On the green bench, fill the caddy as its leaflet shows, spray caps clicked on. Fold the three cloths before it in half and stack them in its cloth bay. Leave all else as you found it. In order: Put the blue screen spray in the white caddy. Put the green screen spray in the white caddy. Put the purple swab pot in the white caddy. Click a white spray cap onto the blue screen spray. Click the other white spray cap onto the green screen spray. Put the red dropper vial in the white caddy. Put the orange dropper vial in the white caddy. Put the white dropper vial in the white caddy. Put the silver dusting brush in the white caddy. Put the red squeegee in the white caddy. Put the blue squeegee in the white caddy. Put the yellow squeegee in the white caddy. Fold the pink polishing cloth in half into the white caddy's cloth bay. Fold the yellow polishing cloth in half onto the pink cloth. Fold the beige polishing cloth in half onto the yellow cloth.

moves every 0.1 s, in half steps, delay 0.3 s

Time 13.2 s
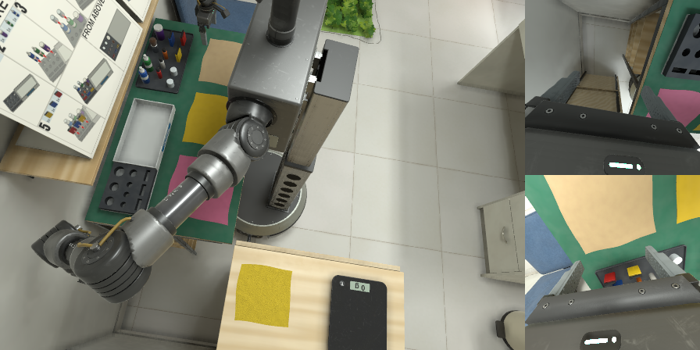C570 R464769504500600500475500403110e482649535 L397766271500600500525500597110e444656260

hold
L502496501
L506488502
L513476505
L519462506
L529448510
L534434512
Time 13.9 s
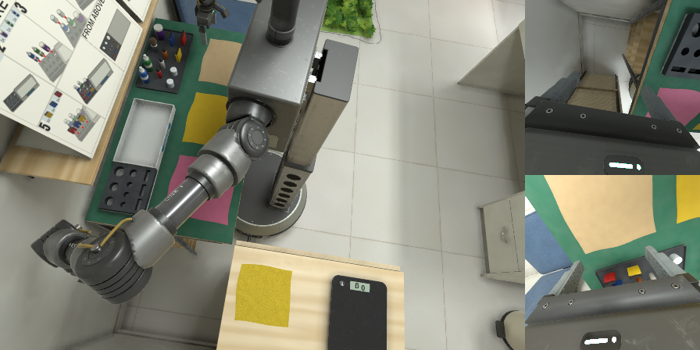C570 R464769504500600500475500403110e482649535 L398764271500600500525500597110e445656259

L539424516
L541420515
L541418515
L541422515e544458492
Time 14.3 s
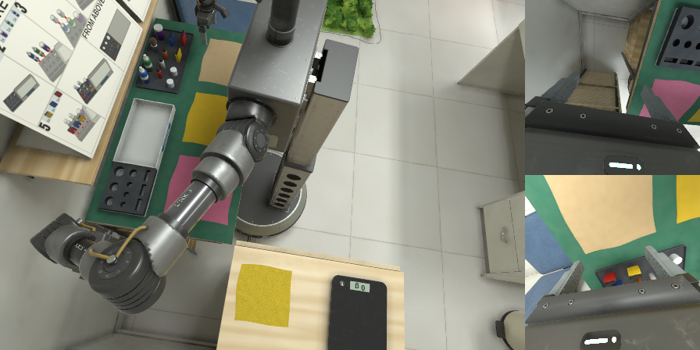C570 R464769503500600500475500403110e482649535 L404752273500600500525500597110e453652255

L536430513e534440506
L530440510e529434514
L522456509e523450512
L516472504e514470508
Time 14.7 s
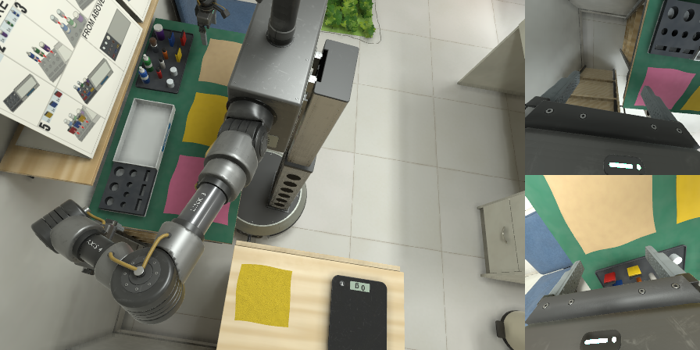C570 R464769503500600500475500403110e482649535 L412736276499600500525500597110e463647251

L508486501
hold
L500500500
hold
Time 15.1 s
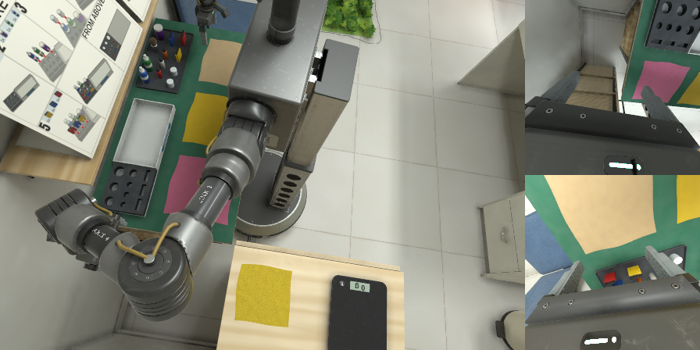C570 R464769504500600500475500403110e482649535 L416728278500600500525500597110e468636253

hold
hold
hold
R499498502
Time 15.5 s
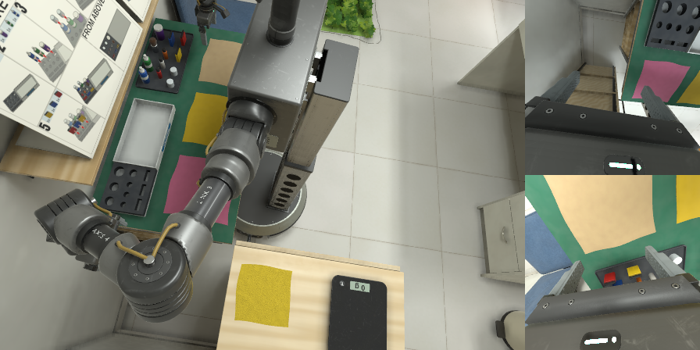C570 R464769503500600500475500403110e482649535 L416728278500600500525500597110e468636253

R498498506501496503500
R497496512501492503500
R496494516502490505500
R493492523503486508500
R492490529505482509500e535500521
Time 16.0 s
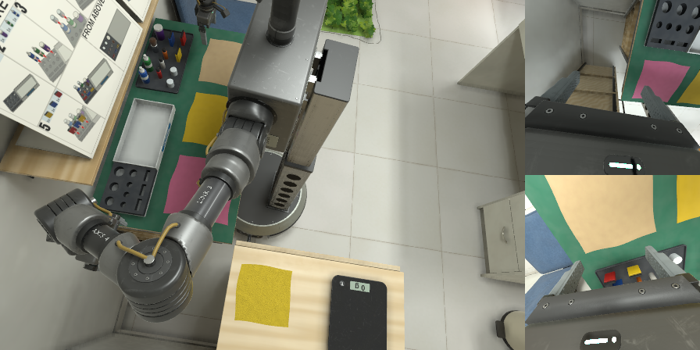C570 R463769504499600500476500403110e483649535 L416728278500600500525500597110e468636253

R493488534505480509500e540502523
R492486536507476509500e546502525
R490484541508474512500e550500525
R492484546510470513500e553502524
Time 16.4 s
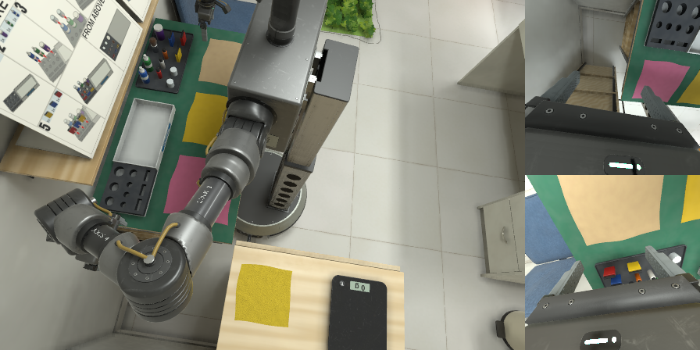C570 R462767508495600502486501401110e488648538 L416728278500600500525500597110e468636253

R493484549513468512500e558504526
R496484552516466513500e563510526
R498482553517464511500e569514526
R501482555520460510500e571514523
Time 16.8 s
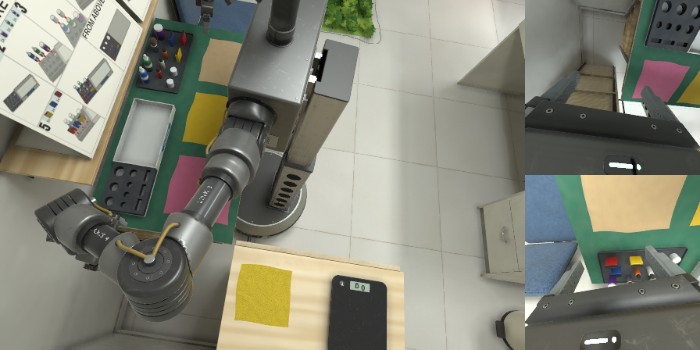C570 R460764517486599505504506400110e498648543 L416728278500600500525500597110e468636253

R501484555521458511500e573522522
R504486554524458510500e576530520
R507488552526458506500e579536519
R512492550528456505500e576542514
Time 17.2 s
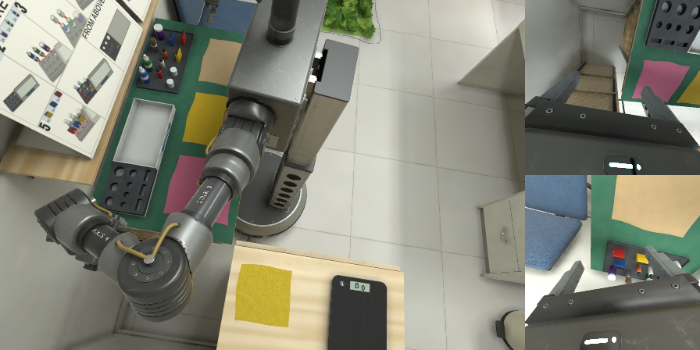C570 R459760528475596512529519406110e512651549 L416728278500600500525500597110e468636253

R511494548529454503500e580546511
R513498542530456500500e577556508
R514500540533456498500e570558503
R516504535534456497500
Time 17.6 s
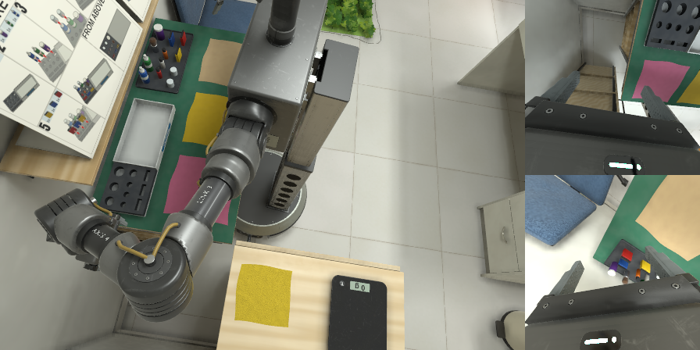C570 R461758539465592519555536425110e529658553 L416728278500600500525500597110e468636253

R512510529532454496500
R512514522533454494500
R512516518532456491500
R508518512532456490500e538566486
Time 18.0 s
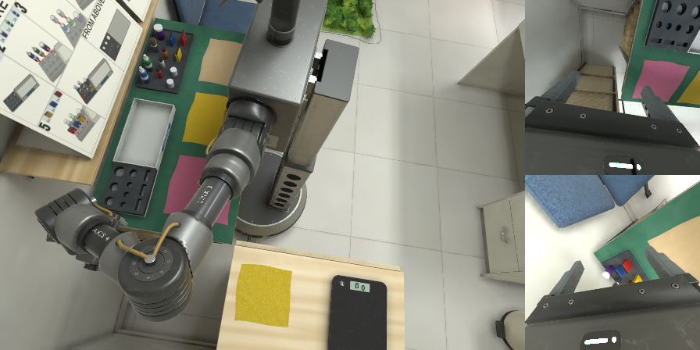C570 R463758547458587527575550455110e543670554 L416728278500600500525500597110e468636253

R504520506532458490500e532570481
R501524498531458487500e528582479
R498524495529458486500e523584475
R495524491529460488500e518580473
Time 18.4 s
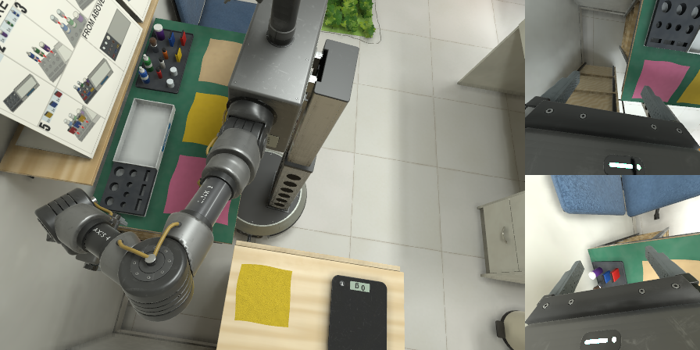C570 R466761551453583531586551494110e555687551 L417727278500600500525500597110e468636253

R495524487527462487500e512578470
R490524483525462487500e506576470
R486522481525462487500e500572468
R485522479524466488500e498568469
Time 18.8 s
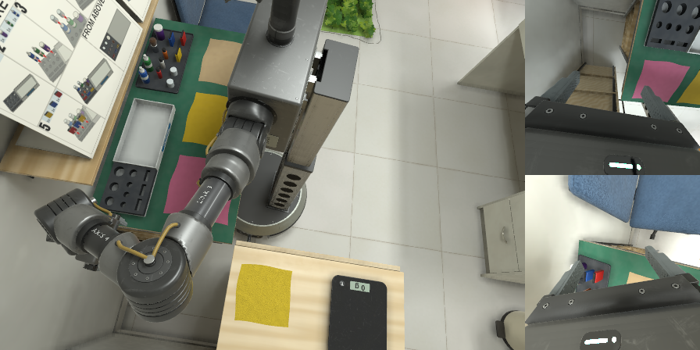C570 R465766550451580535586540530110e560704546 L416728278500600500525500597110e468636253

R483518478522468489500e493562469
R481516477519470491500e491556470
R481514477517472490500e489550474
R483514478516474492500e489544474
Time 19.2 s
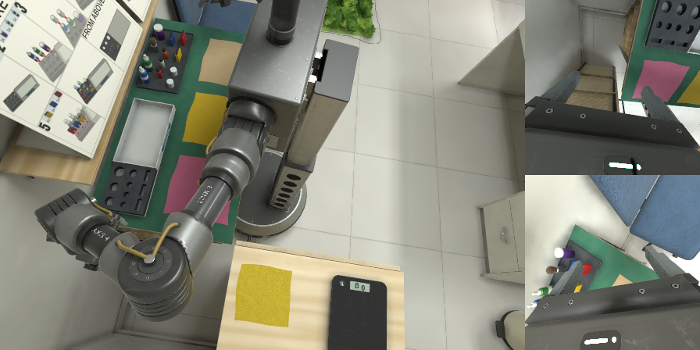C570 R463771546449578535578525558110e560718540 L416728278500600500525500597110e468636253

R482512480514476493500e491540475
R486510481511480494500e489534478
R487506484510484496500e490526483
R490504487509488495500e492522488
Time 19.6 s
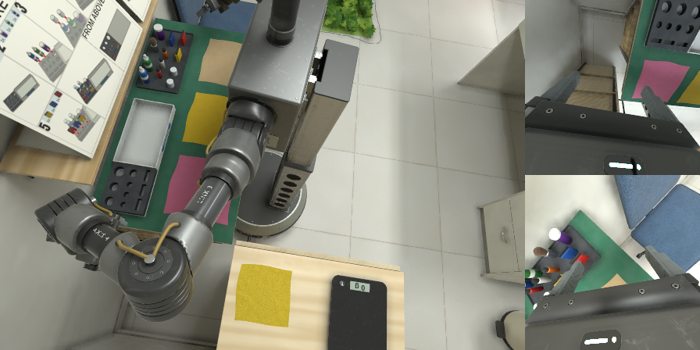C570 R459774542447577535565511576110e557729534 L416728278500600500525500597110e468636253

R491502490506490496500
R494502493
R499502497502498501500
hold
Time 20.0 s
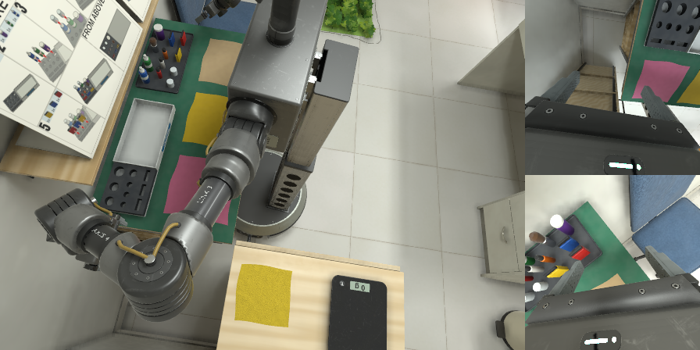C570 R456776538446577534555502583110e555735530 L416728278500600500525500597110e468636253

R500500500
hold
hold
B499500503
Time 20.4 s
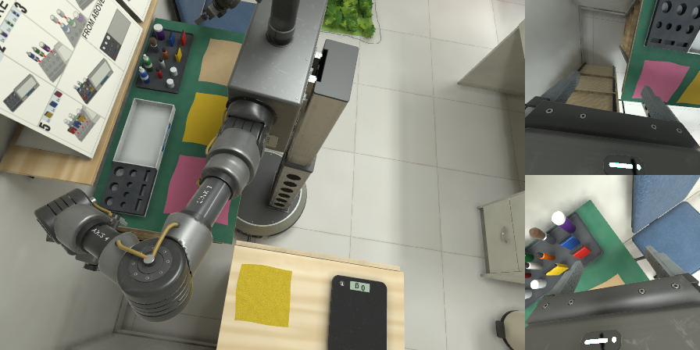C570 R456776538445576534553500585110e555736529 L416728278500600500525500597110e468636253

B498500513
B495500527
R501498498 L503500497 B493500541
R500498496500498500500 L504500495 B491500552
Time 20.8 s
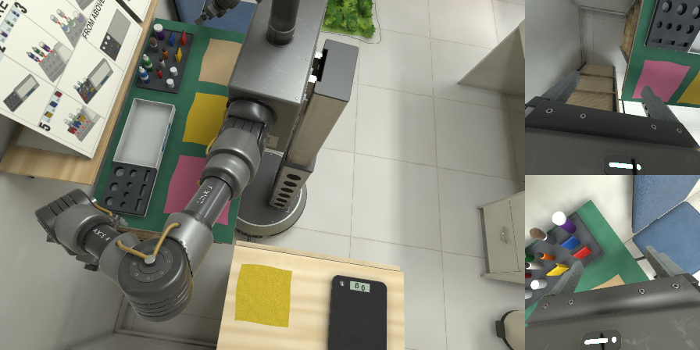C570 R455776537445576534552500585110e555736529 L417728277500600500525500597110e469636253

L504500495 B489499563
B487499570
B486499574
R500500500 L504498502 B486499576
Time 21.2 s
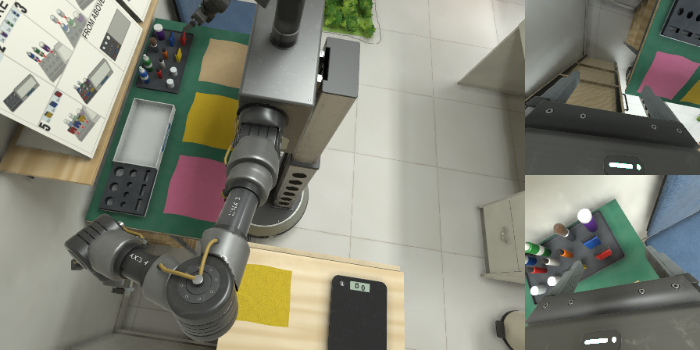C570 R440776525441576526540500592110e543736530 L436728262500600500512500599110e487636246

B486499575
R500500500 B487499571
B488499565
L497500501 B490499556
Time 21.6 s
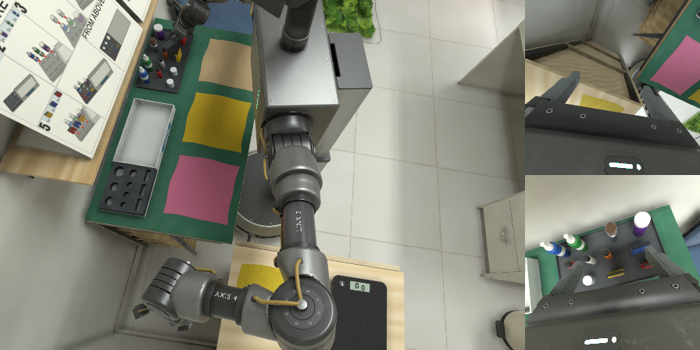C570 R419776500437576512519500598110e518736528 L473728243500600500490500599110e525636239

B492500545
R501500503 B494500531
L495500502 B497500518
hold
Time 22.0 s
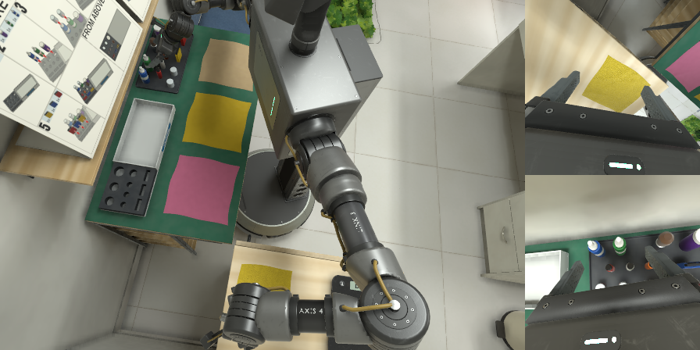C570 R406776476435576501501500600110e497736522 L506728234500600500472500596110e561636239

R498502504 L496498500
hold
L500500500
R503498499500502500500
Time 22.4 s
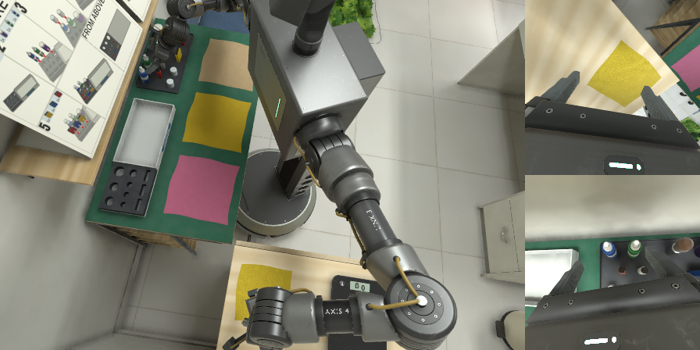C570 R403776471435576498496500600110e491736519 L514728233500600500467500595110e571636241

hold
hold
hold
R494506498500500500460
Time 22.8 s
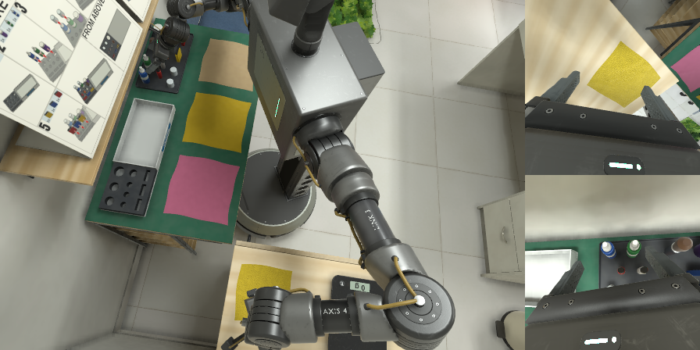C570 R403776471436576498497500600110e491736519 L514728232500600500468500595110e571636241

R487512495500502500460
R478520491500502500460
R470526490500502500460
R468530489500502500460
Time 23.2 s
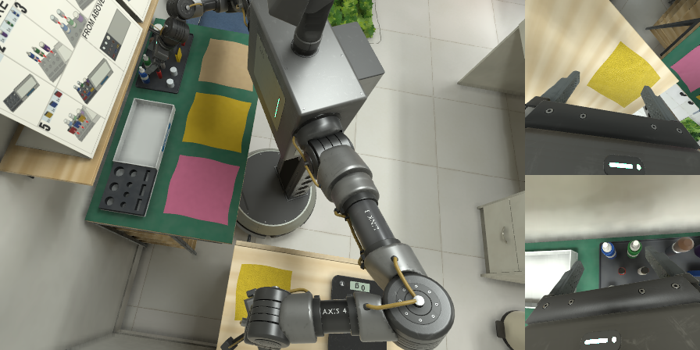C570 R403777471436577498497500600110e491736519 L514728233500600500468500595110e571636241

R470532490500502500471
R475534492500502500500
R481534494
R486532497
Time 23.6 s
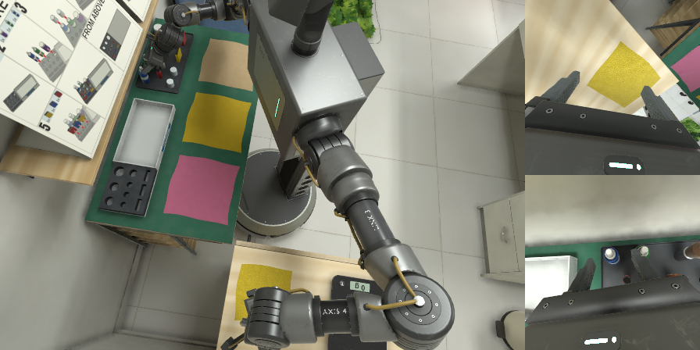C570 R396782468436577499499500600058e489741513 L514728232500600500468500595110e571636241

R492528499499502502500
R494528500
R496526500
R496522500e506508492
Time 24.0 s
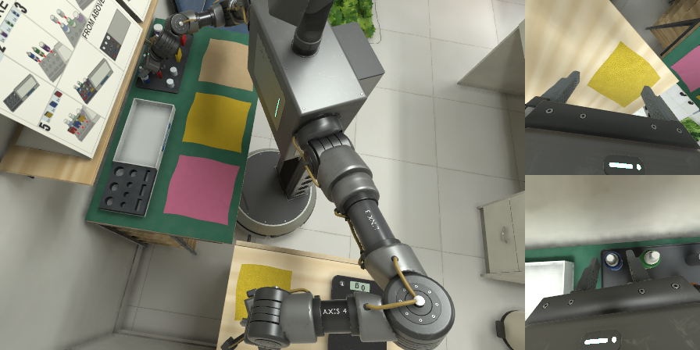C570 R392790467436577500500500600048e489745509 L514728232500600500468500595110e571636241

R496518500e506508492
hold
hold
hold
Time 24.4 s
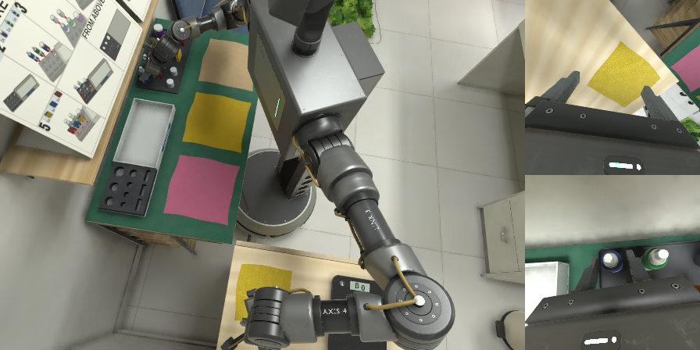C570 R391795467436577500501500600048e490746508 L514728232500600500468500595110e571636241

hold
R502500501500500500475
hold
R500500500
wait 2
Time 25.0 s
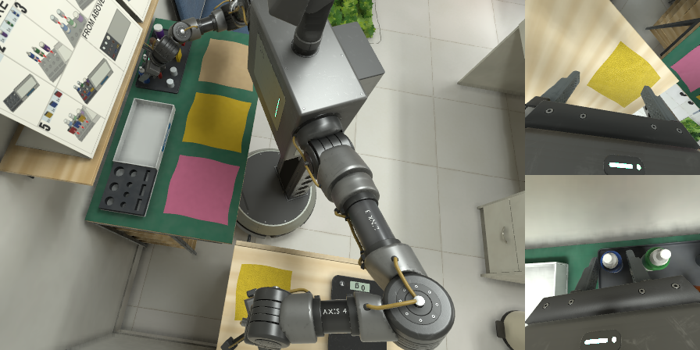C570 R391795467436576500501500600048e491747507 L514728232500600500468500595110e571636241

hold
hold
R500500500500500500490
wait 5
R500490500
R500480500
R500466500
R499458497
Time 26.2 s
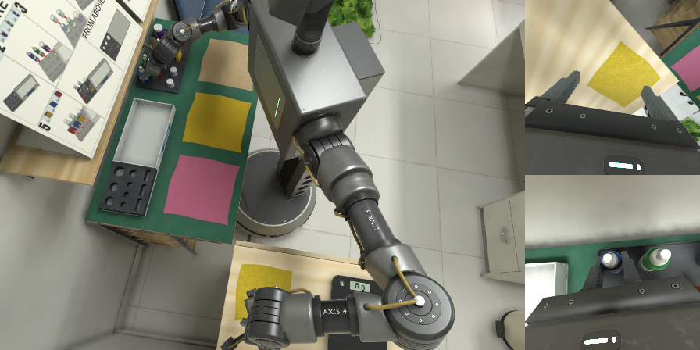C570 R391795467436576500501500600031e491747507 L514728232500600500468500595110e571636241

R500452496
R498454488501498498500
R495462465501492498500
R492474440500486500500e461512469
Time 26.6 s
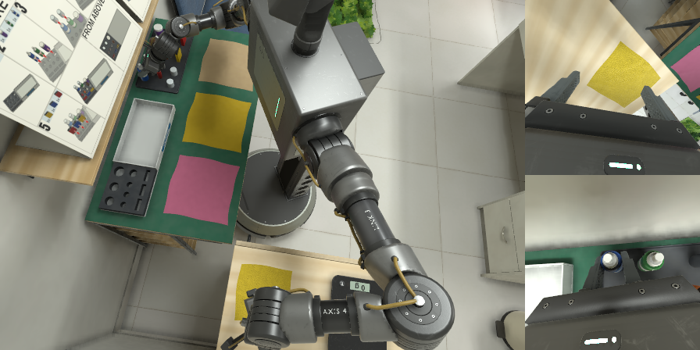C570 R391788467435576500501500600031e488745508 L514728233500600500468500595110e571636241

R492488414500482500500e463522454
R491496401500480500500e459522446
R490498392500480500500e459520442
R490500392500478500500e462520441
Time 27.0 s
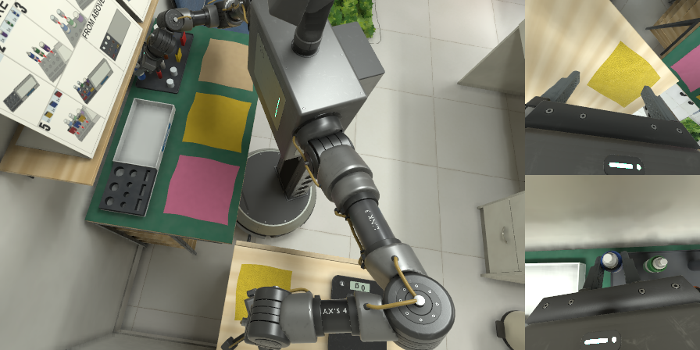C570 R390781458436576496494500600031e480747503 L514728233500600500468500595110e571636241

R492500393500478500500e462518439
R491500395498478499500e464516440
R492498393498478499500e463512437
R491498395500480500500e465508438
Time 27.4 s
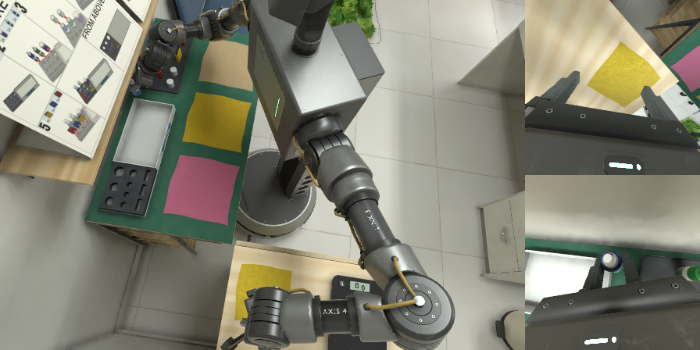C570 R389781439437577488481500598031e474750493 L514728232500600500468500595110e571636241

R491500395500482500500e467506439
R490502394500482500500e468504437
R490502394500484500500
R491500397500486500500
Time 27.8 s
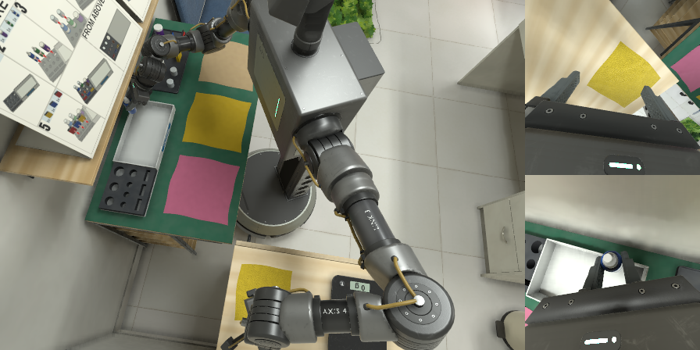C570 R387781417440577478466500594031e466753480 L514728232500600500468500595110e571636241

R491500397497488501500
R491502397497490501500
R490502399500494500500
R488502398500496500500e471484430
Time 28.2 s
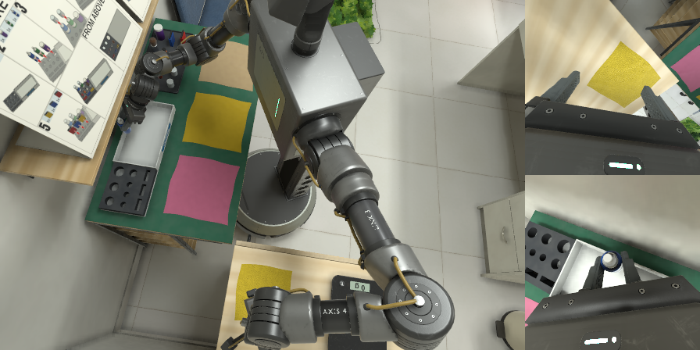C570 R385781392443577471455500589031e457752464 L514728232500600500468500595110e571636241

R487504395500496500500e472482426
R488504398
R489502400499498502500
R488502404497498501500
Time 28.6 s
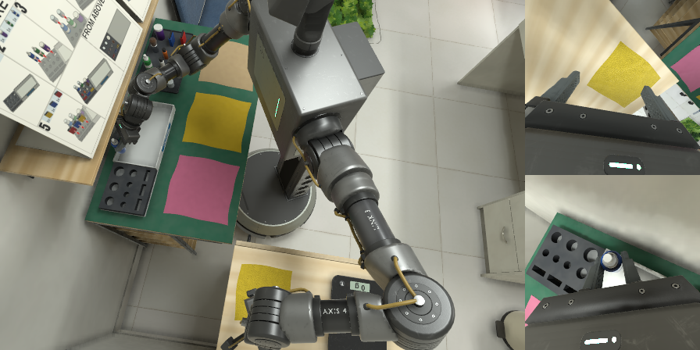C570 R382782373444577469451500587031e452750453 L514728232500600500468500595110e571636241

R489502416498498499500
R492502434500498500500
R496502453
R497500471
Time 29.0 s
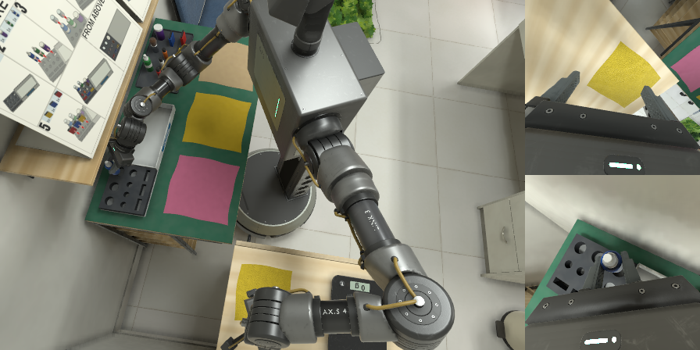C570 R380783351445577467449500586031e446744437 L514728232500600500468500595110e571636241

hold
hold
hold
R500500500
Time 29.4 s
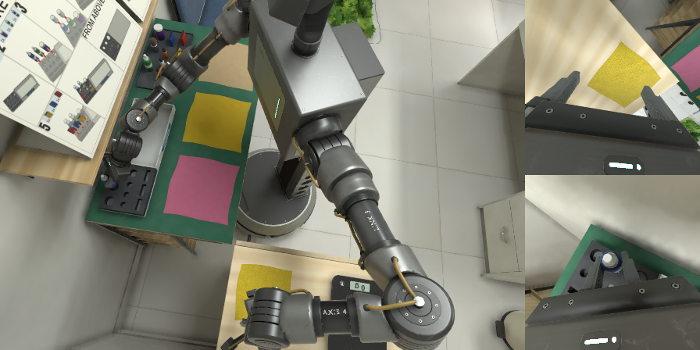C570 R379783340445577467448499586031e444739427 L514728232500600500468500595110e571636241

hold
R500500494
R499500487
R497502477
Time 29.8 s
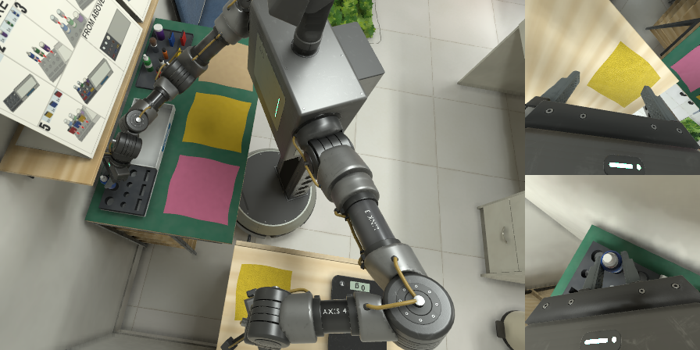C570 R378783340445577467448500586031e444739426 L514728232500600500468500595110e571636241

R496502468
R493502458
R494504452
R493508458
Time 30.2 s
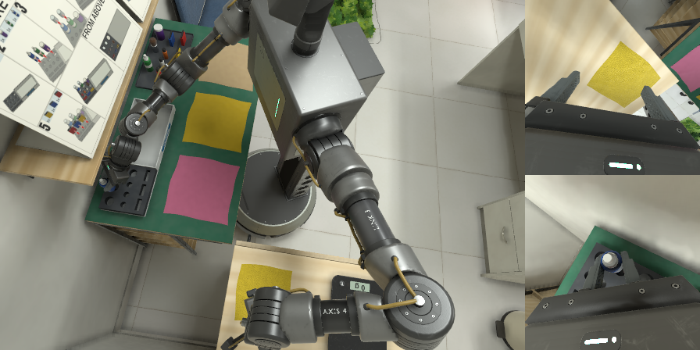C570 R378784337445577467448500586031e444738424 L514728233500600500468500595110e571636241

R497512471
R497514486
R500516496
R501516503
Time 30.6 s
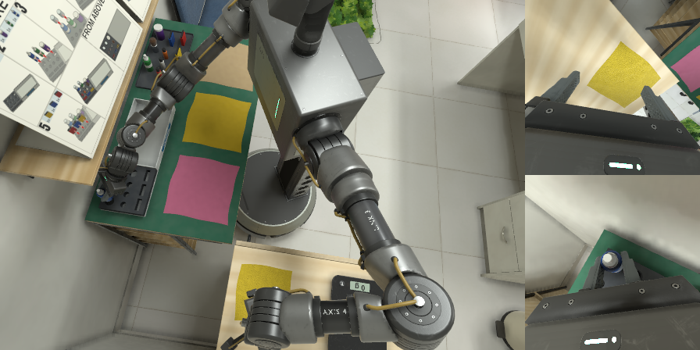C570 R377785328445577467448500586031e444733414 L514728232500600500468500595110e571636241

R502516501
R502516501e508508497
R500516500e510506496
R500516500
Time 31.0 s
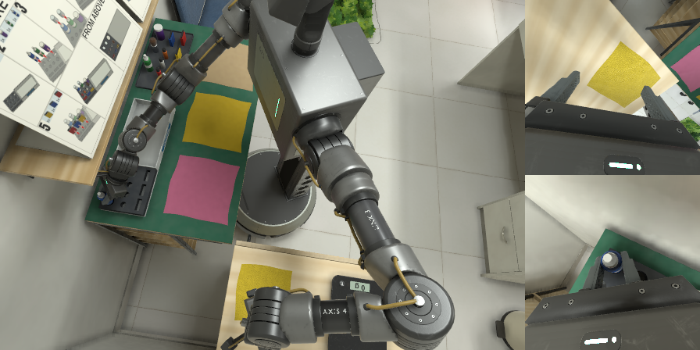C570 R377789326445577467448500586031e445732410 L514728232500600500468500595110e571636241

R500514500
R499514502
R499512502
R500506500
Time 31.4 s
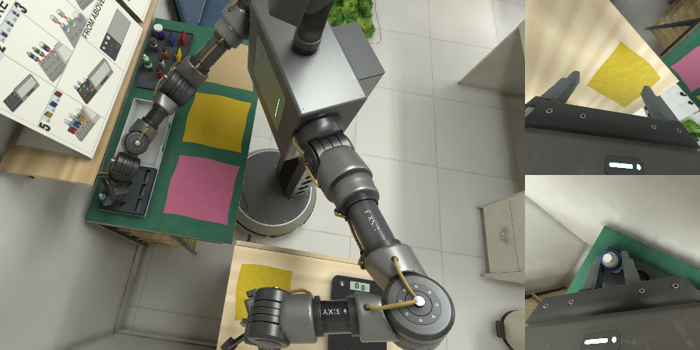C570 R377792326445577467448500586031e446733409 L514728232500600500468500595110e571636241

hold
hold
R501500503500500500517
hold
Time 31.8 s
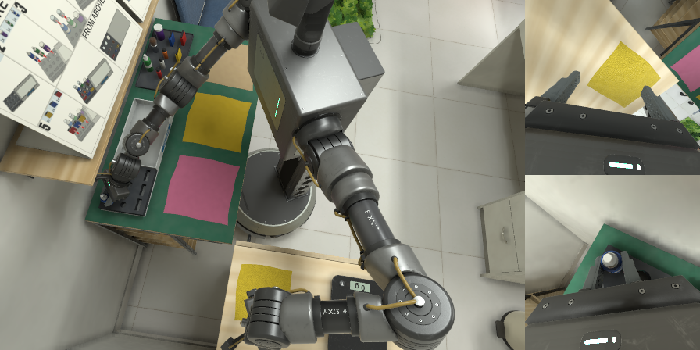C570 R377794326445577467448500586031e447733408 L514728232500600500468500595110e571636241

R500500500
hold
R500500500
hold
hold
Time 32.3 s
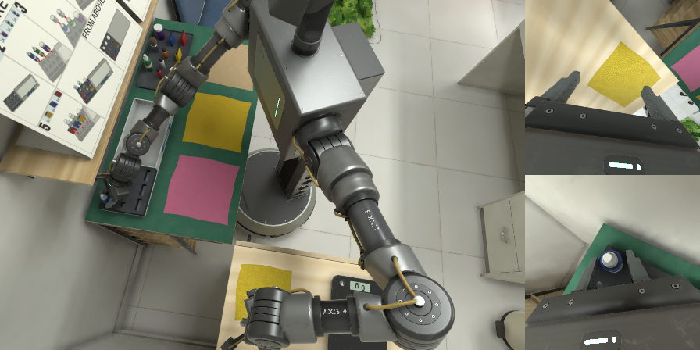C570 R377794327445577467448500586048e447733408 L514728232500600500468500595110e571636241

R505494504
R510484506
R519472512
R528462516
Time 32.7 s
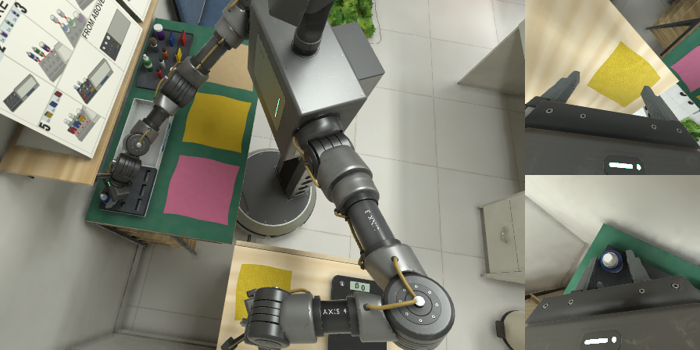C570 R377794326445577467448500586048e447733408 L514728232500600500468500595110e571636241

R531458524
R530458527
R527466544
R522472561
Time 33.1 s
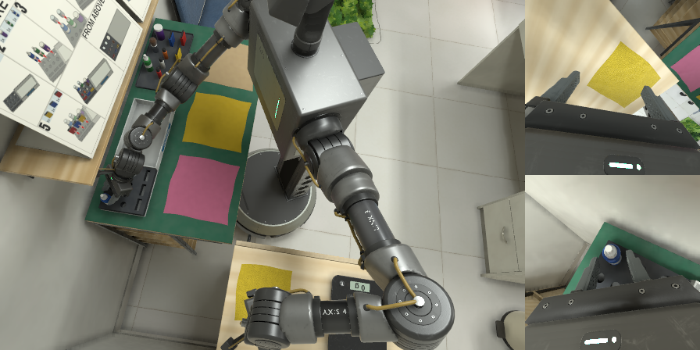C570 R381788329445576467448500586048e446736415 L514728232500600500468500595110e571636241

R516486582500502500500
R510496597500504500500e524540579
R506502606501506498500
R506502606
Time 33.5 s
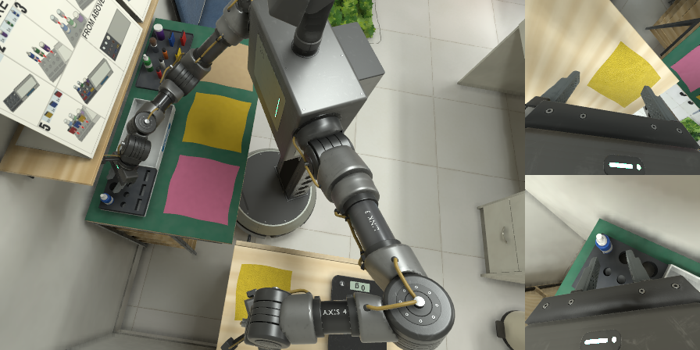C570 R387781339445576467448500586048e447742426 L514728232500600500468500595110e571636241

R505502608500504500500
R506502606500504500500
R505502608500504500500e545530564
R507502609500506500500
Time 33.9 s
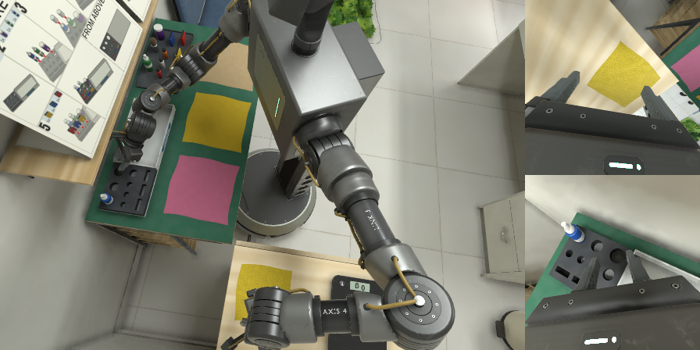C570 R388781361444577468451500587048e452750443 L514728232500600500468500595110e571636241

R508502607500506500500
R509500605500506500500
R509502605501508498500e544516544
R510502606501510498500e543512544
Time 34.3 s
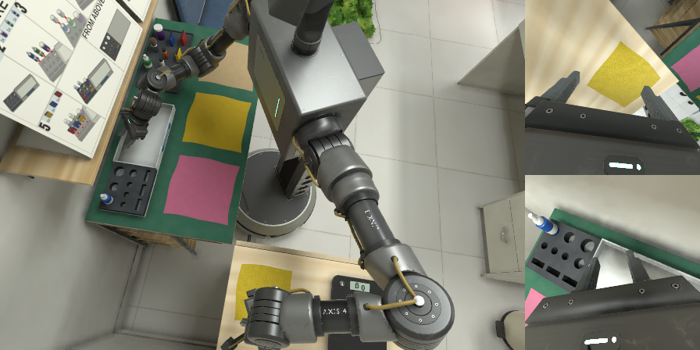C570 R389781383442576470454500589048e461756457 L514728232500600500468500595110e571636241

R512502607501510498500e539508548
R513502609500512500500e535502556
R515504606500514500500e536498560
R515504606500514500500e534492564
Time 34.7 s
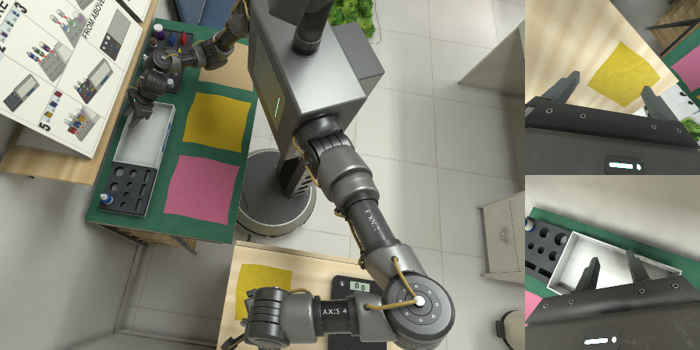C570 R391781405441576474459500591048e470759468 L514728232500600500468500595110e571636241

R515502606500516500500e536488565
R519502607501518498500e542486565
R519502605501518498500e546484562
R519502605500518500500e550482562
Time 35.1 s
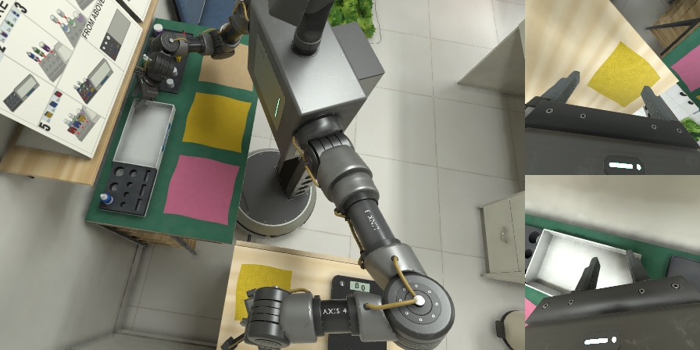C570 R394781428439576479468500595048e477758481 L514728232500600500468500595110e571636241

R521504606500518500500e553482561
R521502606502518501500e553480556
R519502607502518501500e553478550
R519502605500518500500e553478544
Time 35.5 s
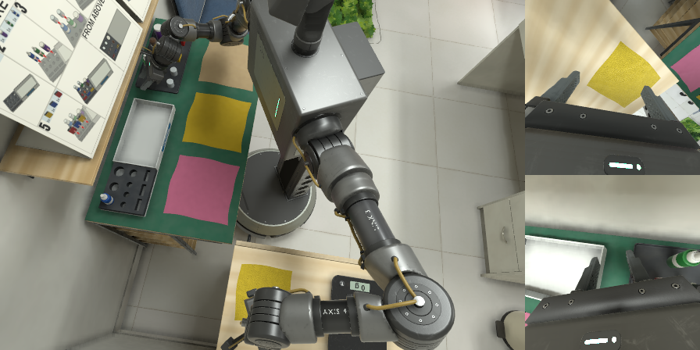C570 R398782450437577487481501598048e487755494 L514728232500600500468500595110e571636241

R515508601500518500500e552482532
R507516589500516500500e544490520
R489526563502512501500e526502500
R477534534e508512486
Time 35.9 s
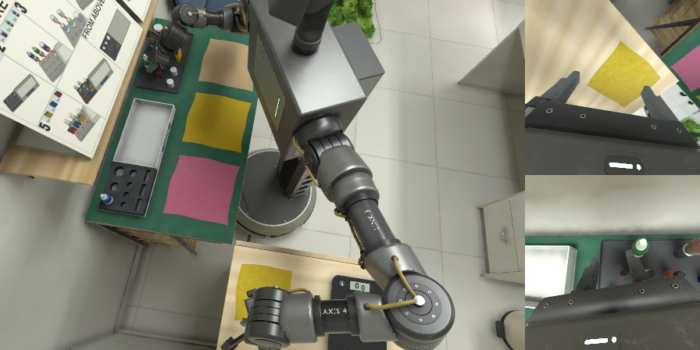C570 R402782472436577495493500600048e498751505 L514728232500600500468500595110e571636241

R473536513e496516479
R474532500
R476528496
R478526500
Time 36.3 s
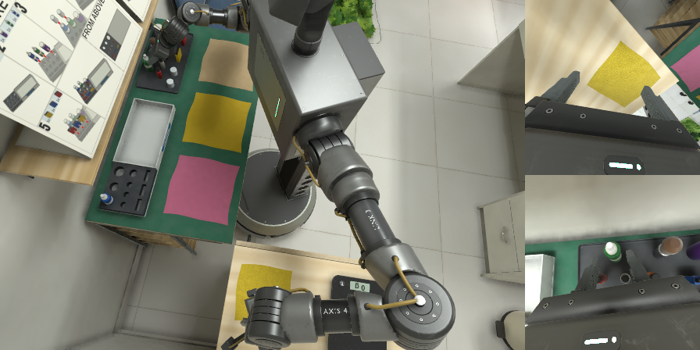C570 R400788483436577500500500600048e504750507 L514728233500600500468500595110e571636241

R483522499
R485518500
hold
hold
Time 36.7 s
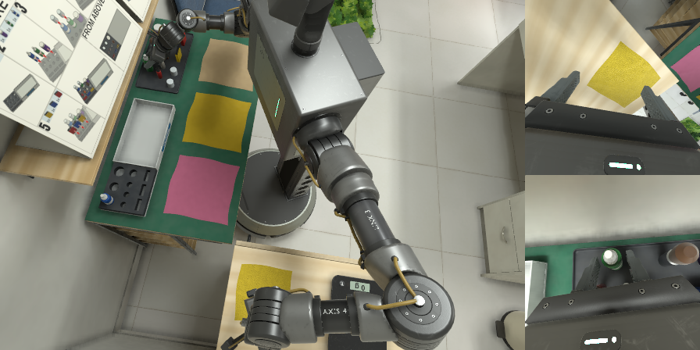C570 R395794483436577500500500600048e502753503 L514728232500600500468500595110e571636241

hold
hold
R500500500500500500475
hold
hold
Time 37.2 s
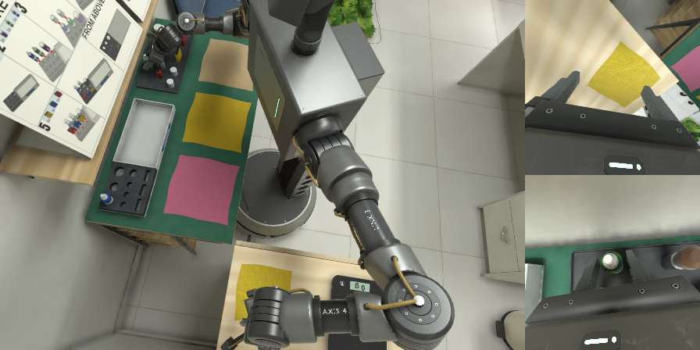C570 R393796483436576500500500600048e501753502 L514728232500600500468500595110e571636241

hold
hold
hold
hold
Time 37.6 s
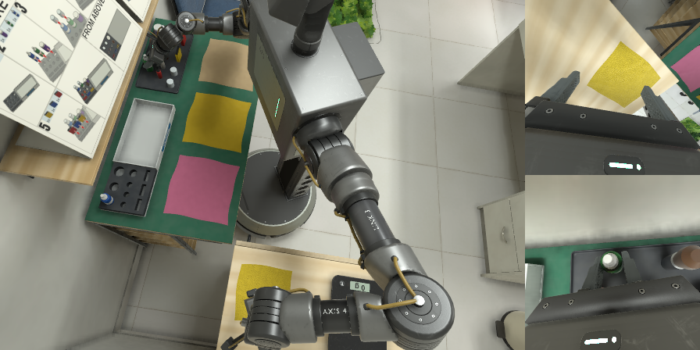C570 R393796483436576500500500600032e501753502 L514728232500600500468500595110e571636241

hold
R500490500
R500480500
R500466500
R500460500
R499454497e478490506
R497454490e472492504
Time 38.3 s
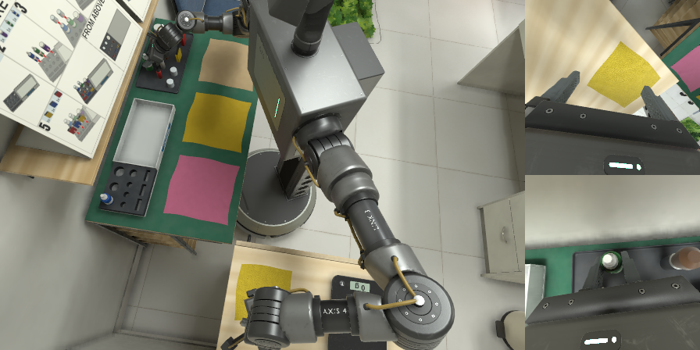C570 R393794483435576500500500600031e500753503 L514728232500600500468500595110e571636241

R497462466498494499500e467494497
R494474441498490499500e461500488
R490486418500486500500e461508473
R489494400500482500500e459514464
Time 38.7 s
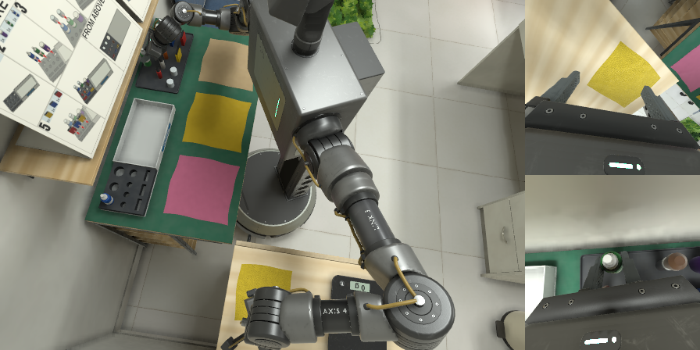C570 R393785482435576500500500600031e496751505 L514728233500600500468500595110e571636241

R487498391500480500500e456516454
R487500389500480500500e456518449
R488500391500480500500e459516446
R490500392498480499500e460514445
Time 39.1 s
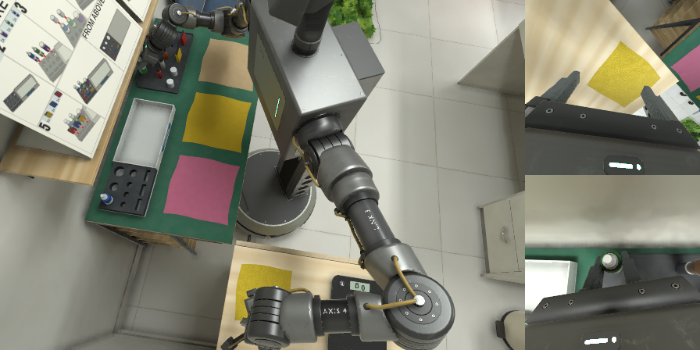C570 R391781464436576493489500599031e486753497 L514728233500600500468500595110e571636241

R490500392498480499500e462512441
R489500390500480500500e464512440
R488500391500482500500e465510438
R488500391500484500500e468508437
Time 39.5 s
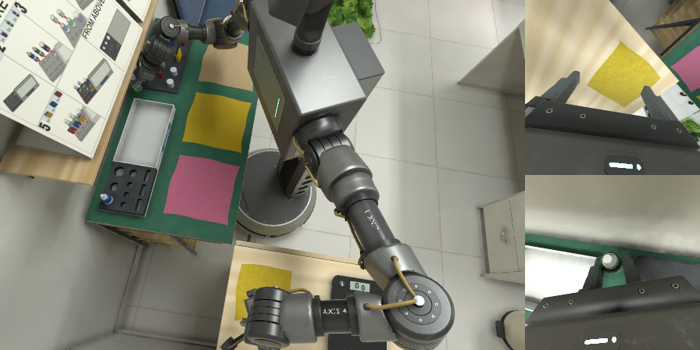C570 R389781444437577485476500597031e480756489 L514728232500600500468500595110e571636241

R488498391500486500500e469508440
R490498392500488500500e468502441
R490500392500488500500e469498444
R490500392497490501500e467494448
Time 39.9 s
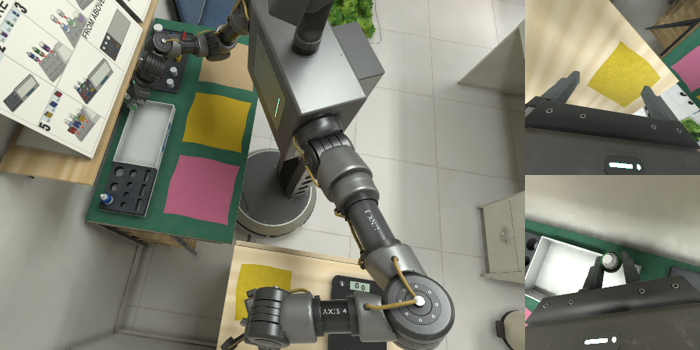C570 R387781421440577477464500593031e472758476 L514728232500600500468500595110e571636241

R489498396497492501500e466490451
R490498394500492500500e463486448
R490498394500494500500e460480445
R490500394500496500500e459478442
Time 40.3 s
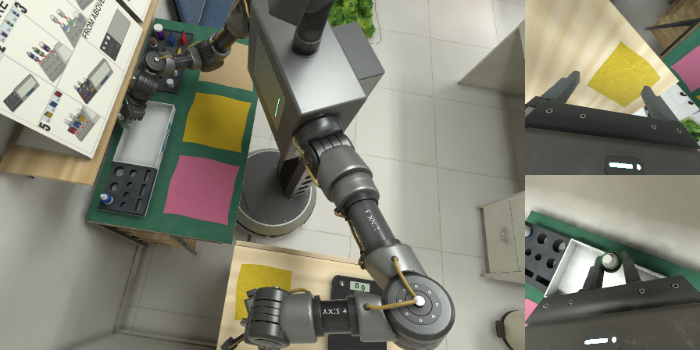C570 R384781398442577472457500590031e465757463 L514728232500600500468500595110e571636241

R490500394499496502500e460476440
R487498395499496502500e462472435
R488498393497496501500
R490498394498496499500
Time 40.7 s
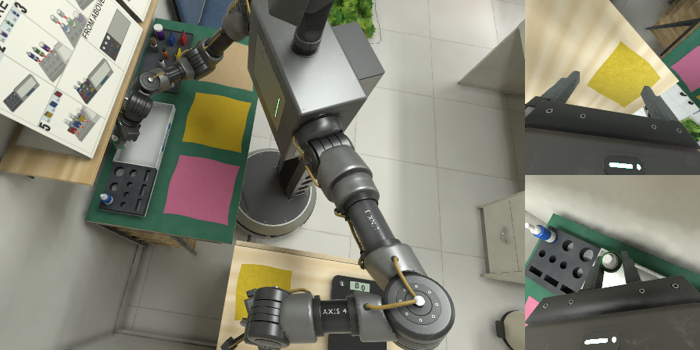C570 R382781376444577470453500588031e457753451 L514728232500600500468500595110e571636241

R492500404500496500500
R491502416500496500500
R493514443
R497526471498498499500
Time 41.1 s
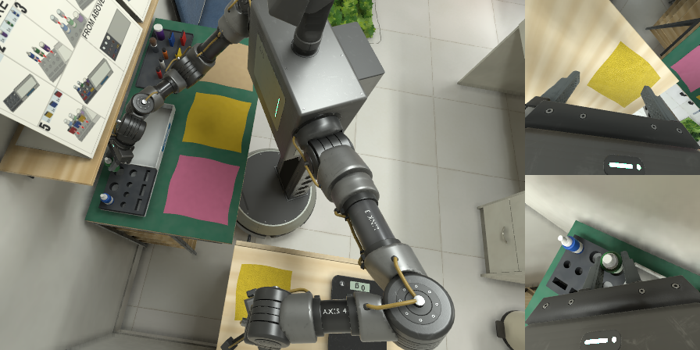C570 R380782354444577468450500587031e449747436 L514728232500600500468500595110e571636241

R500528489
R499522497
R499512502
hold
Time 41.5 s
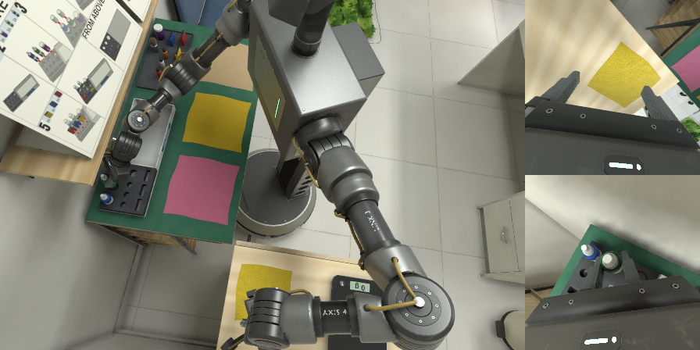C570 R378784341445577467448500586031e446742426 L514728232500600500468500595110e571636241

hold
hold
R502504501
R502510501
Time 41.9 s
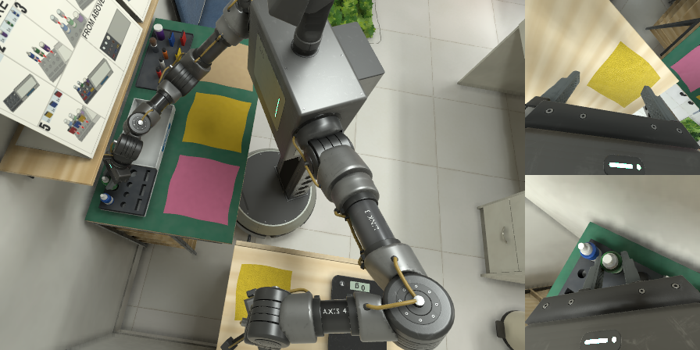C570 R378787340445577467448500585031e447741426 L514728232500600500468500595110e571636241

R502514501
R500514500
R500516500
R500514500
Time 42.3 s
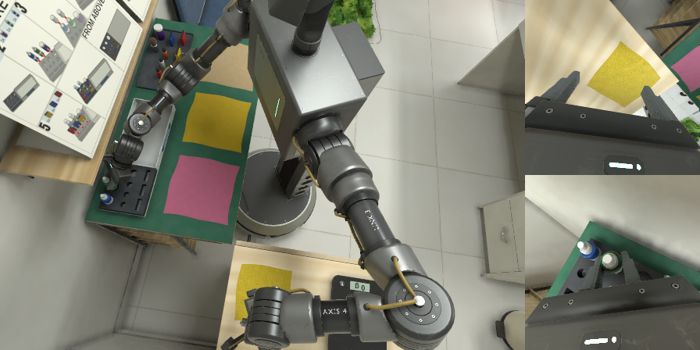C570 R379788340445577467448500585031e447742426 L514728232500600500468500595110e571636241

R502514501
R501516503
R500514500
R500510500
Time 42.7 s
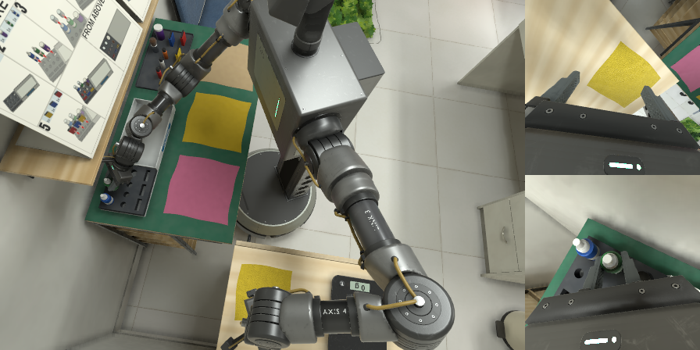C570 R379792340445577466448500585031e447742425 L514728232500600500468500595110e571636241

R500506500
hold
hold
R499502502500500500517
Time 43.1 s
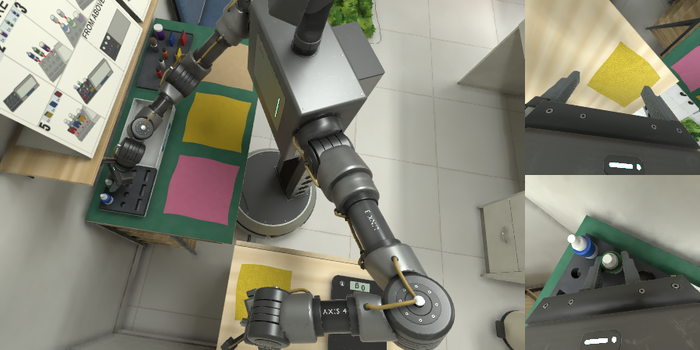C570 R379795340445577466448500585031e447742425 L514728232500600500468500595110e571636241

hold
hold
hold
hold
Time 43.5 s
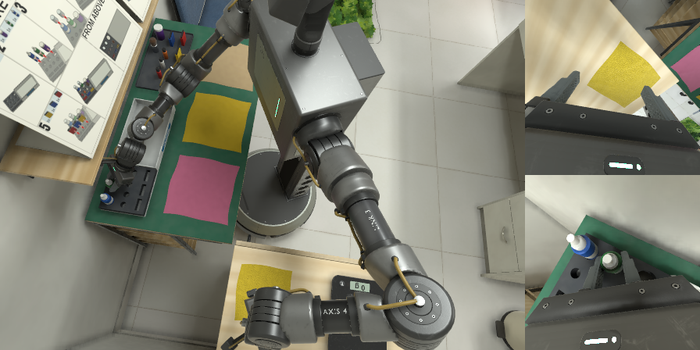C570 R379795340445577466448500585035e447742425 L514728232500600500468500595110e571636241

hold
R507490503e507508505
R512482507e510512513
R521472513
R527462518
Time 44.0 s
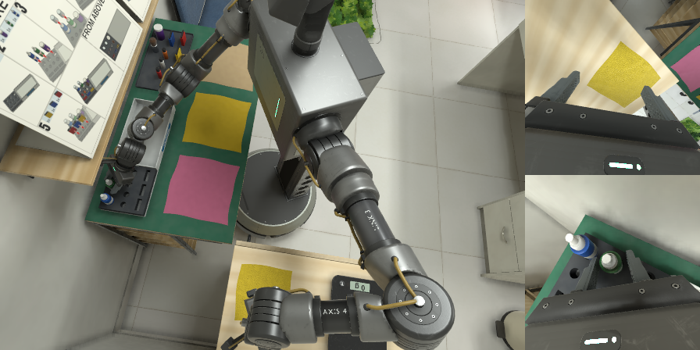C570 R379795340445577466448500585048e447742425 L514728232500600500468500595110e571636241

R531456524
R532456533
R527464550500502500500
R518476572499504502500
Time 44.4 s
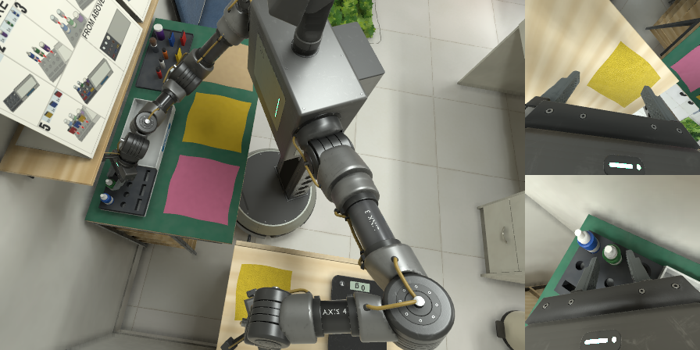C570 R383788343445577466448500585048e449745429 L514728232500600500468500595110e571636241

R509488593499506502500e529532570
R504496606499506502500e536530575
R502500611499508502500e537528578
R501500613499508502500e537522578
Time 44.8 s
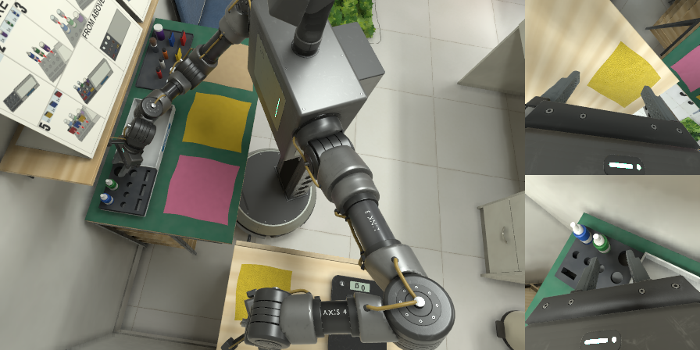C570 R388781355444576467450500586048e453750439 L514728232500600500468500595110e571636241

R502502611499508502500e540520575
R501500608499506502500e543514570
R502500611499506502500e543512570
R502500611499508502500e541506569
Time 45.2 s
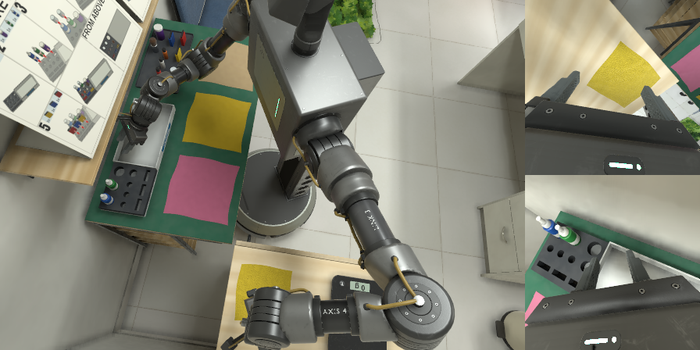C570 R389781378441575469454500589048e460756455 L514728232500600500468500595110e571636241

R501500613499508502500e538502570
R502500611499508502500e536496571
R504500612499508502500e535492573
R505500608499508502500e536486575
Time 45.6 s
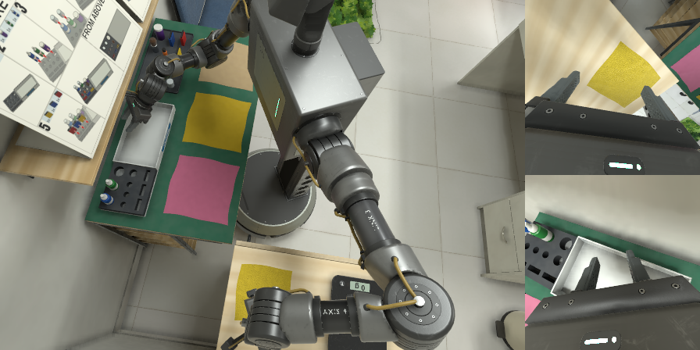C570 R389781401438573472459500591048e469758470 L514728232500600500468500595110e571636241

R507500609499508502500e538480576
R510500612500510500500e540476577
R513500609500510500500e541472573
R515502610500510500503e544470572
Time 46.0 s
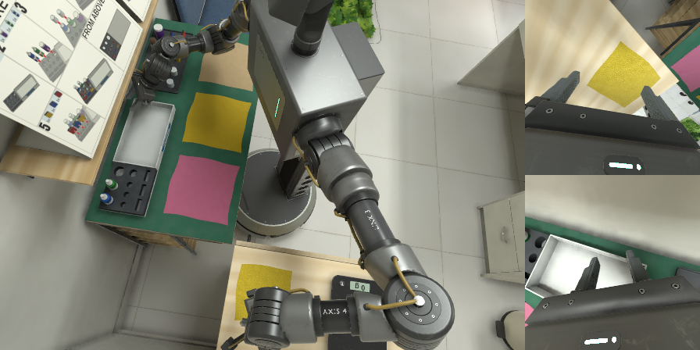C570 R390781424436572475464500593048e476756485 L514728232500600500468500595110e571636241

R517502611500512500500e549468570
R519502607501512498500e549466564
R522502609501512498500e550464557
R524504609501514498500
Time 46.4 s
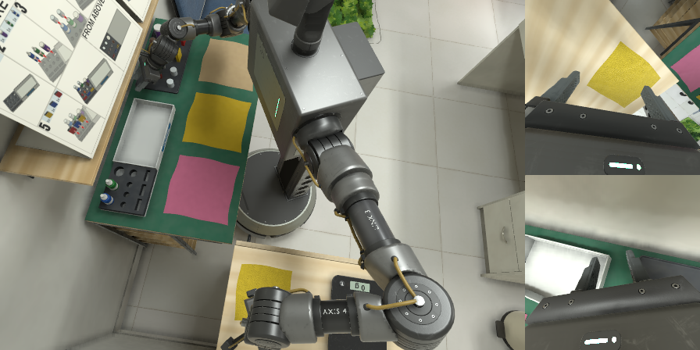C570 R393781447434572479470501596048e485751501 L514728232500600500468500595110e571636241

R527506608501514498500
R527504608502514496500
R527504608502514496500
R527504608502514496503e551470529
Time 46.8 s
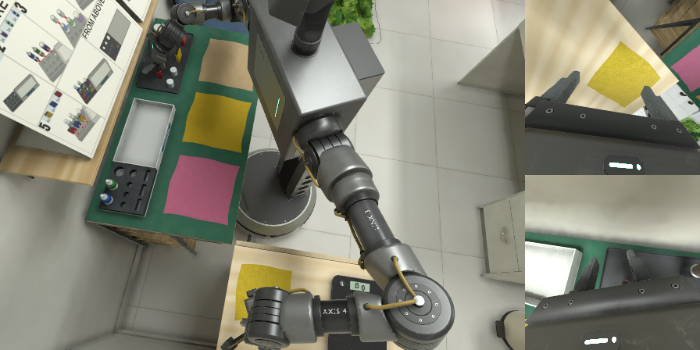C570 R397782470433573485479501598051e496743513 L514728232500600500468500595110e571636241

R527506608501514498500
R526504610501516498503
R527504608502516496500
R527504608502514496500
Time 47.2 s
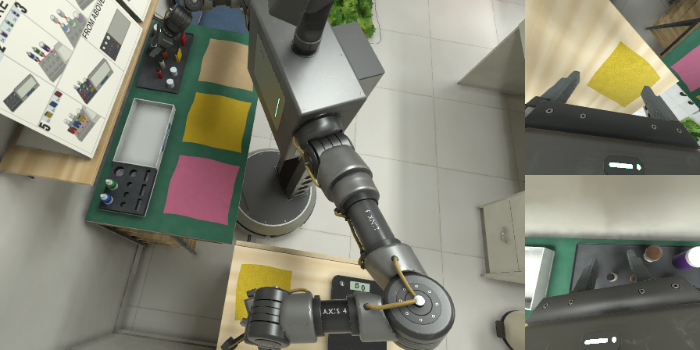C570 R403783496434575493490501600054e509734523 L514728232500600500468500595110e571636241

R523508607501514498500
R516512597501512498500e519490506
R501524572501510498500
R482536543503506499500
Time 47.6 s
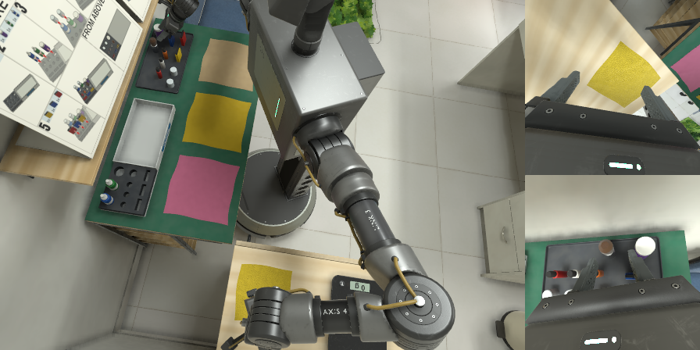C570 R408783515435576499499501600055e515729526 L514728232500600500468500595110e571636241

R473538519
R472532506
R474528500
R478528500
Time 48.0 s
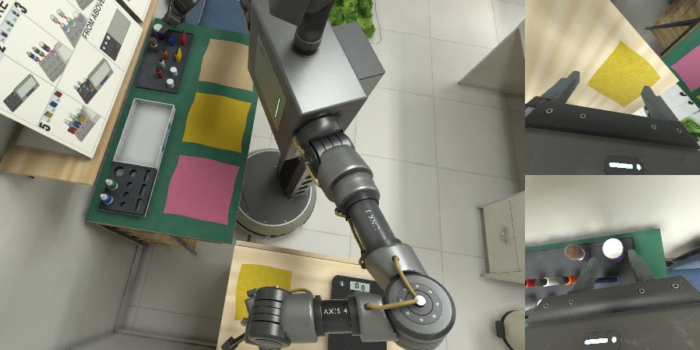C570 R407789529436576503505500600055e515729527 L514728233500600500468500595110e571636241

R480524501
R485518500
R491510501
hold
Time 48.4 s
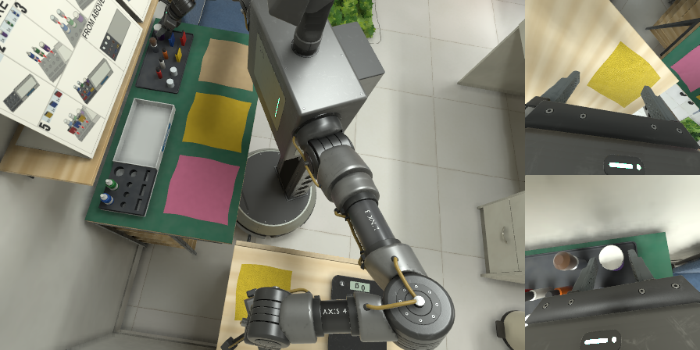C570 R402795529436576503505500600055e509732525 L514728232500600500468500595110e571636241

hold
hold
R500500500500500500475
hold
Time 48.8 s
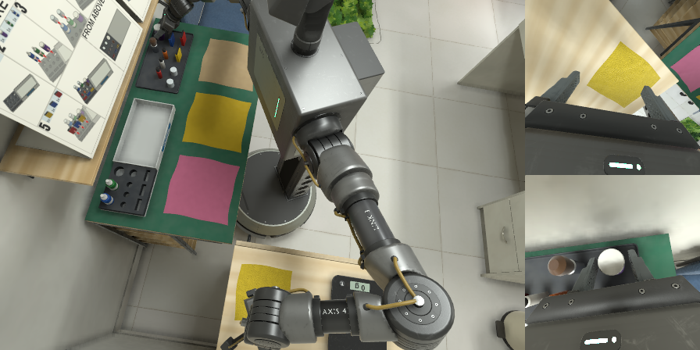C570 R400797529436576504505500600055e507733524 L514728232500600500468500595110e571636241

hold
hold
hold
hold
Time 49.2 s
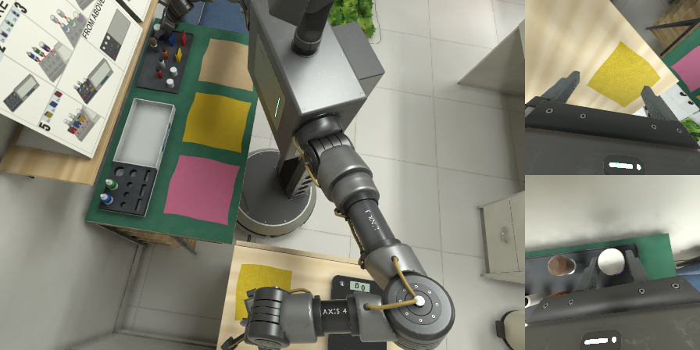C570 R400797529436576504505500600039e507733524 L514728232500600500468500595110e571636241

hold
R500500500500500500490
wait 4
R500490500
R500478500
R500464500
R500454500
R500450500e501480513
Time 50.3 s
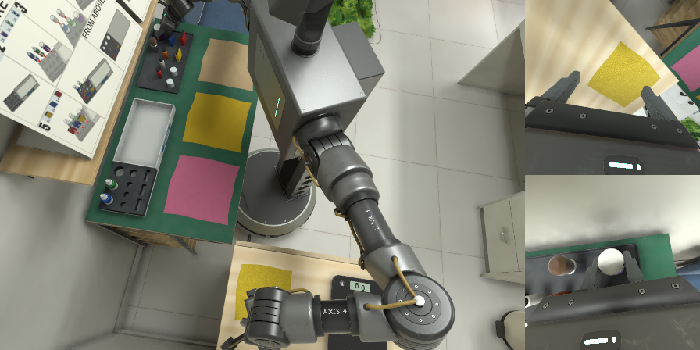C570 R400797529436576504505500600037e507733524 L514728232500600500468500595110e571636241

R500448500e499482513
R500448500
R499448497
R497450486
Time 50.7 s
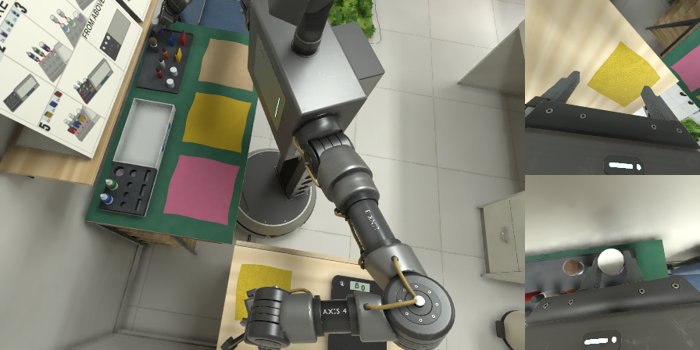C570 R400788529436576504505500600037e508729527 L514728232500600500468500595110e571636241

R495458470
R489474442
R485490416
R483498400
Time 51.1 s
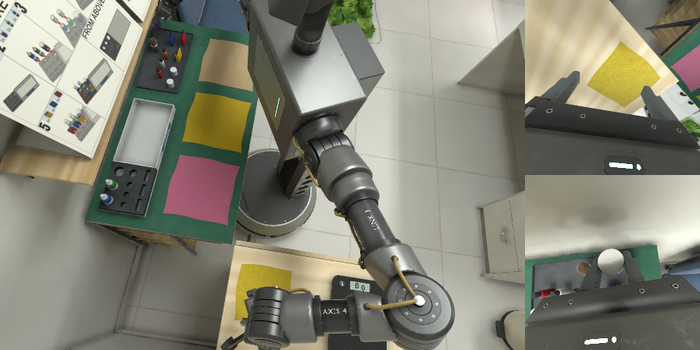C570 R400777528436576504505500600037e507724530 L514728233500600500468500595110e571636241

R485502394e460524481
R484502392498498499500e453526477
R484502392498494499500e451526473
R484502392500490500500
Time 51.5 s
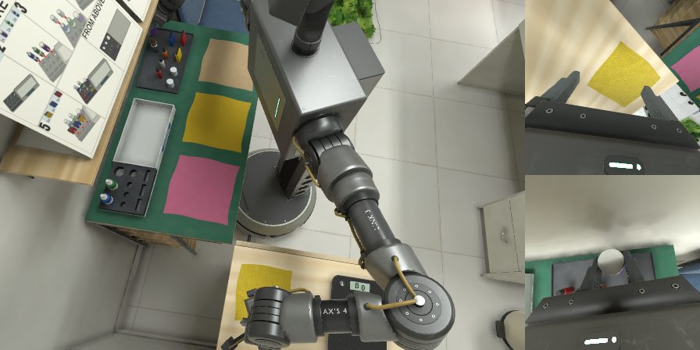C570 R398774512436576504505499600037e502725529 L514728232500600500468500595110e571636241

R487506391500486500500
R487506389498484499500
R489506390498482499500
R489506390500482500500e452538448
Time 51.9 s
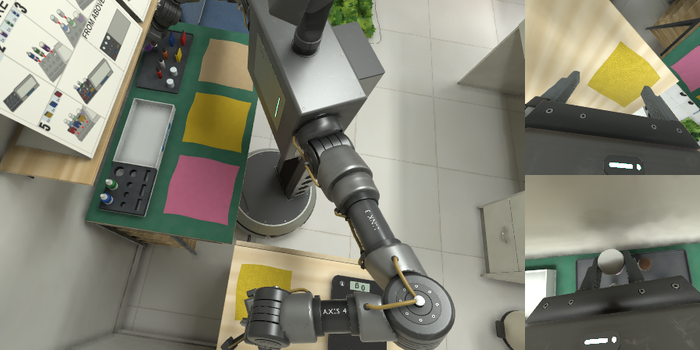C570 R395775490436577502502499600037e492731523 L514728233500600500468500595110e571636241

R488506391500482500500e453540442
R487506389498482499500e452538437
R487506389498482499500e453534435
R489506390500482500500e456532432
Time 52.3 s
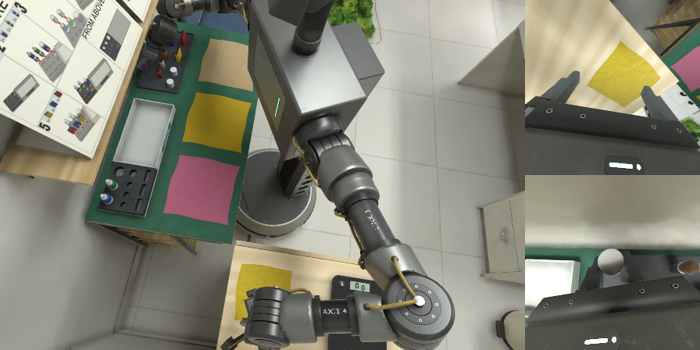C570 R392776467436577494490499600037e482737515 L514728233500600500468500595110e570636241

R488506391500484500500e460532429
R488506391500486500500e461528426
R488506391500486500500e464526425
R489506390499488502500
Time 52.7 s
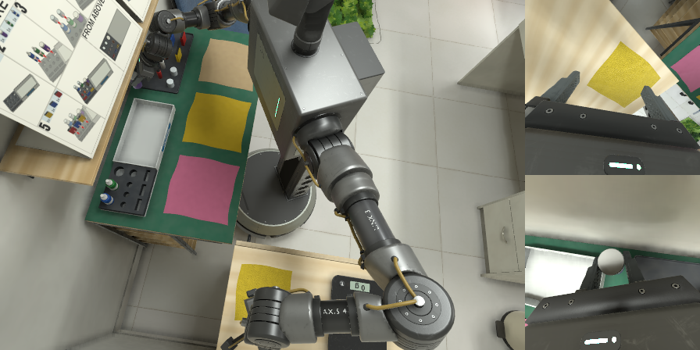C570 R390777444438577486477500597037e472744501 L514728232500600500468500595110e571636241

R488506391500490500500
R488506391498492499500
R488504391498492499500
R490506392499492502500
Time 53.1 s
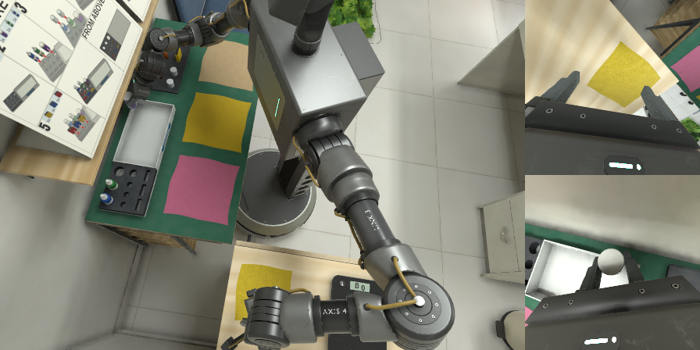C570 R387779421439577480468500595037e465750485 L514728232500600500468500595110e571636241

R490506394499494502500
R490506394500496500500e469494433
R488506391500496500500e467488428
R490506394500496500500e464482429
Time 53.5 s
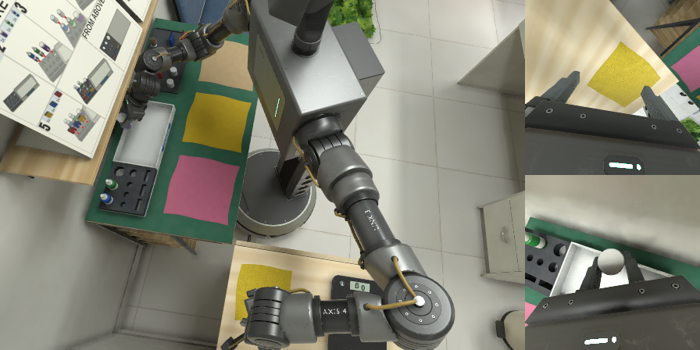C570 R385780398441577476462500593037e457751470 L514728232500600500468500595110e571636241

R489506396497496501500e464478429
R489506400497496501500e471476430
R491508412500496500500
R494518441500496500500
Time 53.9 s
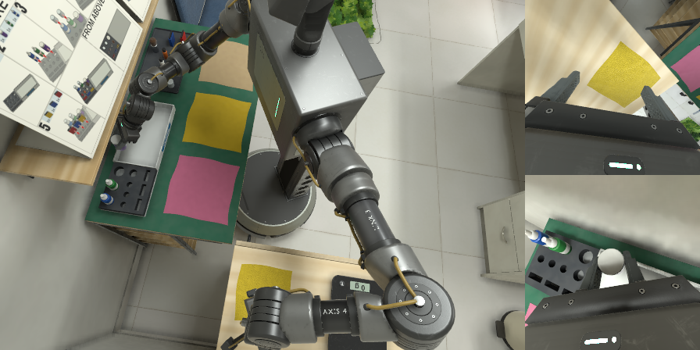C570 R383782376441577475460499591037e450748455 L514728232500600500468500595110e571636241

R497528466
R498530488
R501522498
R501514503
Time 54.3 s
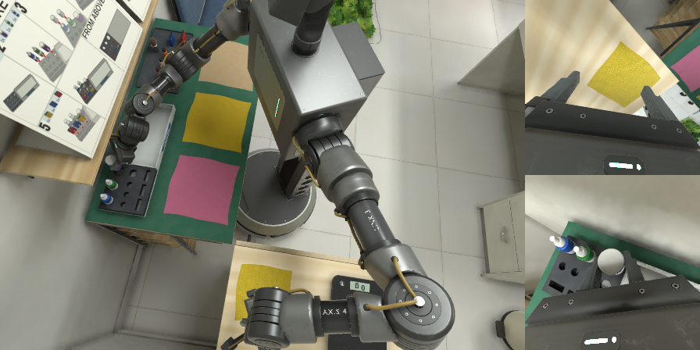C570 R381784358442577473457499590037e445743441 L514728232500600500468500595110e571636241

hold
hold
hold
R502504501
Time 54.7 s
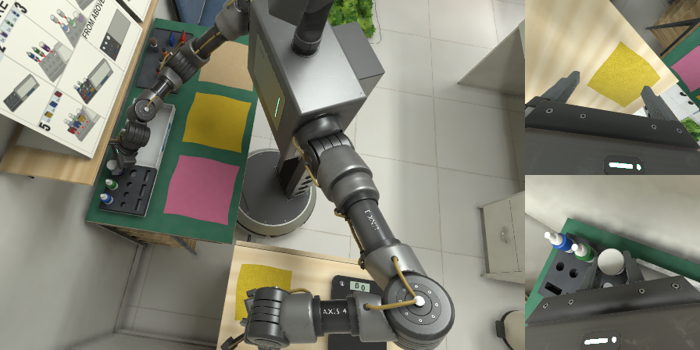C570 R381789356442577472457500590037e445743441 L514728233500600500468500595110e571636241

R502510501
R502514501
R500514500
R500514500
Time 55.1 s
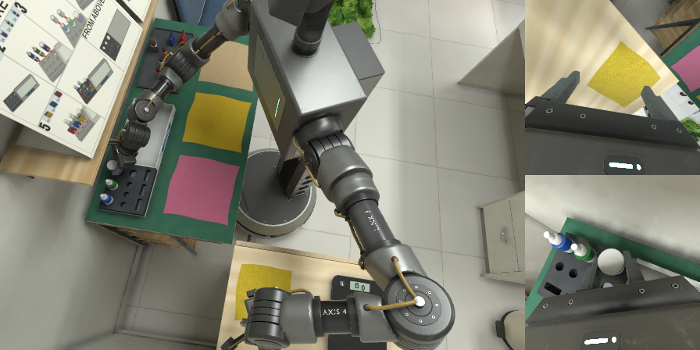C570 R381789356442577472457500590037e445743441 L514728232500600500468500595110e571636241

R500516500
R500516500
R500514500
R502514501
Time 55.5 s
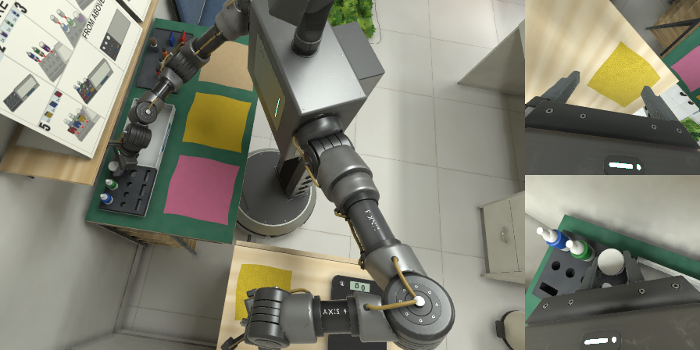C570 R381793356442577472457500590037e445743440 L514728232500600500468500595110e571636241

R502512501
hold
hold
R500502500500500500513
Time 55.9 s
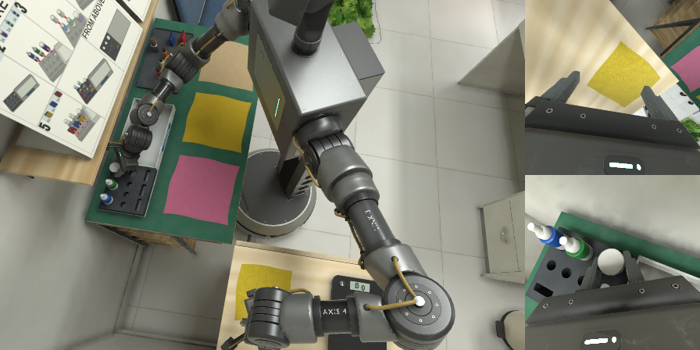C570 R381795356442577472457500590037e445743440 L514728232500600500468500595110e571636241

hold
hold
hold
hold
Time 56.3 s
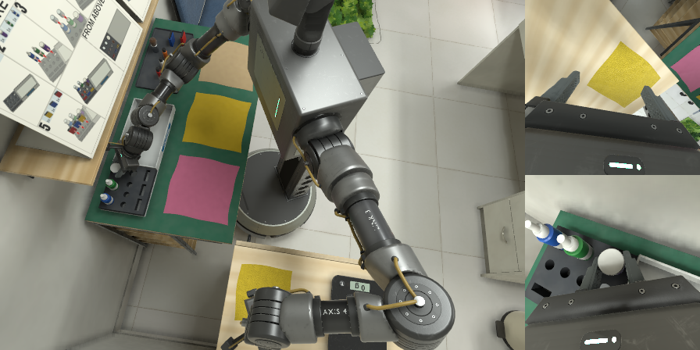C570 R381796356442577472457500590038e445743440 L514728232500600500468500595110e571636241

hold
R505492504
R512482507
R521470511
R529462514
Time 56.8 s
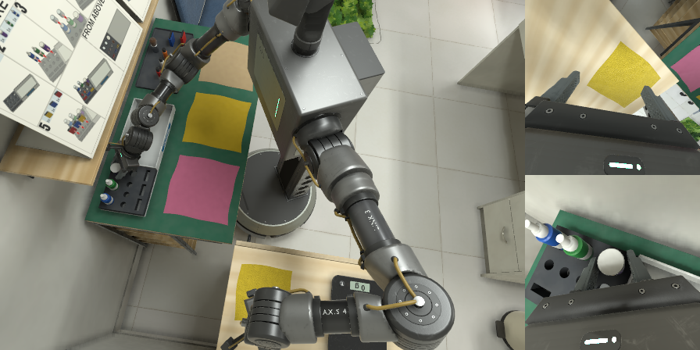C570 R381797356442577472457500590050e445743440 L514728232500600500468500595110e571636241

R533458520
R534458527
R529464544500498500500e530526538
R523474566500496500500e537530552
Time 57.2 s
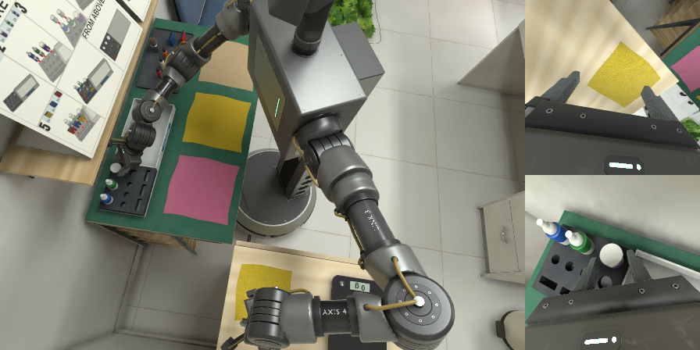C570 R385791358442576472457500590050e446745444 L514728232500600500468500595110e571636241

R515486589500496500500e539528568
R510494601500496500500e538520576
R510500608500494500500e537514582
R510500608499494502500e535506584
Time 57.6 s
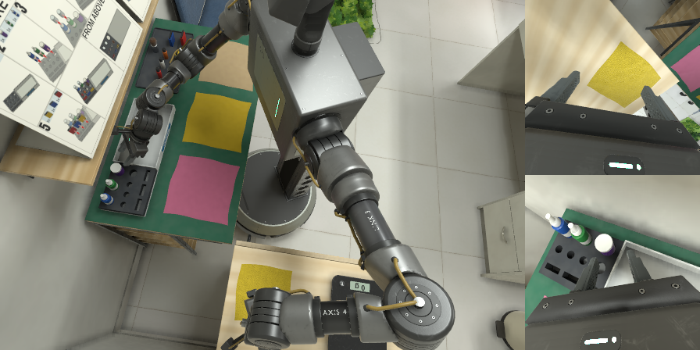C570 R391783367442576471455500590050e452750452 L514728232500600500468500595110e571636241

R512502607e535500588
R516502608500500500500e535492588
R520500608500504500500
R526500606500508500500
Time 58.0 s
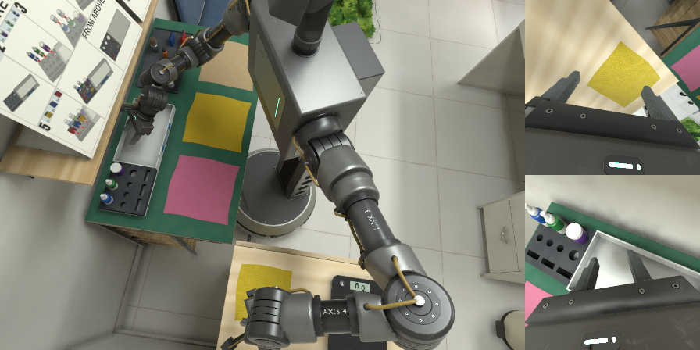C570 R393782388443576469452500588050e460753469 L514728233500600500468500595110e571636241

R531502604500510500500
R535502603501514498497
R541502601501518498500e559476578
R546504599500522500500
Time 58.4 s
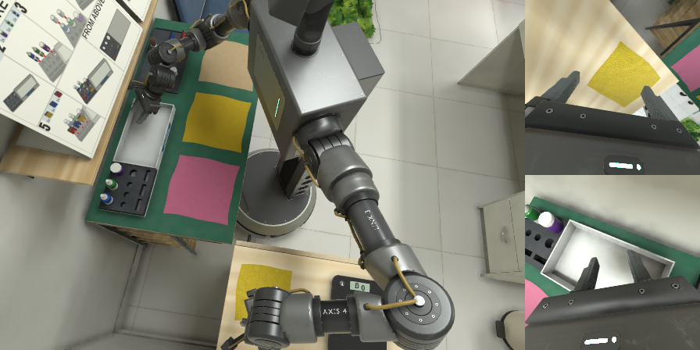C570 R397782411441575470454500589050e467750488 L514728232500600500468500595110e571636241

R550504599500524500500
R553504597501526498500
R553504597501528498500
R552508595500528500500
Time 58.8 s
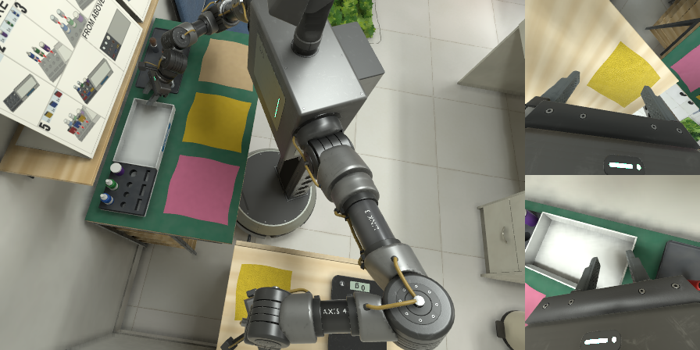C570 R406783432439576477465500594047e480745505 L514728232500600500468500595110e571636241

R545520586502526501500e609496523
R537534574503522499500e609518497
R520546551503514499500
R503550525502508501500
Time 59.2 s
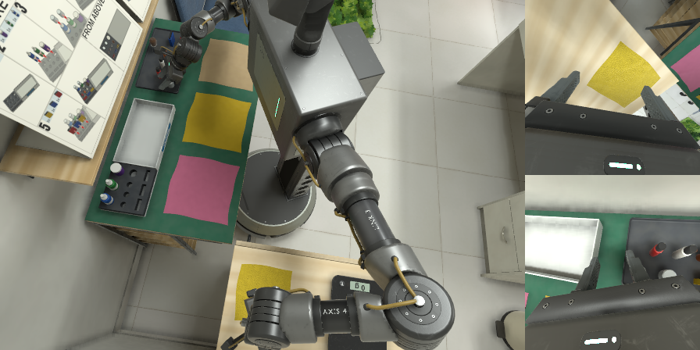C570 R417784452436576489484501599047e496737519 L514728232500600500468500595110e571636241

R492548508
R491542501
R492538499
R492536499
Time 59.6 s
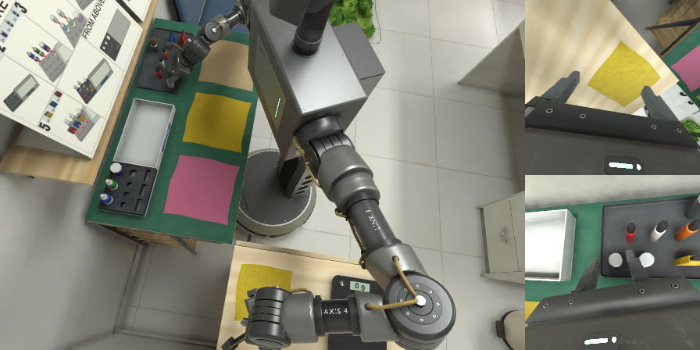C570 R421792463436577497495500600047e513742516 L514728233500600500468500595110e571636241

R494530500
R494522498
R498514499
hold
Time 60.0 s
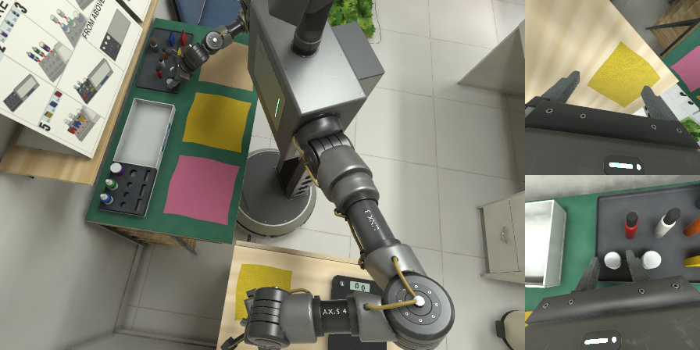C570 R420801464436577497495500600047e516746511 L514728232500600500468500595110e571636241

hold
hold
R500500500500500500473
hold
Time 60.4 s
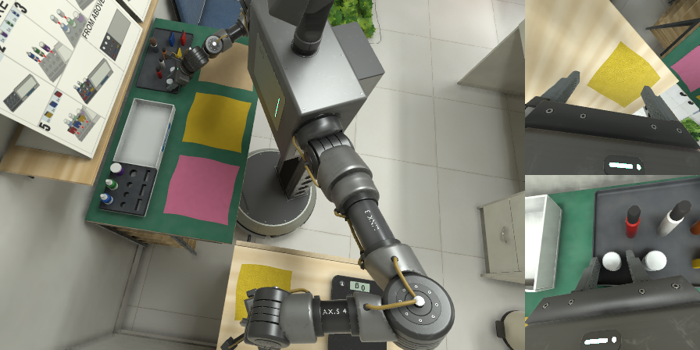C570 R419804463436576497496500600047e516748510 L514728232500600500468500595110e571636241

hold
hold
hold
hold
hold
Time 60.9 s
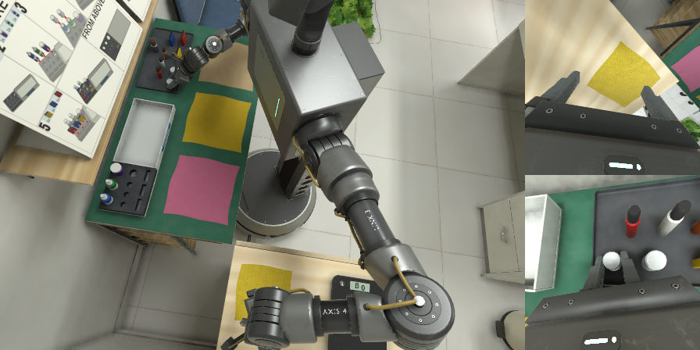C570 R419804463436576497496500600028e516748510 L514728232500600500468500595110e571636241

hold
R500490500500500500490
R500480500
R500466500
R500458500
R500452500
R498452495
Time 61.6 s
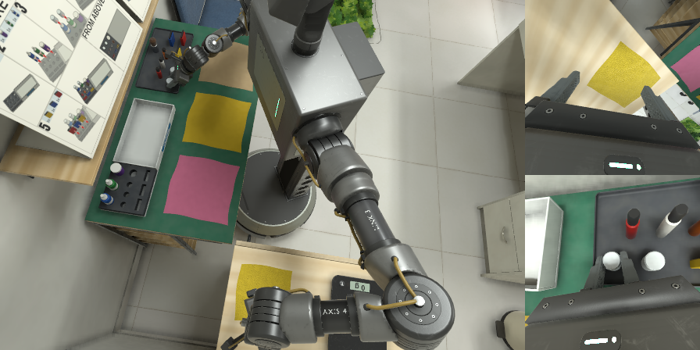C570 R419802463436576497496500600028e516747510 L514728232500600500468500595110e571636241

R491454479500496500500
R482460460500494500500
R470472436499490502500
R461484415499488502500e435538454
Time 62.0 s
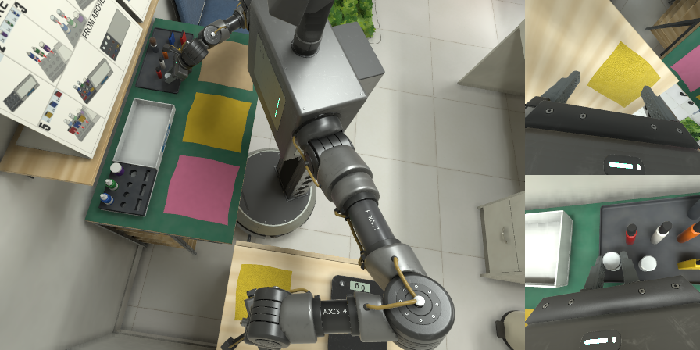C570 R419792463435576497496500600028e512743515 L514728232500600500468500595110e571636241

R458490403499486502500e435546437
R459488401499484502500e436542430
R459490401499484502500e438538429
R461490402497486503500e441534428
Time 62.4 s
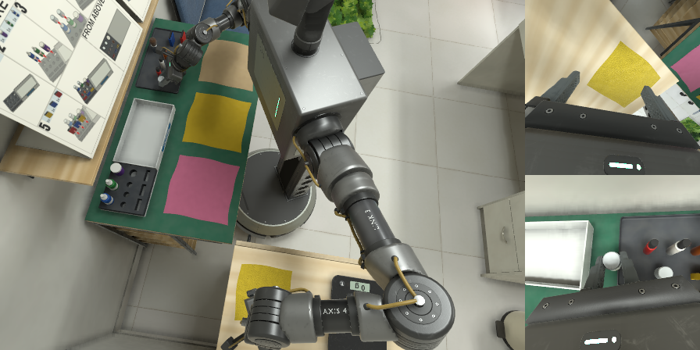C570 R413786451435576493489500599028e500746511 L514728233500600500468500595110e571636241

R461490402497486501500e442530426
R462490402499486502500e446520426
R465488401499486502500
R468488398499486502500
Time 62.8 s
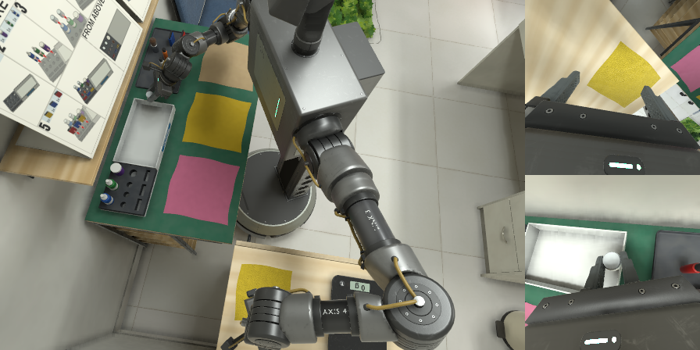C570 R405784430435574486479500598028e487754496 L514728232500600500468500595110e571636241

R470488399500488500500
R472490400500488500500
R475490399500488500500
R475490397500488500500e452494422
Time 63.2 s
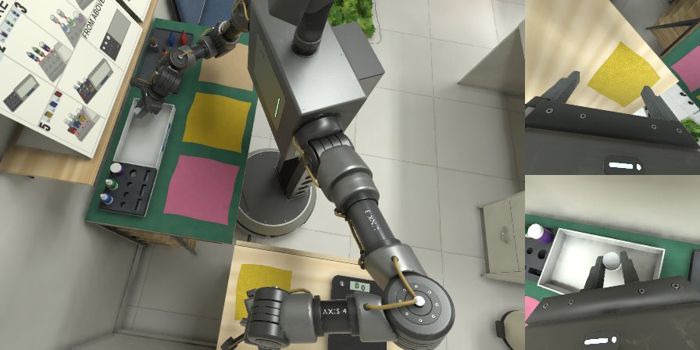C570 R397782409436574479469500595028e475757481 L514728232500600500468500595110e571636241

R478490396501488498500
R480488397501490498500
R482488397501490498500
R484488398499490497500
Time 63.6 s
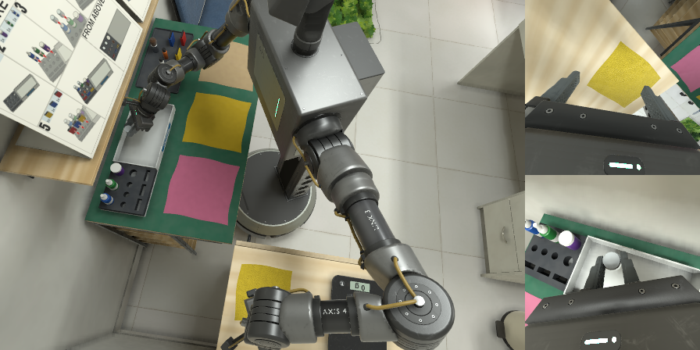C570 R392780388438574474461499592028e464756465 L514728232500600500468500595110e571636241

R486488397499490497500
R484488396501490498500
R482490395501490498500e471464412
R478492400501492498500
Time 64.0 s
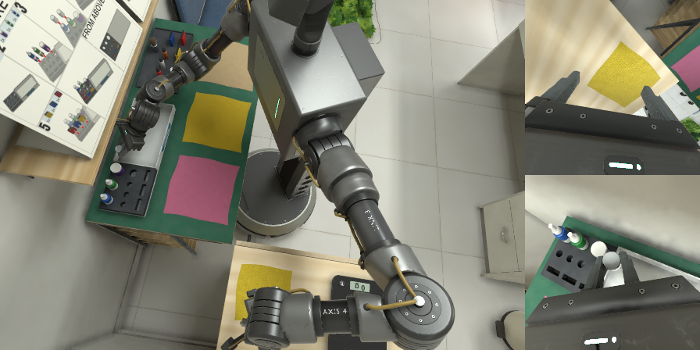C570 R388778366441575471455500589028e455752448 L514728232500600500468500595110e571636241

R473494402
R467496413500498500500
R470502427
R475506444
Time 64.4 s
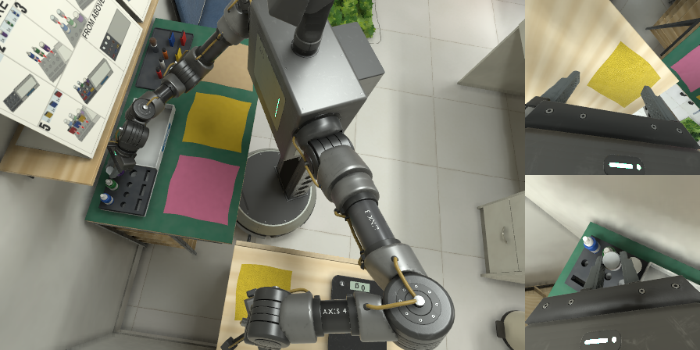C570 R384776344444576467449500586028e448744430 L514728232500600500468500595110e571636241

R485512468498500499500
R495514487
R498512499
hold
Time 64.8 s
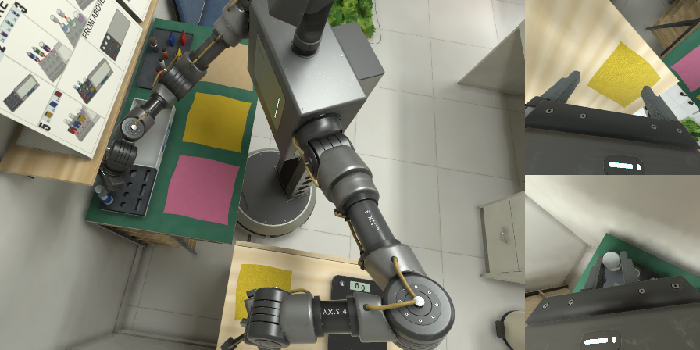C570 R378776328445577467448499586028e444734415 L514728232500600500468500595110e571636241

hold
hold
R500504500
R500510500
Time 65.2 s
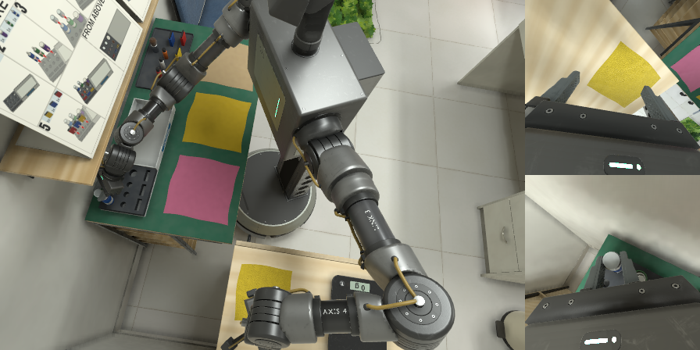C570 R377778327445577467448500586028e444732413 L514728232500600500468500595110e571636241

R500514500
R500516500
R500516500
R500514500
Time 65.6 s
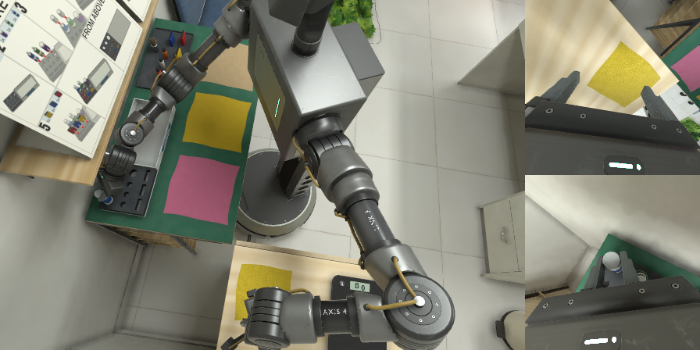C570 R377780327445577466448500585028e444732413 L514728232500600500468500595110e571636241

R501512503
R501510503
R499508502
R500508500
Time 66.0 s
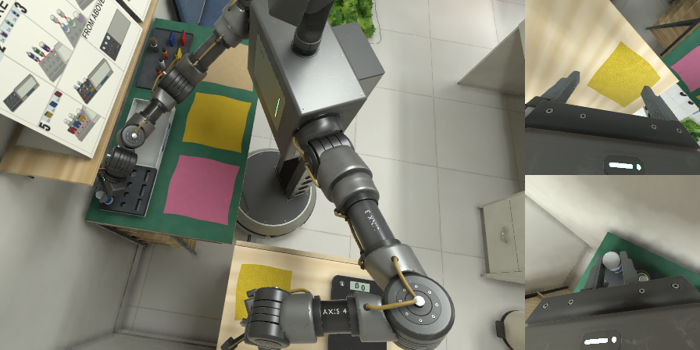C570 R377783326445577467448500585028e444733412 L514728232500600500468500595110e571636241

R500508500
R500508500
R500508500
R499512502
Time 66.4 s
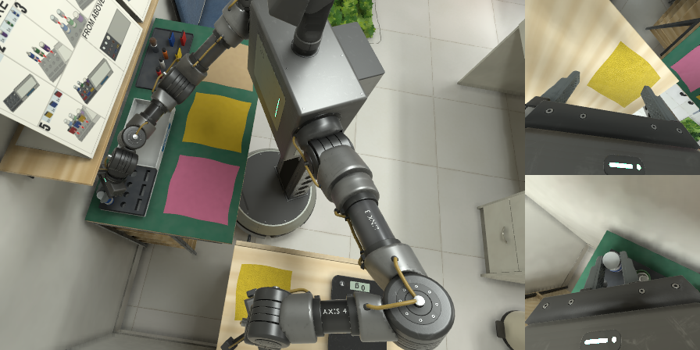C570 R377785327445577466448500585028e445733412 L514728232500600500468500595110e571636241

hold
hold
R499508502
R501504503
R499500502
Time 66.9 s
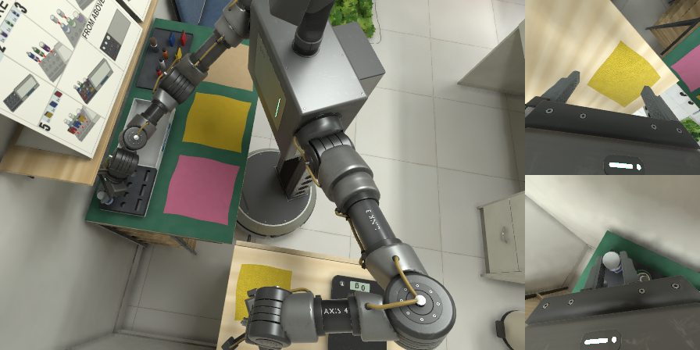C570 R377785326445576466448500586028e445733412 L514728233500600500468500595110e571636241

R499496502
R500492500
R500490500
R500492500
hold
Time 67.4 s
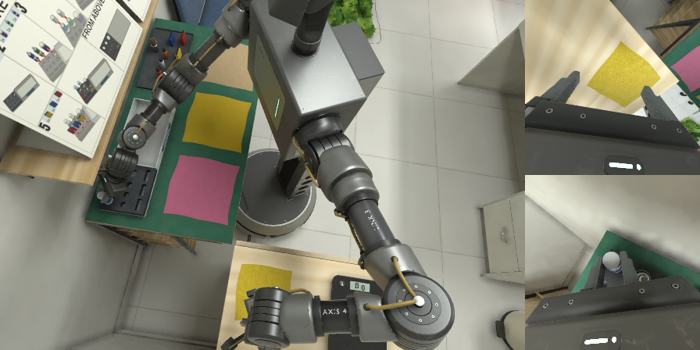C570 R377785327445577466448500585028e445733412 L514728232500600500468500595110e571636241

hold
hold
R502494501
R502490501
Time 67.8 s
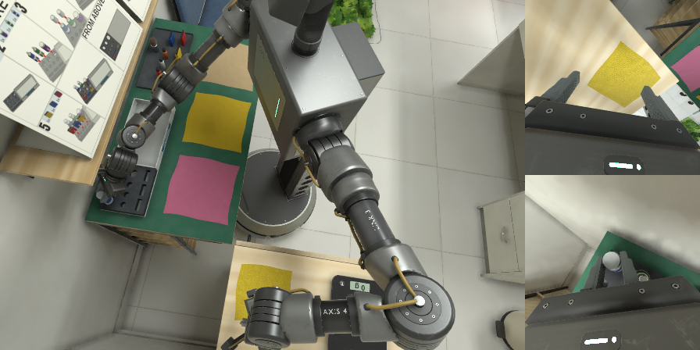C570 R377784327445577467448500586028e444733412 L514728232500600500468500595110e571636241

R500484500
R499482502e502502501
R500482500
R500488500
R500492500
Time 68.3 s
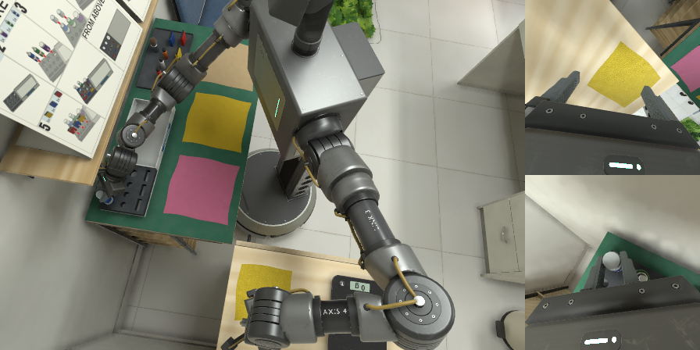C570 R377782327445577467448500585028e444733412 L514728232500600500468500595110e571636241

hold
hold
hold
R500504500
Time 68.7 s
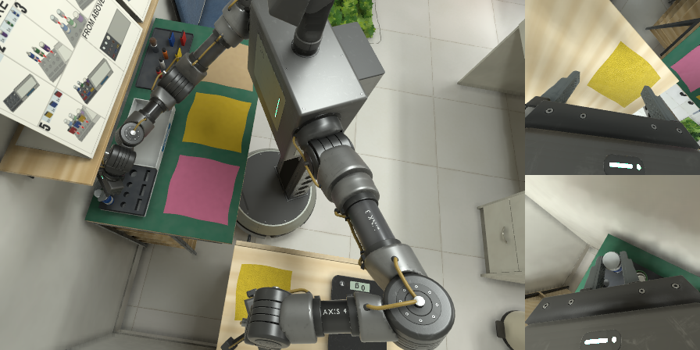C570 R377779327445577467448500585028e444733413 L514728232500600500468500595110e571636241

R500510500
R500514500
R500516500
R502516501
R502514501
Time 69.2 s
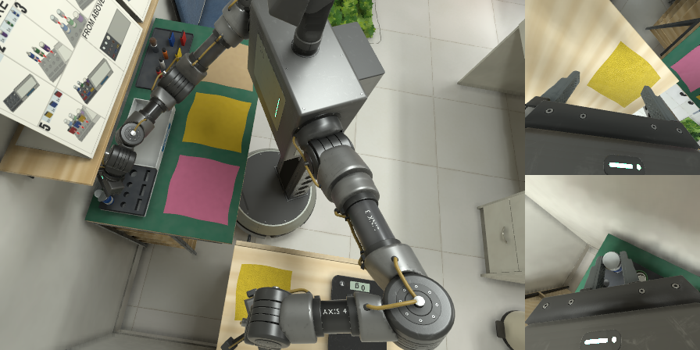C570 R377780327445577466448500586028e444733412 L514728232500600500468500595110e571636241

R499512502
R499510502
R500510500
R500510500
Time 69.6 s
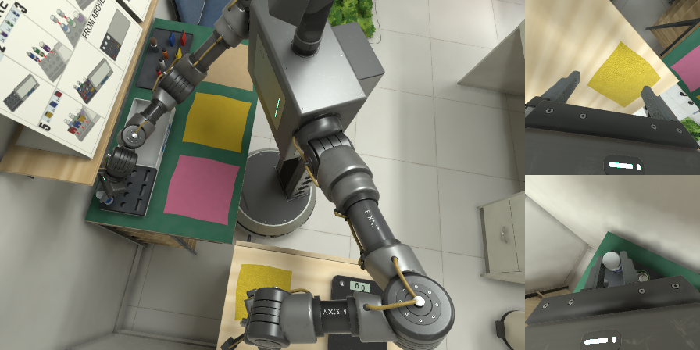C570 R377783327445577466448500585028e445733412 L514728232500600500468500595110e571636241

R500508500
R501510503
R501514503
R499516502
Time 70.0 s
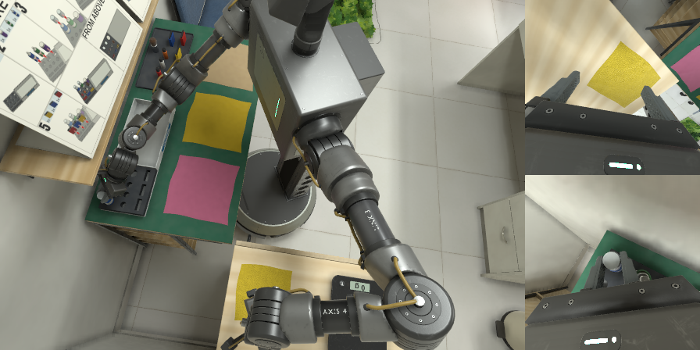C570 R377785326445576466448500585028e445733412 L514728232500600500468500595110e571636241

R499520502
R500520500
R499522502
hold
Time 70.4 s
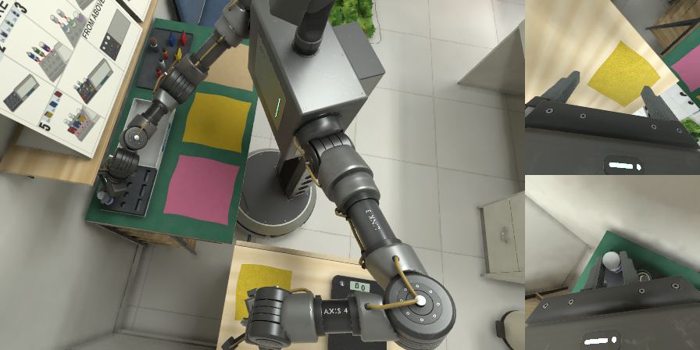C570 R377785327444576466448500586028e445733412 L514728233500600500468500595110e571636241

hold
R499518502
R499514502
R499510502
R499506502
R501500503
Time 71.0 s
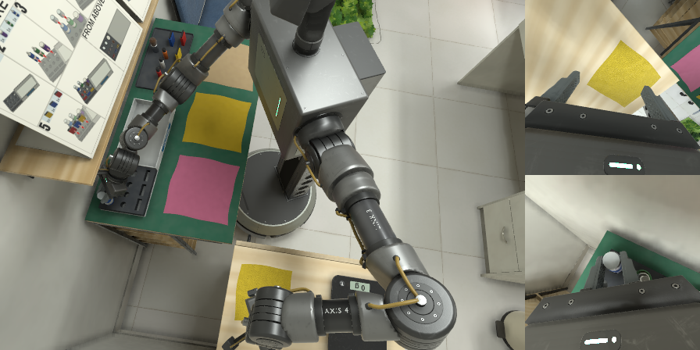C570 R377785327444576466448500586028e445733411 L514728233500600500468500595110e571636241

R501496503
R500492500
R500490500
hold
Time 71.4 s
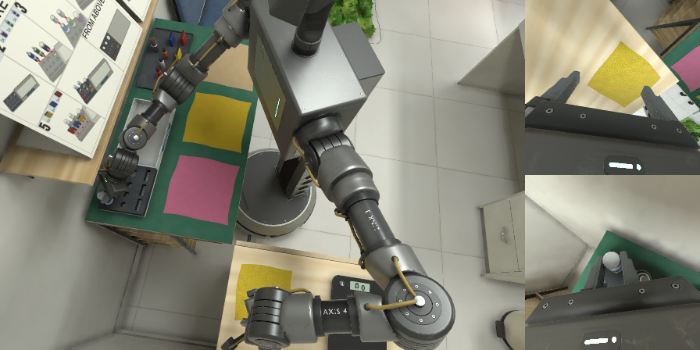C570 R377785327445576466448500585028e445733412 L514728232500600500468500595110e571636241

hold
hold
R500502500
R500504500
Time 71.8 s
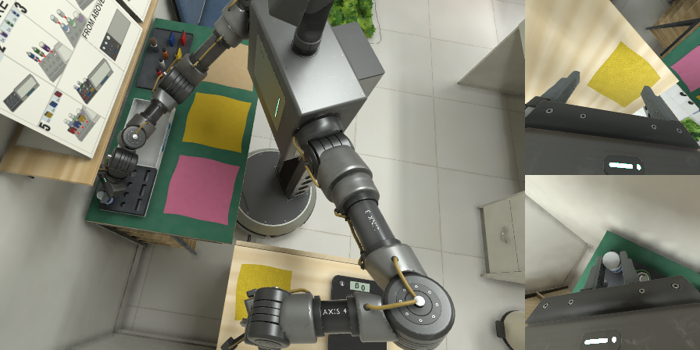C570 R377784327445577467448500585028e445733412 L514728232500600500468500595110e571636241

R500504500
R499504502
hold
R501502503500500500514
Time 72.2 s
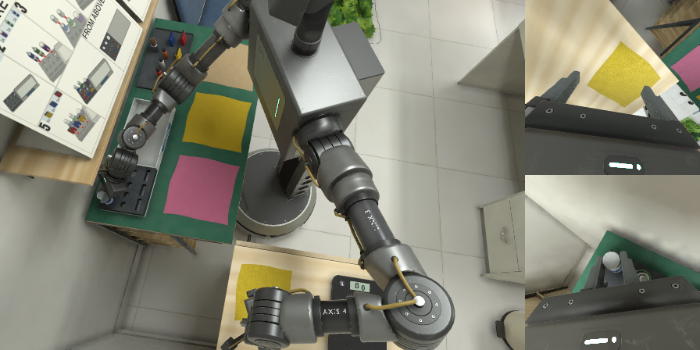C570 R377785326445577467448500585028e445733412 L514728232500600500468500595110e571636241

R502500501
hold
R500500500
hold
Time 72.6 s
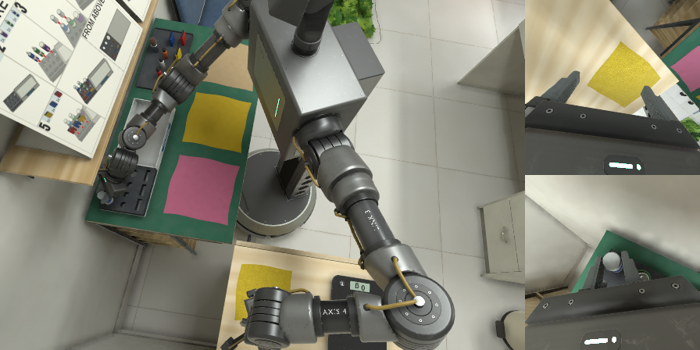C570 R377785327445577466448500585042e445733412 L514728232500600500468500595110e571636241

hold
R506492502
R512484507
R521472513
R527462518
R531456524e511528531
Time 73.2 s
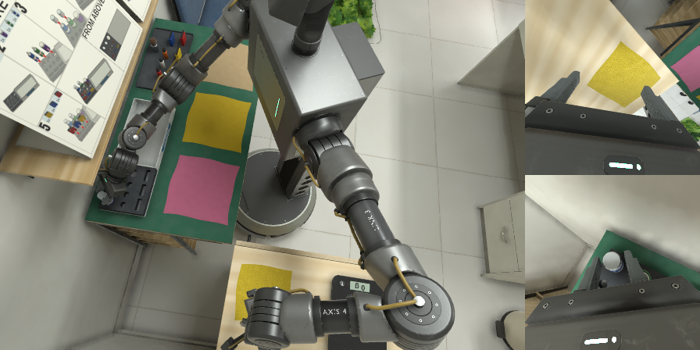C570 R377785327445577467448500585042e445733412 L514728232500600500468500595110e571636241

R533458531
R531468545500504500500
R528480563499506502500
R525494586499510502500
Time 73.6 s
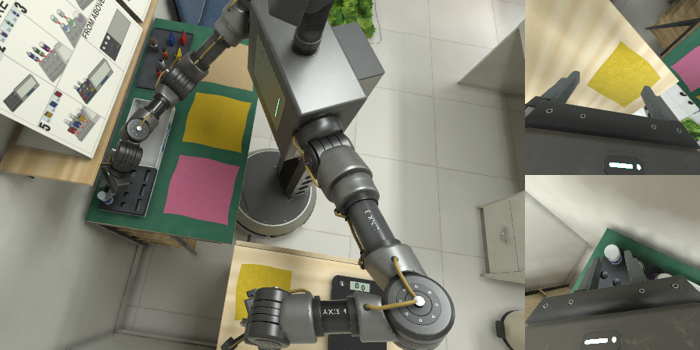C570 R383777330445576466448500585042e446738418 L514728232500600500468500595110e571636241

R521504602499512502500
R519508605501512503500
R520510608498512504500
R520510608498512504500
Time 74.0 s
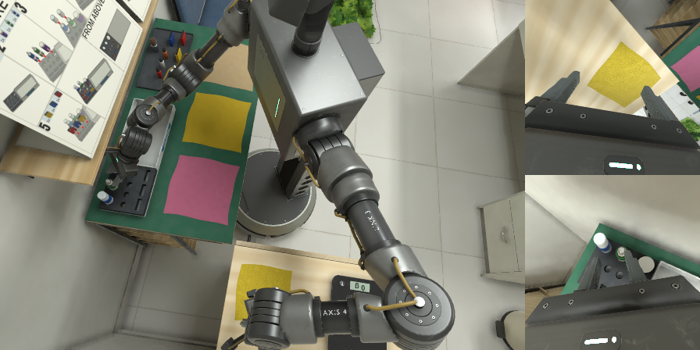C570 R389773343443576468452500588042e450745429 L514728232500600500468500595110e571636241

R520510608499514502500
R520510608499514502500e540522586
R519510607499512502500e541516588
R521510606501512503500e541510588
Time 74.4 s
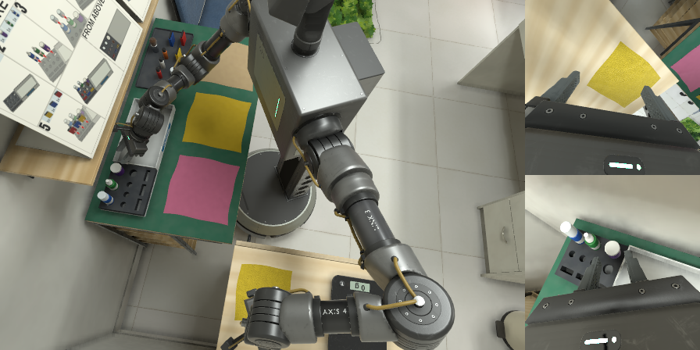C570 R393774365439574472459500591042e455752448 L514728232500600500468500595110e571636241

R523508607501512503500
R525510608499512502500
R524510605500512500500
R526510604500510500500
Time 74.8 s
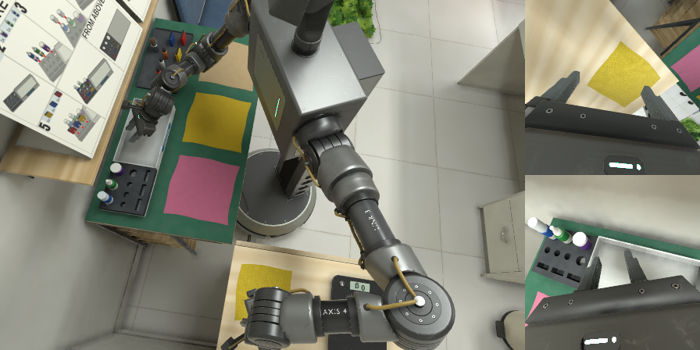C570 R397776387435573478468500595042e464756466 L514728232500600500468500595110e571636241

R529508603500510500500
R531508604500510500500e586506553
R531508604501510498503e599518523
R533508604501510498500e590516513
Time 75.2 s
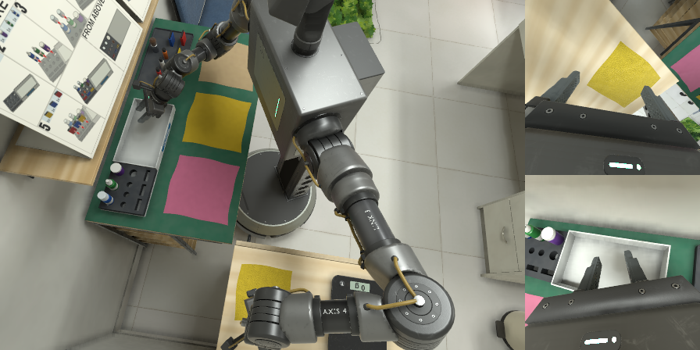C570 R403778412433572483476500597042e479756487 L514728232500600500468500595110e571636241

R535508605502510496500e569496533
R535510605502508496500e554476557
R533510604502508496500e553462571
R534512601502508496500
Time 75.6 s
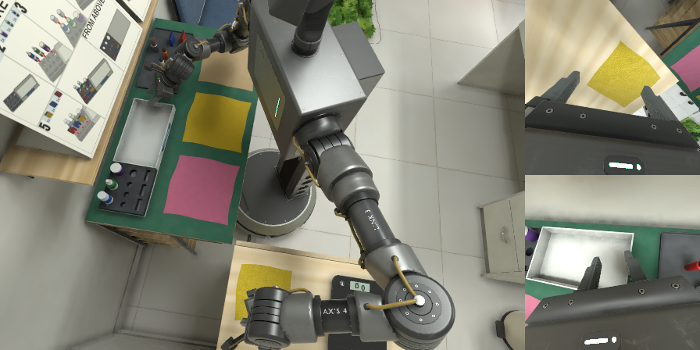C570 R409780431433573487482501598044e494759491 L514728232500600500468500595110e571636241

R536510601502510496500
R536508601502510496500
R535512599502508496500
R527526591501506498500
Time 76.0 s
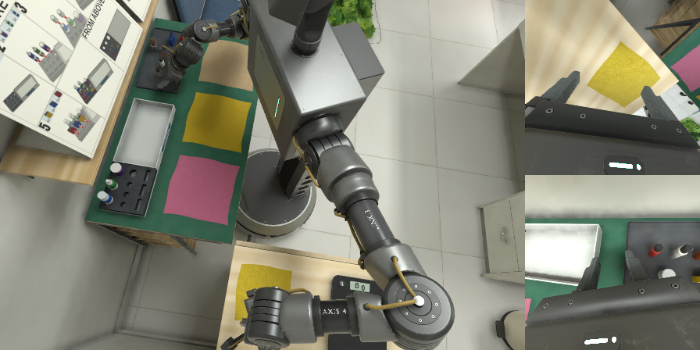C570 R417782455434575492488500599045e510750508 L514728233500600500468500595110e571636241

R519542575501506498500
R508552549
R499550523e532530459
R493546506500502500500
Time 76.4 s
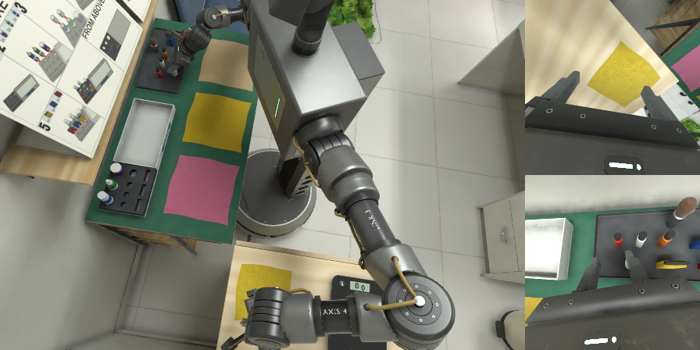C570 R423785473435576495493500600045e521744514 L514728232500600500468500595110e571636241

R492540499
R492536499
R494536500
R496530500
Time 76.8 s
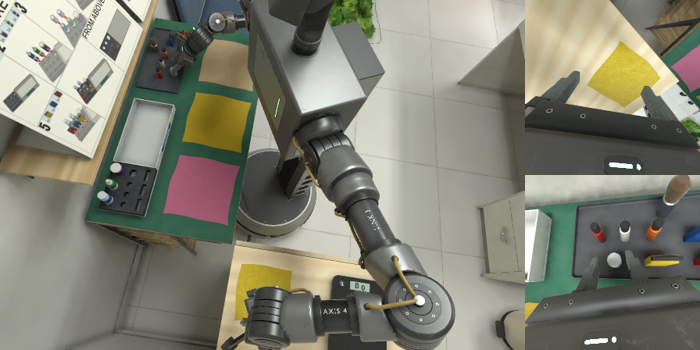C570 R423795479436577497495500600045e529748507 L514728232500600500468500595110e571636241

R496524498
hold
R500504500
R499500502
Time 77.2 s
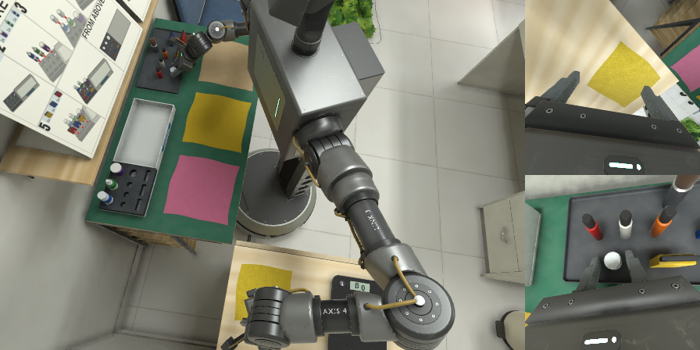C570 R422802479436577497495500600045e529752502 L514728233500600500468500595110e571636241

hold
R500500500500500500475
hold
hold
hold
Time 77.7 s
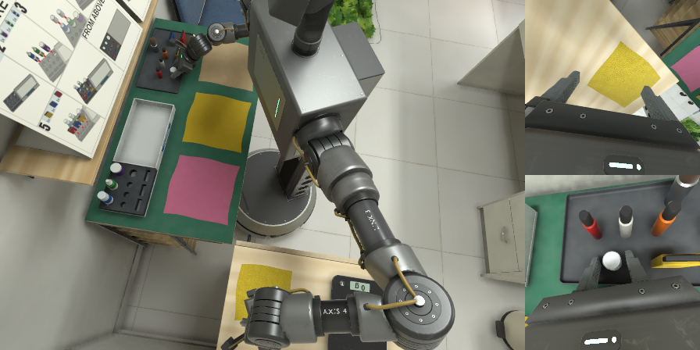C570 R421804479436576497495500600045e529752501 L514728232500600500468500595110e571636241

hold
hold
R499490502
R500480500
R500466500
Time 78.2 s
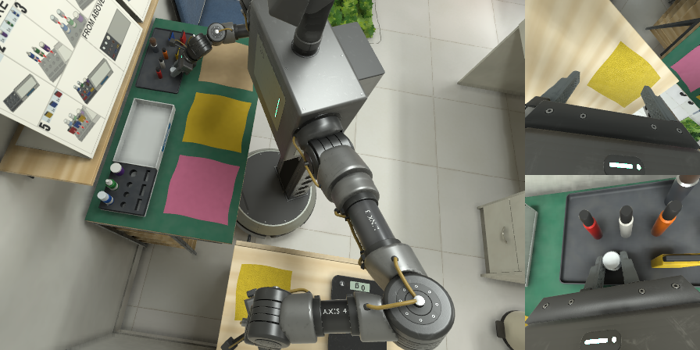C570 R421804479436577497495500600028e529752501 L514728232500600500468500595110e571636241

R500456500
R500450500e483480530
R499450497e476478531
R491450485500498500500
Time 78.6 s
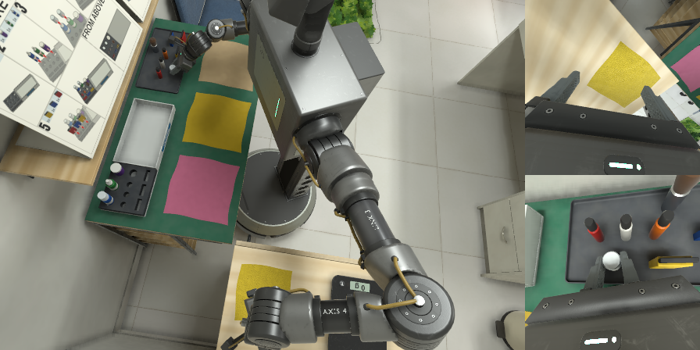C570 R421799479436576497495500600028e529751504 L514728232500600500468500595110e571636241

R484456465500494500500
R475470440500490500500
R464482418500488500500
R459490405501486498500
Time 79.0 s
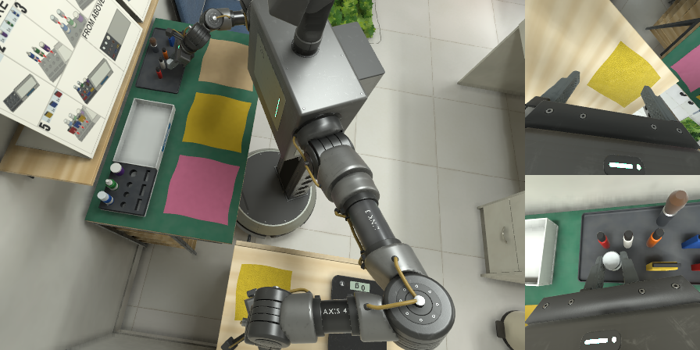C570 R420788477435576497494500600028e524747510 L514728232500600500468500595110e571636241

R459490401499486497500
R459490401498486499500e408526456
R459492399498486499500e414528441
R460492397500484500500e416526435
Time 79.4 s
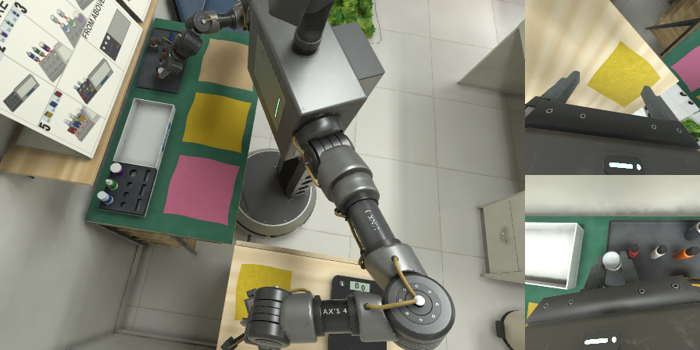C570 R413785460436577491486499599028e508748509 L514728232500600500468500595110e571636241

R462490398500486500500e418520432
R465490397500486500500e425518426
R466490398500486500500e433516421
R469490396500486500500e440514419
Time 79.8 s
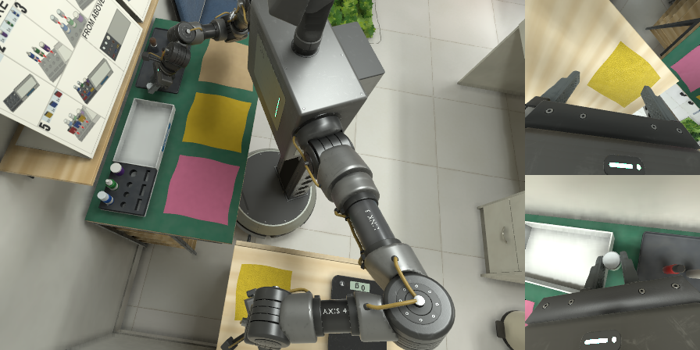C570 R405783439437576485476500597028e490754498 L514728233500600500468500595110e571636241

R469490396498488499500e447510420
R472490395498488499500e452504422
R474490394500488500500
R479490394500488500500
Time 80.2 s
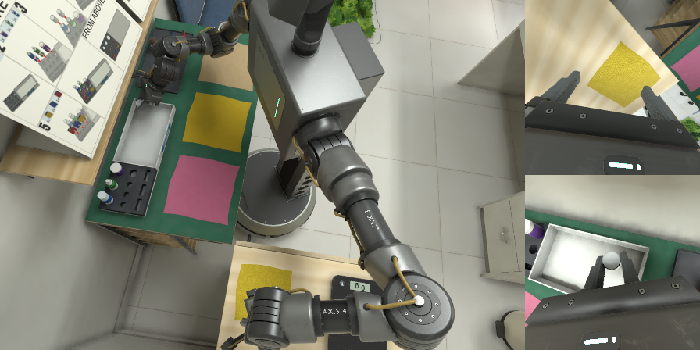C570 R397781415440577478466500594028e473757477 L514728232500600500468500595110e571636241

R481490393500490500500
R483490394500490500500
R483488394499490502500
R484488396497490501500e459478442
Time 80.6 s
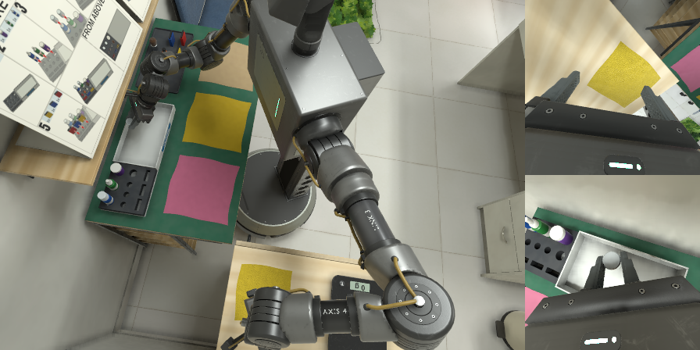C570 R393779395442577474459500591028e465757466 L514728232500600500468500595110e571636241

R484490396498490499500
R482492395498490499500
R477490398500492500500
R470494399499494502500
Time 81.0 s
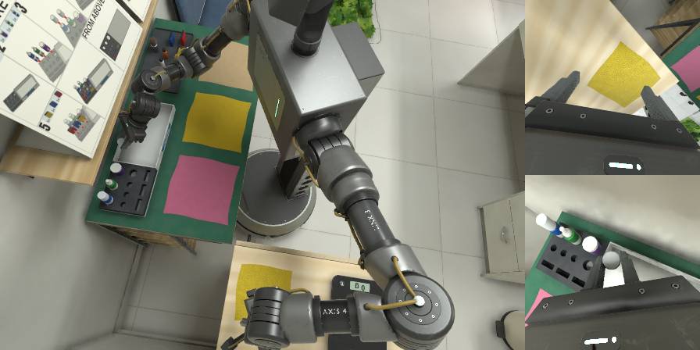C570 R389777370444577469452500588028e453751449 L514728232500600500468500595110e571636241

R467498406
R468502424
R474504442498500499500
R484512465
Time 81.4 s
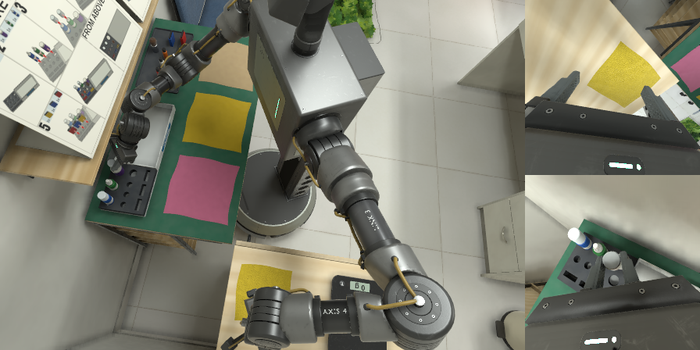C570 R384776351445577467448499586028e446744439 L514728232500600500468500595110e571636241

R493516484
R499512497
hold
hold
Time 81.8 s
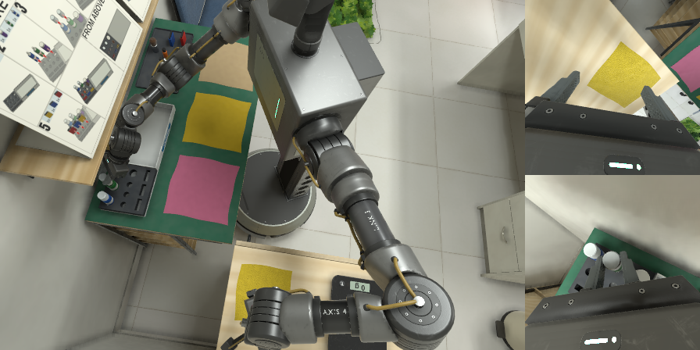C570 R379777341445577467448500586028e441737428 L514728232500600500468500595110e571636241

hold
R500506500
R500512500
R500516500
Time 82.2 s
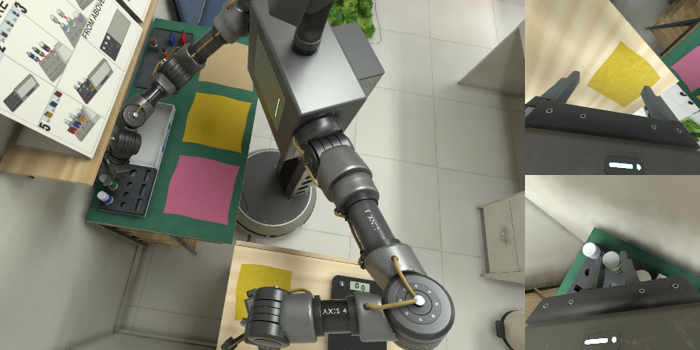C570 R379778341445577467448500586028e441737428 L514728232500600500468500595110e571636241

R499516502e506506500
R501518503
R502516501
R500512500
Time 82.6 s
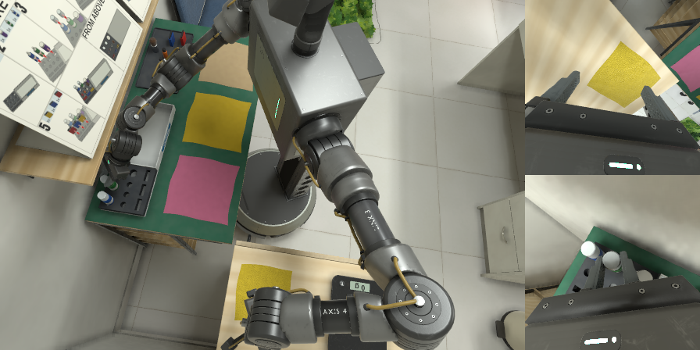C570 R379781340445577467448500586028e442737428 L514728232500600500468500595110e571636241

R500510500
R500508500
R500508500
R500508500
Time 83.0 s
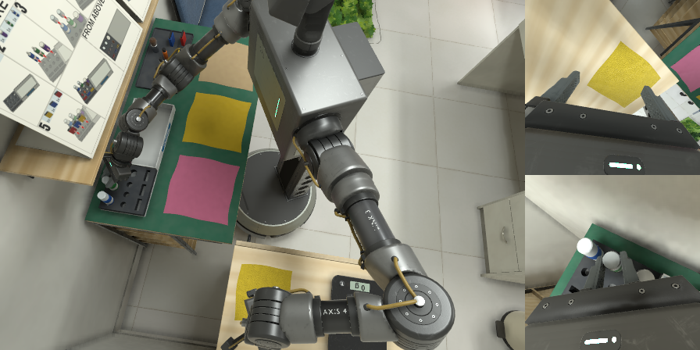C570 R379784340445577467448500586028e442738428 L514728232500600500468500595110e571636241

R500508500
R500512500
R500516500
R499520502
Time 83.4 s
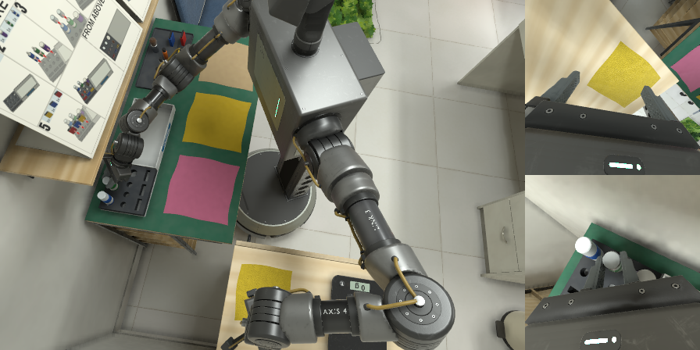C570 R379785340445576467448500586028e443738428 L514728232500600500468500595110e571636241

R499520502
R499522502
hold
hold
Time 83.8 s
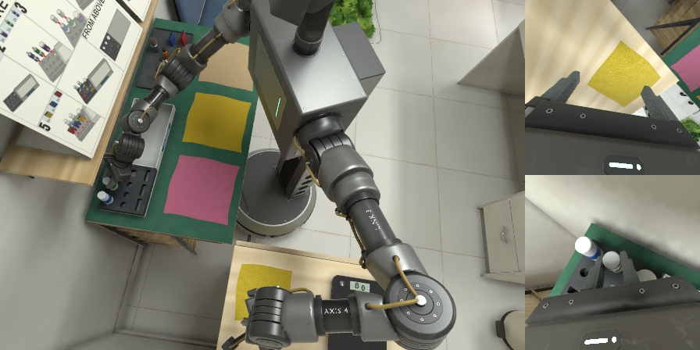C570 R379785340444576466448500586028e443738428 L514728233500600500468500595110e571636241

R499518502
R501514503
R501510503
R501504503
R501500503
R500496500
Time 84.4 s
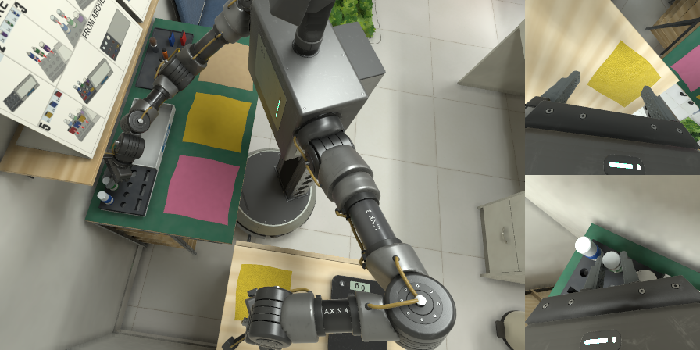C570 R379785340444576466448500586028e442738428 L514728233500600500468500595110e571636241

R500492500
R500490500
hold
hold
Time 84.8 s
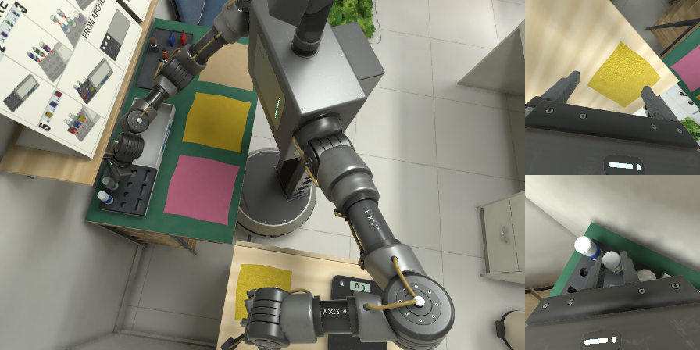C570 R379785340445576467448500585028e442738428 L514728232500600500468500595110e571636241

R500498500
hold
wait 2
R502502501
R502504501
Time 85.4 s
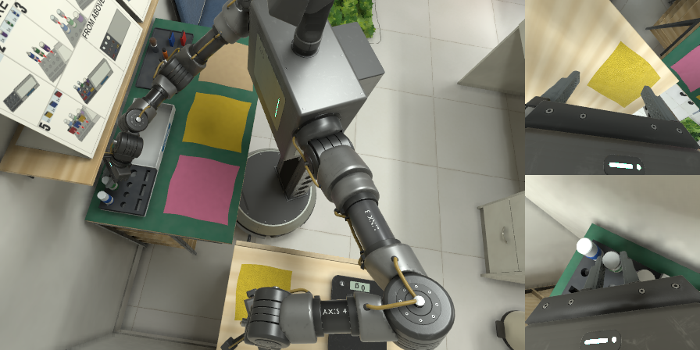C570 R379784340445577467448500586028e442738428 L514728232500600500468500595110e571636241

R499506502
R500506500
hold
R502500501500500500514
hold
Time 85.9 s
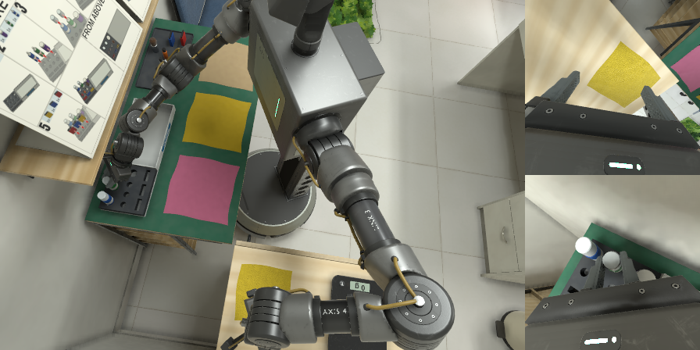C570 R379785341445577467448500586028e442738428 L514728232500600500468500595110e571636241

hold
R500500500
hold
hold
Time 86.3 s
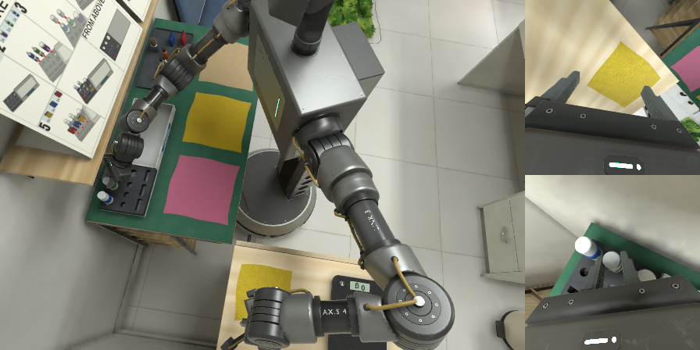C570 R379785340445577467448500586036e442738428 L514728232500600500468500595110e571636241

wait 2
R505492504
R512484507
R521474513
R527464518
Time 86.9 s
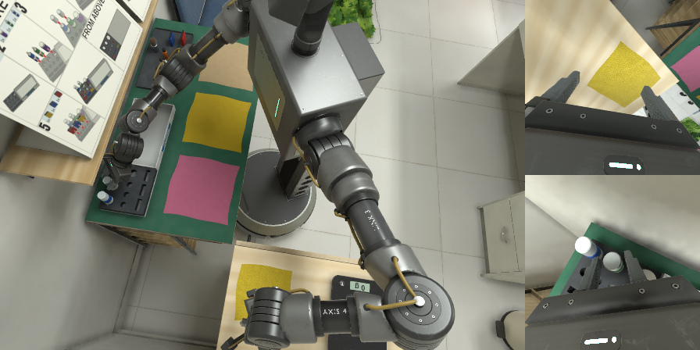C570 R379785340445577467448500586042e442738428 L514728232500600500468500595110e571636241

R529458523
R529458529e520526519
R525466545500500500500e527532529
R520476562499500502500e529534540
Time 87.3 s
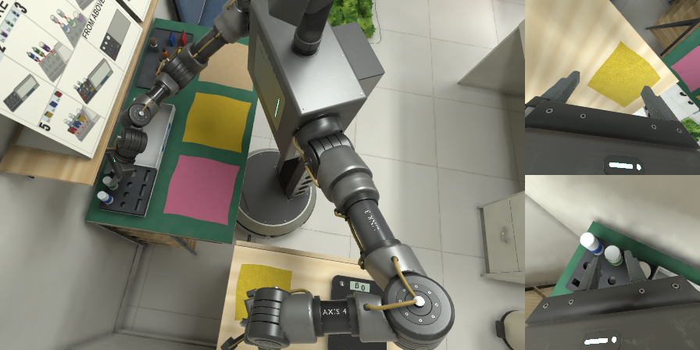C570 R384779343445576467448500585042e443740431 L514728232500600500468500595110e571636241

R510490582e528534557
R503502598499500502500e530532569
R497508607498500504500e531528578
R499508608e532524580
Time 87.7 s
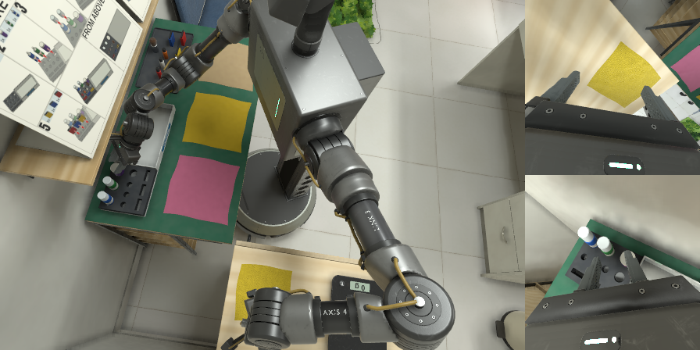C570 R389772354444576466448500585042e448746437 L514728232500600500468500595110e571636241

R500508606499500502500e530518579
R500508604497502503500e528510583
R502508605e530506584
R505508608499504502500e532502585
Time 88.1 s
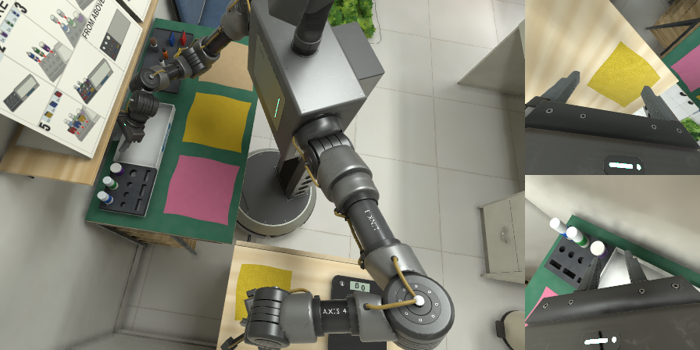C570 R389773378443574465448500585042e456752456 L514728232500600500468500595110e571636241

R509506605499506502500e535496584
R513508605500510500500e537494582
R516506604500512500500e541492580
R519508605500514500497
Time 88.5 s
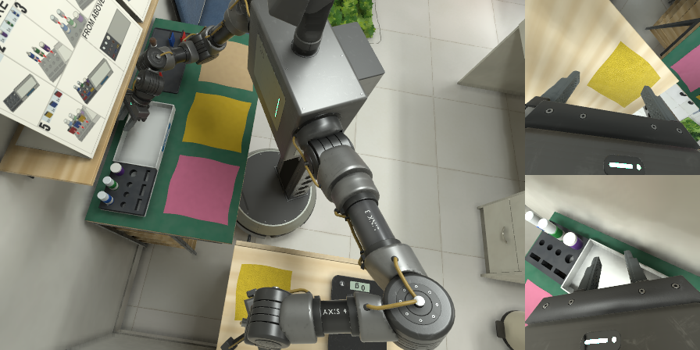C570 R389775397441573465450500586042e461753470 L514728232500600500468500595110e571636241

R525508603501516498497
R528508605501520498500
R531508604501522498500
R534508602501522498500e558480565
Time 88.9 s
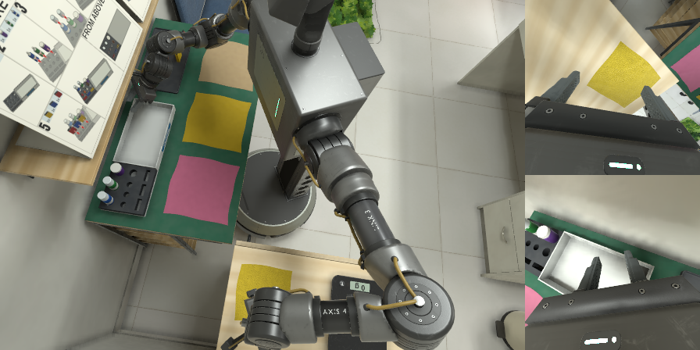C570 R393776419438572470458501591042e469752487 L514728232500600500468500595110e571636241

R536508601502524496500e557478560
R539508600502526496500e558474559
R539508600502526496500e559468557
R539510600502526496497e563470552
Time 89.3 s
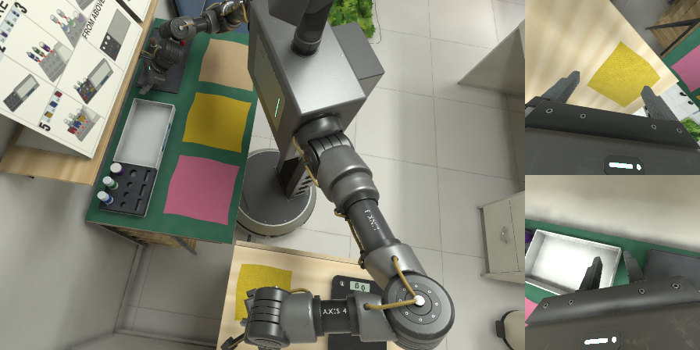C570 R400778441435574480472501596039e480747503 L514728232500600500468500595110e571636241

R534518596502524496500e569478537
R527528587502522496500
R513542564501516498500
R500550537503510499500
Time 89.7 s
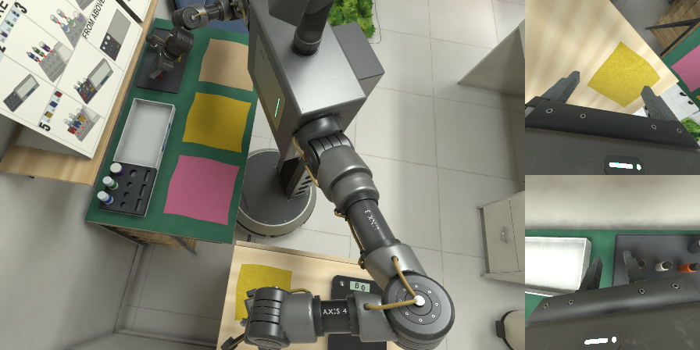C570 R407780462435575493490501600039e493741515 L514728232500600500468500595110e571636241

R492548514
R488542504
R487536499
R490534498
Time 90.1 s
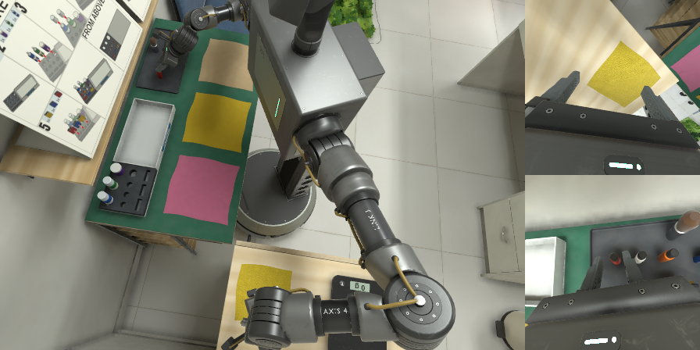C570 R409788473436577500500500600036e506742516 L514728233500600500468500595110e571636241

R492528499
R494522500
R496512500
hold
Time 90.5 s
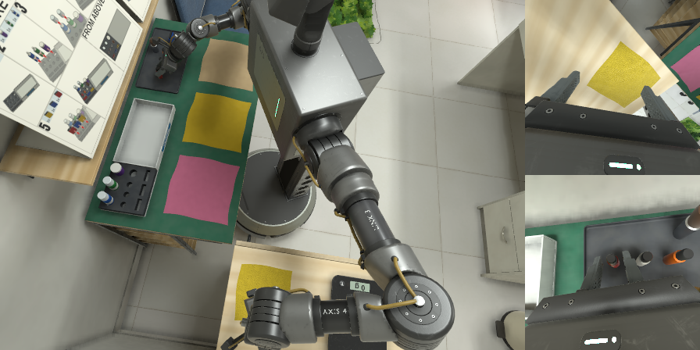C570 R407796473436577500500500600036e508746512 L514728232500600500468500595110e571636241

hold
hold
R502500501500500500475
hold
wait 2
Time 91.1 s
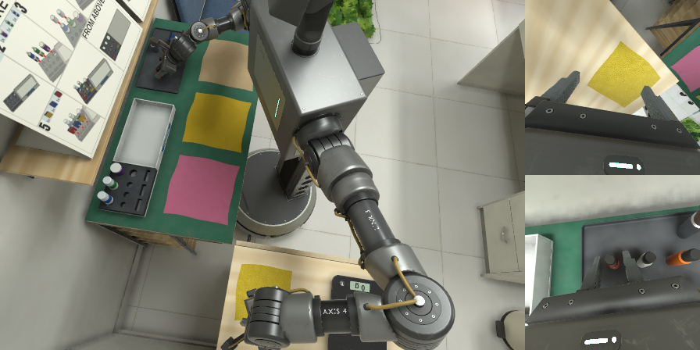C570 R406798473436577500500500600036e508747510 L514728232500600500468500595110e571636241

hold
hold
hold
hold
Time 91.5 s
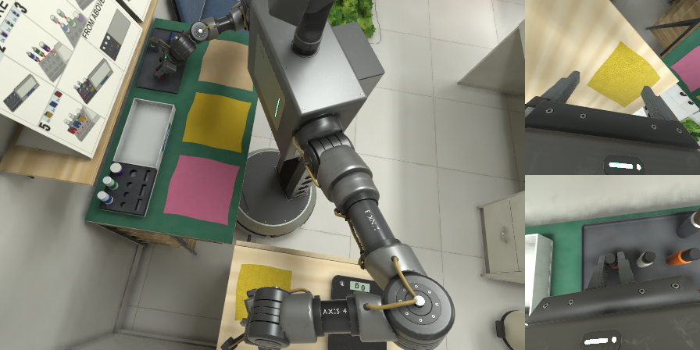C570 R407798473436577500500500600019e508747510 L514728232500600500468500595110e571636241

R500490500
R500480500e497498501
R500466500
R499456497
R497448492
R497452481498498499500
R493464458500492500500
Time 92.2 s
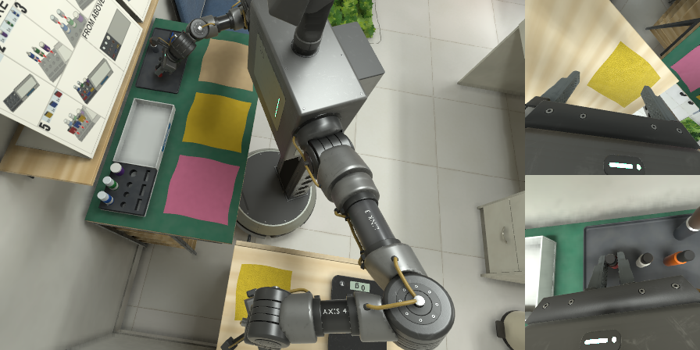C570 R407795473436577500500500600019e508747511 L514728232500600500468500595110e571636241

R490478431500488500500
R484490407500486500500
R482498395500482500500e443534444
R483500389500480500500e447538435
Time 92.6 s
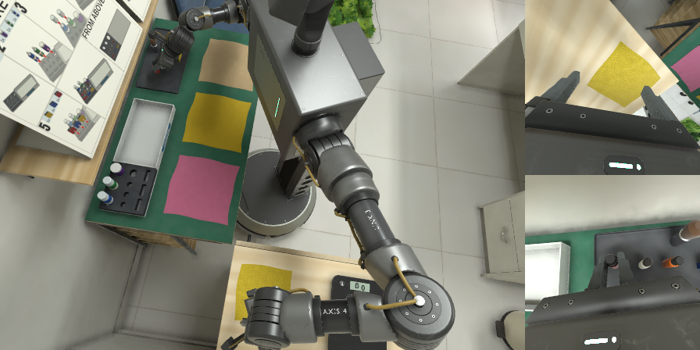C570 R406785469435576499498500600019e501744513 L514728233500600500468500595110e571636241

R485500390498482499500e450534432
R487500391498482499500e451530430
R488502393500482500500e455526430
R488500391500482500500e458524429
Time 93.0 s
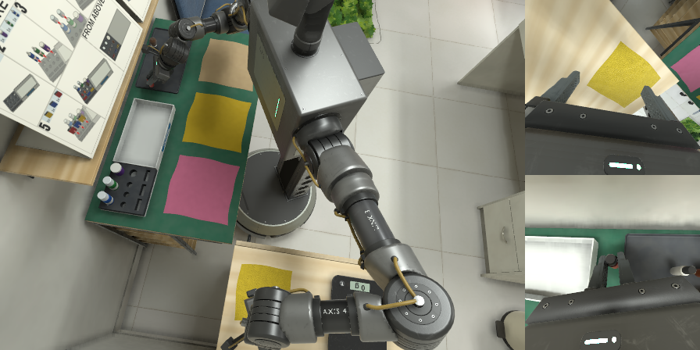C570 R403784449436576492486499599019e489750503 L514728232500600500468500595110e571636241

R488500391500484500500e462518430
R491500390498484499500e462512435
R495500392500482500500e462508439
R496500390500482500500e462502441
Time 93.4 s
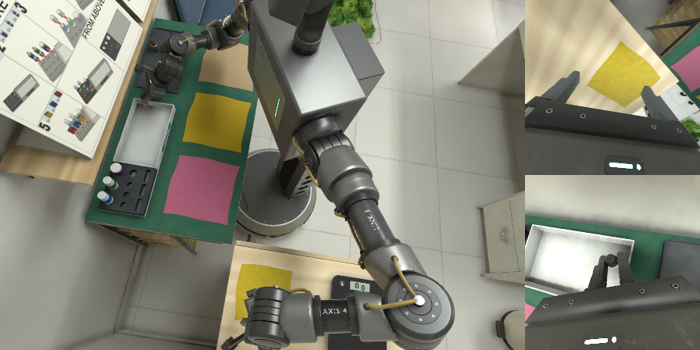C570 R400784426438577484474500597019e480756488 L514728232500600500468500595110e571636241

R497500393500484500500e461498443
R497498391498484499500e456496443
R499498392497484501500e457492441
R502500390498484499500e460490440
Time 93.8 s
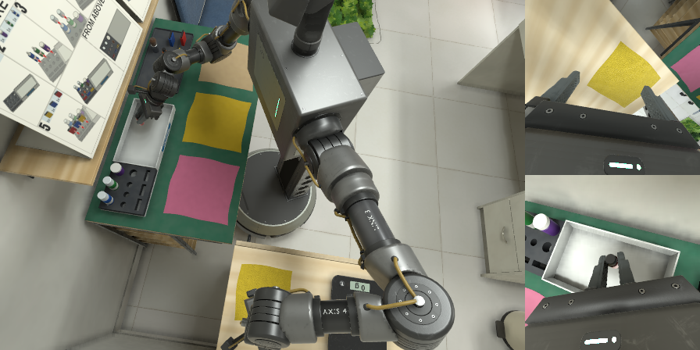C570 R398784400441577476461499592019e470758471 L514728232500600500468500595110e571636241

R504500391500484500500e462488435
R504500391500484500500e463484433
R503500393500486500500e466484430
R499500392498486499500e468478426
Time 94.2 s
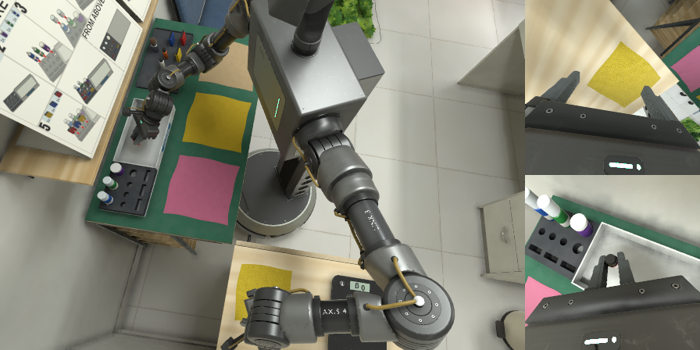C570 R398784377444577469451500587019e461755458 L514728232500600500468500595110e571636241

R497500393498488499500e469476422
R488500393499492502500e469470418
R477504398499496502500
R471504402
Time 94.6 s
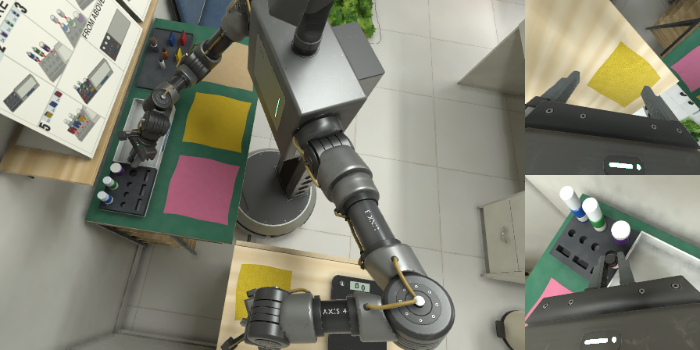C570 R399785357447577464443500582019e456753447 L514728232500600500468500595110e571636241

R469504407
R474510422
R482518445
R491522470
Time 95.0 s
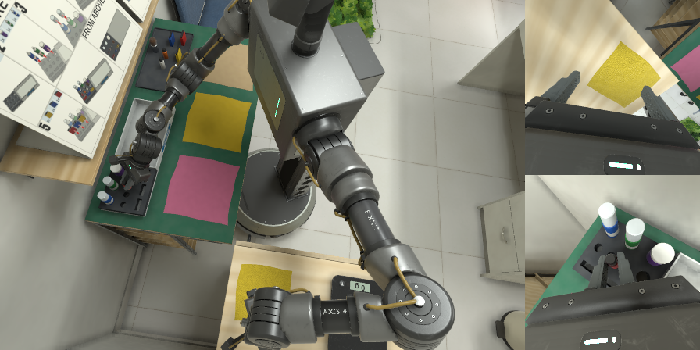C570 R395785336448576462440500580019e449745429 L514728232500600500468500595110e571636241

R496520490
R499514502
hold
hold
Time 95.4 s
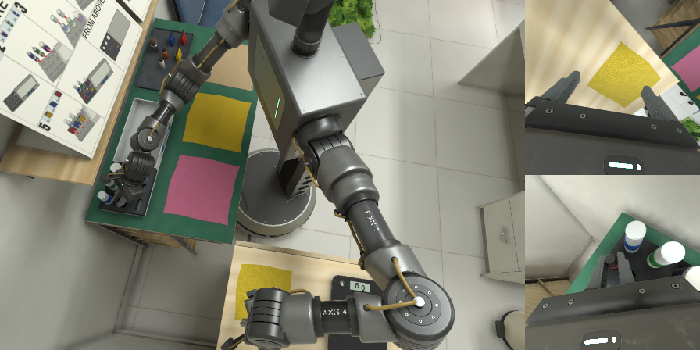C570 R391788323448576462440500580019e448738415 L514728232500600500468500595110e571636241

hold
R500504500
R499510502
R501514503
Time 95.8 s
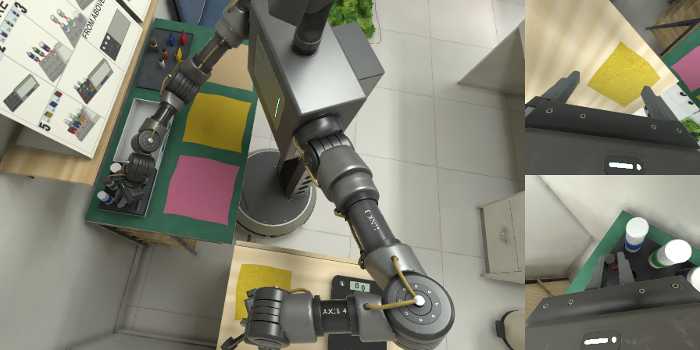C570 R390790323448576461440500580019e448738415 L514728232500600500468500595110e571636241

R501514503
R502514501
R500514500
R500516500
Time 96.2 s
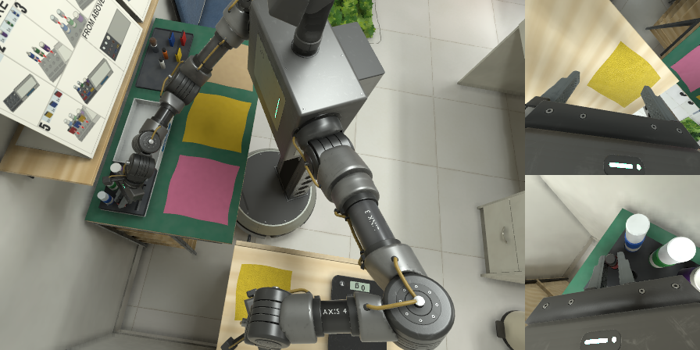C570 R390792323448576461440500580019e448738415 L514728232500600500468500595110e571636241

R500514500
R500512500
R502510501
R502506501
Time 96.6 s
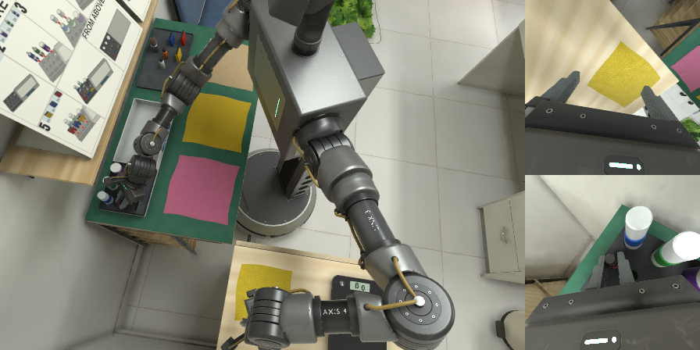C570 R390795323448576461440500580019e449739414 L514728232500600500468500595110e571636241

hold
hold
R500500500500500500511
hold
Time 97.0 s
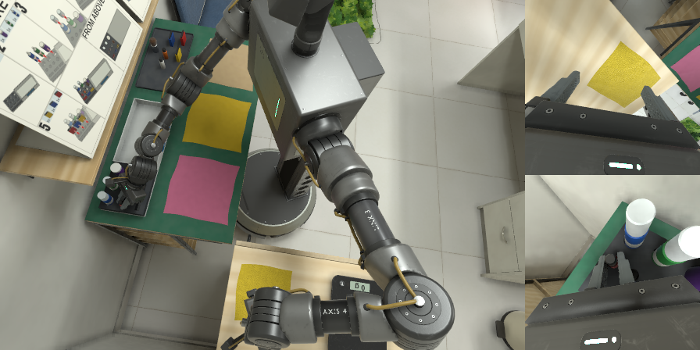C570 R391797323448576461440500580019e449739414 L514728232500600500468500595110e571636241

hold
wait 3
R505492504
R511482509
R519472517
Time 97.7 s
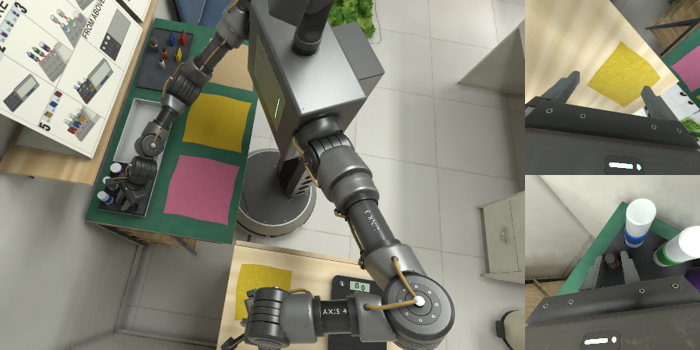C570 R391797323448576461440500580030e449739414 L514728232500600500468500595110e571636241

R526462521e505520535
R528456527
R528458533
R521464550
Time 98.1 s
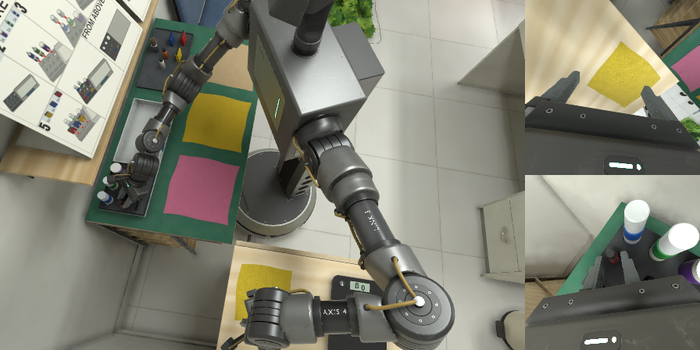C570 R393793325448576461440500580030e449740417 L514728232500600500468500595110e571636241

R512474570
R503486592500502500500
R498494605500504500500e523534581
R493498612500504500500
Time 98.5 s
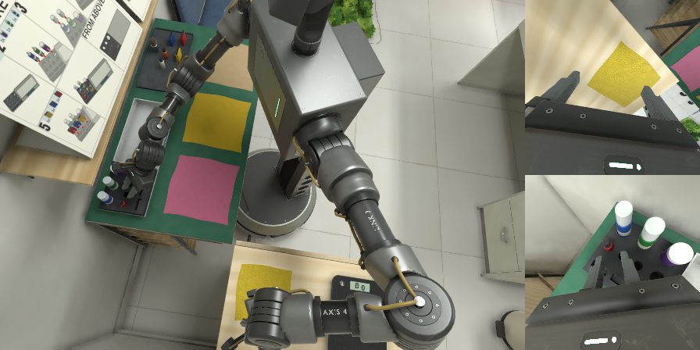C570 R399785334448576461440500580030e450745426 L514728232500600500468500595110e571636241

R494498610500504500500
R494498610500504500500
R494500610500504500500e535520573
R493500612500504500500e536516571
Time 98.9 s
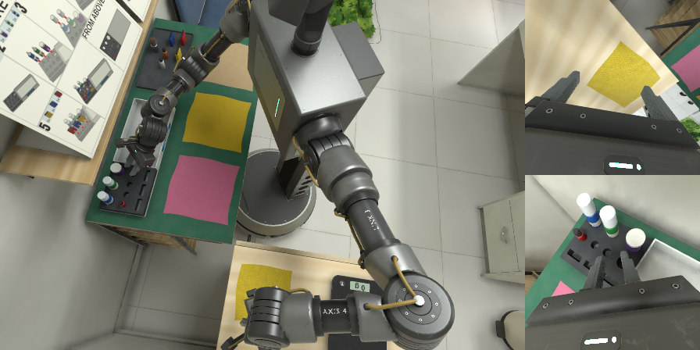C570 R398783355447576462442500581030e454752443 L514728233500600500468500595110e571636241

R494500610500504500500e533510568
R494498610500504500500e528502570
R496498609500506500500e526496573
R498498610500506500500e524492577
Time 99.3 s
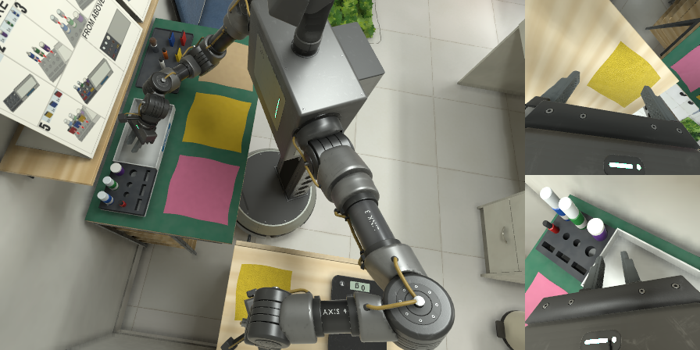C570 R397782378446576463444500583030e461756459 L514728232500600500468500595110e571636241

R502500611500508500500e526488580
R504498610500510500500e529482581
R507498609500510500500e532476580
R509498610500512500500e536474582
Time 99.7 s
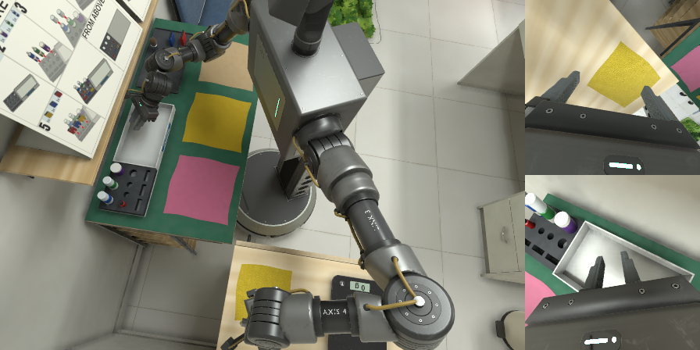C570 R396782401444575465447500585030e467755475 L514728232500600500468500595110e571636241

R513498611500514500503e541472580
R515496610500516500500e546470577
R518498609501518498500e551466575
R522498609501518498500e556464573
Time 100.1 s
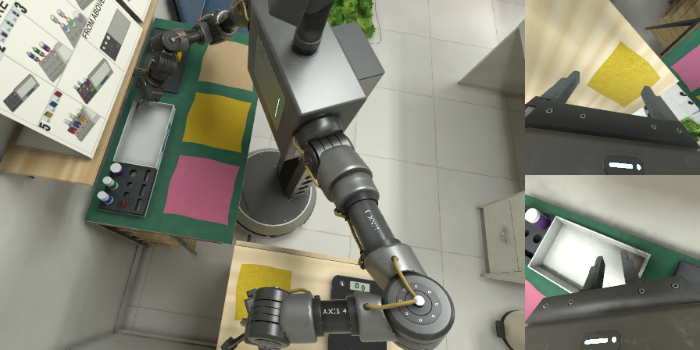C570 R398782424442575470455500589030e474751492 L514728232500600500468500595110e571636241

R524498609500520500500
R527498608500520500500
R525498608503520499500
R525498608503520499500
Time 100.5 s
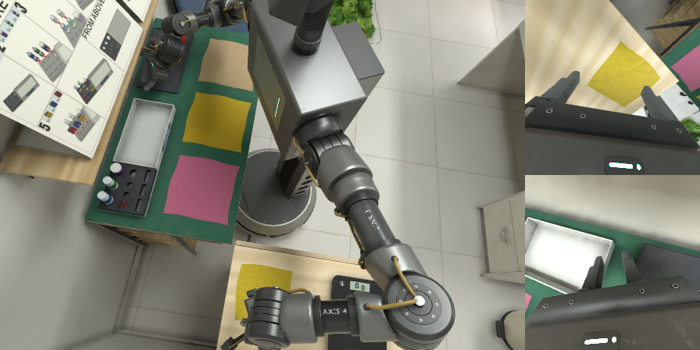C570 R402781447439576477466501594033e484744508 L514728232500600500468500595110e571636241

R524498609500522500503e568464541
R526498610500522500500e571468533
R527500608500520500500e567472526
R524504605503520499500
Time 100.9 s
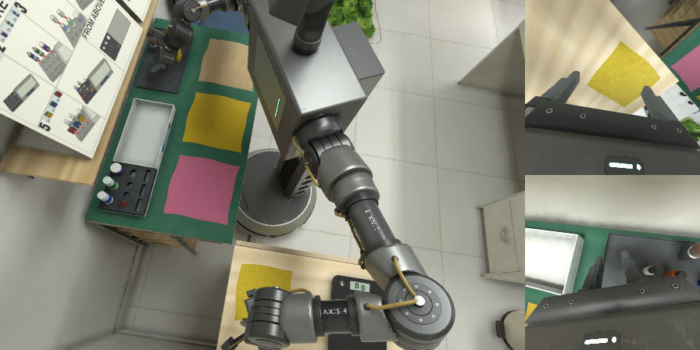C570 R407780469437576487480500598033e497735521 L514728232500600500468500595110e571636241

R520514599503520499500
R509534573502514501500
R500550543500508500500
R494552519
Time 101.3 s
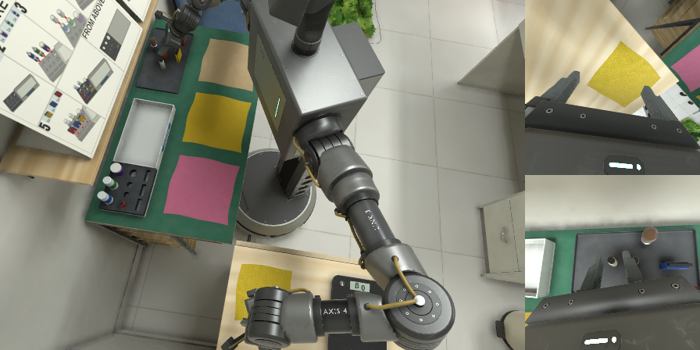C570 R412781492436577496495500600036e511728527 L514728232500600500468500595110e571636241

R493544506500502500500
R493538501
R494536500
R494530500
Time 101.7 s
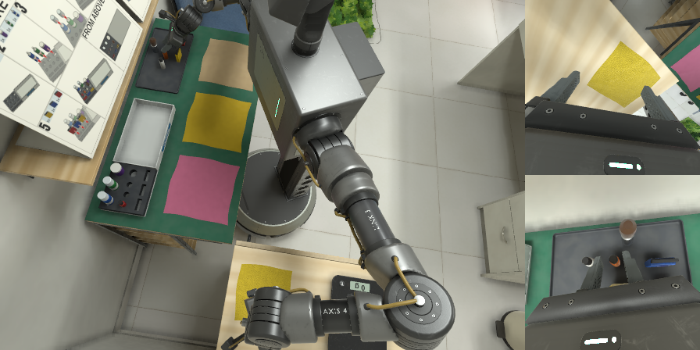C570 R412790500436577500500500600036e516732525 L514728232500600500468500595110e571636241

R494524498
R496514500
hold
hold
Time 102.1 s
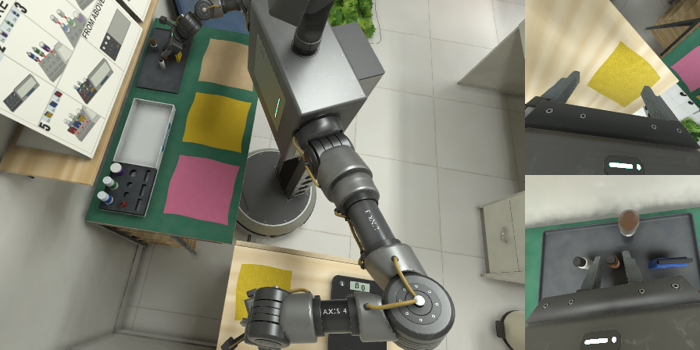C570 R410797500436577500500500600036e516736521 L514728232500600500468500595110e571636241

hold
R502500501500500500475
R500500500
hold
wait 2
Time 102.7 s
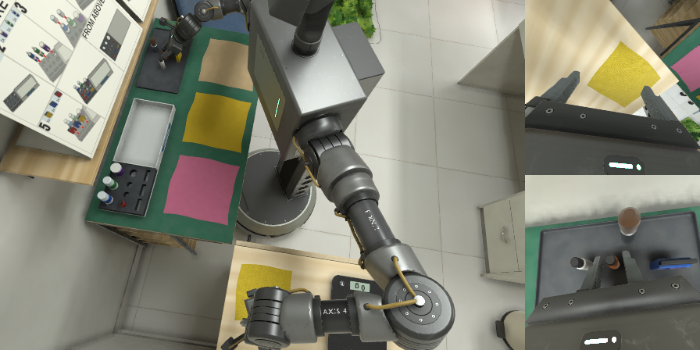C570 R410798500436577500500500600036e516737521 L514728232500600500468500595110e571636241

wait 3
R500490500
R500480500
R500466500e498488510
R501456498
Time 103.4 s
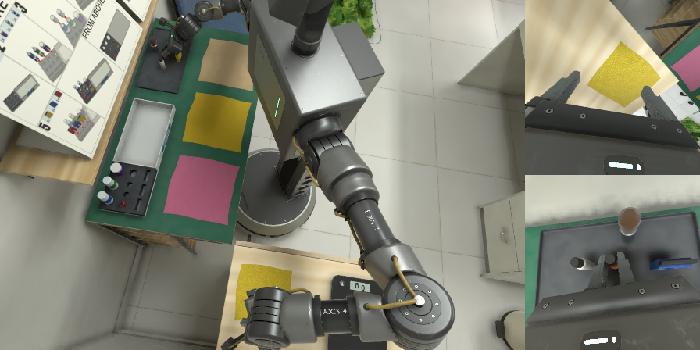C570 R410798500436577500500500600019e516737521 L514728232500600500468500595110e571636241

R500450500
R500450500
R499450497
R497452492
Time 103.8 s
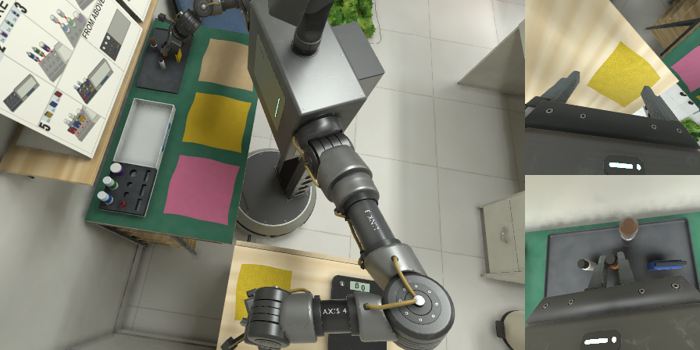C570 R410792500435576500500500600019e516734523 L514728232500600500468500595110e571636241

R495462470
R491476444
R488490419
R484496403
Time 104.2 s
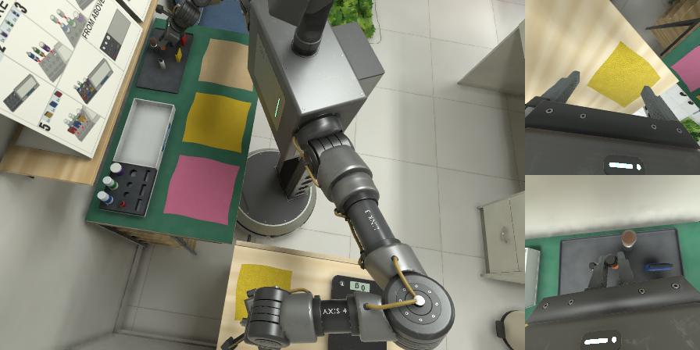C570 R410782499436576500500500600019e513728528 L514728232500600500468500595110e571636241

R482500395500496500500e432536466
R483502394500492500500e431542457
R485504394500488500500e435542452
R483504394498484499500e437540448
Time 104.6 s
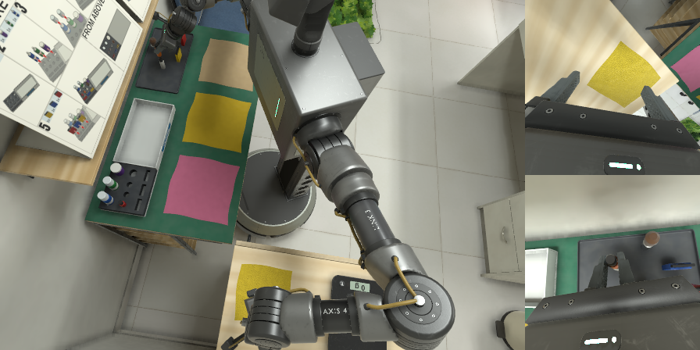C570 R408778484436576500500500600019e503730526 L514728232500600500468500595110e571636241

R483504394498482499500e442540441
R484506392498480499500
R486506393500480500500
R486504393500480500500
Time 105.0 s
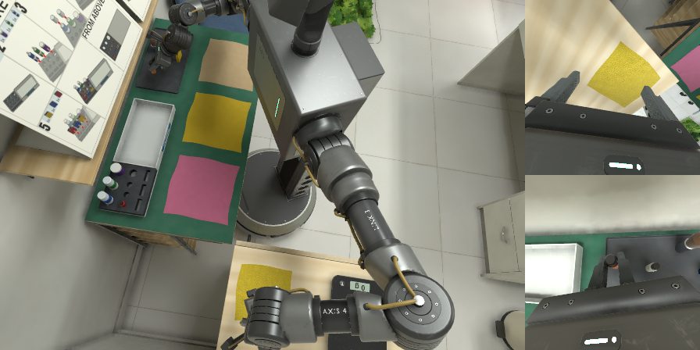C570 R404779462436576496493500600019e489739516 L514728232500600500468500595110e571636241

R488504391500480500500
R490504392500480500500e462534424
R492506393500480500500
R493506391498480499500
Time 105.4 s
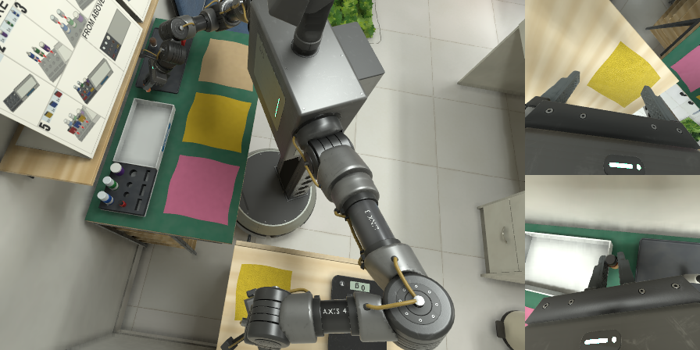C570 R401780440437577486479500598019e478746502 L514728232500600500468500595110e571636241

R495504392498480499500
R498504393500480500500
R499506392500480500500e475512434
R500506394500480500500e478510437
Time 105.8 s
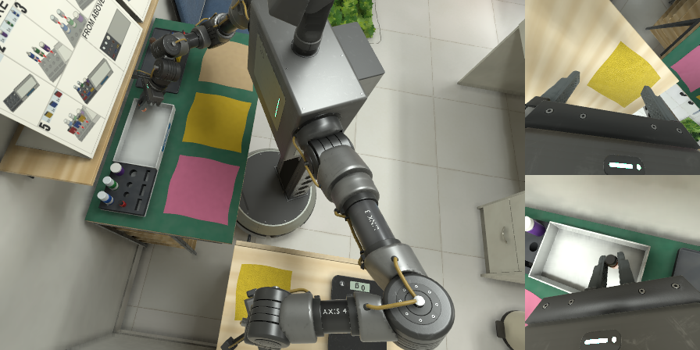C570 R399781417440577478465500594019e470752487 L514728232500600500468500595110e571636241

R503504393498478499500e476504438
R505504394497478501500e471498440
R505504394499478502500e471496440
R505504394500480500500
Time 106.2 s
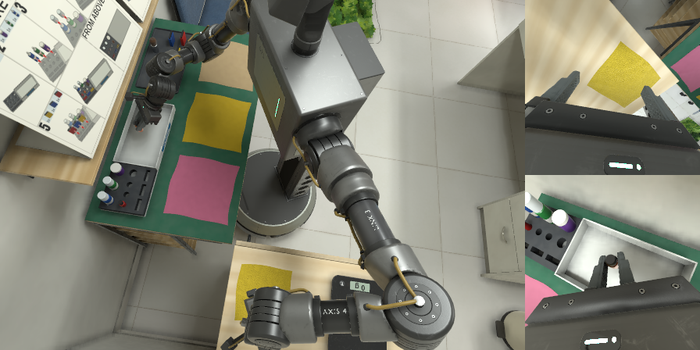C570 R399783394444577469452500588019e464755472 L514728232500600500468500595110e571636241

R502504390498480499500
R498506395498482499500
R486504397500488500500
R477504399
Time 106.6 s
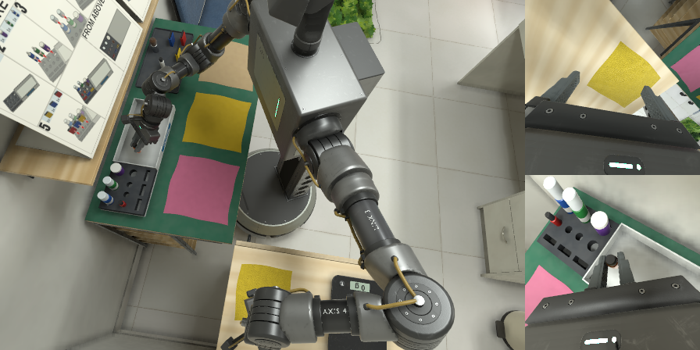C570 R400784372449577461439500579019e458754459 L514728232500600500468500595110e571636241

R471504404e476472417
R470506410
R474512427
R481518447
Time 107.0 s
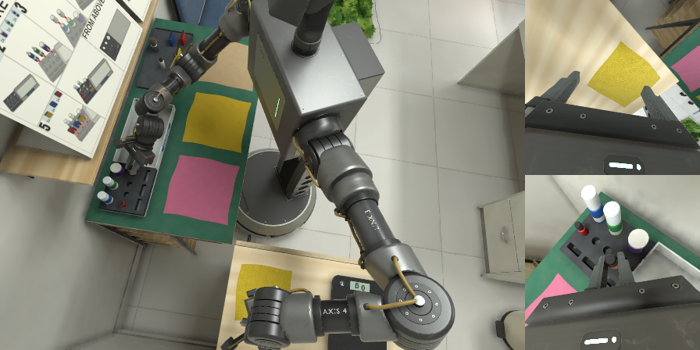C570 R397785350453577457432500573019e451749443 L514728232500600500468500595110e571636241

R490522472
R497520492
R499512502
R501506503
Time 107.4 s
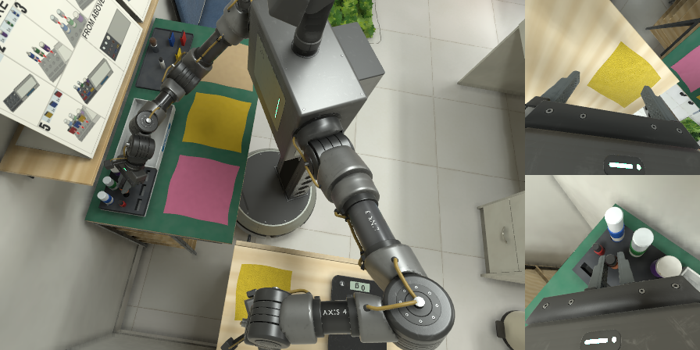C570 R392787334453577457432500573019e448743428 L514728232500600500468500595110e571636241

hold
hold
R500504500
R499508502
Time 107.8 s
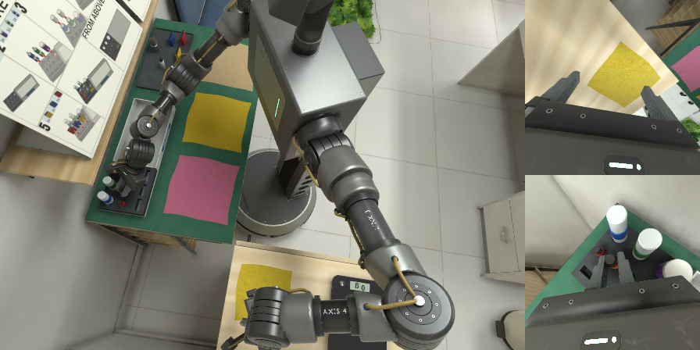C570 R392790333453577457432500574019e448743427 L514728232500600500468500595110e571636241

R499512502
R499514502
R500514500
R502514501
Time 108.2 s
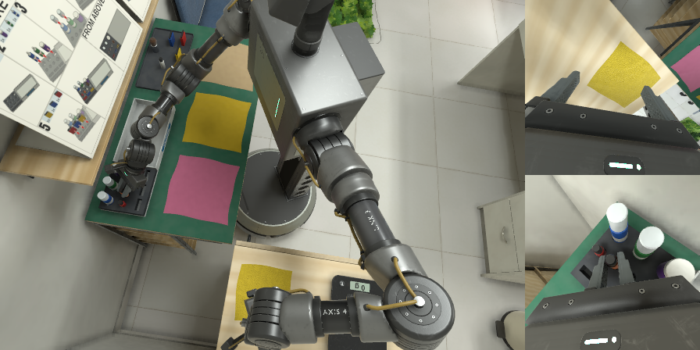C570 R392791333453577457432500574019e448743427 L514728232500600500468500595110e571636241

R502514501
R500516500
R500514500
R500510500
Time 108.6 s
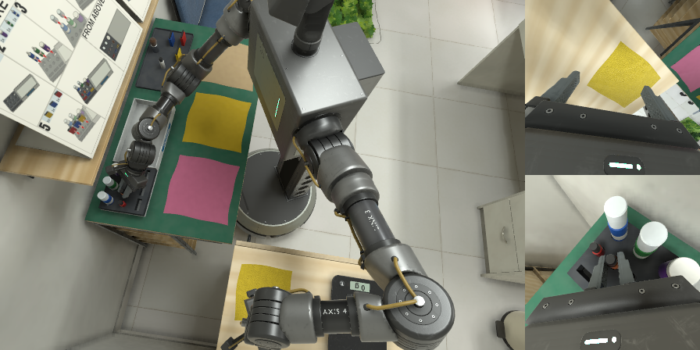C570 R392795333453577457432500574019e448743426 L514728232500600500468500595110e571636241

hold
hold
hold
R502500501500500500510
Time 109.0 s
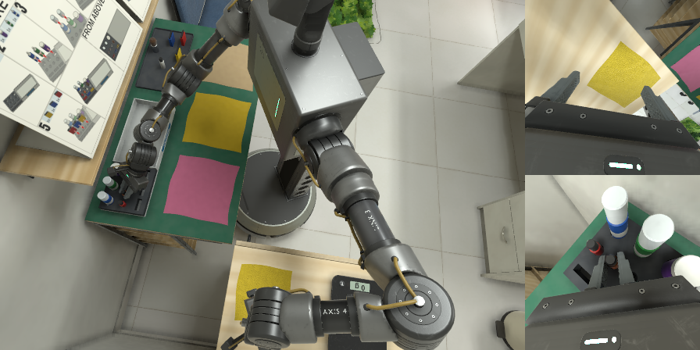C570 R392797333453577457432500574019e448743426 L514728232500600500468500595110e571636241

hold
hold
hold
hold
hold
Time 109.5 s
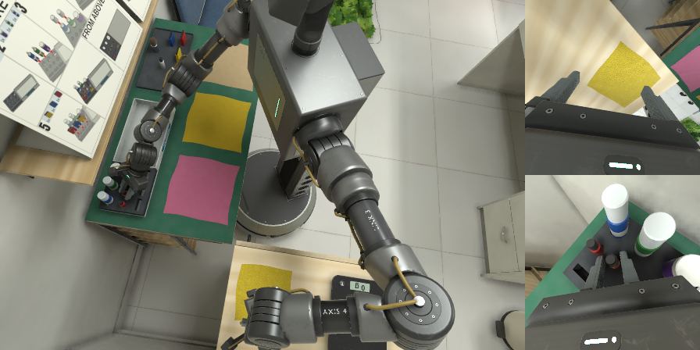C570 R392797333453577457432500574029e448743426 L514728232500600500468500595110e571636241

R504492506
R509484510
R517472516
R523462523e509516530
R525456530
R525458534
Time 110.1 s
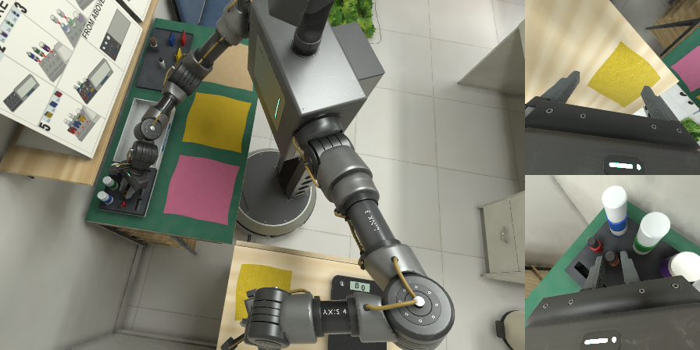C570 R393795334453577457432500574029e448744428 L514728232500600500468500595110e571636241

R518464551500502500500
R512474570500504500500
R501484591499506502500
R494492604499508502500e525522575
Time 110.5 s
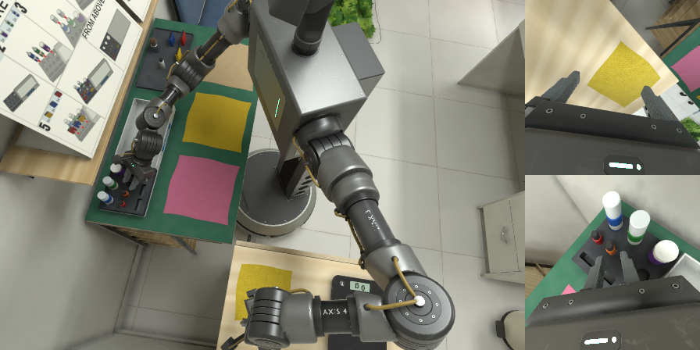C570 R399786340453577456432500574029e450747434 L514728232500600500468500595110e571636241

R492498609500508500500
R491500611500508500500
R492498609500508500500
R491498611500510500500e525506575
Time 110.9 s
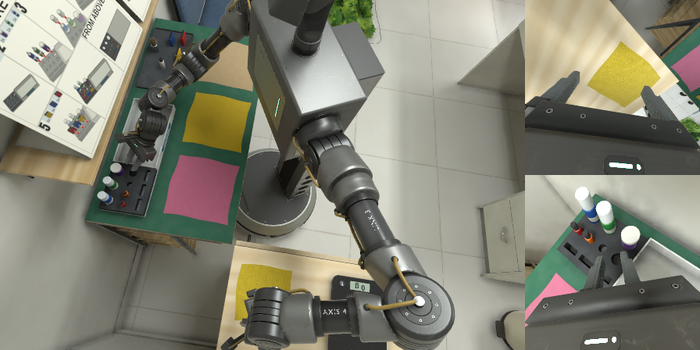C570 R399783359450576458436500577029e454751448 L514728232500600500468500595110e571636241

R492498609500510500500e526502573
R494498610500510500500e524494577
R496496609500510500500e525488582
R500498610500512500500e527484582
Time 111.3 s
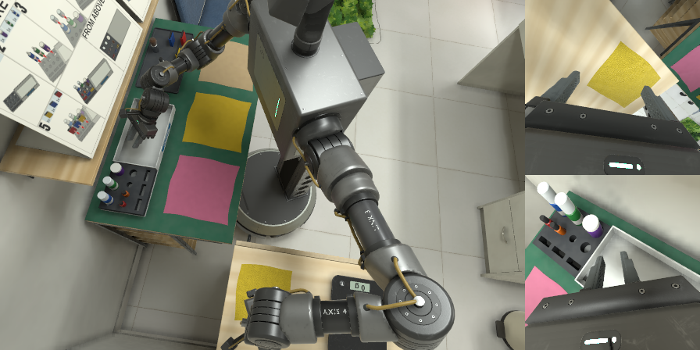C570 R397783385447576462442500581029e461754468 L514728232500600500468500595110e571636241

R503498609500514500500e531482582
R506498611500516500503e535478584
R511498610500516500500e540474581
R513498609500518500500e543472580
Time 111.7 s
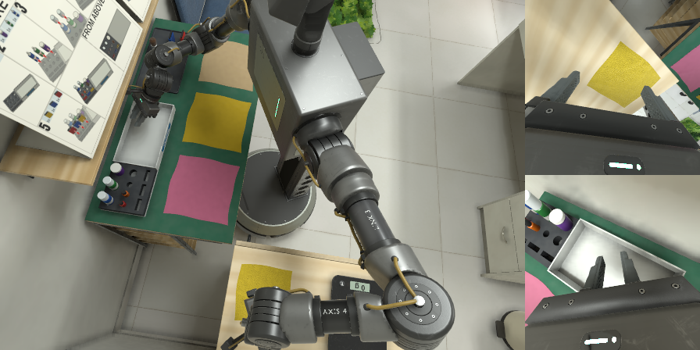C570 R396782405444575466447500585029e465752481 L514728232500600500468500595110e571636241

R516496608500520500500e546468577
R520496608500520500500e550464577
R525496608501522498500e554462574
R527498608501522498500
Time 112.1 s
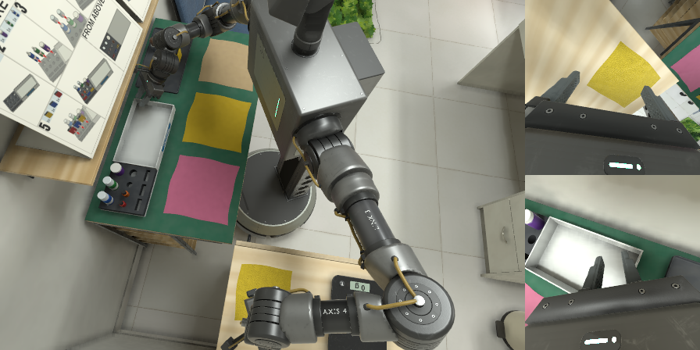C570 R399782428440575473458500591032e473746499 L514728232500600500468500595110e571636241

R528498607500524500500
R529498609502524501503
R529498609503524499500
R528498607501524498500
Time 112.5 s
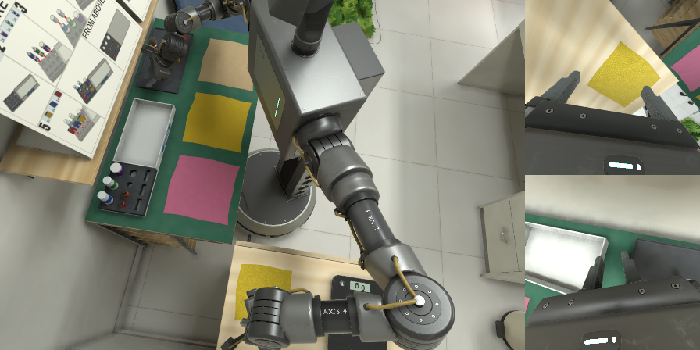C570 R404781453437576483475501597032e487736518 L514728232500600500468500595110e571636241

R526506604500524500500e566464534
R522516598502522501500e570482520
R512534572503516499500e554508501
R500548543501510498500
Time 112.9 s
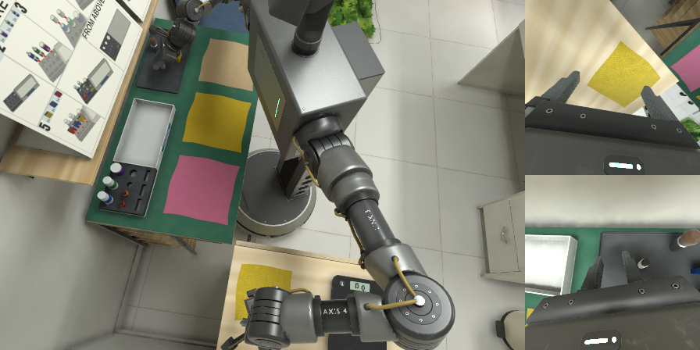C570 R409780473436576493490501599035e496727527 L514728232500600500468500595110e571636241

R492552518
R489544506
R491538501
R492534499
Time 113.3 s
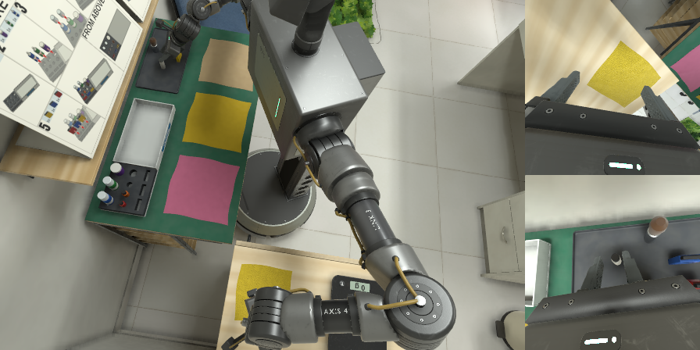C570 R411788486436577500500500600035e507727528 L514728233500600500468500595110e571636241

R494530500
R494524500
hold
R500504500
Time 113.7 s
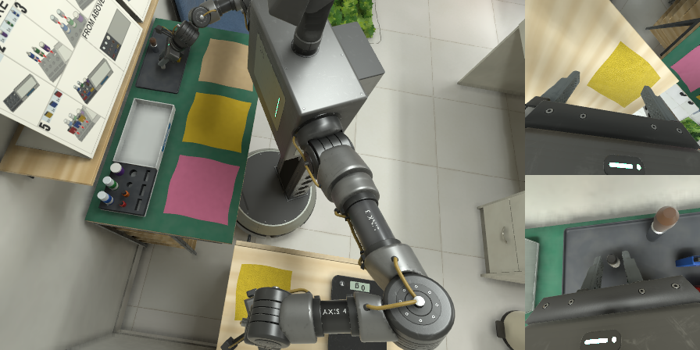C570 R409796487436577500500500600035e508732524 L514728232500600500468500595110e571636241

hold
hold
R500500500500500500476
R500500500
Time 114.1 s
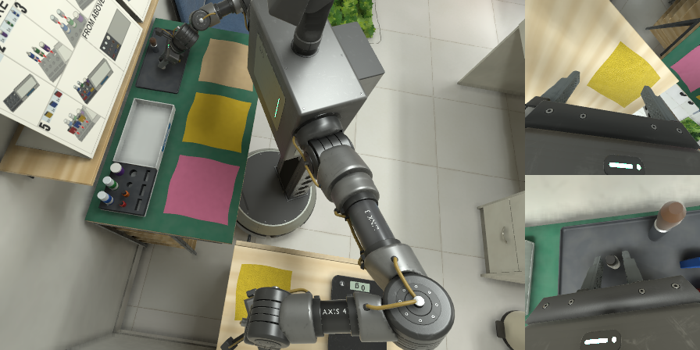C570 R408798487436577500500500600035e508734523 L514728232500600500468500595110e571636241

hold
hold
hold
hold
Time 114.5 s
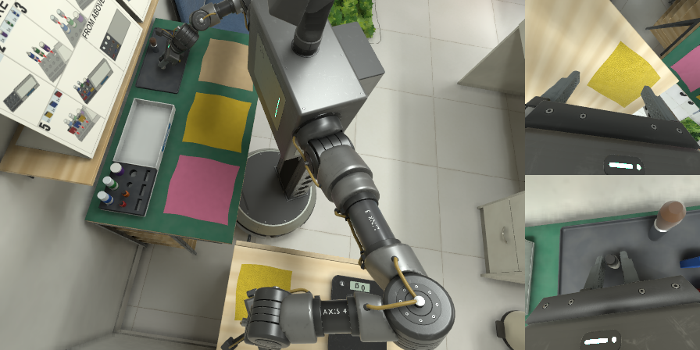C570 R408798487436577500500500600021e508734523 L514728232500600500468500595110e571636241

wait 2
R500490500
R500478500
R500464500
R500454500
R499448493e484476517
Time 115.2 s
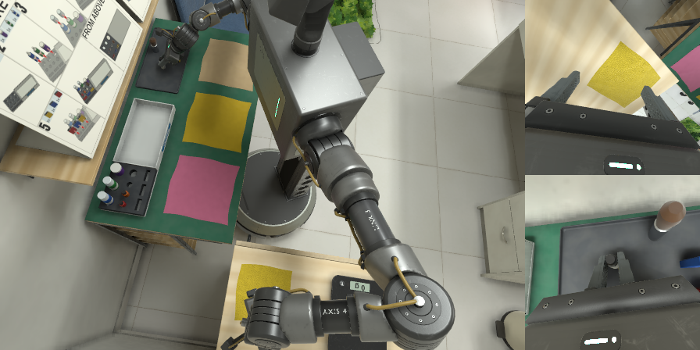C570 R408798487436577500500500600019e508734523 L514728232500600500468500595110e571636241

R495452481500498500500
R492466451500492500500
R487480426501486498500
R486492403501482498500
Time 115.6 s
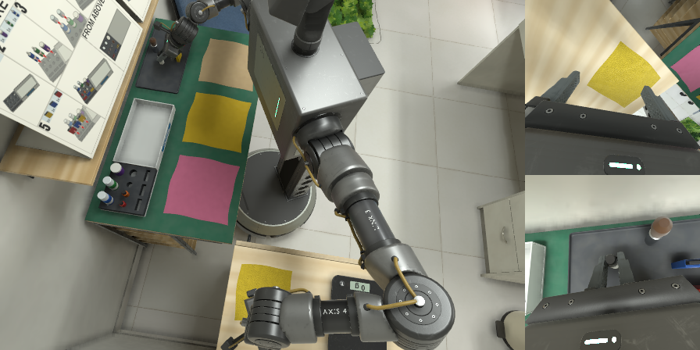C570 R408789486436577500500500600019e505729526 L514728232500600500468500595110e571636241

R482498391499480497500
R483502389499480497500
R485500390501480498500
R487500389499480497500e439548432
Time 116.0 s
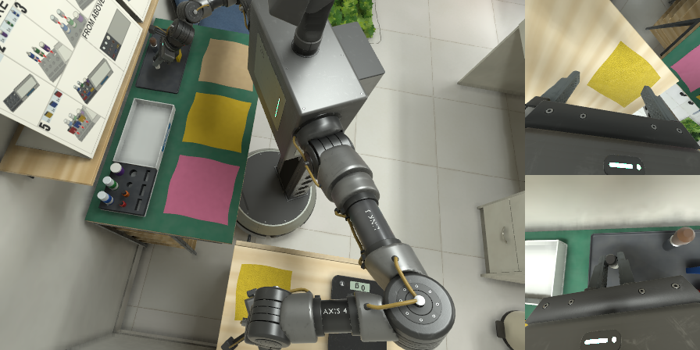C570 R406784472436577495492499600019e496731524 L514728233500600500468500595110e571636241

R488500387499480497500
R490500388499480497500
R490500388500480500500
R493500387500478500500
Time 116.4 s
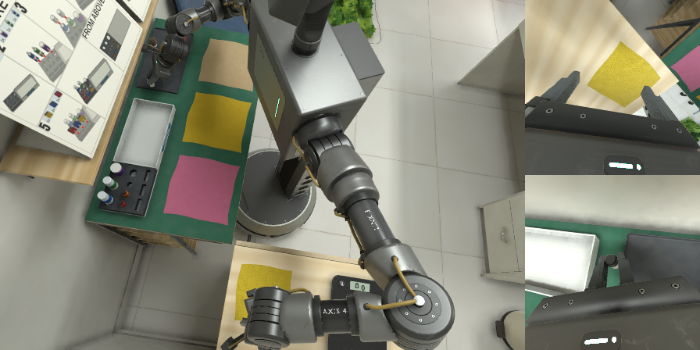C570 R403784449439578486478500597019e483740512 L514728232500600500468500595110e571636241

R496500390500480500500
R498498389498480499500e466526421
R499500387498478499500e471526419
R502500386497478501500
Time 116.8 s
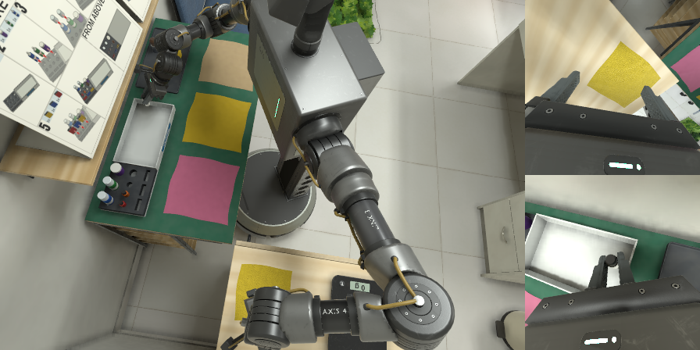C570 R401784425442578478464500593019e472748496 L514728232500600500468500595110e571636241

R503500387499478502500
R504498389499478502500
R503498387498478504500
R502500390497480503500e479502431
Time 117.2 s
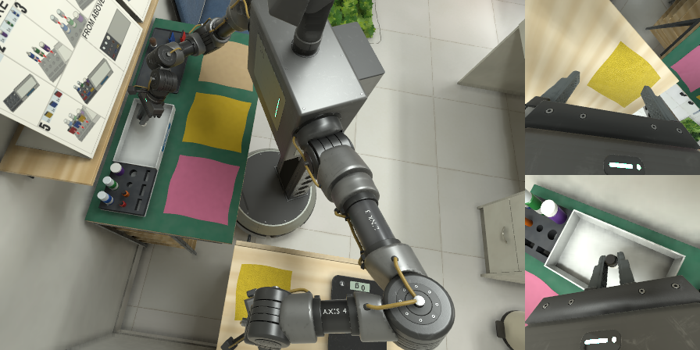C570 R401784402446578468450500586019e465753479 L514728232500600500468500595110e571636241

R499500392497482501500e478500428
R488500391497486501500e474492422
R479502394
R471506397
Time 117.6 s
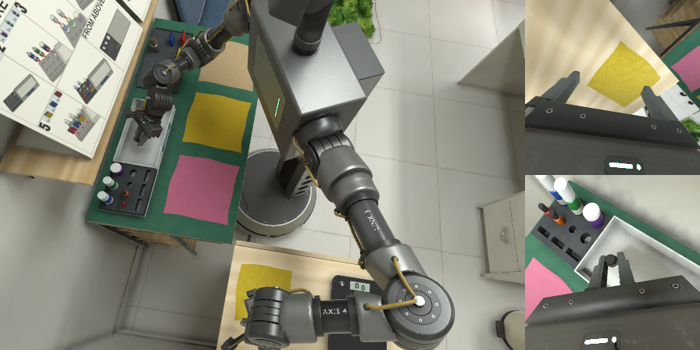C570 R402784378450577460437500578019e459754465 L514728232500600500468500595110e571636241

R468506405500500500500
R472512421
R479518441
R489522469
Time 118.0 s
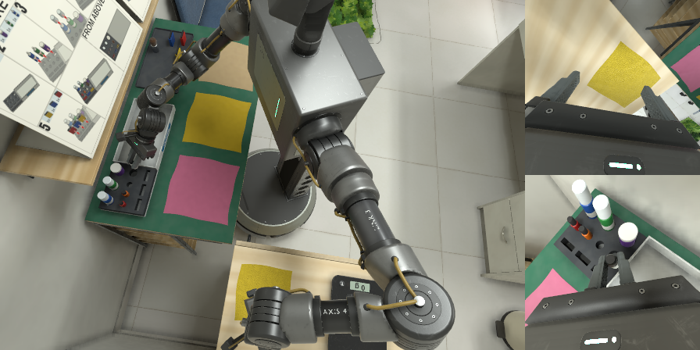C570 R398785356453577457432500574019e453751448 L514728232500600500468500595110e571636241

R495520491
R499514502
hold
hold
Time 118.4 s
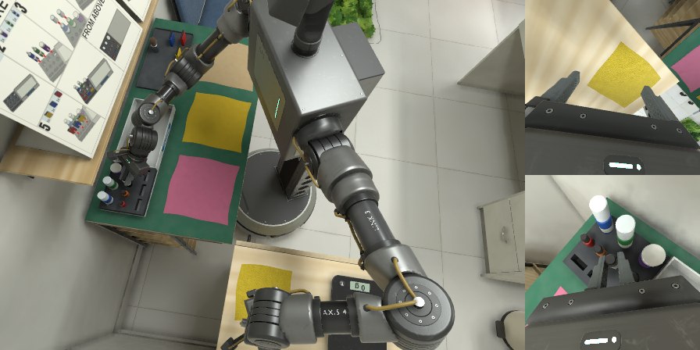C570 R393788343453577457432500573019e449746436 L514728232500600500468500595110e571636241

hold
R500504500
R502510501
R502514501
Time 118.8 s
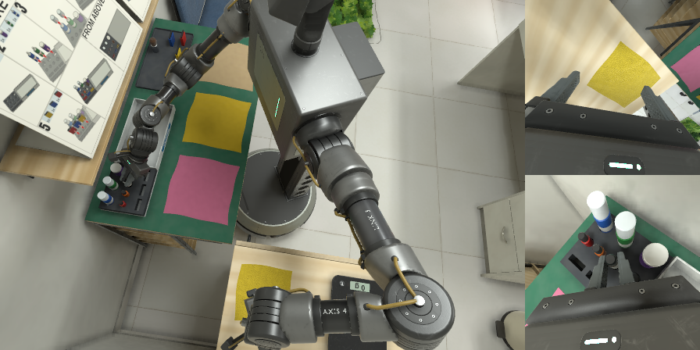C570 R393790343453577457432500574019e449746437 L514728232500600500468500595110e571636241

R500514500
R500514500
R500514500
R500514500
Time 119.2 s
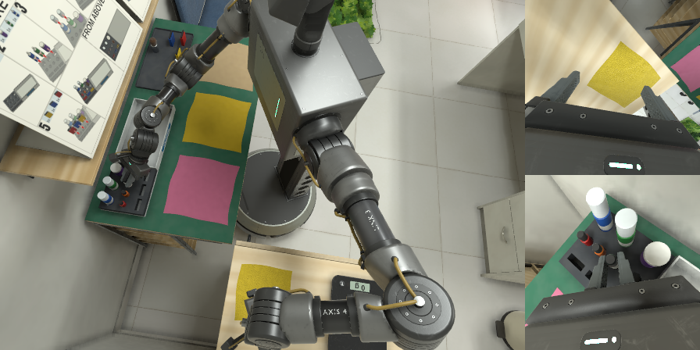C570 R394792343453577456432500574019e449747437 L514728232500600500468500595110e571636241

R501514503
R501514503
R499512502
R500506500
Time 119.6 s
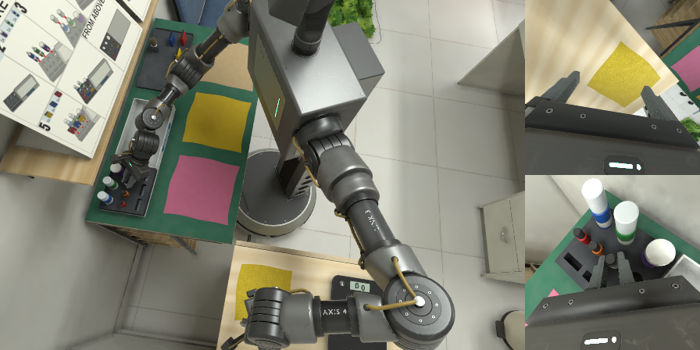C570 R393795342453577456432500574019e449747437 L514728232500600500468500595110e571636241

hold
hold
hold
R500500500500500500510
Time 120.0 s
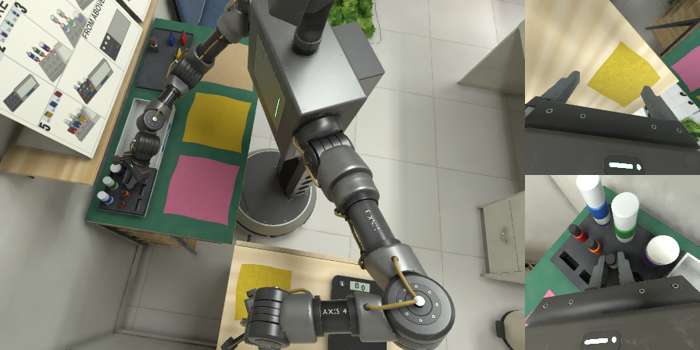C570 R393797343453577456432500574019e450747437 L514728232500600500468500595110e571636241

hold
hold
hold
hold
hold
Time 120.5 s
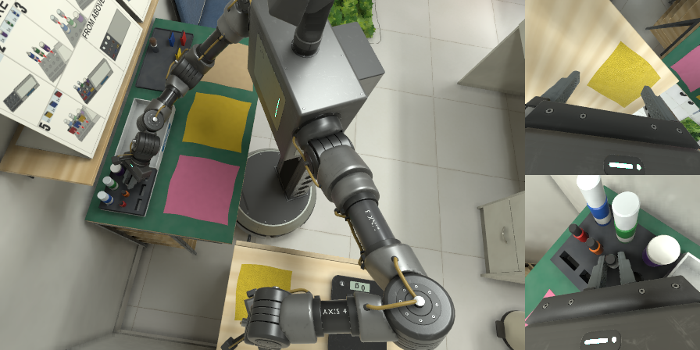C570 R393797343453577457432500574028e450747437 L514728232500600500468500595110e571636241

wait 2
R505492504e507508505
R510484508
R517472516
R523462523
R525458530
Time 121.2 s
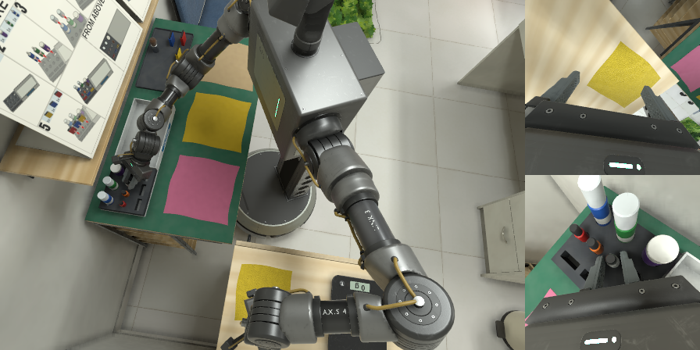C570 R394796343453577456432500574029e450747437 L514728232500600500468500595110e571636241

R525458534
R519464549500502500500
R511472567500504500500
R499484586501506498500e524518551
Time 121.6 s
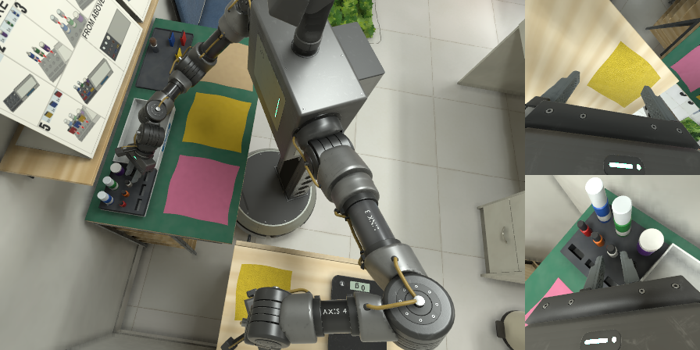C570 R399787349453577456432500574029e452750443 L514728232500600500468500595110e571636241

R491492600501506498500e526514558
R488498608503508499500e523510564
R486498609503508499500
R486500609501508498500
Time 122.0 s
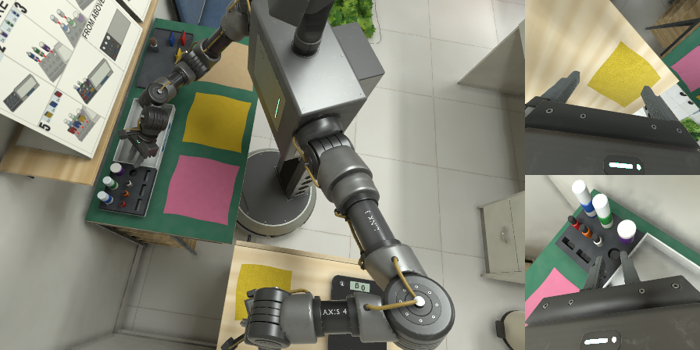C570 R400783363452577458435500576029e456753451 L514728232500600500468500595110e571636241

R486498607501508498500
R488498608501508498500e514490571
R488498608501508498500e514486571
R488498608501508498500e515482573
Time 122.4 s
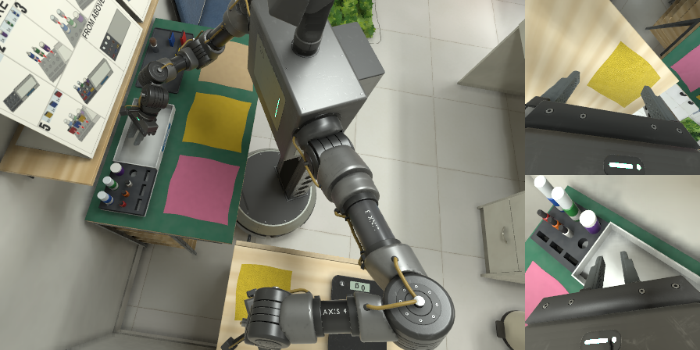C570 R398783385450577461439500579029e459754465 L514728232500600500468500595110e571636241

R490498608503508499500e518476577
R492498609503510499500e524474577
R496498609501512498503e530474575
R499496608500514500500
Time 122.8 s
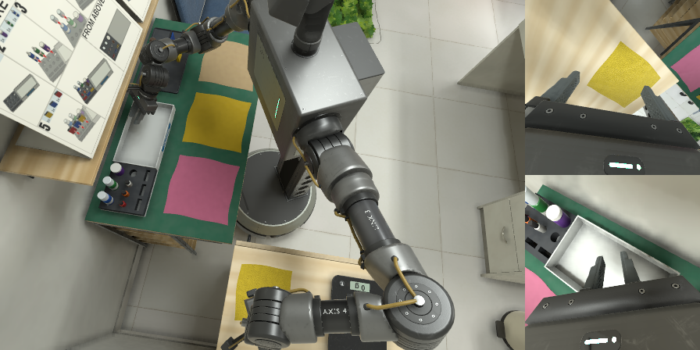C570 R395782407448578464443500583029e463751481 L514728232500600500468500595110e571636241

R503496609500516500504
R506496606500518500500
R508496607500518500500
R512498609502520501500e554470563
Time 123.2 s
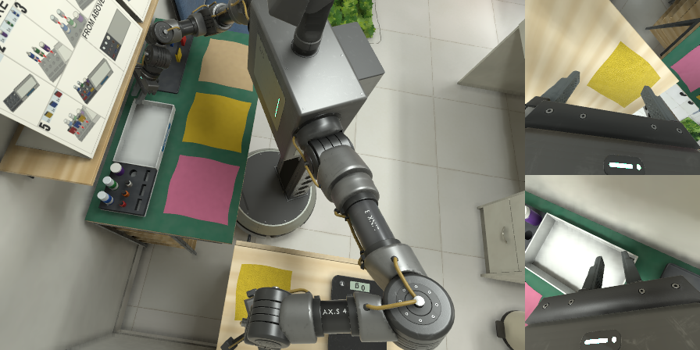C570 R394781430446578470451500587033e469745497 L514728232500600500468500595110e571636241

R514498607501522503505e558470559
R517496606499522502500e561468556
R519496607499522502500e561464551
R520496608502524501500e562466545
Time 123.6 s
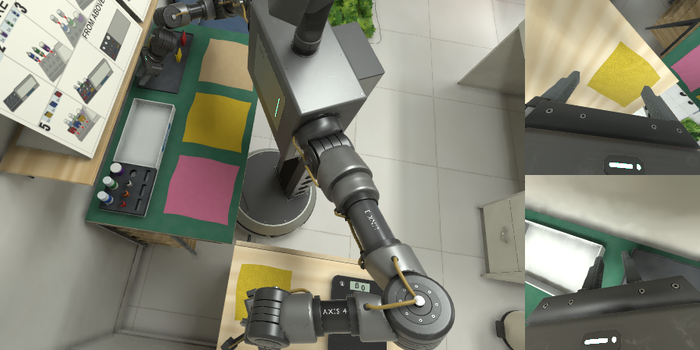C570 R396781453442578477464500593038e478738512 L514728232500600500468500595110e571636241

R522498609502524501504
R520496608501524503500
R519498605499524502503
R520498608499524502500
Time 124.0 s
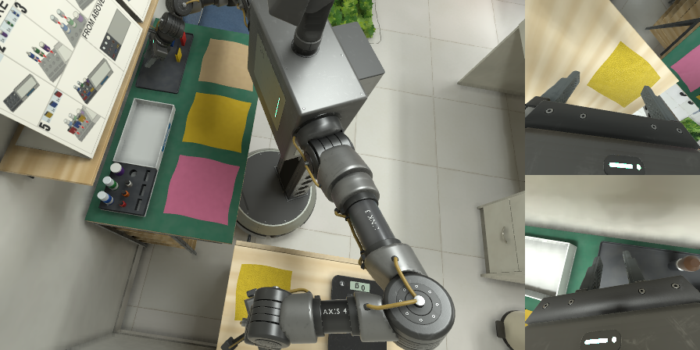C570 R400780475439578487479500598042e491731522 L514728232500600500468500595110e571636241

R518504605501524503500e554492511
R507522587502520501500e538512496
R497540566500516500500
R487546538
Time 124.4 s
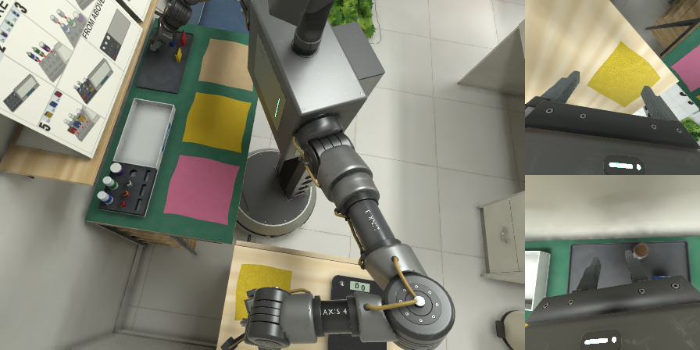C570 R404779497436577497496500600045e503725529 L514728232500600500468500595110e571636241

R485546515
R484540502
R486534498
R487532499
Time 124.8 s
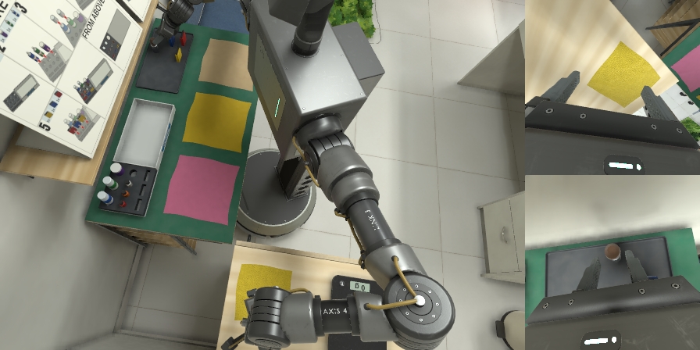C570 R403787509436577503505500600045e509728527 L514728232500600500468500595110e571636241

R487532501
R489530500
R491522501
R496512500
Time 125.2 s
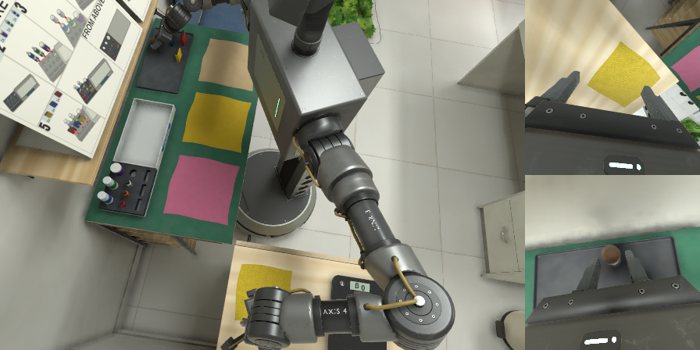C570 R400795509436577503505500600045e506732524 L514728232500600500468500595110e571636241

hold
hold
hold
R502500501500500500475
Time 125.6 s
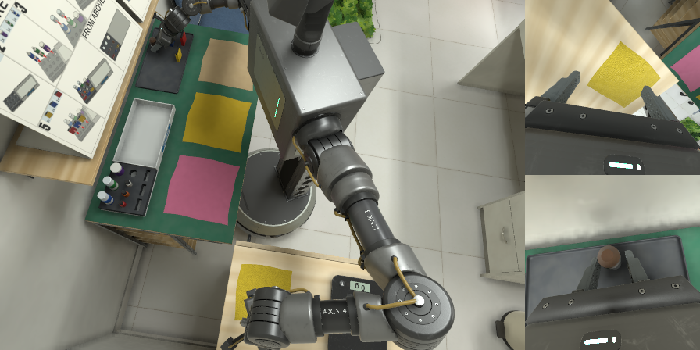C570 R398798510436577503505500600045e505735522 L514728232500600500468500595110e571636241

hold
R500500500
hold
hold
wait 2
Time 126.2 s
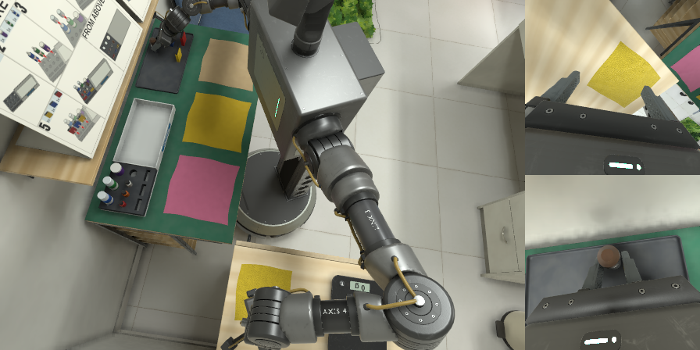C570 R398798510436577503505500600028e505735522 L514728232500600500468500595110e571636241

R500500500500500500490
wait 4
R500492500
R500480500
R500466500
R500456500
R500450494e497482514
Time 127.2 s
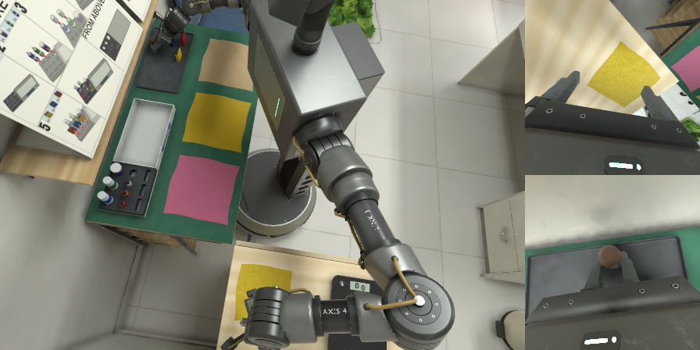C570 R398797510436577503505500600027e505734523 L514728232500600500468500595110e571636241

R500452485500496500500
R497462460501490498500
R492476434501482498500
R492490410501476498500
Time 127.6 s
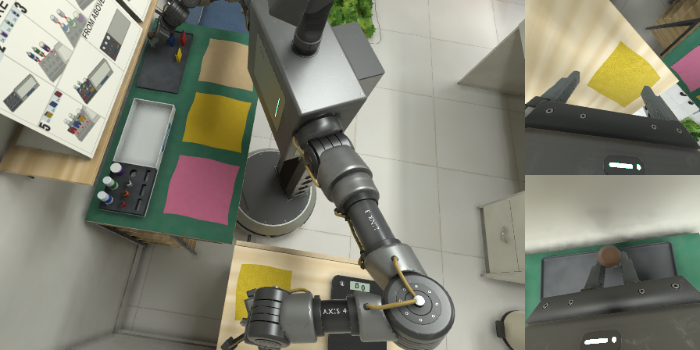C570 R399787508436577502504500600027e504730526 L514728232500600500468500595110e571636241

R492496397501472498500
R493498391501470498500e461518480
R496500390499470497500
R496500390498470499500
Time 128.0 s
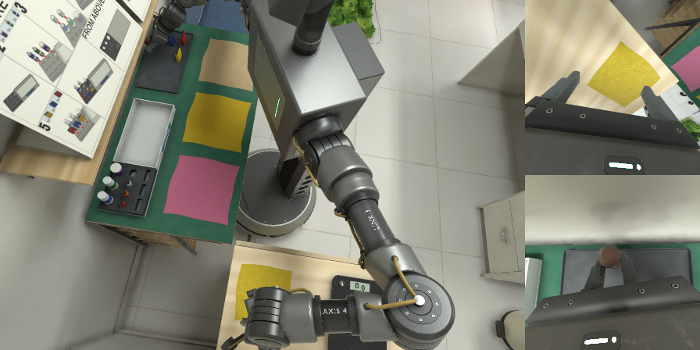C570 R397784494437577495491499600027e500729526 L514728232500600500468500595110e571636241

R495500392498472499500
R497500393499472497500
R497500391499474497500e451530456
R499500392500478500500e454534449
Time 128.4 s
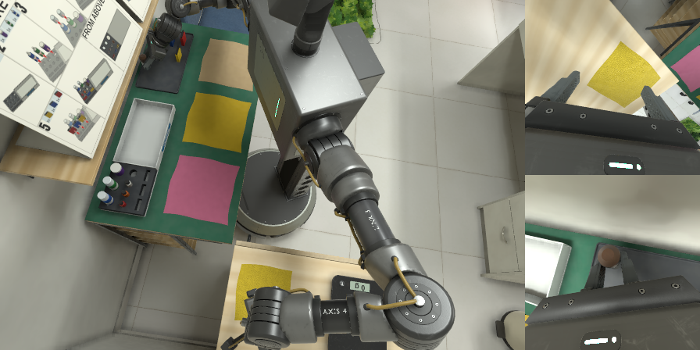C570 R396784471440578482470499595027e491733521 L514728232500600500468500595110e571636241

R502500390500480500500e456534445
R503498393500480500500e456530443
R503498393498482499500e459532438
R506498392498484499500
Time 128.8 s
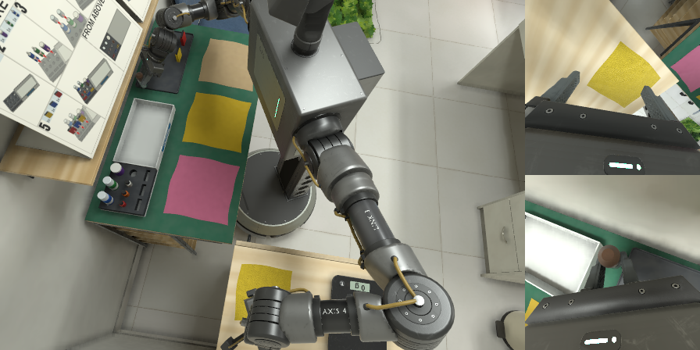C570 R396784448444578472454499589027e481739512 L514728232500600500468500595110e571636241

R507498393497486501500
R507498393499488502500
R509500393499488502500
R510500396499490502500e476528421
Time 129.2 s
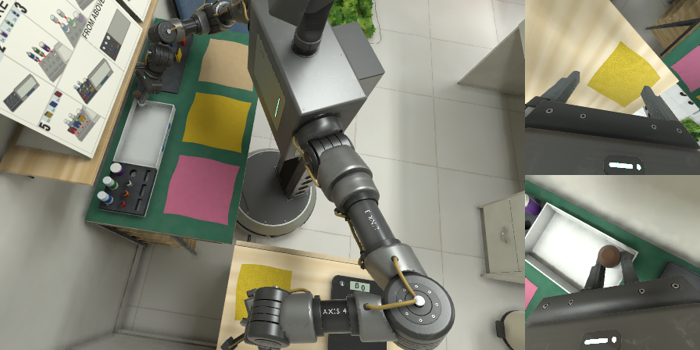C570 R397784426449578465444500583027e472745500 L514728232500600500468500595110e571636241

R511500394497490501500e482528419
R509498393497490501500e482522419
R508498395499490502500e483516421
R504498396499492502500
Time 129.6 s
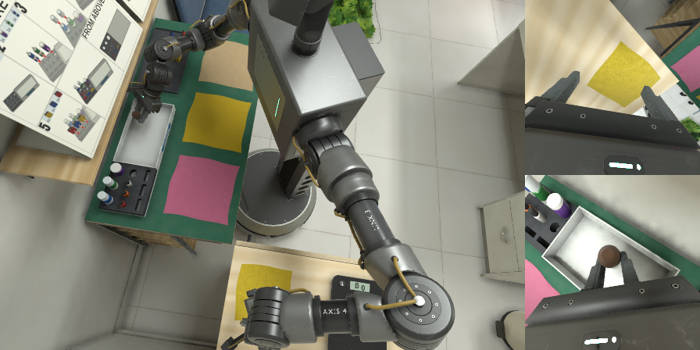C570 R399784404451578461437500578027e466751484 L514728232500600500468500595110e571636241

R497500397
R489500396
R484500398
R482502408e477490430
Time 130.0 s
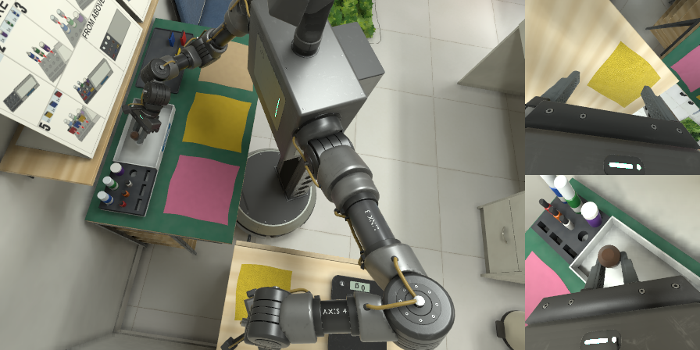C570 R400784382453577457433500574027e462755468 L514728232500600500468500595110e571636241

R485504420e481488440
R490516446e487490464
R494526472e492494488
R497528490e499500502
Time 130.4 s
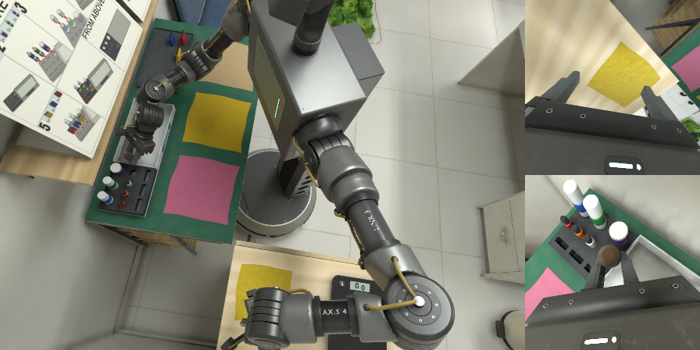C570 R397784361453577457432500574027e457754451 L514728232500600500468500595110e571636241

R498520499
R498512504
R501506503
hold
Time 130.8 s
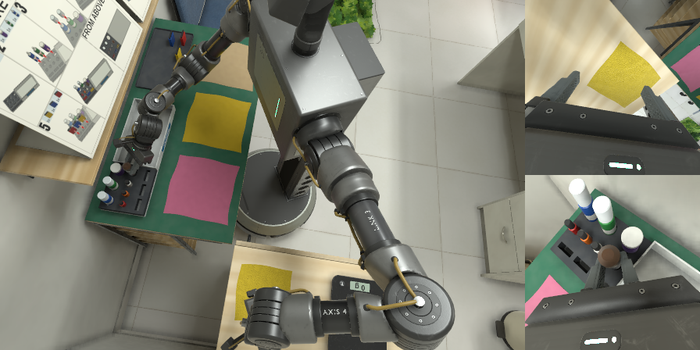C570 R396789355453577457432500574027e455752446 L514728232500600500468500595110e571636241

hold
R499502502
R499508502
R500512500
R502514501
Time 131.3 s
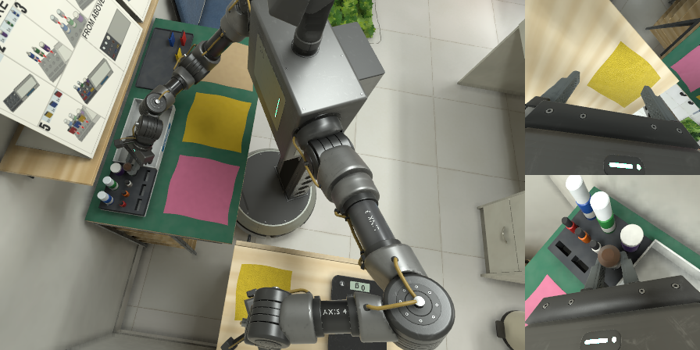C570 R396790355453577457432500574027e455752447 L514728232500600500468500595110e571636241

R502514501
R500516500500498500500
R500514500
R499514502
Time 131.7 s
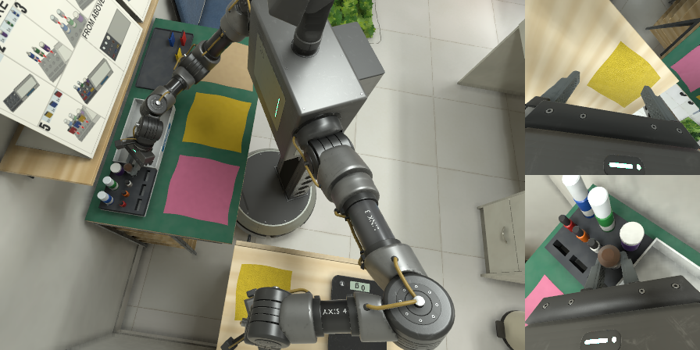C570 R396793355453577457433500574027e455752447 L514728232500600500468500595110e571636241

R502512501
R502512501
hold
hold
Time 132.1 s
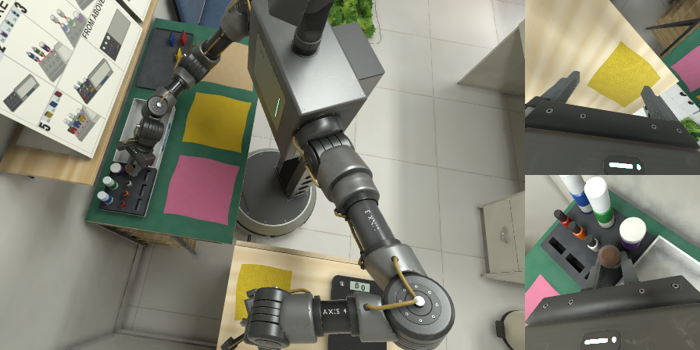C570 R396796355453577456432500573027e455752448 L514728232500600500468500595110e571636241

hold
R500500500500500500513
hold
hold
hold
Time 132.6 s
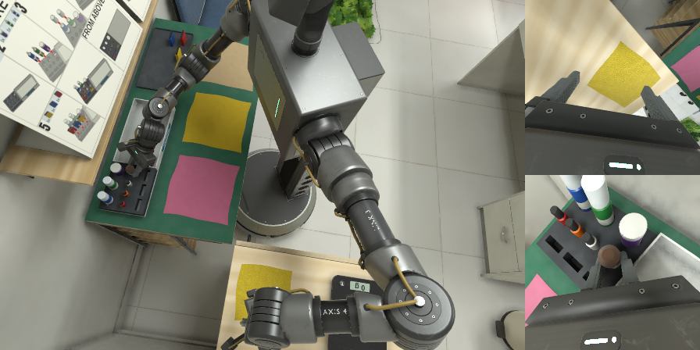C570 R396797355453577456432500573027e455752448 L514728232500600500468500595110e571636241

hold
hold
R505492504
R509484510
R517472518
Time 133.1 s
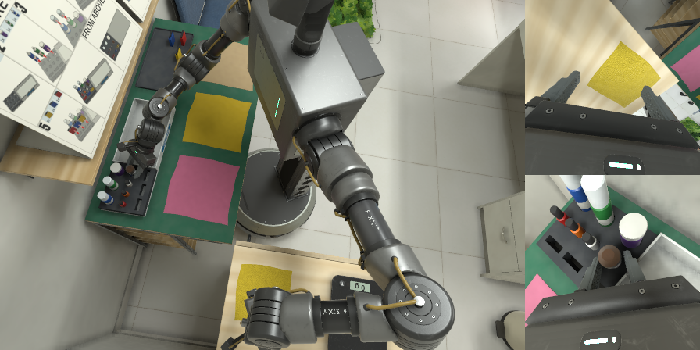C570 R396797355453577456432500573040e455752448 L514728232500600500468500595110e571636241

R523462523
R527458529e521514517
R525458534500502500500
R521466550500506500500
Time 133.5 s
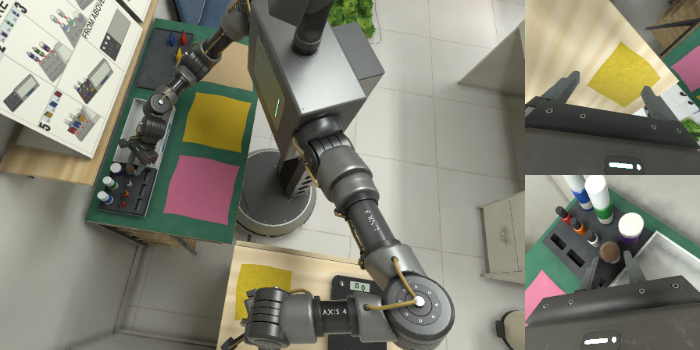C570 R399793358453577456432500573040e456753450 L514728232500600500468500595110e571636241

R513472568500510500500
R505486588500514500500
R498496605500518500500e535510558
R496500611501520498500
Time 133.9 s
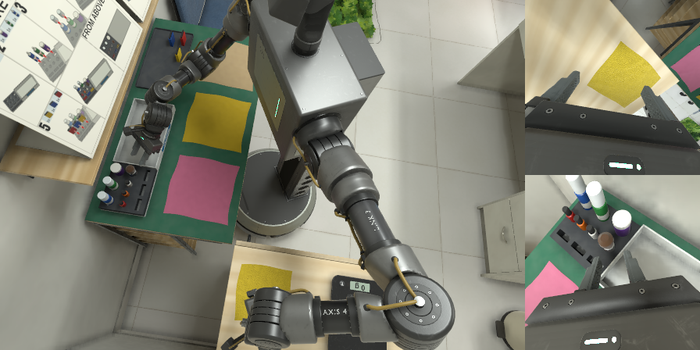C570 R403785366451576457434500575040e461756454 L514728232500600500468500595110e571636241

R497500611501520498500
R496500611500520500500
R496502611500520500500e531492571
R496500609500518500500e530490569
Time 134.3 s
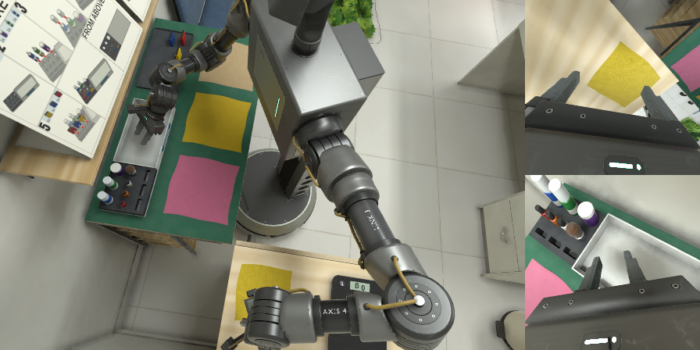C570 R403784388447576464444500583040e467758466 L514728233500600500468500595110e571636241

R499500612502518501500e531484571
R502500611502518501500e534480575
R504500610500520500503e539476574
R507500609500520500500e541472573
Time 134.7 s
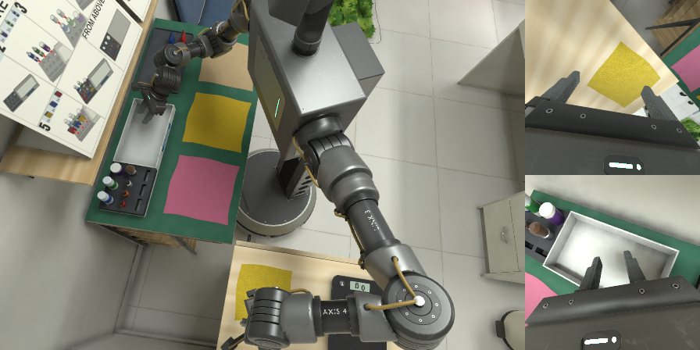C570 R402784411442576471456500590040e473757481 L514728232500600500468500595110e571636241

R511500610500518500500e548468574
R513500609500518500500e553466571
R516500608500518500500e556462569
R520500608502518501500e560460566
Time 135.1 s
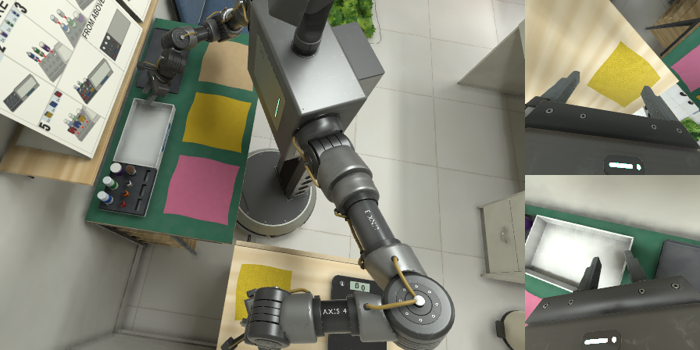C570 R403784433439576479468500595043e481752497 L514728232500600500468500595110e571636241

R523500607502516501504e563460558
R528502607500516500500e567460553
R529500603500516500505e570460546
R533500604500516500500e572460540
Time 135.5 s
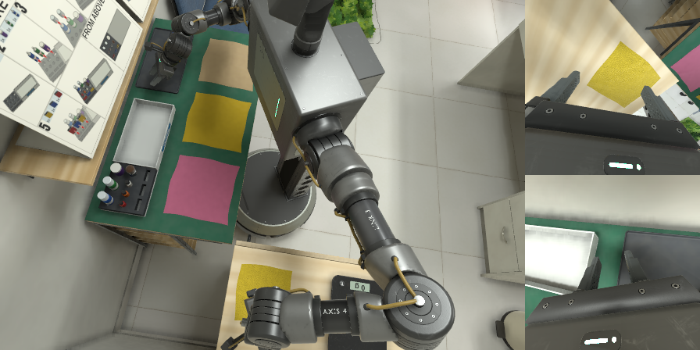C570 R407784456437577487480500598043e493744512 L514728232500600500468500595110e571636241

R534500602502516501503e573464532
R535502603502514501500e574466524
R538500602500514500500e573468517
R538500602500516500500e570470514
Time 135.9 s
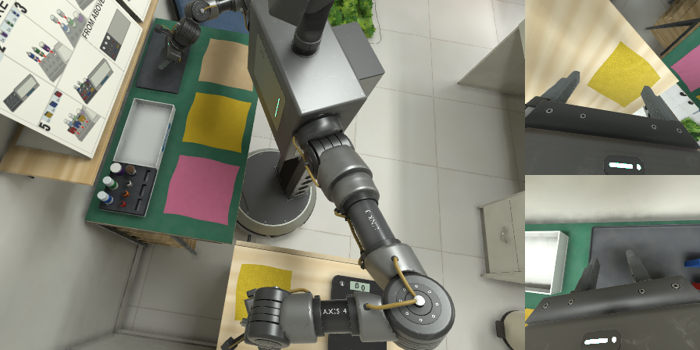C570 R413784478436577494491501600052e507735522 L514728232500600500468500595110e571636241

R538502602502516501504
R538502602502516501500
R538504602500514500500
R534514592500514500500
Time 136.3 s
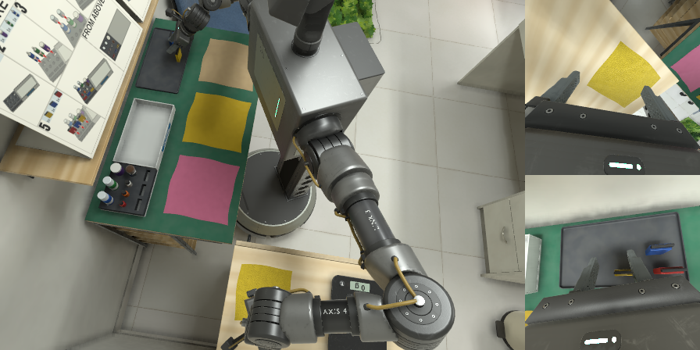C570 R421784499436577501502500600056e522728527 L514728232500600500468500595110e571636241

R526524578500512500500
R514538549
R503544523502504501503
R498544506
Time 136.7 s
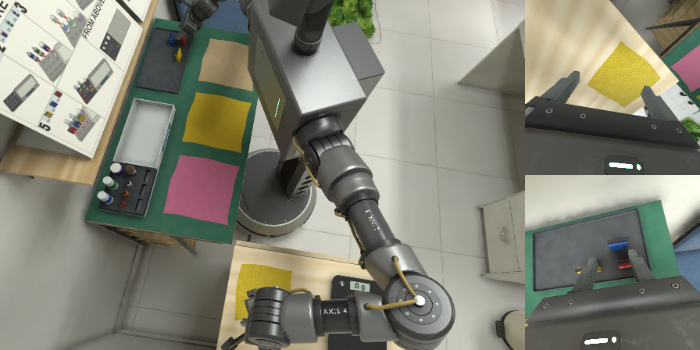C570 R428786520436576507512501599056e534723528 L514728232500600500468500595110e571636241

R496538500
R496530498
R498524499
hold
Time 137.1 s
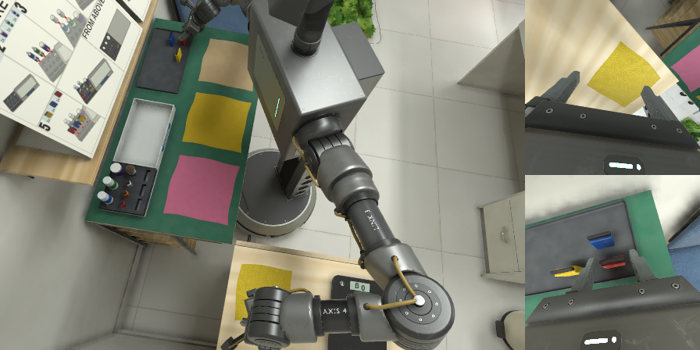C570 R429794524436576509514500599059e536727525 L514728232500600500468500595110e571636241

R500504500
hold
hold
R500500500500500500476
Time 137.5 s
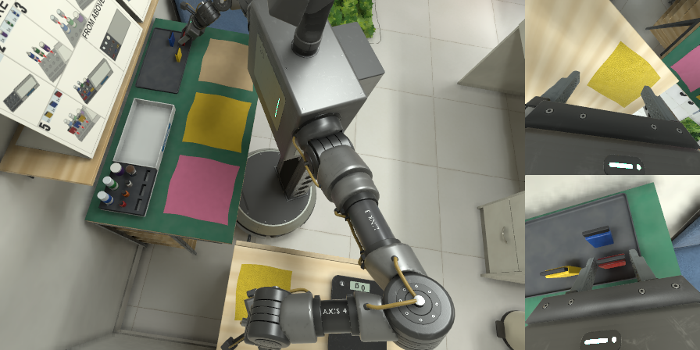C570 R428798524436576510515500599059e535730523 L514728232500600500468500595110e571636241

hold
hold
hold
hold
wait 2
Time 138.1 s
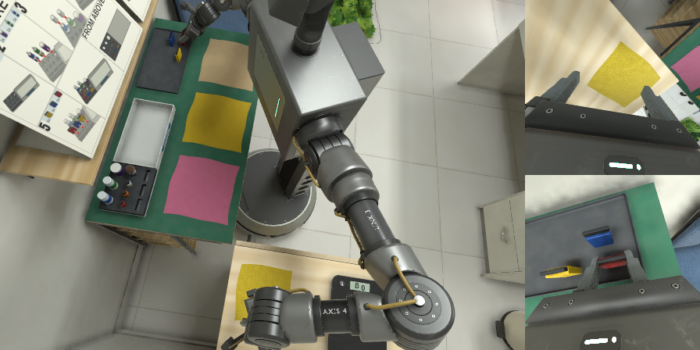C570 R428798524436576510515500599043e535730523 L514728232500600500468500595110e571636241

hold
R500490500
R500480500
R500466500
R500456500
R500450500e499472517
R498448499e498472516
R495450491e493474517
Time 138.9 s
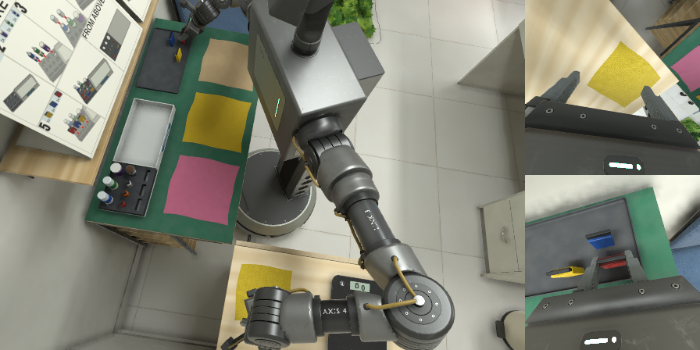C570 R428795524436576510515500599043e535727524 L514728232500600500468500595110e571636241

R489456480e484478517
R474472457e467494512
R463488437e452510506
R461496432e447518502
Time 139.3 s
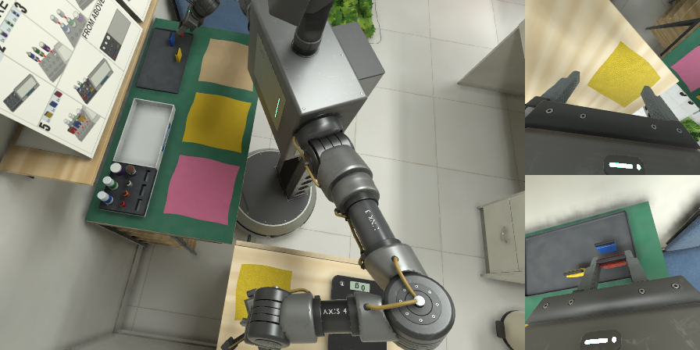C570 R428784524436576510515500599043e535722528 L514728232500600500468500595110e571636241

R467498443e452516500
R478500459e466512499
R487500473e477508497
Re490504498
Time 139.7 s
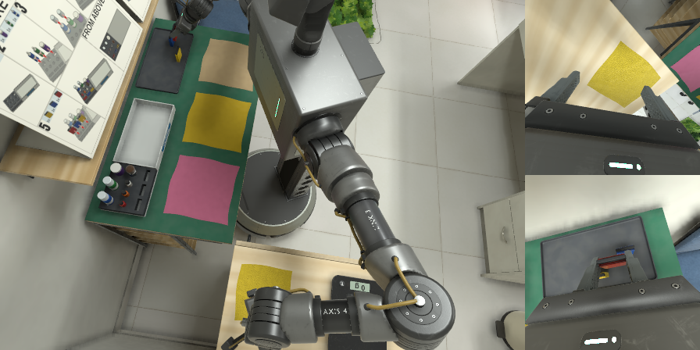C570 R422780513436576510515500599043e526723529 L514728232500600500468500595110e571636241

hold
R500500500
hold
B500500501
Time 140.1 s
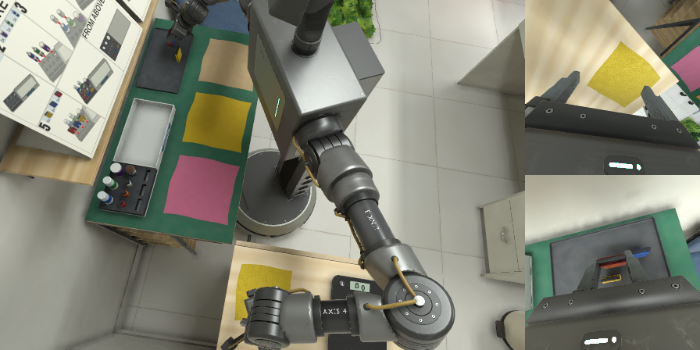C570 R419780506436576510515500599043e521724529 L514728232500600500468500595110e571636241

B497500510
B493500525
R501498498 L504500500 B489499543
L509498499 B485499555
R502496496500498500500 B483499563
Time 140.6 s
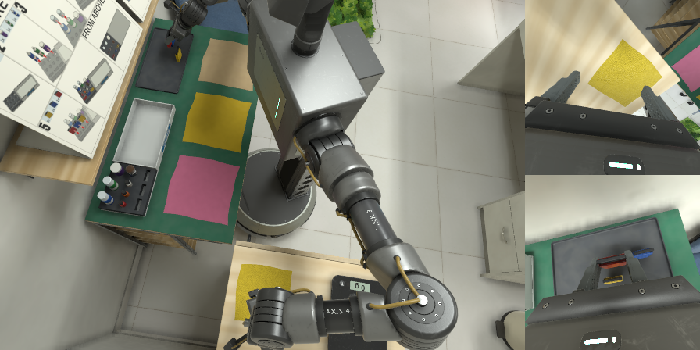C570 R417781504436576508513500599043e521725529 L517728232500600500466500594110e572636241

L504500500 B483499563
B484499561
B486499551
R497502501 B489499539
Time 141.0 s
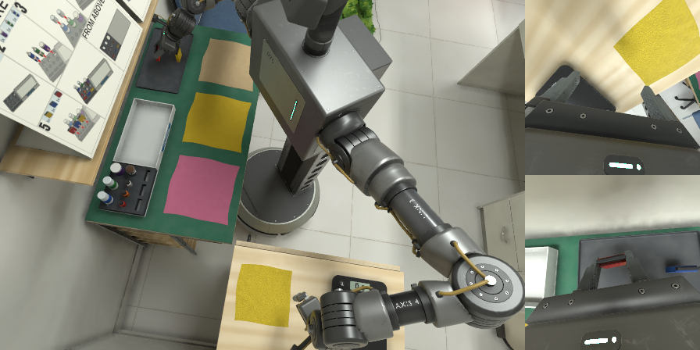C570 R406780482435576497495500600043e505724525 L552728231500600500451500587110e601636249

R499502502 L497500501 B494500521
L496500500
R499502502 L492500499
hold
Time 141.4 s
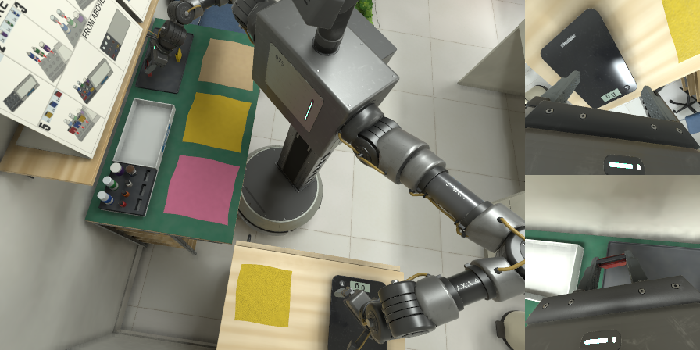C570 R400780464437576488481500598043e490724519 L579728236500600500439500579110e628636261

R499500502500502500500
hold
hold
hold
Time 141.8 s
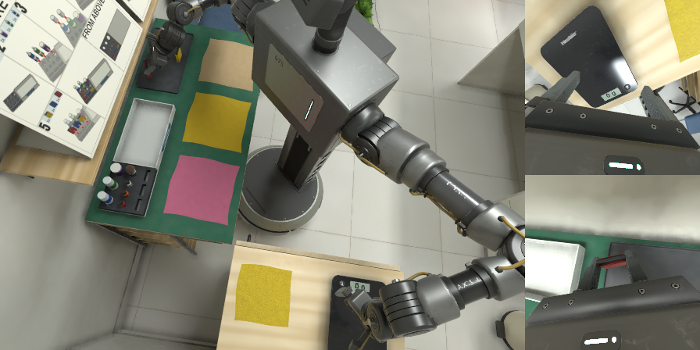C570 R400781464437577488481500598043e490724519 L578728236500600500439500579110e629636262

hold
hold
hold
R499500491
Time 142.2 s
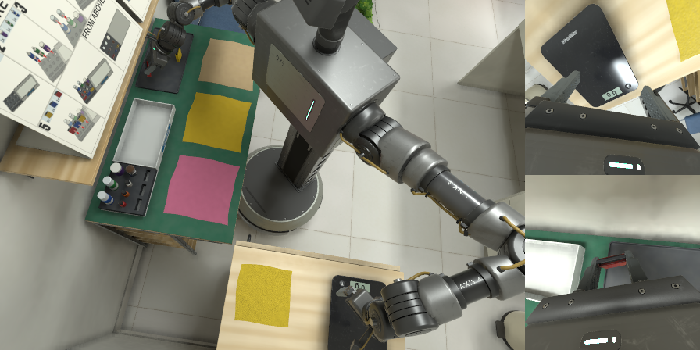C570 R400780464437576488482500598043e490724519 L578728236500600500439500579110e629636262

R498500480499498502500
R495500459499494502500
R493500443499492502500
R491502423498490504500
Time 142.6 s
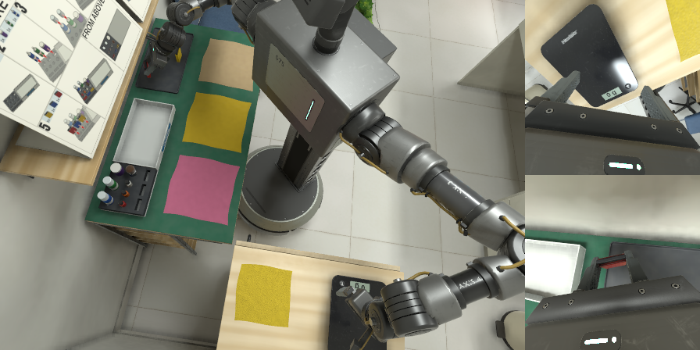C570 R400780463436576488482500598043e489725519 L578728236500600500439500579110e629636262

R491502407498488506500
R491502397498488506500
R491500395498488506500
R492502393498490506500e469558433
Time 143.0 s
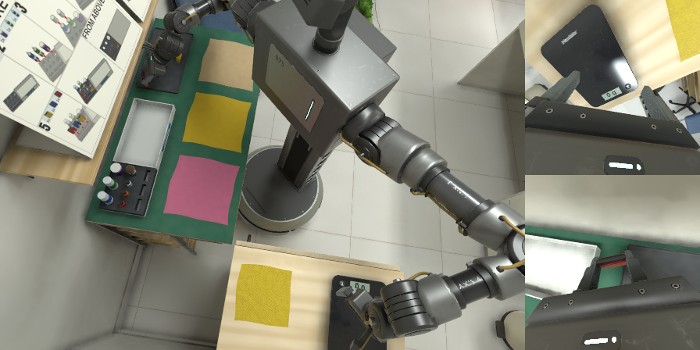C570 R398781450436575484476500597043e484729515 L578728236500600500439500579110e629636262

R492502393498494504500e473562424
R497502393498496504500e476562417
R498502393e479556415
R501504392497502501500e480548416
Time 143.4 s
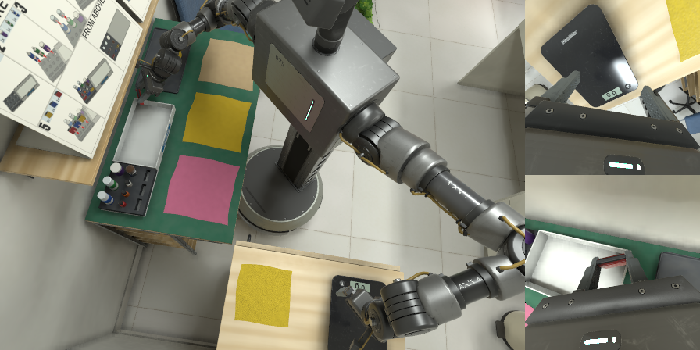C570 R396781428434572478469500595043e477739503 L578728236500600500439500579110e629636262

R503502393497506501500
R506502396498508499500
R508504397500510500500
R509504400501512498500
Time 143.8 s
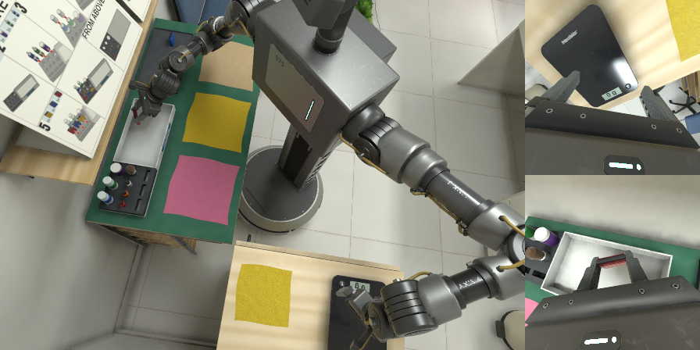C570 R396782405433571478469501595043e472751485 L578728236500600500439500579110e629636262

R511508405501516498500
R518508399500518496500
R517504401502522496500
R524506395500524494500
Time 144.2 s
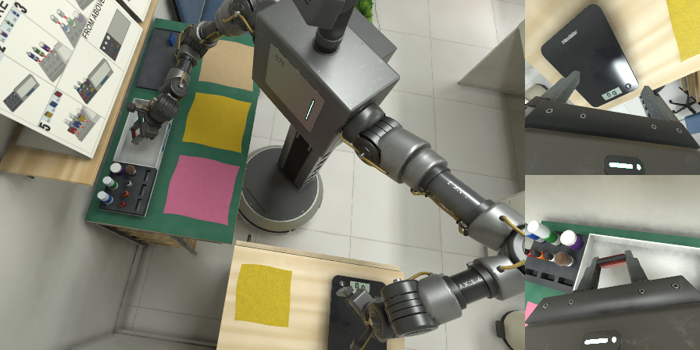C570 R397783384432572484477501597043e453747472 L578728236500600500439500579110e630636262

R521504401500524494500
R523504403500524494500
R522506410500524494500
R518504421500522496500
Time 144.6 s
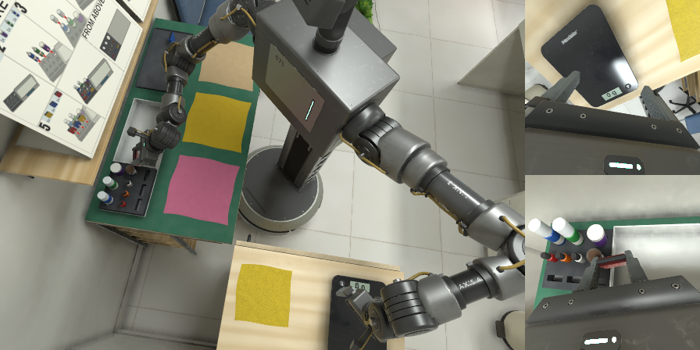C570 R401784363432573495493501600043e441744447 L578728236500600500439500579110e629636262

R515502437500516496500
R511500457501512498500
R507500473
R503500488500502500500
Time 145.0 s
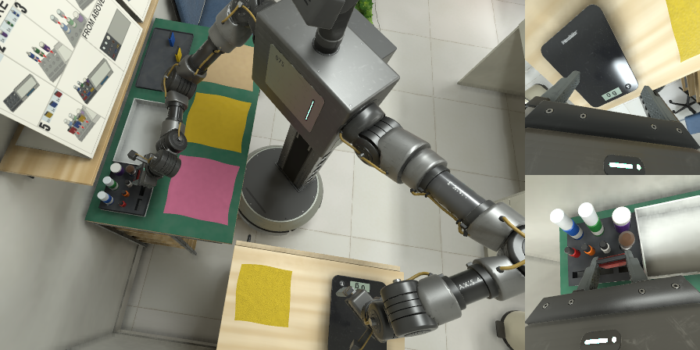C570 R405785346435576506510500600043e444745422 L578728236500600500439500579110e629636262

hold
hold
hold
R500500496
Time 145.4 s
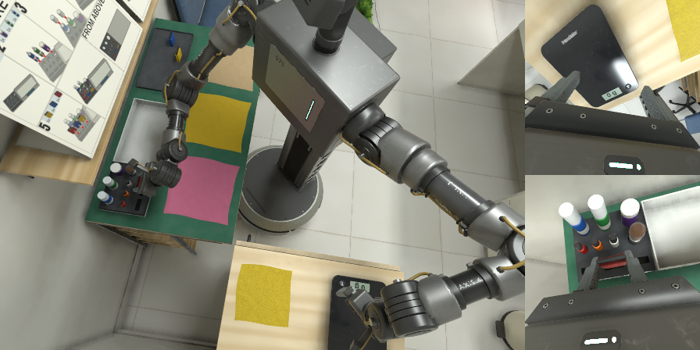C570 R406785340436576509514500599043e446744413 L578728236500600500439500579110e629636262

R498502488
R496502479
R495502470
R494502461
R495502455
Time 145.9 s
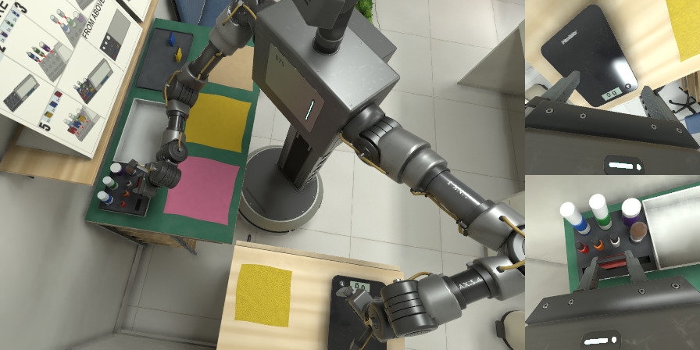C570 R406785339436577509514500599043e446744412 L578728236500600500439500579110e629636262

R494502452
R495504455
R497512466
R498520480
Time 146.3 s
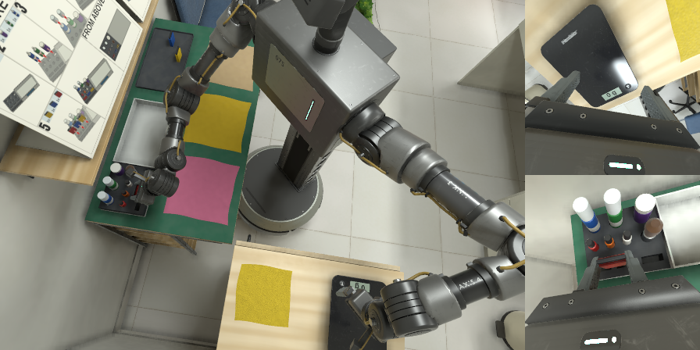C570 R405786332436577509514499599043e448742404 L578728236500600500439500579110e629636262

R499522493
R498514499
R502508501
R502502501
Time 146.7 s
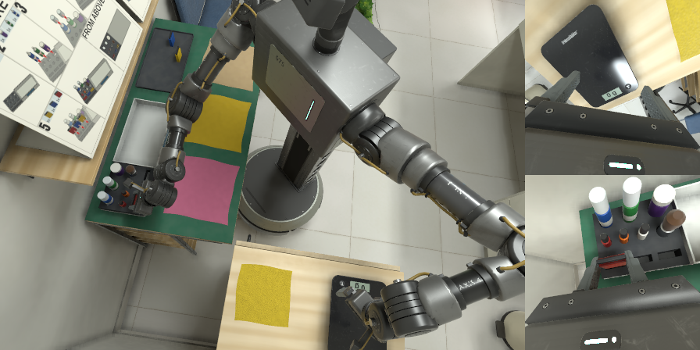C570 R404788324436576509514499599043e451740396 L578728236500600500439500579110e629636262

hold
hold
R499504502
R497508501
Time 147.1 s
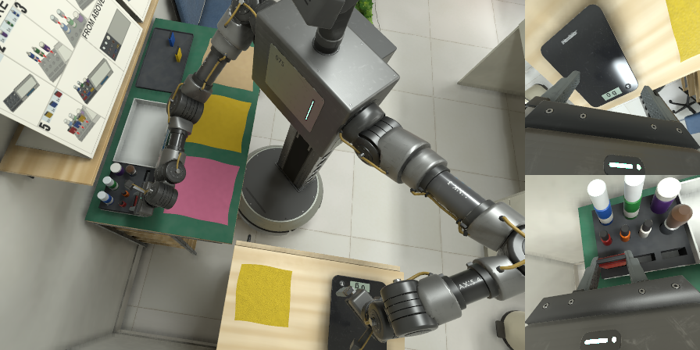C570 R404791324436577509514500599043e452740395 L578728236500600500439500579110e629636262

R500512500
R501514498
R500514500
R499514502
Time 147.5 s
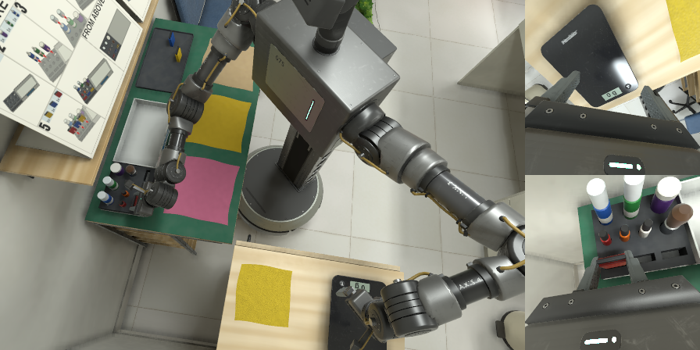C570 R404792324436577509514500599043e452740395 L578728236500600500439500579110e629636262

R499514502
R500514500
R500512500
R500510500
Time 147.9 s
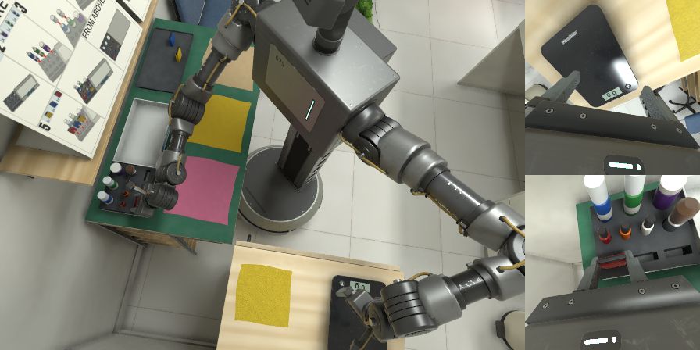C570 R404794324436576509514500599043e453740395 L578728236500600500439500579110e629636262

hold
hold
hold
R500500500500502500511
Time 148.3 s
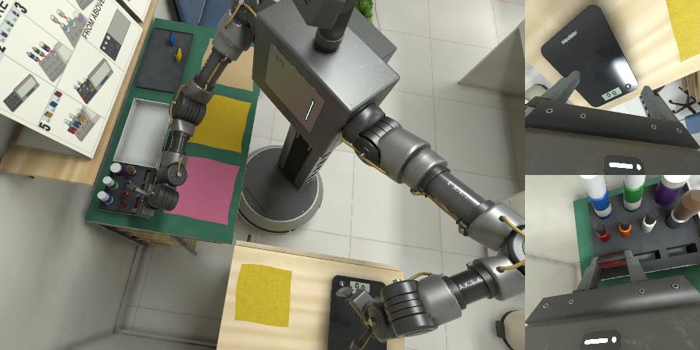C570 R404797324436576509514500599043e454741394 L578728236500600500439500579110e629636262

hold
hold
hold
hold
hold
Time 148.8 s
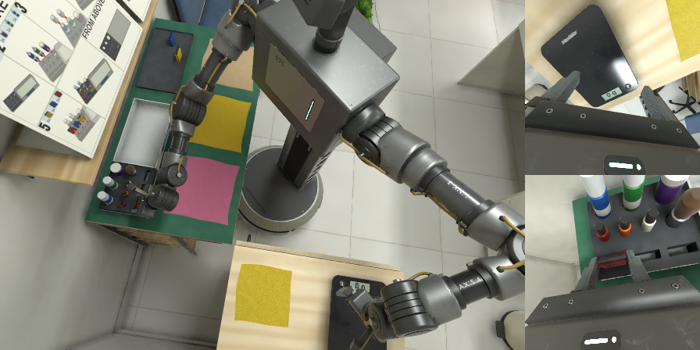C570 R404797324436577510515500599054e454740394 L578728236500600500439500579110e629636262

R502490501
R502480501
R502464501
R502454501
R501446503
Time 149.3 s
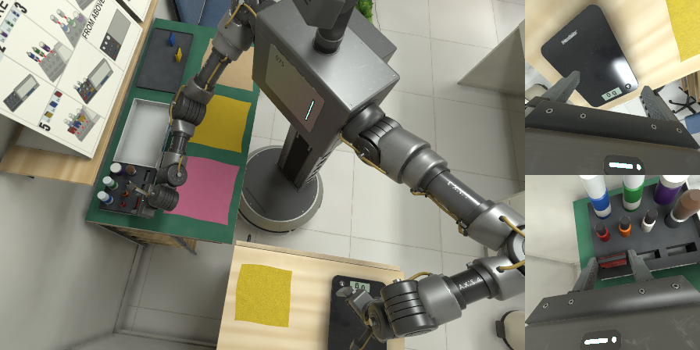C570 R404796324436577510515500599054e454740394 L578728236500600500439500579110e629636262

R501448509500498500500
R494458530499492502500
R487474557499486502500
R483490584499482502500
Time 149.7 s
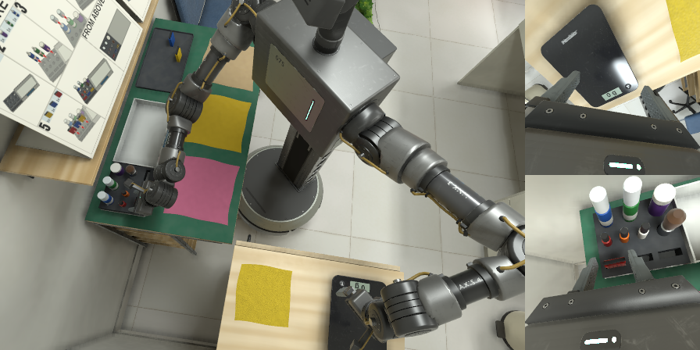C570 R405786324436576509514500599054e451739396 L578728236500600500439500579110e629636262

R477498597498480504500
R477502603500478504500
R477502603500476504500
R480500602499476502500
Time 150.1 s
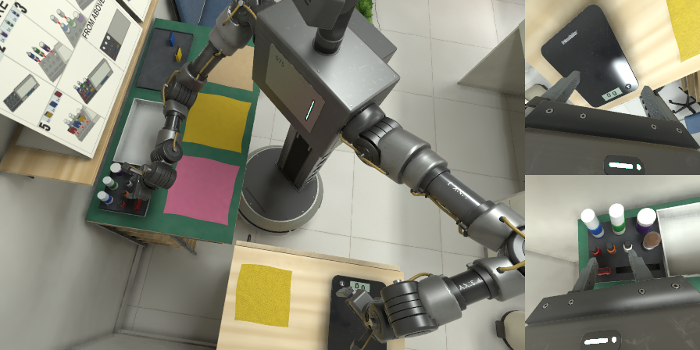C570 R402781337435576502504501600054e445742411 L578728236500600500439500579110e629636262

R480500600499478502500
R480502602498478504500
R479502599498476504500e562532608
R479502599498476504500e593548588
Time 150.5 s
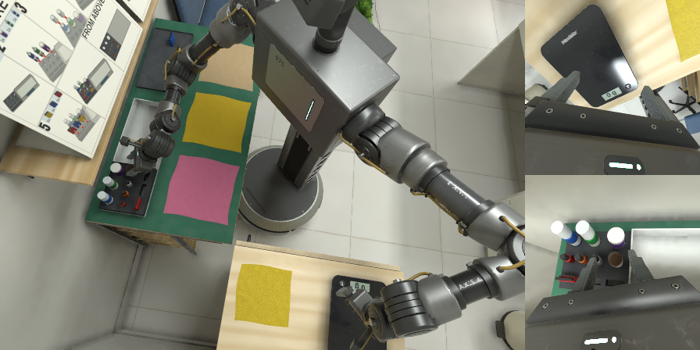C570 R397781358434574490487501599054e443747437 L578728236500600500439500579110e629636262

R481500598500478504500e606548568
R480498600500480504500e595534552
R482500601500480504500e572520545
R484502606498482504500
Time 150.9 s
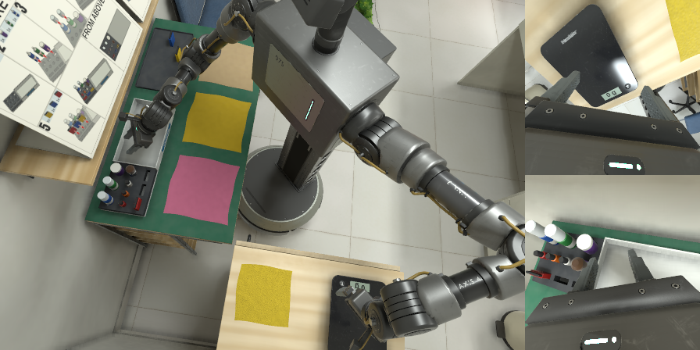C570 R393781379435572478470502595054e457754460 L578728236500600500439500579110e630636262

R488502608499486502500
R494502608500490500500
R500502606500492500500e522466583
R502500605
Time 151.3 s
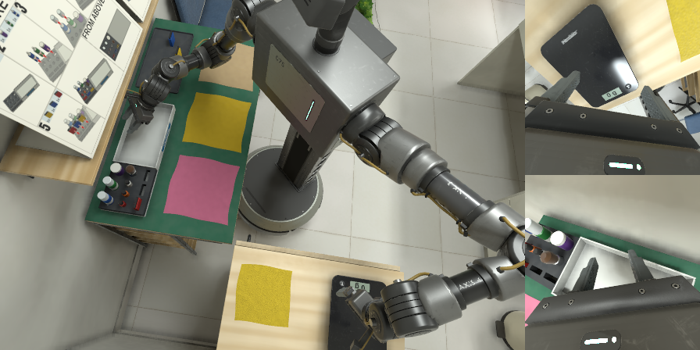C570 R390781400436570469457501590054e473759471 L578728236500600500439500579110e630636262

R506500606
R510500606500504500500
R514502607500506500500
R517502606501510498500
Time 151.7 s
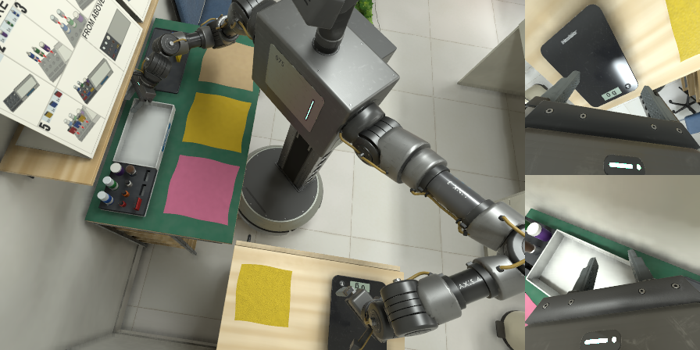C570 R390781423437570466453501588054e477752488 L578728236500600500439500579110e629636262

R521502606501514498500e558474543
R526502604501516498500e562480534
R530502605502520496500e563480530
R533502604502522496500
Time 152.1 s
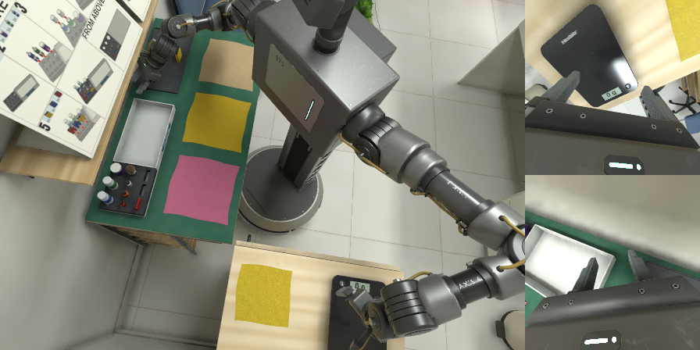C570 R393782445436570469457501590054e487744502 L578728236500600500439500579110e630636262

R535502605502524496503
R535502603502524496500
R535502603502524496500
R535502605502524496500
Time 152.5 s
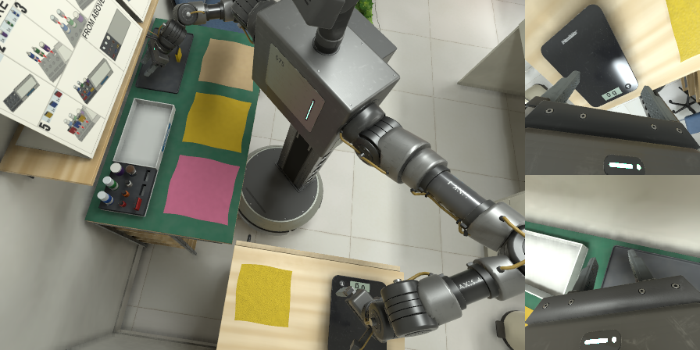C570 R399782467434572478470502596054e500739509 L578728236500600500439500579110e629636262

R535502605502524496500
R536502606502526496500e549484507
R537502604502526496500
R537502604502524496500
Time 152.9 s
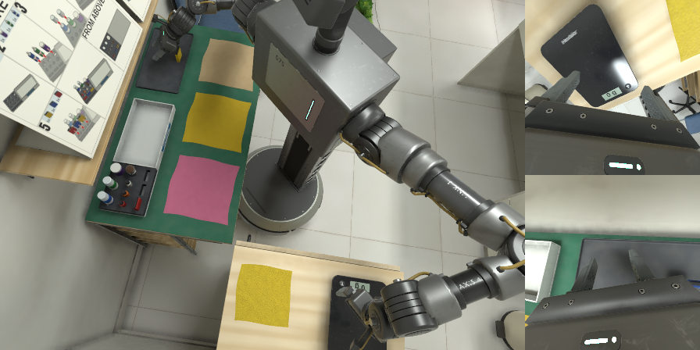C570 R406782489433574490487502599057e512734514 L578728236500600500439500579110e629636262

R534504601503524497500
R526520584503520497500
R517536563501514498500
R504544536501508498500
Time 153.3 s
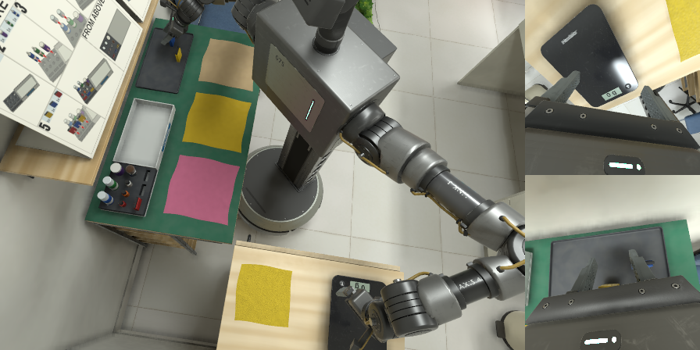C570 R414783511435576502505501600057e521730516 L578728236500600500439500579110e629636262

R498544514
R495540502e493528480
R496538500e494526482
R496530500
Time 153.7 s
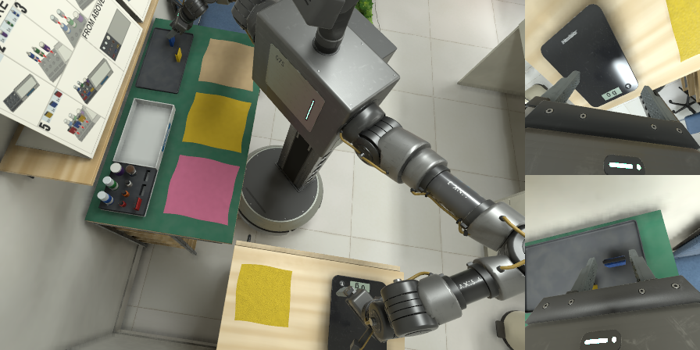C570 R416790522436577509514500599057e524730515 L578728236500600500439500579110e629636262

R496524500
hold
R500504500
hold
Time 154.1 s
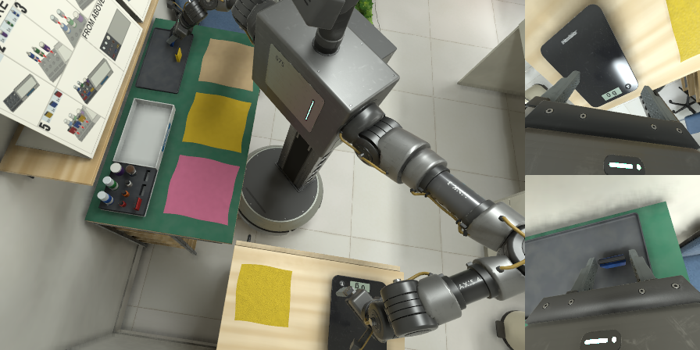C570 R416797522436577509514500599057e522735512 L578728236500600500439500579110e629636262

hold
R500500500500500500478
hold
hold
hold
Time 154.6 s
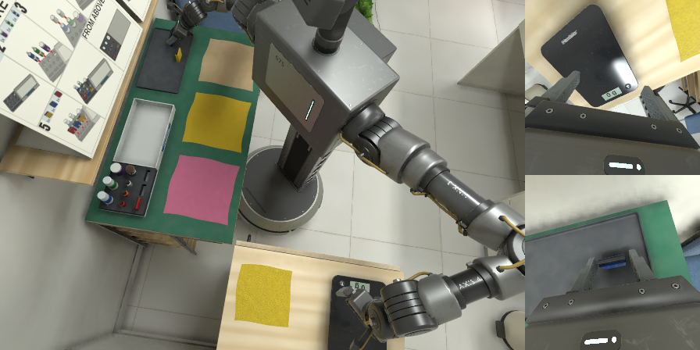C570 R415798522436577509514500599057e522735511 L578728236500600500439500579110e629636262

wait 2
R500492500
R500480500
R500466500
R499456497
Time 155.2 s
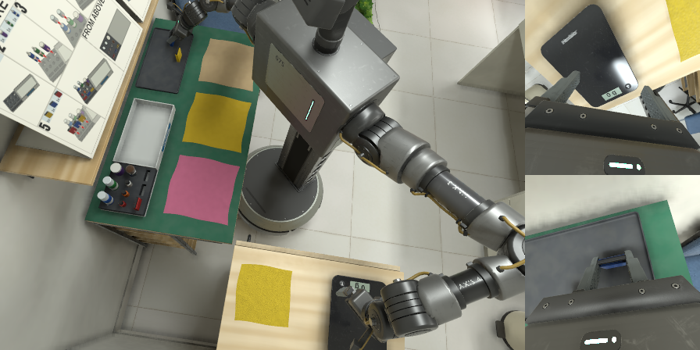C570 R415798522436577509514500599043e522735511 L578728236500600500439500579110e629636262

R498450495
R497452486500498500500
R493462460499492502500
R486476434499488502500e490506498
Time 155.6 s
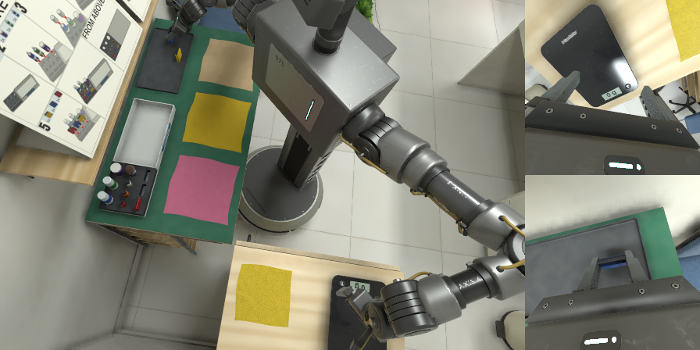C570 R415792522436577509514500599043e522732514 L578728236500600500439500579110e629636262

R480488412499484502500e482518491
R479498398500482500500e475522487
R479500394499480502500
R478500391499480502500
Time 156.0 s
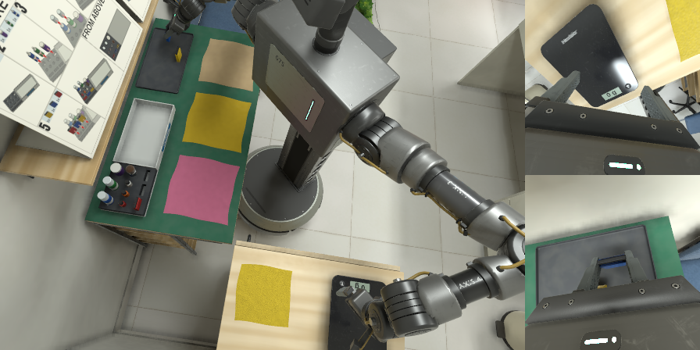C570 R414784515435576506509500600043e522730516 L578728236500600500439500579110e629636262

R480500392499480502500
R480500392499482502500
R481500393499482502500
R483500394500484500500
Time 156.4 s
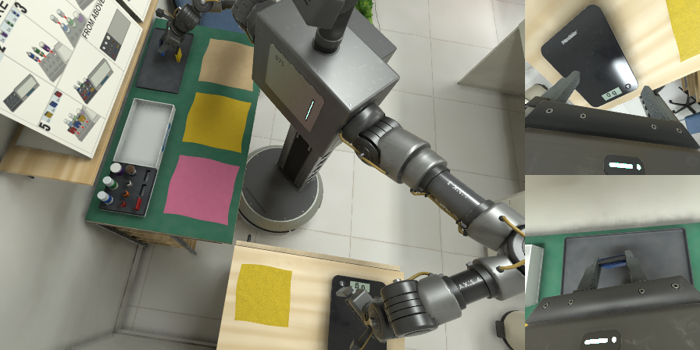C570 R410784493434575498496500600043e516734513 L578728236500600500439500579110e629636262

R485498394498486499500
R485498394498488499500e451534467
R490500394500492500500e453540457
R492500393500494500500e453542451
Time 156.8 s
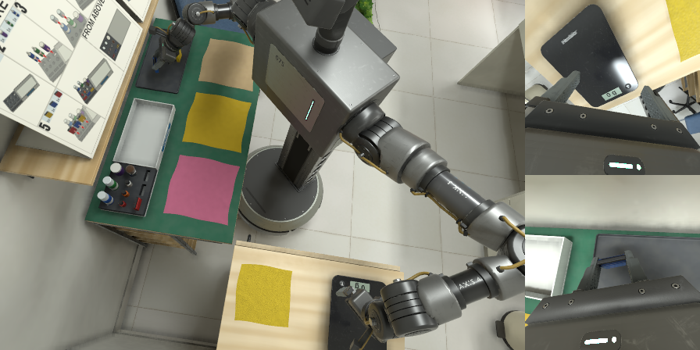C570 R406784471434575489484500599043e507740509 L578728236500600500439500579110e629636262

R496500394e455542447
R496500394e458544439
R498500395500502500500
R501500399500504500500
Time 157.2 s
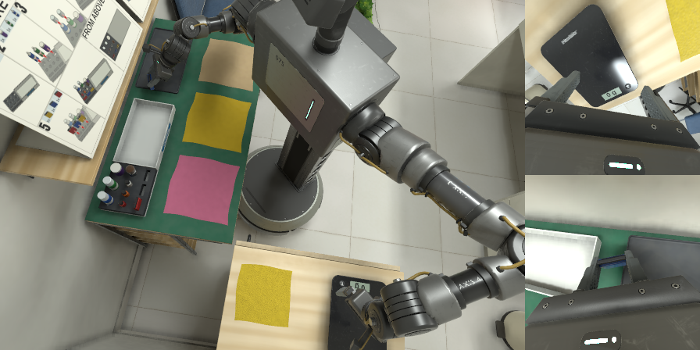C570 R404784449435575485478500597043e497747501 L578728236500600500439500579110e629636262

R504498402498506499500e472530441
R505496405498506499500e440496484
R506498412500508500500e390454520
R509502421500510500500e370440511
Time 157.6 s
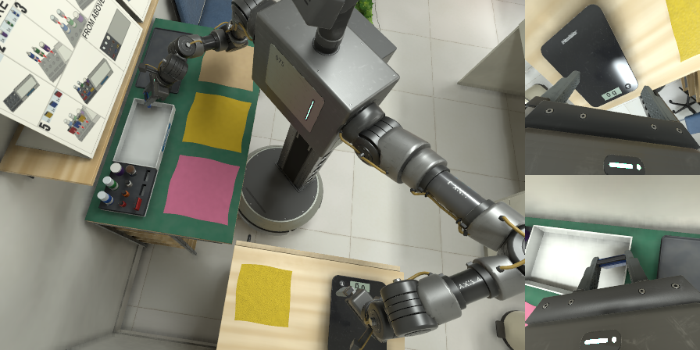C570 R403784427435575486478500598043e489756486 L578728236500600500439500579110e629636262

R511506427501510498500
R511504416501512498500
R514504402499514497500
R513498399498514499500
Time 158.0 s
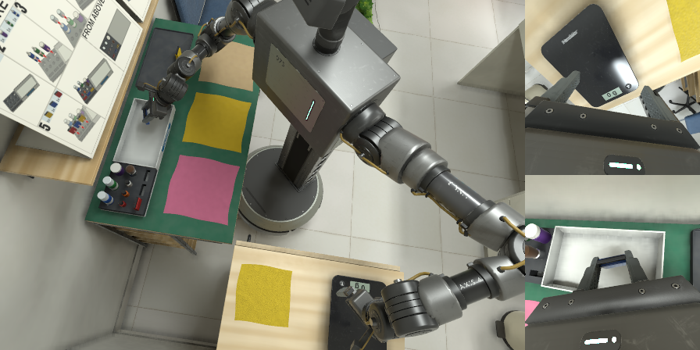C570 R405783407434575491486500599043e463748483 L578728236500600500439500579110e630636262

R515500400499514497500
R512500403501516498500
R509500404501514498500
R507500405500512500500
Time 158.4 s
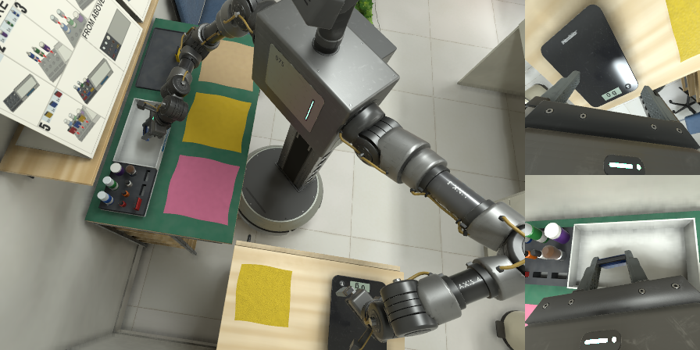C570 R407784389434575496494500600043e454750468 L578728236500600500439500579110e629636262

R504500406499512497500
R497500412498510499500
R494502420500506500500
R491502427500504500500
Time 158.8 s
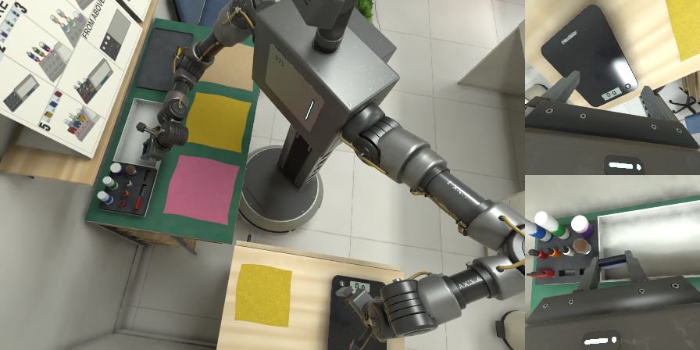C570 R409784369435576503505500600043e449752444 L578728236500600500439500579110e629636262

R490502429498504499500
R490504431498506499500
R491508438
R495518459500502500500
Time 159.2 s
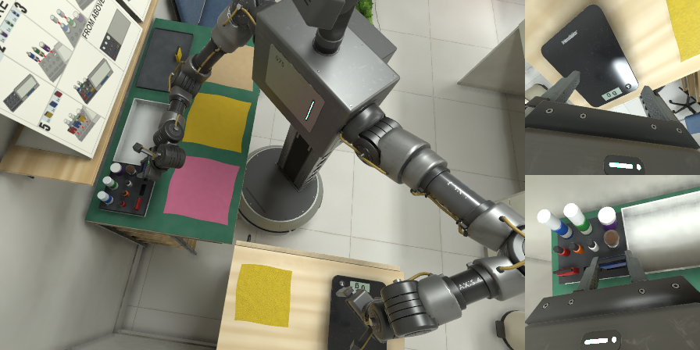C570 R408784352436576507511500599043e448749425 L578728236500600500439500579110e629636262

R498524480
R500524496
R500518500
hold
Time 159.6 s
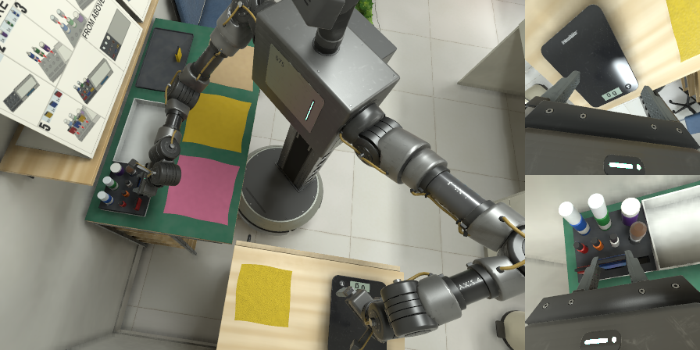C570 R406786340436576509514500599043e447745412 L578728235500600500439500579110e629636262

hold
hold
hold
R499504502
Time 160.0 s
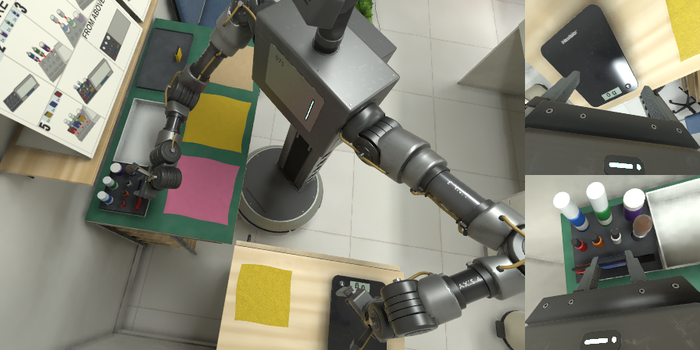C570 R406790339436576509514500599043e447745411 L578728236500600500439500579110e629636262

R499508502
R499512502
R500514500
R502514501
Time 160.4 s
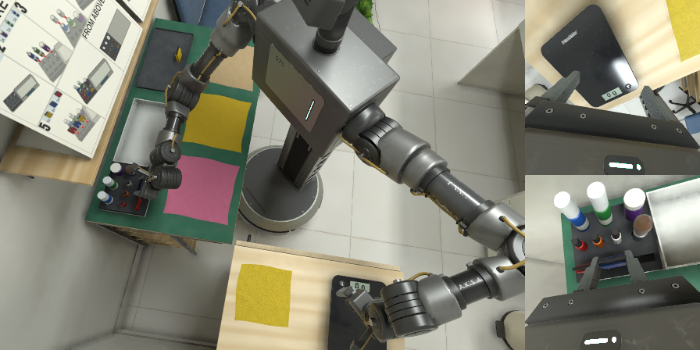C570 R406790339436577509514500599043e447745411 L578728236500600500439500579110e629636262

R502514501
R500514500
R500514500
R500512500
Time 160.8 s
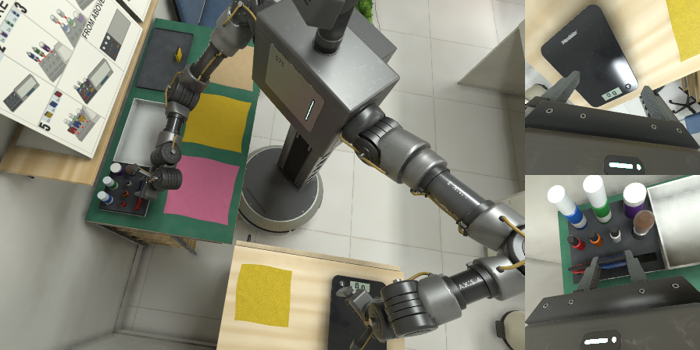C570 R406793339436576509514500599043e447745411 L578728236500600500439500579110e629636262

R499510502
R500506500
hold
hold
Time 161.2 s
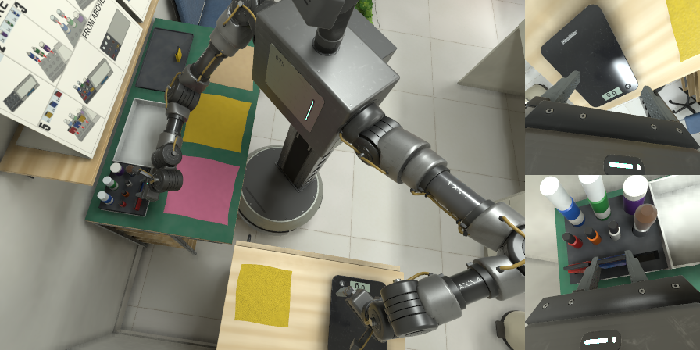C570 R406796339436576509514500599043e448745411 L578728236500600500439500579110e629636262

hold
R500500500500502500510
R499500502500502500506
R500498500500500500500
hold
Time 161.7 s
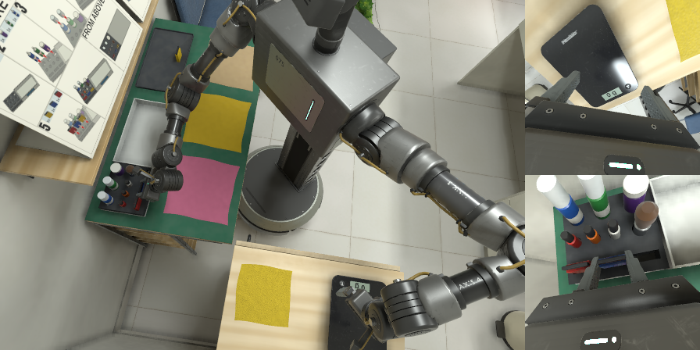C570 R406797339436577509514500599043e448745410 L578728236500600500439500579110e629636262

R500500500
hold
hold
hold
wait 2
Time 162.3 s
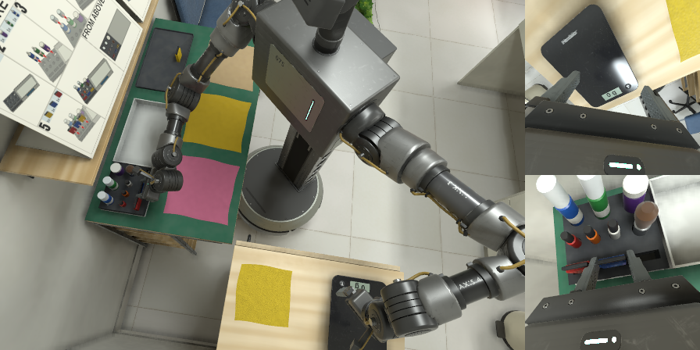C570 R406797339436577509514500599049e448745410 L578728236500600500439500579110e629636262

R499490502
R502478501
R502464501
R502452501
R501444503
R502446512500498500500
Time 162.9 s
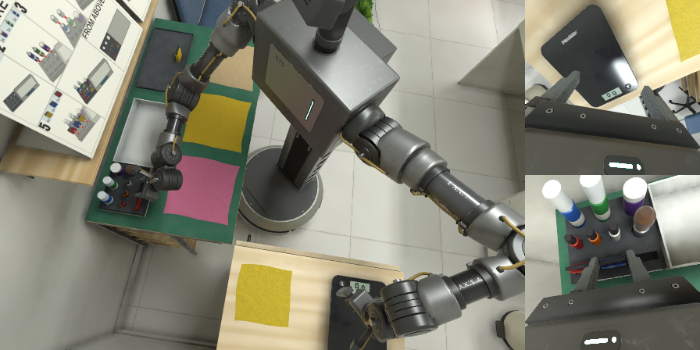C570 R406794339436577509514500599049e447745411 L578728236500600500439500579110e629636262

R496460537500490500500
R487478564499482502500
R481492587499476502500
R479498599501474503500
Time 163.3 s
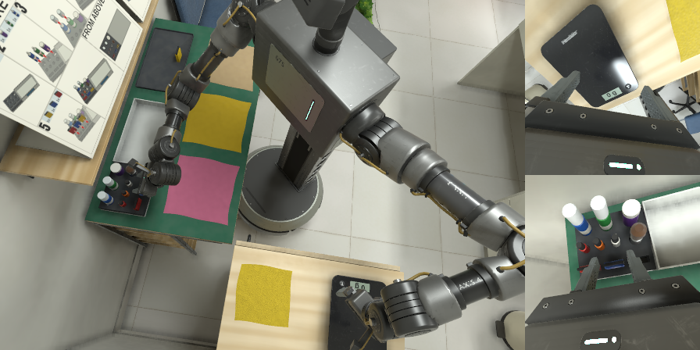C570 R406782342436577507511500599049e447746415 L578728235500600500439500579110e629636262

R478502606501472503500
R478502601499470502500
R480502602500470500500
R480502602500472500500
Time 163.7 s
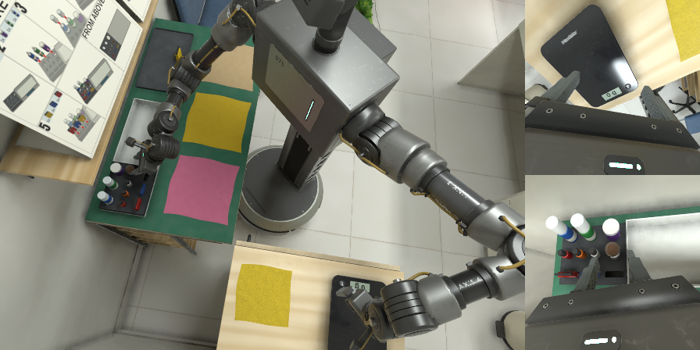C570 R403781359435576497495500600049e447750433 L578728236500600500439500579110e629636262

R482502601499474502500e583530588
R482500601499474502500e599538558
R485498604499478502500e596536529
R490498608499482502500e565516531
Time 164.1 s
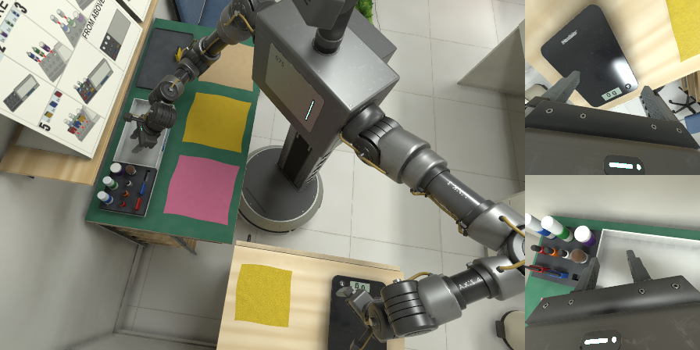C570 R398781380437576483474501597049e456754457 L578728236500600500439500579110e630636262

R496502611501486503500e537496558
R500502610502490501500e524480579
R504502610500494500500e527470587
R511500610e538468587
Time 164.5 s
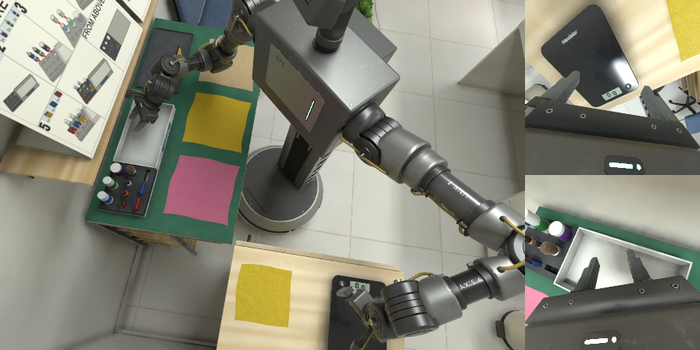C570 R396781402439574472459501591049e474761466 L579728236500600500439500579110e630636262

R519500607500504500500e548470578
R523500607500508500503e556472569
R528500607501512498500e564474559
R530502605501516498504
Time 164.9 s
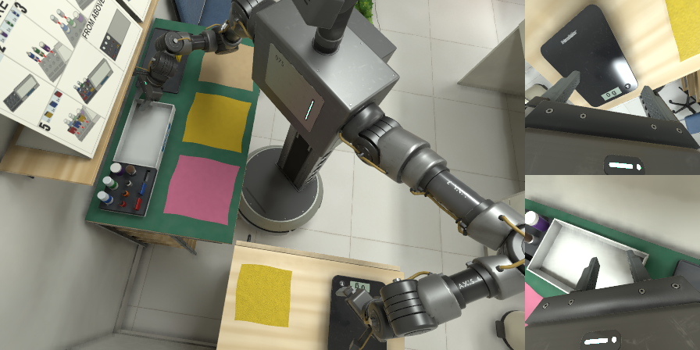C570 R397782425440574470456501590049e481756484 L578728236500600500439500579110e629636262

R536500606501520498500
R542500604500524500500
R544500603500528500500
R546500603503530499500
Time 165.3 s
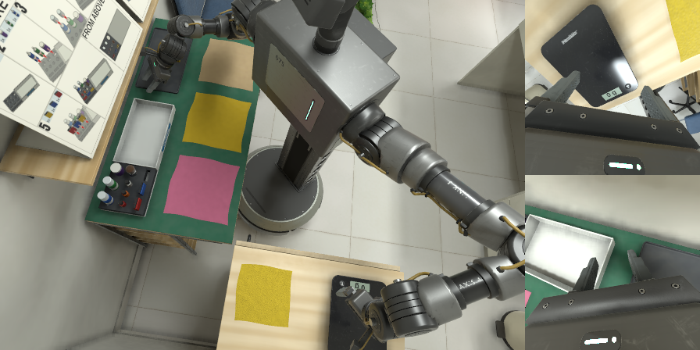C570 R403782447438575476464501593053e494750497 L578728236500600500439500579110e629636262

R548500604503530499500e578484510
R548500604501530498503e578486504
R548500604501530498500
R547502601501530498504
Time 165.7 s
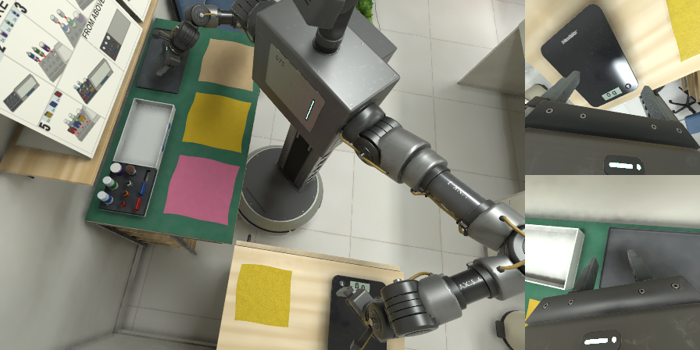C570 R413781469435575489483500599053e511745503 L578728236500600500439500579110e629636262

R543510596501528498500
R537520584501524498500
R522534557502516501500
R506546528502508501500
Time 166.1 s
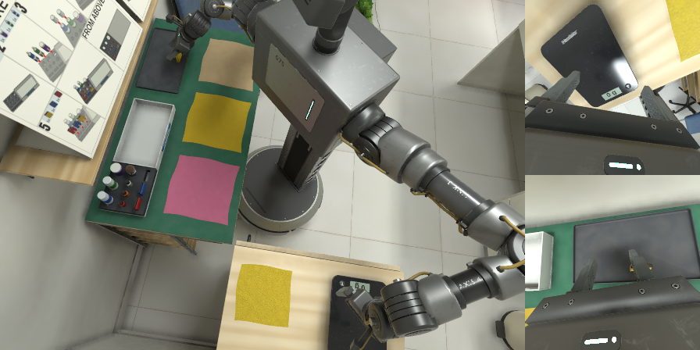C570 R423782490435576502504501600057e526741505 L578728236500600500439500579110e629636262

R495548511
R492540503
R496532500e498522473
R496524498
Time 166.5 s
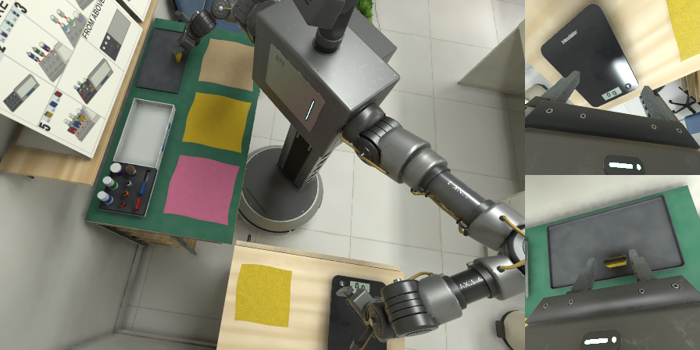C570 R426791501436576509514500599057e534744498 L578728236500600500439500579110e629636262

hold
hold
R500500500
hold
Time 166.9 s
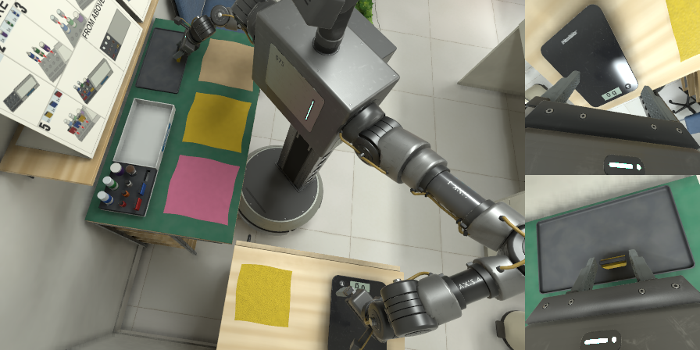C570 R425796501436576509514500599057e534747495 L578728236500600500439500579110e629636262

R500500500500500500478
hold
hold
hold
hold
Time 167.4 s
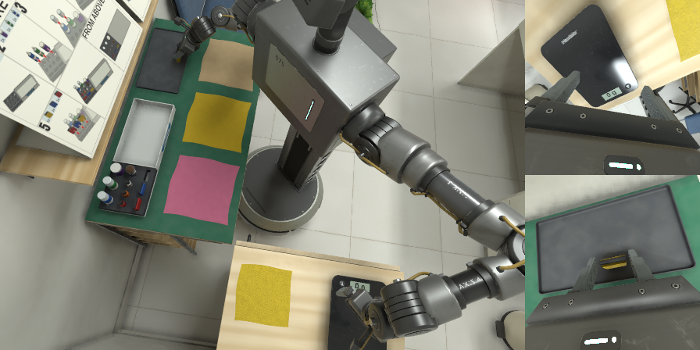C570 R425796501436576509514500599048e534748494 L578728236500600500439500579110e629636262

hold
R500492500
R500480500
R499466502
R500456500
R496450494500498500500
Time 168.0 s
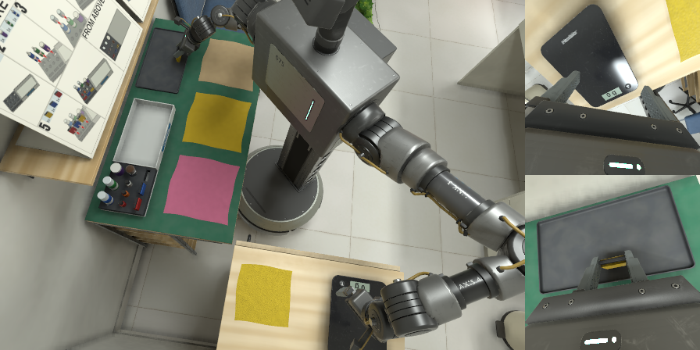C570 R425795501436576509514500599043e534748494 L578728236500600500439500579110e629636262

R491452485500494500500
R480462464499486502500
R468476437498476504500e464500513
R459488416498470504500e454514501
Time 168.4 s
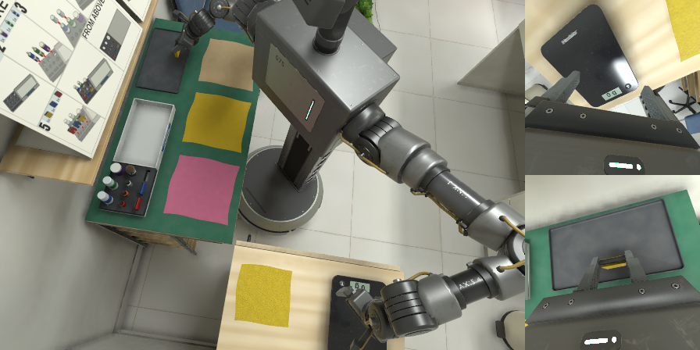C570 R425785500436576509513500599043e533743501 L578728236500600500439500579110e629636262

R454496407498466506500e448518496
R453498403498464506500e446518495
R455500404498464506500e442518493
R456498402498464506500e437518491
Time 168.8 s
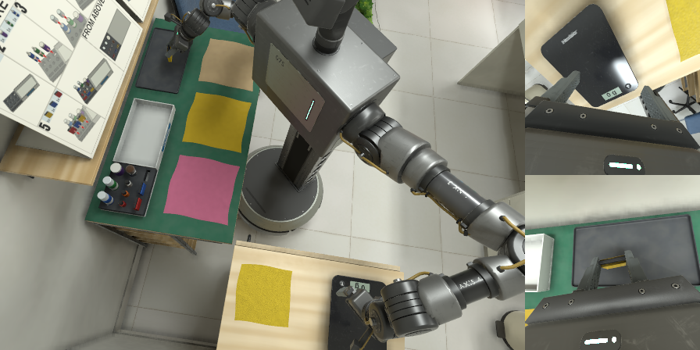C570 R418781486434575497496500600043e525742504 L578728236500600500439500579110e629636262

R458500398498466506500e434518486
R463498396498470504500e435520480
R467498396498476504500
R476500395499484502500
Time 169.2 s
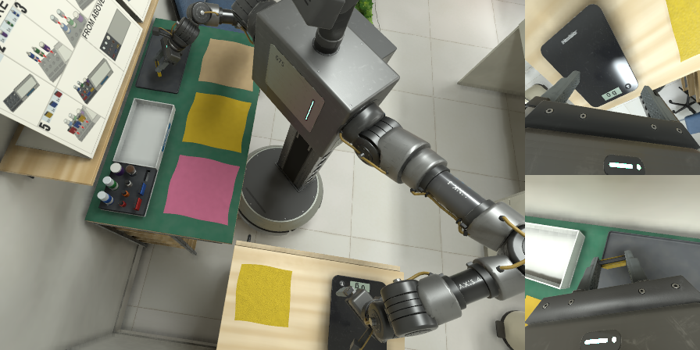C570 R409781466434572479471501596043e513746503 L578728236500600500439500579110e629636262

R482498395499492502500
R489498396500498500500
R495498396501504498500
R503500399501512498500e472546415
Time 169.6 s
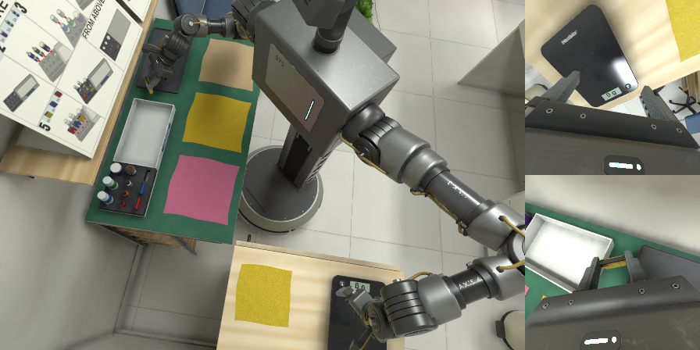C570 R402781444436571469457501590043e500751497 L578728236500600500439500579110e629636262

R507500404499516497500e492550399
R511500427499516497500e507540414
R509498452501512498500e518528434
R507500468500510500500e526522448
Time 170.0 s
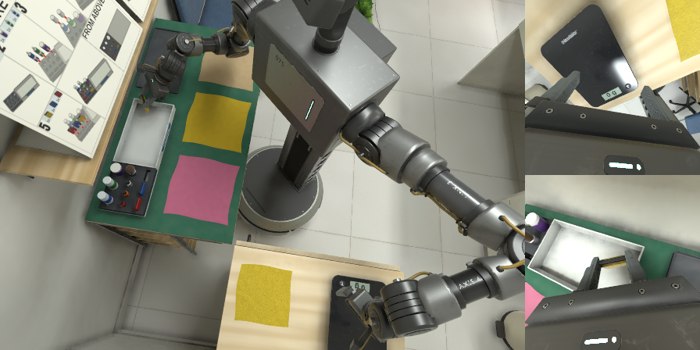C570 R402781422435571472461501592043e492759483 L578728236500600500439500579110e629636262

R506498470500510500500e512508486
R503494467500510500500e471482540
R506496466501510498500e417450585
R509500467501510498500
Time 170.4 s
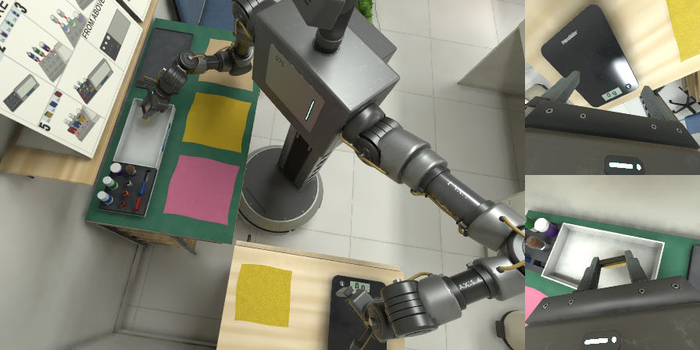C570 R404781412434572478470501595043e495765468 L578728236500600500439500579110e629636262

R511504472501510498500
R509506478501510498500
R513506473499510497500e409448491
R515502469499510497500e438474472
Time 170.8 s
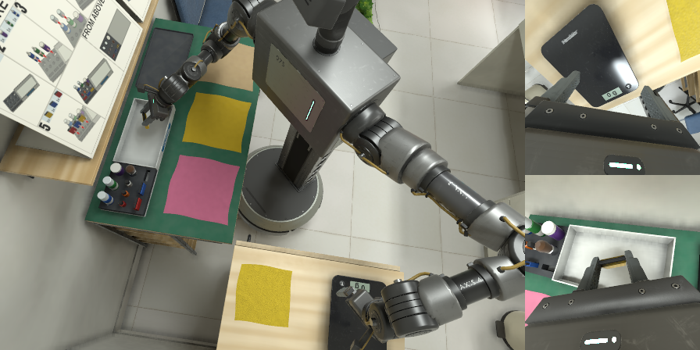C570 R405780405433573483477501597043e478756482 L579728236500600500439500579110e629636262

R513500469499512497500e451486462
R513500453500516496500e452498437
R518504430500524494500e455516399
R519502411502528496500e463528374
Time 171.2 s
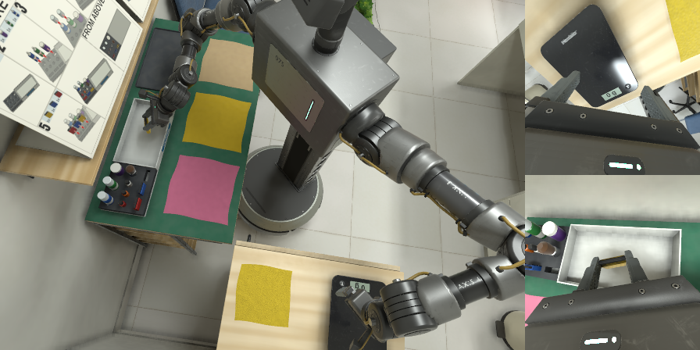C570 R407781400433574488484501599043e454741484 L578728236500600500439500579110e629636262

R516500403502526496500e481532369
R510498407502520496500
R503500415501514498500
R495502422500510500500
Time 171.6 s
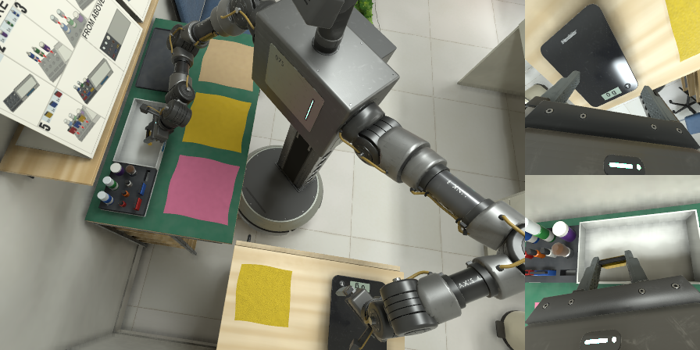C570 R410782385434575500501501600043e444743466 L578728236500600500439500579110e629636262

R489502426498508499500
R488502428498506499500
R490504431500504500500
R492512445500502500500
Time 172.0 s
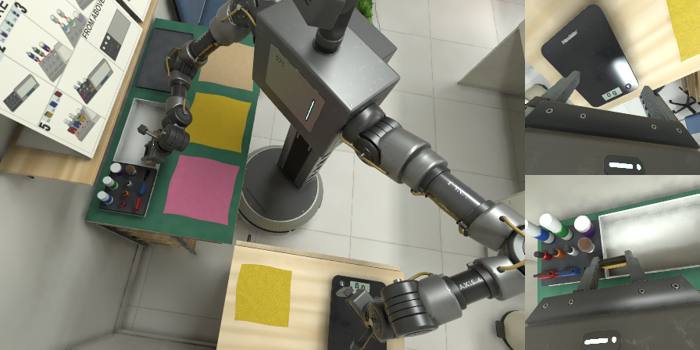C570 R410782365436576508512500599043e443747439 L578728236500600500439500579110e629636262

R497522466
R499524487
R499522497
R499514502
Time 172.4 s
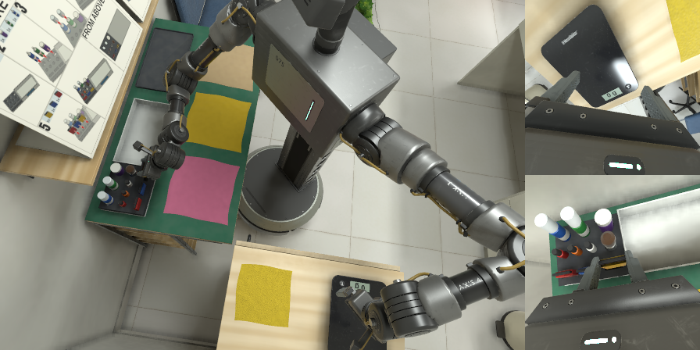C570 R408784354436577509514500599043e444746428 L578728235500600500439500579110e629636262

hold
R500502500
hold
hold
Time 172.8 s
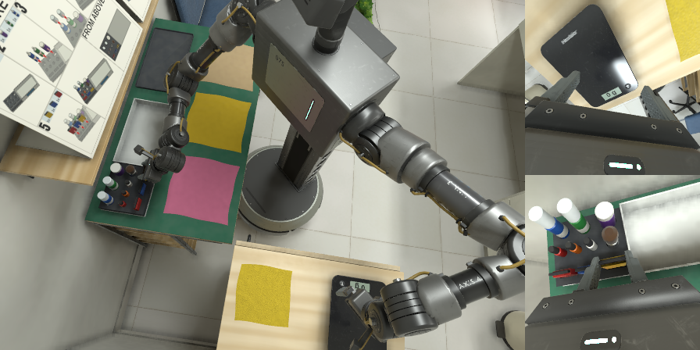C570 R408788354436577509514500599043e445747426 L578728236500600500439500579110e629636262

R500502500
R500506500
R500510500
R500512500
R500514500
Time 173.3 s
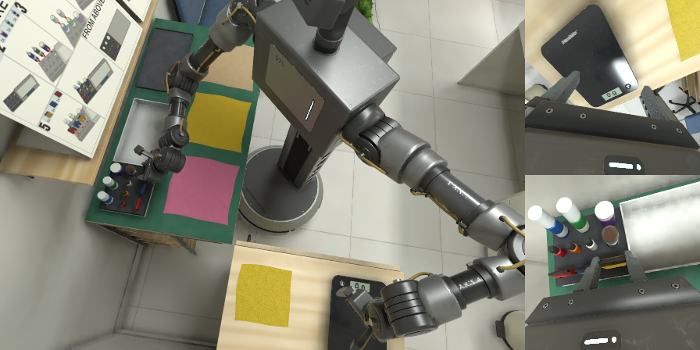C570 R408788353436577509514500599043e445747426 L578728236500600500439500579110e629636262

R499514502
R499514502
R500514500
R502512501
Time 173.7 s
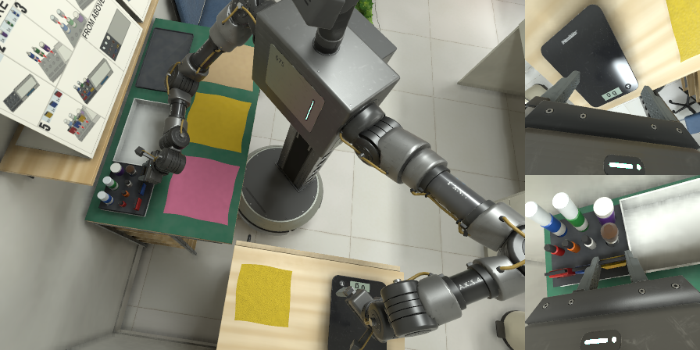C570 R408790353436577509514500599043e445747426 L578728236500600500439500579110e629636262

R502512501
R500508500
hold
hold
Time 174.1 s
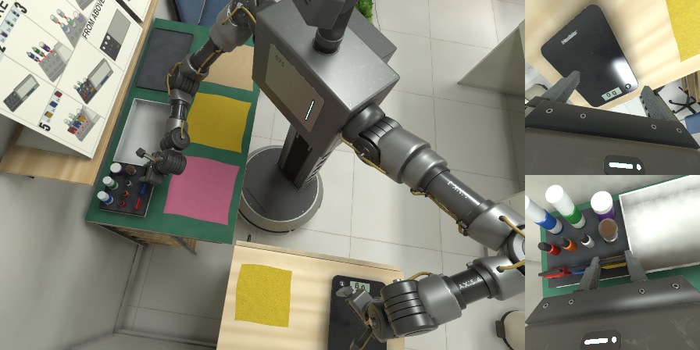C570 R408793353436577509514500599043e446748426 L578728236500600500439500579110e629636262

R500500500500502500510
R500500500500502500506
hold
hold
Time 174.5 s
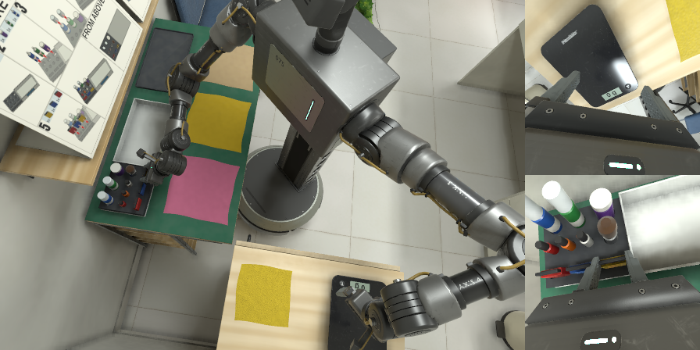C570 R408794353436577509514500599043e446748426 L578728236500600500439500579110e629636262

hold
hold
R500498500 L500498500
R500488500e497488501 L500488500e500488500
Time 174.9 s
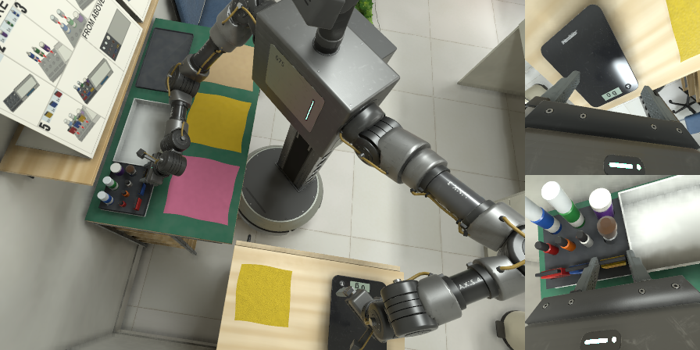C570 R408795353436577509515500599049e446748426 L578728236500600500439500579110e629636262

R499472502e497470501 L500472500e500472500
R499456502e499458502 L500456500e500458500
R501448503e499454502 L501448503e501452503
R502448501e499454502 L501446503e501450503
R500454500e500454500 L500454500e500454500
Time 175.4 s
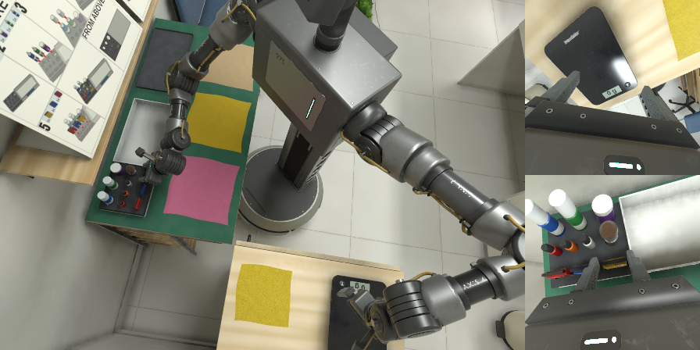C570 R408790353436577509515500599049e446745426 L578724235500600500439500579110e629633262

R500470500e503460499 L498470499e500464496
L500486500
L500498500
R500500500
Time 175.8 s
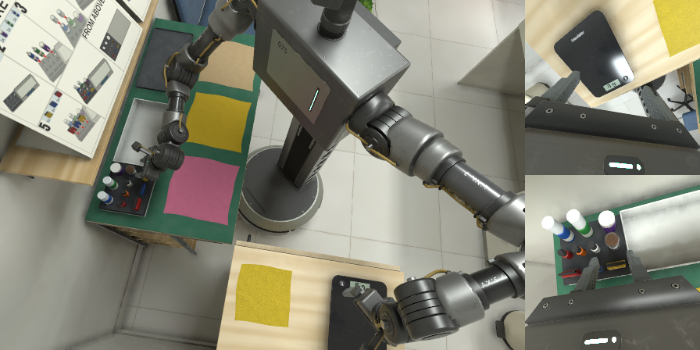C570 R408780353436577509515500599049e446735426 L578713236500600500439500579110e630623262

hold
hold
B499500498
B494500489
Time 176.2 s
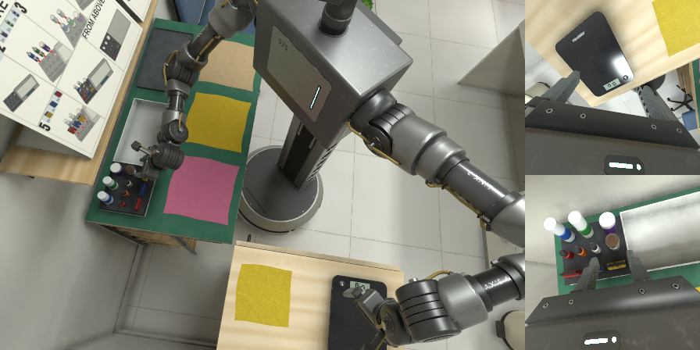C570 R408780353436577509515500599049e446733426 L578713236500600500439500579110e629621262

B484500472
R500498504 L500498504 B474501454
R503496510 B467502442
L501494509 B464502437
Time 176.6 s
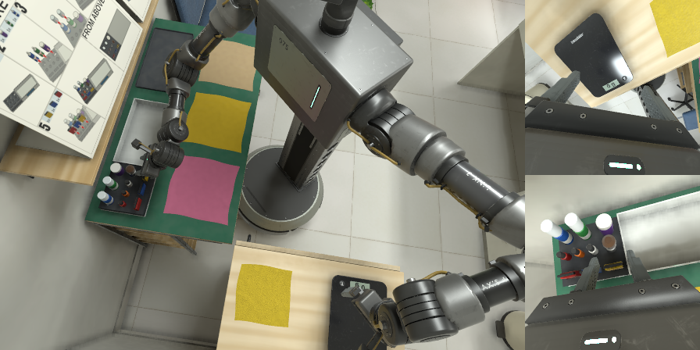C570 R409780357437577511517500599049e447733428 L576713236500600500440500580110e629621262

B464502439
B468502444
B475501456
L500502496 B485500476
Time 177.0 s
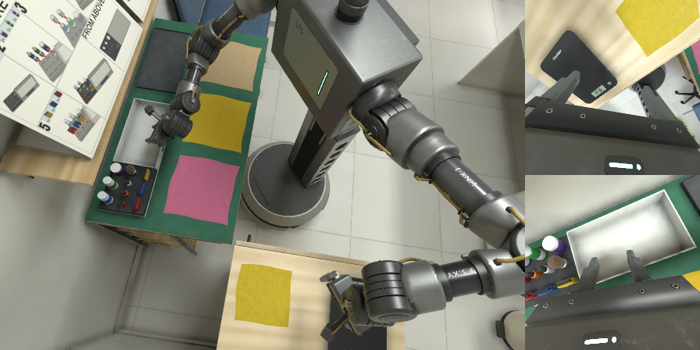C570 R416779392439577521533500594049e463733453 L560712244500600500455500589110e617621259

R497502497
R498502495 L501502498
hold
hold
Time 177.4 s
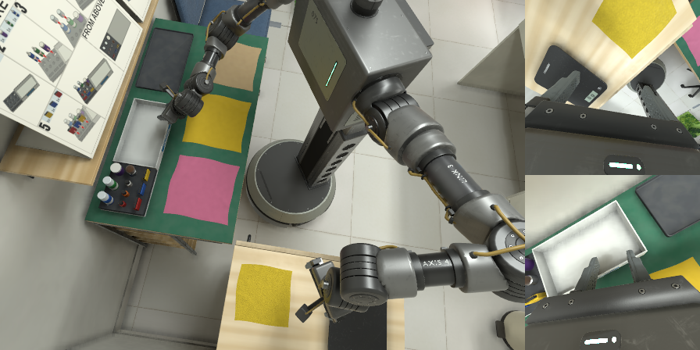C570 R424779413442577527543500590049e480733471 L551712250500600500465500594110e607621259

L502498501
R501498503
hold
hold
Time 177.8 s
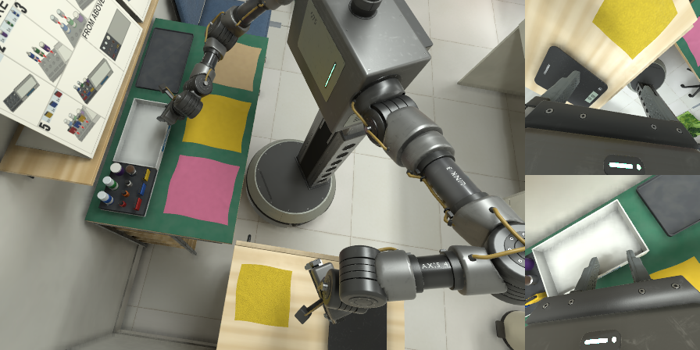C570 R423780412442577528543500590049e480733470 L551713249500600500465500594110e608621259

hold
hold
L502500501
L502502501501502503500
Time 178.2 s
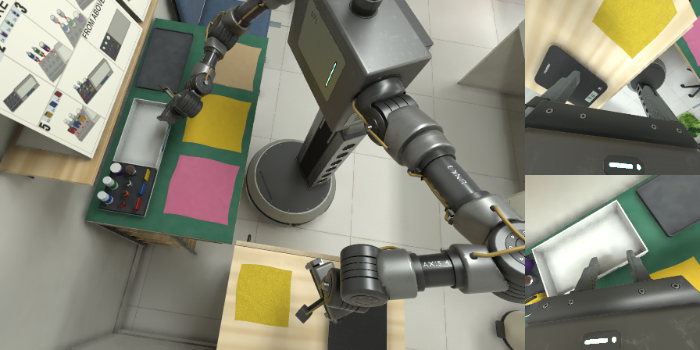C570 R423780412442577528543500590049e480733470 L551713249500600500465500594110e608621259

L502506501502504505500
L502510501504504506500
L501512503504506506500
L498516504505508509500
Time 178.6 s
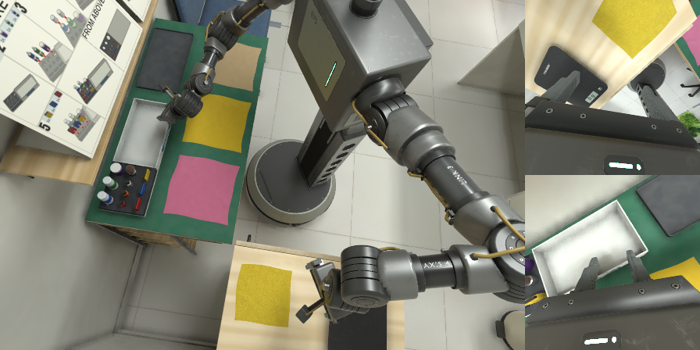C570 R423780412442577528543500590049e480733470 L551713249499600501466499594110e608622259

L497520507506510511500
L494522508505512513500e527546492
L490526513507514514500e528554490
L484530517508518516500e523558490
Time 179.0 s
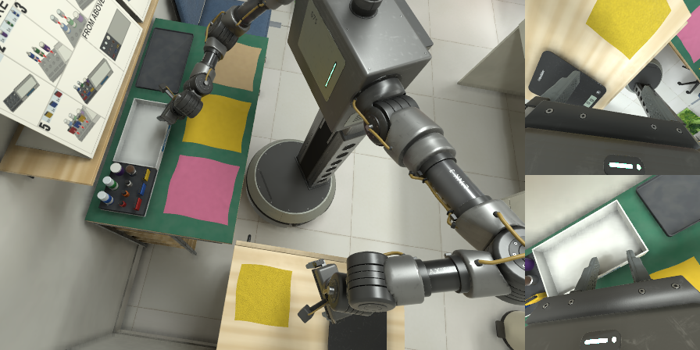C570 R423780412442577528543500590049e480733470 L551716250494600504471494595110e612626258

L476532521508520518500e519562491
L466532525508524518500e512568487
L456532534507528520500e501568487
L447532539506530522500e492568488
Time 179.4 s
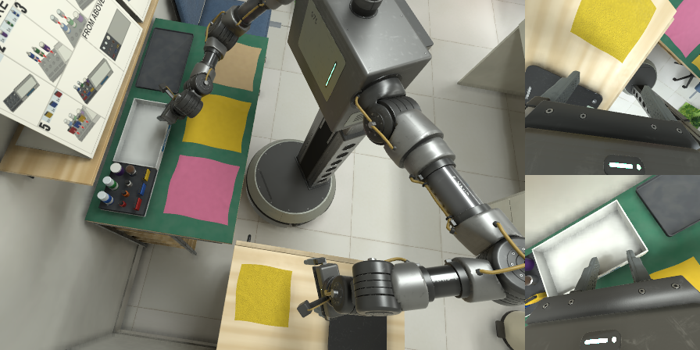C570 R423779412442577528543500590049e480733470 L549722253483598511483486598110e618636257

L439528544505534524500e484572487
L427522550503536525500e471570486
L419516555500540526500e459568483
L414512562500544526500e448562485
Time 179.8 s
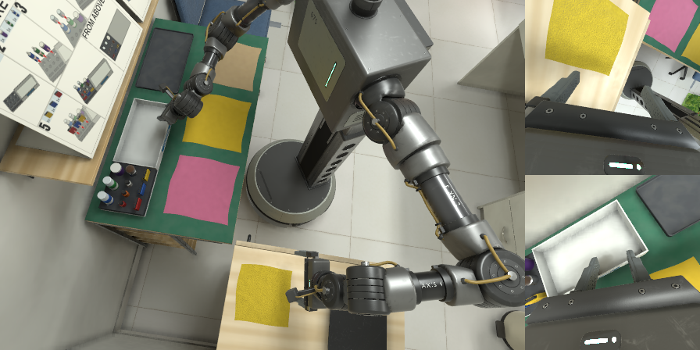C570 R423779412442577528543500590049e480733470 L537729261471593522509480598110e617654253

L409502564497546527500e438550487
L403492568493548527500e427540489
L406486571489550528500e418526490
L414484573487552525500e416516494
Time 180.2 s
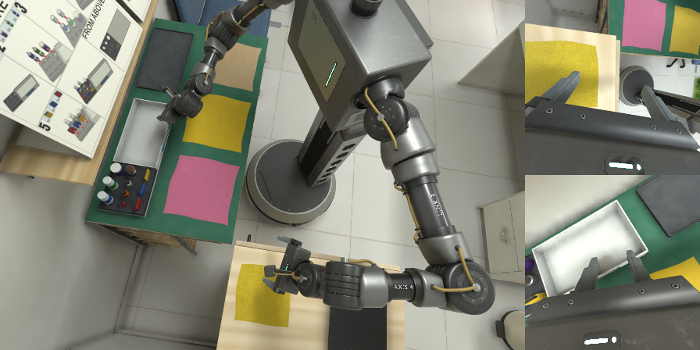C570 R423779412442577528543500590049e480733470 L522732271463588531538484591110e610665251

L427486572485552520500e413506497
L447492565485548511500e414490499
L466500557483546504500e415476502
L481504546482546497500e420466506
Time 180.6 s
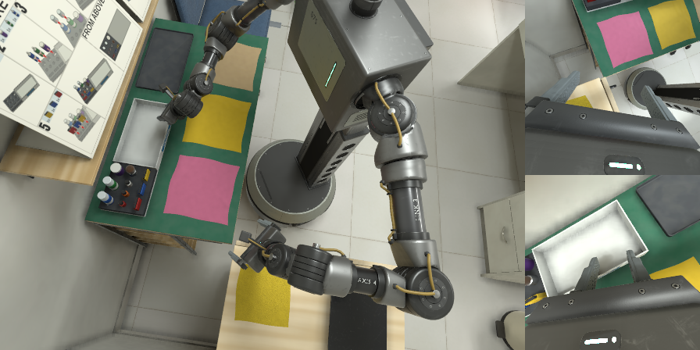C570 R423780412442577528543500590049e480733470 L503729286460583538570500571110e593671249

L490504535481544494500e421462508
L493500521478540495500e431454510
L495496511476538495500e435446512
L500496500474536494500e442442515
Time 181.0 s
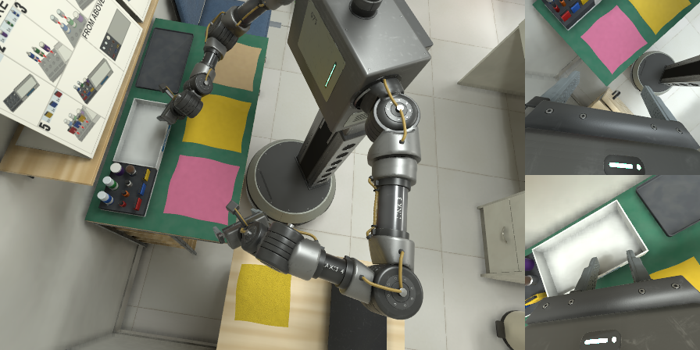C570 R423780412442577528543500590049e480733470 L496730297472588539590509543110e575667249

L502490490474532494500e449436520
L503486482475528492500e454434522
L504482476475524492500e460436523
L505482472477522493500e470444520
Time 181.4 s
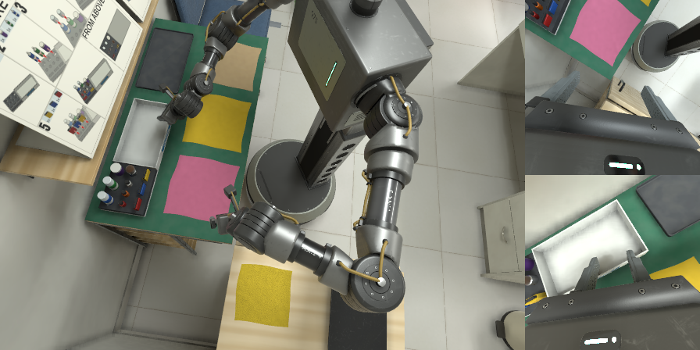C570 R423780412442577528543500590049e480732470 L496729299486594530598510515110e562657252

L504480469479518493500e474446522
L506480470481516494500e482452518
L505480472483512495500e487458516
L504482476484510496500e489464515
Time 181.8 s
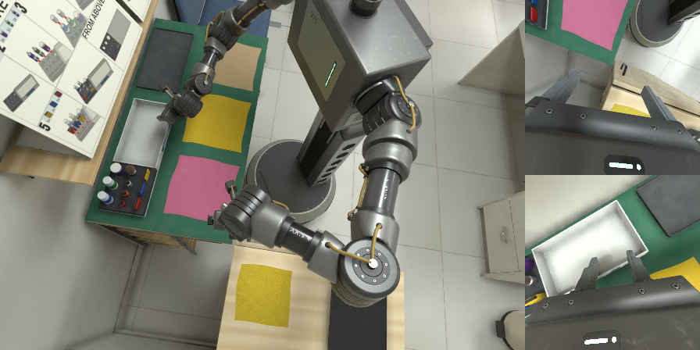C570 R423780412442577528543500590049e480733470 L496725293495599515600506497110e554644256

L504484480486508497500e490472513
L504488484491506496500e494480508
L502492490494502498500e495486507
hold
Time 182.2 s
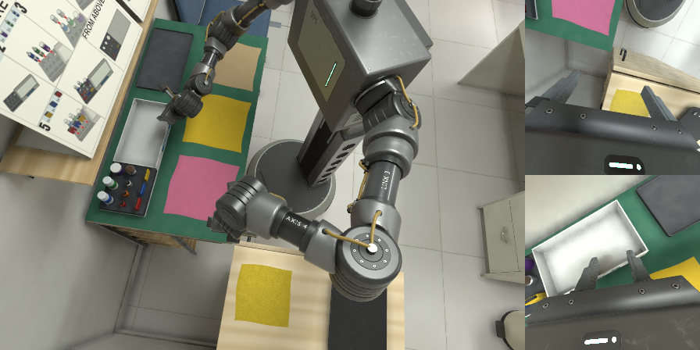C570 R423780412442577528543500590049e480733470 L497722288499600503599502488110e551635260

hold
hold
hold
R499500493497500501500
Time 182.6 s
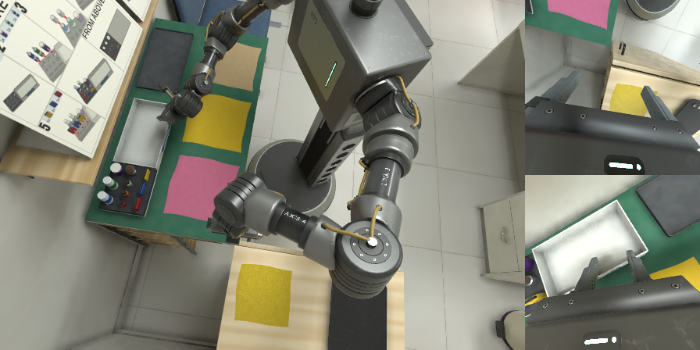C570 R423780412442577528543500590049e480733470 L498720286500600500599500486110e550632261

R496500483494500504500
R496498472491500507500
R496498462485500509500
R495500450481500509500
R496500442478500511500
R498500432474500511500e488490476
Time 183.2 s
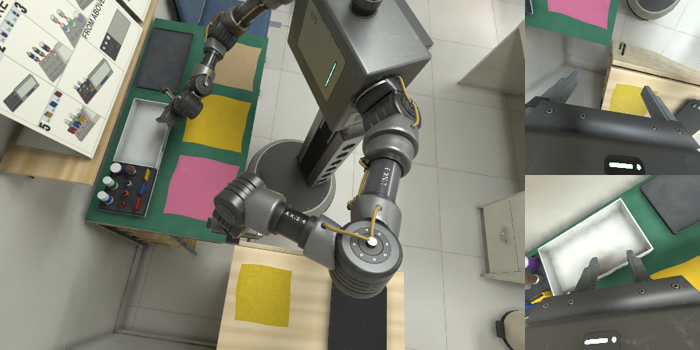C570 R422779409440576525543505590049e480732469 L498720286500600500599500486110e550632261

R502502423470500509500e485486474
R506502416465500507500e484486470
R512504412462498504500e487486469
R520506409460498498500e488484467
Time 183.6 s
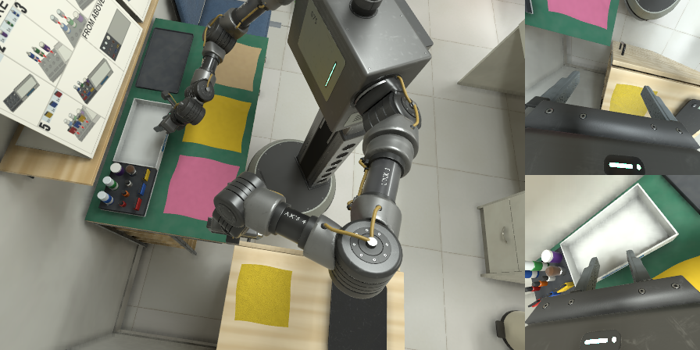C570 R422780397434574513542521588049e478731464 L498720286500600500599500486110e550632261

R528508406460500492500e486480462
R535510409460500488500e486480460
R545514412460502481500e486478462
R552520422462504476500e486476460
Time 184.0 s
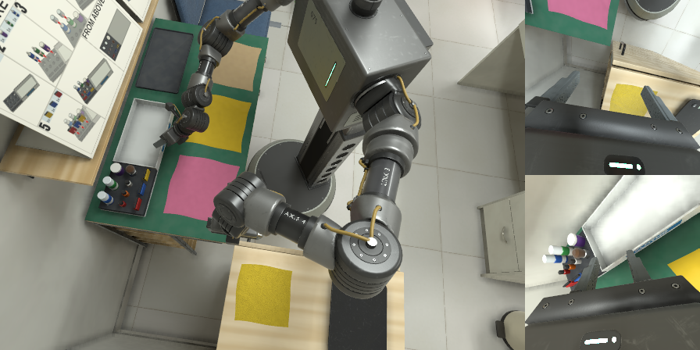C570 R424780379432573494541545579049e475727458 L498720286500600500599500486110e550632261

R556520432467506469500e486474460
R560522443471510464500e487472458
R561524456477514462500e487470458
R563524468483518458500e489468459
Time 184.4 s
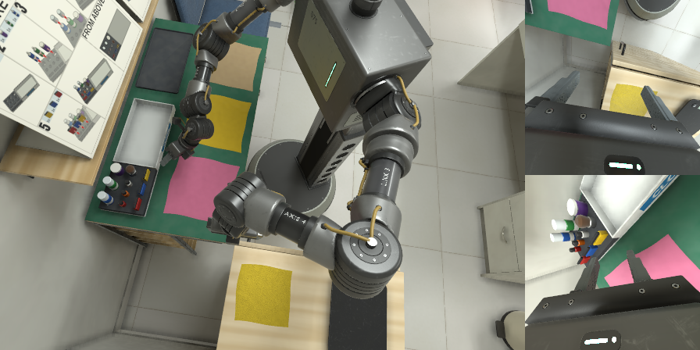C570 R434784359443577472551560562049e471721447 L498720286500600500599500486110e550632261

R561524482490520457500e490468461
R558522496496524457500e490468461
R553520507502528460500e492468462
R547516517505532461500e494468463
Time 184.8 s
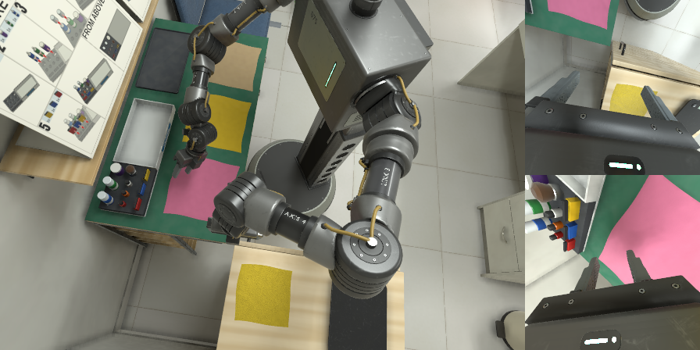C570 R446789351459584465569554548049e469717440 L498720286500600500599500486110e550632261

R541512526510534465500e495468465
R535510532515534469500e497470466
R529504534516534472500e498472469
R522500535518534477500e498474473
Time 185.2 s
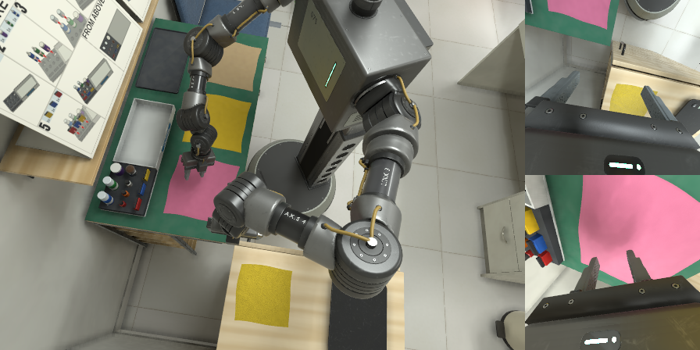C570 R457793351478593470589531532049e468710433 L498720286500600500599500486110e550632261

R520498536518532482500e500476474
R515496532517530485500e500478478
R512494529515526489500e501484481
R507494525514522493500e501486483
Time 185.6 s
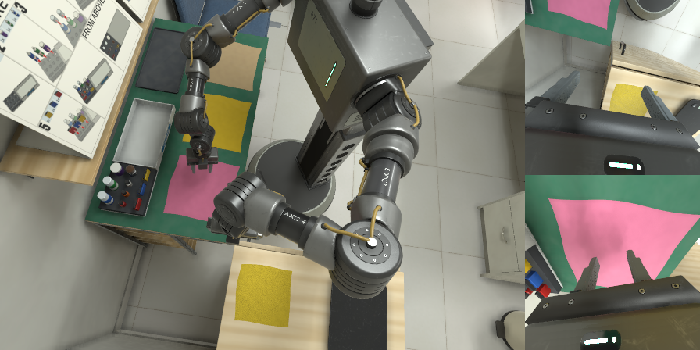C570 R464794358492598484599510510049e467705427 L498720286500600500599500486110e550632261

R505494519511518494500e501488487
R504496512506512496500e499490491
R503498508503506497500
R501498503503502499500
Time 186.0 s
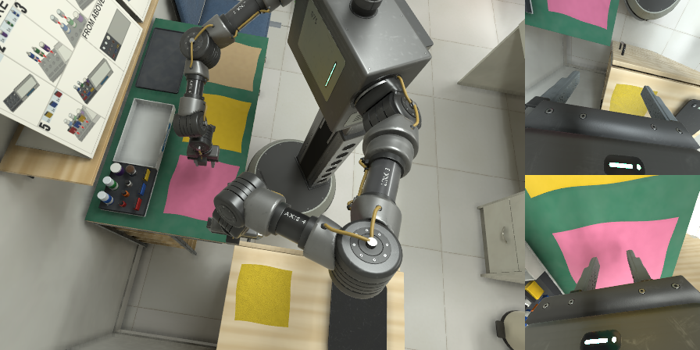C570 R466793365498600496600502492049e467701423 L498720286500600500599500486110e550632261

hold
R500500500
hold
hold
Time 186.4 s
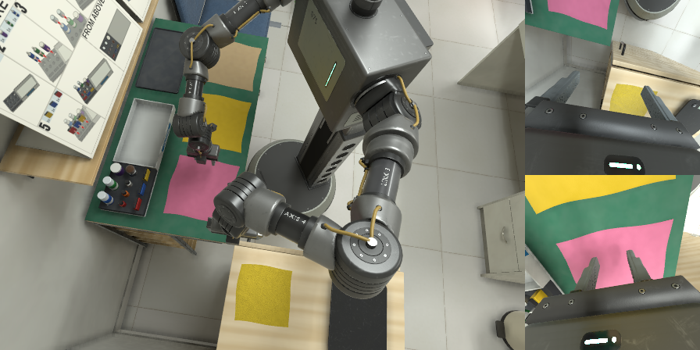C570 R467793366500600500599500486049e467700422 L498720286500600500599500486110e550632261

L499500502
L497506503
L492516508500500500494
L485528515
L477542523500500500488
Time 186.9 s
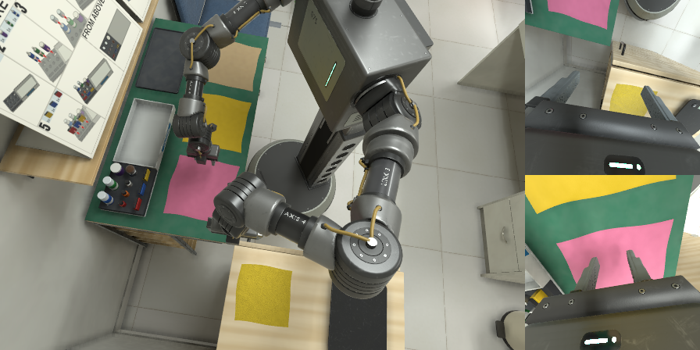C570 R467793366500600500599500486049e467700422 L498720286500600500599500486110e550632261

L468556530
L463568537500500500493
L460574540
L459578542499500502493e440544531
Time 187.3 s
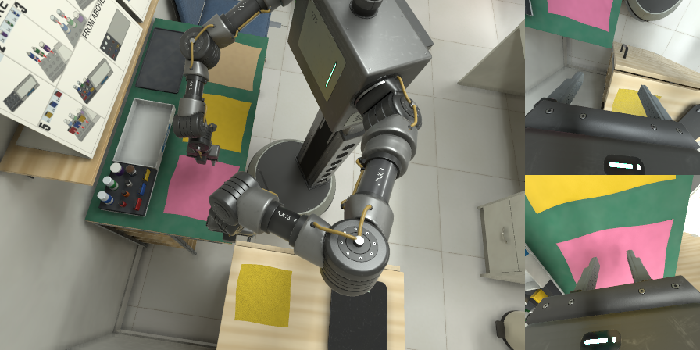C570 R467793366500600500599500486049e467700422 L495726289500600500599500486098e545635263

L457578541
L459576542500500500492
L459576542
L457578541499500502493
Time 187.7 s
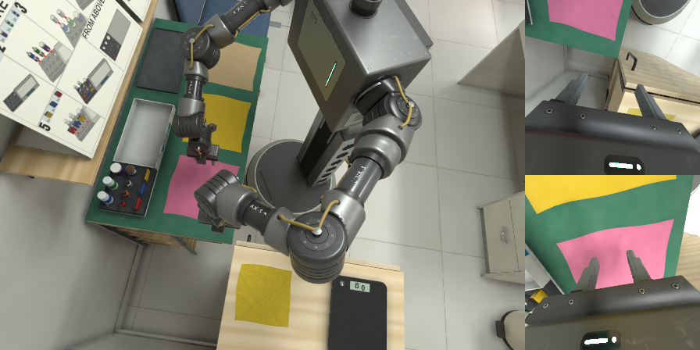C570 R467793366500600500599500486049e467700422 L487741297500600500599500486084e532644268

L457580541
L457578541501500503493
L457576541e454554554
L459576542500500500493e458556560
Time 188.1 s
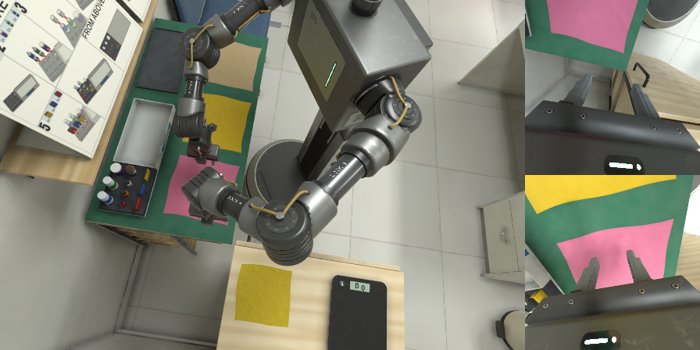C570 R467793366500600500599500486049e467700422 L478757305501600500599499486069e520655277

R500506500 L459578542e463560565
R500514500 L459580542499500502496
R502522501 L462578534
R500526500 L472576525
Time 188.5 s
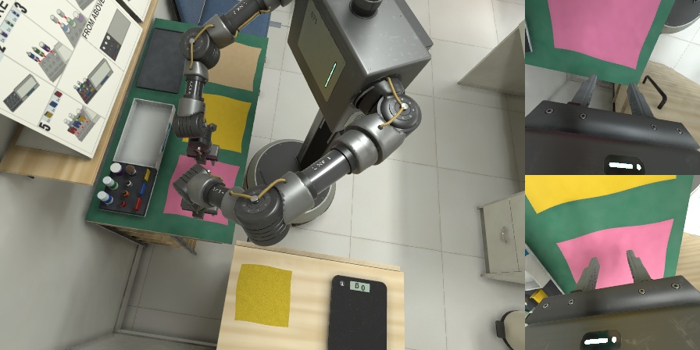C570 R467793366500600500599500486049e467700422 L469774313501600500599500486055e511668288

R500530500 L482570517
R500530500 L492560508
R502528501 L497550501
R503526499 L500544500
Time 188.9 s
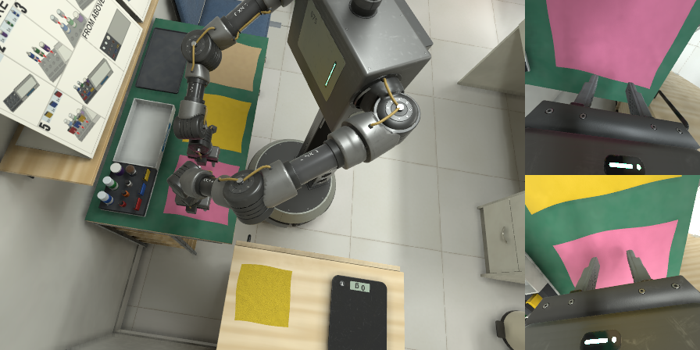C570 R467797366500600500599500486049e469702421 L461790321500600500599500486051e505682302

R502524501 L500536500
R500518500 L500526500
R500514500 L500518500
R500512500 L500512500
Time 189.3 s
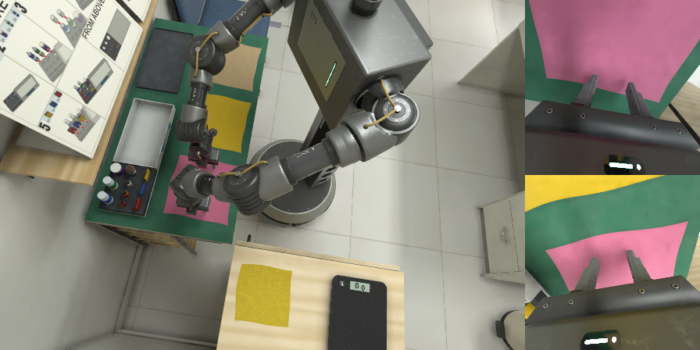C570 R467804366500600500599500486049e472706419 L460803322500600500599500486051e505693309

R500510500 L500510500
R500508500 L500508500
L500506500
hold
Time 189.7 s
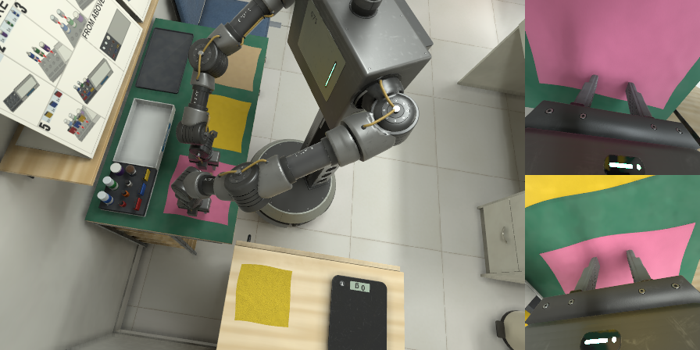C570 R467806366500600500599500486049e473707418 L460806322500600500599500486051e505695311

L500500500500502500497
L500502500500500500496
L500502500500500500509
hold
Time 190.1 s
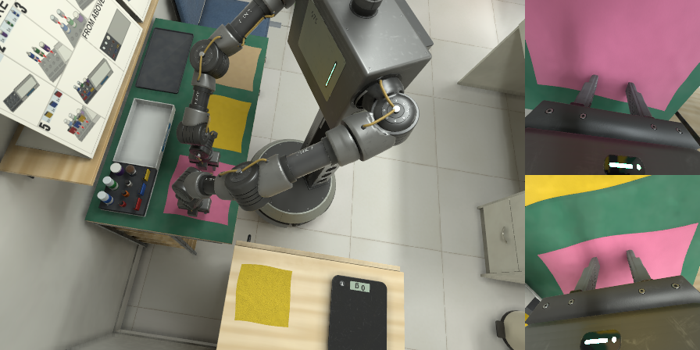C570 R467807366500600500599500486049e474707418 L460807322500600500599500486051e505696312

hold
R500504500
R500504500500500500494 L500504500500500500494
hold
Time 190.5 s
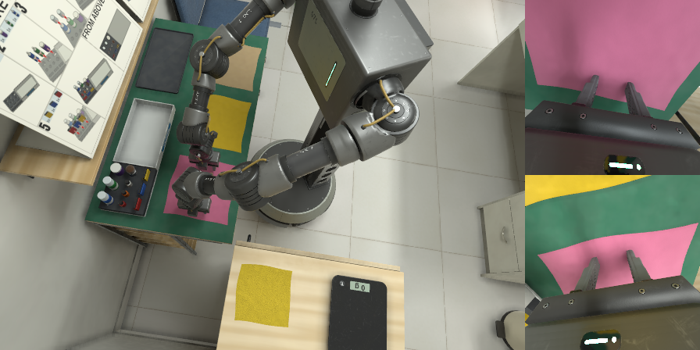C570 R467807366500600500599500486049e474707418 L460807322500600500599500486049e505696312

hold
hold
hold
R499504502500500500495 L500504500500500500495
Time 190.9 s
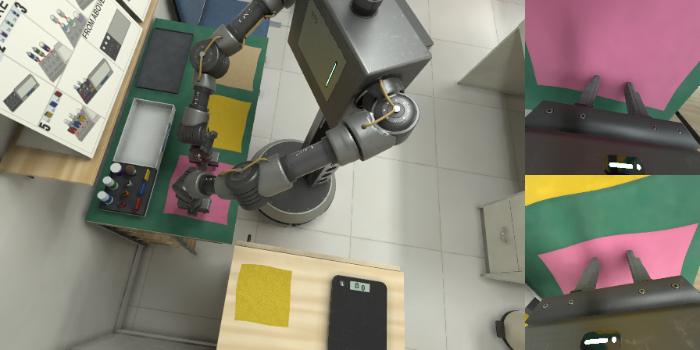C570 R467807366500600500599500486044e474707418 L460807322500600500599500486044e505696312

hold
hold
hold
R499504502500500500494 L498504499500500500494
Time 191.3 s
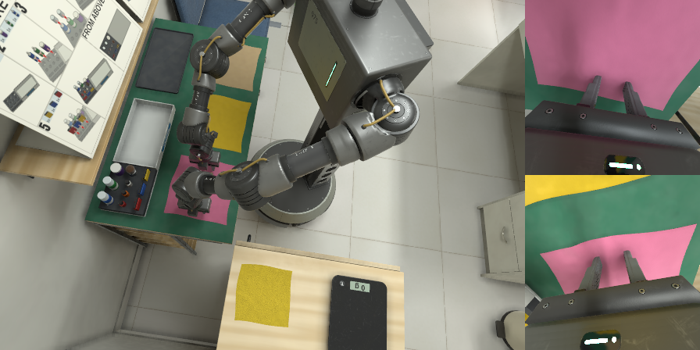C570 R467807366500600500599500486040e474707418 L460807322500600500599500486040e505696312

hold
hold
L500504500
R499504502502500501495 L500504500500500500496
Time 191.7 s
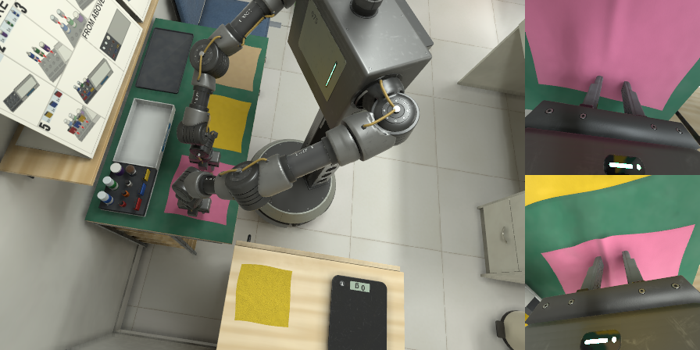C570 R467807366500600500599500486035e473707419 L460807322500600500599500485035e505696312

hold
hold
R497504501
R497504501500500500495 L500504500500500500494
hold
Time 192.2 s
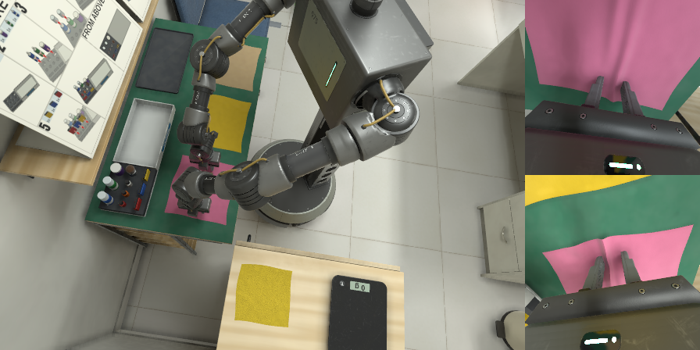C570 R467807366500600500599500486031e474707418 L460807322500600500599500485032e505696312

hold
hold
R497504501500500500495 L500504500500500500495
hold
hold
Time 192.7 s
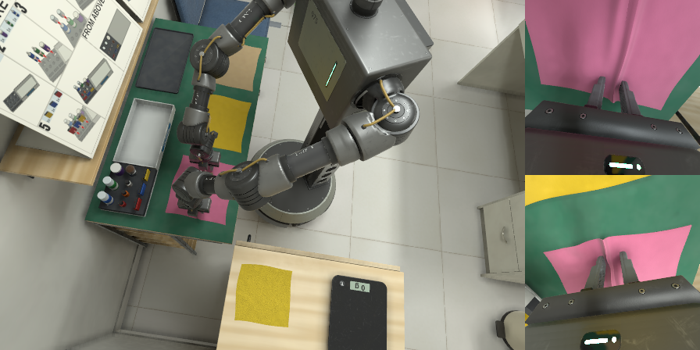C570 R467807366500600500599500486027e474707418 L460807322500600500599500485026e505696312

hold
R499504502502500501494 L498504499501500498495
hold
L500504500500498500500
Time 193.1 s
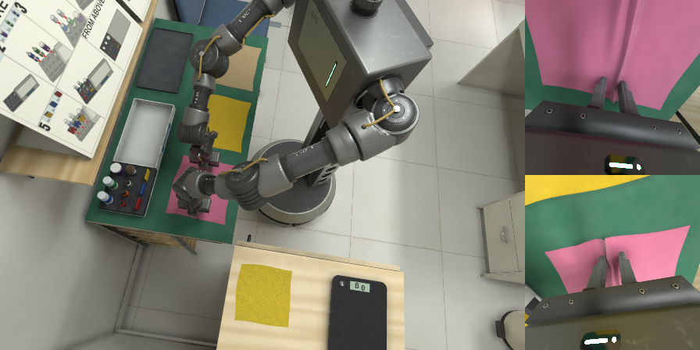C570 R467807366500600500599500486022e474707419 L460807322500600500599500485022e505696312

hold
R499504502500500500496 L501504498500500500495
hold
R497504501
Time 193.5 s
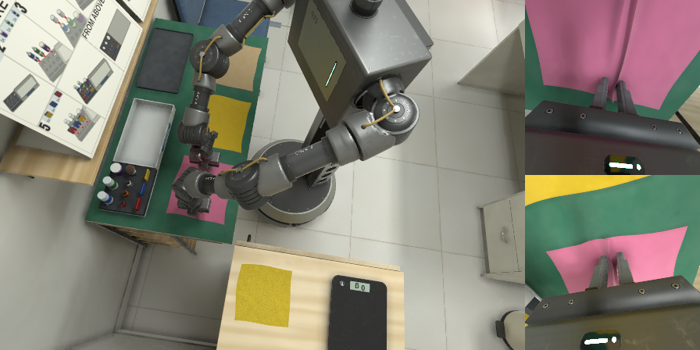C570 R467807366500600500599500486017e474707418 L460807322500600500599500486017e505696312

hold
R497504501500500500493 L500504500500500500493
R497504501500500500493 L500504500500500500493
hold
hold
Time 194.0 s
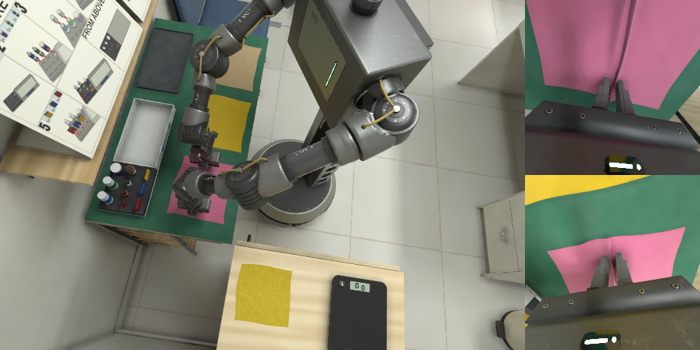C570 R467807366500600500599500486014e474707418 L460807322500600500599500486013e505696312

hold
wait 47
R499500502 L496500498
R497496501499500502500 L496496500502500501500
R497490503498500504500 L496488500503500503495
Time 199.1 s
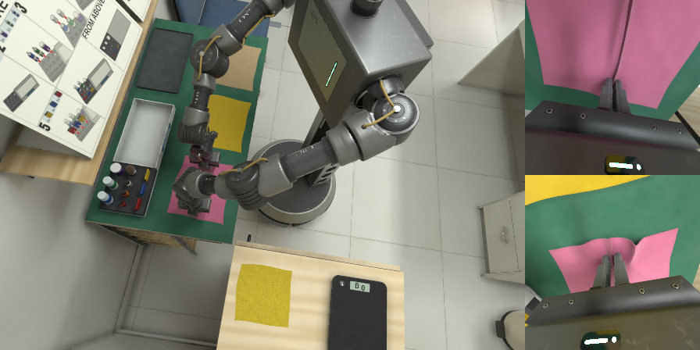C570 R467807366500600500599500486008e473707419 L461807322500600500599500485004e505696312

R497482503498502506500 L497480501505500504500
R497476503497500507495 L497474501507500505500
R499470502495500507500 L498470504508500506500
R497470503495500507500 L498470504508500508500
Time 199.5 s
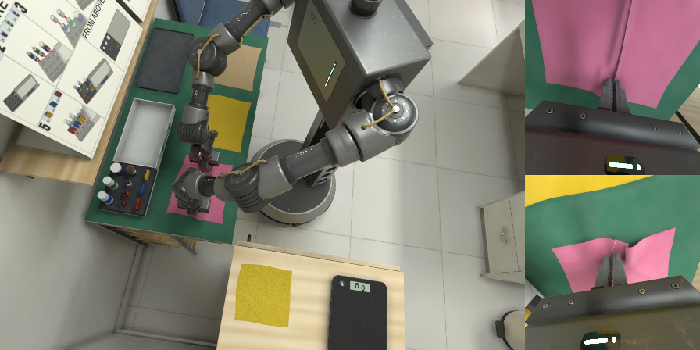C570 R466806367498600499599502486004e472707420 L460806322499600501599501485003e506695311

R495470502495500507500 L497468503506500507500
R497474503495500507500 L497472503507500505500
R498478504495500507500 L497478503507500505500
R498484504 L499484502
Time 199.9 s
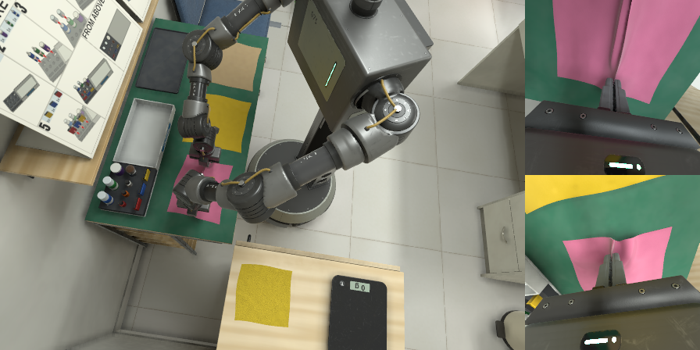C570 R466800367493600496599506486002e468705425 L459800323494600506599507486002e507690303

R499490502 L500490500
R500494500 L500494500502500501500
R500498500499500502500
L500500500
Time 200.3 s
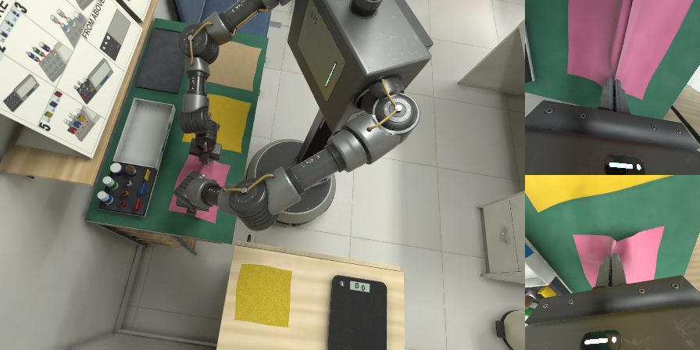C570 R465796368489599493598509486002e465703428 L459796323491599510599510486002e509687298

hold
R500500500
hold
R500498500
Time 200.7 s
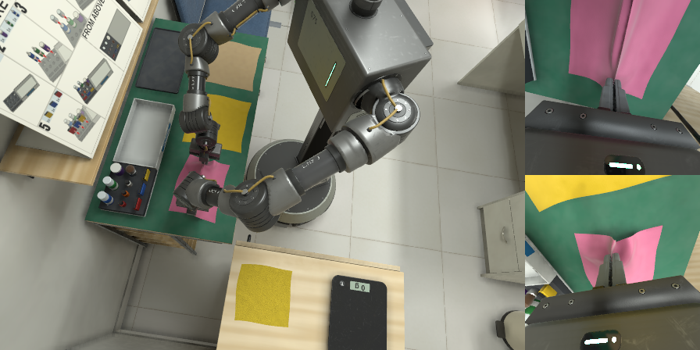C570 R465795368489599493598510486002e465703429 L459795323491599510598510486002e509687297

R499494502499498502500 L499496502
R497488503498498504500 L499488502503500503500
R494482504497498507500 L497480503504500506500
R493474506495498511500e485480509 L496474505507500509500
R492466508497498514500e484478513 L492466508508500512500
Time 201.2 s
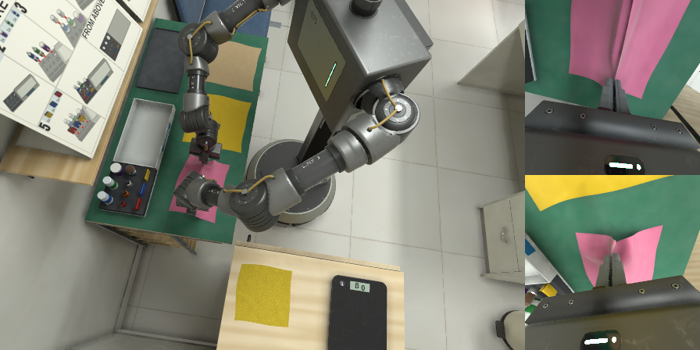C570 R465794368488599492598511486002e465703429 L459795323491599511598510486002e509687297

R490460509496496516500e483480515 L492460508509498515500
R487456510495494517500e484480517 L492456508511498515500
R485456511494494519500e484478517 L494456508510498517500e532490455
R483458510494494519500e486476514 L492456510510496517500
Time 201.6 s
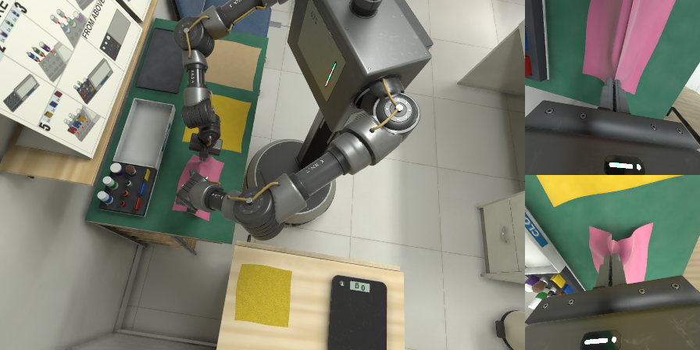C570 R463788369480597489597518487002e462699431 L457789324484598515597518487002e512684291

R485462511497492518500 L494460510508496516500
R485464509498492516500 L492464508508496516500
R488474508497494512500 L495472507505498513500
R491482505499496508500e493484501 L498482504503498508500
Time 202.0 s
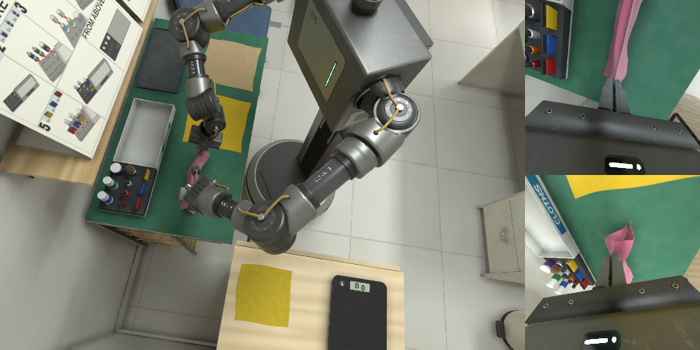C570 R460780371468593484595531491002e459695435 L456780326472594521595530491002e518681283

R494488504500498506500e495484496 L498488504502498505500
Re498488495 L499494502
L500498500
hold
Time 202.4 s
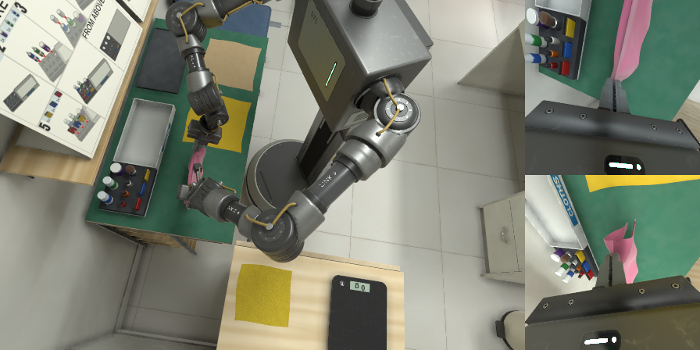C570 R458774372461590481592538494002e457691436 L455774328464590524592538494002e522679278

hold
hold
hold
hold
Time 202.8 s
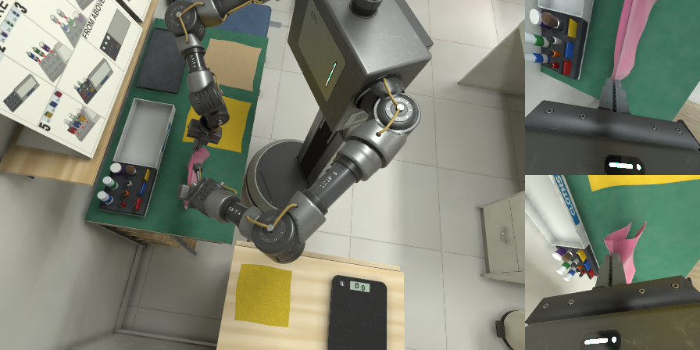C570 R458774372461590481592539494002e457690436 L455774328463590524592539494002e522679277

hold
hold
hold
hold
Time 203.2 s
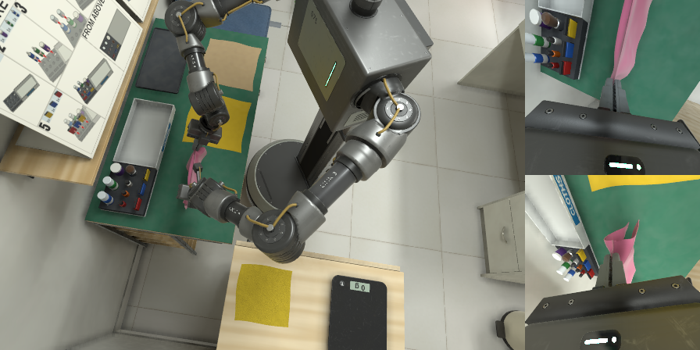C570 R458774372461590481592539494002e457690436 L455774328464590524592539494002e522679277

hold
hold
hold
hold
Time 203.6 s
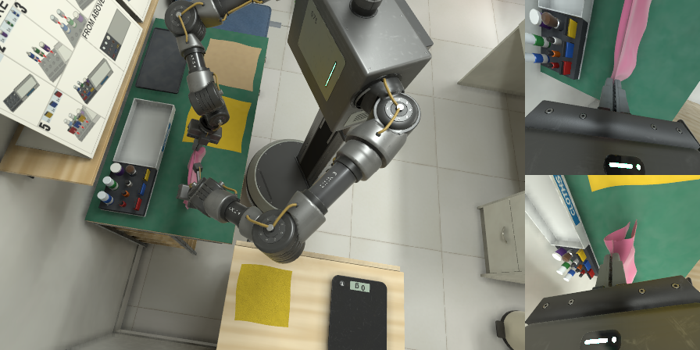C570 R458774372461590481592539494002e457690436 L455774328464590524592539494002e522679277

hold
hold
hold
hold
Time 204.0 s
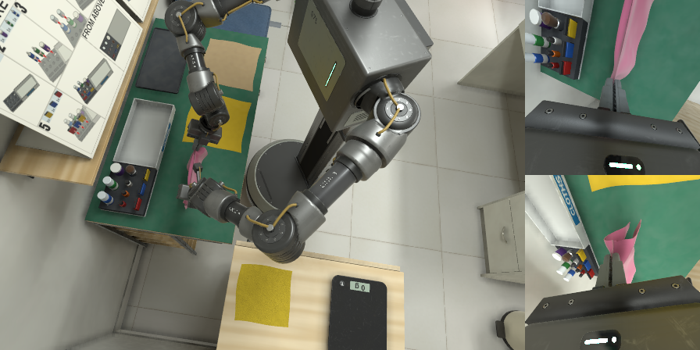C570 R458774372461590481592539494002e457690436 L455774328464590524592539494002e522679277

hold
hold
hold
hold
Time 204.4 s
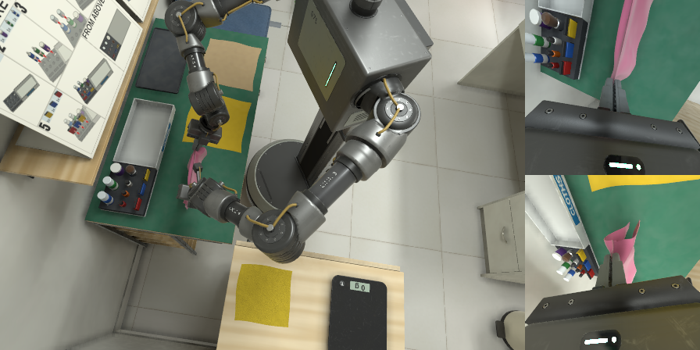C570 R458774372461590481592539494002e457690436 L455774328464590524592539494002e522679277

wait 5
B500500497
B501500487
B502500470
R498500504 L497500503 B504500453
R497500507 L495500507 B504500441
B505500435
B505500434
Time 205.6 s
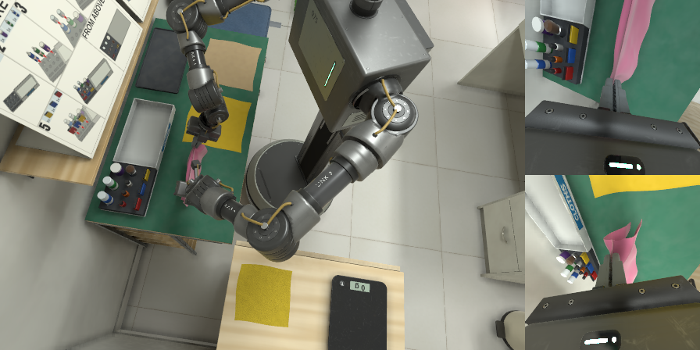C570 R456774377460590483591539490002e457690441 L452774332464590526592539491002e516679280

B504500439
B503500450
B502500464
B501500481
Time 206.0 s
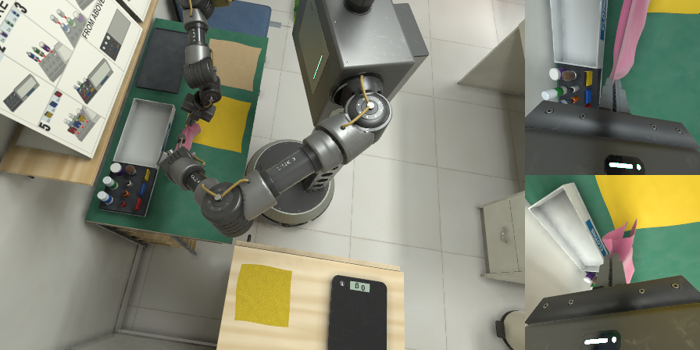C570 R450774401457590490588539474002e463690463 L437774358470590532588539474002e491679294

R501500498 L502500496
R500500496 L502500494
hold
hold
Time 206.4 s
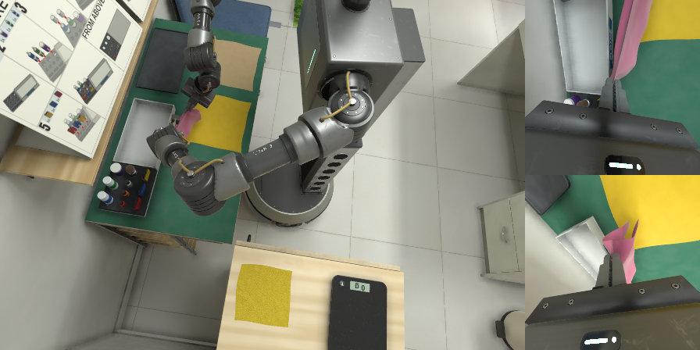C570 R449774415456590495585539464002e468690475 L431774374474590535585539464002e477679304

R501500503
hold
hold
hold
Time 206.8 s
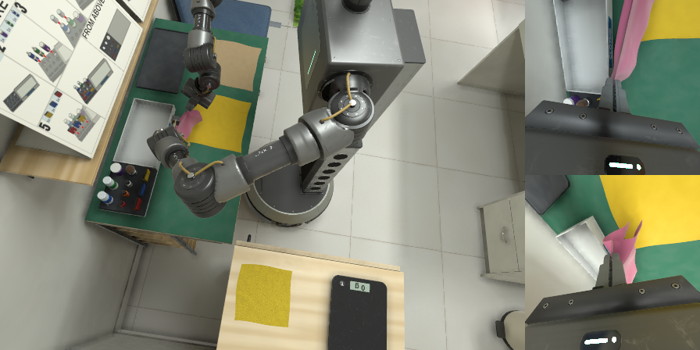C570 R449774415456590495585539464002e468690475 L431774373474590535585539464002e478679304

hold
hold
hold
hold
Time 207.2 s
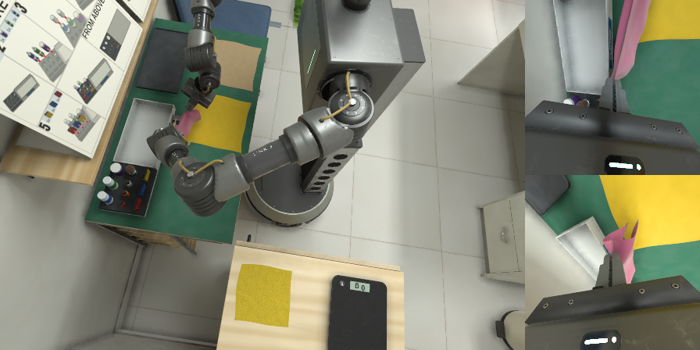C570 R449774415456590495585539464002e469690475 L431774374474590535585539464002e478679304

hold
hold
hold
hold
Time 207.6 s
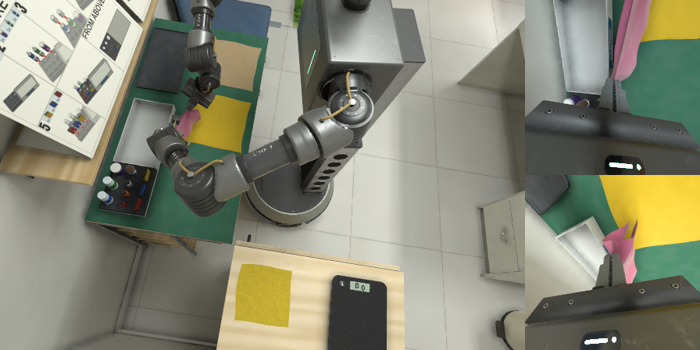C570 R449774415456590495585539464002e469690475 L431774374474590535585539464002e478679304

hold
hold
hold
hold
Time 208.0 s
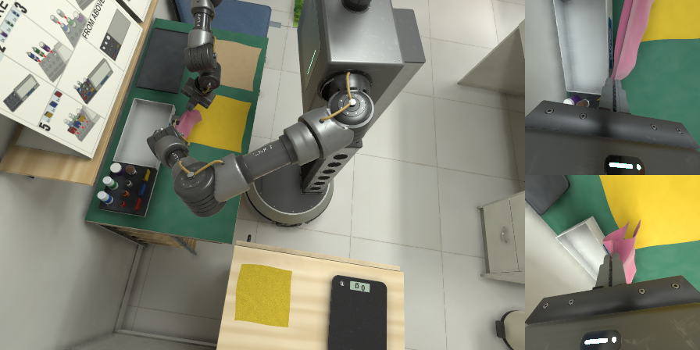C570 R449774415456590495585539464002e469690475 L431774374474590535585539464002e478679304

hold
hold
hold
hold
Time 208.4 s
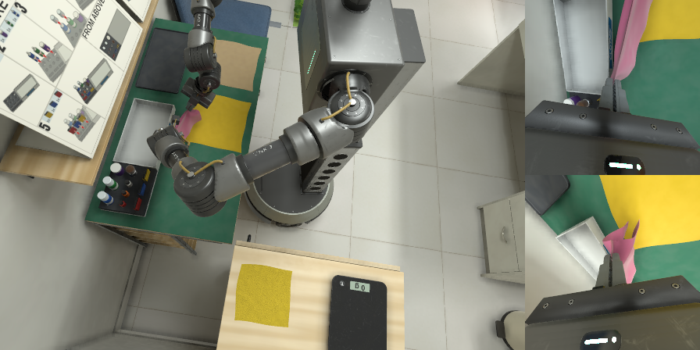C570 R449774415456590495585539464002e469690475 L431774374474590535585539464002e478679304

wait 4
R497496501 L500496500
R496490500501498503500 L498490499501498503500
R490482503502496505500 L496482500502496505500
R486476503501494507500e491470501 L494476500503494508500
R476472505503490510500 L489472500504492510500
R466472508505486515500 L485472500507488514500
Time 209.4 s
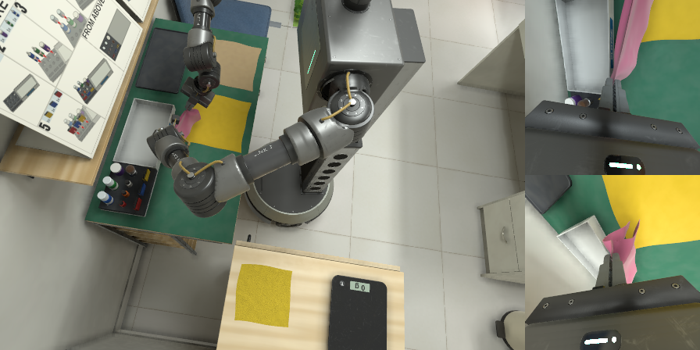C570 R448773415455589495585540465002e468689475 L431773374472589535585540465002e478679303

R457482510505484519500 L480480502508486516500
R445490512504482521500 L475490503509482519500
R441496512502480520500 L471498503509482521500
R436498515502478522500e501486546 L465498505506482522500
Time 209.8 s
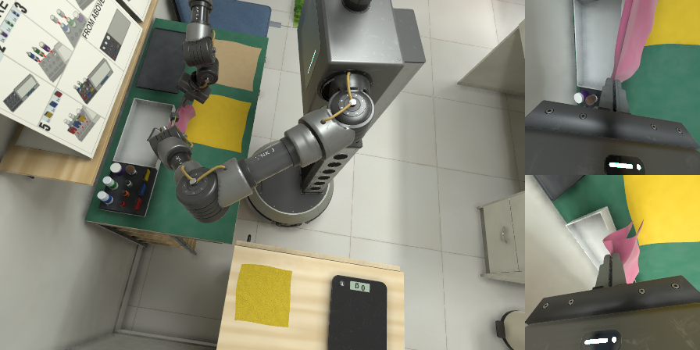C570 R442767416448585493583548473002e467684476 L428767374462585536583548473002e479678300

R436498513502482522500 L458498507504484521500
R435498512502486520500 L451498508505488519500
R435502512502492516500 L445502508504494517500
R433504509501498513500 L437504506503498514500e489512528
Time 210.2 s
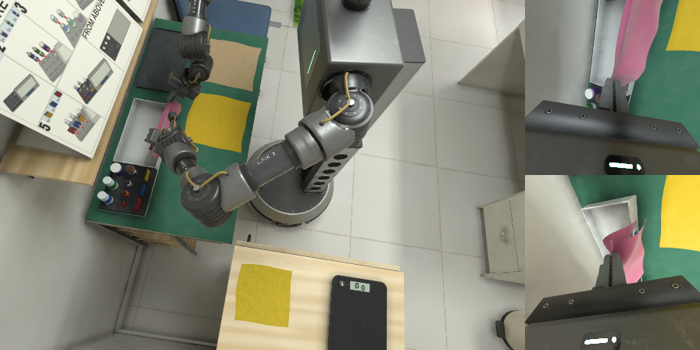C570 R430767418437577487578561485002e467682483 L422766374446577535578561485002e482683298

R435510506502500512500 L435510506502500512500
R438512505503500510500e499504482 L438512505500500511500
R443514507501500507500e499502482 L444514505501500509500
R448512507500500506500e500504485 L448512505
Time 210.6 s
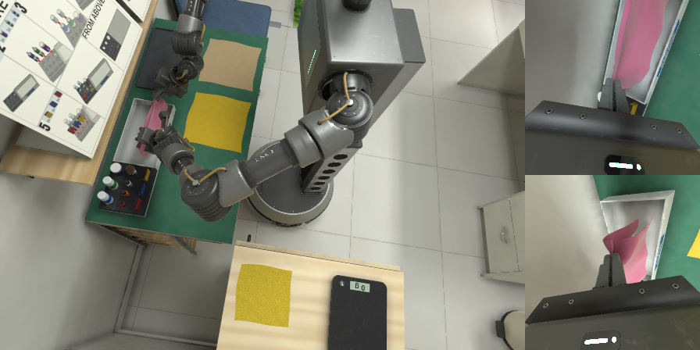C570 R416767420430570485571569490002e467681486 L409767376437570534571569490002e481687302

R456512508500500504500e501512483 L455512505500500504500
R460512507e501512483 L459512505498498504500
R461514506503502503500e502514479 L461512506498498504500
R461514506503504503500e503516473 L461512506497496503500
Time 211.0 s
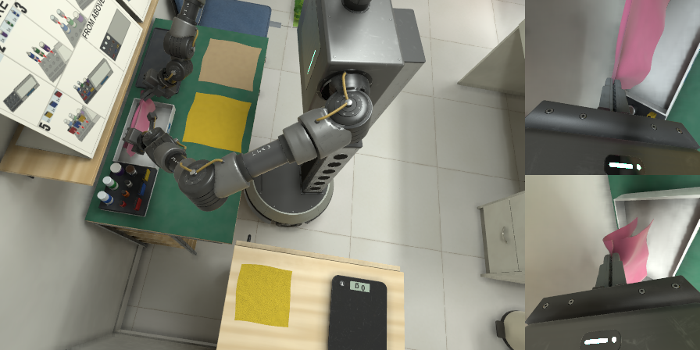C570 R403770422426566486568573490002e467682482 L397770377433566535568573491002e478691311

R463516506503504503500 L464514504497496503500
R465516505504504502500 L464516504497494503500
R470516505504506500500 L468514504497494503500
R472510506504506500500 L472510504495496502500
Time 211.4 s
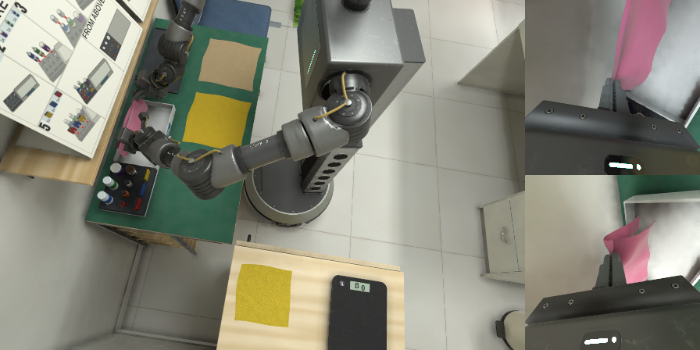C570 R396773423425565488566574490002e467684478 L389773378432565532566574491002e476693318

R481508503 L480508502
R488504502502502501500 L488506502497498501500
R496502500 L496502500
hold
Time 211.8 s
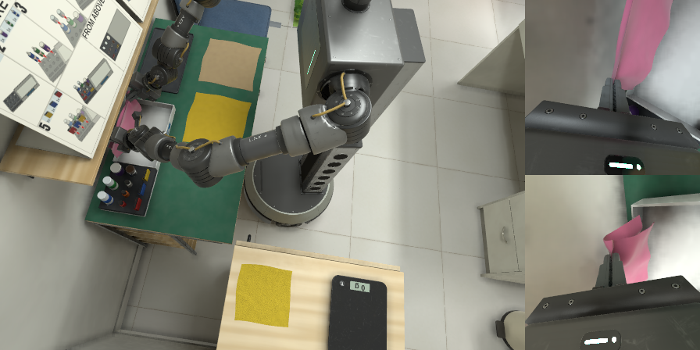C570 R389776424425565492566575490002e468688472 L383776379430565529566575490002e475696327

hold
hold
hold
hold
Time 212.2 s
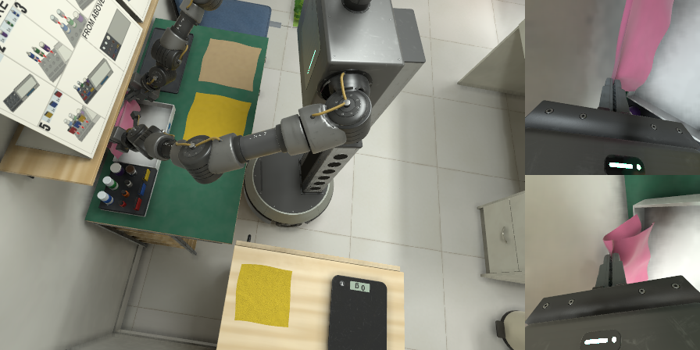C570 R388776424425565493566575490002e469690470 L382776379429565528565575490002e475697330

hold
hold
hold
hold
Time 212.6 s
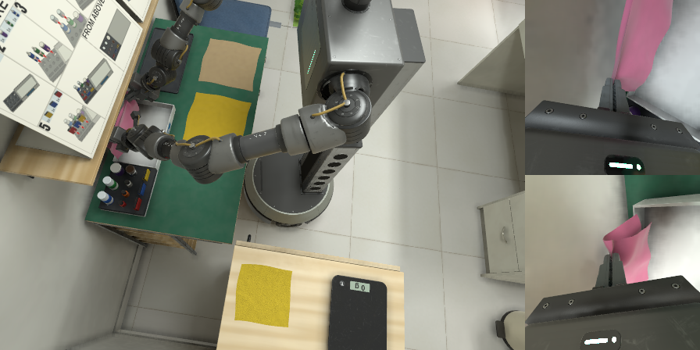C570 R388776424425565493566575490002e469690470 L382776379429565528565575490002e475697330

hold
hold
hold
hold
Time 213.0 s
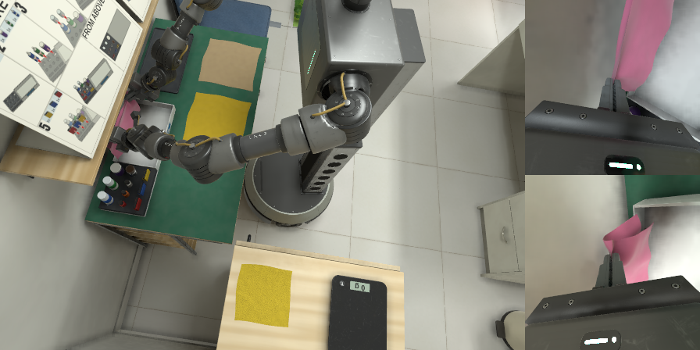C570 R388776424425565493566575490002e469690470 L382776379429565528565575490002e475697330

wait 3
R504504500 L503504499500498500500
R507508499501500498500 L507508499499498497500
R513514499502502496500 L513514499498498495500
R520516498503502493500 L520516498496498494500
R529518497502504490500 L530518495495498491500
R535516495502504486500 L535516495495496487500
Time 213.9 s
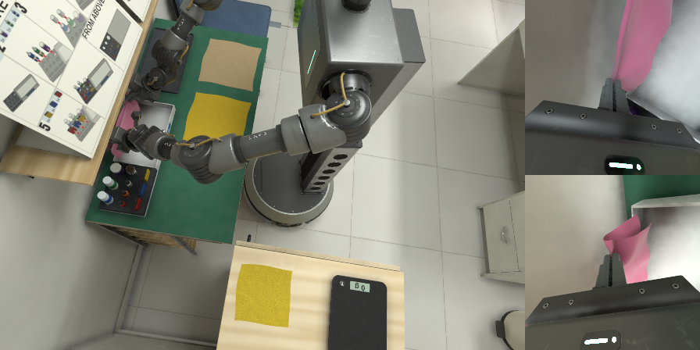C570 R389777424425566493566575491002e469690470 L383777379430566527566575491002e475697330

R537518494502504484500 L536516496493496484500
R536522496502504484500 L535520495493496484500
R535528495501504481500e503506482 L535528495493496484500
R532530496501504481500 L533532494494496482500
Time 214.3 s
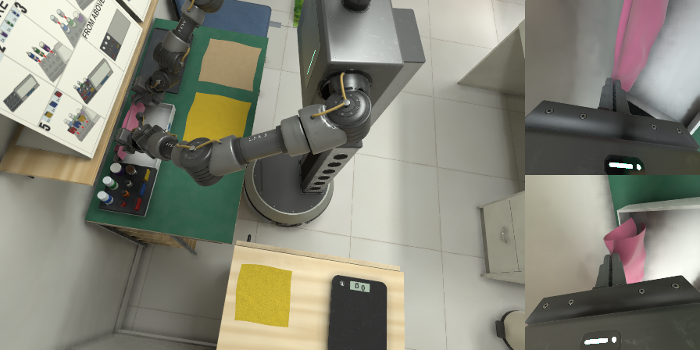C570 R395781423431572496572569490002e469691470 L389781379434572523572569490002e475697328

R533532494501504481500 L532534496492496482500
R532534496503504482500 L529532497492496482500
R528532496502502484500 L528530496493498484500
R526528495502502484500 L526528495493498484500
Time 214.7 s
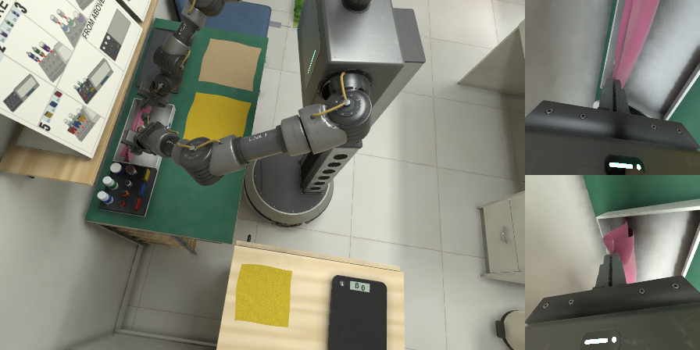C570 R401786422439579499579560489002e470693467 L395786377442579518579561489002e475697328

R525526497502502484500 L526528495493498484500
R525526497502502484500 L525528497493498486500
R523526497502502484500 L525528497493498486500
R523526497502502484500 L525526497492498484500
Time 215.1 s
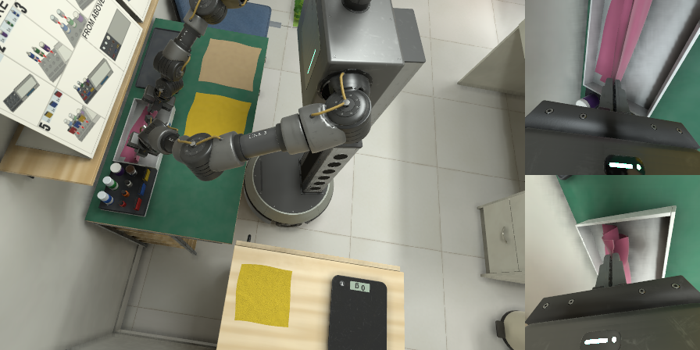C570 R407793421449586501585550488002e472696463 L401792377451586514585551488002e475699333

R523526497502502484500 L521524496493498484500
R520524498502502486500 L520522498495498487500
R516518498502502490500 L516518498496498490500
R510510497500502494500 L512512498496498494500
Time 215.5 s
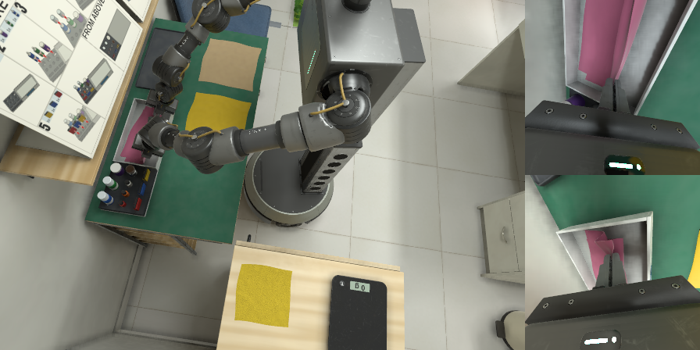C570 R412798420460591503591540487002e474699457 L406798376460591508590541487002e476701339

R506504500 L506506500497500497500
R503502499501500498500
R500500500
hold
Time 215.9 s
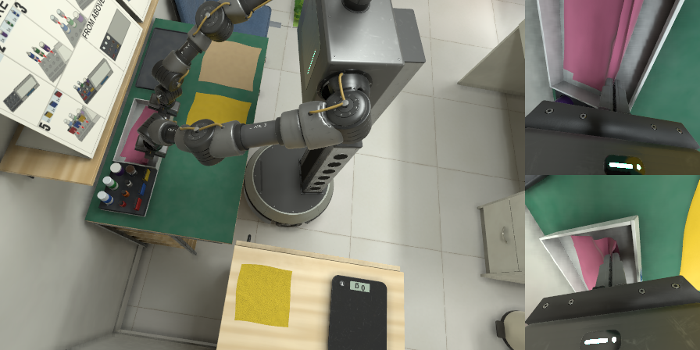C570 R416802420467594505593533486002e477702451 L409802376467594505593533487002e476702345

hold
hold
R500500500500500500516 L500498500500500500516
hold
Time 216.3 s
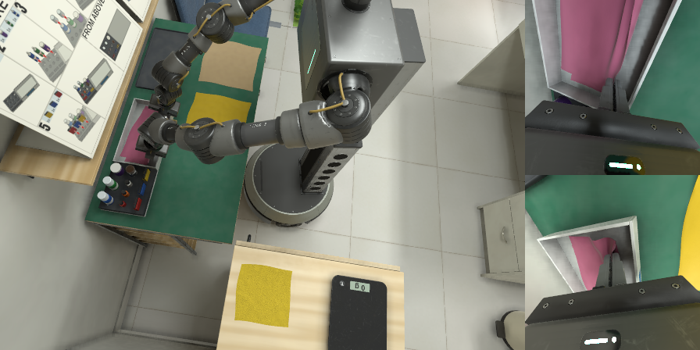C570 R416802420468595505594532487002e477702450 L410802376468595504594532487002e476702346

R502500501 L500500500
hold
hold
R500498500 L500498500
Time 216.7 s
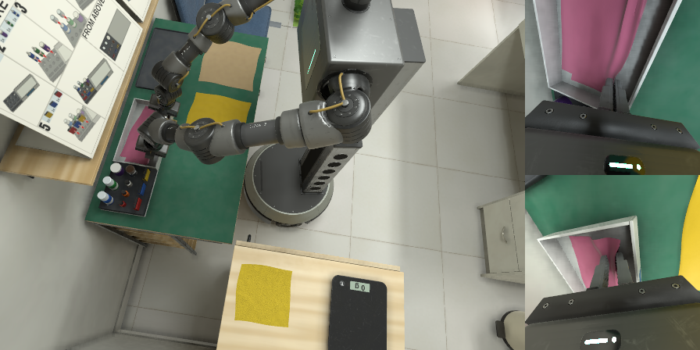C570 R416802420468595505594532487018e477702449 L409802376468595504594533487005e476702345

R501494498 L502494501
R503490499 L503490499
R504486500 L505486498
R506482500 L507482499
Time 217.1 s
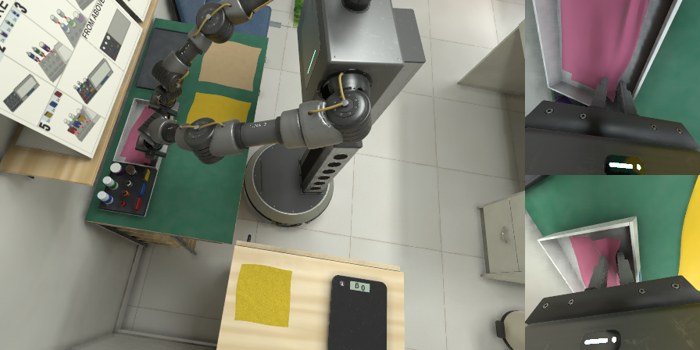C570 R416802420468595505594532487018e477702450 L410802376468595505594532487018e476702346

R507478499500500500503 L506478500500500500503e491480479
R509478499 L507476499e489478478
R509476499498500499505 L509476499500500500505
R506478500 L509478499
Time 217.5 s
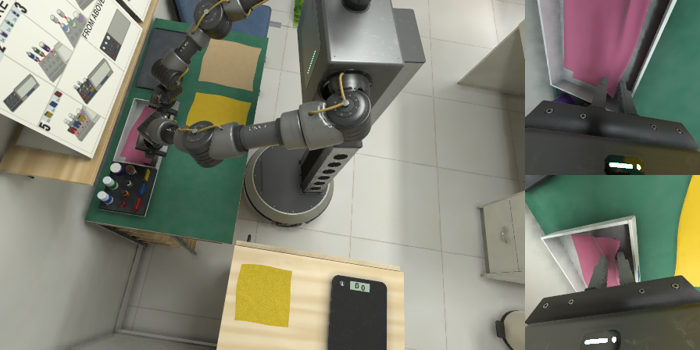C570 R417800420468595505594533487018e475700453 L410800375468595504594533487018e475700342

R505482498 L507482499
R504488500 L504488500
R504490500e494488500 L503492499
R503494499 L502496501
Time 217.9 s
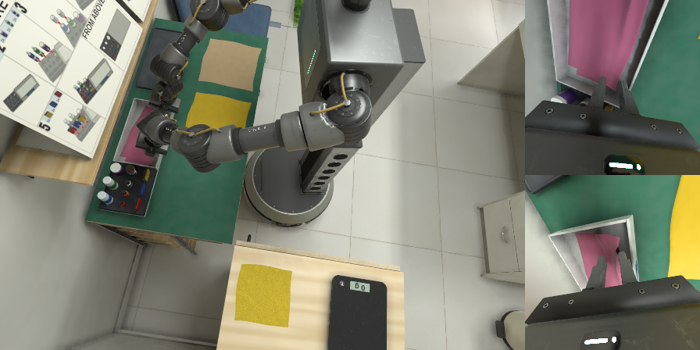C570 R418795420468595504594532486023e472696458 L412795375467594504594533487023e474696337

hold
L500498500
hold
hold
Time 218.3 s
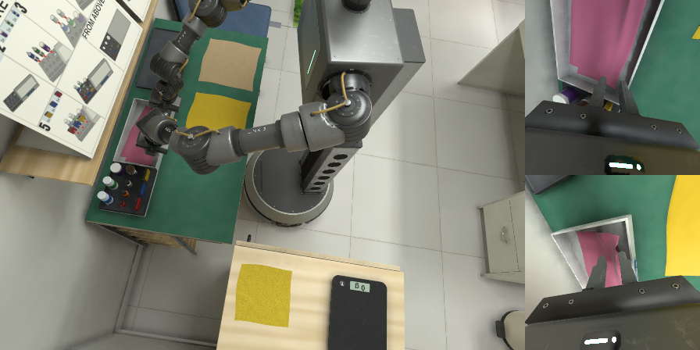C570 R419793419468595504594532486023e471694459 L413793375468595504594533487023e474695335

hold
L496502500501500503500
L488502502501500507500
L479504504502500512500
L471506508502500516500
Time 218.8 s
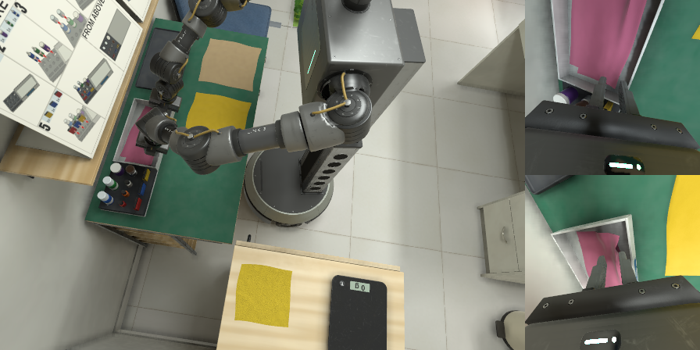C570 R419793419468595504594532486023e471694459 L413793375468595504594533487023e474695335

L461510510502500520500
L456512512503500523500
L461516510502500520500
L472522506503500514500
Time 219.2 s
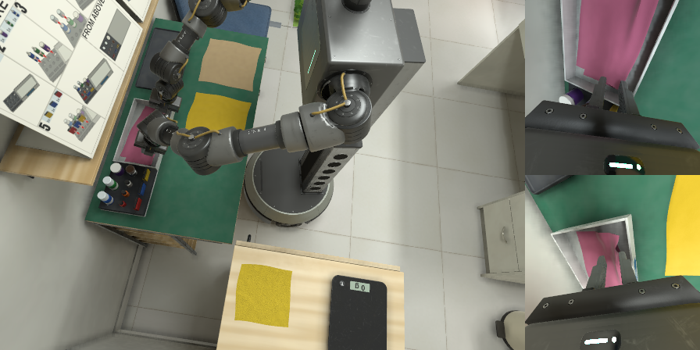C570 R419793419468595504594532486023e471694459 L408794376461592506591540487023e474697336

L483524504
L491522501
L497518503
L498516499
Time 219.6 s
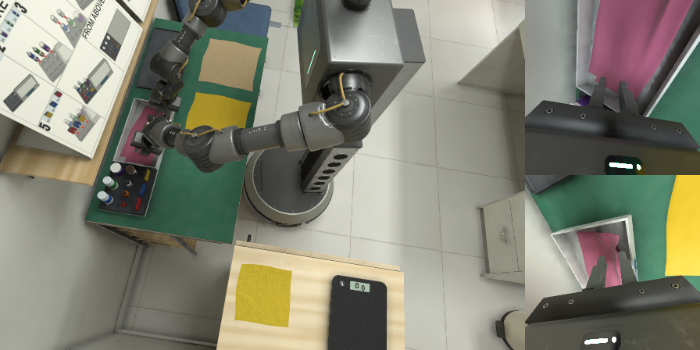C570 R419793419468595504594532486023e471694459 L401797378449586507585551488023e476702340

L500512500
L500510500
L500504500
hold
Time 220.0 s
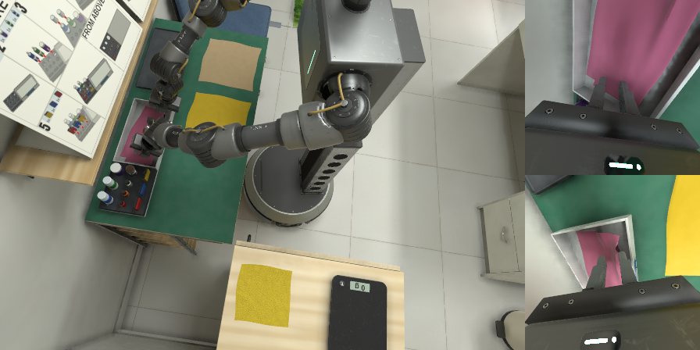C570 R419793419468595504594532486023e471694459 L399801378448585508584552488023e478705344

hold
hold
L503502499
L505502498
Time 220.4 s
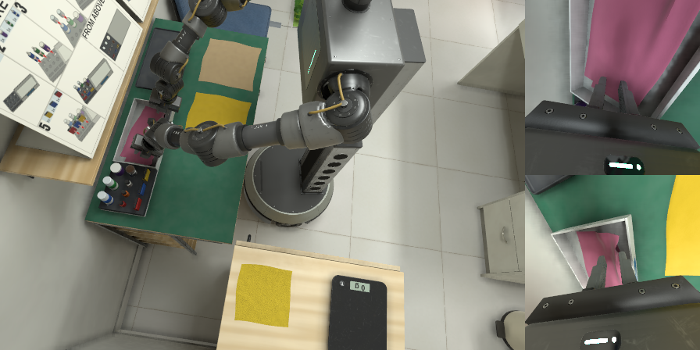C570 R419793419468595504594532486023e471694459 L399802378448585508584552488023e478706346

L508502497
L508502497
L508502497
L510502497
L510502497
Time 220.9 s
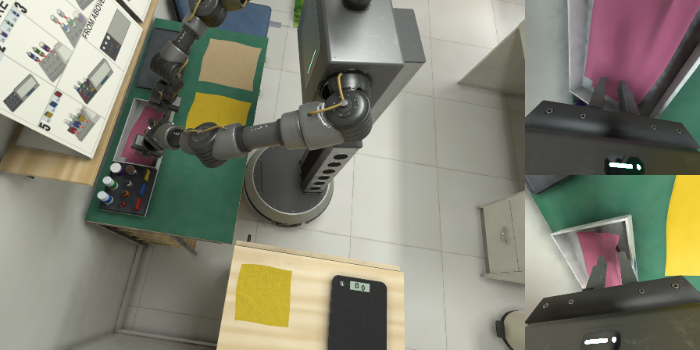C570 R419793420468595504594532486023e471694459 L400802378448585508584552488023e478706344

L508502497
hold
hold
hold
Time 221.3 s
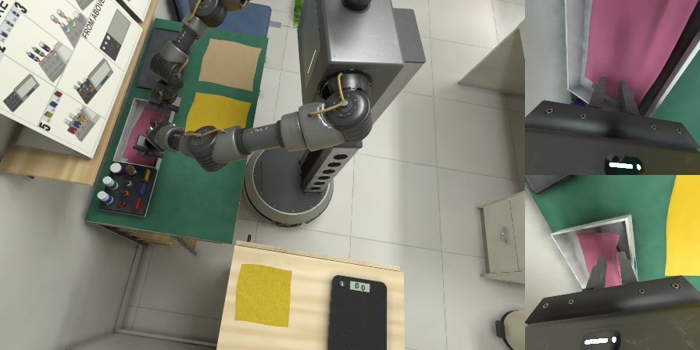C570 R419793419468595504594532486023e471694459 L402802377448585508584553488023e478706341

R506496502 L502498501
R512488507 L500492500
R523480514 L498484499
R533472520501500498503 L496476500499500502503
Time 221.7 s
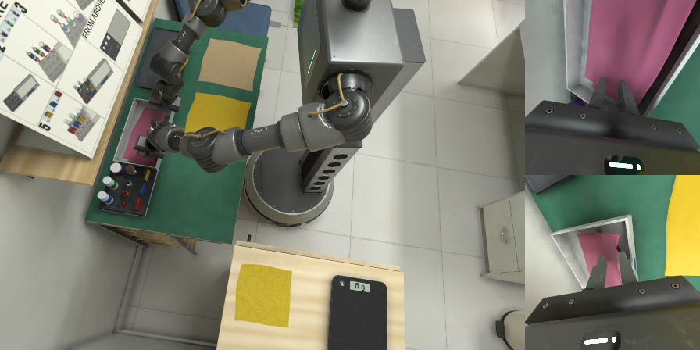C570 R419793420468595504594532486023e471694459 L402802377448585508584552488023e478706340

R549468529500500496500 L490468503500500504500
R565468537499500493508 L483462504501500507506
R579474550498500488500 L472460506502500512500e490478494
R588480560498500484504 L464460509502500516504
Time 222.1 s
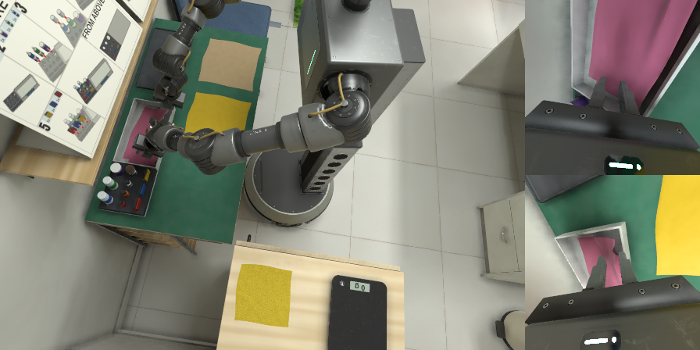C570 R425788422469595504594532486026e469691466 L402799377448585507584553488024e477704338

R594484567499500480500e504486584 L455456510503500519500
R598486566498500480505e508488579 L454456507503500519505
R602488557498500480500e512492572 L454458507501500518500
R606490548498502480500 L454462507502500516503
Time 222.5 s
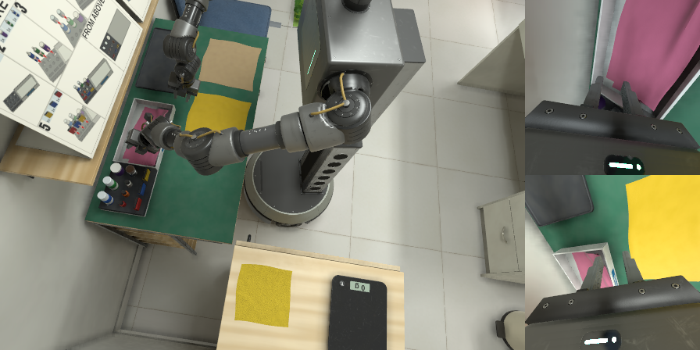C570 R443782435478598503597522486035e469688487 L394790379439579509578562489033e475699337

R601492533498502480500e510496543 L458468508503500514500
R591494520499502482503e502486522 L463474506504500512500
R576496510499502487500e499488508 L468480504502500512500
R562498502498502488500e500496504 L475486503501500509503
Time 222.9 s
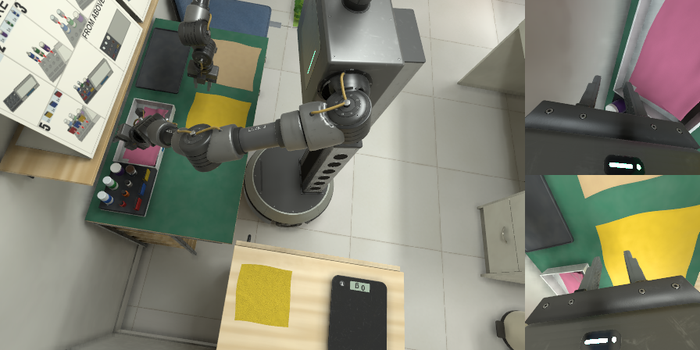C570 R462780445489599501598511485040e471687498 L385782380431572510571570490041e474698338

R544500499499502491500e502504501 L484490502
R526500500 L490494503501500503500
R513500499500500496500 L493496501
hold
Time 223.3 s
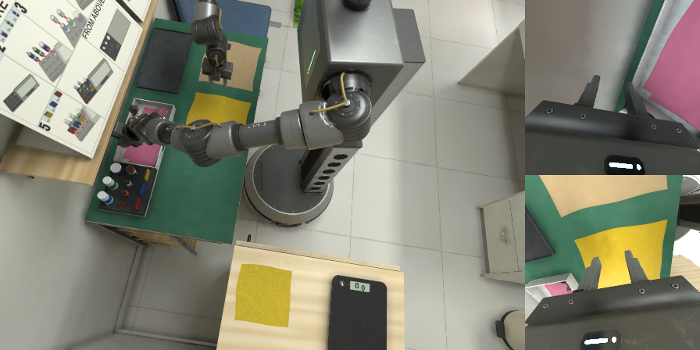C570 R476779446498600500599502484043e471685501 L379779381426567511566574491044e474698342

hold
hold
R502504501 L501504498
R502516501e500516500 L503516499e499516497
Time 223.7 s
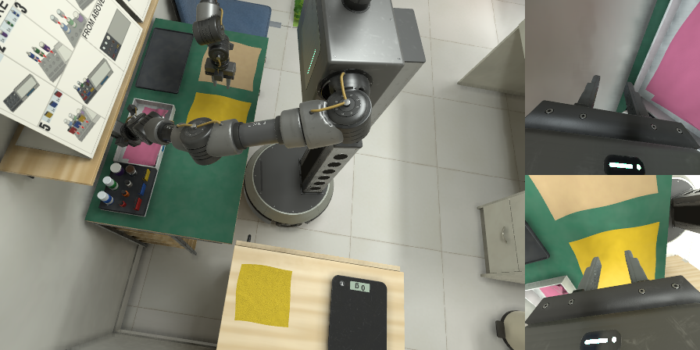C570 R479779446500600500599500484043e471685501 L378778381426566511566575491044e474698343

R500534500e500534500 L502534501e498532499
R500548500e501548498 L500548500e501548503
R498550499e501548498 L497552501e503550508
R500550500e501548498 L500552500e502550505
R500546500e500546500 L500546500e501546503
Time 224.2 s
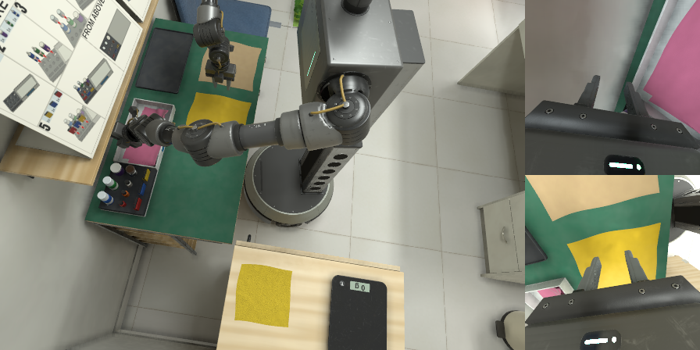C570 R479783446500600500599500484043e471689501 L379782381426566511566575491044e474701343

R500540500e500542500 L501538498e499542497
R500530500e498534499 L502530501e497534492
R500514500e497518501 Le496518490
hold
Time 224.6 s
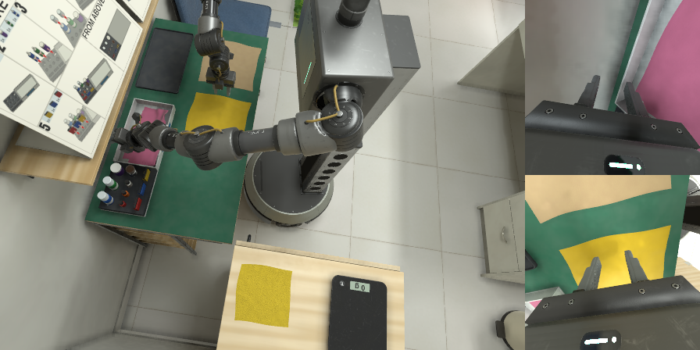C570 R479794446501600500599499484043e472699501 L378792381426566511566575491044e475712344

hold
hold
L500502500
hold
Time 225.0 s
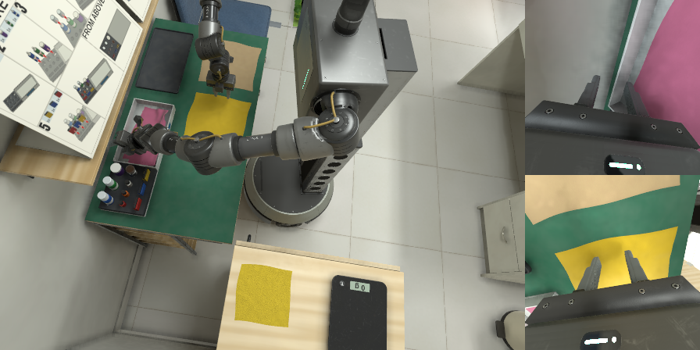C570 R479797446500600500599500484043e471703501 L378796381426566511566575491044e474716343

L500504500
L502506501
L503508499
L503510499499500502500
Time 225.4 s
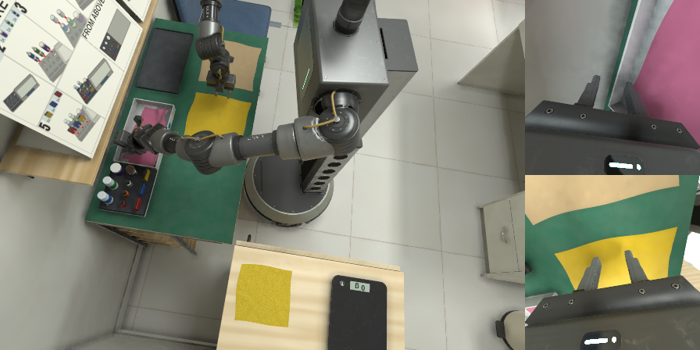C570 R479797446500600500599500484043e471704501 L378796381426566511566575491044e474716343

L502512501
L502512501
L501510498
L503508499
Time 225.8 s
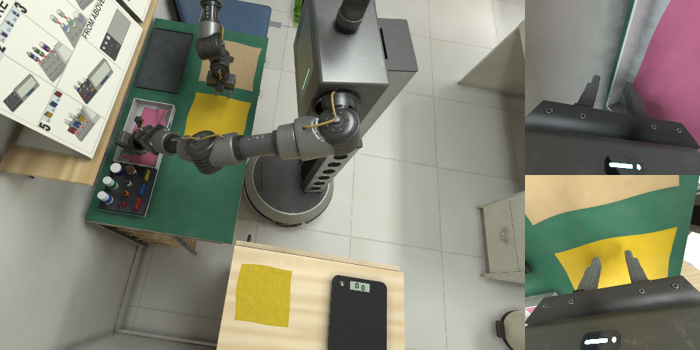C570 R479797446500600500599500484043e471704501 L378798381426566511565575491044e475717344

L505506498
L506506496
L506506496
L509506495
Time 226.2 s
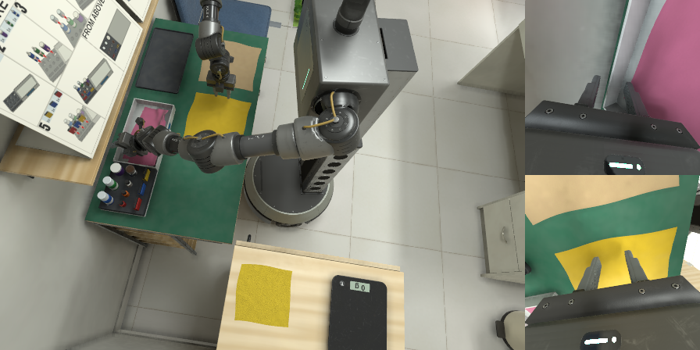C570 R479797446500600500599500484043e471704501 L379799381425565511565576491044e476719345

L510506496
L510506496
L509506495
L509506495
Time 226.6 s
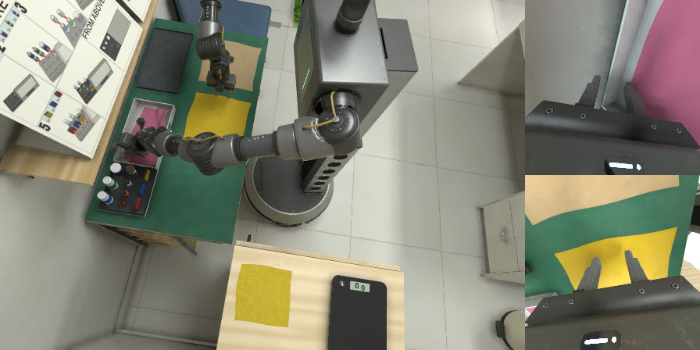C570 R479797446500600500599500484043e471704501 L380799381425565511565576491043e476719343

hold
hold
hold
hold
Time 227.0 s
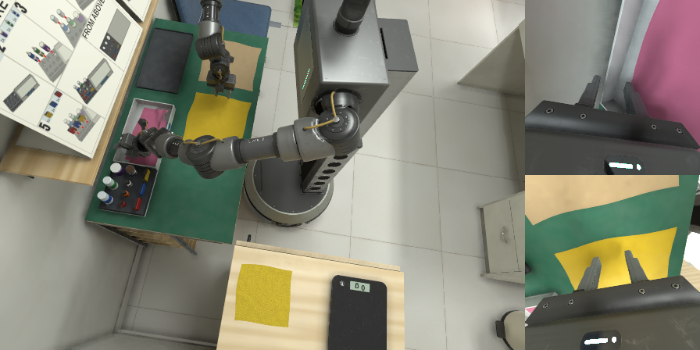C570 R479797446500600500599500484043e471704501 L381799380425565510565576491043e475718340

L503506497
L507506494
L508506492
L508506492
L508506492
L507504494
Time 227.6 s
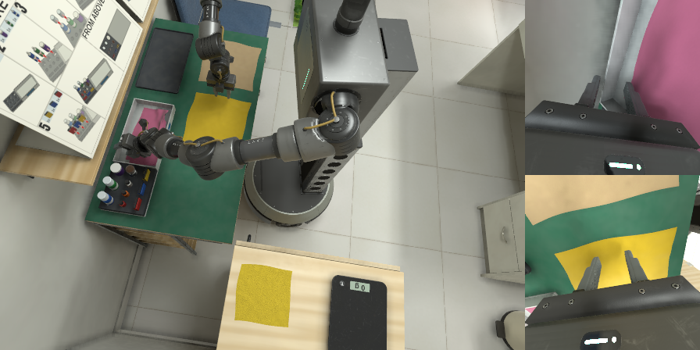C570 R479797446500600500599500484043e471704501 L382799380425565511565576491043e475718339

L506500496
L503494497
L503484499
L503474503499500497500
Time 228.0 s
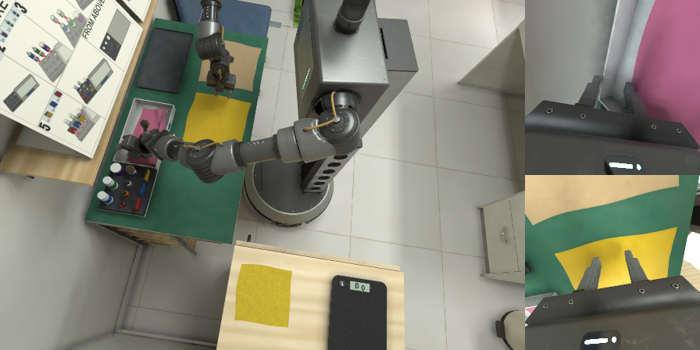C570 R479797446500600500599500484043e471704501 L383799379425565511565576491043e475718337

L508466508
L511462511500500496500e486466486
L511466509499500493500
L509472510
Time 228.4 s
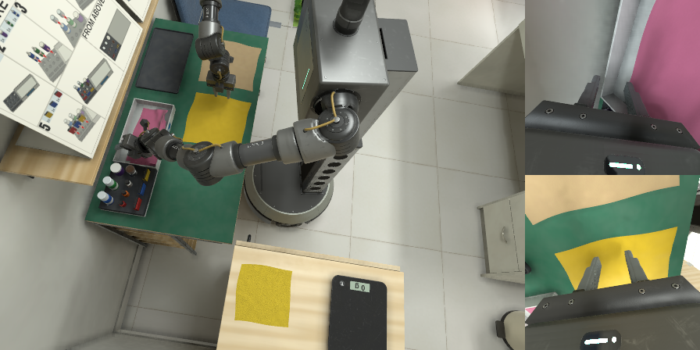C570 R479797446501600500599499484043e471704501 L384797378426566510565575491044e475715334

L508480508500500496500
L507488505
L503492503
hold
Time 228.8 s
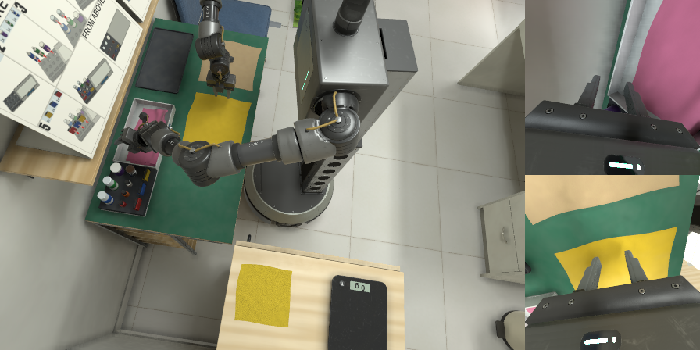C570 R479797446500600500599500484043e471704501 L386790381428569510568573490044e472709332

hold
hold
L508500501499500497500
R500502500 L519498501498500495500
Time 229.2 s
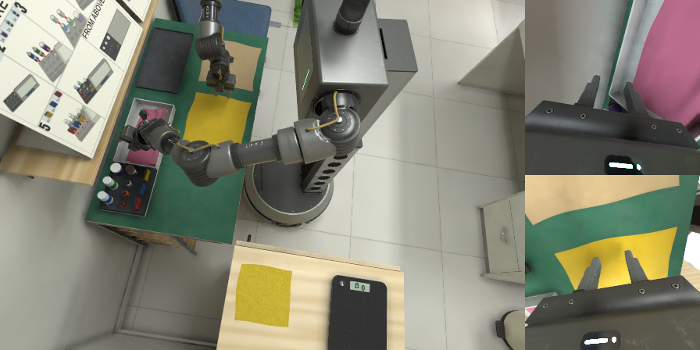C570 R479797446500600500599500484043e471704501 L387788381429569510569572490044e472708331

L535494504498500488500
R502502501 L550494505498500484500
L568492508498500478500
R500502500 L583490513496500472500e496476490
R500504500 L593490515495500470500e494476498
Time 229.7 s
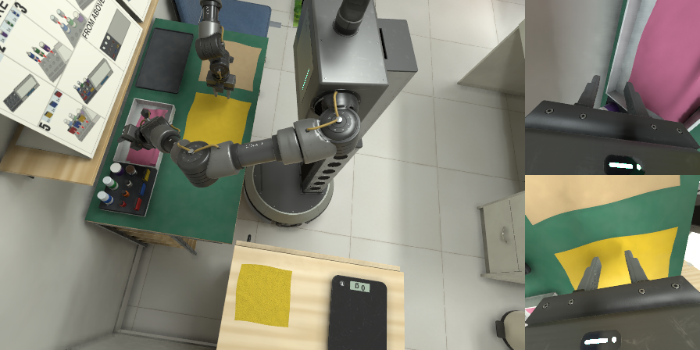C570 R479798446501600500599499484043e471704501 L391787382432572509572569489044e472707330

L599494517495500470500e494484508
R502504501 L603504518495500470500e497496514
R500506500499500502500 L605508524495500470500e496498520
R500506500 L604514526495500470500
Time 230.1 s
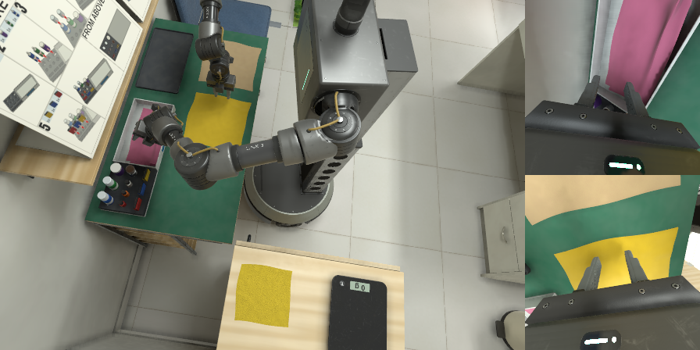C570 R479798446501600500599499484043e471704501 L407785384445583508582555488044e471703327

R500506500 L601518527495500470500
R500506500 L603522527495500470500
R500506500 L602524525494500472500e494494536
R500504500502500501500 L600528520496500472500e490478539
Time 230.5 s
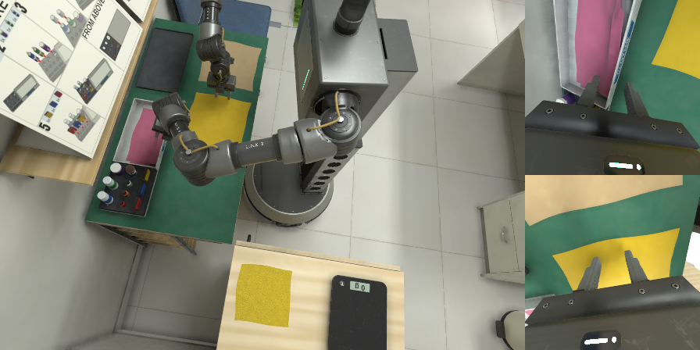C570 R479799446500600500599500484043e472705501 L428787389463593505592537487044e471702330

R502504501 L594530513495500474500e496492526
L588536506497502477500e501510518
R500504500 L582540501497502481500e501510518
L567534500497502486500e502510516
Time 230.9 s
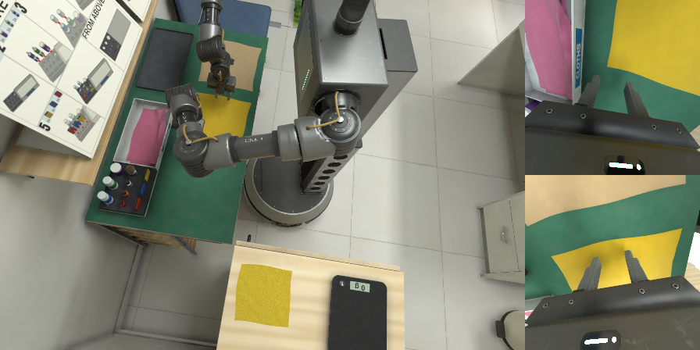C570 R479801447500600500599500484043e472706501 L448791394482598503597518486044e470702336

R500502500 L554528501498502488500
L537520500499502491500
L522514498499500493500
L510506497
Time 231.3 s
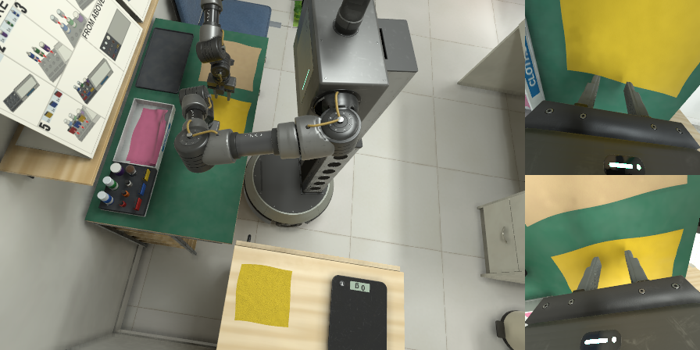C570 R479801447499600500599501484043e472706501 L465799395495600500599505484044e470704340

L504502500
hold
hold
R502504501 L499502502
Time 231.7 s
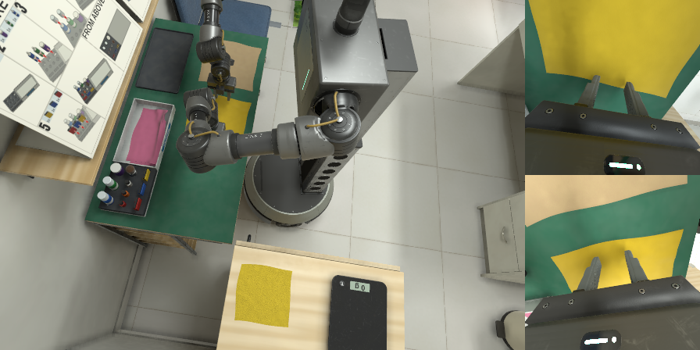C570 R479801447499600500599501484043e472707501 L470802394500600500599500484044e471706340

R502508501 L499506502
R501514503 L501512503500502500500
R500518504498502499500 L500516504
R500518504 L498518504502502501500
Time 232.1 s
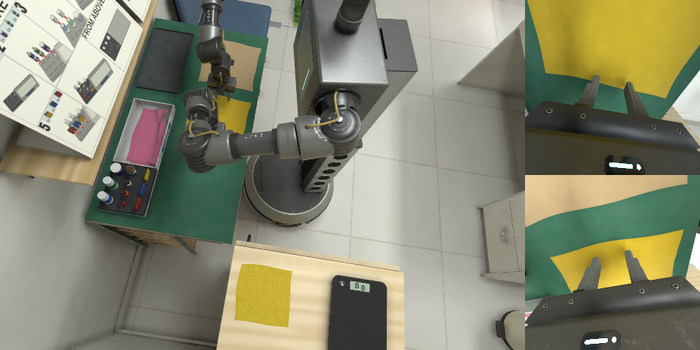C570 R479802447500600500599501484043e472707501 L470802395500600500599500484044e471707341

R501516503 L499516502
R502514501 L500512500
R502510501 L500508500
R500508500 L500506500
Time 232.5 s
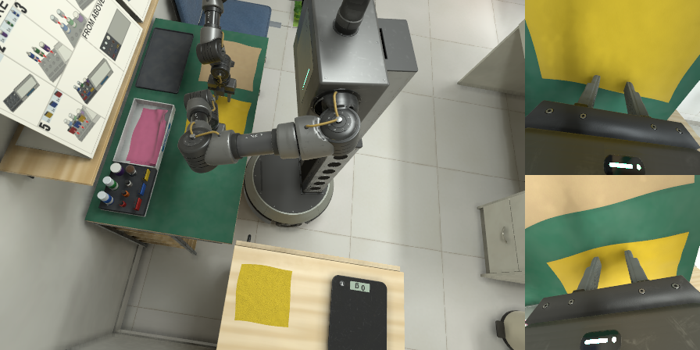C570 R479805447500600500598500483043e473709502 L470806395500600500598500483044e471709341

R500506500 L500506500
hold
hold
R500506500500500500493 L500504500500500500492
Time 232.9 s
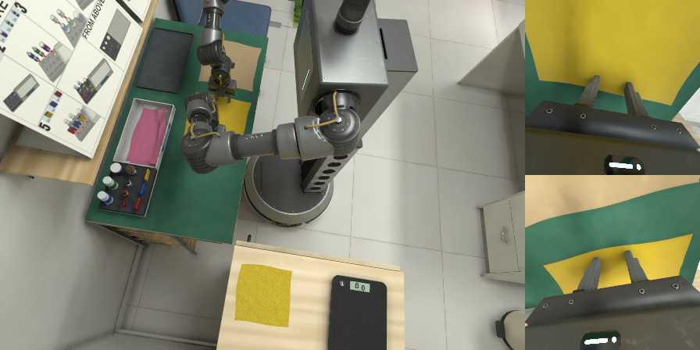C570 R479807447500600500599500483043e474711502 L470807395499600500598501483044e472710341

hold
hold
hold
L497504501500500500500
hold
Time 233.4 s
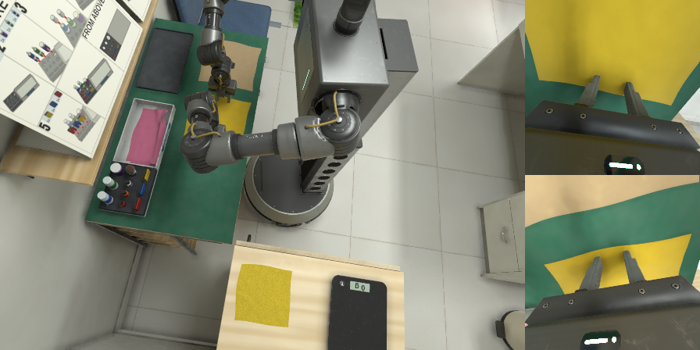C570 R480807447500600500599500483038e474711502 L470807395500600500598500483041e472710342

R499506502500500500493 L497504501500500500494
hold
hold
R497506501
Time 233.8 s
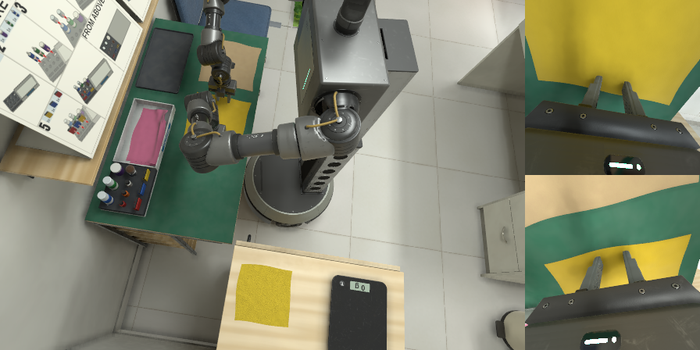C570 R480807447500600500599500483037e474711502 L471807395500600500598500482037e472710342

hold
L498504499
hold
hold
hold
R499506502500500500494 L498504499501500498494
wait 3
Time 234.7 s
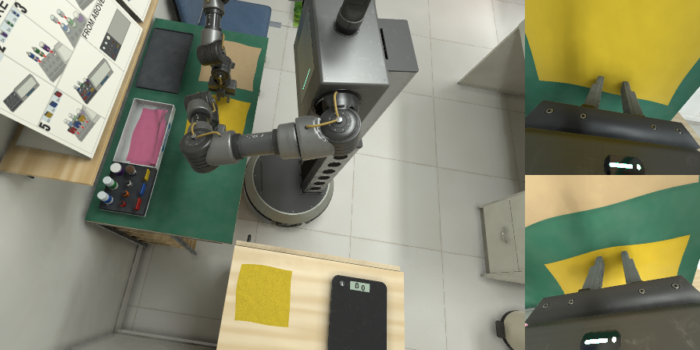C570 R480807447500600500599500483028e474711502 L470807395500600500598500483031e472710342

R497506501500500500494 L500504500500500500494
hold
R500506500
hold
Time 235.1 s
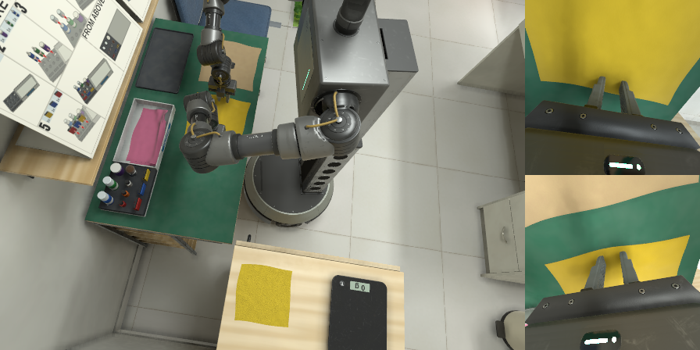C570 R480807447500600500599500483022e474711502 L470807396500600500598500483021e472710342

hold
hold
hold
R500500500 L500500500
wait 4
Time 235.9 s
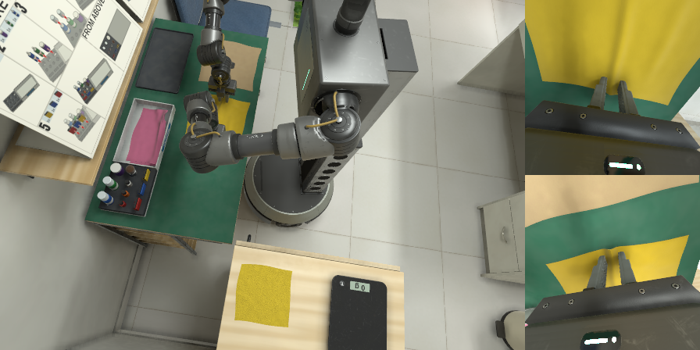C570 R480807447500600500599500483021e474711502 L470807396500600500598500483021e472710342

R498504499 L500504500
R498504499500500500495 L500504500500500500496
L500504500
hold
R500504500
R500504500500500500495 L500504500500500500494
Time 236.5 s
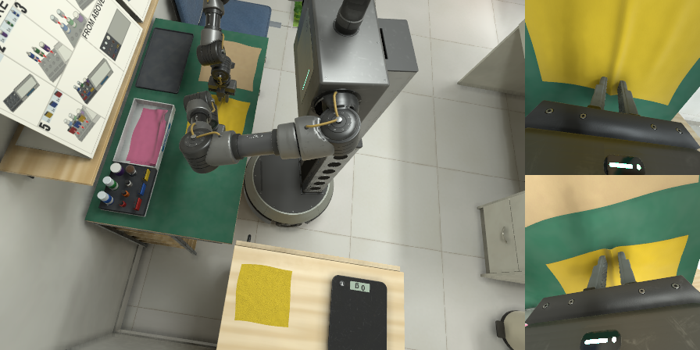C570 R480807447500600500599500483021e474711502 L470807396500600500598500483020e472710342

hold
R500504500500500500494 L500504500500500500494
R500504500500500500494 L500504500500500500494
hold
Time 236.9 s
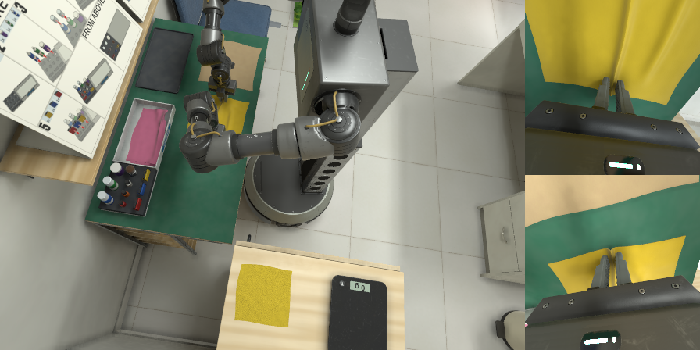C570 R480807447500600500599500483012e474711501 L470807396500600500598500483012e472710342

L501504498500500500495
hold
hold
hold
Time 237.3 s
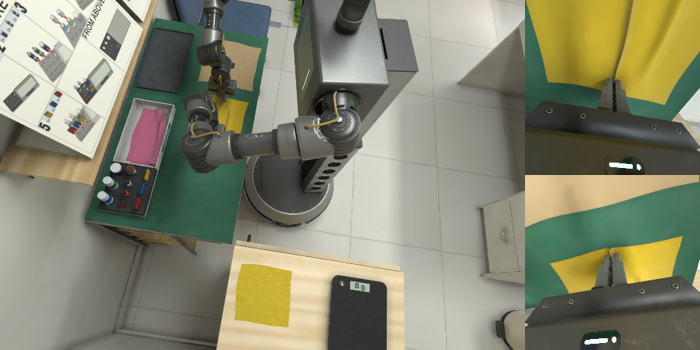C570 R480807447500600500599500483004e474711501 L470807396500600500599500483003e472710342

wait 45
R500502500 L500502500
R500496500499500502500 L501496498
R498490499499500502495 L501490498502500501500
R498482499498500504500 L498482499
R500474500498500504500 L498474499503500503500
R500470500498500504500 L500470500503500503500
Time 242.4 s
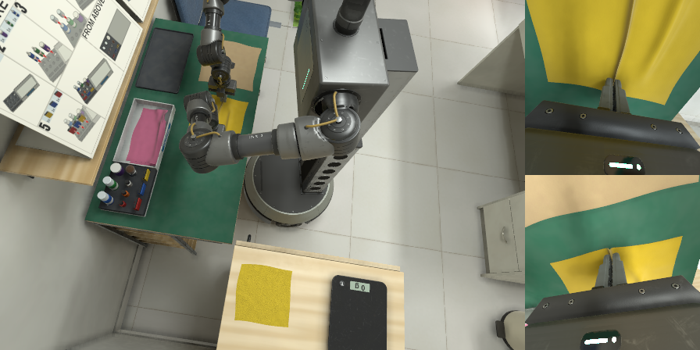C570 R480807447500600500599500483003e474711502 L470807396500600500599500483002e472710342

R499470497498500504500 L500470500503500503500
R497472497498500506500 L500472500503500503500
R498474499 L498474499503502503500
R500478500498500504500 L499476497503500503500
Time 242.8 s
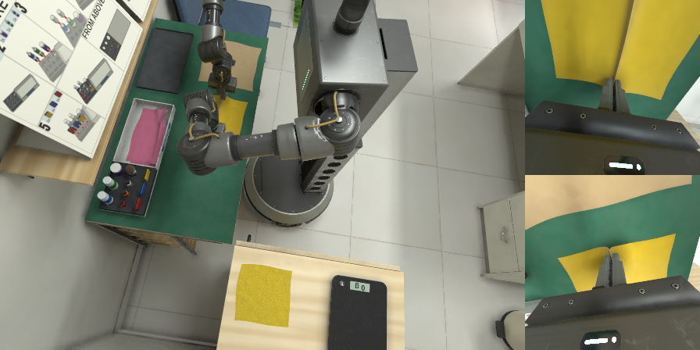C570 R479802447497600499598503483002e473708503 L470802395498600502598502483002e471707339

R500484500 L501484498
R500490500 L500490500501500503500
R500496500
L500498500
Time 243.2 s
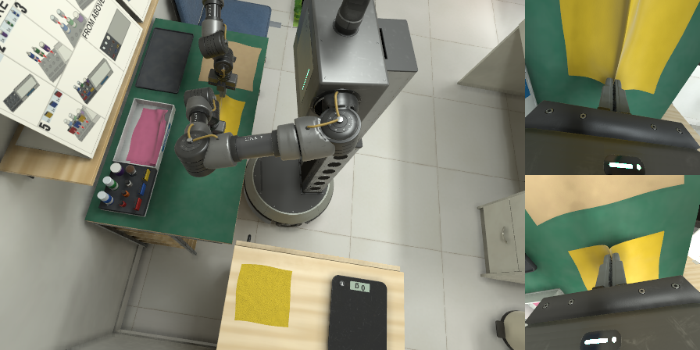C570 R479796447494600497598506483002e472704504 L470796395495600505598505483002e470704336

hold
hold
R500496500499500502500 L500496500
R498490499498500504500 L500490500502500501500
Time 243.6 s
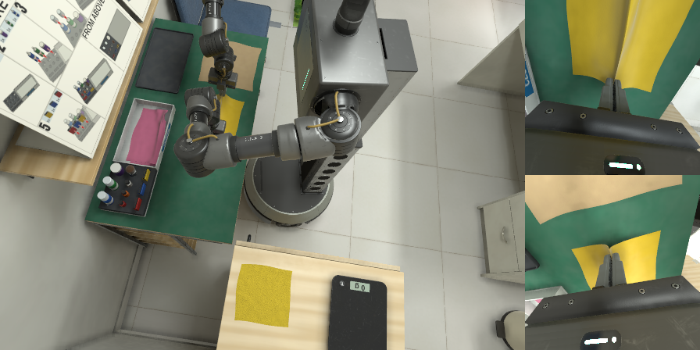C570 R479795447494600497598506483002e472704504 L470795395494600505598506483002e470703336

R497482497498500504500e492476499 L498480499503500503500
R495474496498500506500e490468498 L495474496505500504500
R492464494497498507500e489458495 L494466493507500505500
R488458493496498509500e490456498 L490460492508500508500
R484454491495498511500e492458499 L486456492509498510500
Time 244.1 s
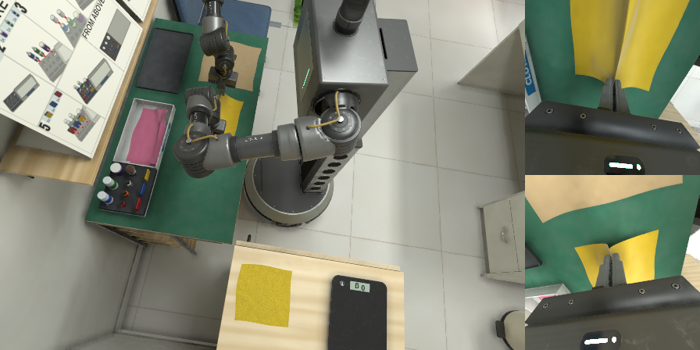C570 R478793447492600496598507483002e472702504 L470793395494600506598507483002e470702335

R479454489495498513500 L480454490508498512500
R471454486495496517500 L476454486510500513500
R465456481496496520500 L467454480511500515500
R455458477496496520500 L460458477512500518500
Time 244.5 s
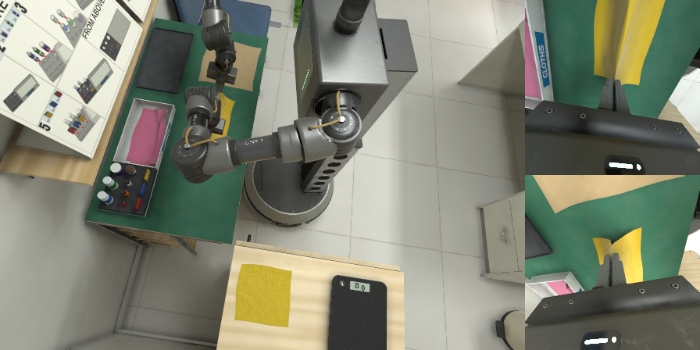C570 R476785445485599493598513483002e470693503 L467785394488599511598514484002e470697329

R450462475496496520500 L454462475509500519500e509476445
R445464475497496523500 L449466472509500519500e514480445
R443470475497496523500 L446470473509500521500
R442476474499498523500 L442476472506500522500
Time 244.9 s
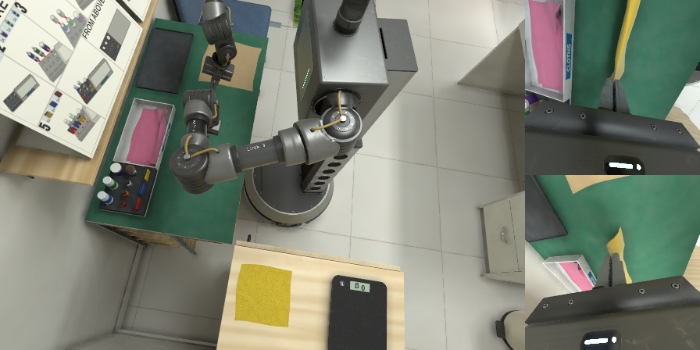C570 R469776442473596490596525485002e468687502 L461776390478596518596525485002e471692319

R439480470501500524500 L439478469505500524500
R438482468503500525500 L438482466505500524500
R439484464503500523500 L439486464505502524500
R436486465503500525500 L437488463503502523500
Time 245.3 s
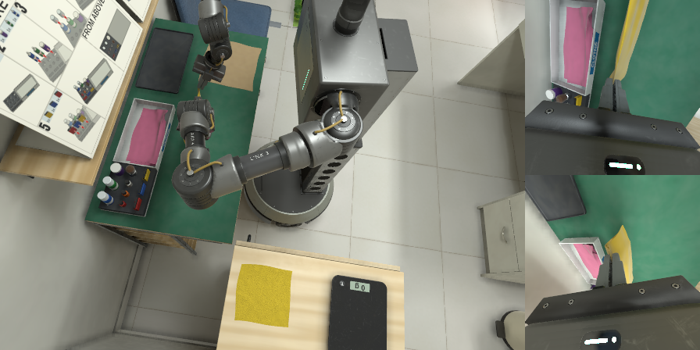C570 R457770436459590487591540487002e467684498 L450770384464590524591539487002e474689309

R436488467503500525500 L436488465503500523500e526512459
R436490471503498523500 L434488471503500523500e523512464
R434492477502498520500 L432492476503500523500e521518470
R432494487501500520500 L433496485505500519500e514518482
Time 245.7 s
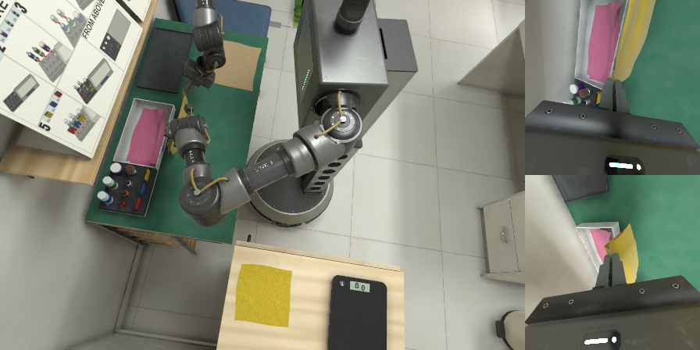C570 R444766429444582489583555488002e465684490 L437766377450582527583554488002e479692298

R431498493501500518500 L432498492504500517500
R433502500503500514500 L433500500503500514500
R432504507502500512500 L435504506502500512500
R436508508500500511500 L436508508502500512500
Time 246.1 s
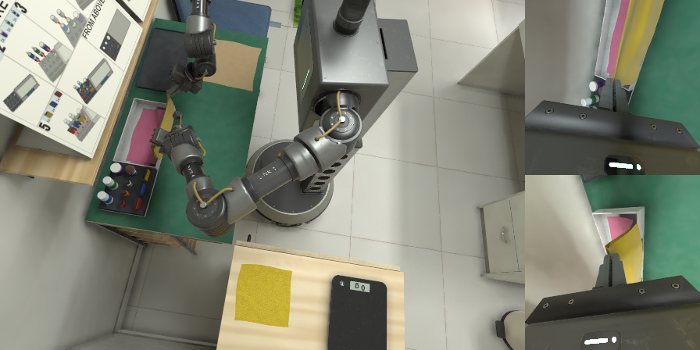C570 R430764424433573490574567489002e465685486 L423765372438573529574566489002e483694293

R438510509501500509500 L438510509503500510500
R442512511501500507500 L442512509501500507500e485510531
R447512508 L447512508
R453512509 L453512509
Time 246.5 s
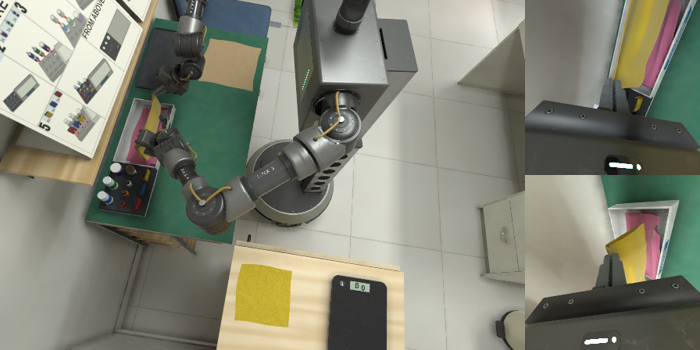C570 R416765424426567491568573490002e465687487 L409765372432567530568573490002e482698296

R458514508e499500491 L458512508499498502500
R462514508500500500500 L463512506
R463514506502502501500 L465514507
R465516505 L464516504497496501500
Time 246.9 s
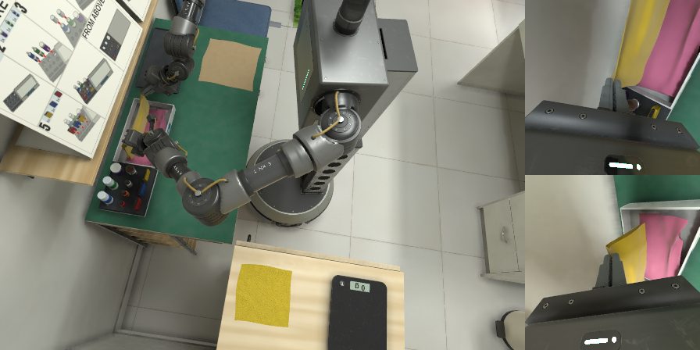C570 R405768425424565491565575491002e465688487 L397768373430565530566575490002e479700302

R465518505503504499500 L465518505
R469516507503504499500 L469516507497496501500
R476514505 L474512505
R483510504502502501500 L481508503497498501500
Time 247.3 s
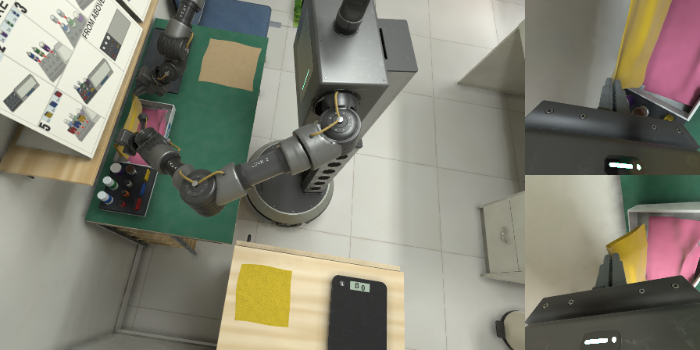C570 R397771426424565493565575491002e465690484 L389771375429565528565575491002e476702309

R488506502 L488506502
hold
hold
hold
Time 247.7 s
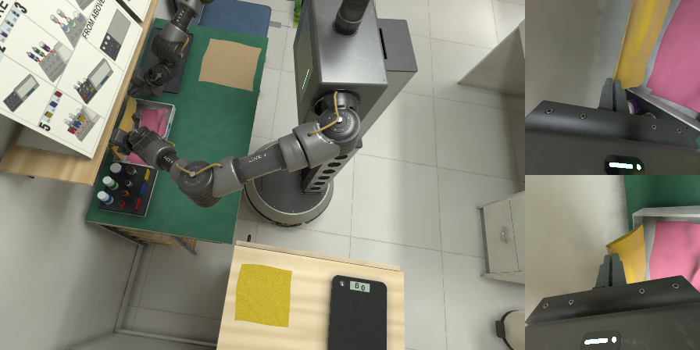C570 R391774427424565495565575491002e465692481 L384774376429565526565575491002e475704315

hold
hold
hold
hold
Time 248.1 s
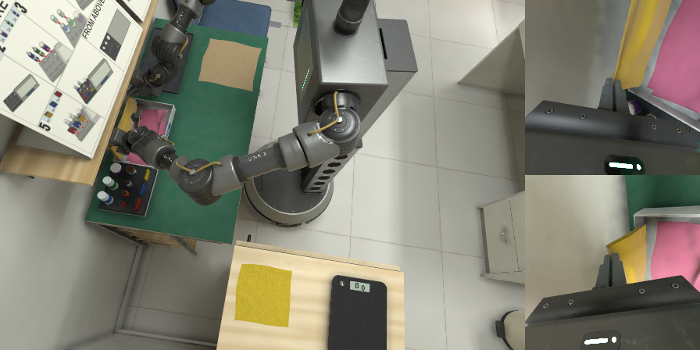C570 R390774427424565496565575491002e465693480 L383774376428565526565575491002e474704316

hold
hold
hold
R502504501 L503504499500498500500
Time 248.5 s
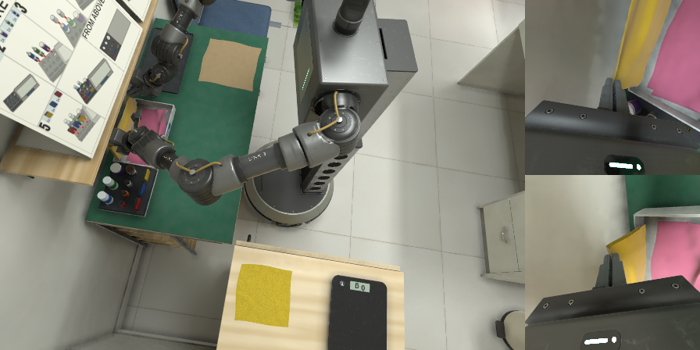C570 R390774428424565496565575491002e465693480 L383774376428565526565575491002e474704316

R504510500501502498500 L505510498499498497500
R511516500502502496500 L512516498497498497500
R516518498502502494500 L516518498496498494500
R525520497502504490500 L525520497495496491500
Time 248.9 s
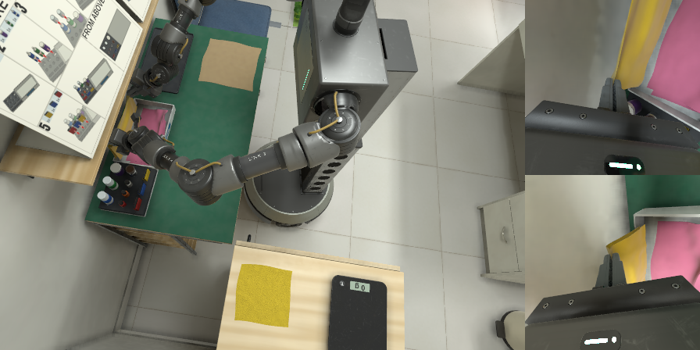C570 R390774427424565496565575490002e465693480 L383774376428565525565575491002e474705316

R532520496503504488500e499504487 L530520495494496489500e499496502
R535520495502504486500 L535520495495496487500e497492501
R535522495502504484500 L535522495493496484500
R535526495501504481500 L535526495494496482500
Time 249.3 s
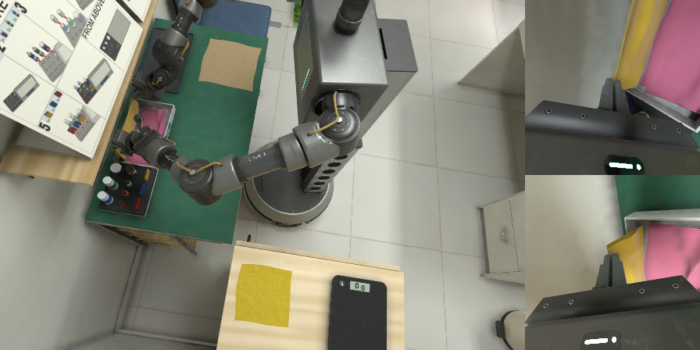C570 R394778427427569498568572490002e465695479 L386778375431569522569572490002e475705317

R532530496501504481500 L532530496494496482500
R532534496501504481500 L532532496492498482500
R532534496501502481500 L532534496492498482500
R530530495501502481500 L529530497494498482500
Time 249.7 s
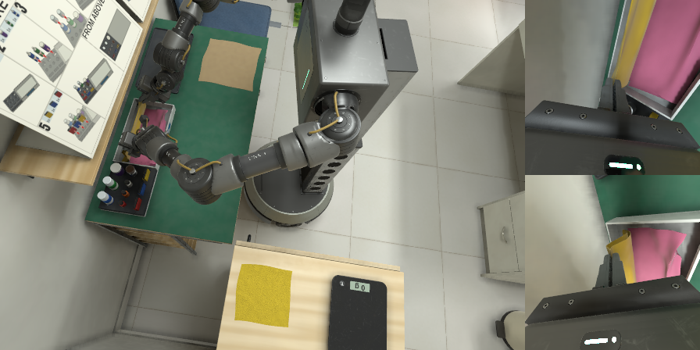C570 R402784426437577501577563489002e466697476 L394784374439577517577563489002e474705318

R528528494501502483500 L528528496493498484500
R526526495502502484500 L525524497493498484500
R525524497502502486500 L526524495495498485500
R525524497500502485500 L525524497495498485500
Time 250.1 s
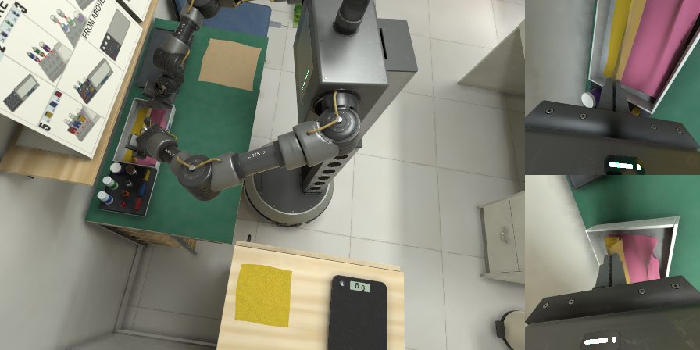C570 R407790425446584502584554488002e466700474 L400790373448584513584554488002e474706320

R526526495500502485500 L525526497495498487500
R523524497502502486500 L523524497495498487500
R520520498501500487500 L521522496495498487500
R516514498500500489500 L516516498496500490500
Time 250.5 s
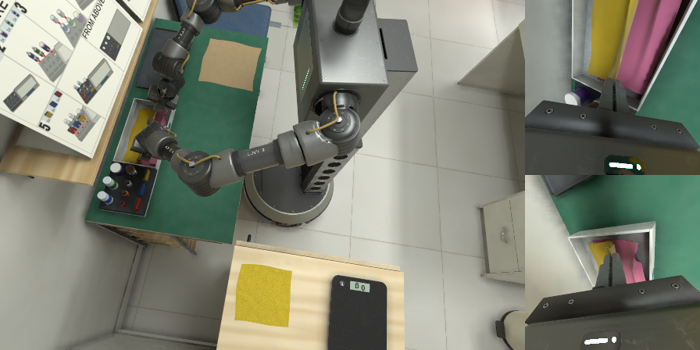C570 R413795424456590504589544487002e467703471 L405795372457590509589544487002e473707324

R512510498501500492500 L512510498497500492500
R505506498 L507506499
R503502499
hold
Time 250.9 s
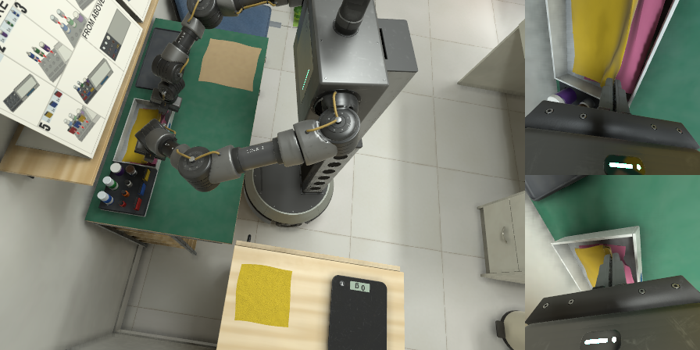C570 R417799424464593504592536487002e468705468 L409800372465593506592536487002e473709328

hold
hold
hold
R500500500500500500516 L500498500500500500516
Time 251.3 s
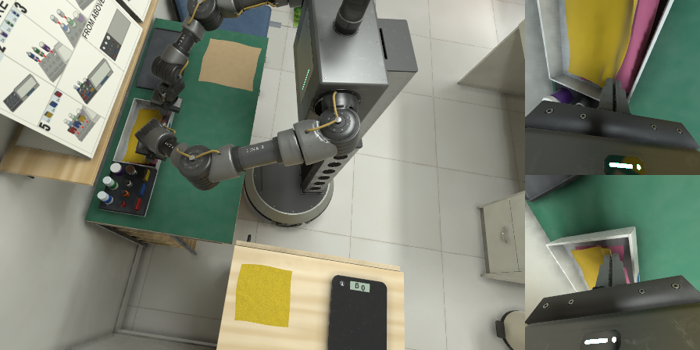C570 R417800424466594505593534487002e468705467 L410800372466594505593534487002e473709328

hold
hold
hold
hold
R502496501 L502496501
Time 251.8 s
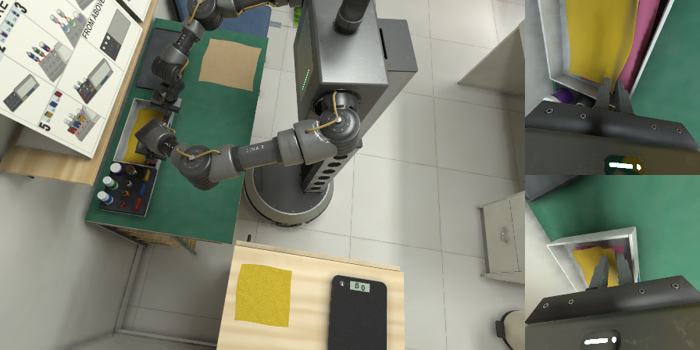C570 R417800424466594505593534487018e468705467 L410800372466594505593534487017e473709328

R504490502 L504490500
R504484500e496484505 L507482499
R507480499500500500504e494480504 L510476497500500500505
R510474497 L512468498
R512468498500500500507 L515464500500500500509
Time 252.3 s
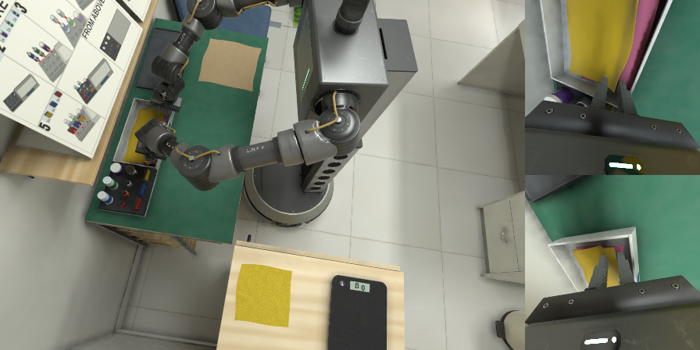C570 R418799424466594505593534487018e467704468 L411798372466594505593534487018e473708327

R518466503 L526464506500496500500e499478480
R524468510498496499506 L541470515501494498505e500482485
R532470522496492498500 L555476525503492497500e500490489
R541476532497486497503 L562480532503488497503
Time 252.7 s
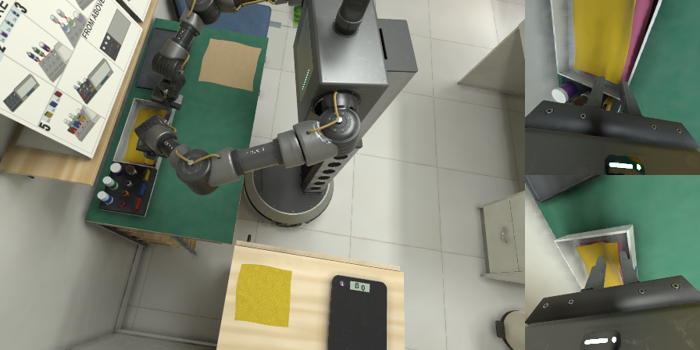C570 R420793423466594505593535487026e467701469 L414792371466594505593534487027e473705324

R544482544495484496500 L565486542504486495500
R546488551496482494503 L566490551504488495503
R543496559497484492500 L563498556503488493500
R541502564497484492500 L563502563503488493500e490502550
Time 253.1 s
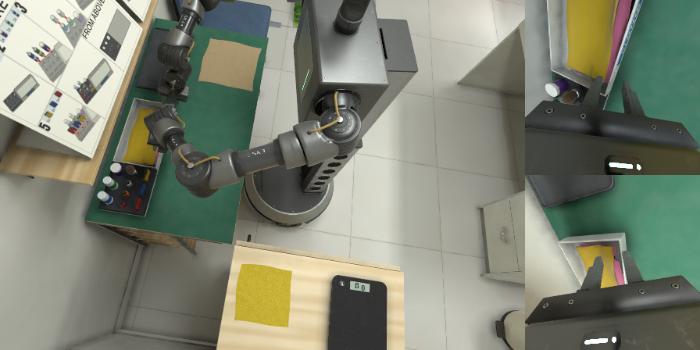C570 R427788428467594501594533493035e466696479 L425787377467594504594533495035e473703321

R539504568497484492500 L561504566503486493500e486488559
R539504568497484492504 L561502566503486493504e485476563
R535504562497484492500 L559502561503488493500e487470564
R531504556497486492500 L555504555503488493500e490476561
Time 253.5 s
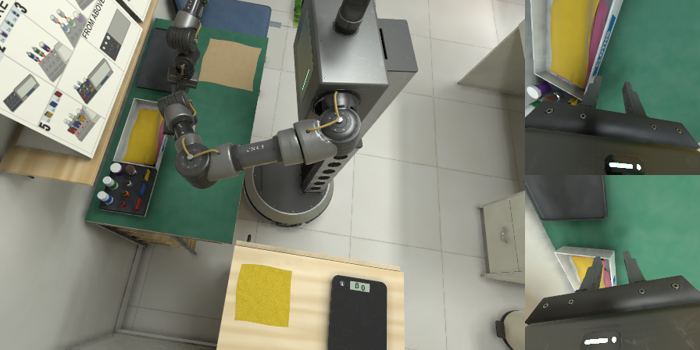C570 R436787441471596494596529504038e468695497 L438787389471596504596529504038e472704328

R526502543499490493500 L546502547502490494500e494482552
R522502535500492496500 L537502537502492494500e497486544
R515500526499494497500 L526500526502494496500e498486532
R509502519499496497500 L519500517e500494522
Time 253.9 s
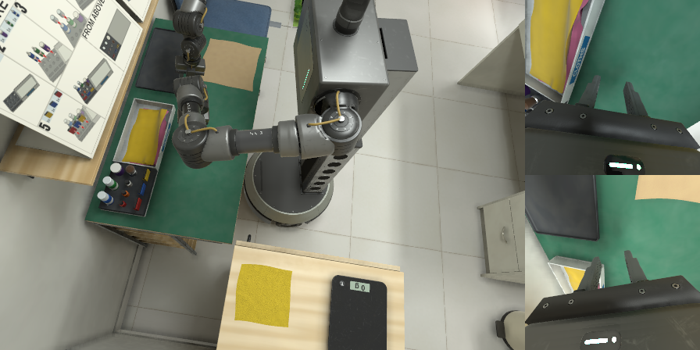C570 R443788454477597490596524513042e473694513 L450788402475597504596525514042e469699341

R505500509 L511500511501500498500
hold
hold
hold
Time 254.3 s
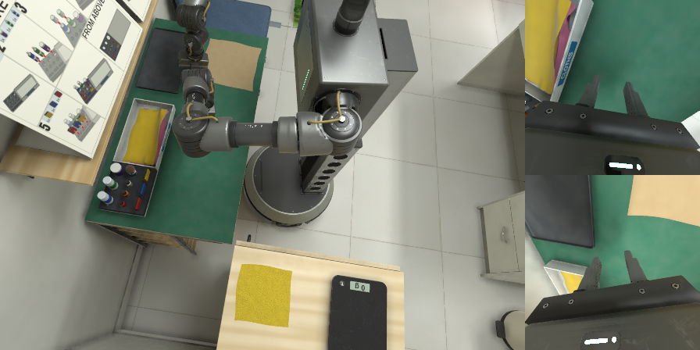C570 R446788459480597488596522517042e476693519 L455788407476597504596523517042e468697348

hold
B500500498
B499500490
B498500477
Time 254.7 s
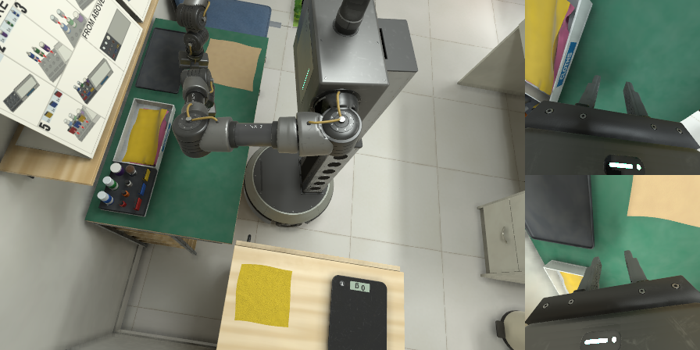C570 R446788459480597488596522517042e477693519 L455788407477597504596522517042e468697348

R501500503 L501500503 B496500462
B495500449
R504500506 B494500438
L503498503 B494500431
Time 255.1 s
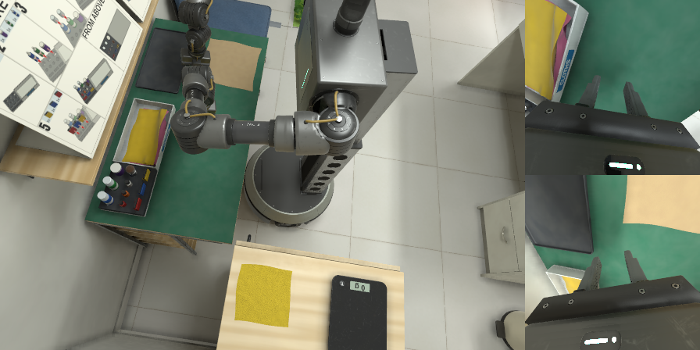C570 R448788464479597489597522513042e480693522 L455788412477597505597522513042e467697351

B493500425
B493501424
B493500426
B493500432
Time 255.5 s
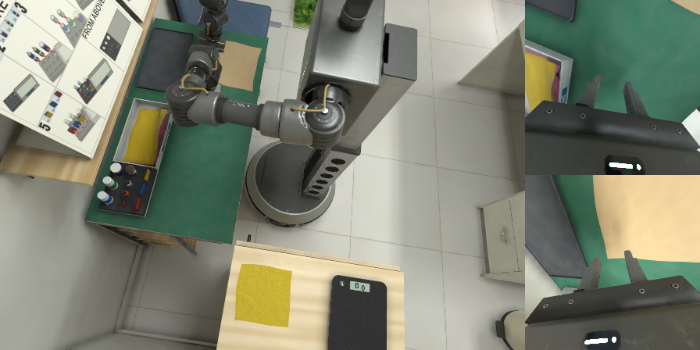C570 R464788488478597493597522495042e503693537 L461788435479597509597522495042e461697371

B494500438
B495500448
B496500461
B497500475
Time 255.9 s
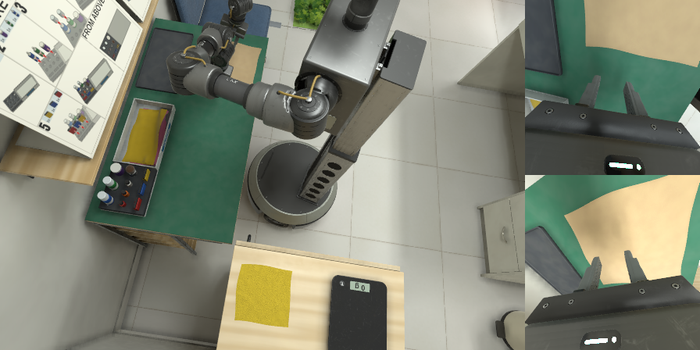C570 R486788510477597498594522474042e536693550 L472788459481597513594522474042e459697397

R497500497 L497500497 B499500489
R495500496
hold
hold
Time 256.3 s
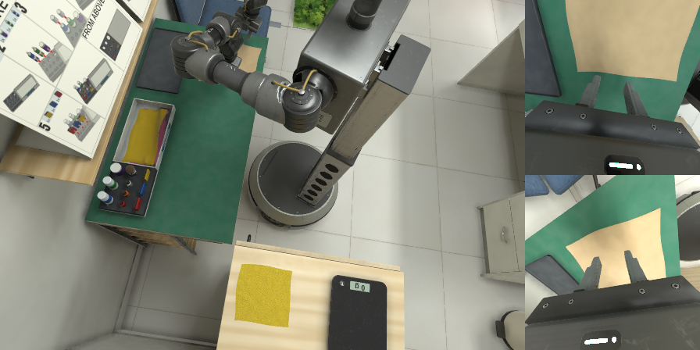C570 R498788518476597500591522465042e555693554 L479788470482597515591522465042e460697412

hold
hold
R497504501501498498500 L502504501499498497500
R491510505500494494500 L502510501496494494500
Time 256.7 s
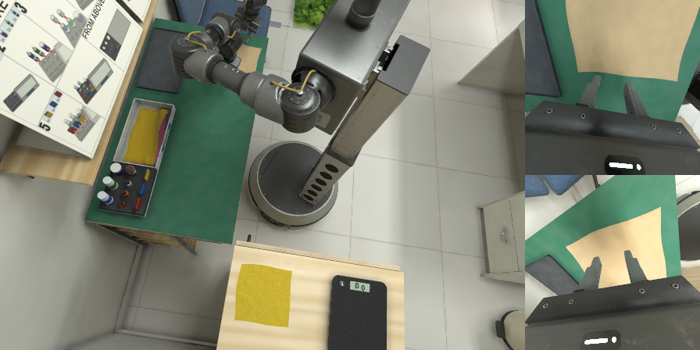C570 R497788518477597501591522465042e555693554 L478788469483597515591522465042e460697412

R487520510501490487500 L503520503493490491500
R482528517501486483500 L506528507490486487500
R477538519500482478500 L510538508489480485500
R476544521501480477500 L511544509488478482500
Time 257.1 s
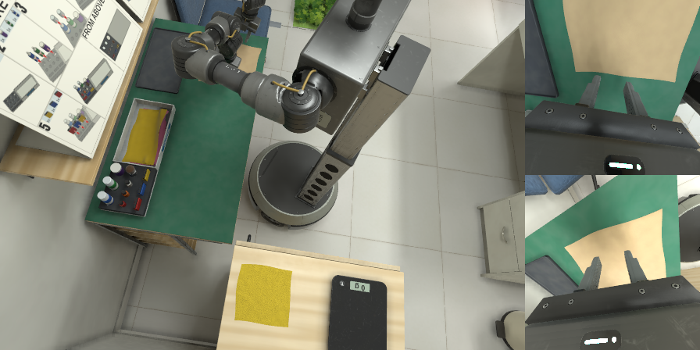C570 R496789519480598500593519467042e554693553 L479789469485598513593519467042e460698412

R481546516501484481500 L510546508489482485500
R487540512503490486500 L504542506492488488500
R494530508503494493500 L503532503494494493500
R497520503502498496500 L504520502497496497500
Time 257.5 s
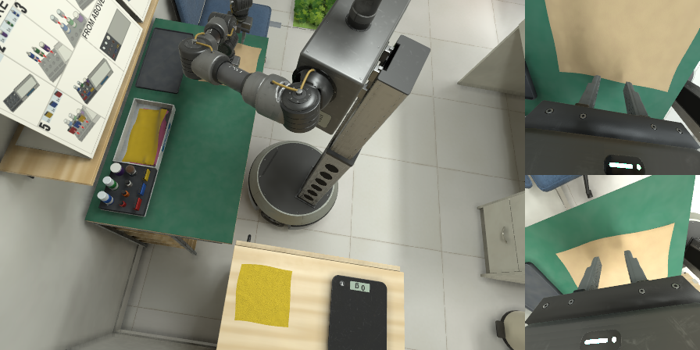C570 R491799523496600499598504481042e542697544 L481799471496600503598504480042e466705417

L504508502
R500502500 L500502500
hold
hold
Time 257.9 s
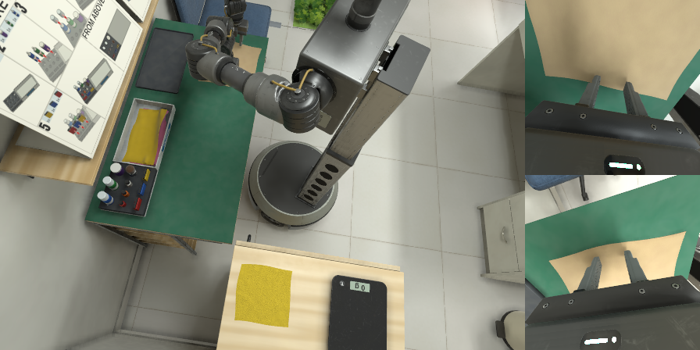C570 R490804524500600500599500483042e539700540 L482803472500600500599500484042e469708419

R500502500 L500504500
R502506501 L500508500
R502512501 L500512500
R500514500 L500514500
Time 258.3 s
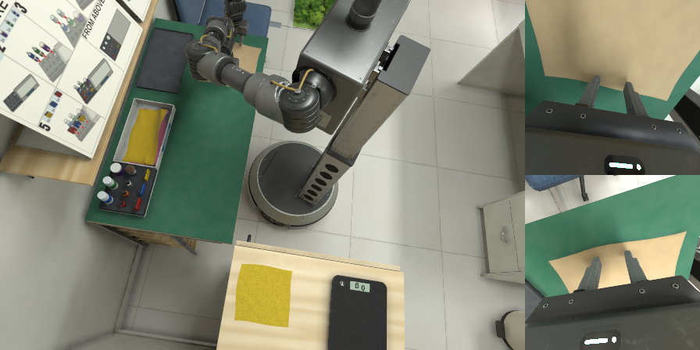C570 R490804524500600500599500483042e538700540 L481804472500600500599500484042e469708419

R501514498 L500514500
R501510498 L500510500
R500506500 L500508500501500498500
R498504499 L500506500
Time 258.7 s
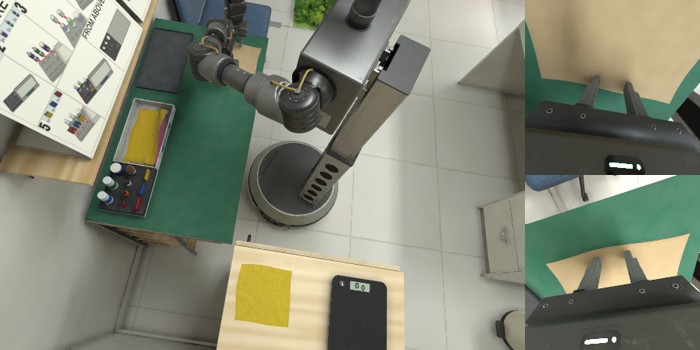C570 R490806524500600500599500483042e538702539 L481806472500600500599500484042e470710419

R500504500
hold
hold
R500504500500498500495 L500504500500500500494
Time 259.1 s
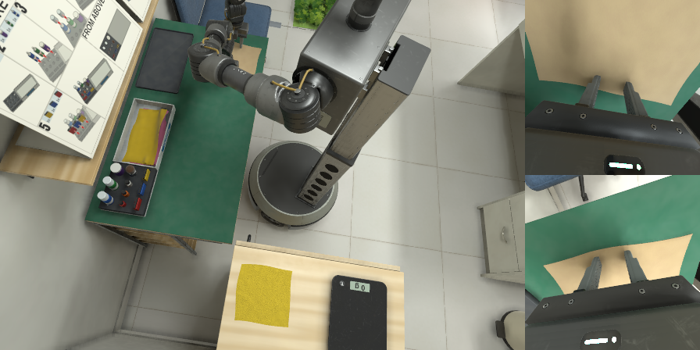C570 R491807524500600500599500483042e538703539 L481807472500600500599500484042e470711419

hold
hold
hold
hold
hold
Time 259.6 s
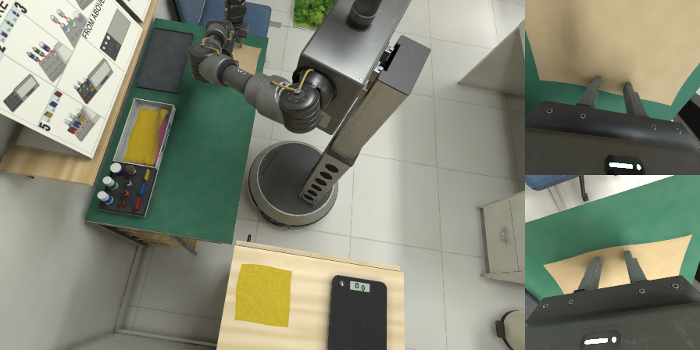C570 R491807524500600500599500484038e538703539 L481807472500600500599500484037e470711419

R498504499500500500492 L500504500500500500493
hold
hold
hold
hold
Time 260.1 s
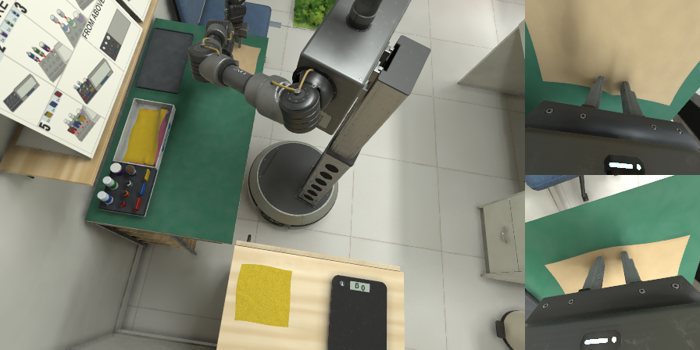C570 R490807524500600500599500484031e538703539 L481807472500600500599500484031e470711419

hold
R500504500498500499494 L500504500500500500494
R500504500498500499490 L500504500500500500490
hold
R500504500500500500500
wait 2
R500504500500500500493 L500504500500500500493
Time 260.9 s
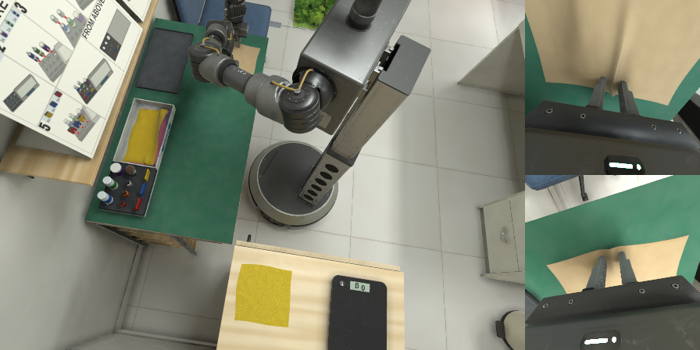C570 R490807524500600500599500483022e538703539 L481807472500600500599500484022e470711419

hold
hold
R500504500500500500492 L500504500500500500492
R500504500500500500492 L500504500500500500492
R500504500498500499495 L498504499500500500495
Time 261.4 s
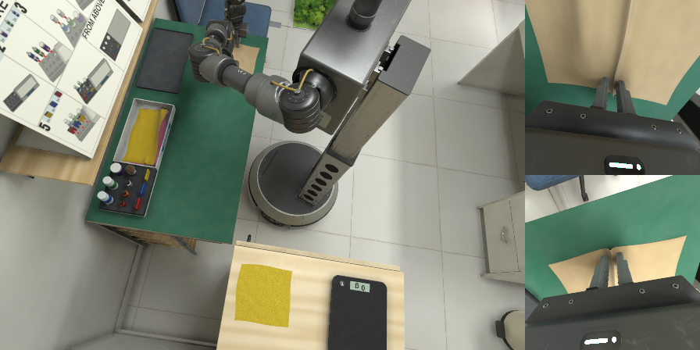C570 R490807524500600500599500483015e538703539 L481807472500600500599500484016e470711419

hold
R500504500500500500500
hold
hold
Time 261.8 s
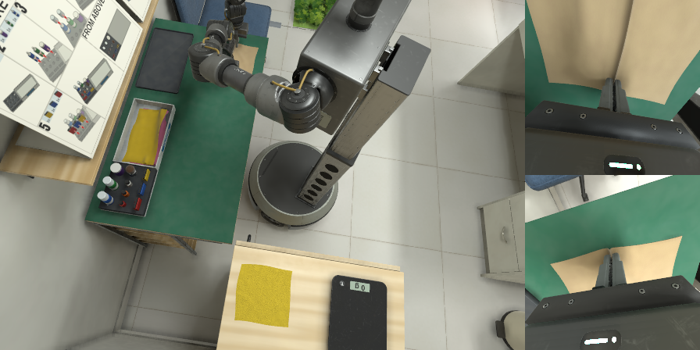C570 R490807524500600500599500483002e538703539 L482807472500600500599500484002e470711419

R500500500 L498500499
R500494500 L498494499
R500486500499500502500 L500486500502500501500
R500476500498500504500 L500476500503500503500
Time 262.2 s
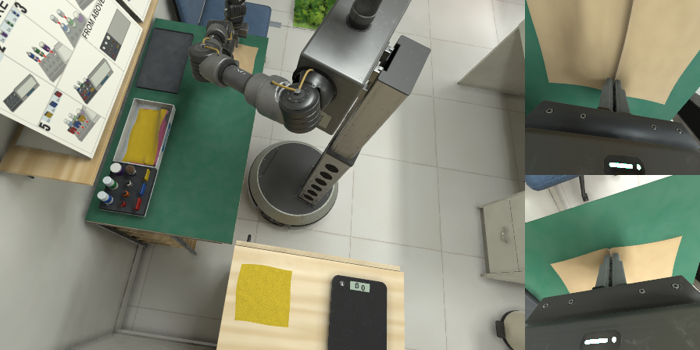C570 R490807524500600500599500483002e538703539 L482807472500600500599500484002e470711419

R501470498498500504500 L501470498503500503500
R503470499497500503500 L501468498503502503500
R501470498496500505500 L500468500503502503500
R500468500498500506500e514474519 L500468500503500503500e487476495
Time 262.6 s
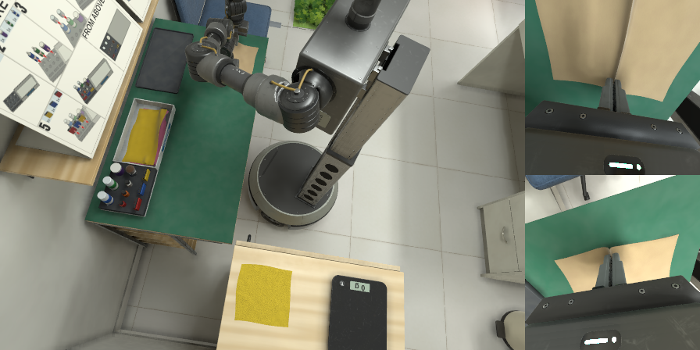C570 R490804524498600500599502483002e539701540 L481804472498600501599502484002e469709418

R501468498498500506500 L500468500505500504500e487476495
R501466498498502506500 L501466498504500506500e487474495
R502462496496502509500 L499462497506502507500e484462496
R502458494495504511500 L497458497507504509500e483452495
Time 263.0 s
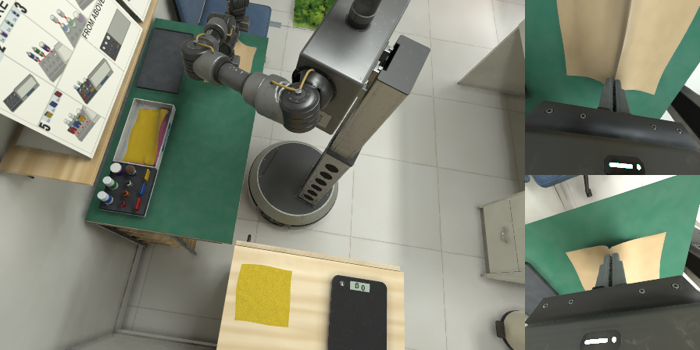C570 R490797524495600498598505483002e542697544 L481797472496600504598504483002e466705417

R504452495495504513500 L493452497509508510500e480452490
R506450492496506516500 L492452494508510512500
R506450490495508517500 L490450494510510513500
R508450486495510517500 L490450492514512514500e483456484
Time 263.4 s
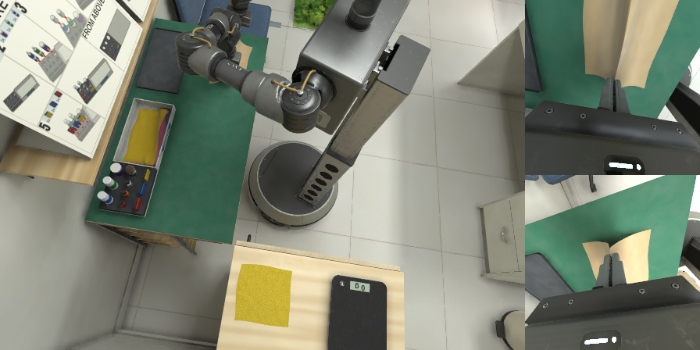C570 R491789523488599495598511481002e547692549 L481789471490599509598511481002e463698416

R512454481496512520500 L487452488513516516500e481444483
R514456477498514521500 L484456487513520516500e482448480
R516462476499516519500 L484462487512520513500e481464473
R513468479499514517500 L486470488512518513500e481478473
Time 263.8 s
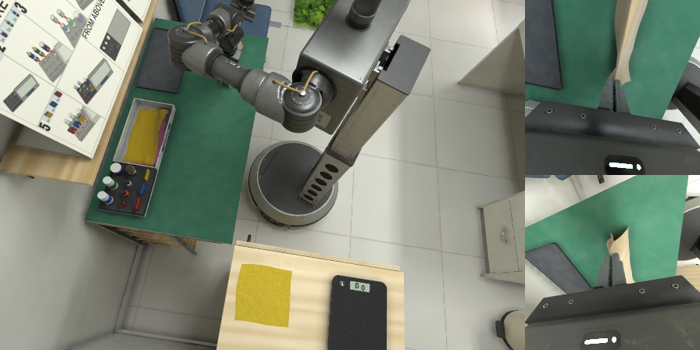C570 R492779521476597493594522475002e556688555 L479779470482597518594522475002e459689413

R510478480500512515500 L486478488509514510500e482484475
R506482485500510511500 L490482492508512508500
R506488490500506506500 L493488495504510506500
R505494493500504504500 L494494498503506503500
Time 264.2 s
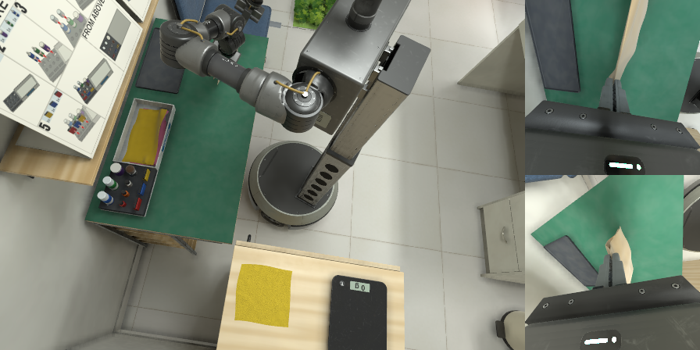C570 R495771516462592496587534465002e563686559 L476771467475592529587535465002e455681408

L496496498
L498498499502500501500
hold
hold
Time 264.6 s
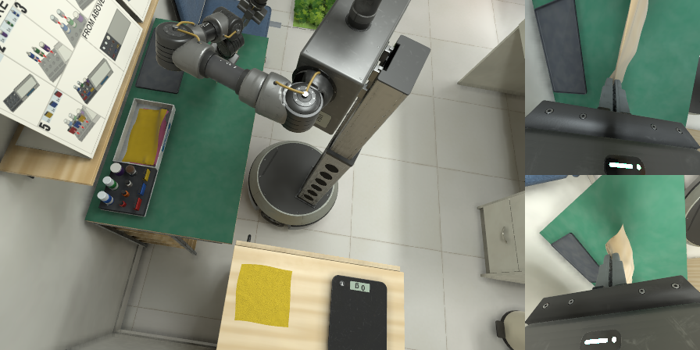C570 R496769514457590498584539461002e565686560 L474769467474591534584538461002e453679404

hold
hold
hold
hold
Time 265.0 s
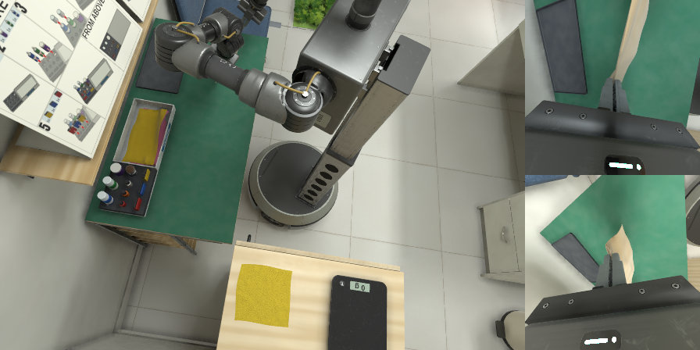C570 R496769514457590498584539461002e565686560 L474769467474590534584539461002e453679404

hold
B501500505
B502500517
B503500532
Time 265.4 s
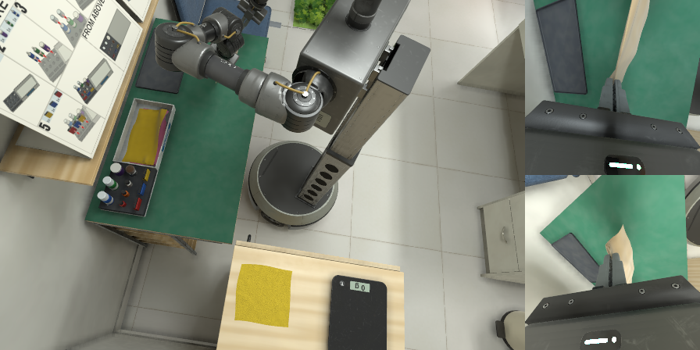C570 R496769514457590498584539461002e565686560 L474769467474590534584539461002e453679404

R497500497 L497500497 B504500546
R495498496 L496500494 B505500558
R495498496 B506500566
B507500572
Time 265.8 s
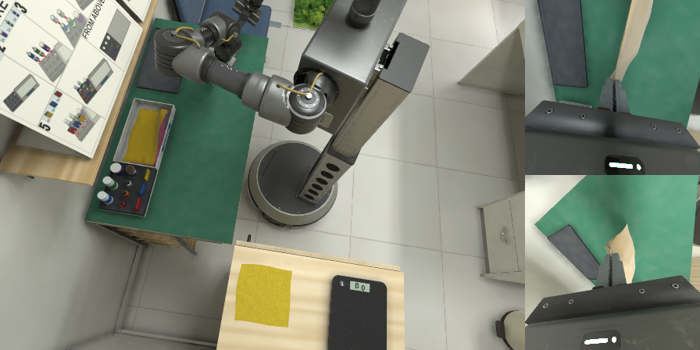C570 R489769509457590495586539466002e557686559 L470769460472590532586539467002e453679399

R501500498 L501500498 B507501576
L501500498 B507501575
B507501572
B506500566
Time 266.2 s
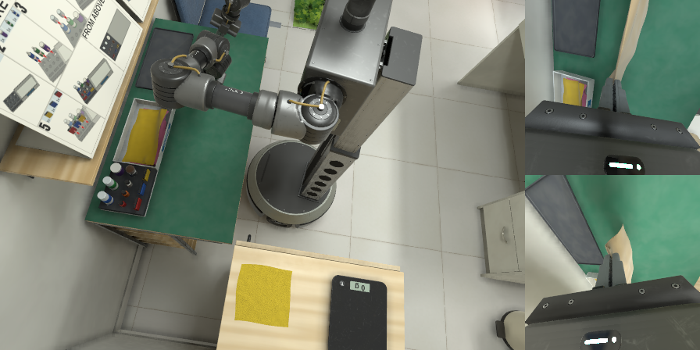C570 R468769489459590487591538484002e527686552 L459769437466590526591539484002e454679375

B505500558
B504500546
R503498503 L503498503 B503500534
B502500519
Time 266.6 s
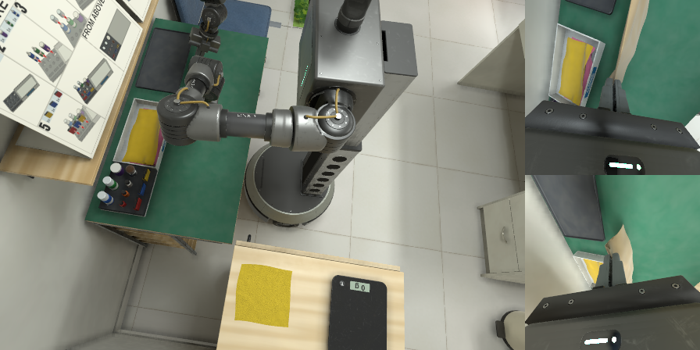C570 R450769461463591478592538505002e489686534 L453769409461590518592539505002e464679344

R502500505 L500500504
hold
hold
hold
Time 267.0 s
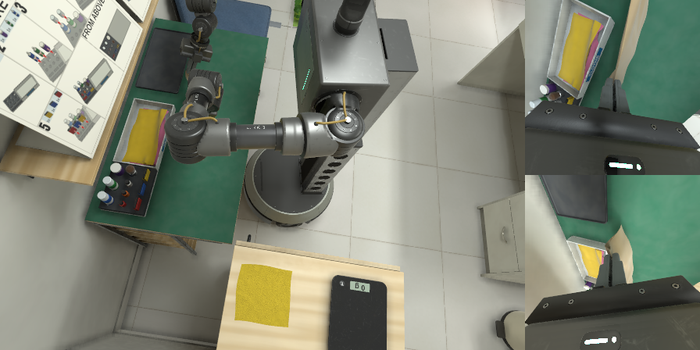C570 R447769453465591476592538511002e480686528 L453769401460590515591539511002e467679337

hold
hold
hold
hold
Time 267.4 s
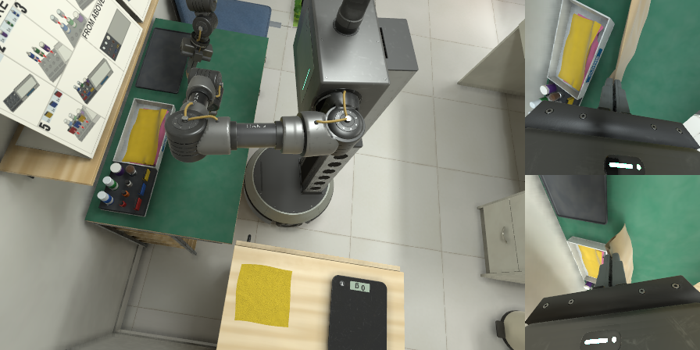C570 R447769454465590476592539511002e481686528 L453769402460590515591539511002e467679337

hold
hold
hold
hold
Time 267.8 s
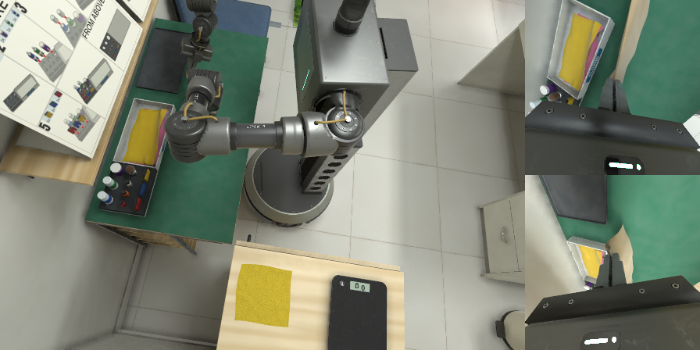C570 R447769454465590476592539511002e481686528 L453769402460590515591539511002e467679337

hold
hold
R500498496 L497498497
R499498491499502502500 L495498491499502502500
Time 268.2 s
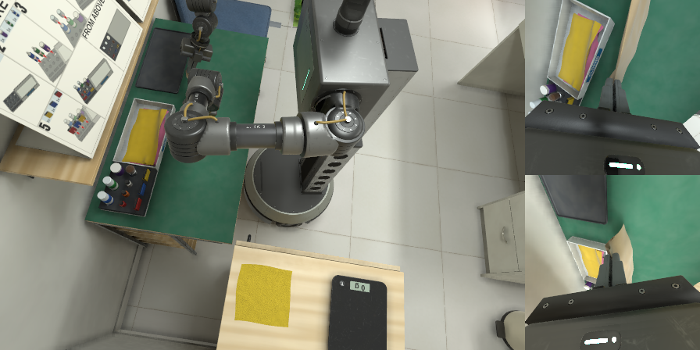C570 R447769453465590476592539511002e481686528 L453769401460590515592539511002e467679337

R496494483500504504500 L490496483500504504500
R495494476500506506500 L487494475500506506500
R493490469499508508500 L479490467500508506500
R491490464501508509500 L473488461499510508500
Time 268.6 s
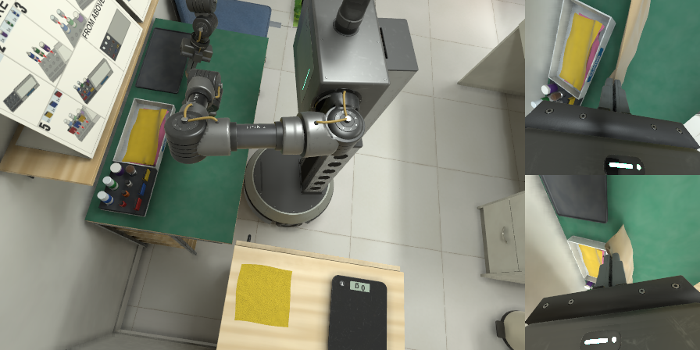C570 R446768452463590476591540509002e480686527 L452769400459590516591540509002e468679335

R485488457502510512500 L466488456500510511500
R480488453501512513500 L461490452501510513500
R477490450499512517500 L457490448500512515500
R473492450499512517500 L454490449499512517500e520506426
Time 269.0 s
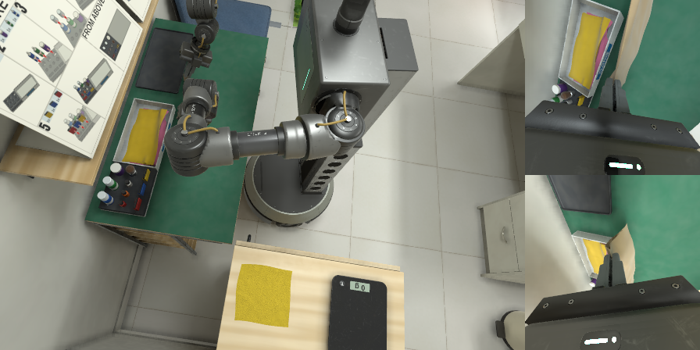C570 R445767446457588478589545505002e476686521 L447767394455588517589545504002e468679328

R472494452501512518500 L451492452501512518500e525504428
R470494453501512518500 L448494453503510519500e530512428
R465494453502510520500 L445494456502510520500
R461494454502510520500 L444496457502512520500
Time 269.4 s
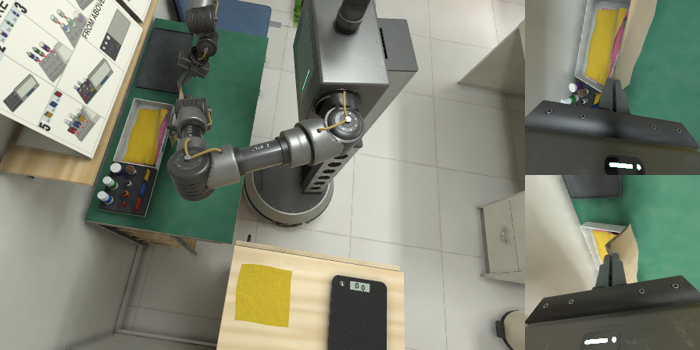C570 R440765435446582482584554497002e470687508 L438765383448583521584554497002e472679313

R455496462502510520500e489504433 L438496461502510520500
R449498472503508519500e492504451 L434498471503508519500
R440500488502504516500e496502483 L434500488502504516500
R435504501502500512500 L432504502501502513500
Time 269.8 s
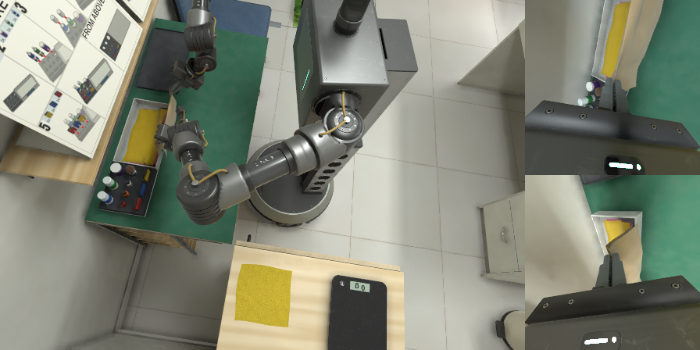C570 R432764426434574488575565491002e466688493 L426764374439575527576565491002e478683300

R433506509501500509500 L433506509503500510500
R435510512499500508500 L433510509501500507500
R438512509500498506500 L438510509502500505500e484512533
R443512507 L445512508500500504500
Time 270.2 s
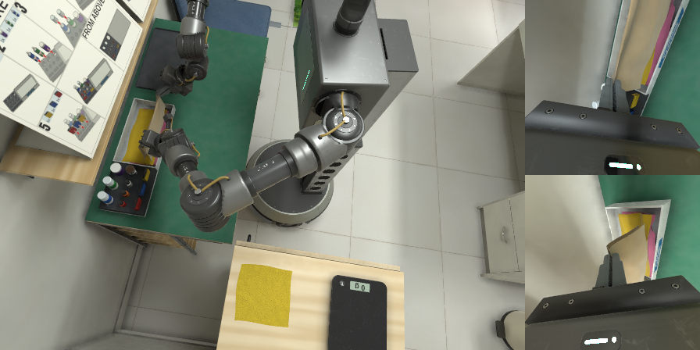C570 R420764423427567491568573491002e465688487 L412764371432568529568573490002e480687297

R449510507 L451512508
R458510508499500502500 L457512510
R460512507502502501500e497504490 L459510509500498500500
R462514508e498502484 L460514507500496500500
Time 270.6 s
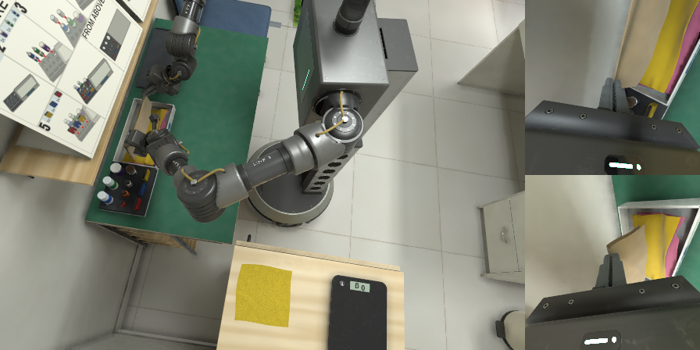C570 R407767425425565491566575491002e465689488 L400767373430565530565575490002e477690303

R463516506503502499500e499506482 L461516506497496501500
R463516506502504501500e499510482 L464518504497496501500
R467516506 L468514504497496501500
R472514506502502501500 L474514505
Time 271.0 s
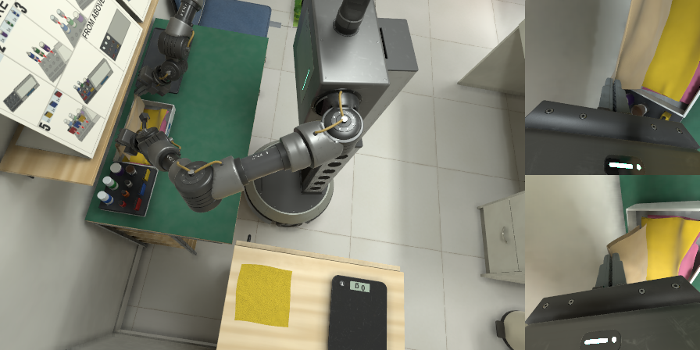C570 R398769426424565492565575491002e465690486 L391770374430565529566575491002e475693309

R481510505503502499500 L481510503497498501500
R488506502 L488508502
R496502500 L494502500
hold
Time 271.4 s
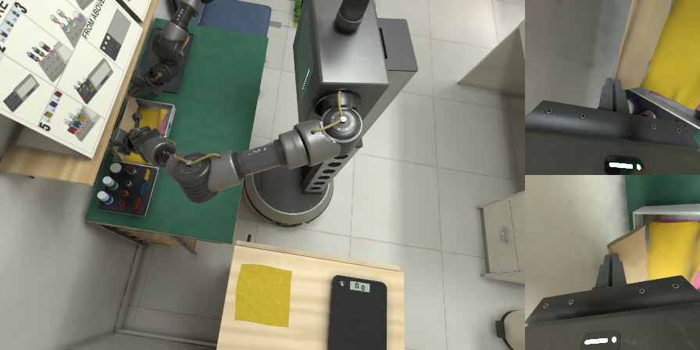C570 R391773427424565495565575491002e465692482 L384773375429565526566575491002e473696316

hold
hold
hold
hold
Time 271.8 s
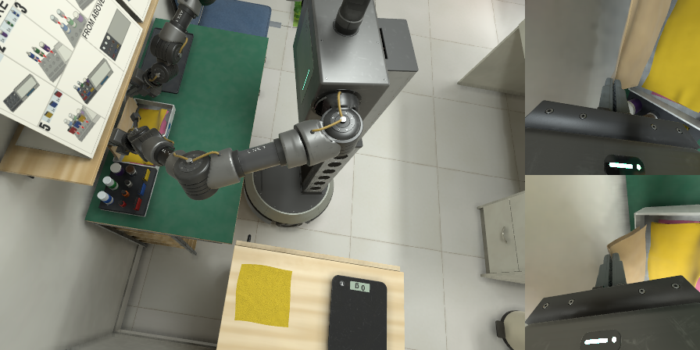C570 R390773427424565495566575491002e465693481 L383773375429565525565575491002e472697319

hold
hold
hold
hold
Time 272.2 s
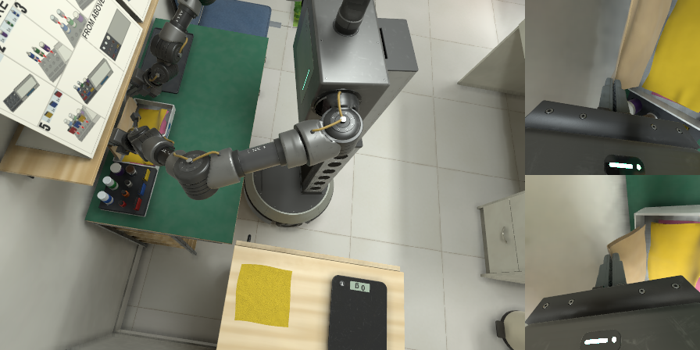C570 R390773427424565495566575491002e465693481 L383773375429565525565575491002e472697319

hold
hold
hold
hold
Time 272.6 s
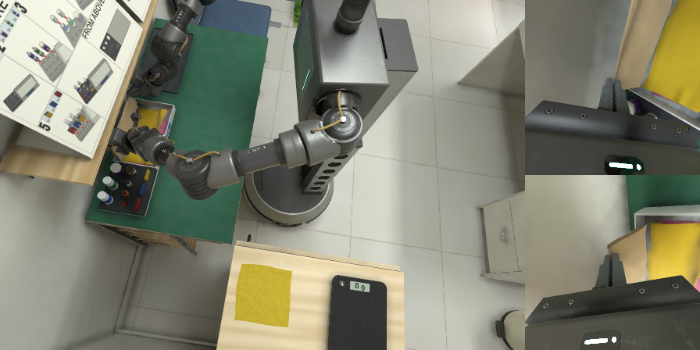C570 R390773427424565495565575491002e465693481 L383773375429565525565575491002e472697319

hold
R503504499 L503502499
R507508499501502498500 L507508499498498499500
R512514498502502496500 L512514498497498497500
R516516498502502494500 L518516499496498494500
R525518497501504492500 L525518497495496491500
R530518495501504487500 L530520495494496489500
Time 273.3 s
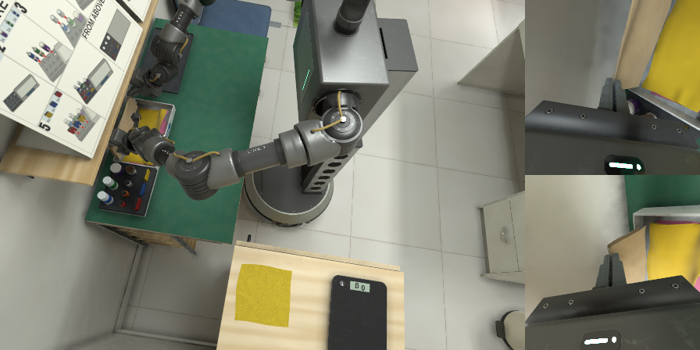C570 R391774427425566496566575491002e465694481 L384774375429566525566575491002e473697319

R533518494502504484500 L533520494495496487500e495490507
R535522495502504484500 L535522495493496484500e497490507
R535526495503504482500 L534526497494496482500
R534532497501504481500 L532530496492498482500
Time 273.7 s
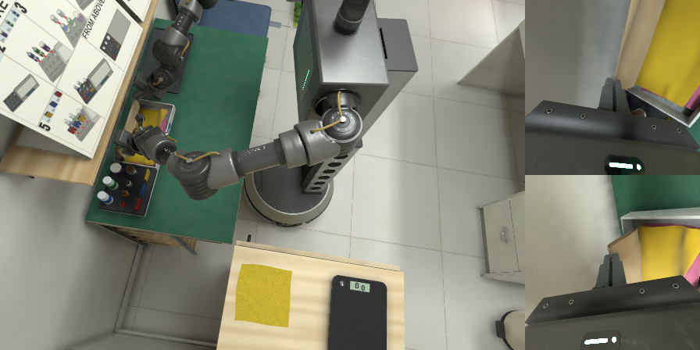C570 R396778426429570498570571490002e465696480 L388778375432570521570571490002e473698319

R532532496501504481500 L533532494492498482500
R532534496501502481500 L532532496492496482500
R528530494501502483500 L529530497494496482500
R528526496501502483500e501506483 L528528496495498485500
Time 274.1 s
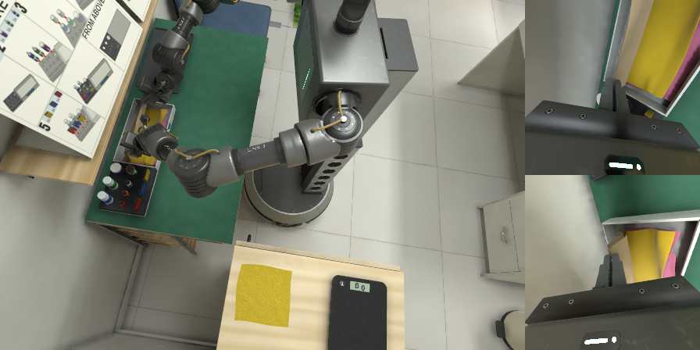C570 R403784425440580501579560489002e466699476 L396784373441580516579560488002e472697321

R528524496501502483500 L526526495495498485500
R526524495502502484500 L526524495493498484500
R526524495502502486500 L525522497493498484500
R525526497502502486500 L525524497495498485500
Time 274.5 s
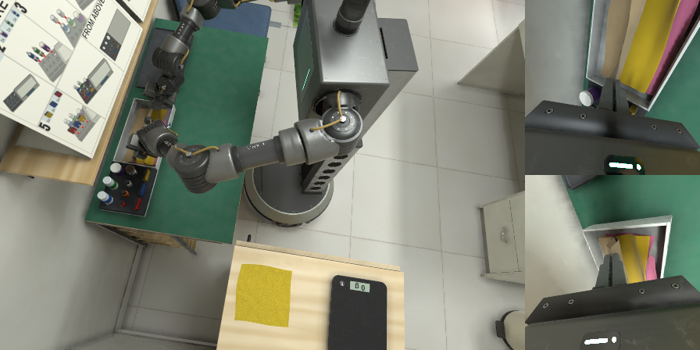C570 R410790425450587503586550488002e466701473 L402790373451586511586550488002e471699324

R524524499500502485500 L523524497495498487500
R521520496501502487500 L521520496495500487500
R517516496500500489500 L518516499496500490500
R512510498500500494500 L512512498
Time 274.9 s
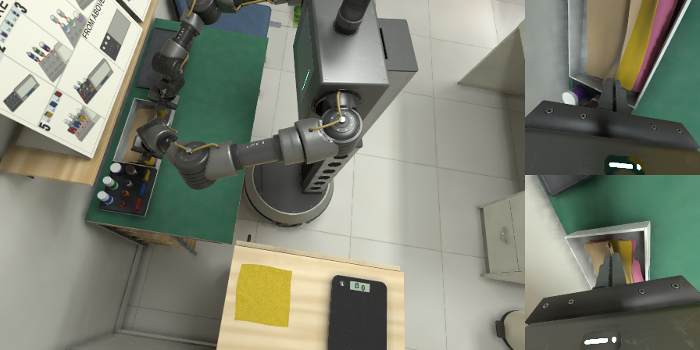C570 R414795424458591504590542487002e467703470 L407795372459591508590541488002e471700327

R504504500500500496500 L505506498499500497500
hold
hold
hold
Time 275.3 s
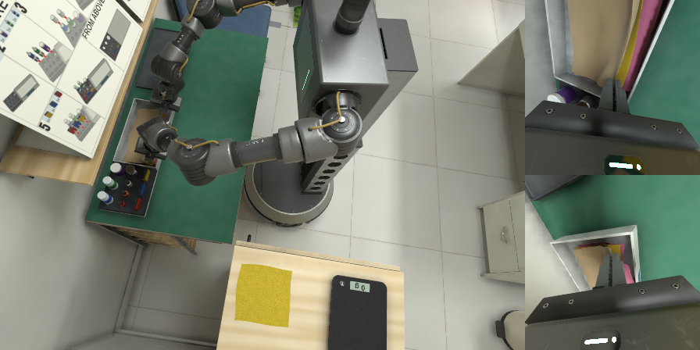C570 R418799423466594505593535487002e467705468 L410799371466594505593535487002e471702330

R500500500500500500517 L502500501500500500517
hold
hold
hold
hold
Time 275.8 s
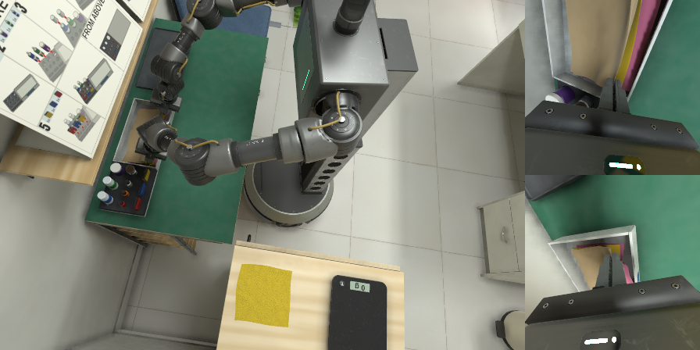C570 R418799423466594505593534487008e467705468 L410799371466594505593534487005e471702330

R502494501 L500494500
R504488500 L503488499
R506480500 L506480500e497480492
R511474500500500500508 L509476499500500500507
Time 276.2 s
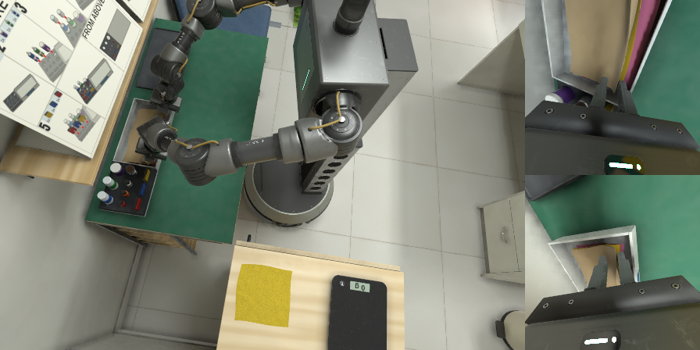C570 R418799423466594505593534487019e467705468 L411799371466594505593534487019e471702330

R515466500 L513468499
R522462500500500500514 L520462499500500500515
R535462504 L533462503
R555468509497500501510 L548468509503500499510
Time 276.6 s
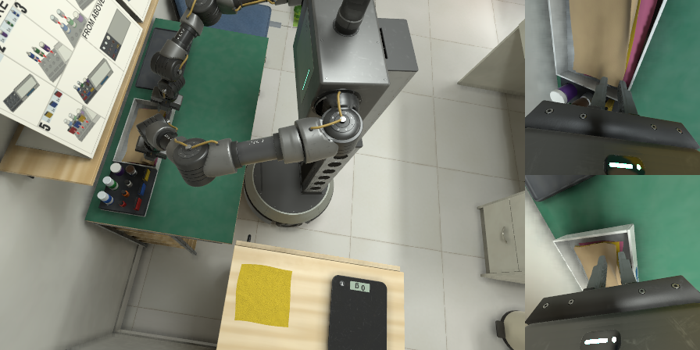C570 R419794423466594504593534487027e467703469 L412794371466594505593534487019e471698328

R569472516e498484547 L566474514
R576476520496498498509e498478542 L574474515503502497510
R580480522495498496500e496466535 L580478516504502495500
R587486525495498491510e497464533 L585484515503502493510
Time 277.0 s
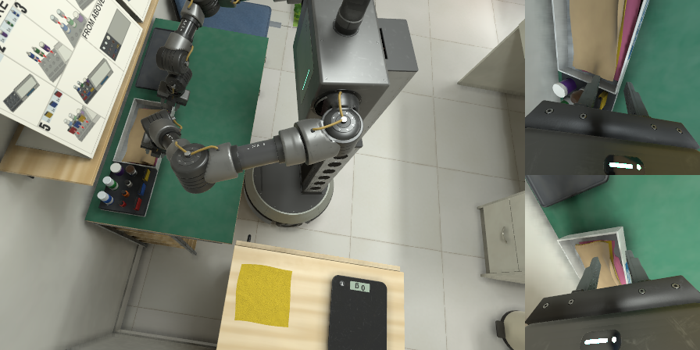C570 R430786425465594503593535487045e466698478 L422787373466594506593534487044e471693320

R591488527496500490500e497460529 L588488512502500490500
R591490531496500488508e499468528 L592490512503500488508
R591492531496500488500e500478530 L591490511501502487500
R586494529496498490505e504494532 L584492511501502487506
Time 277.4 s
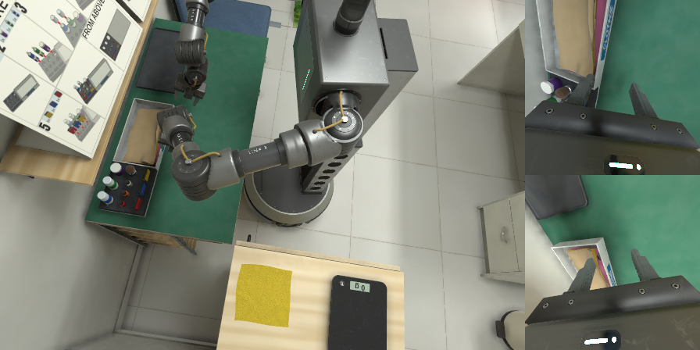C570 R447783430469595499594531487065e465691485 L439783376470595508594531487064e472691316

R574494524496498490500e504490521 L573494511501502487500
R561496521497500490500e500480511 L562494508502500490500
R544496514499500493500e497474503 L544496503500500494500
R531498508498500495500 L530498501500500496500
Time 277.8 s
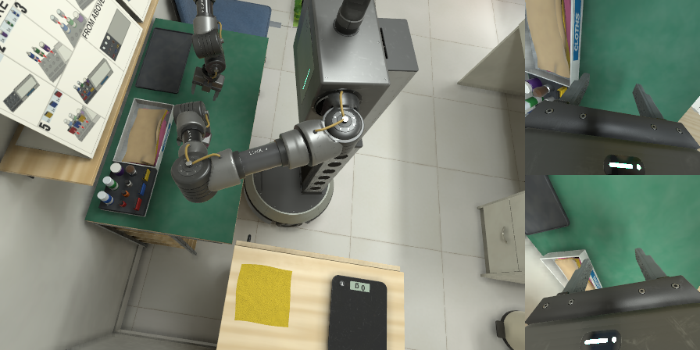C570 R463781435475597496596525487078e465688490 L455781378477597510596524487078e472690315

R517498505 L516500502
R507500503501500498503 L506500502501500498500
hold
R500500500500500500500
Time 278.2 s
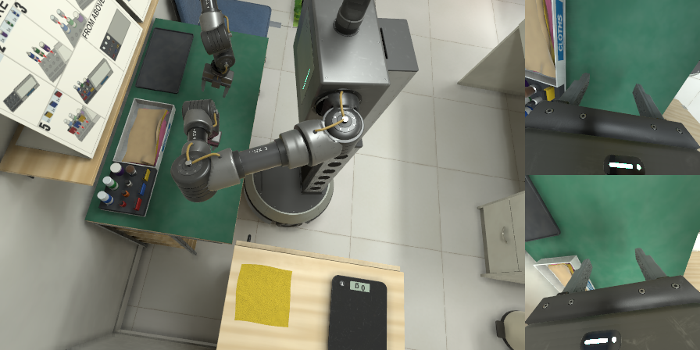C570 R471780438479598495597520486078e465685492 L463780379481598510597520486078e472690315

hold
hold
R500500500
hold
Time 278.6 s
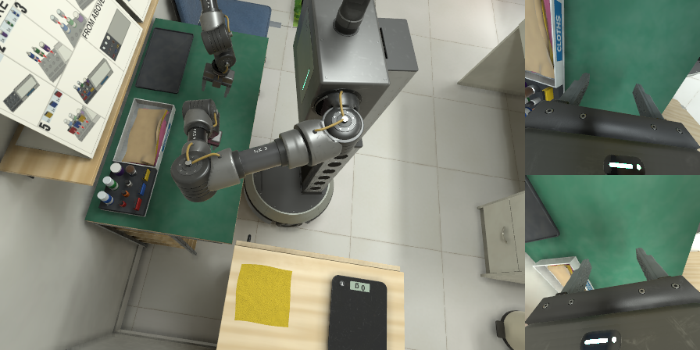C570 R472780438479598495597520486081e465685492 L463780379481598511597520487078e472690315

hold
hold
hold
hold
hold
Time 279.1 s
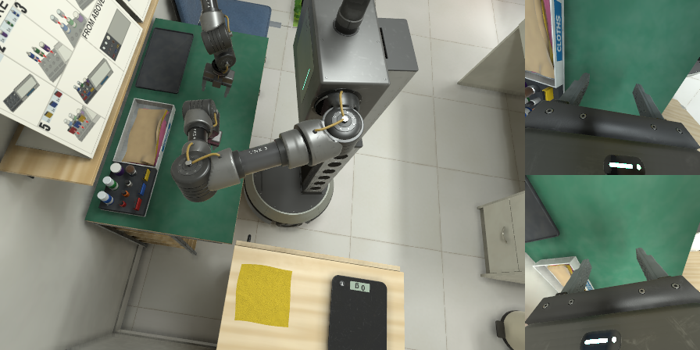C570 R472780439479598495597520486081e465685492 L463780379481598511597520487078e472690315

hold
hold
hold
hold
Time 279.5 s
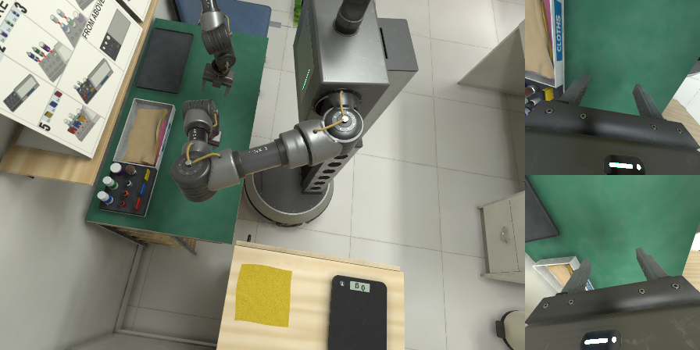C570 R472780438479598495597520486081e465685492 L463780379481598511597520487078e472690315

hold
hold
hold
hold
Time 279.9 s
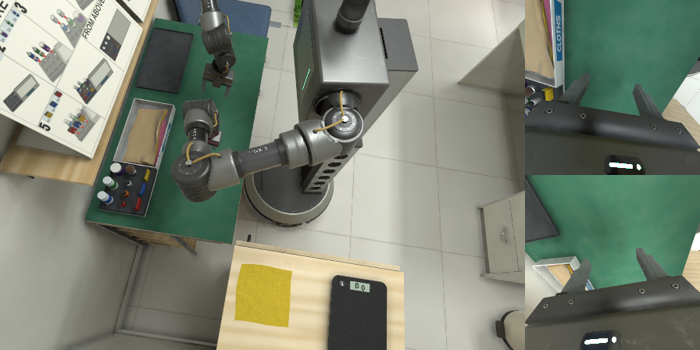C570 R472780438479598495597520486081e465685492 L463780379481598511597520487078e472690315

done
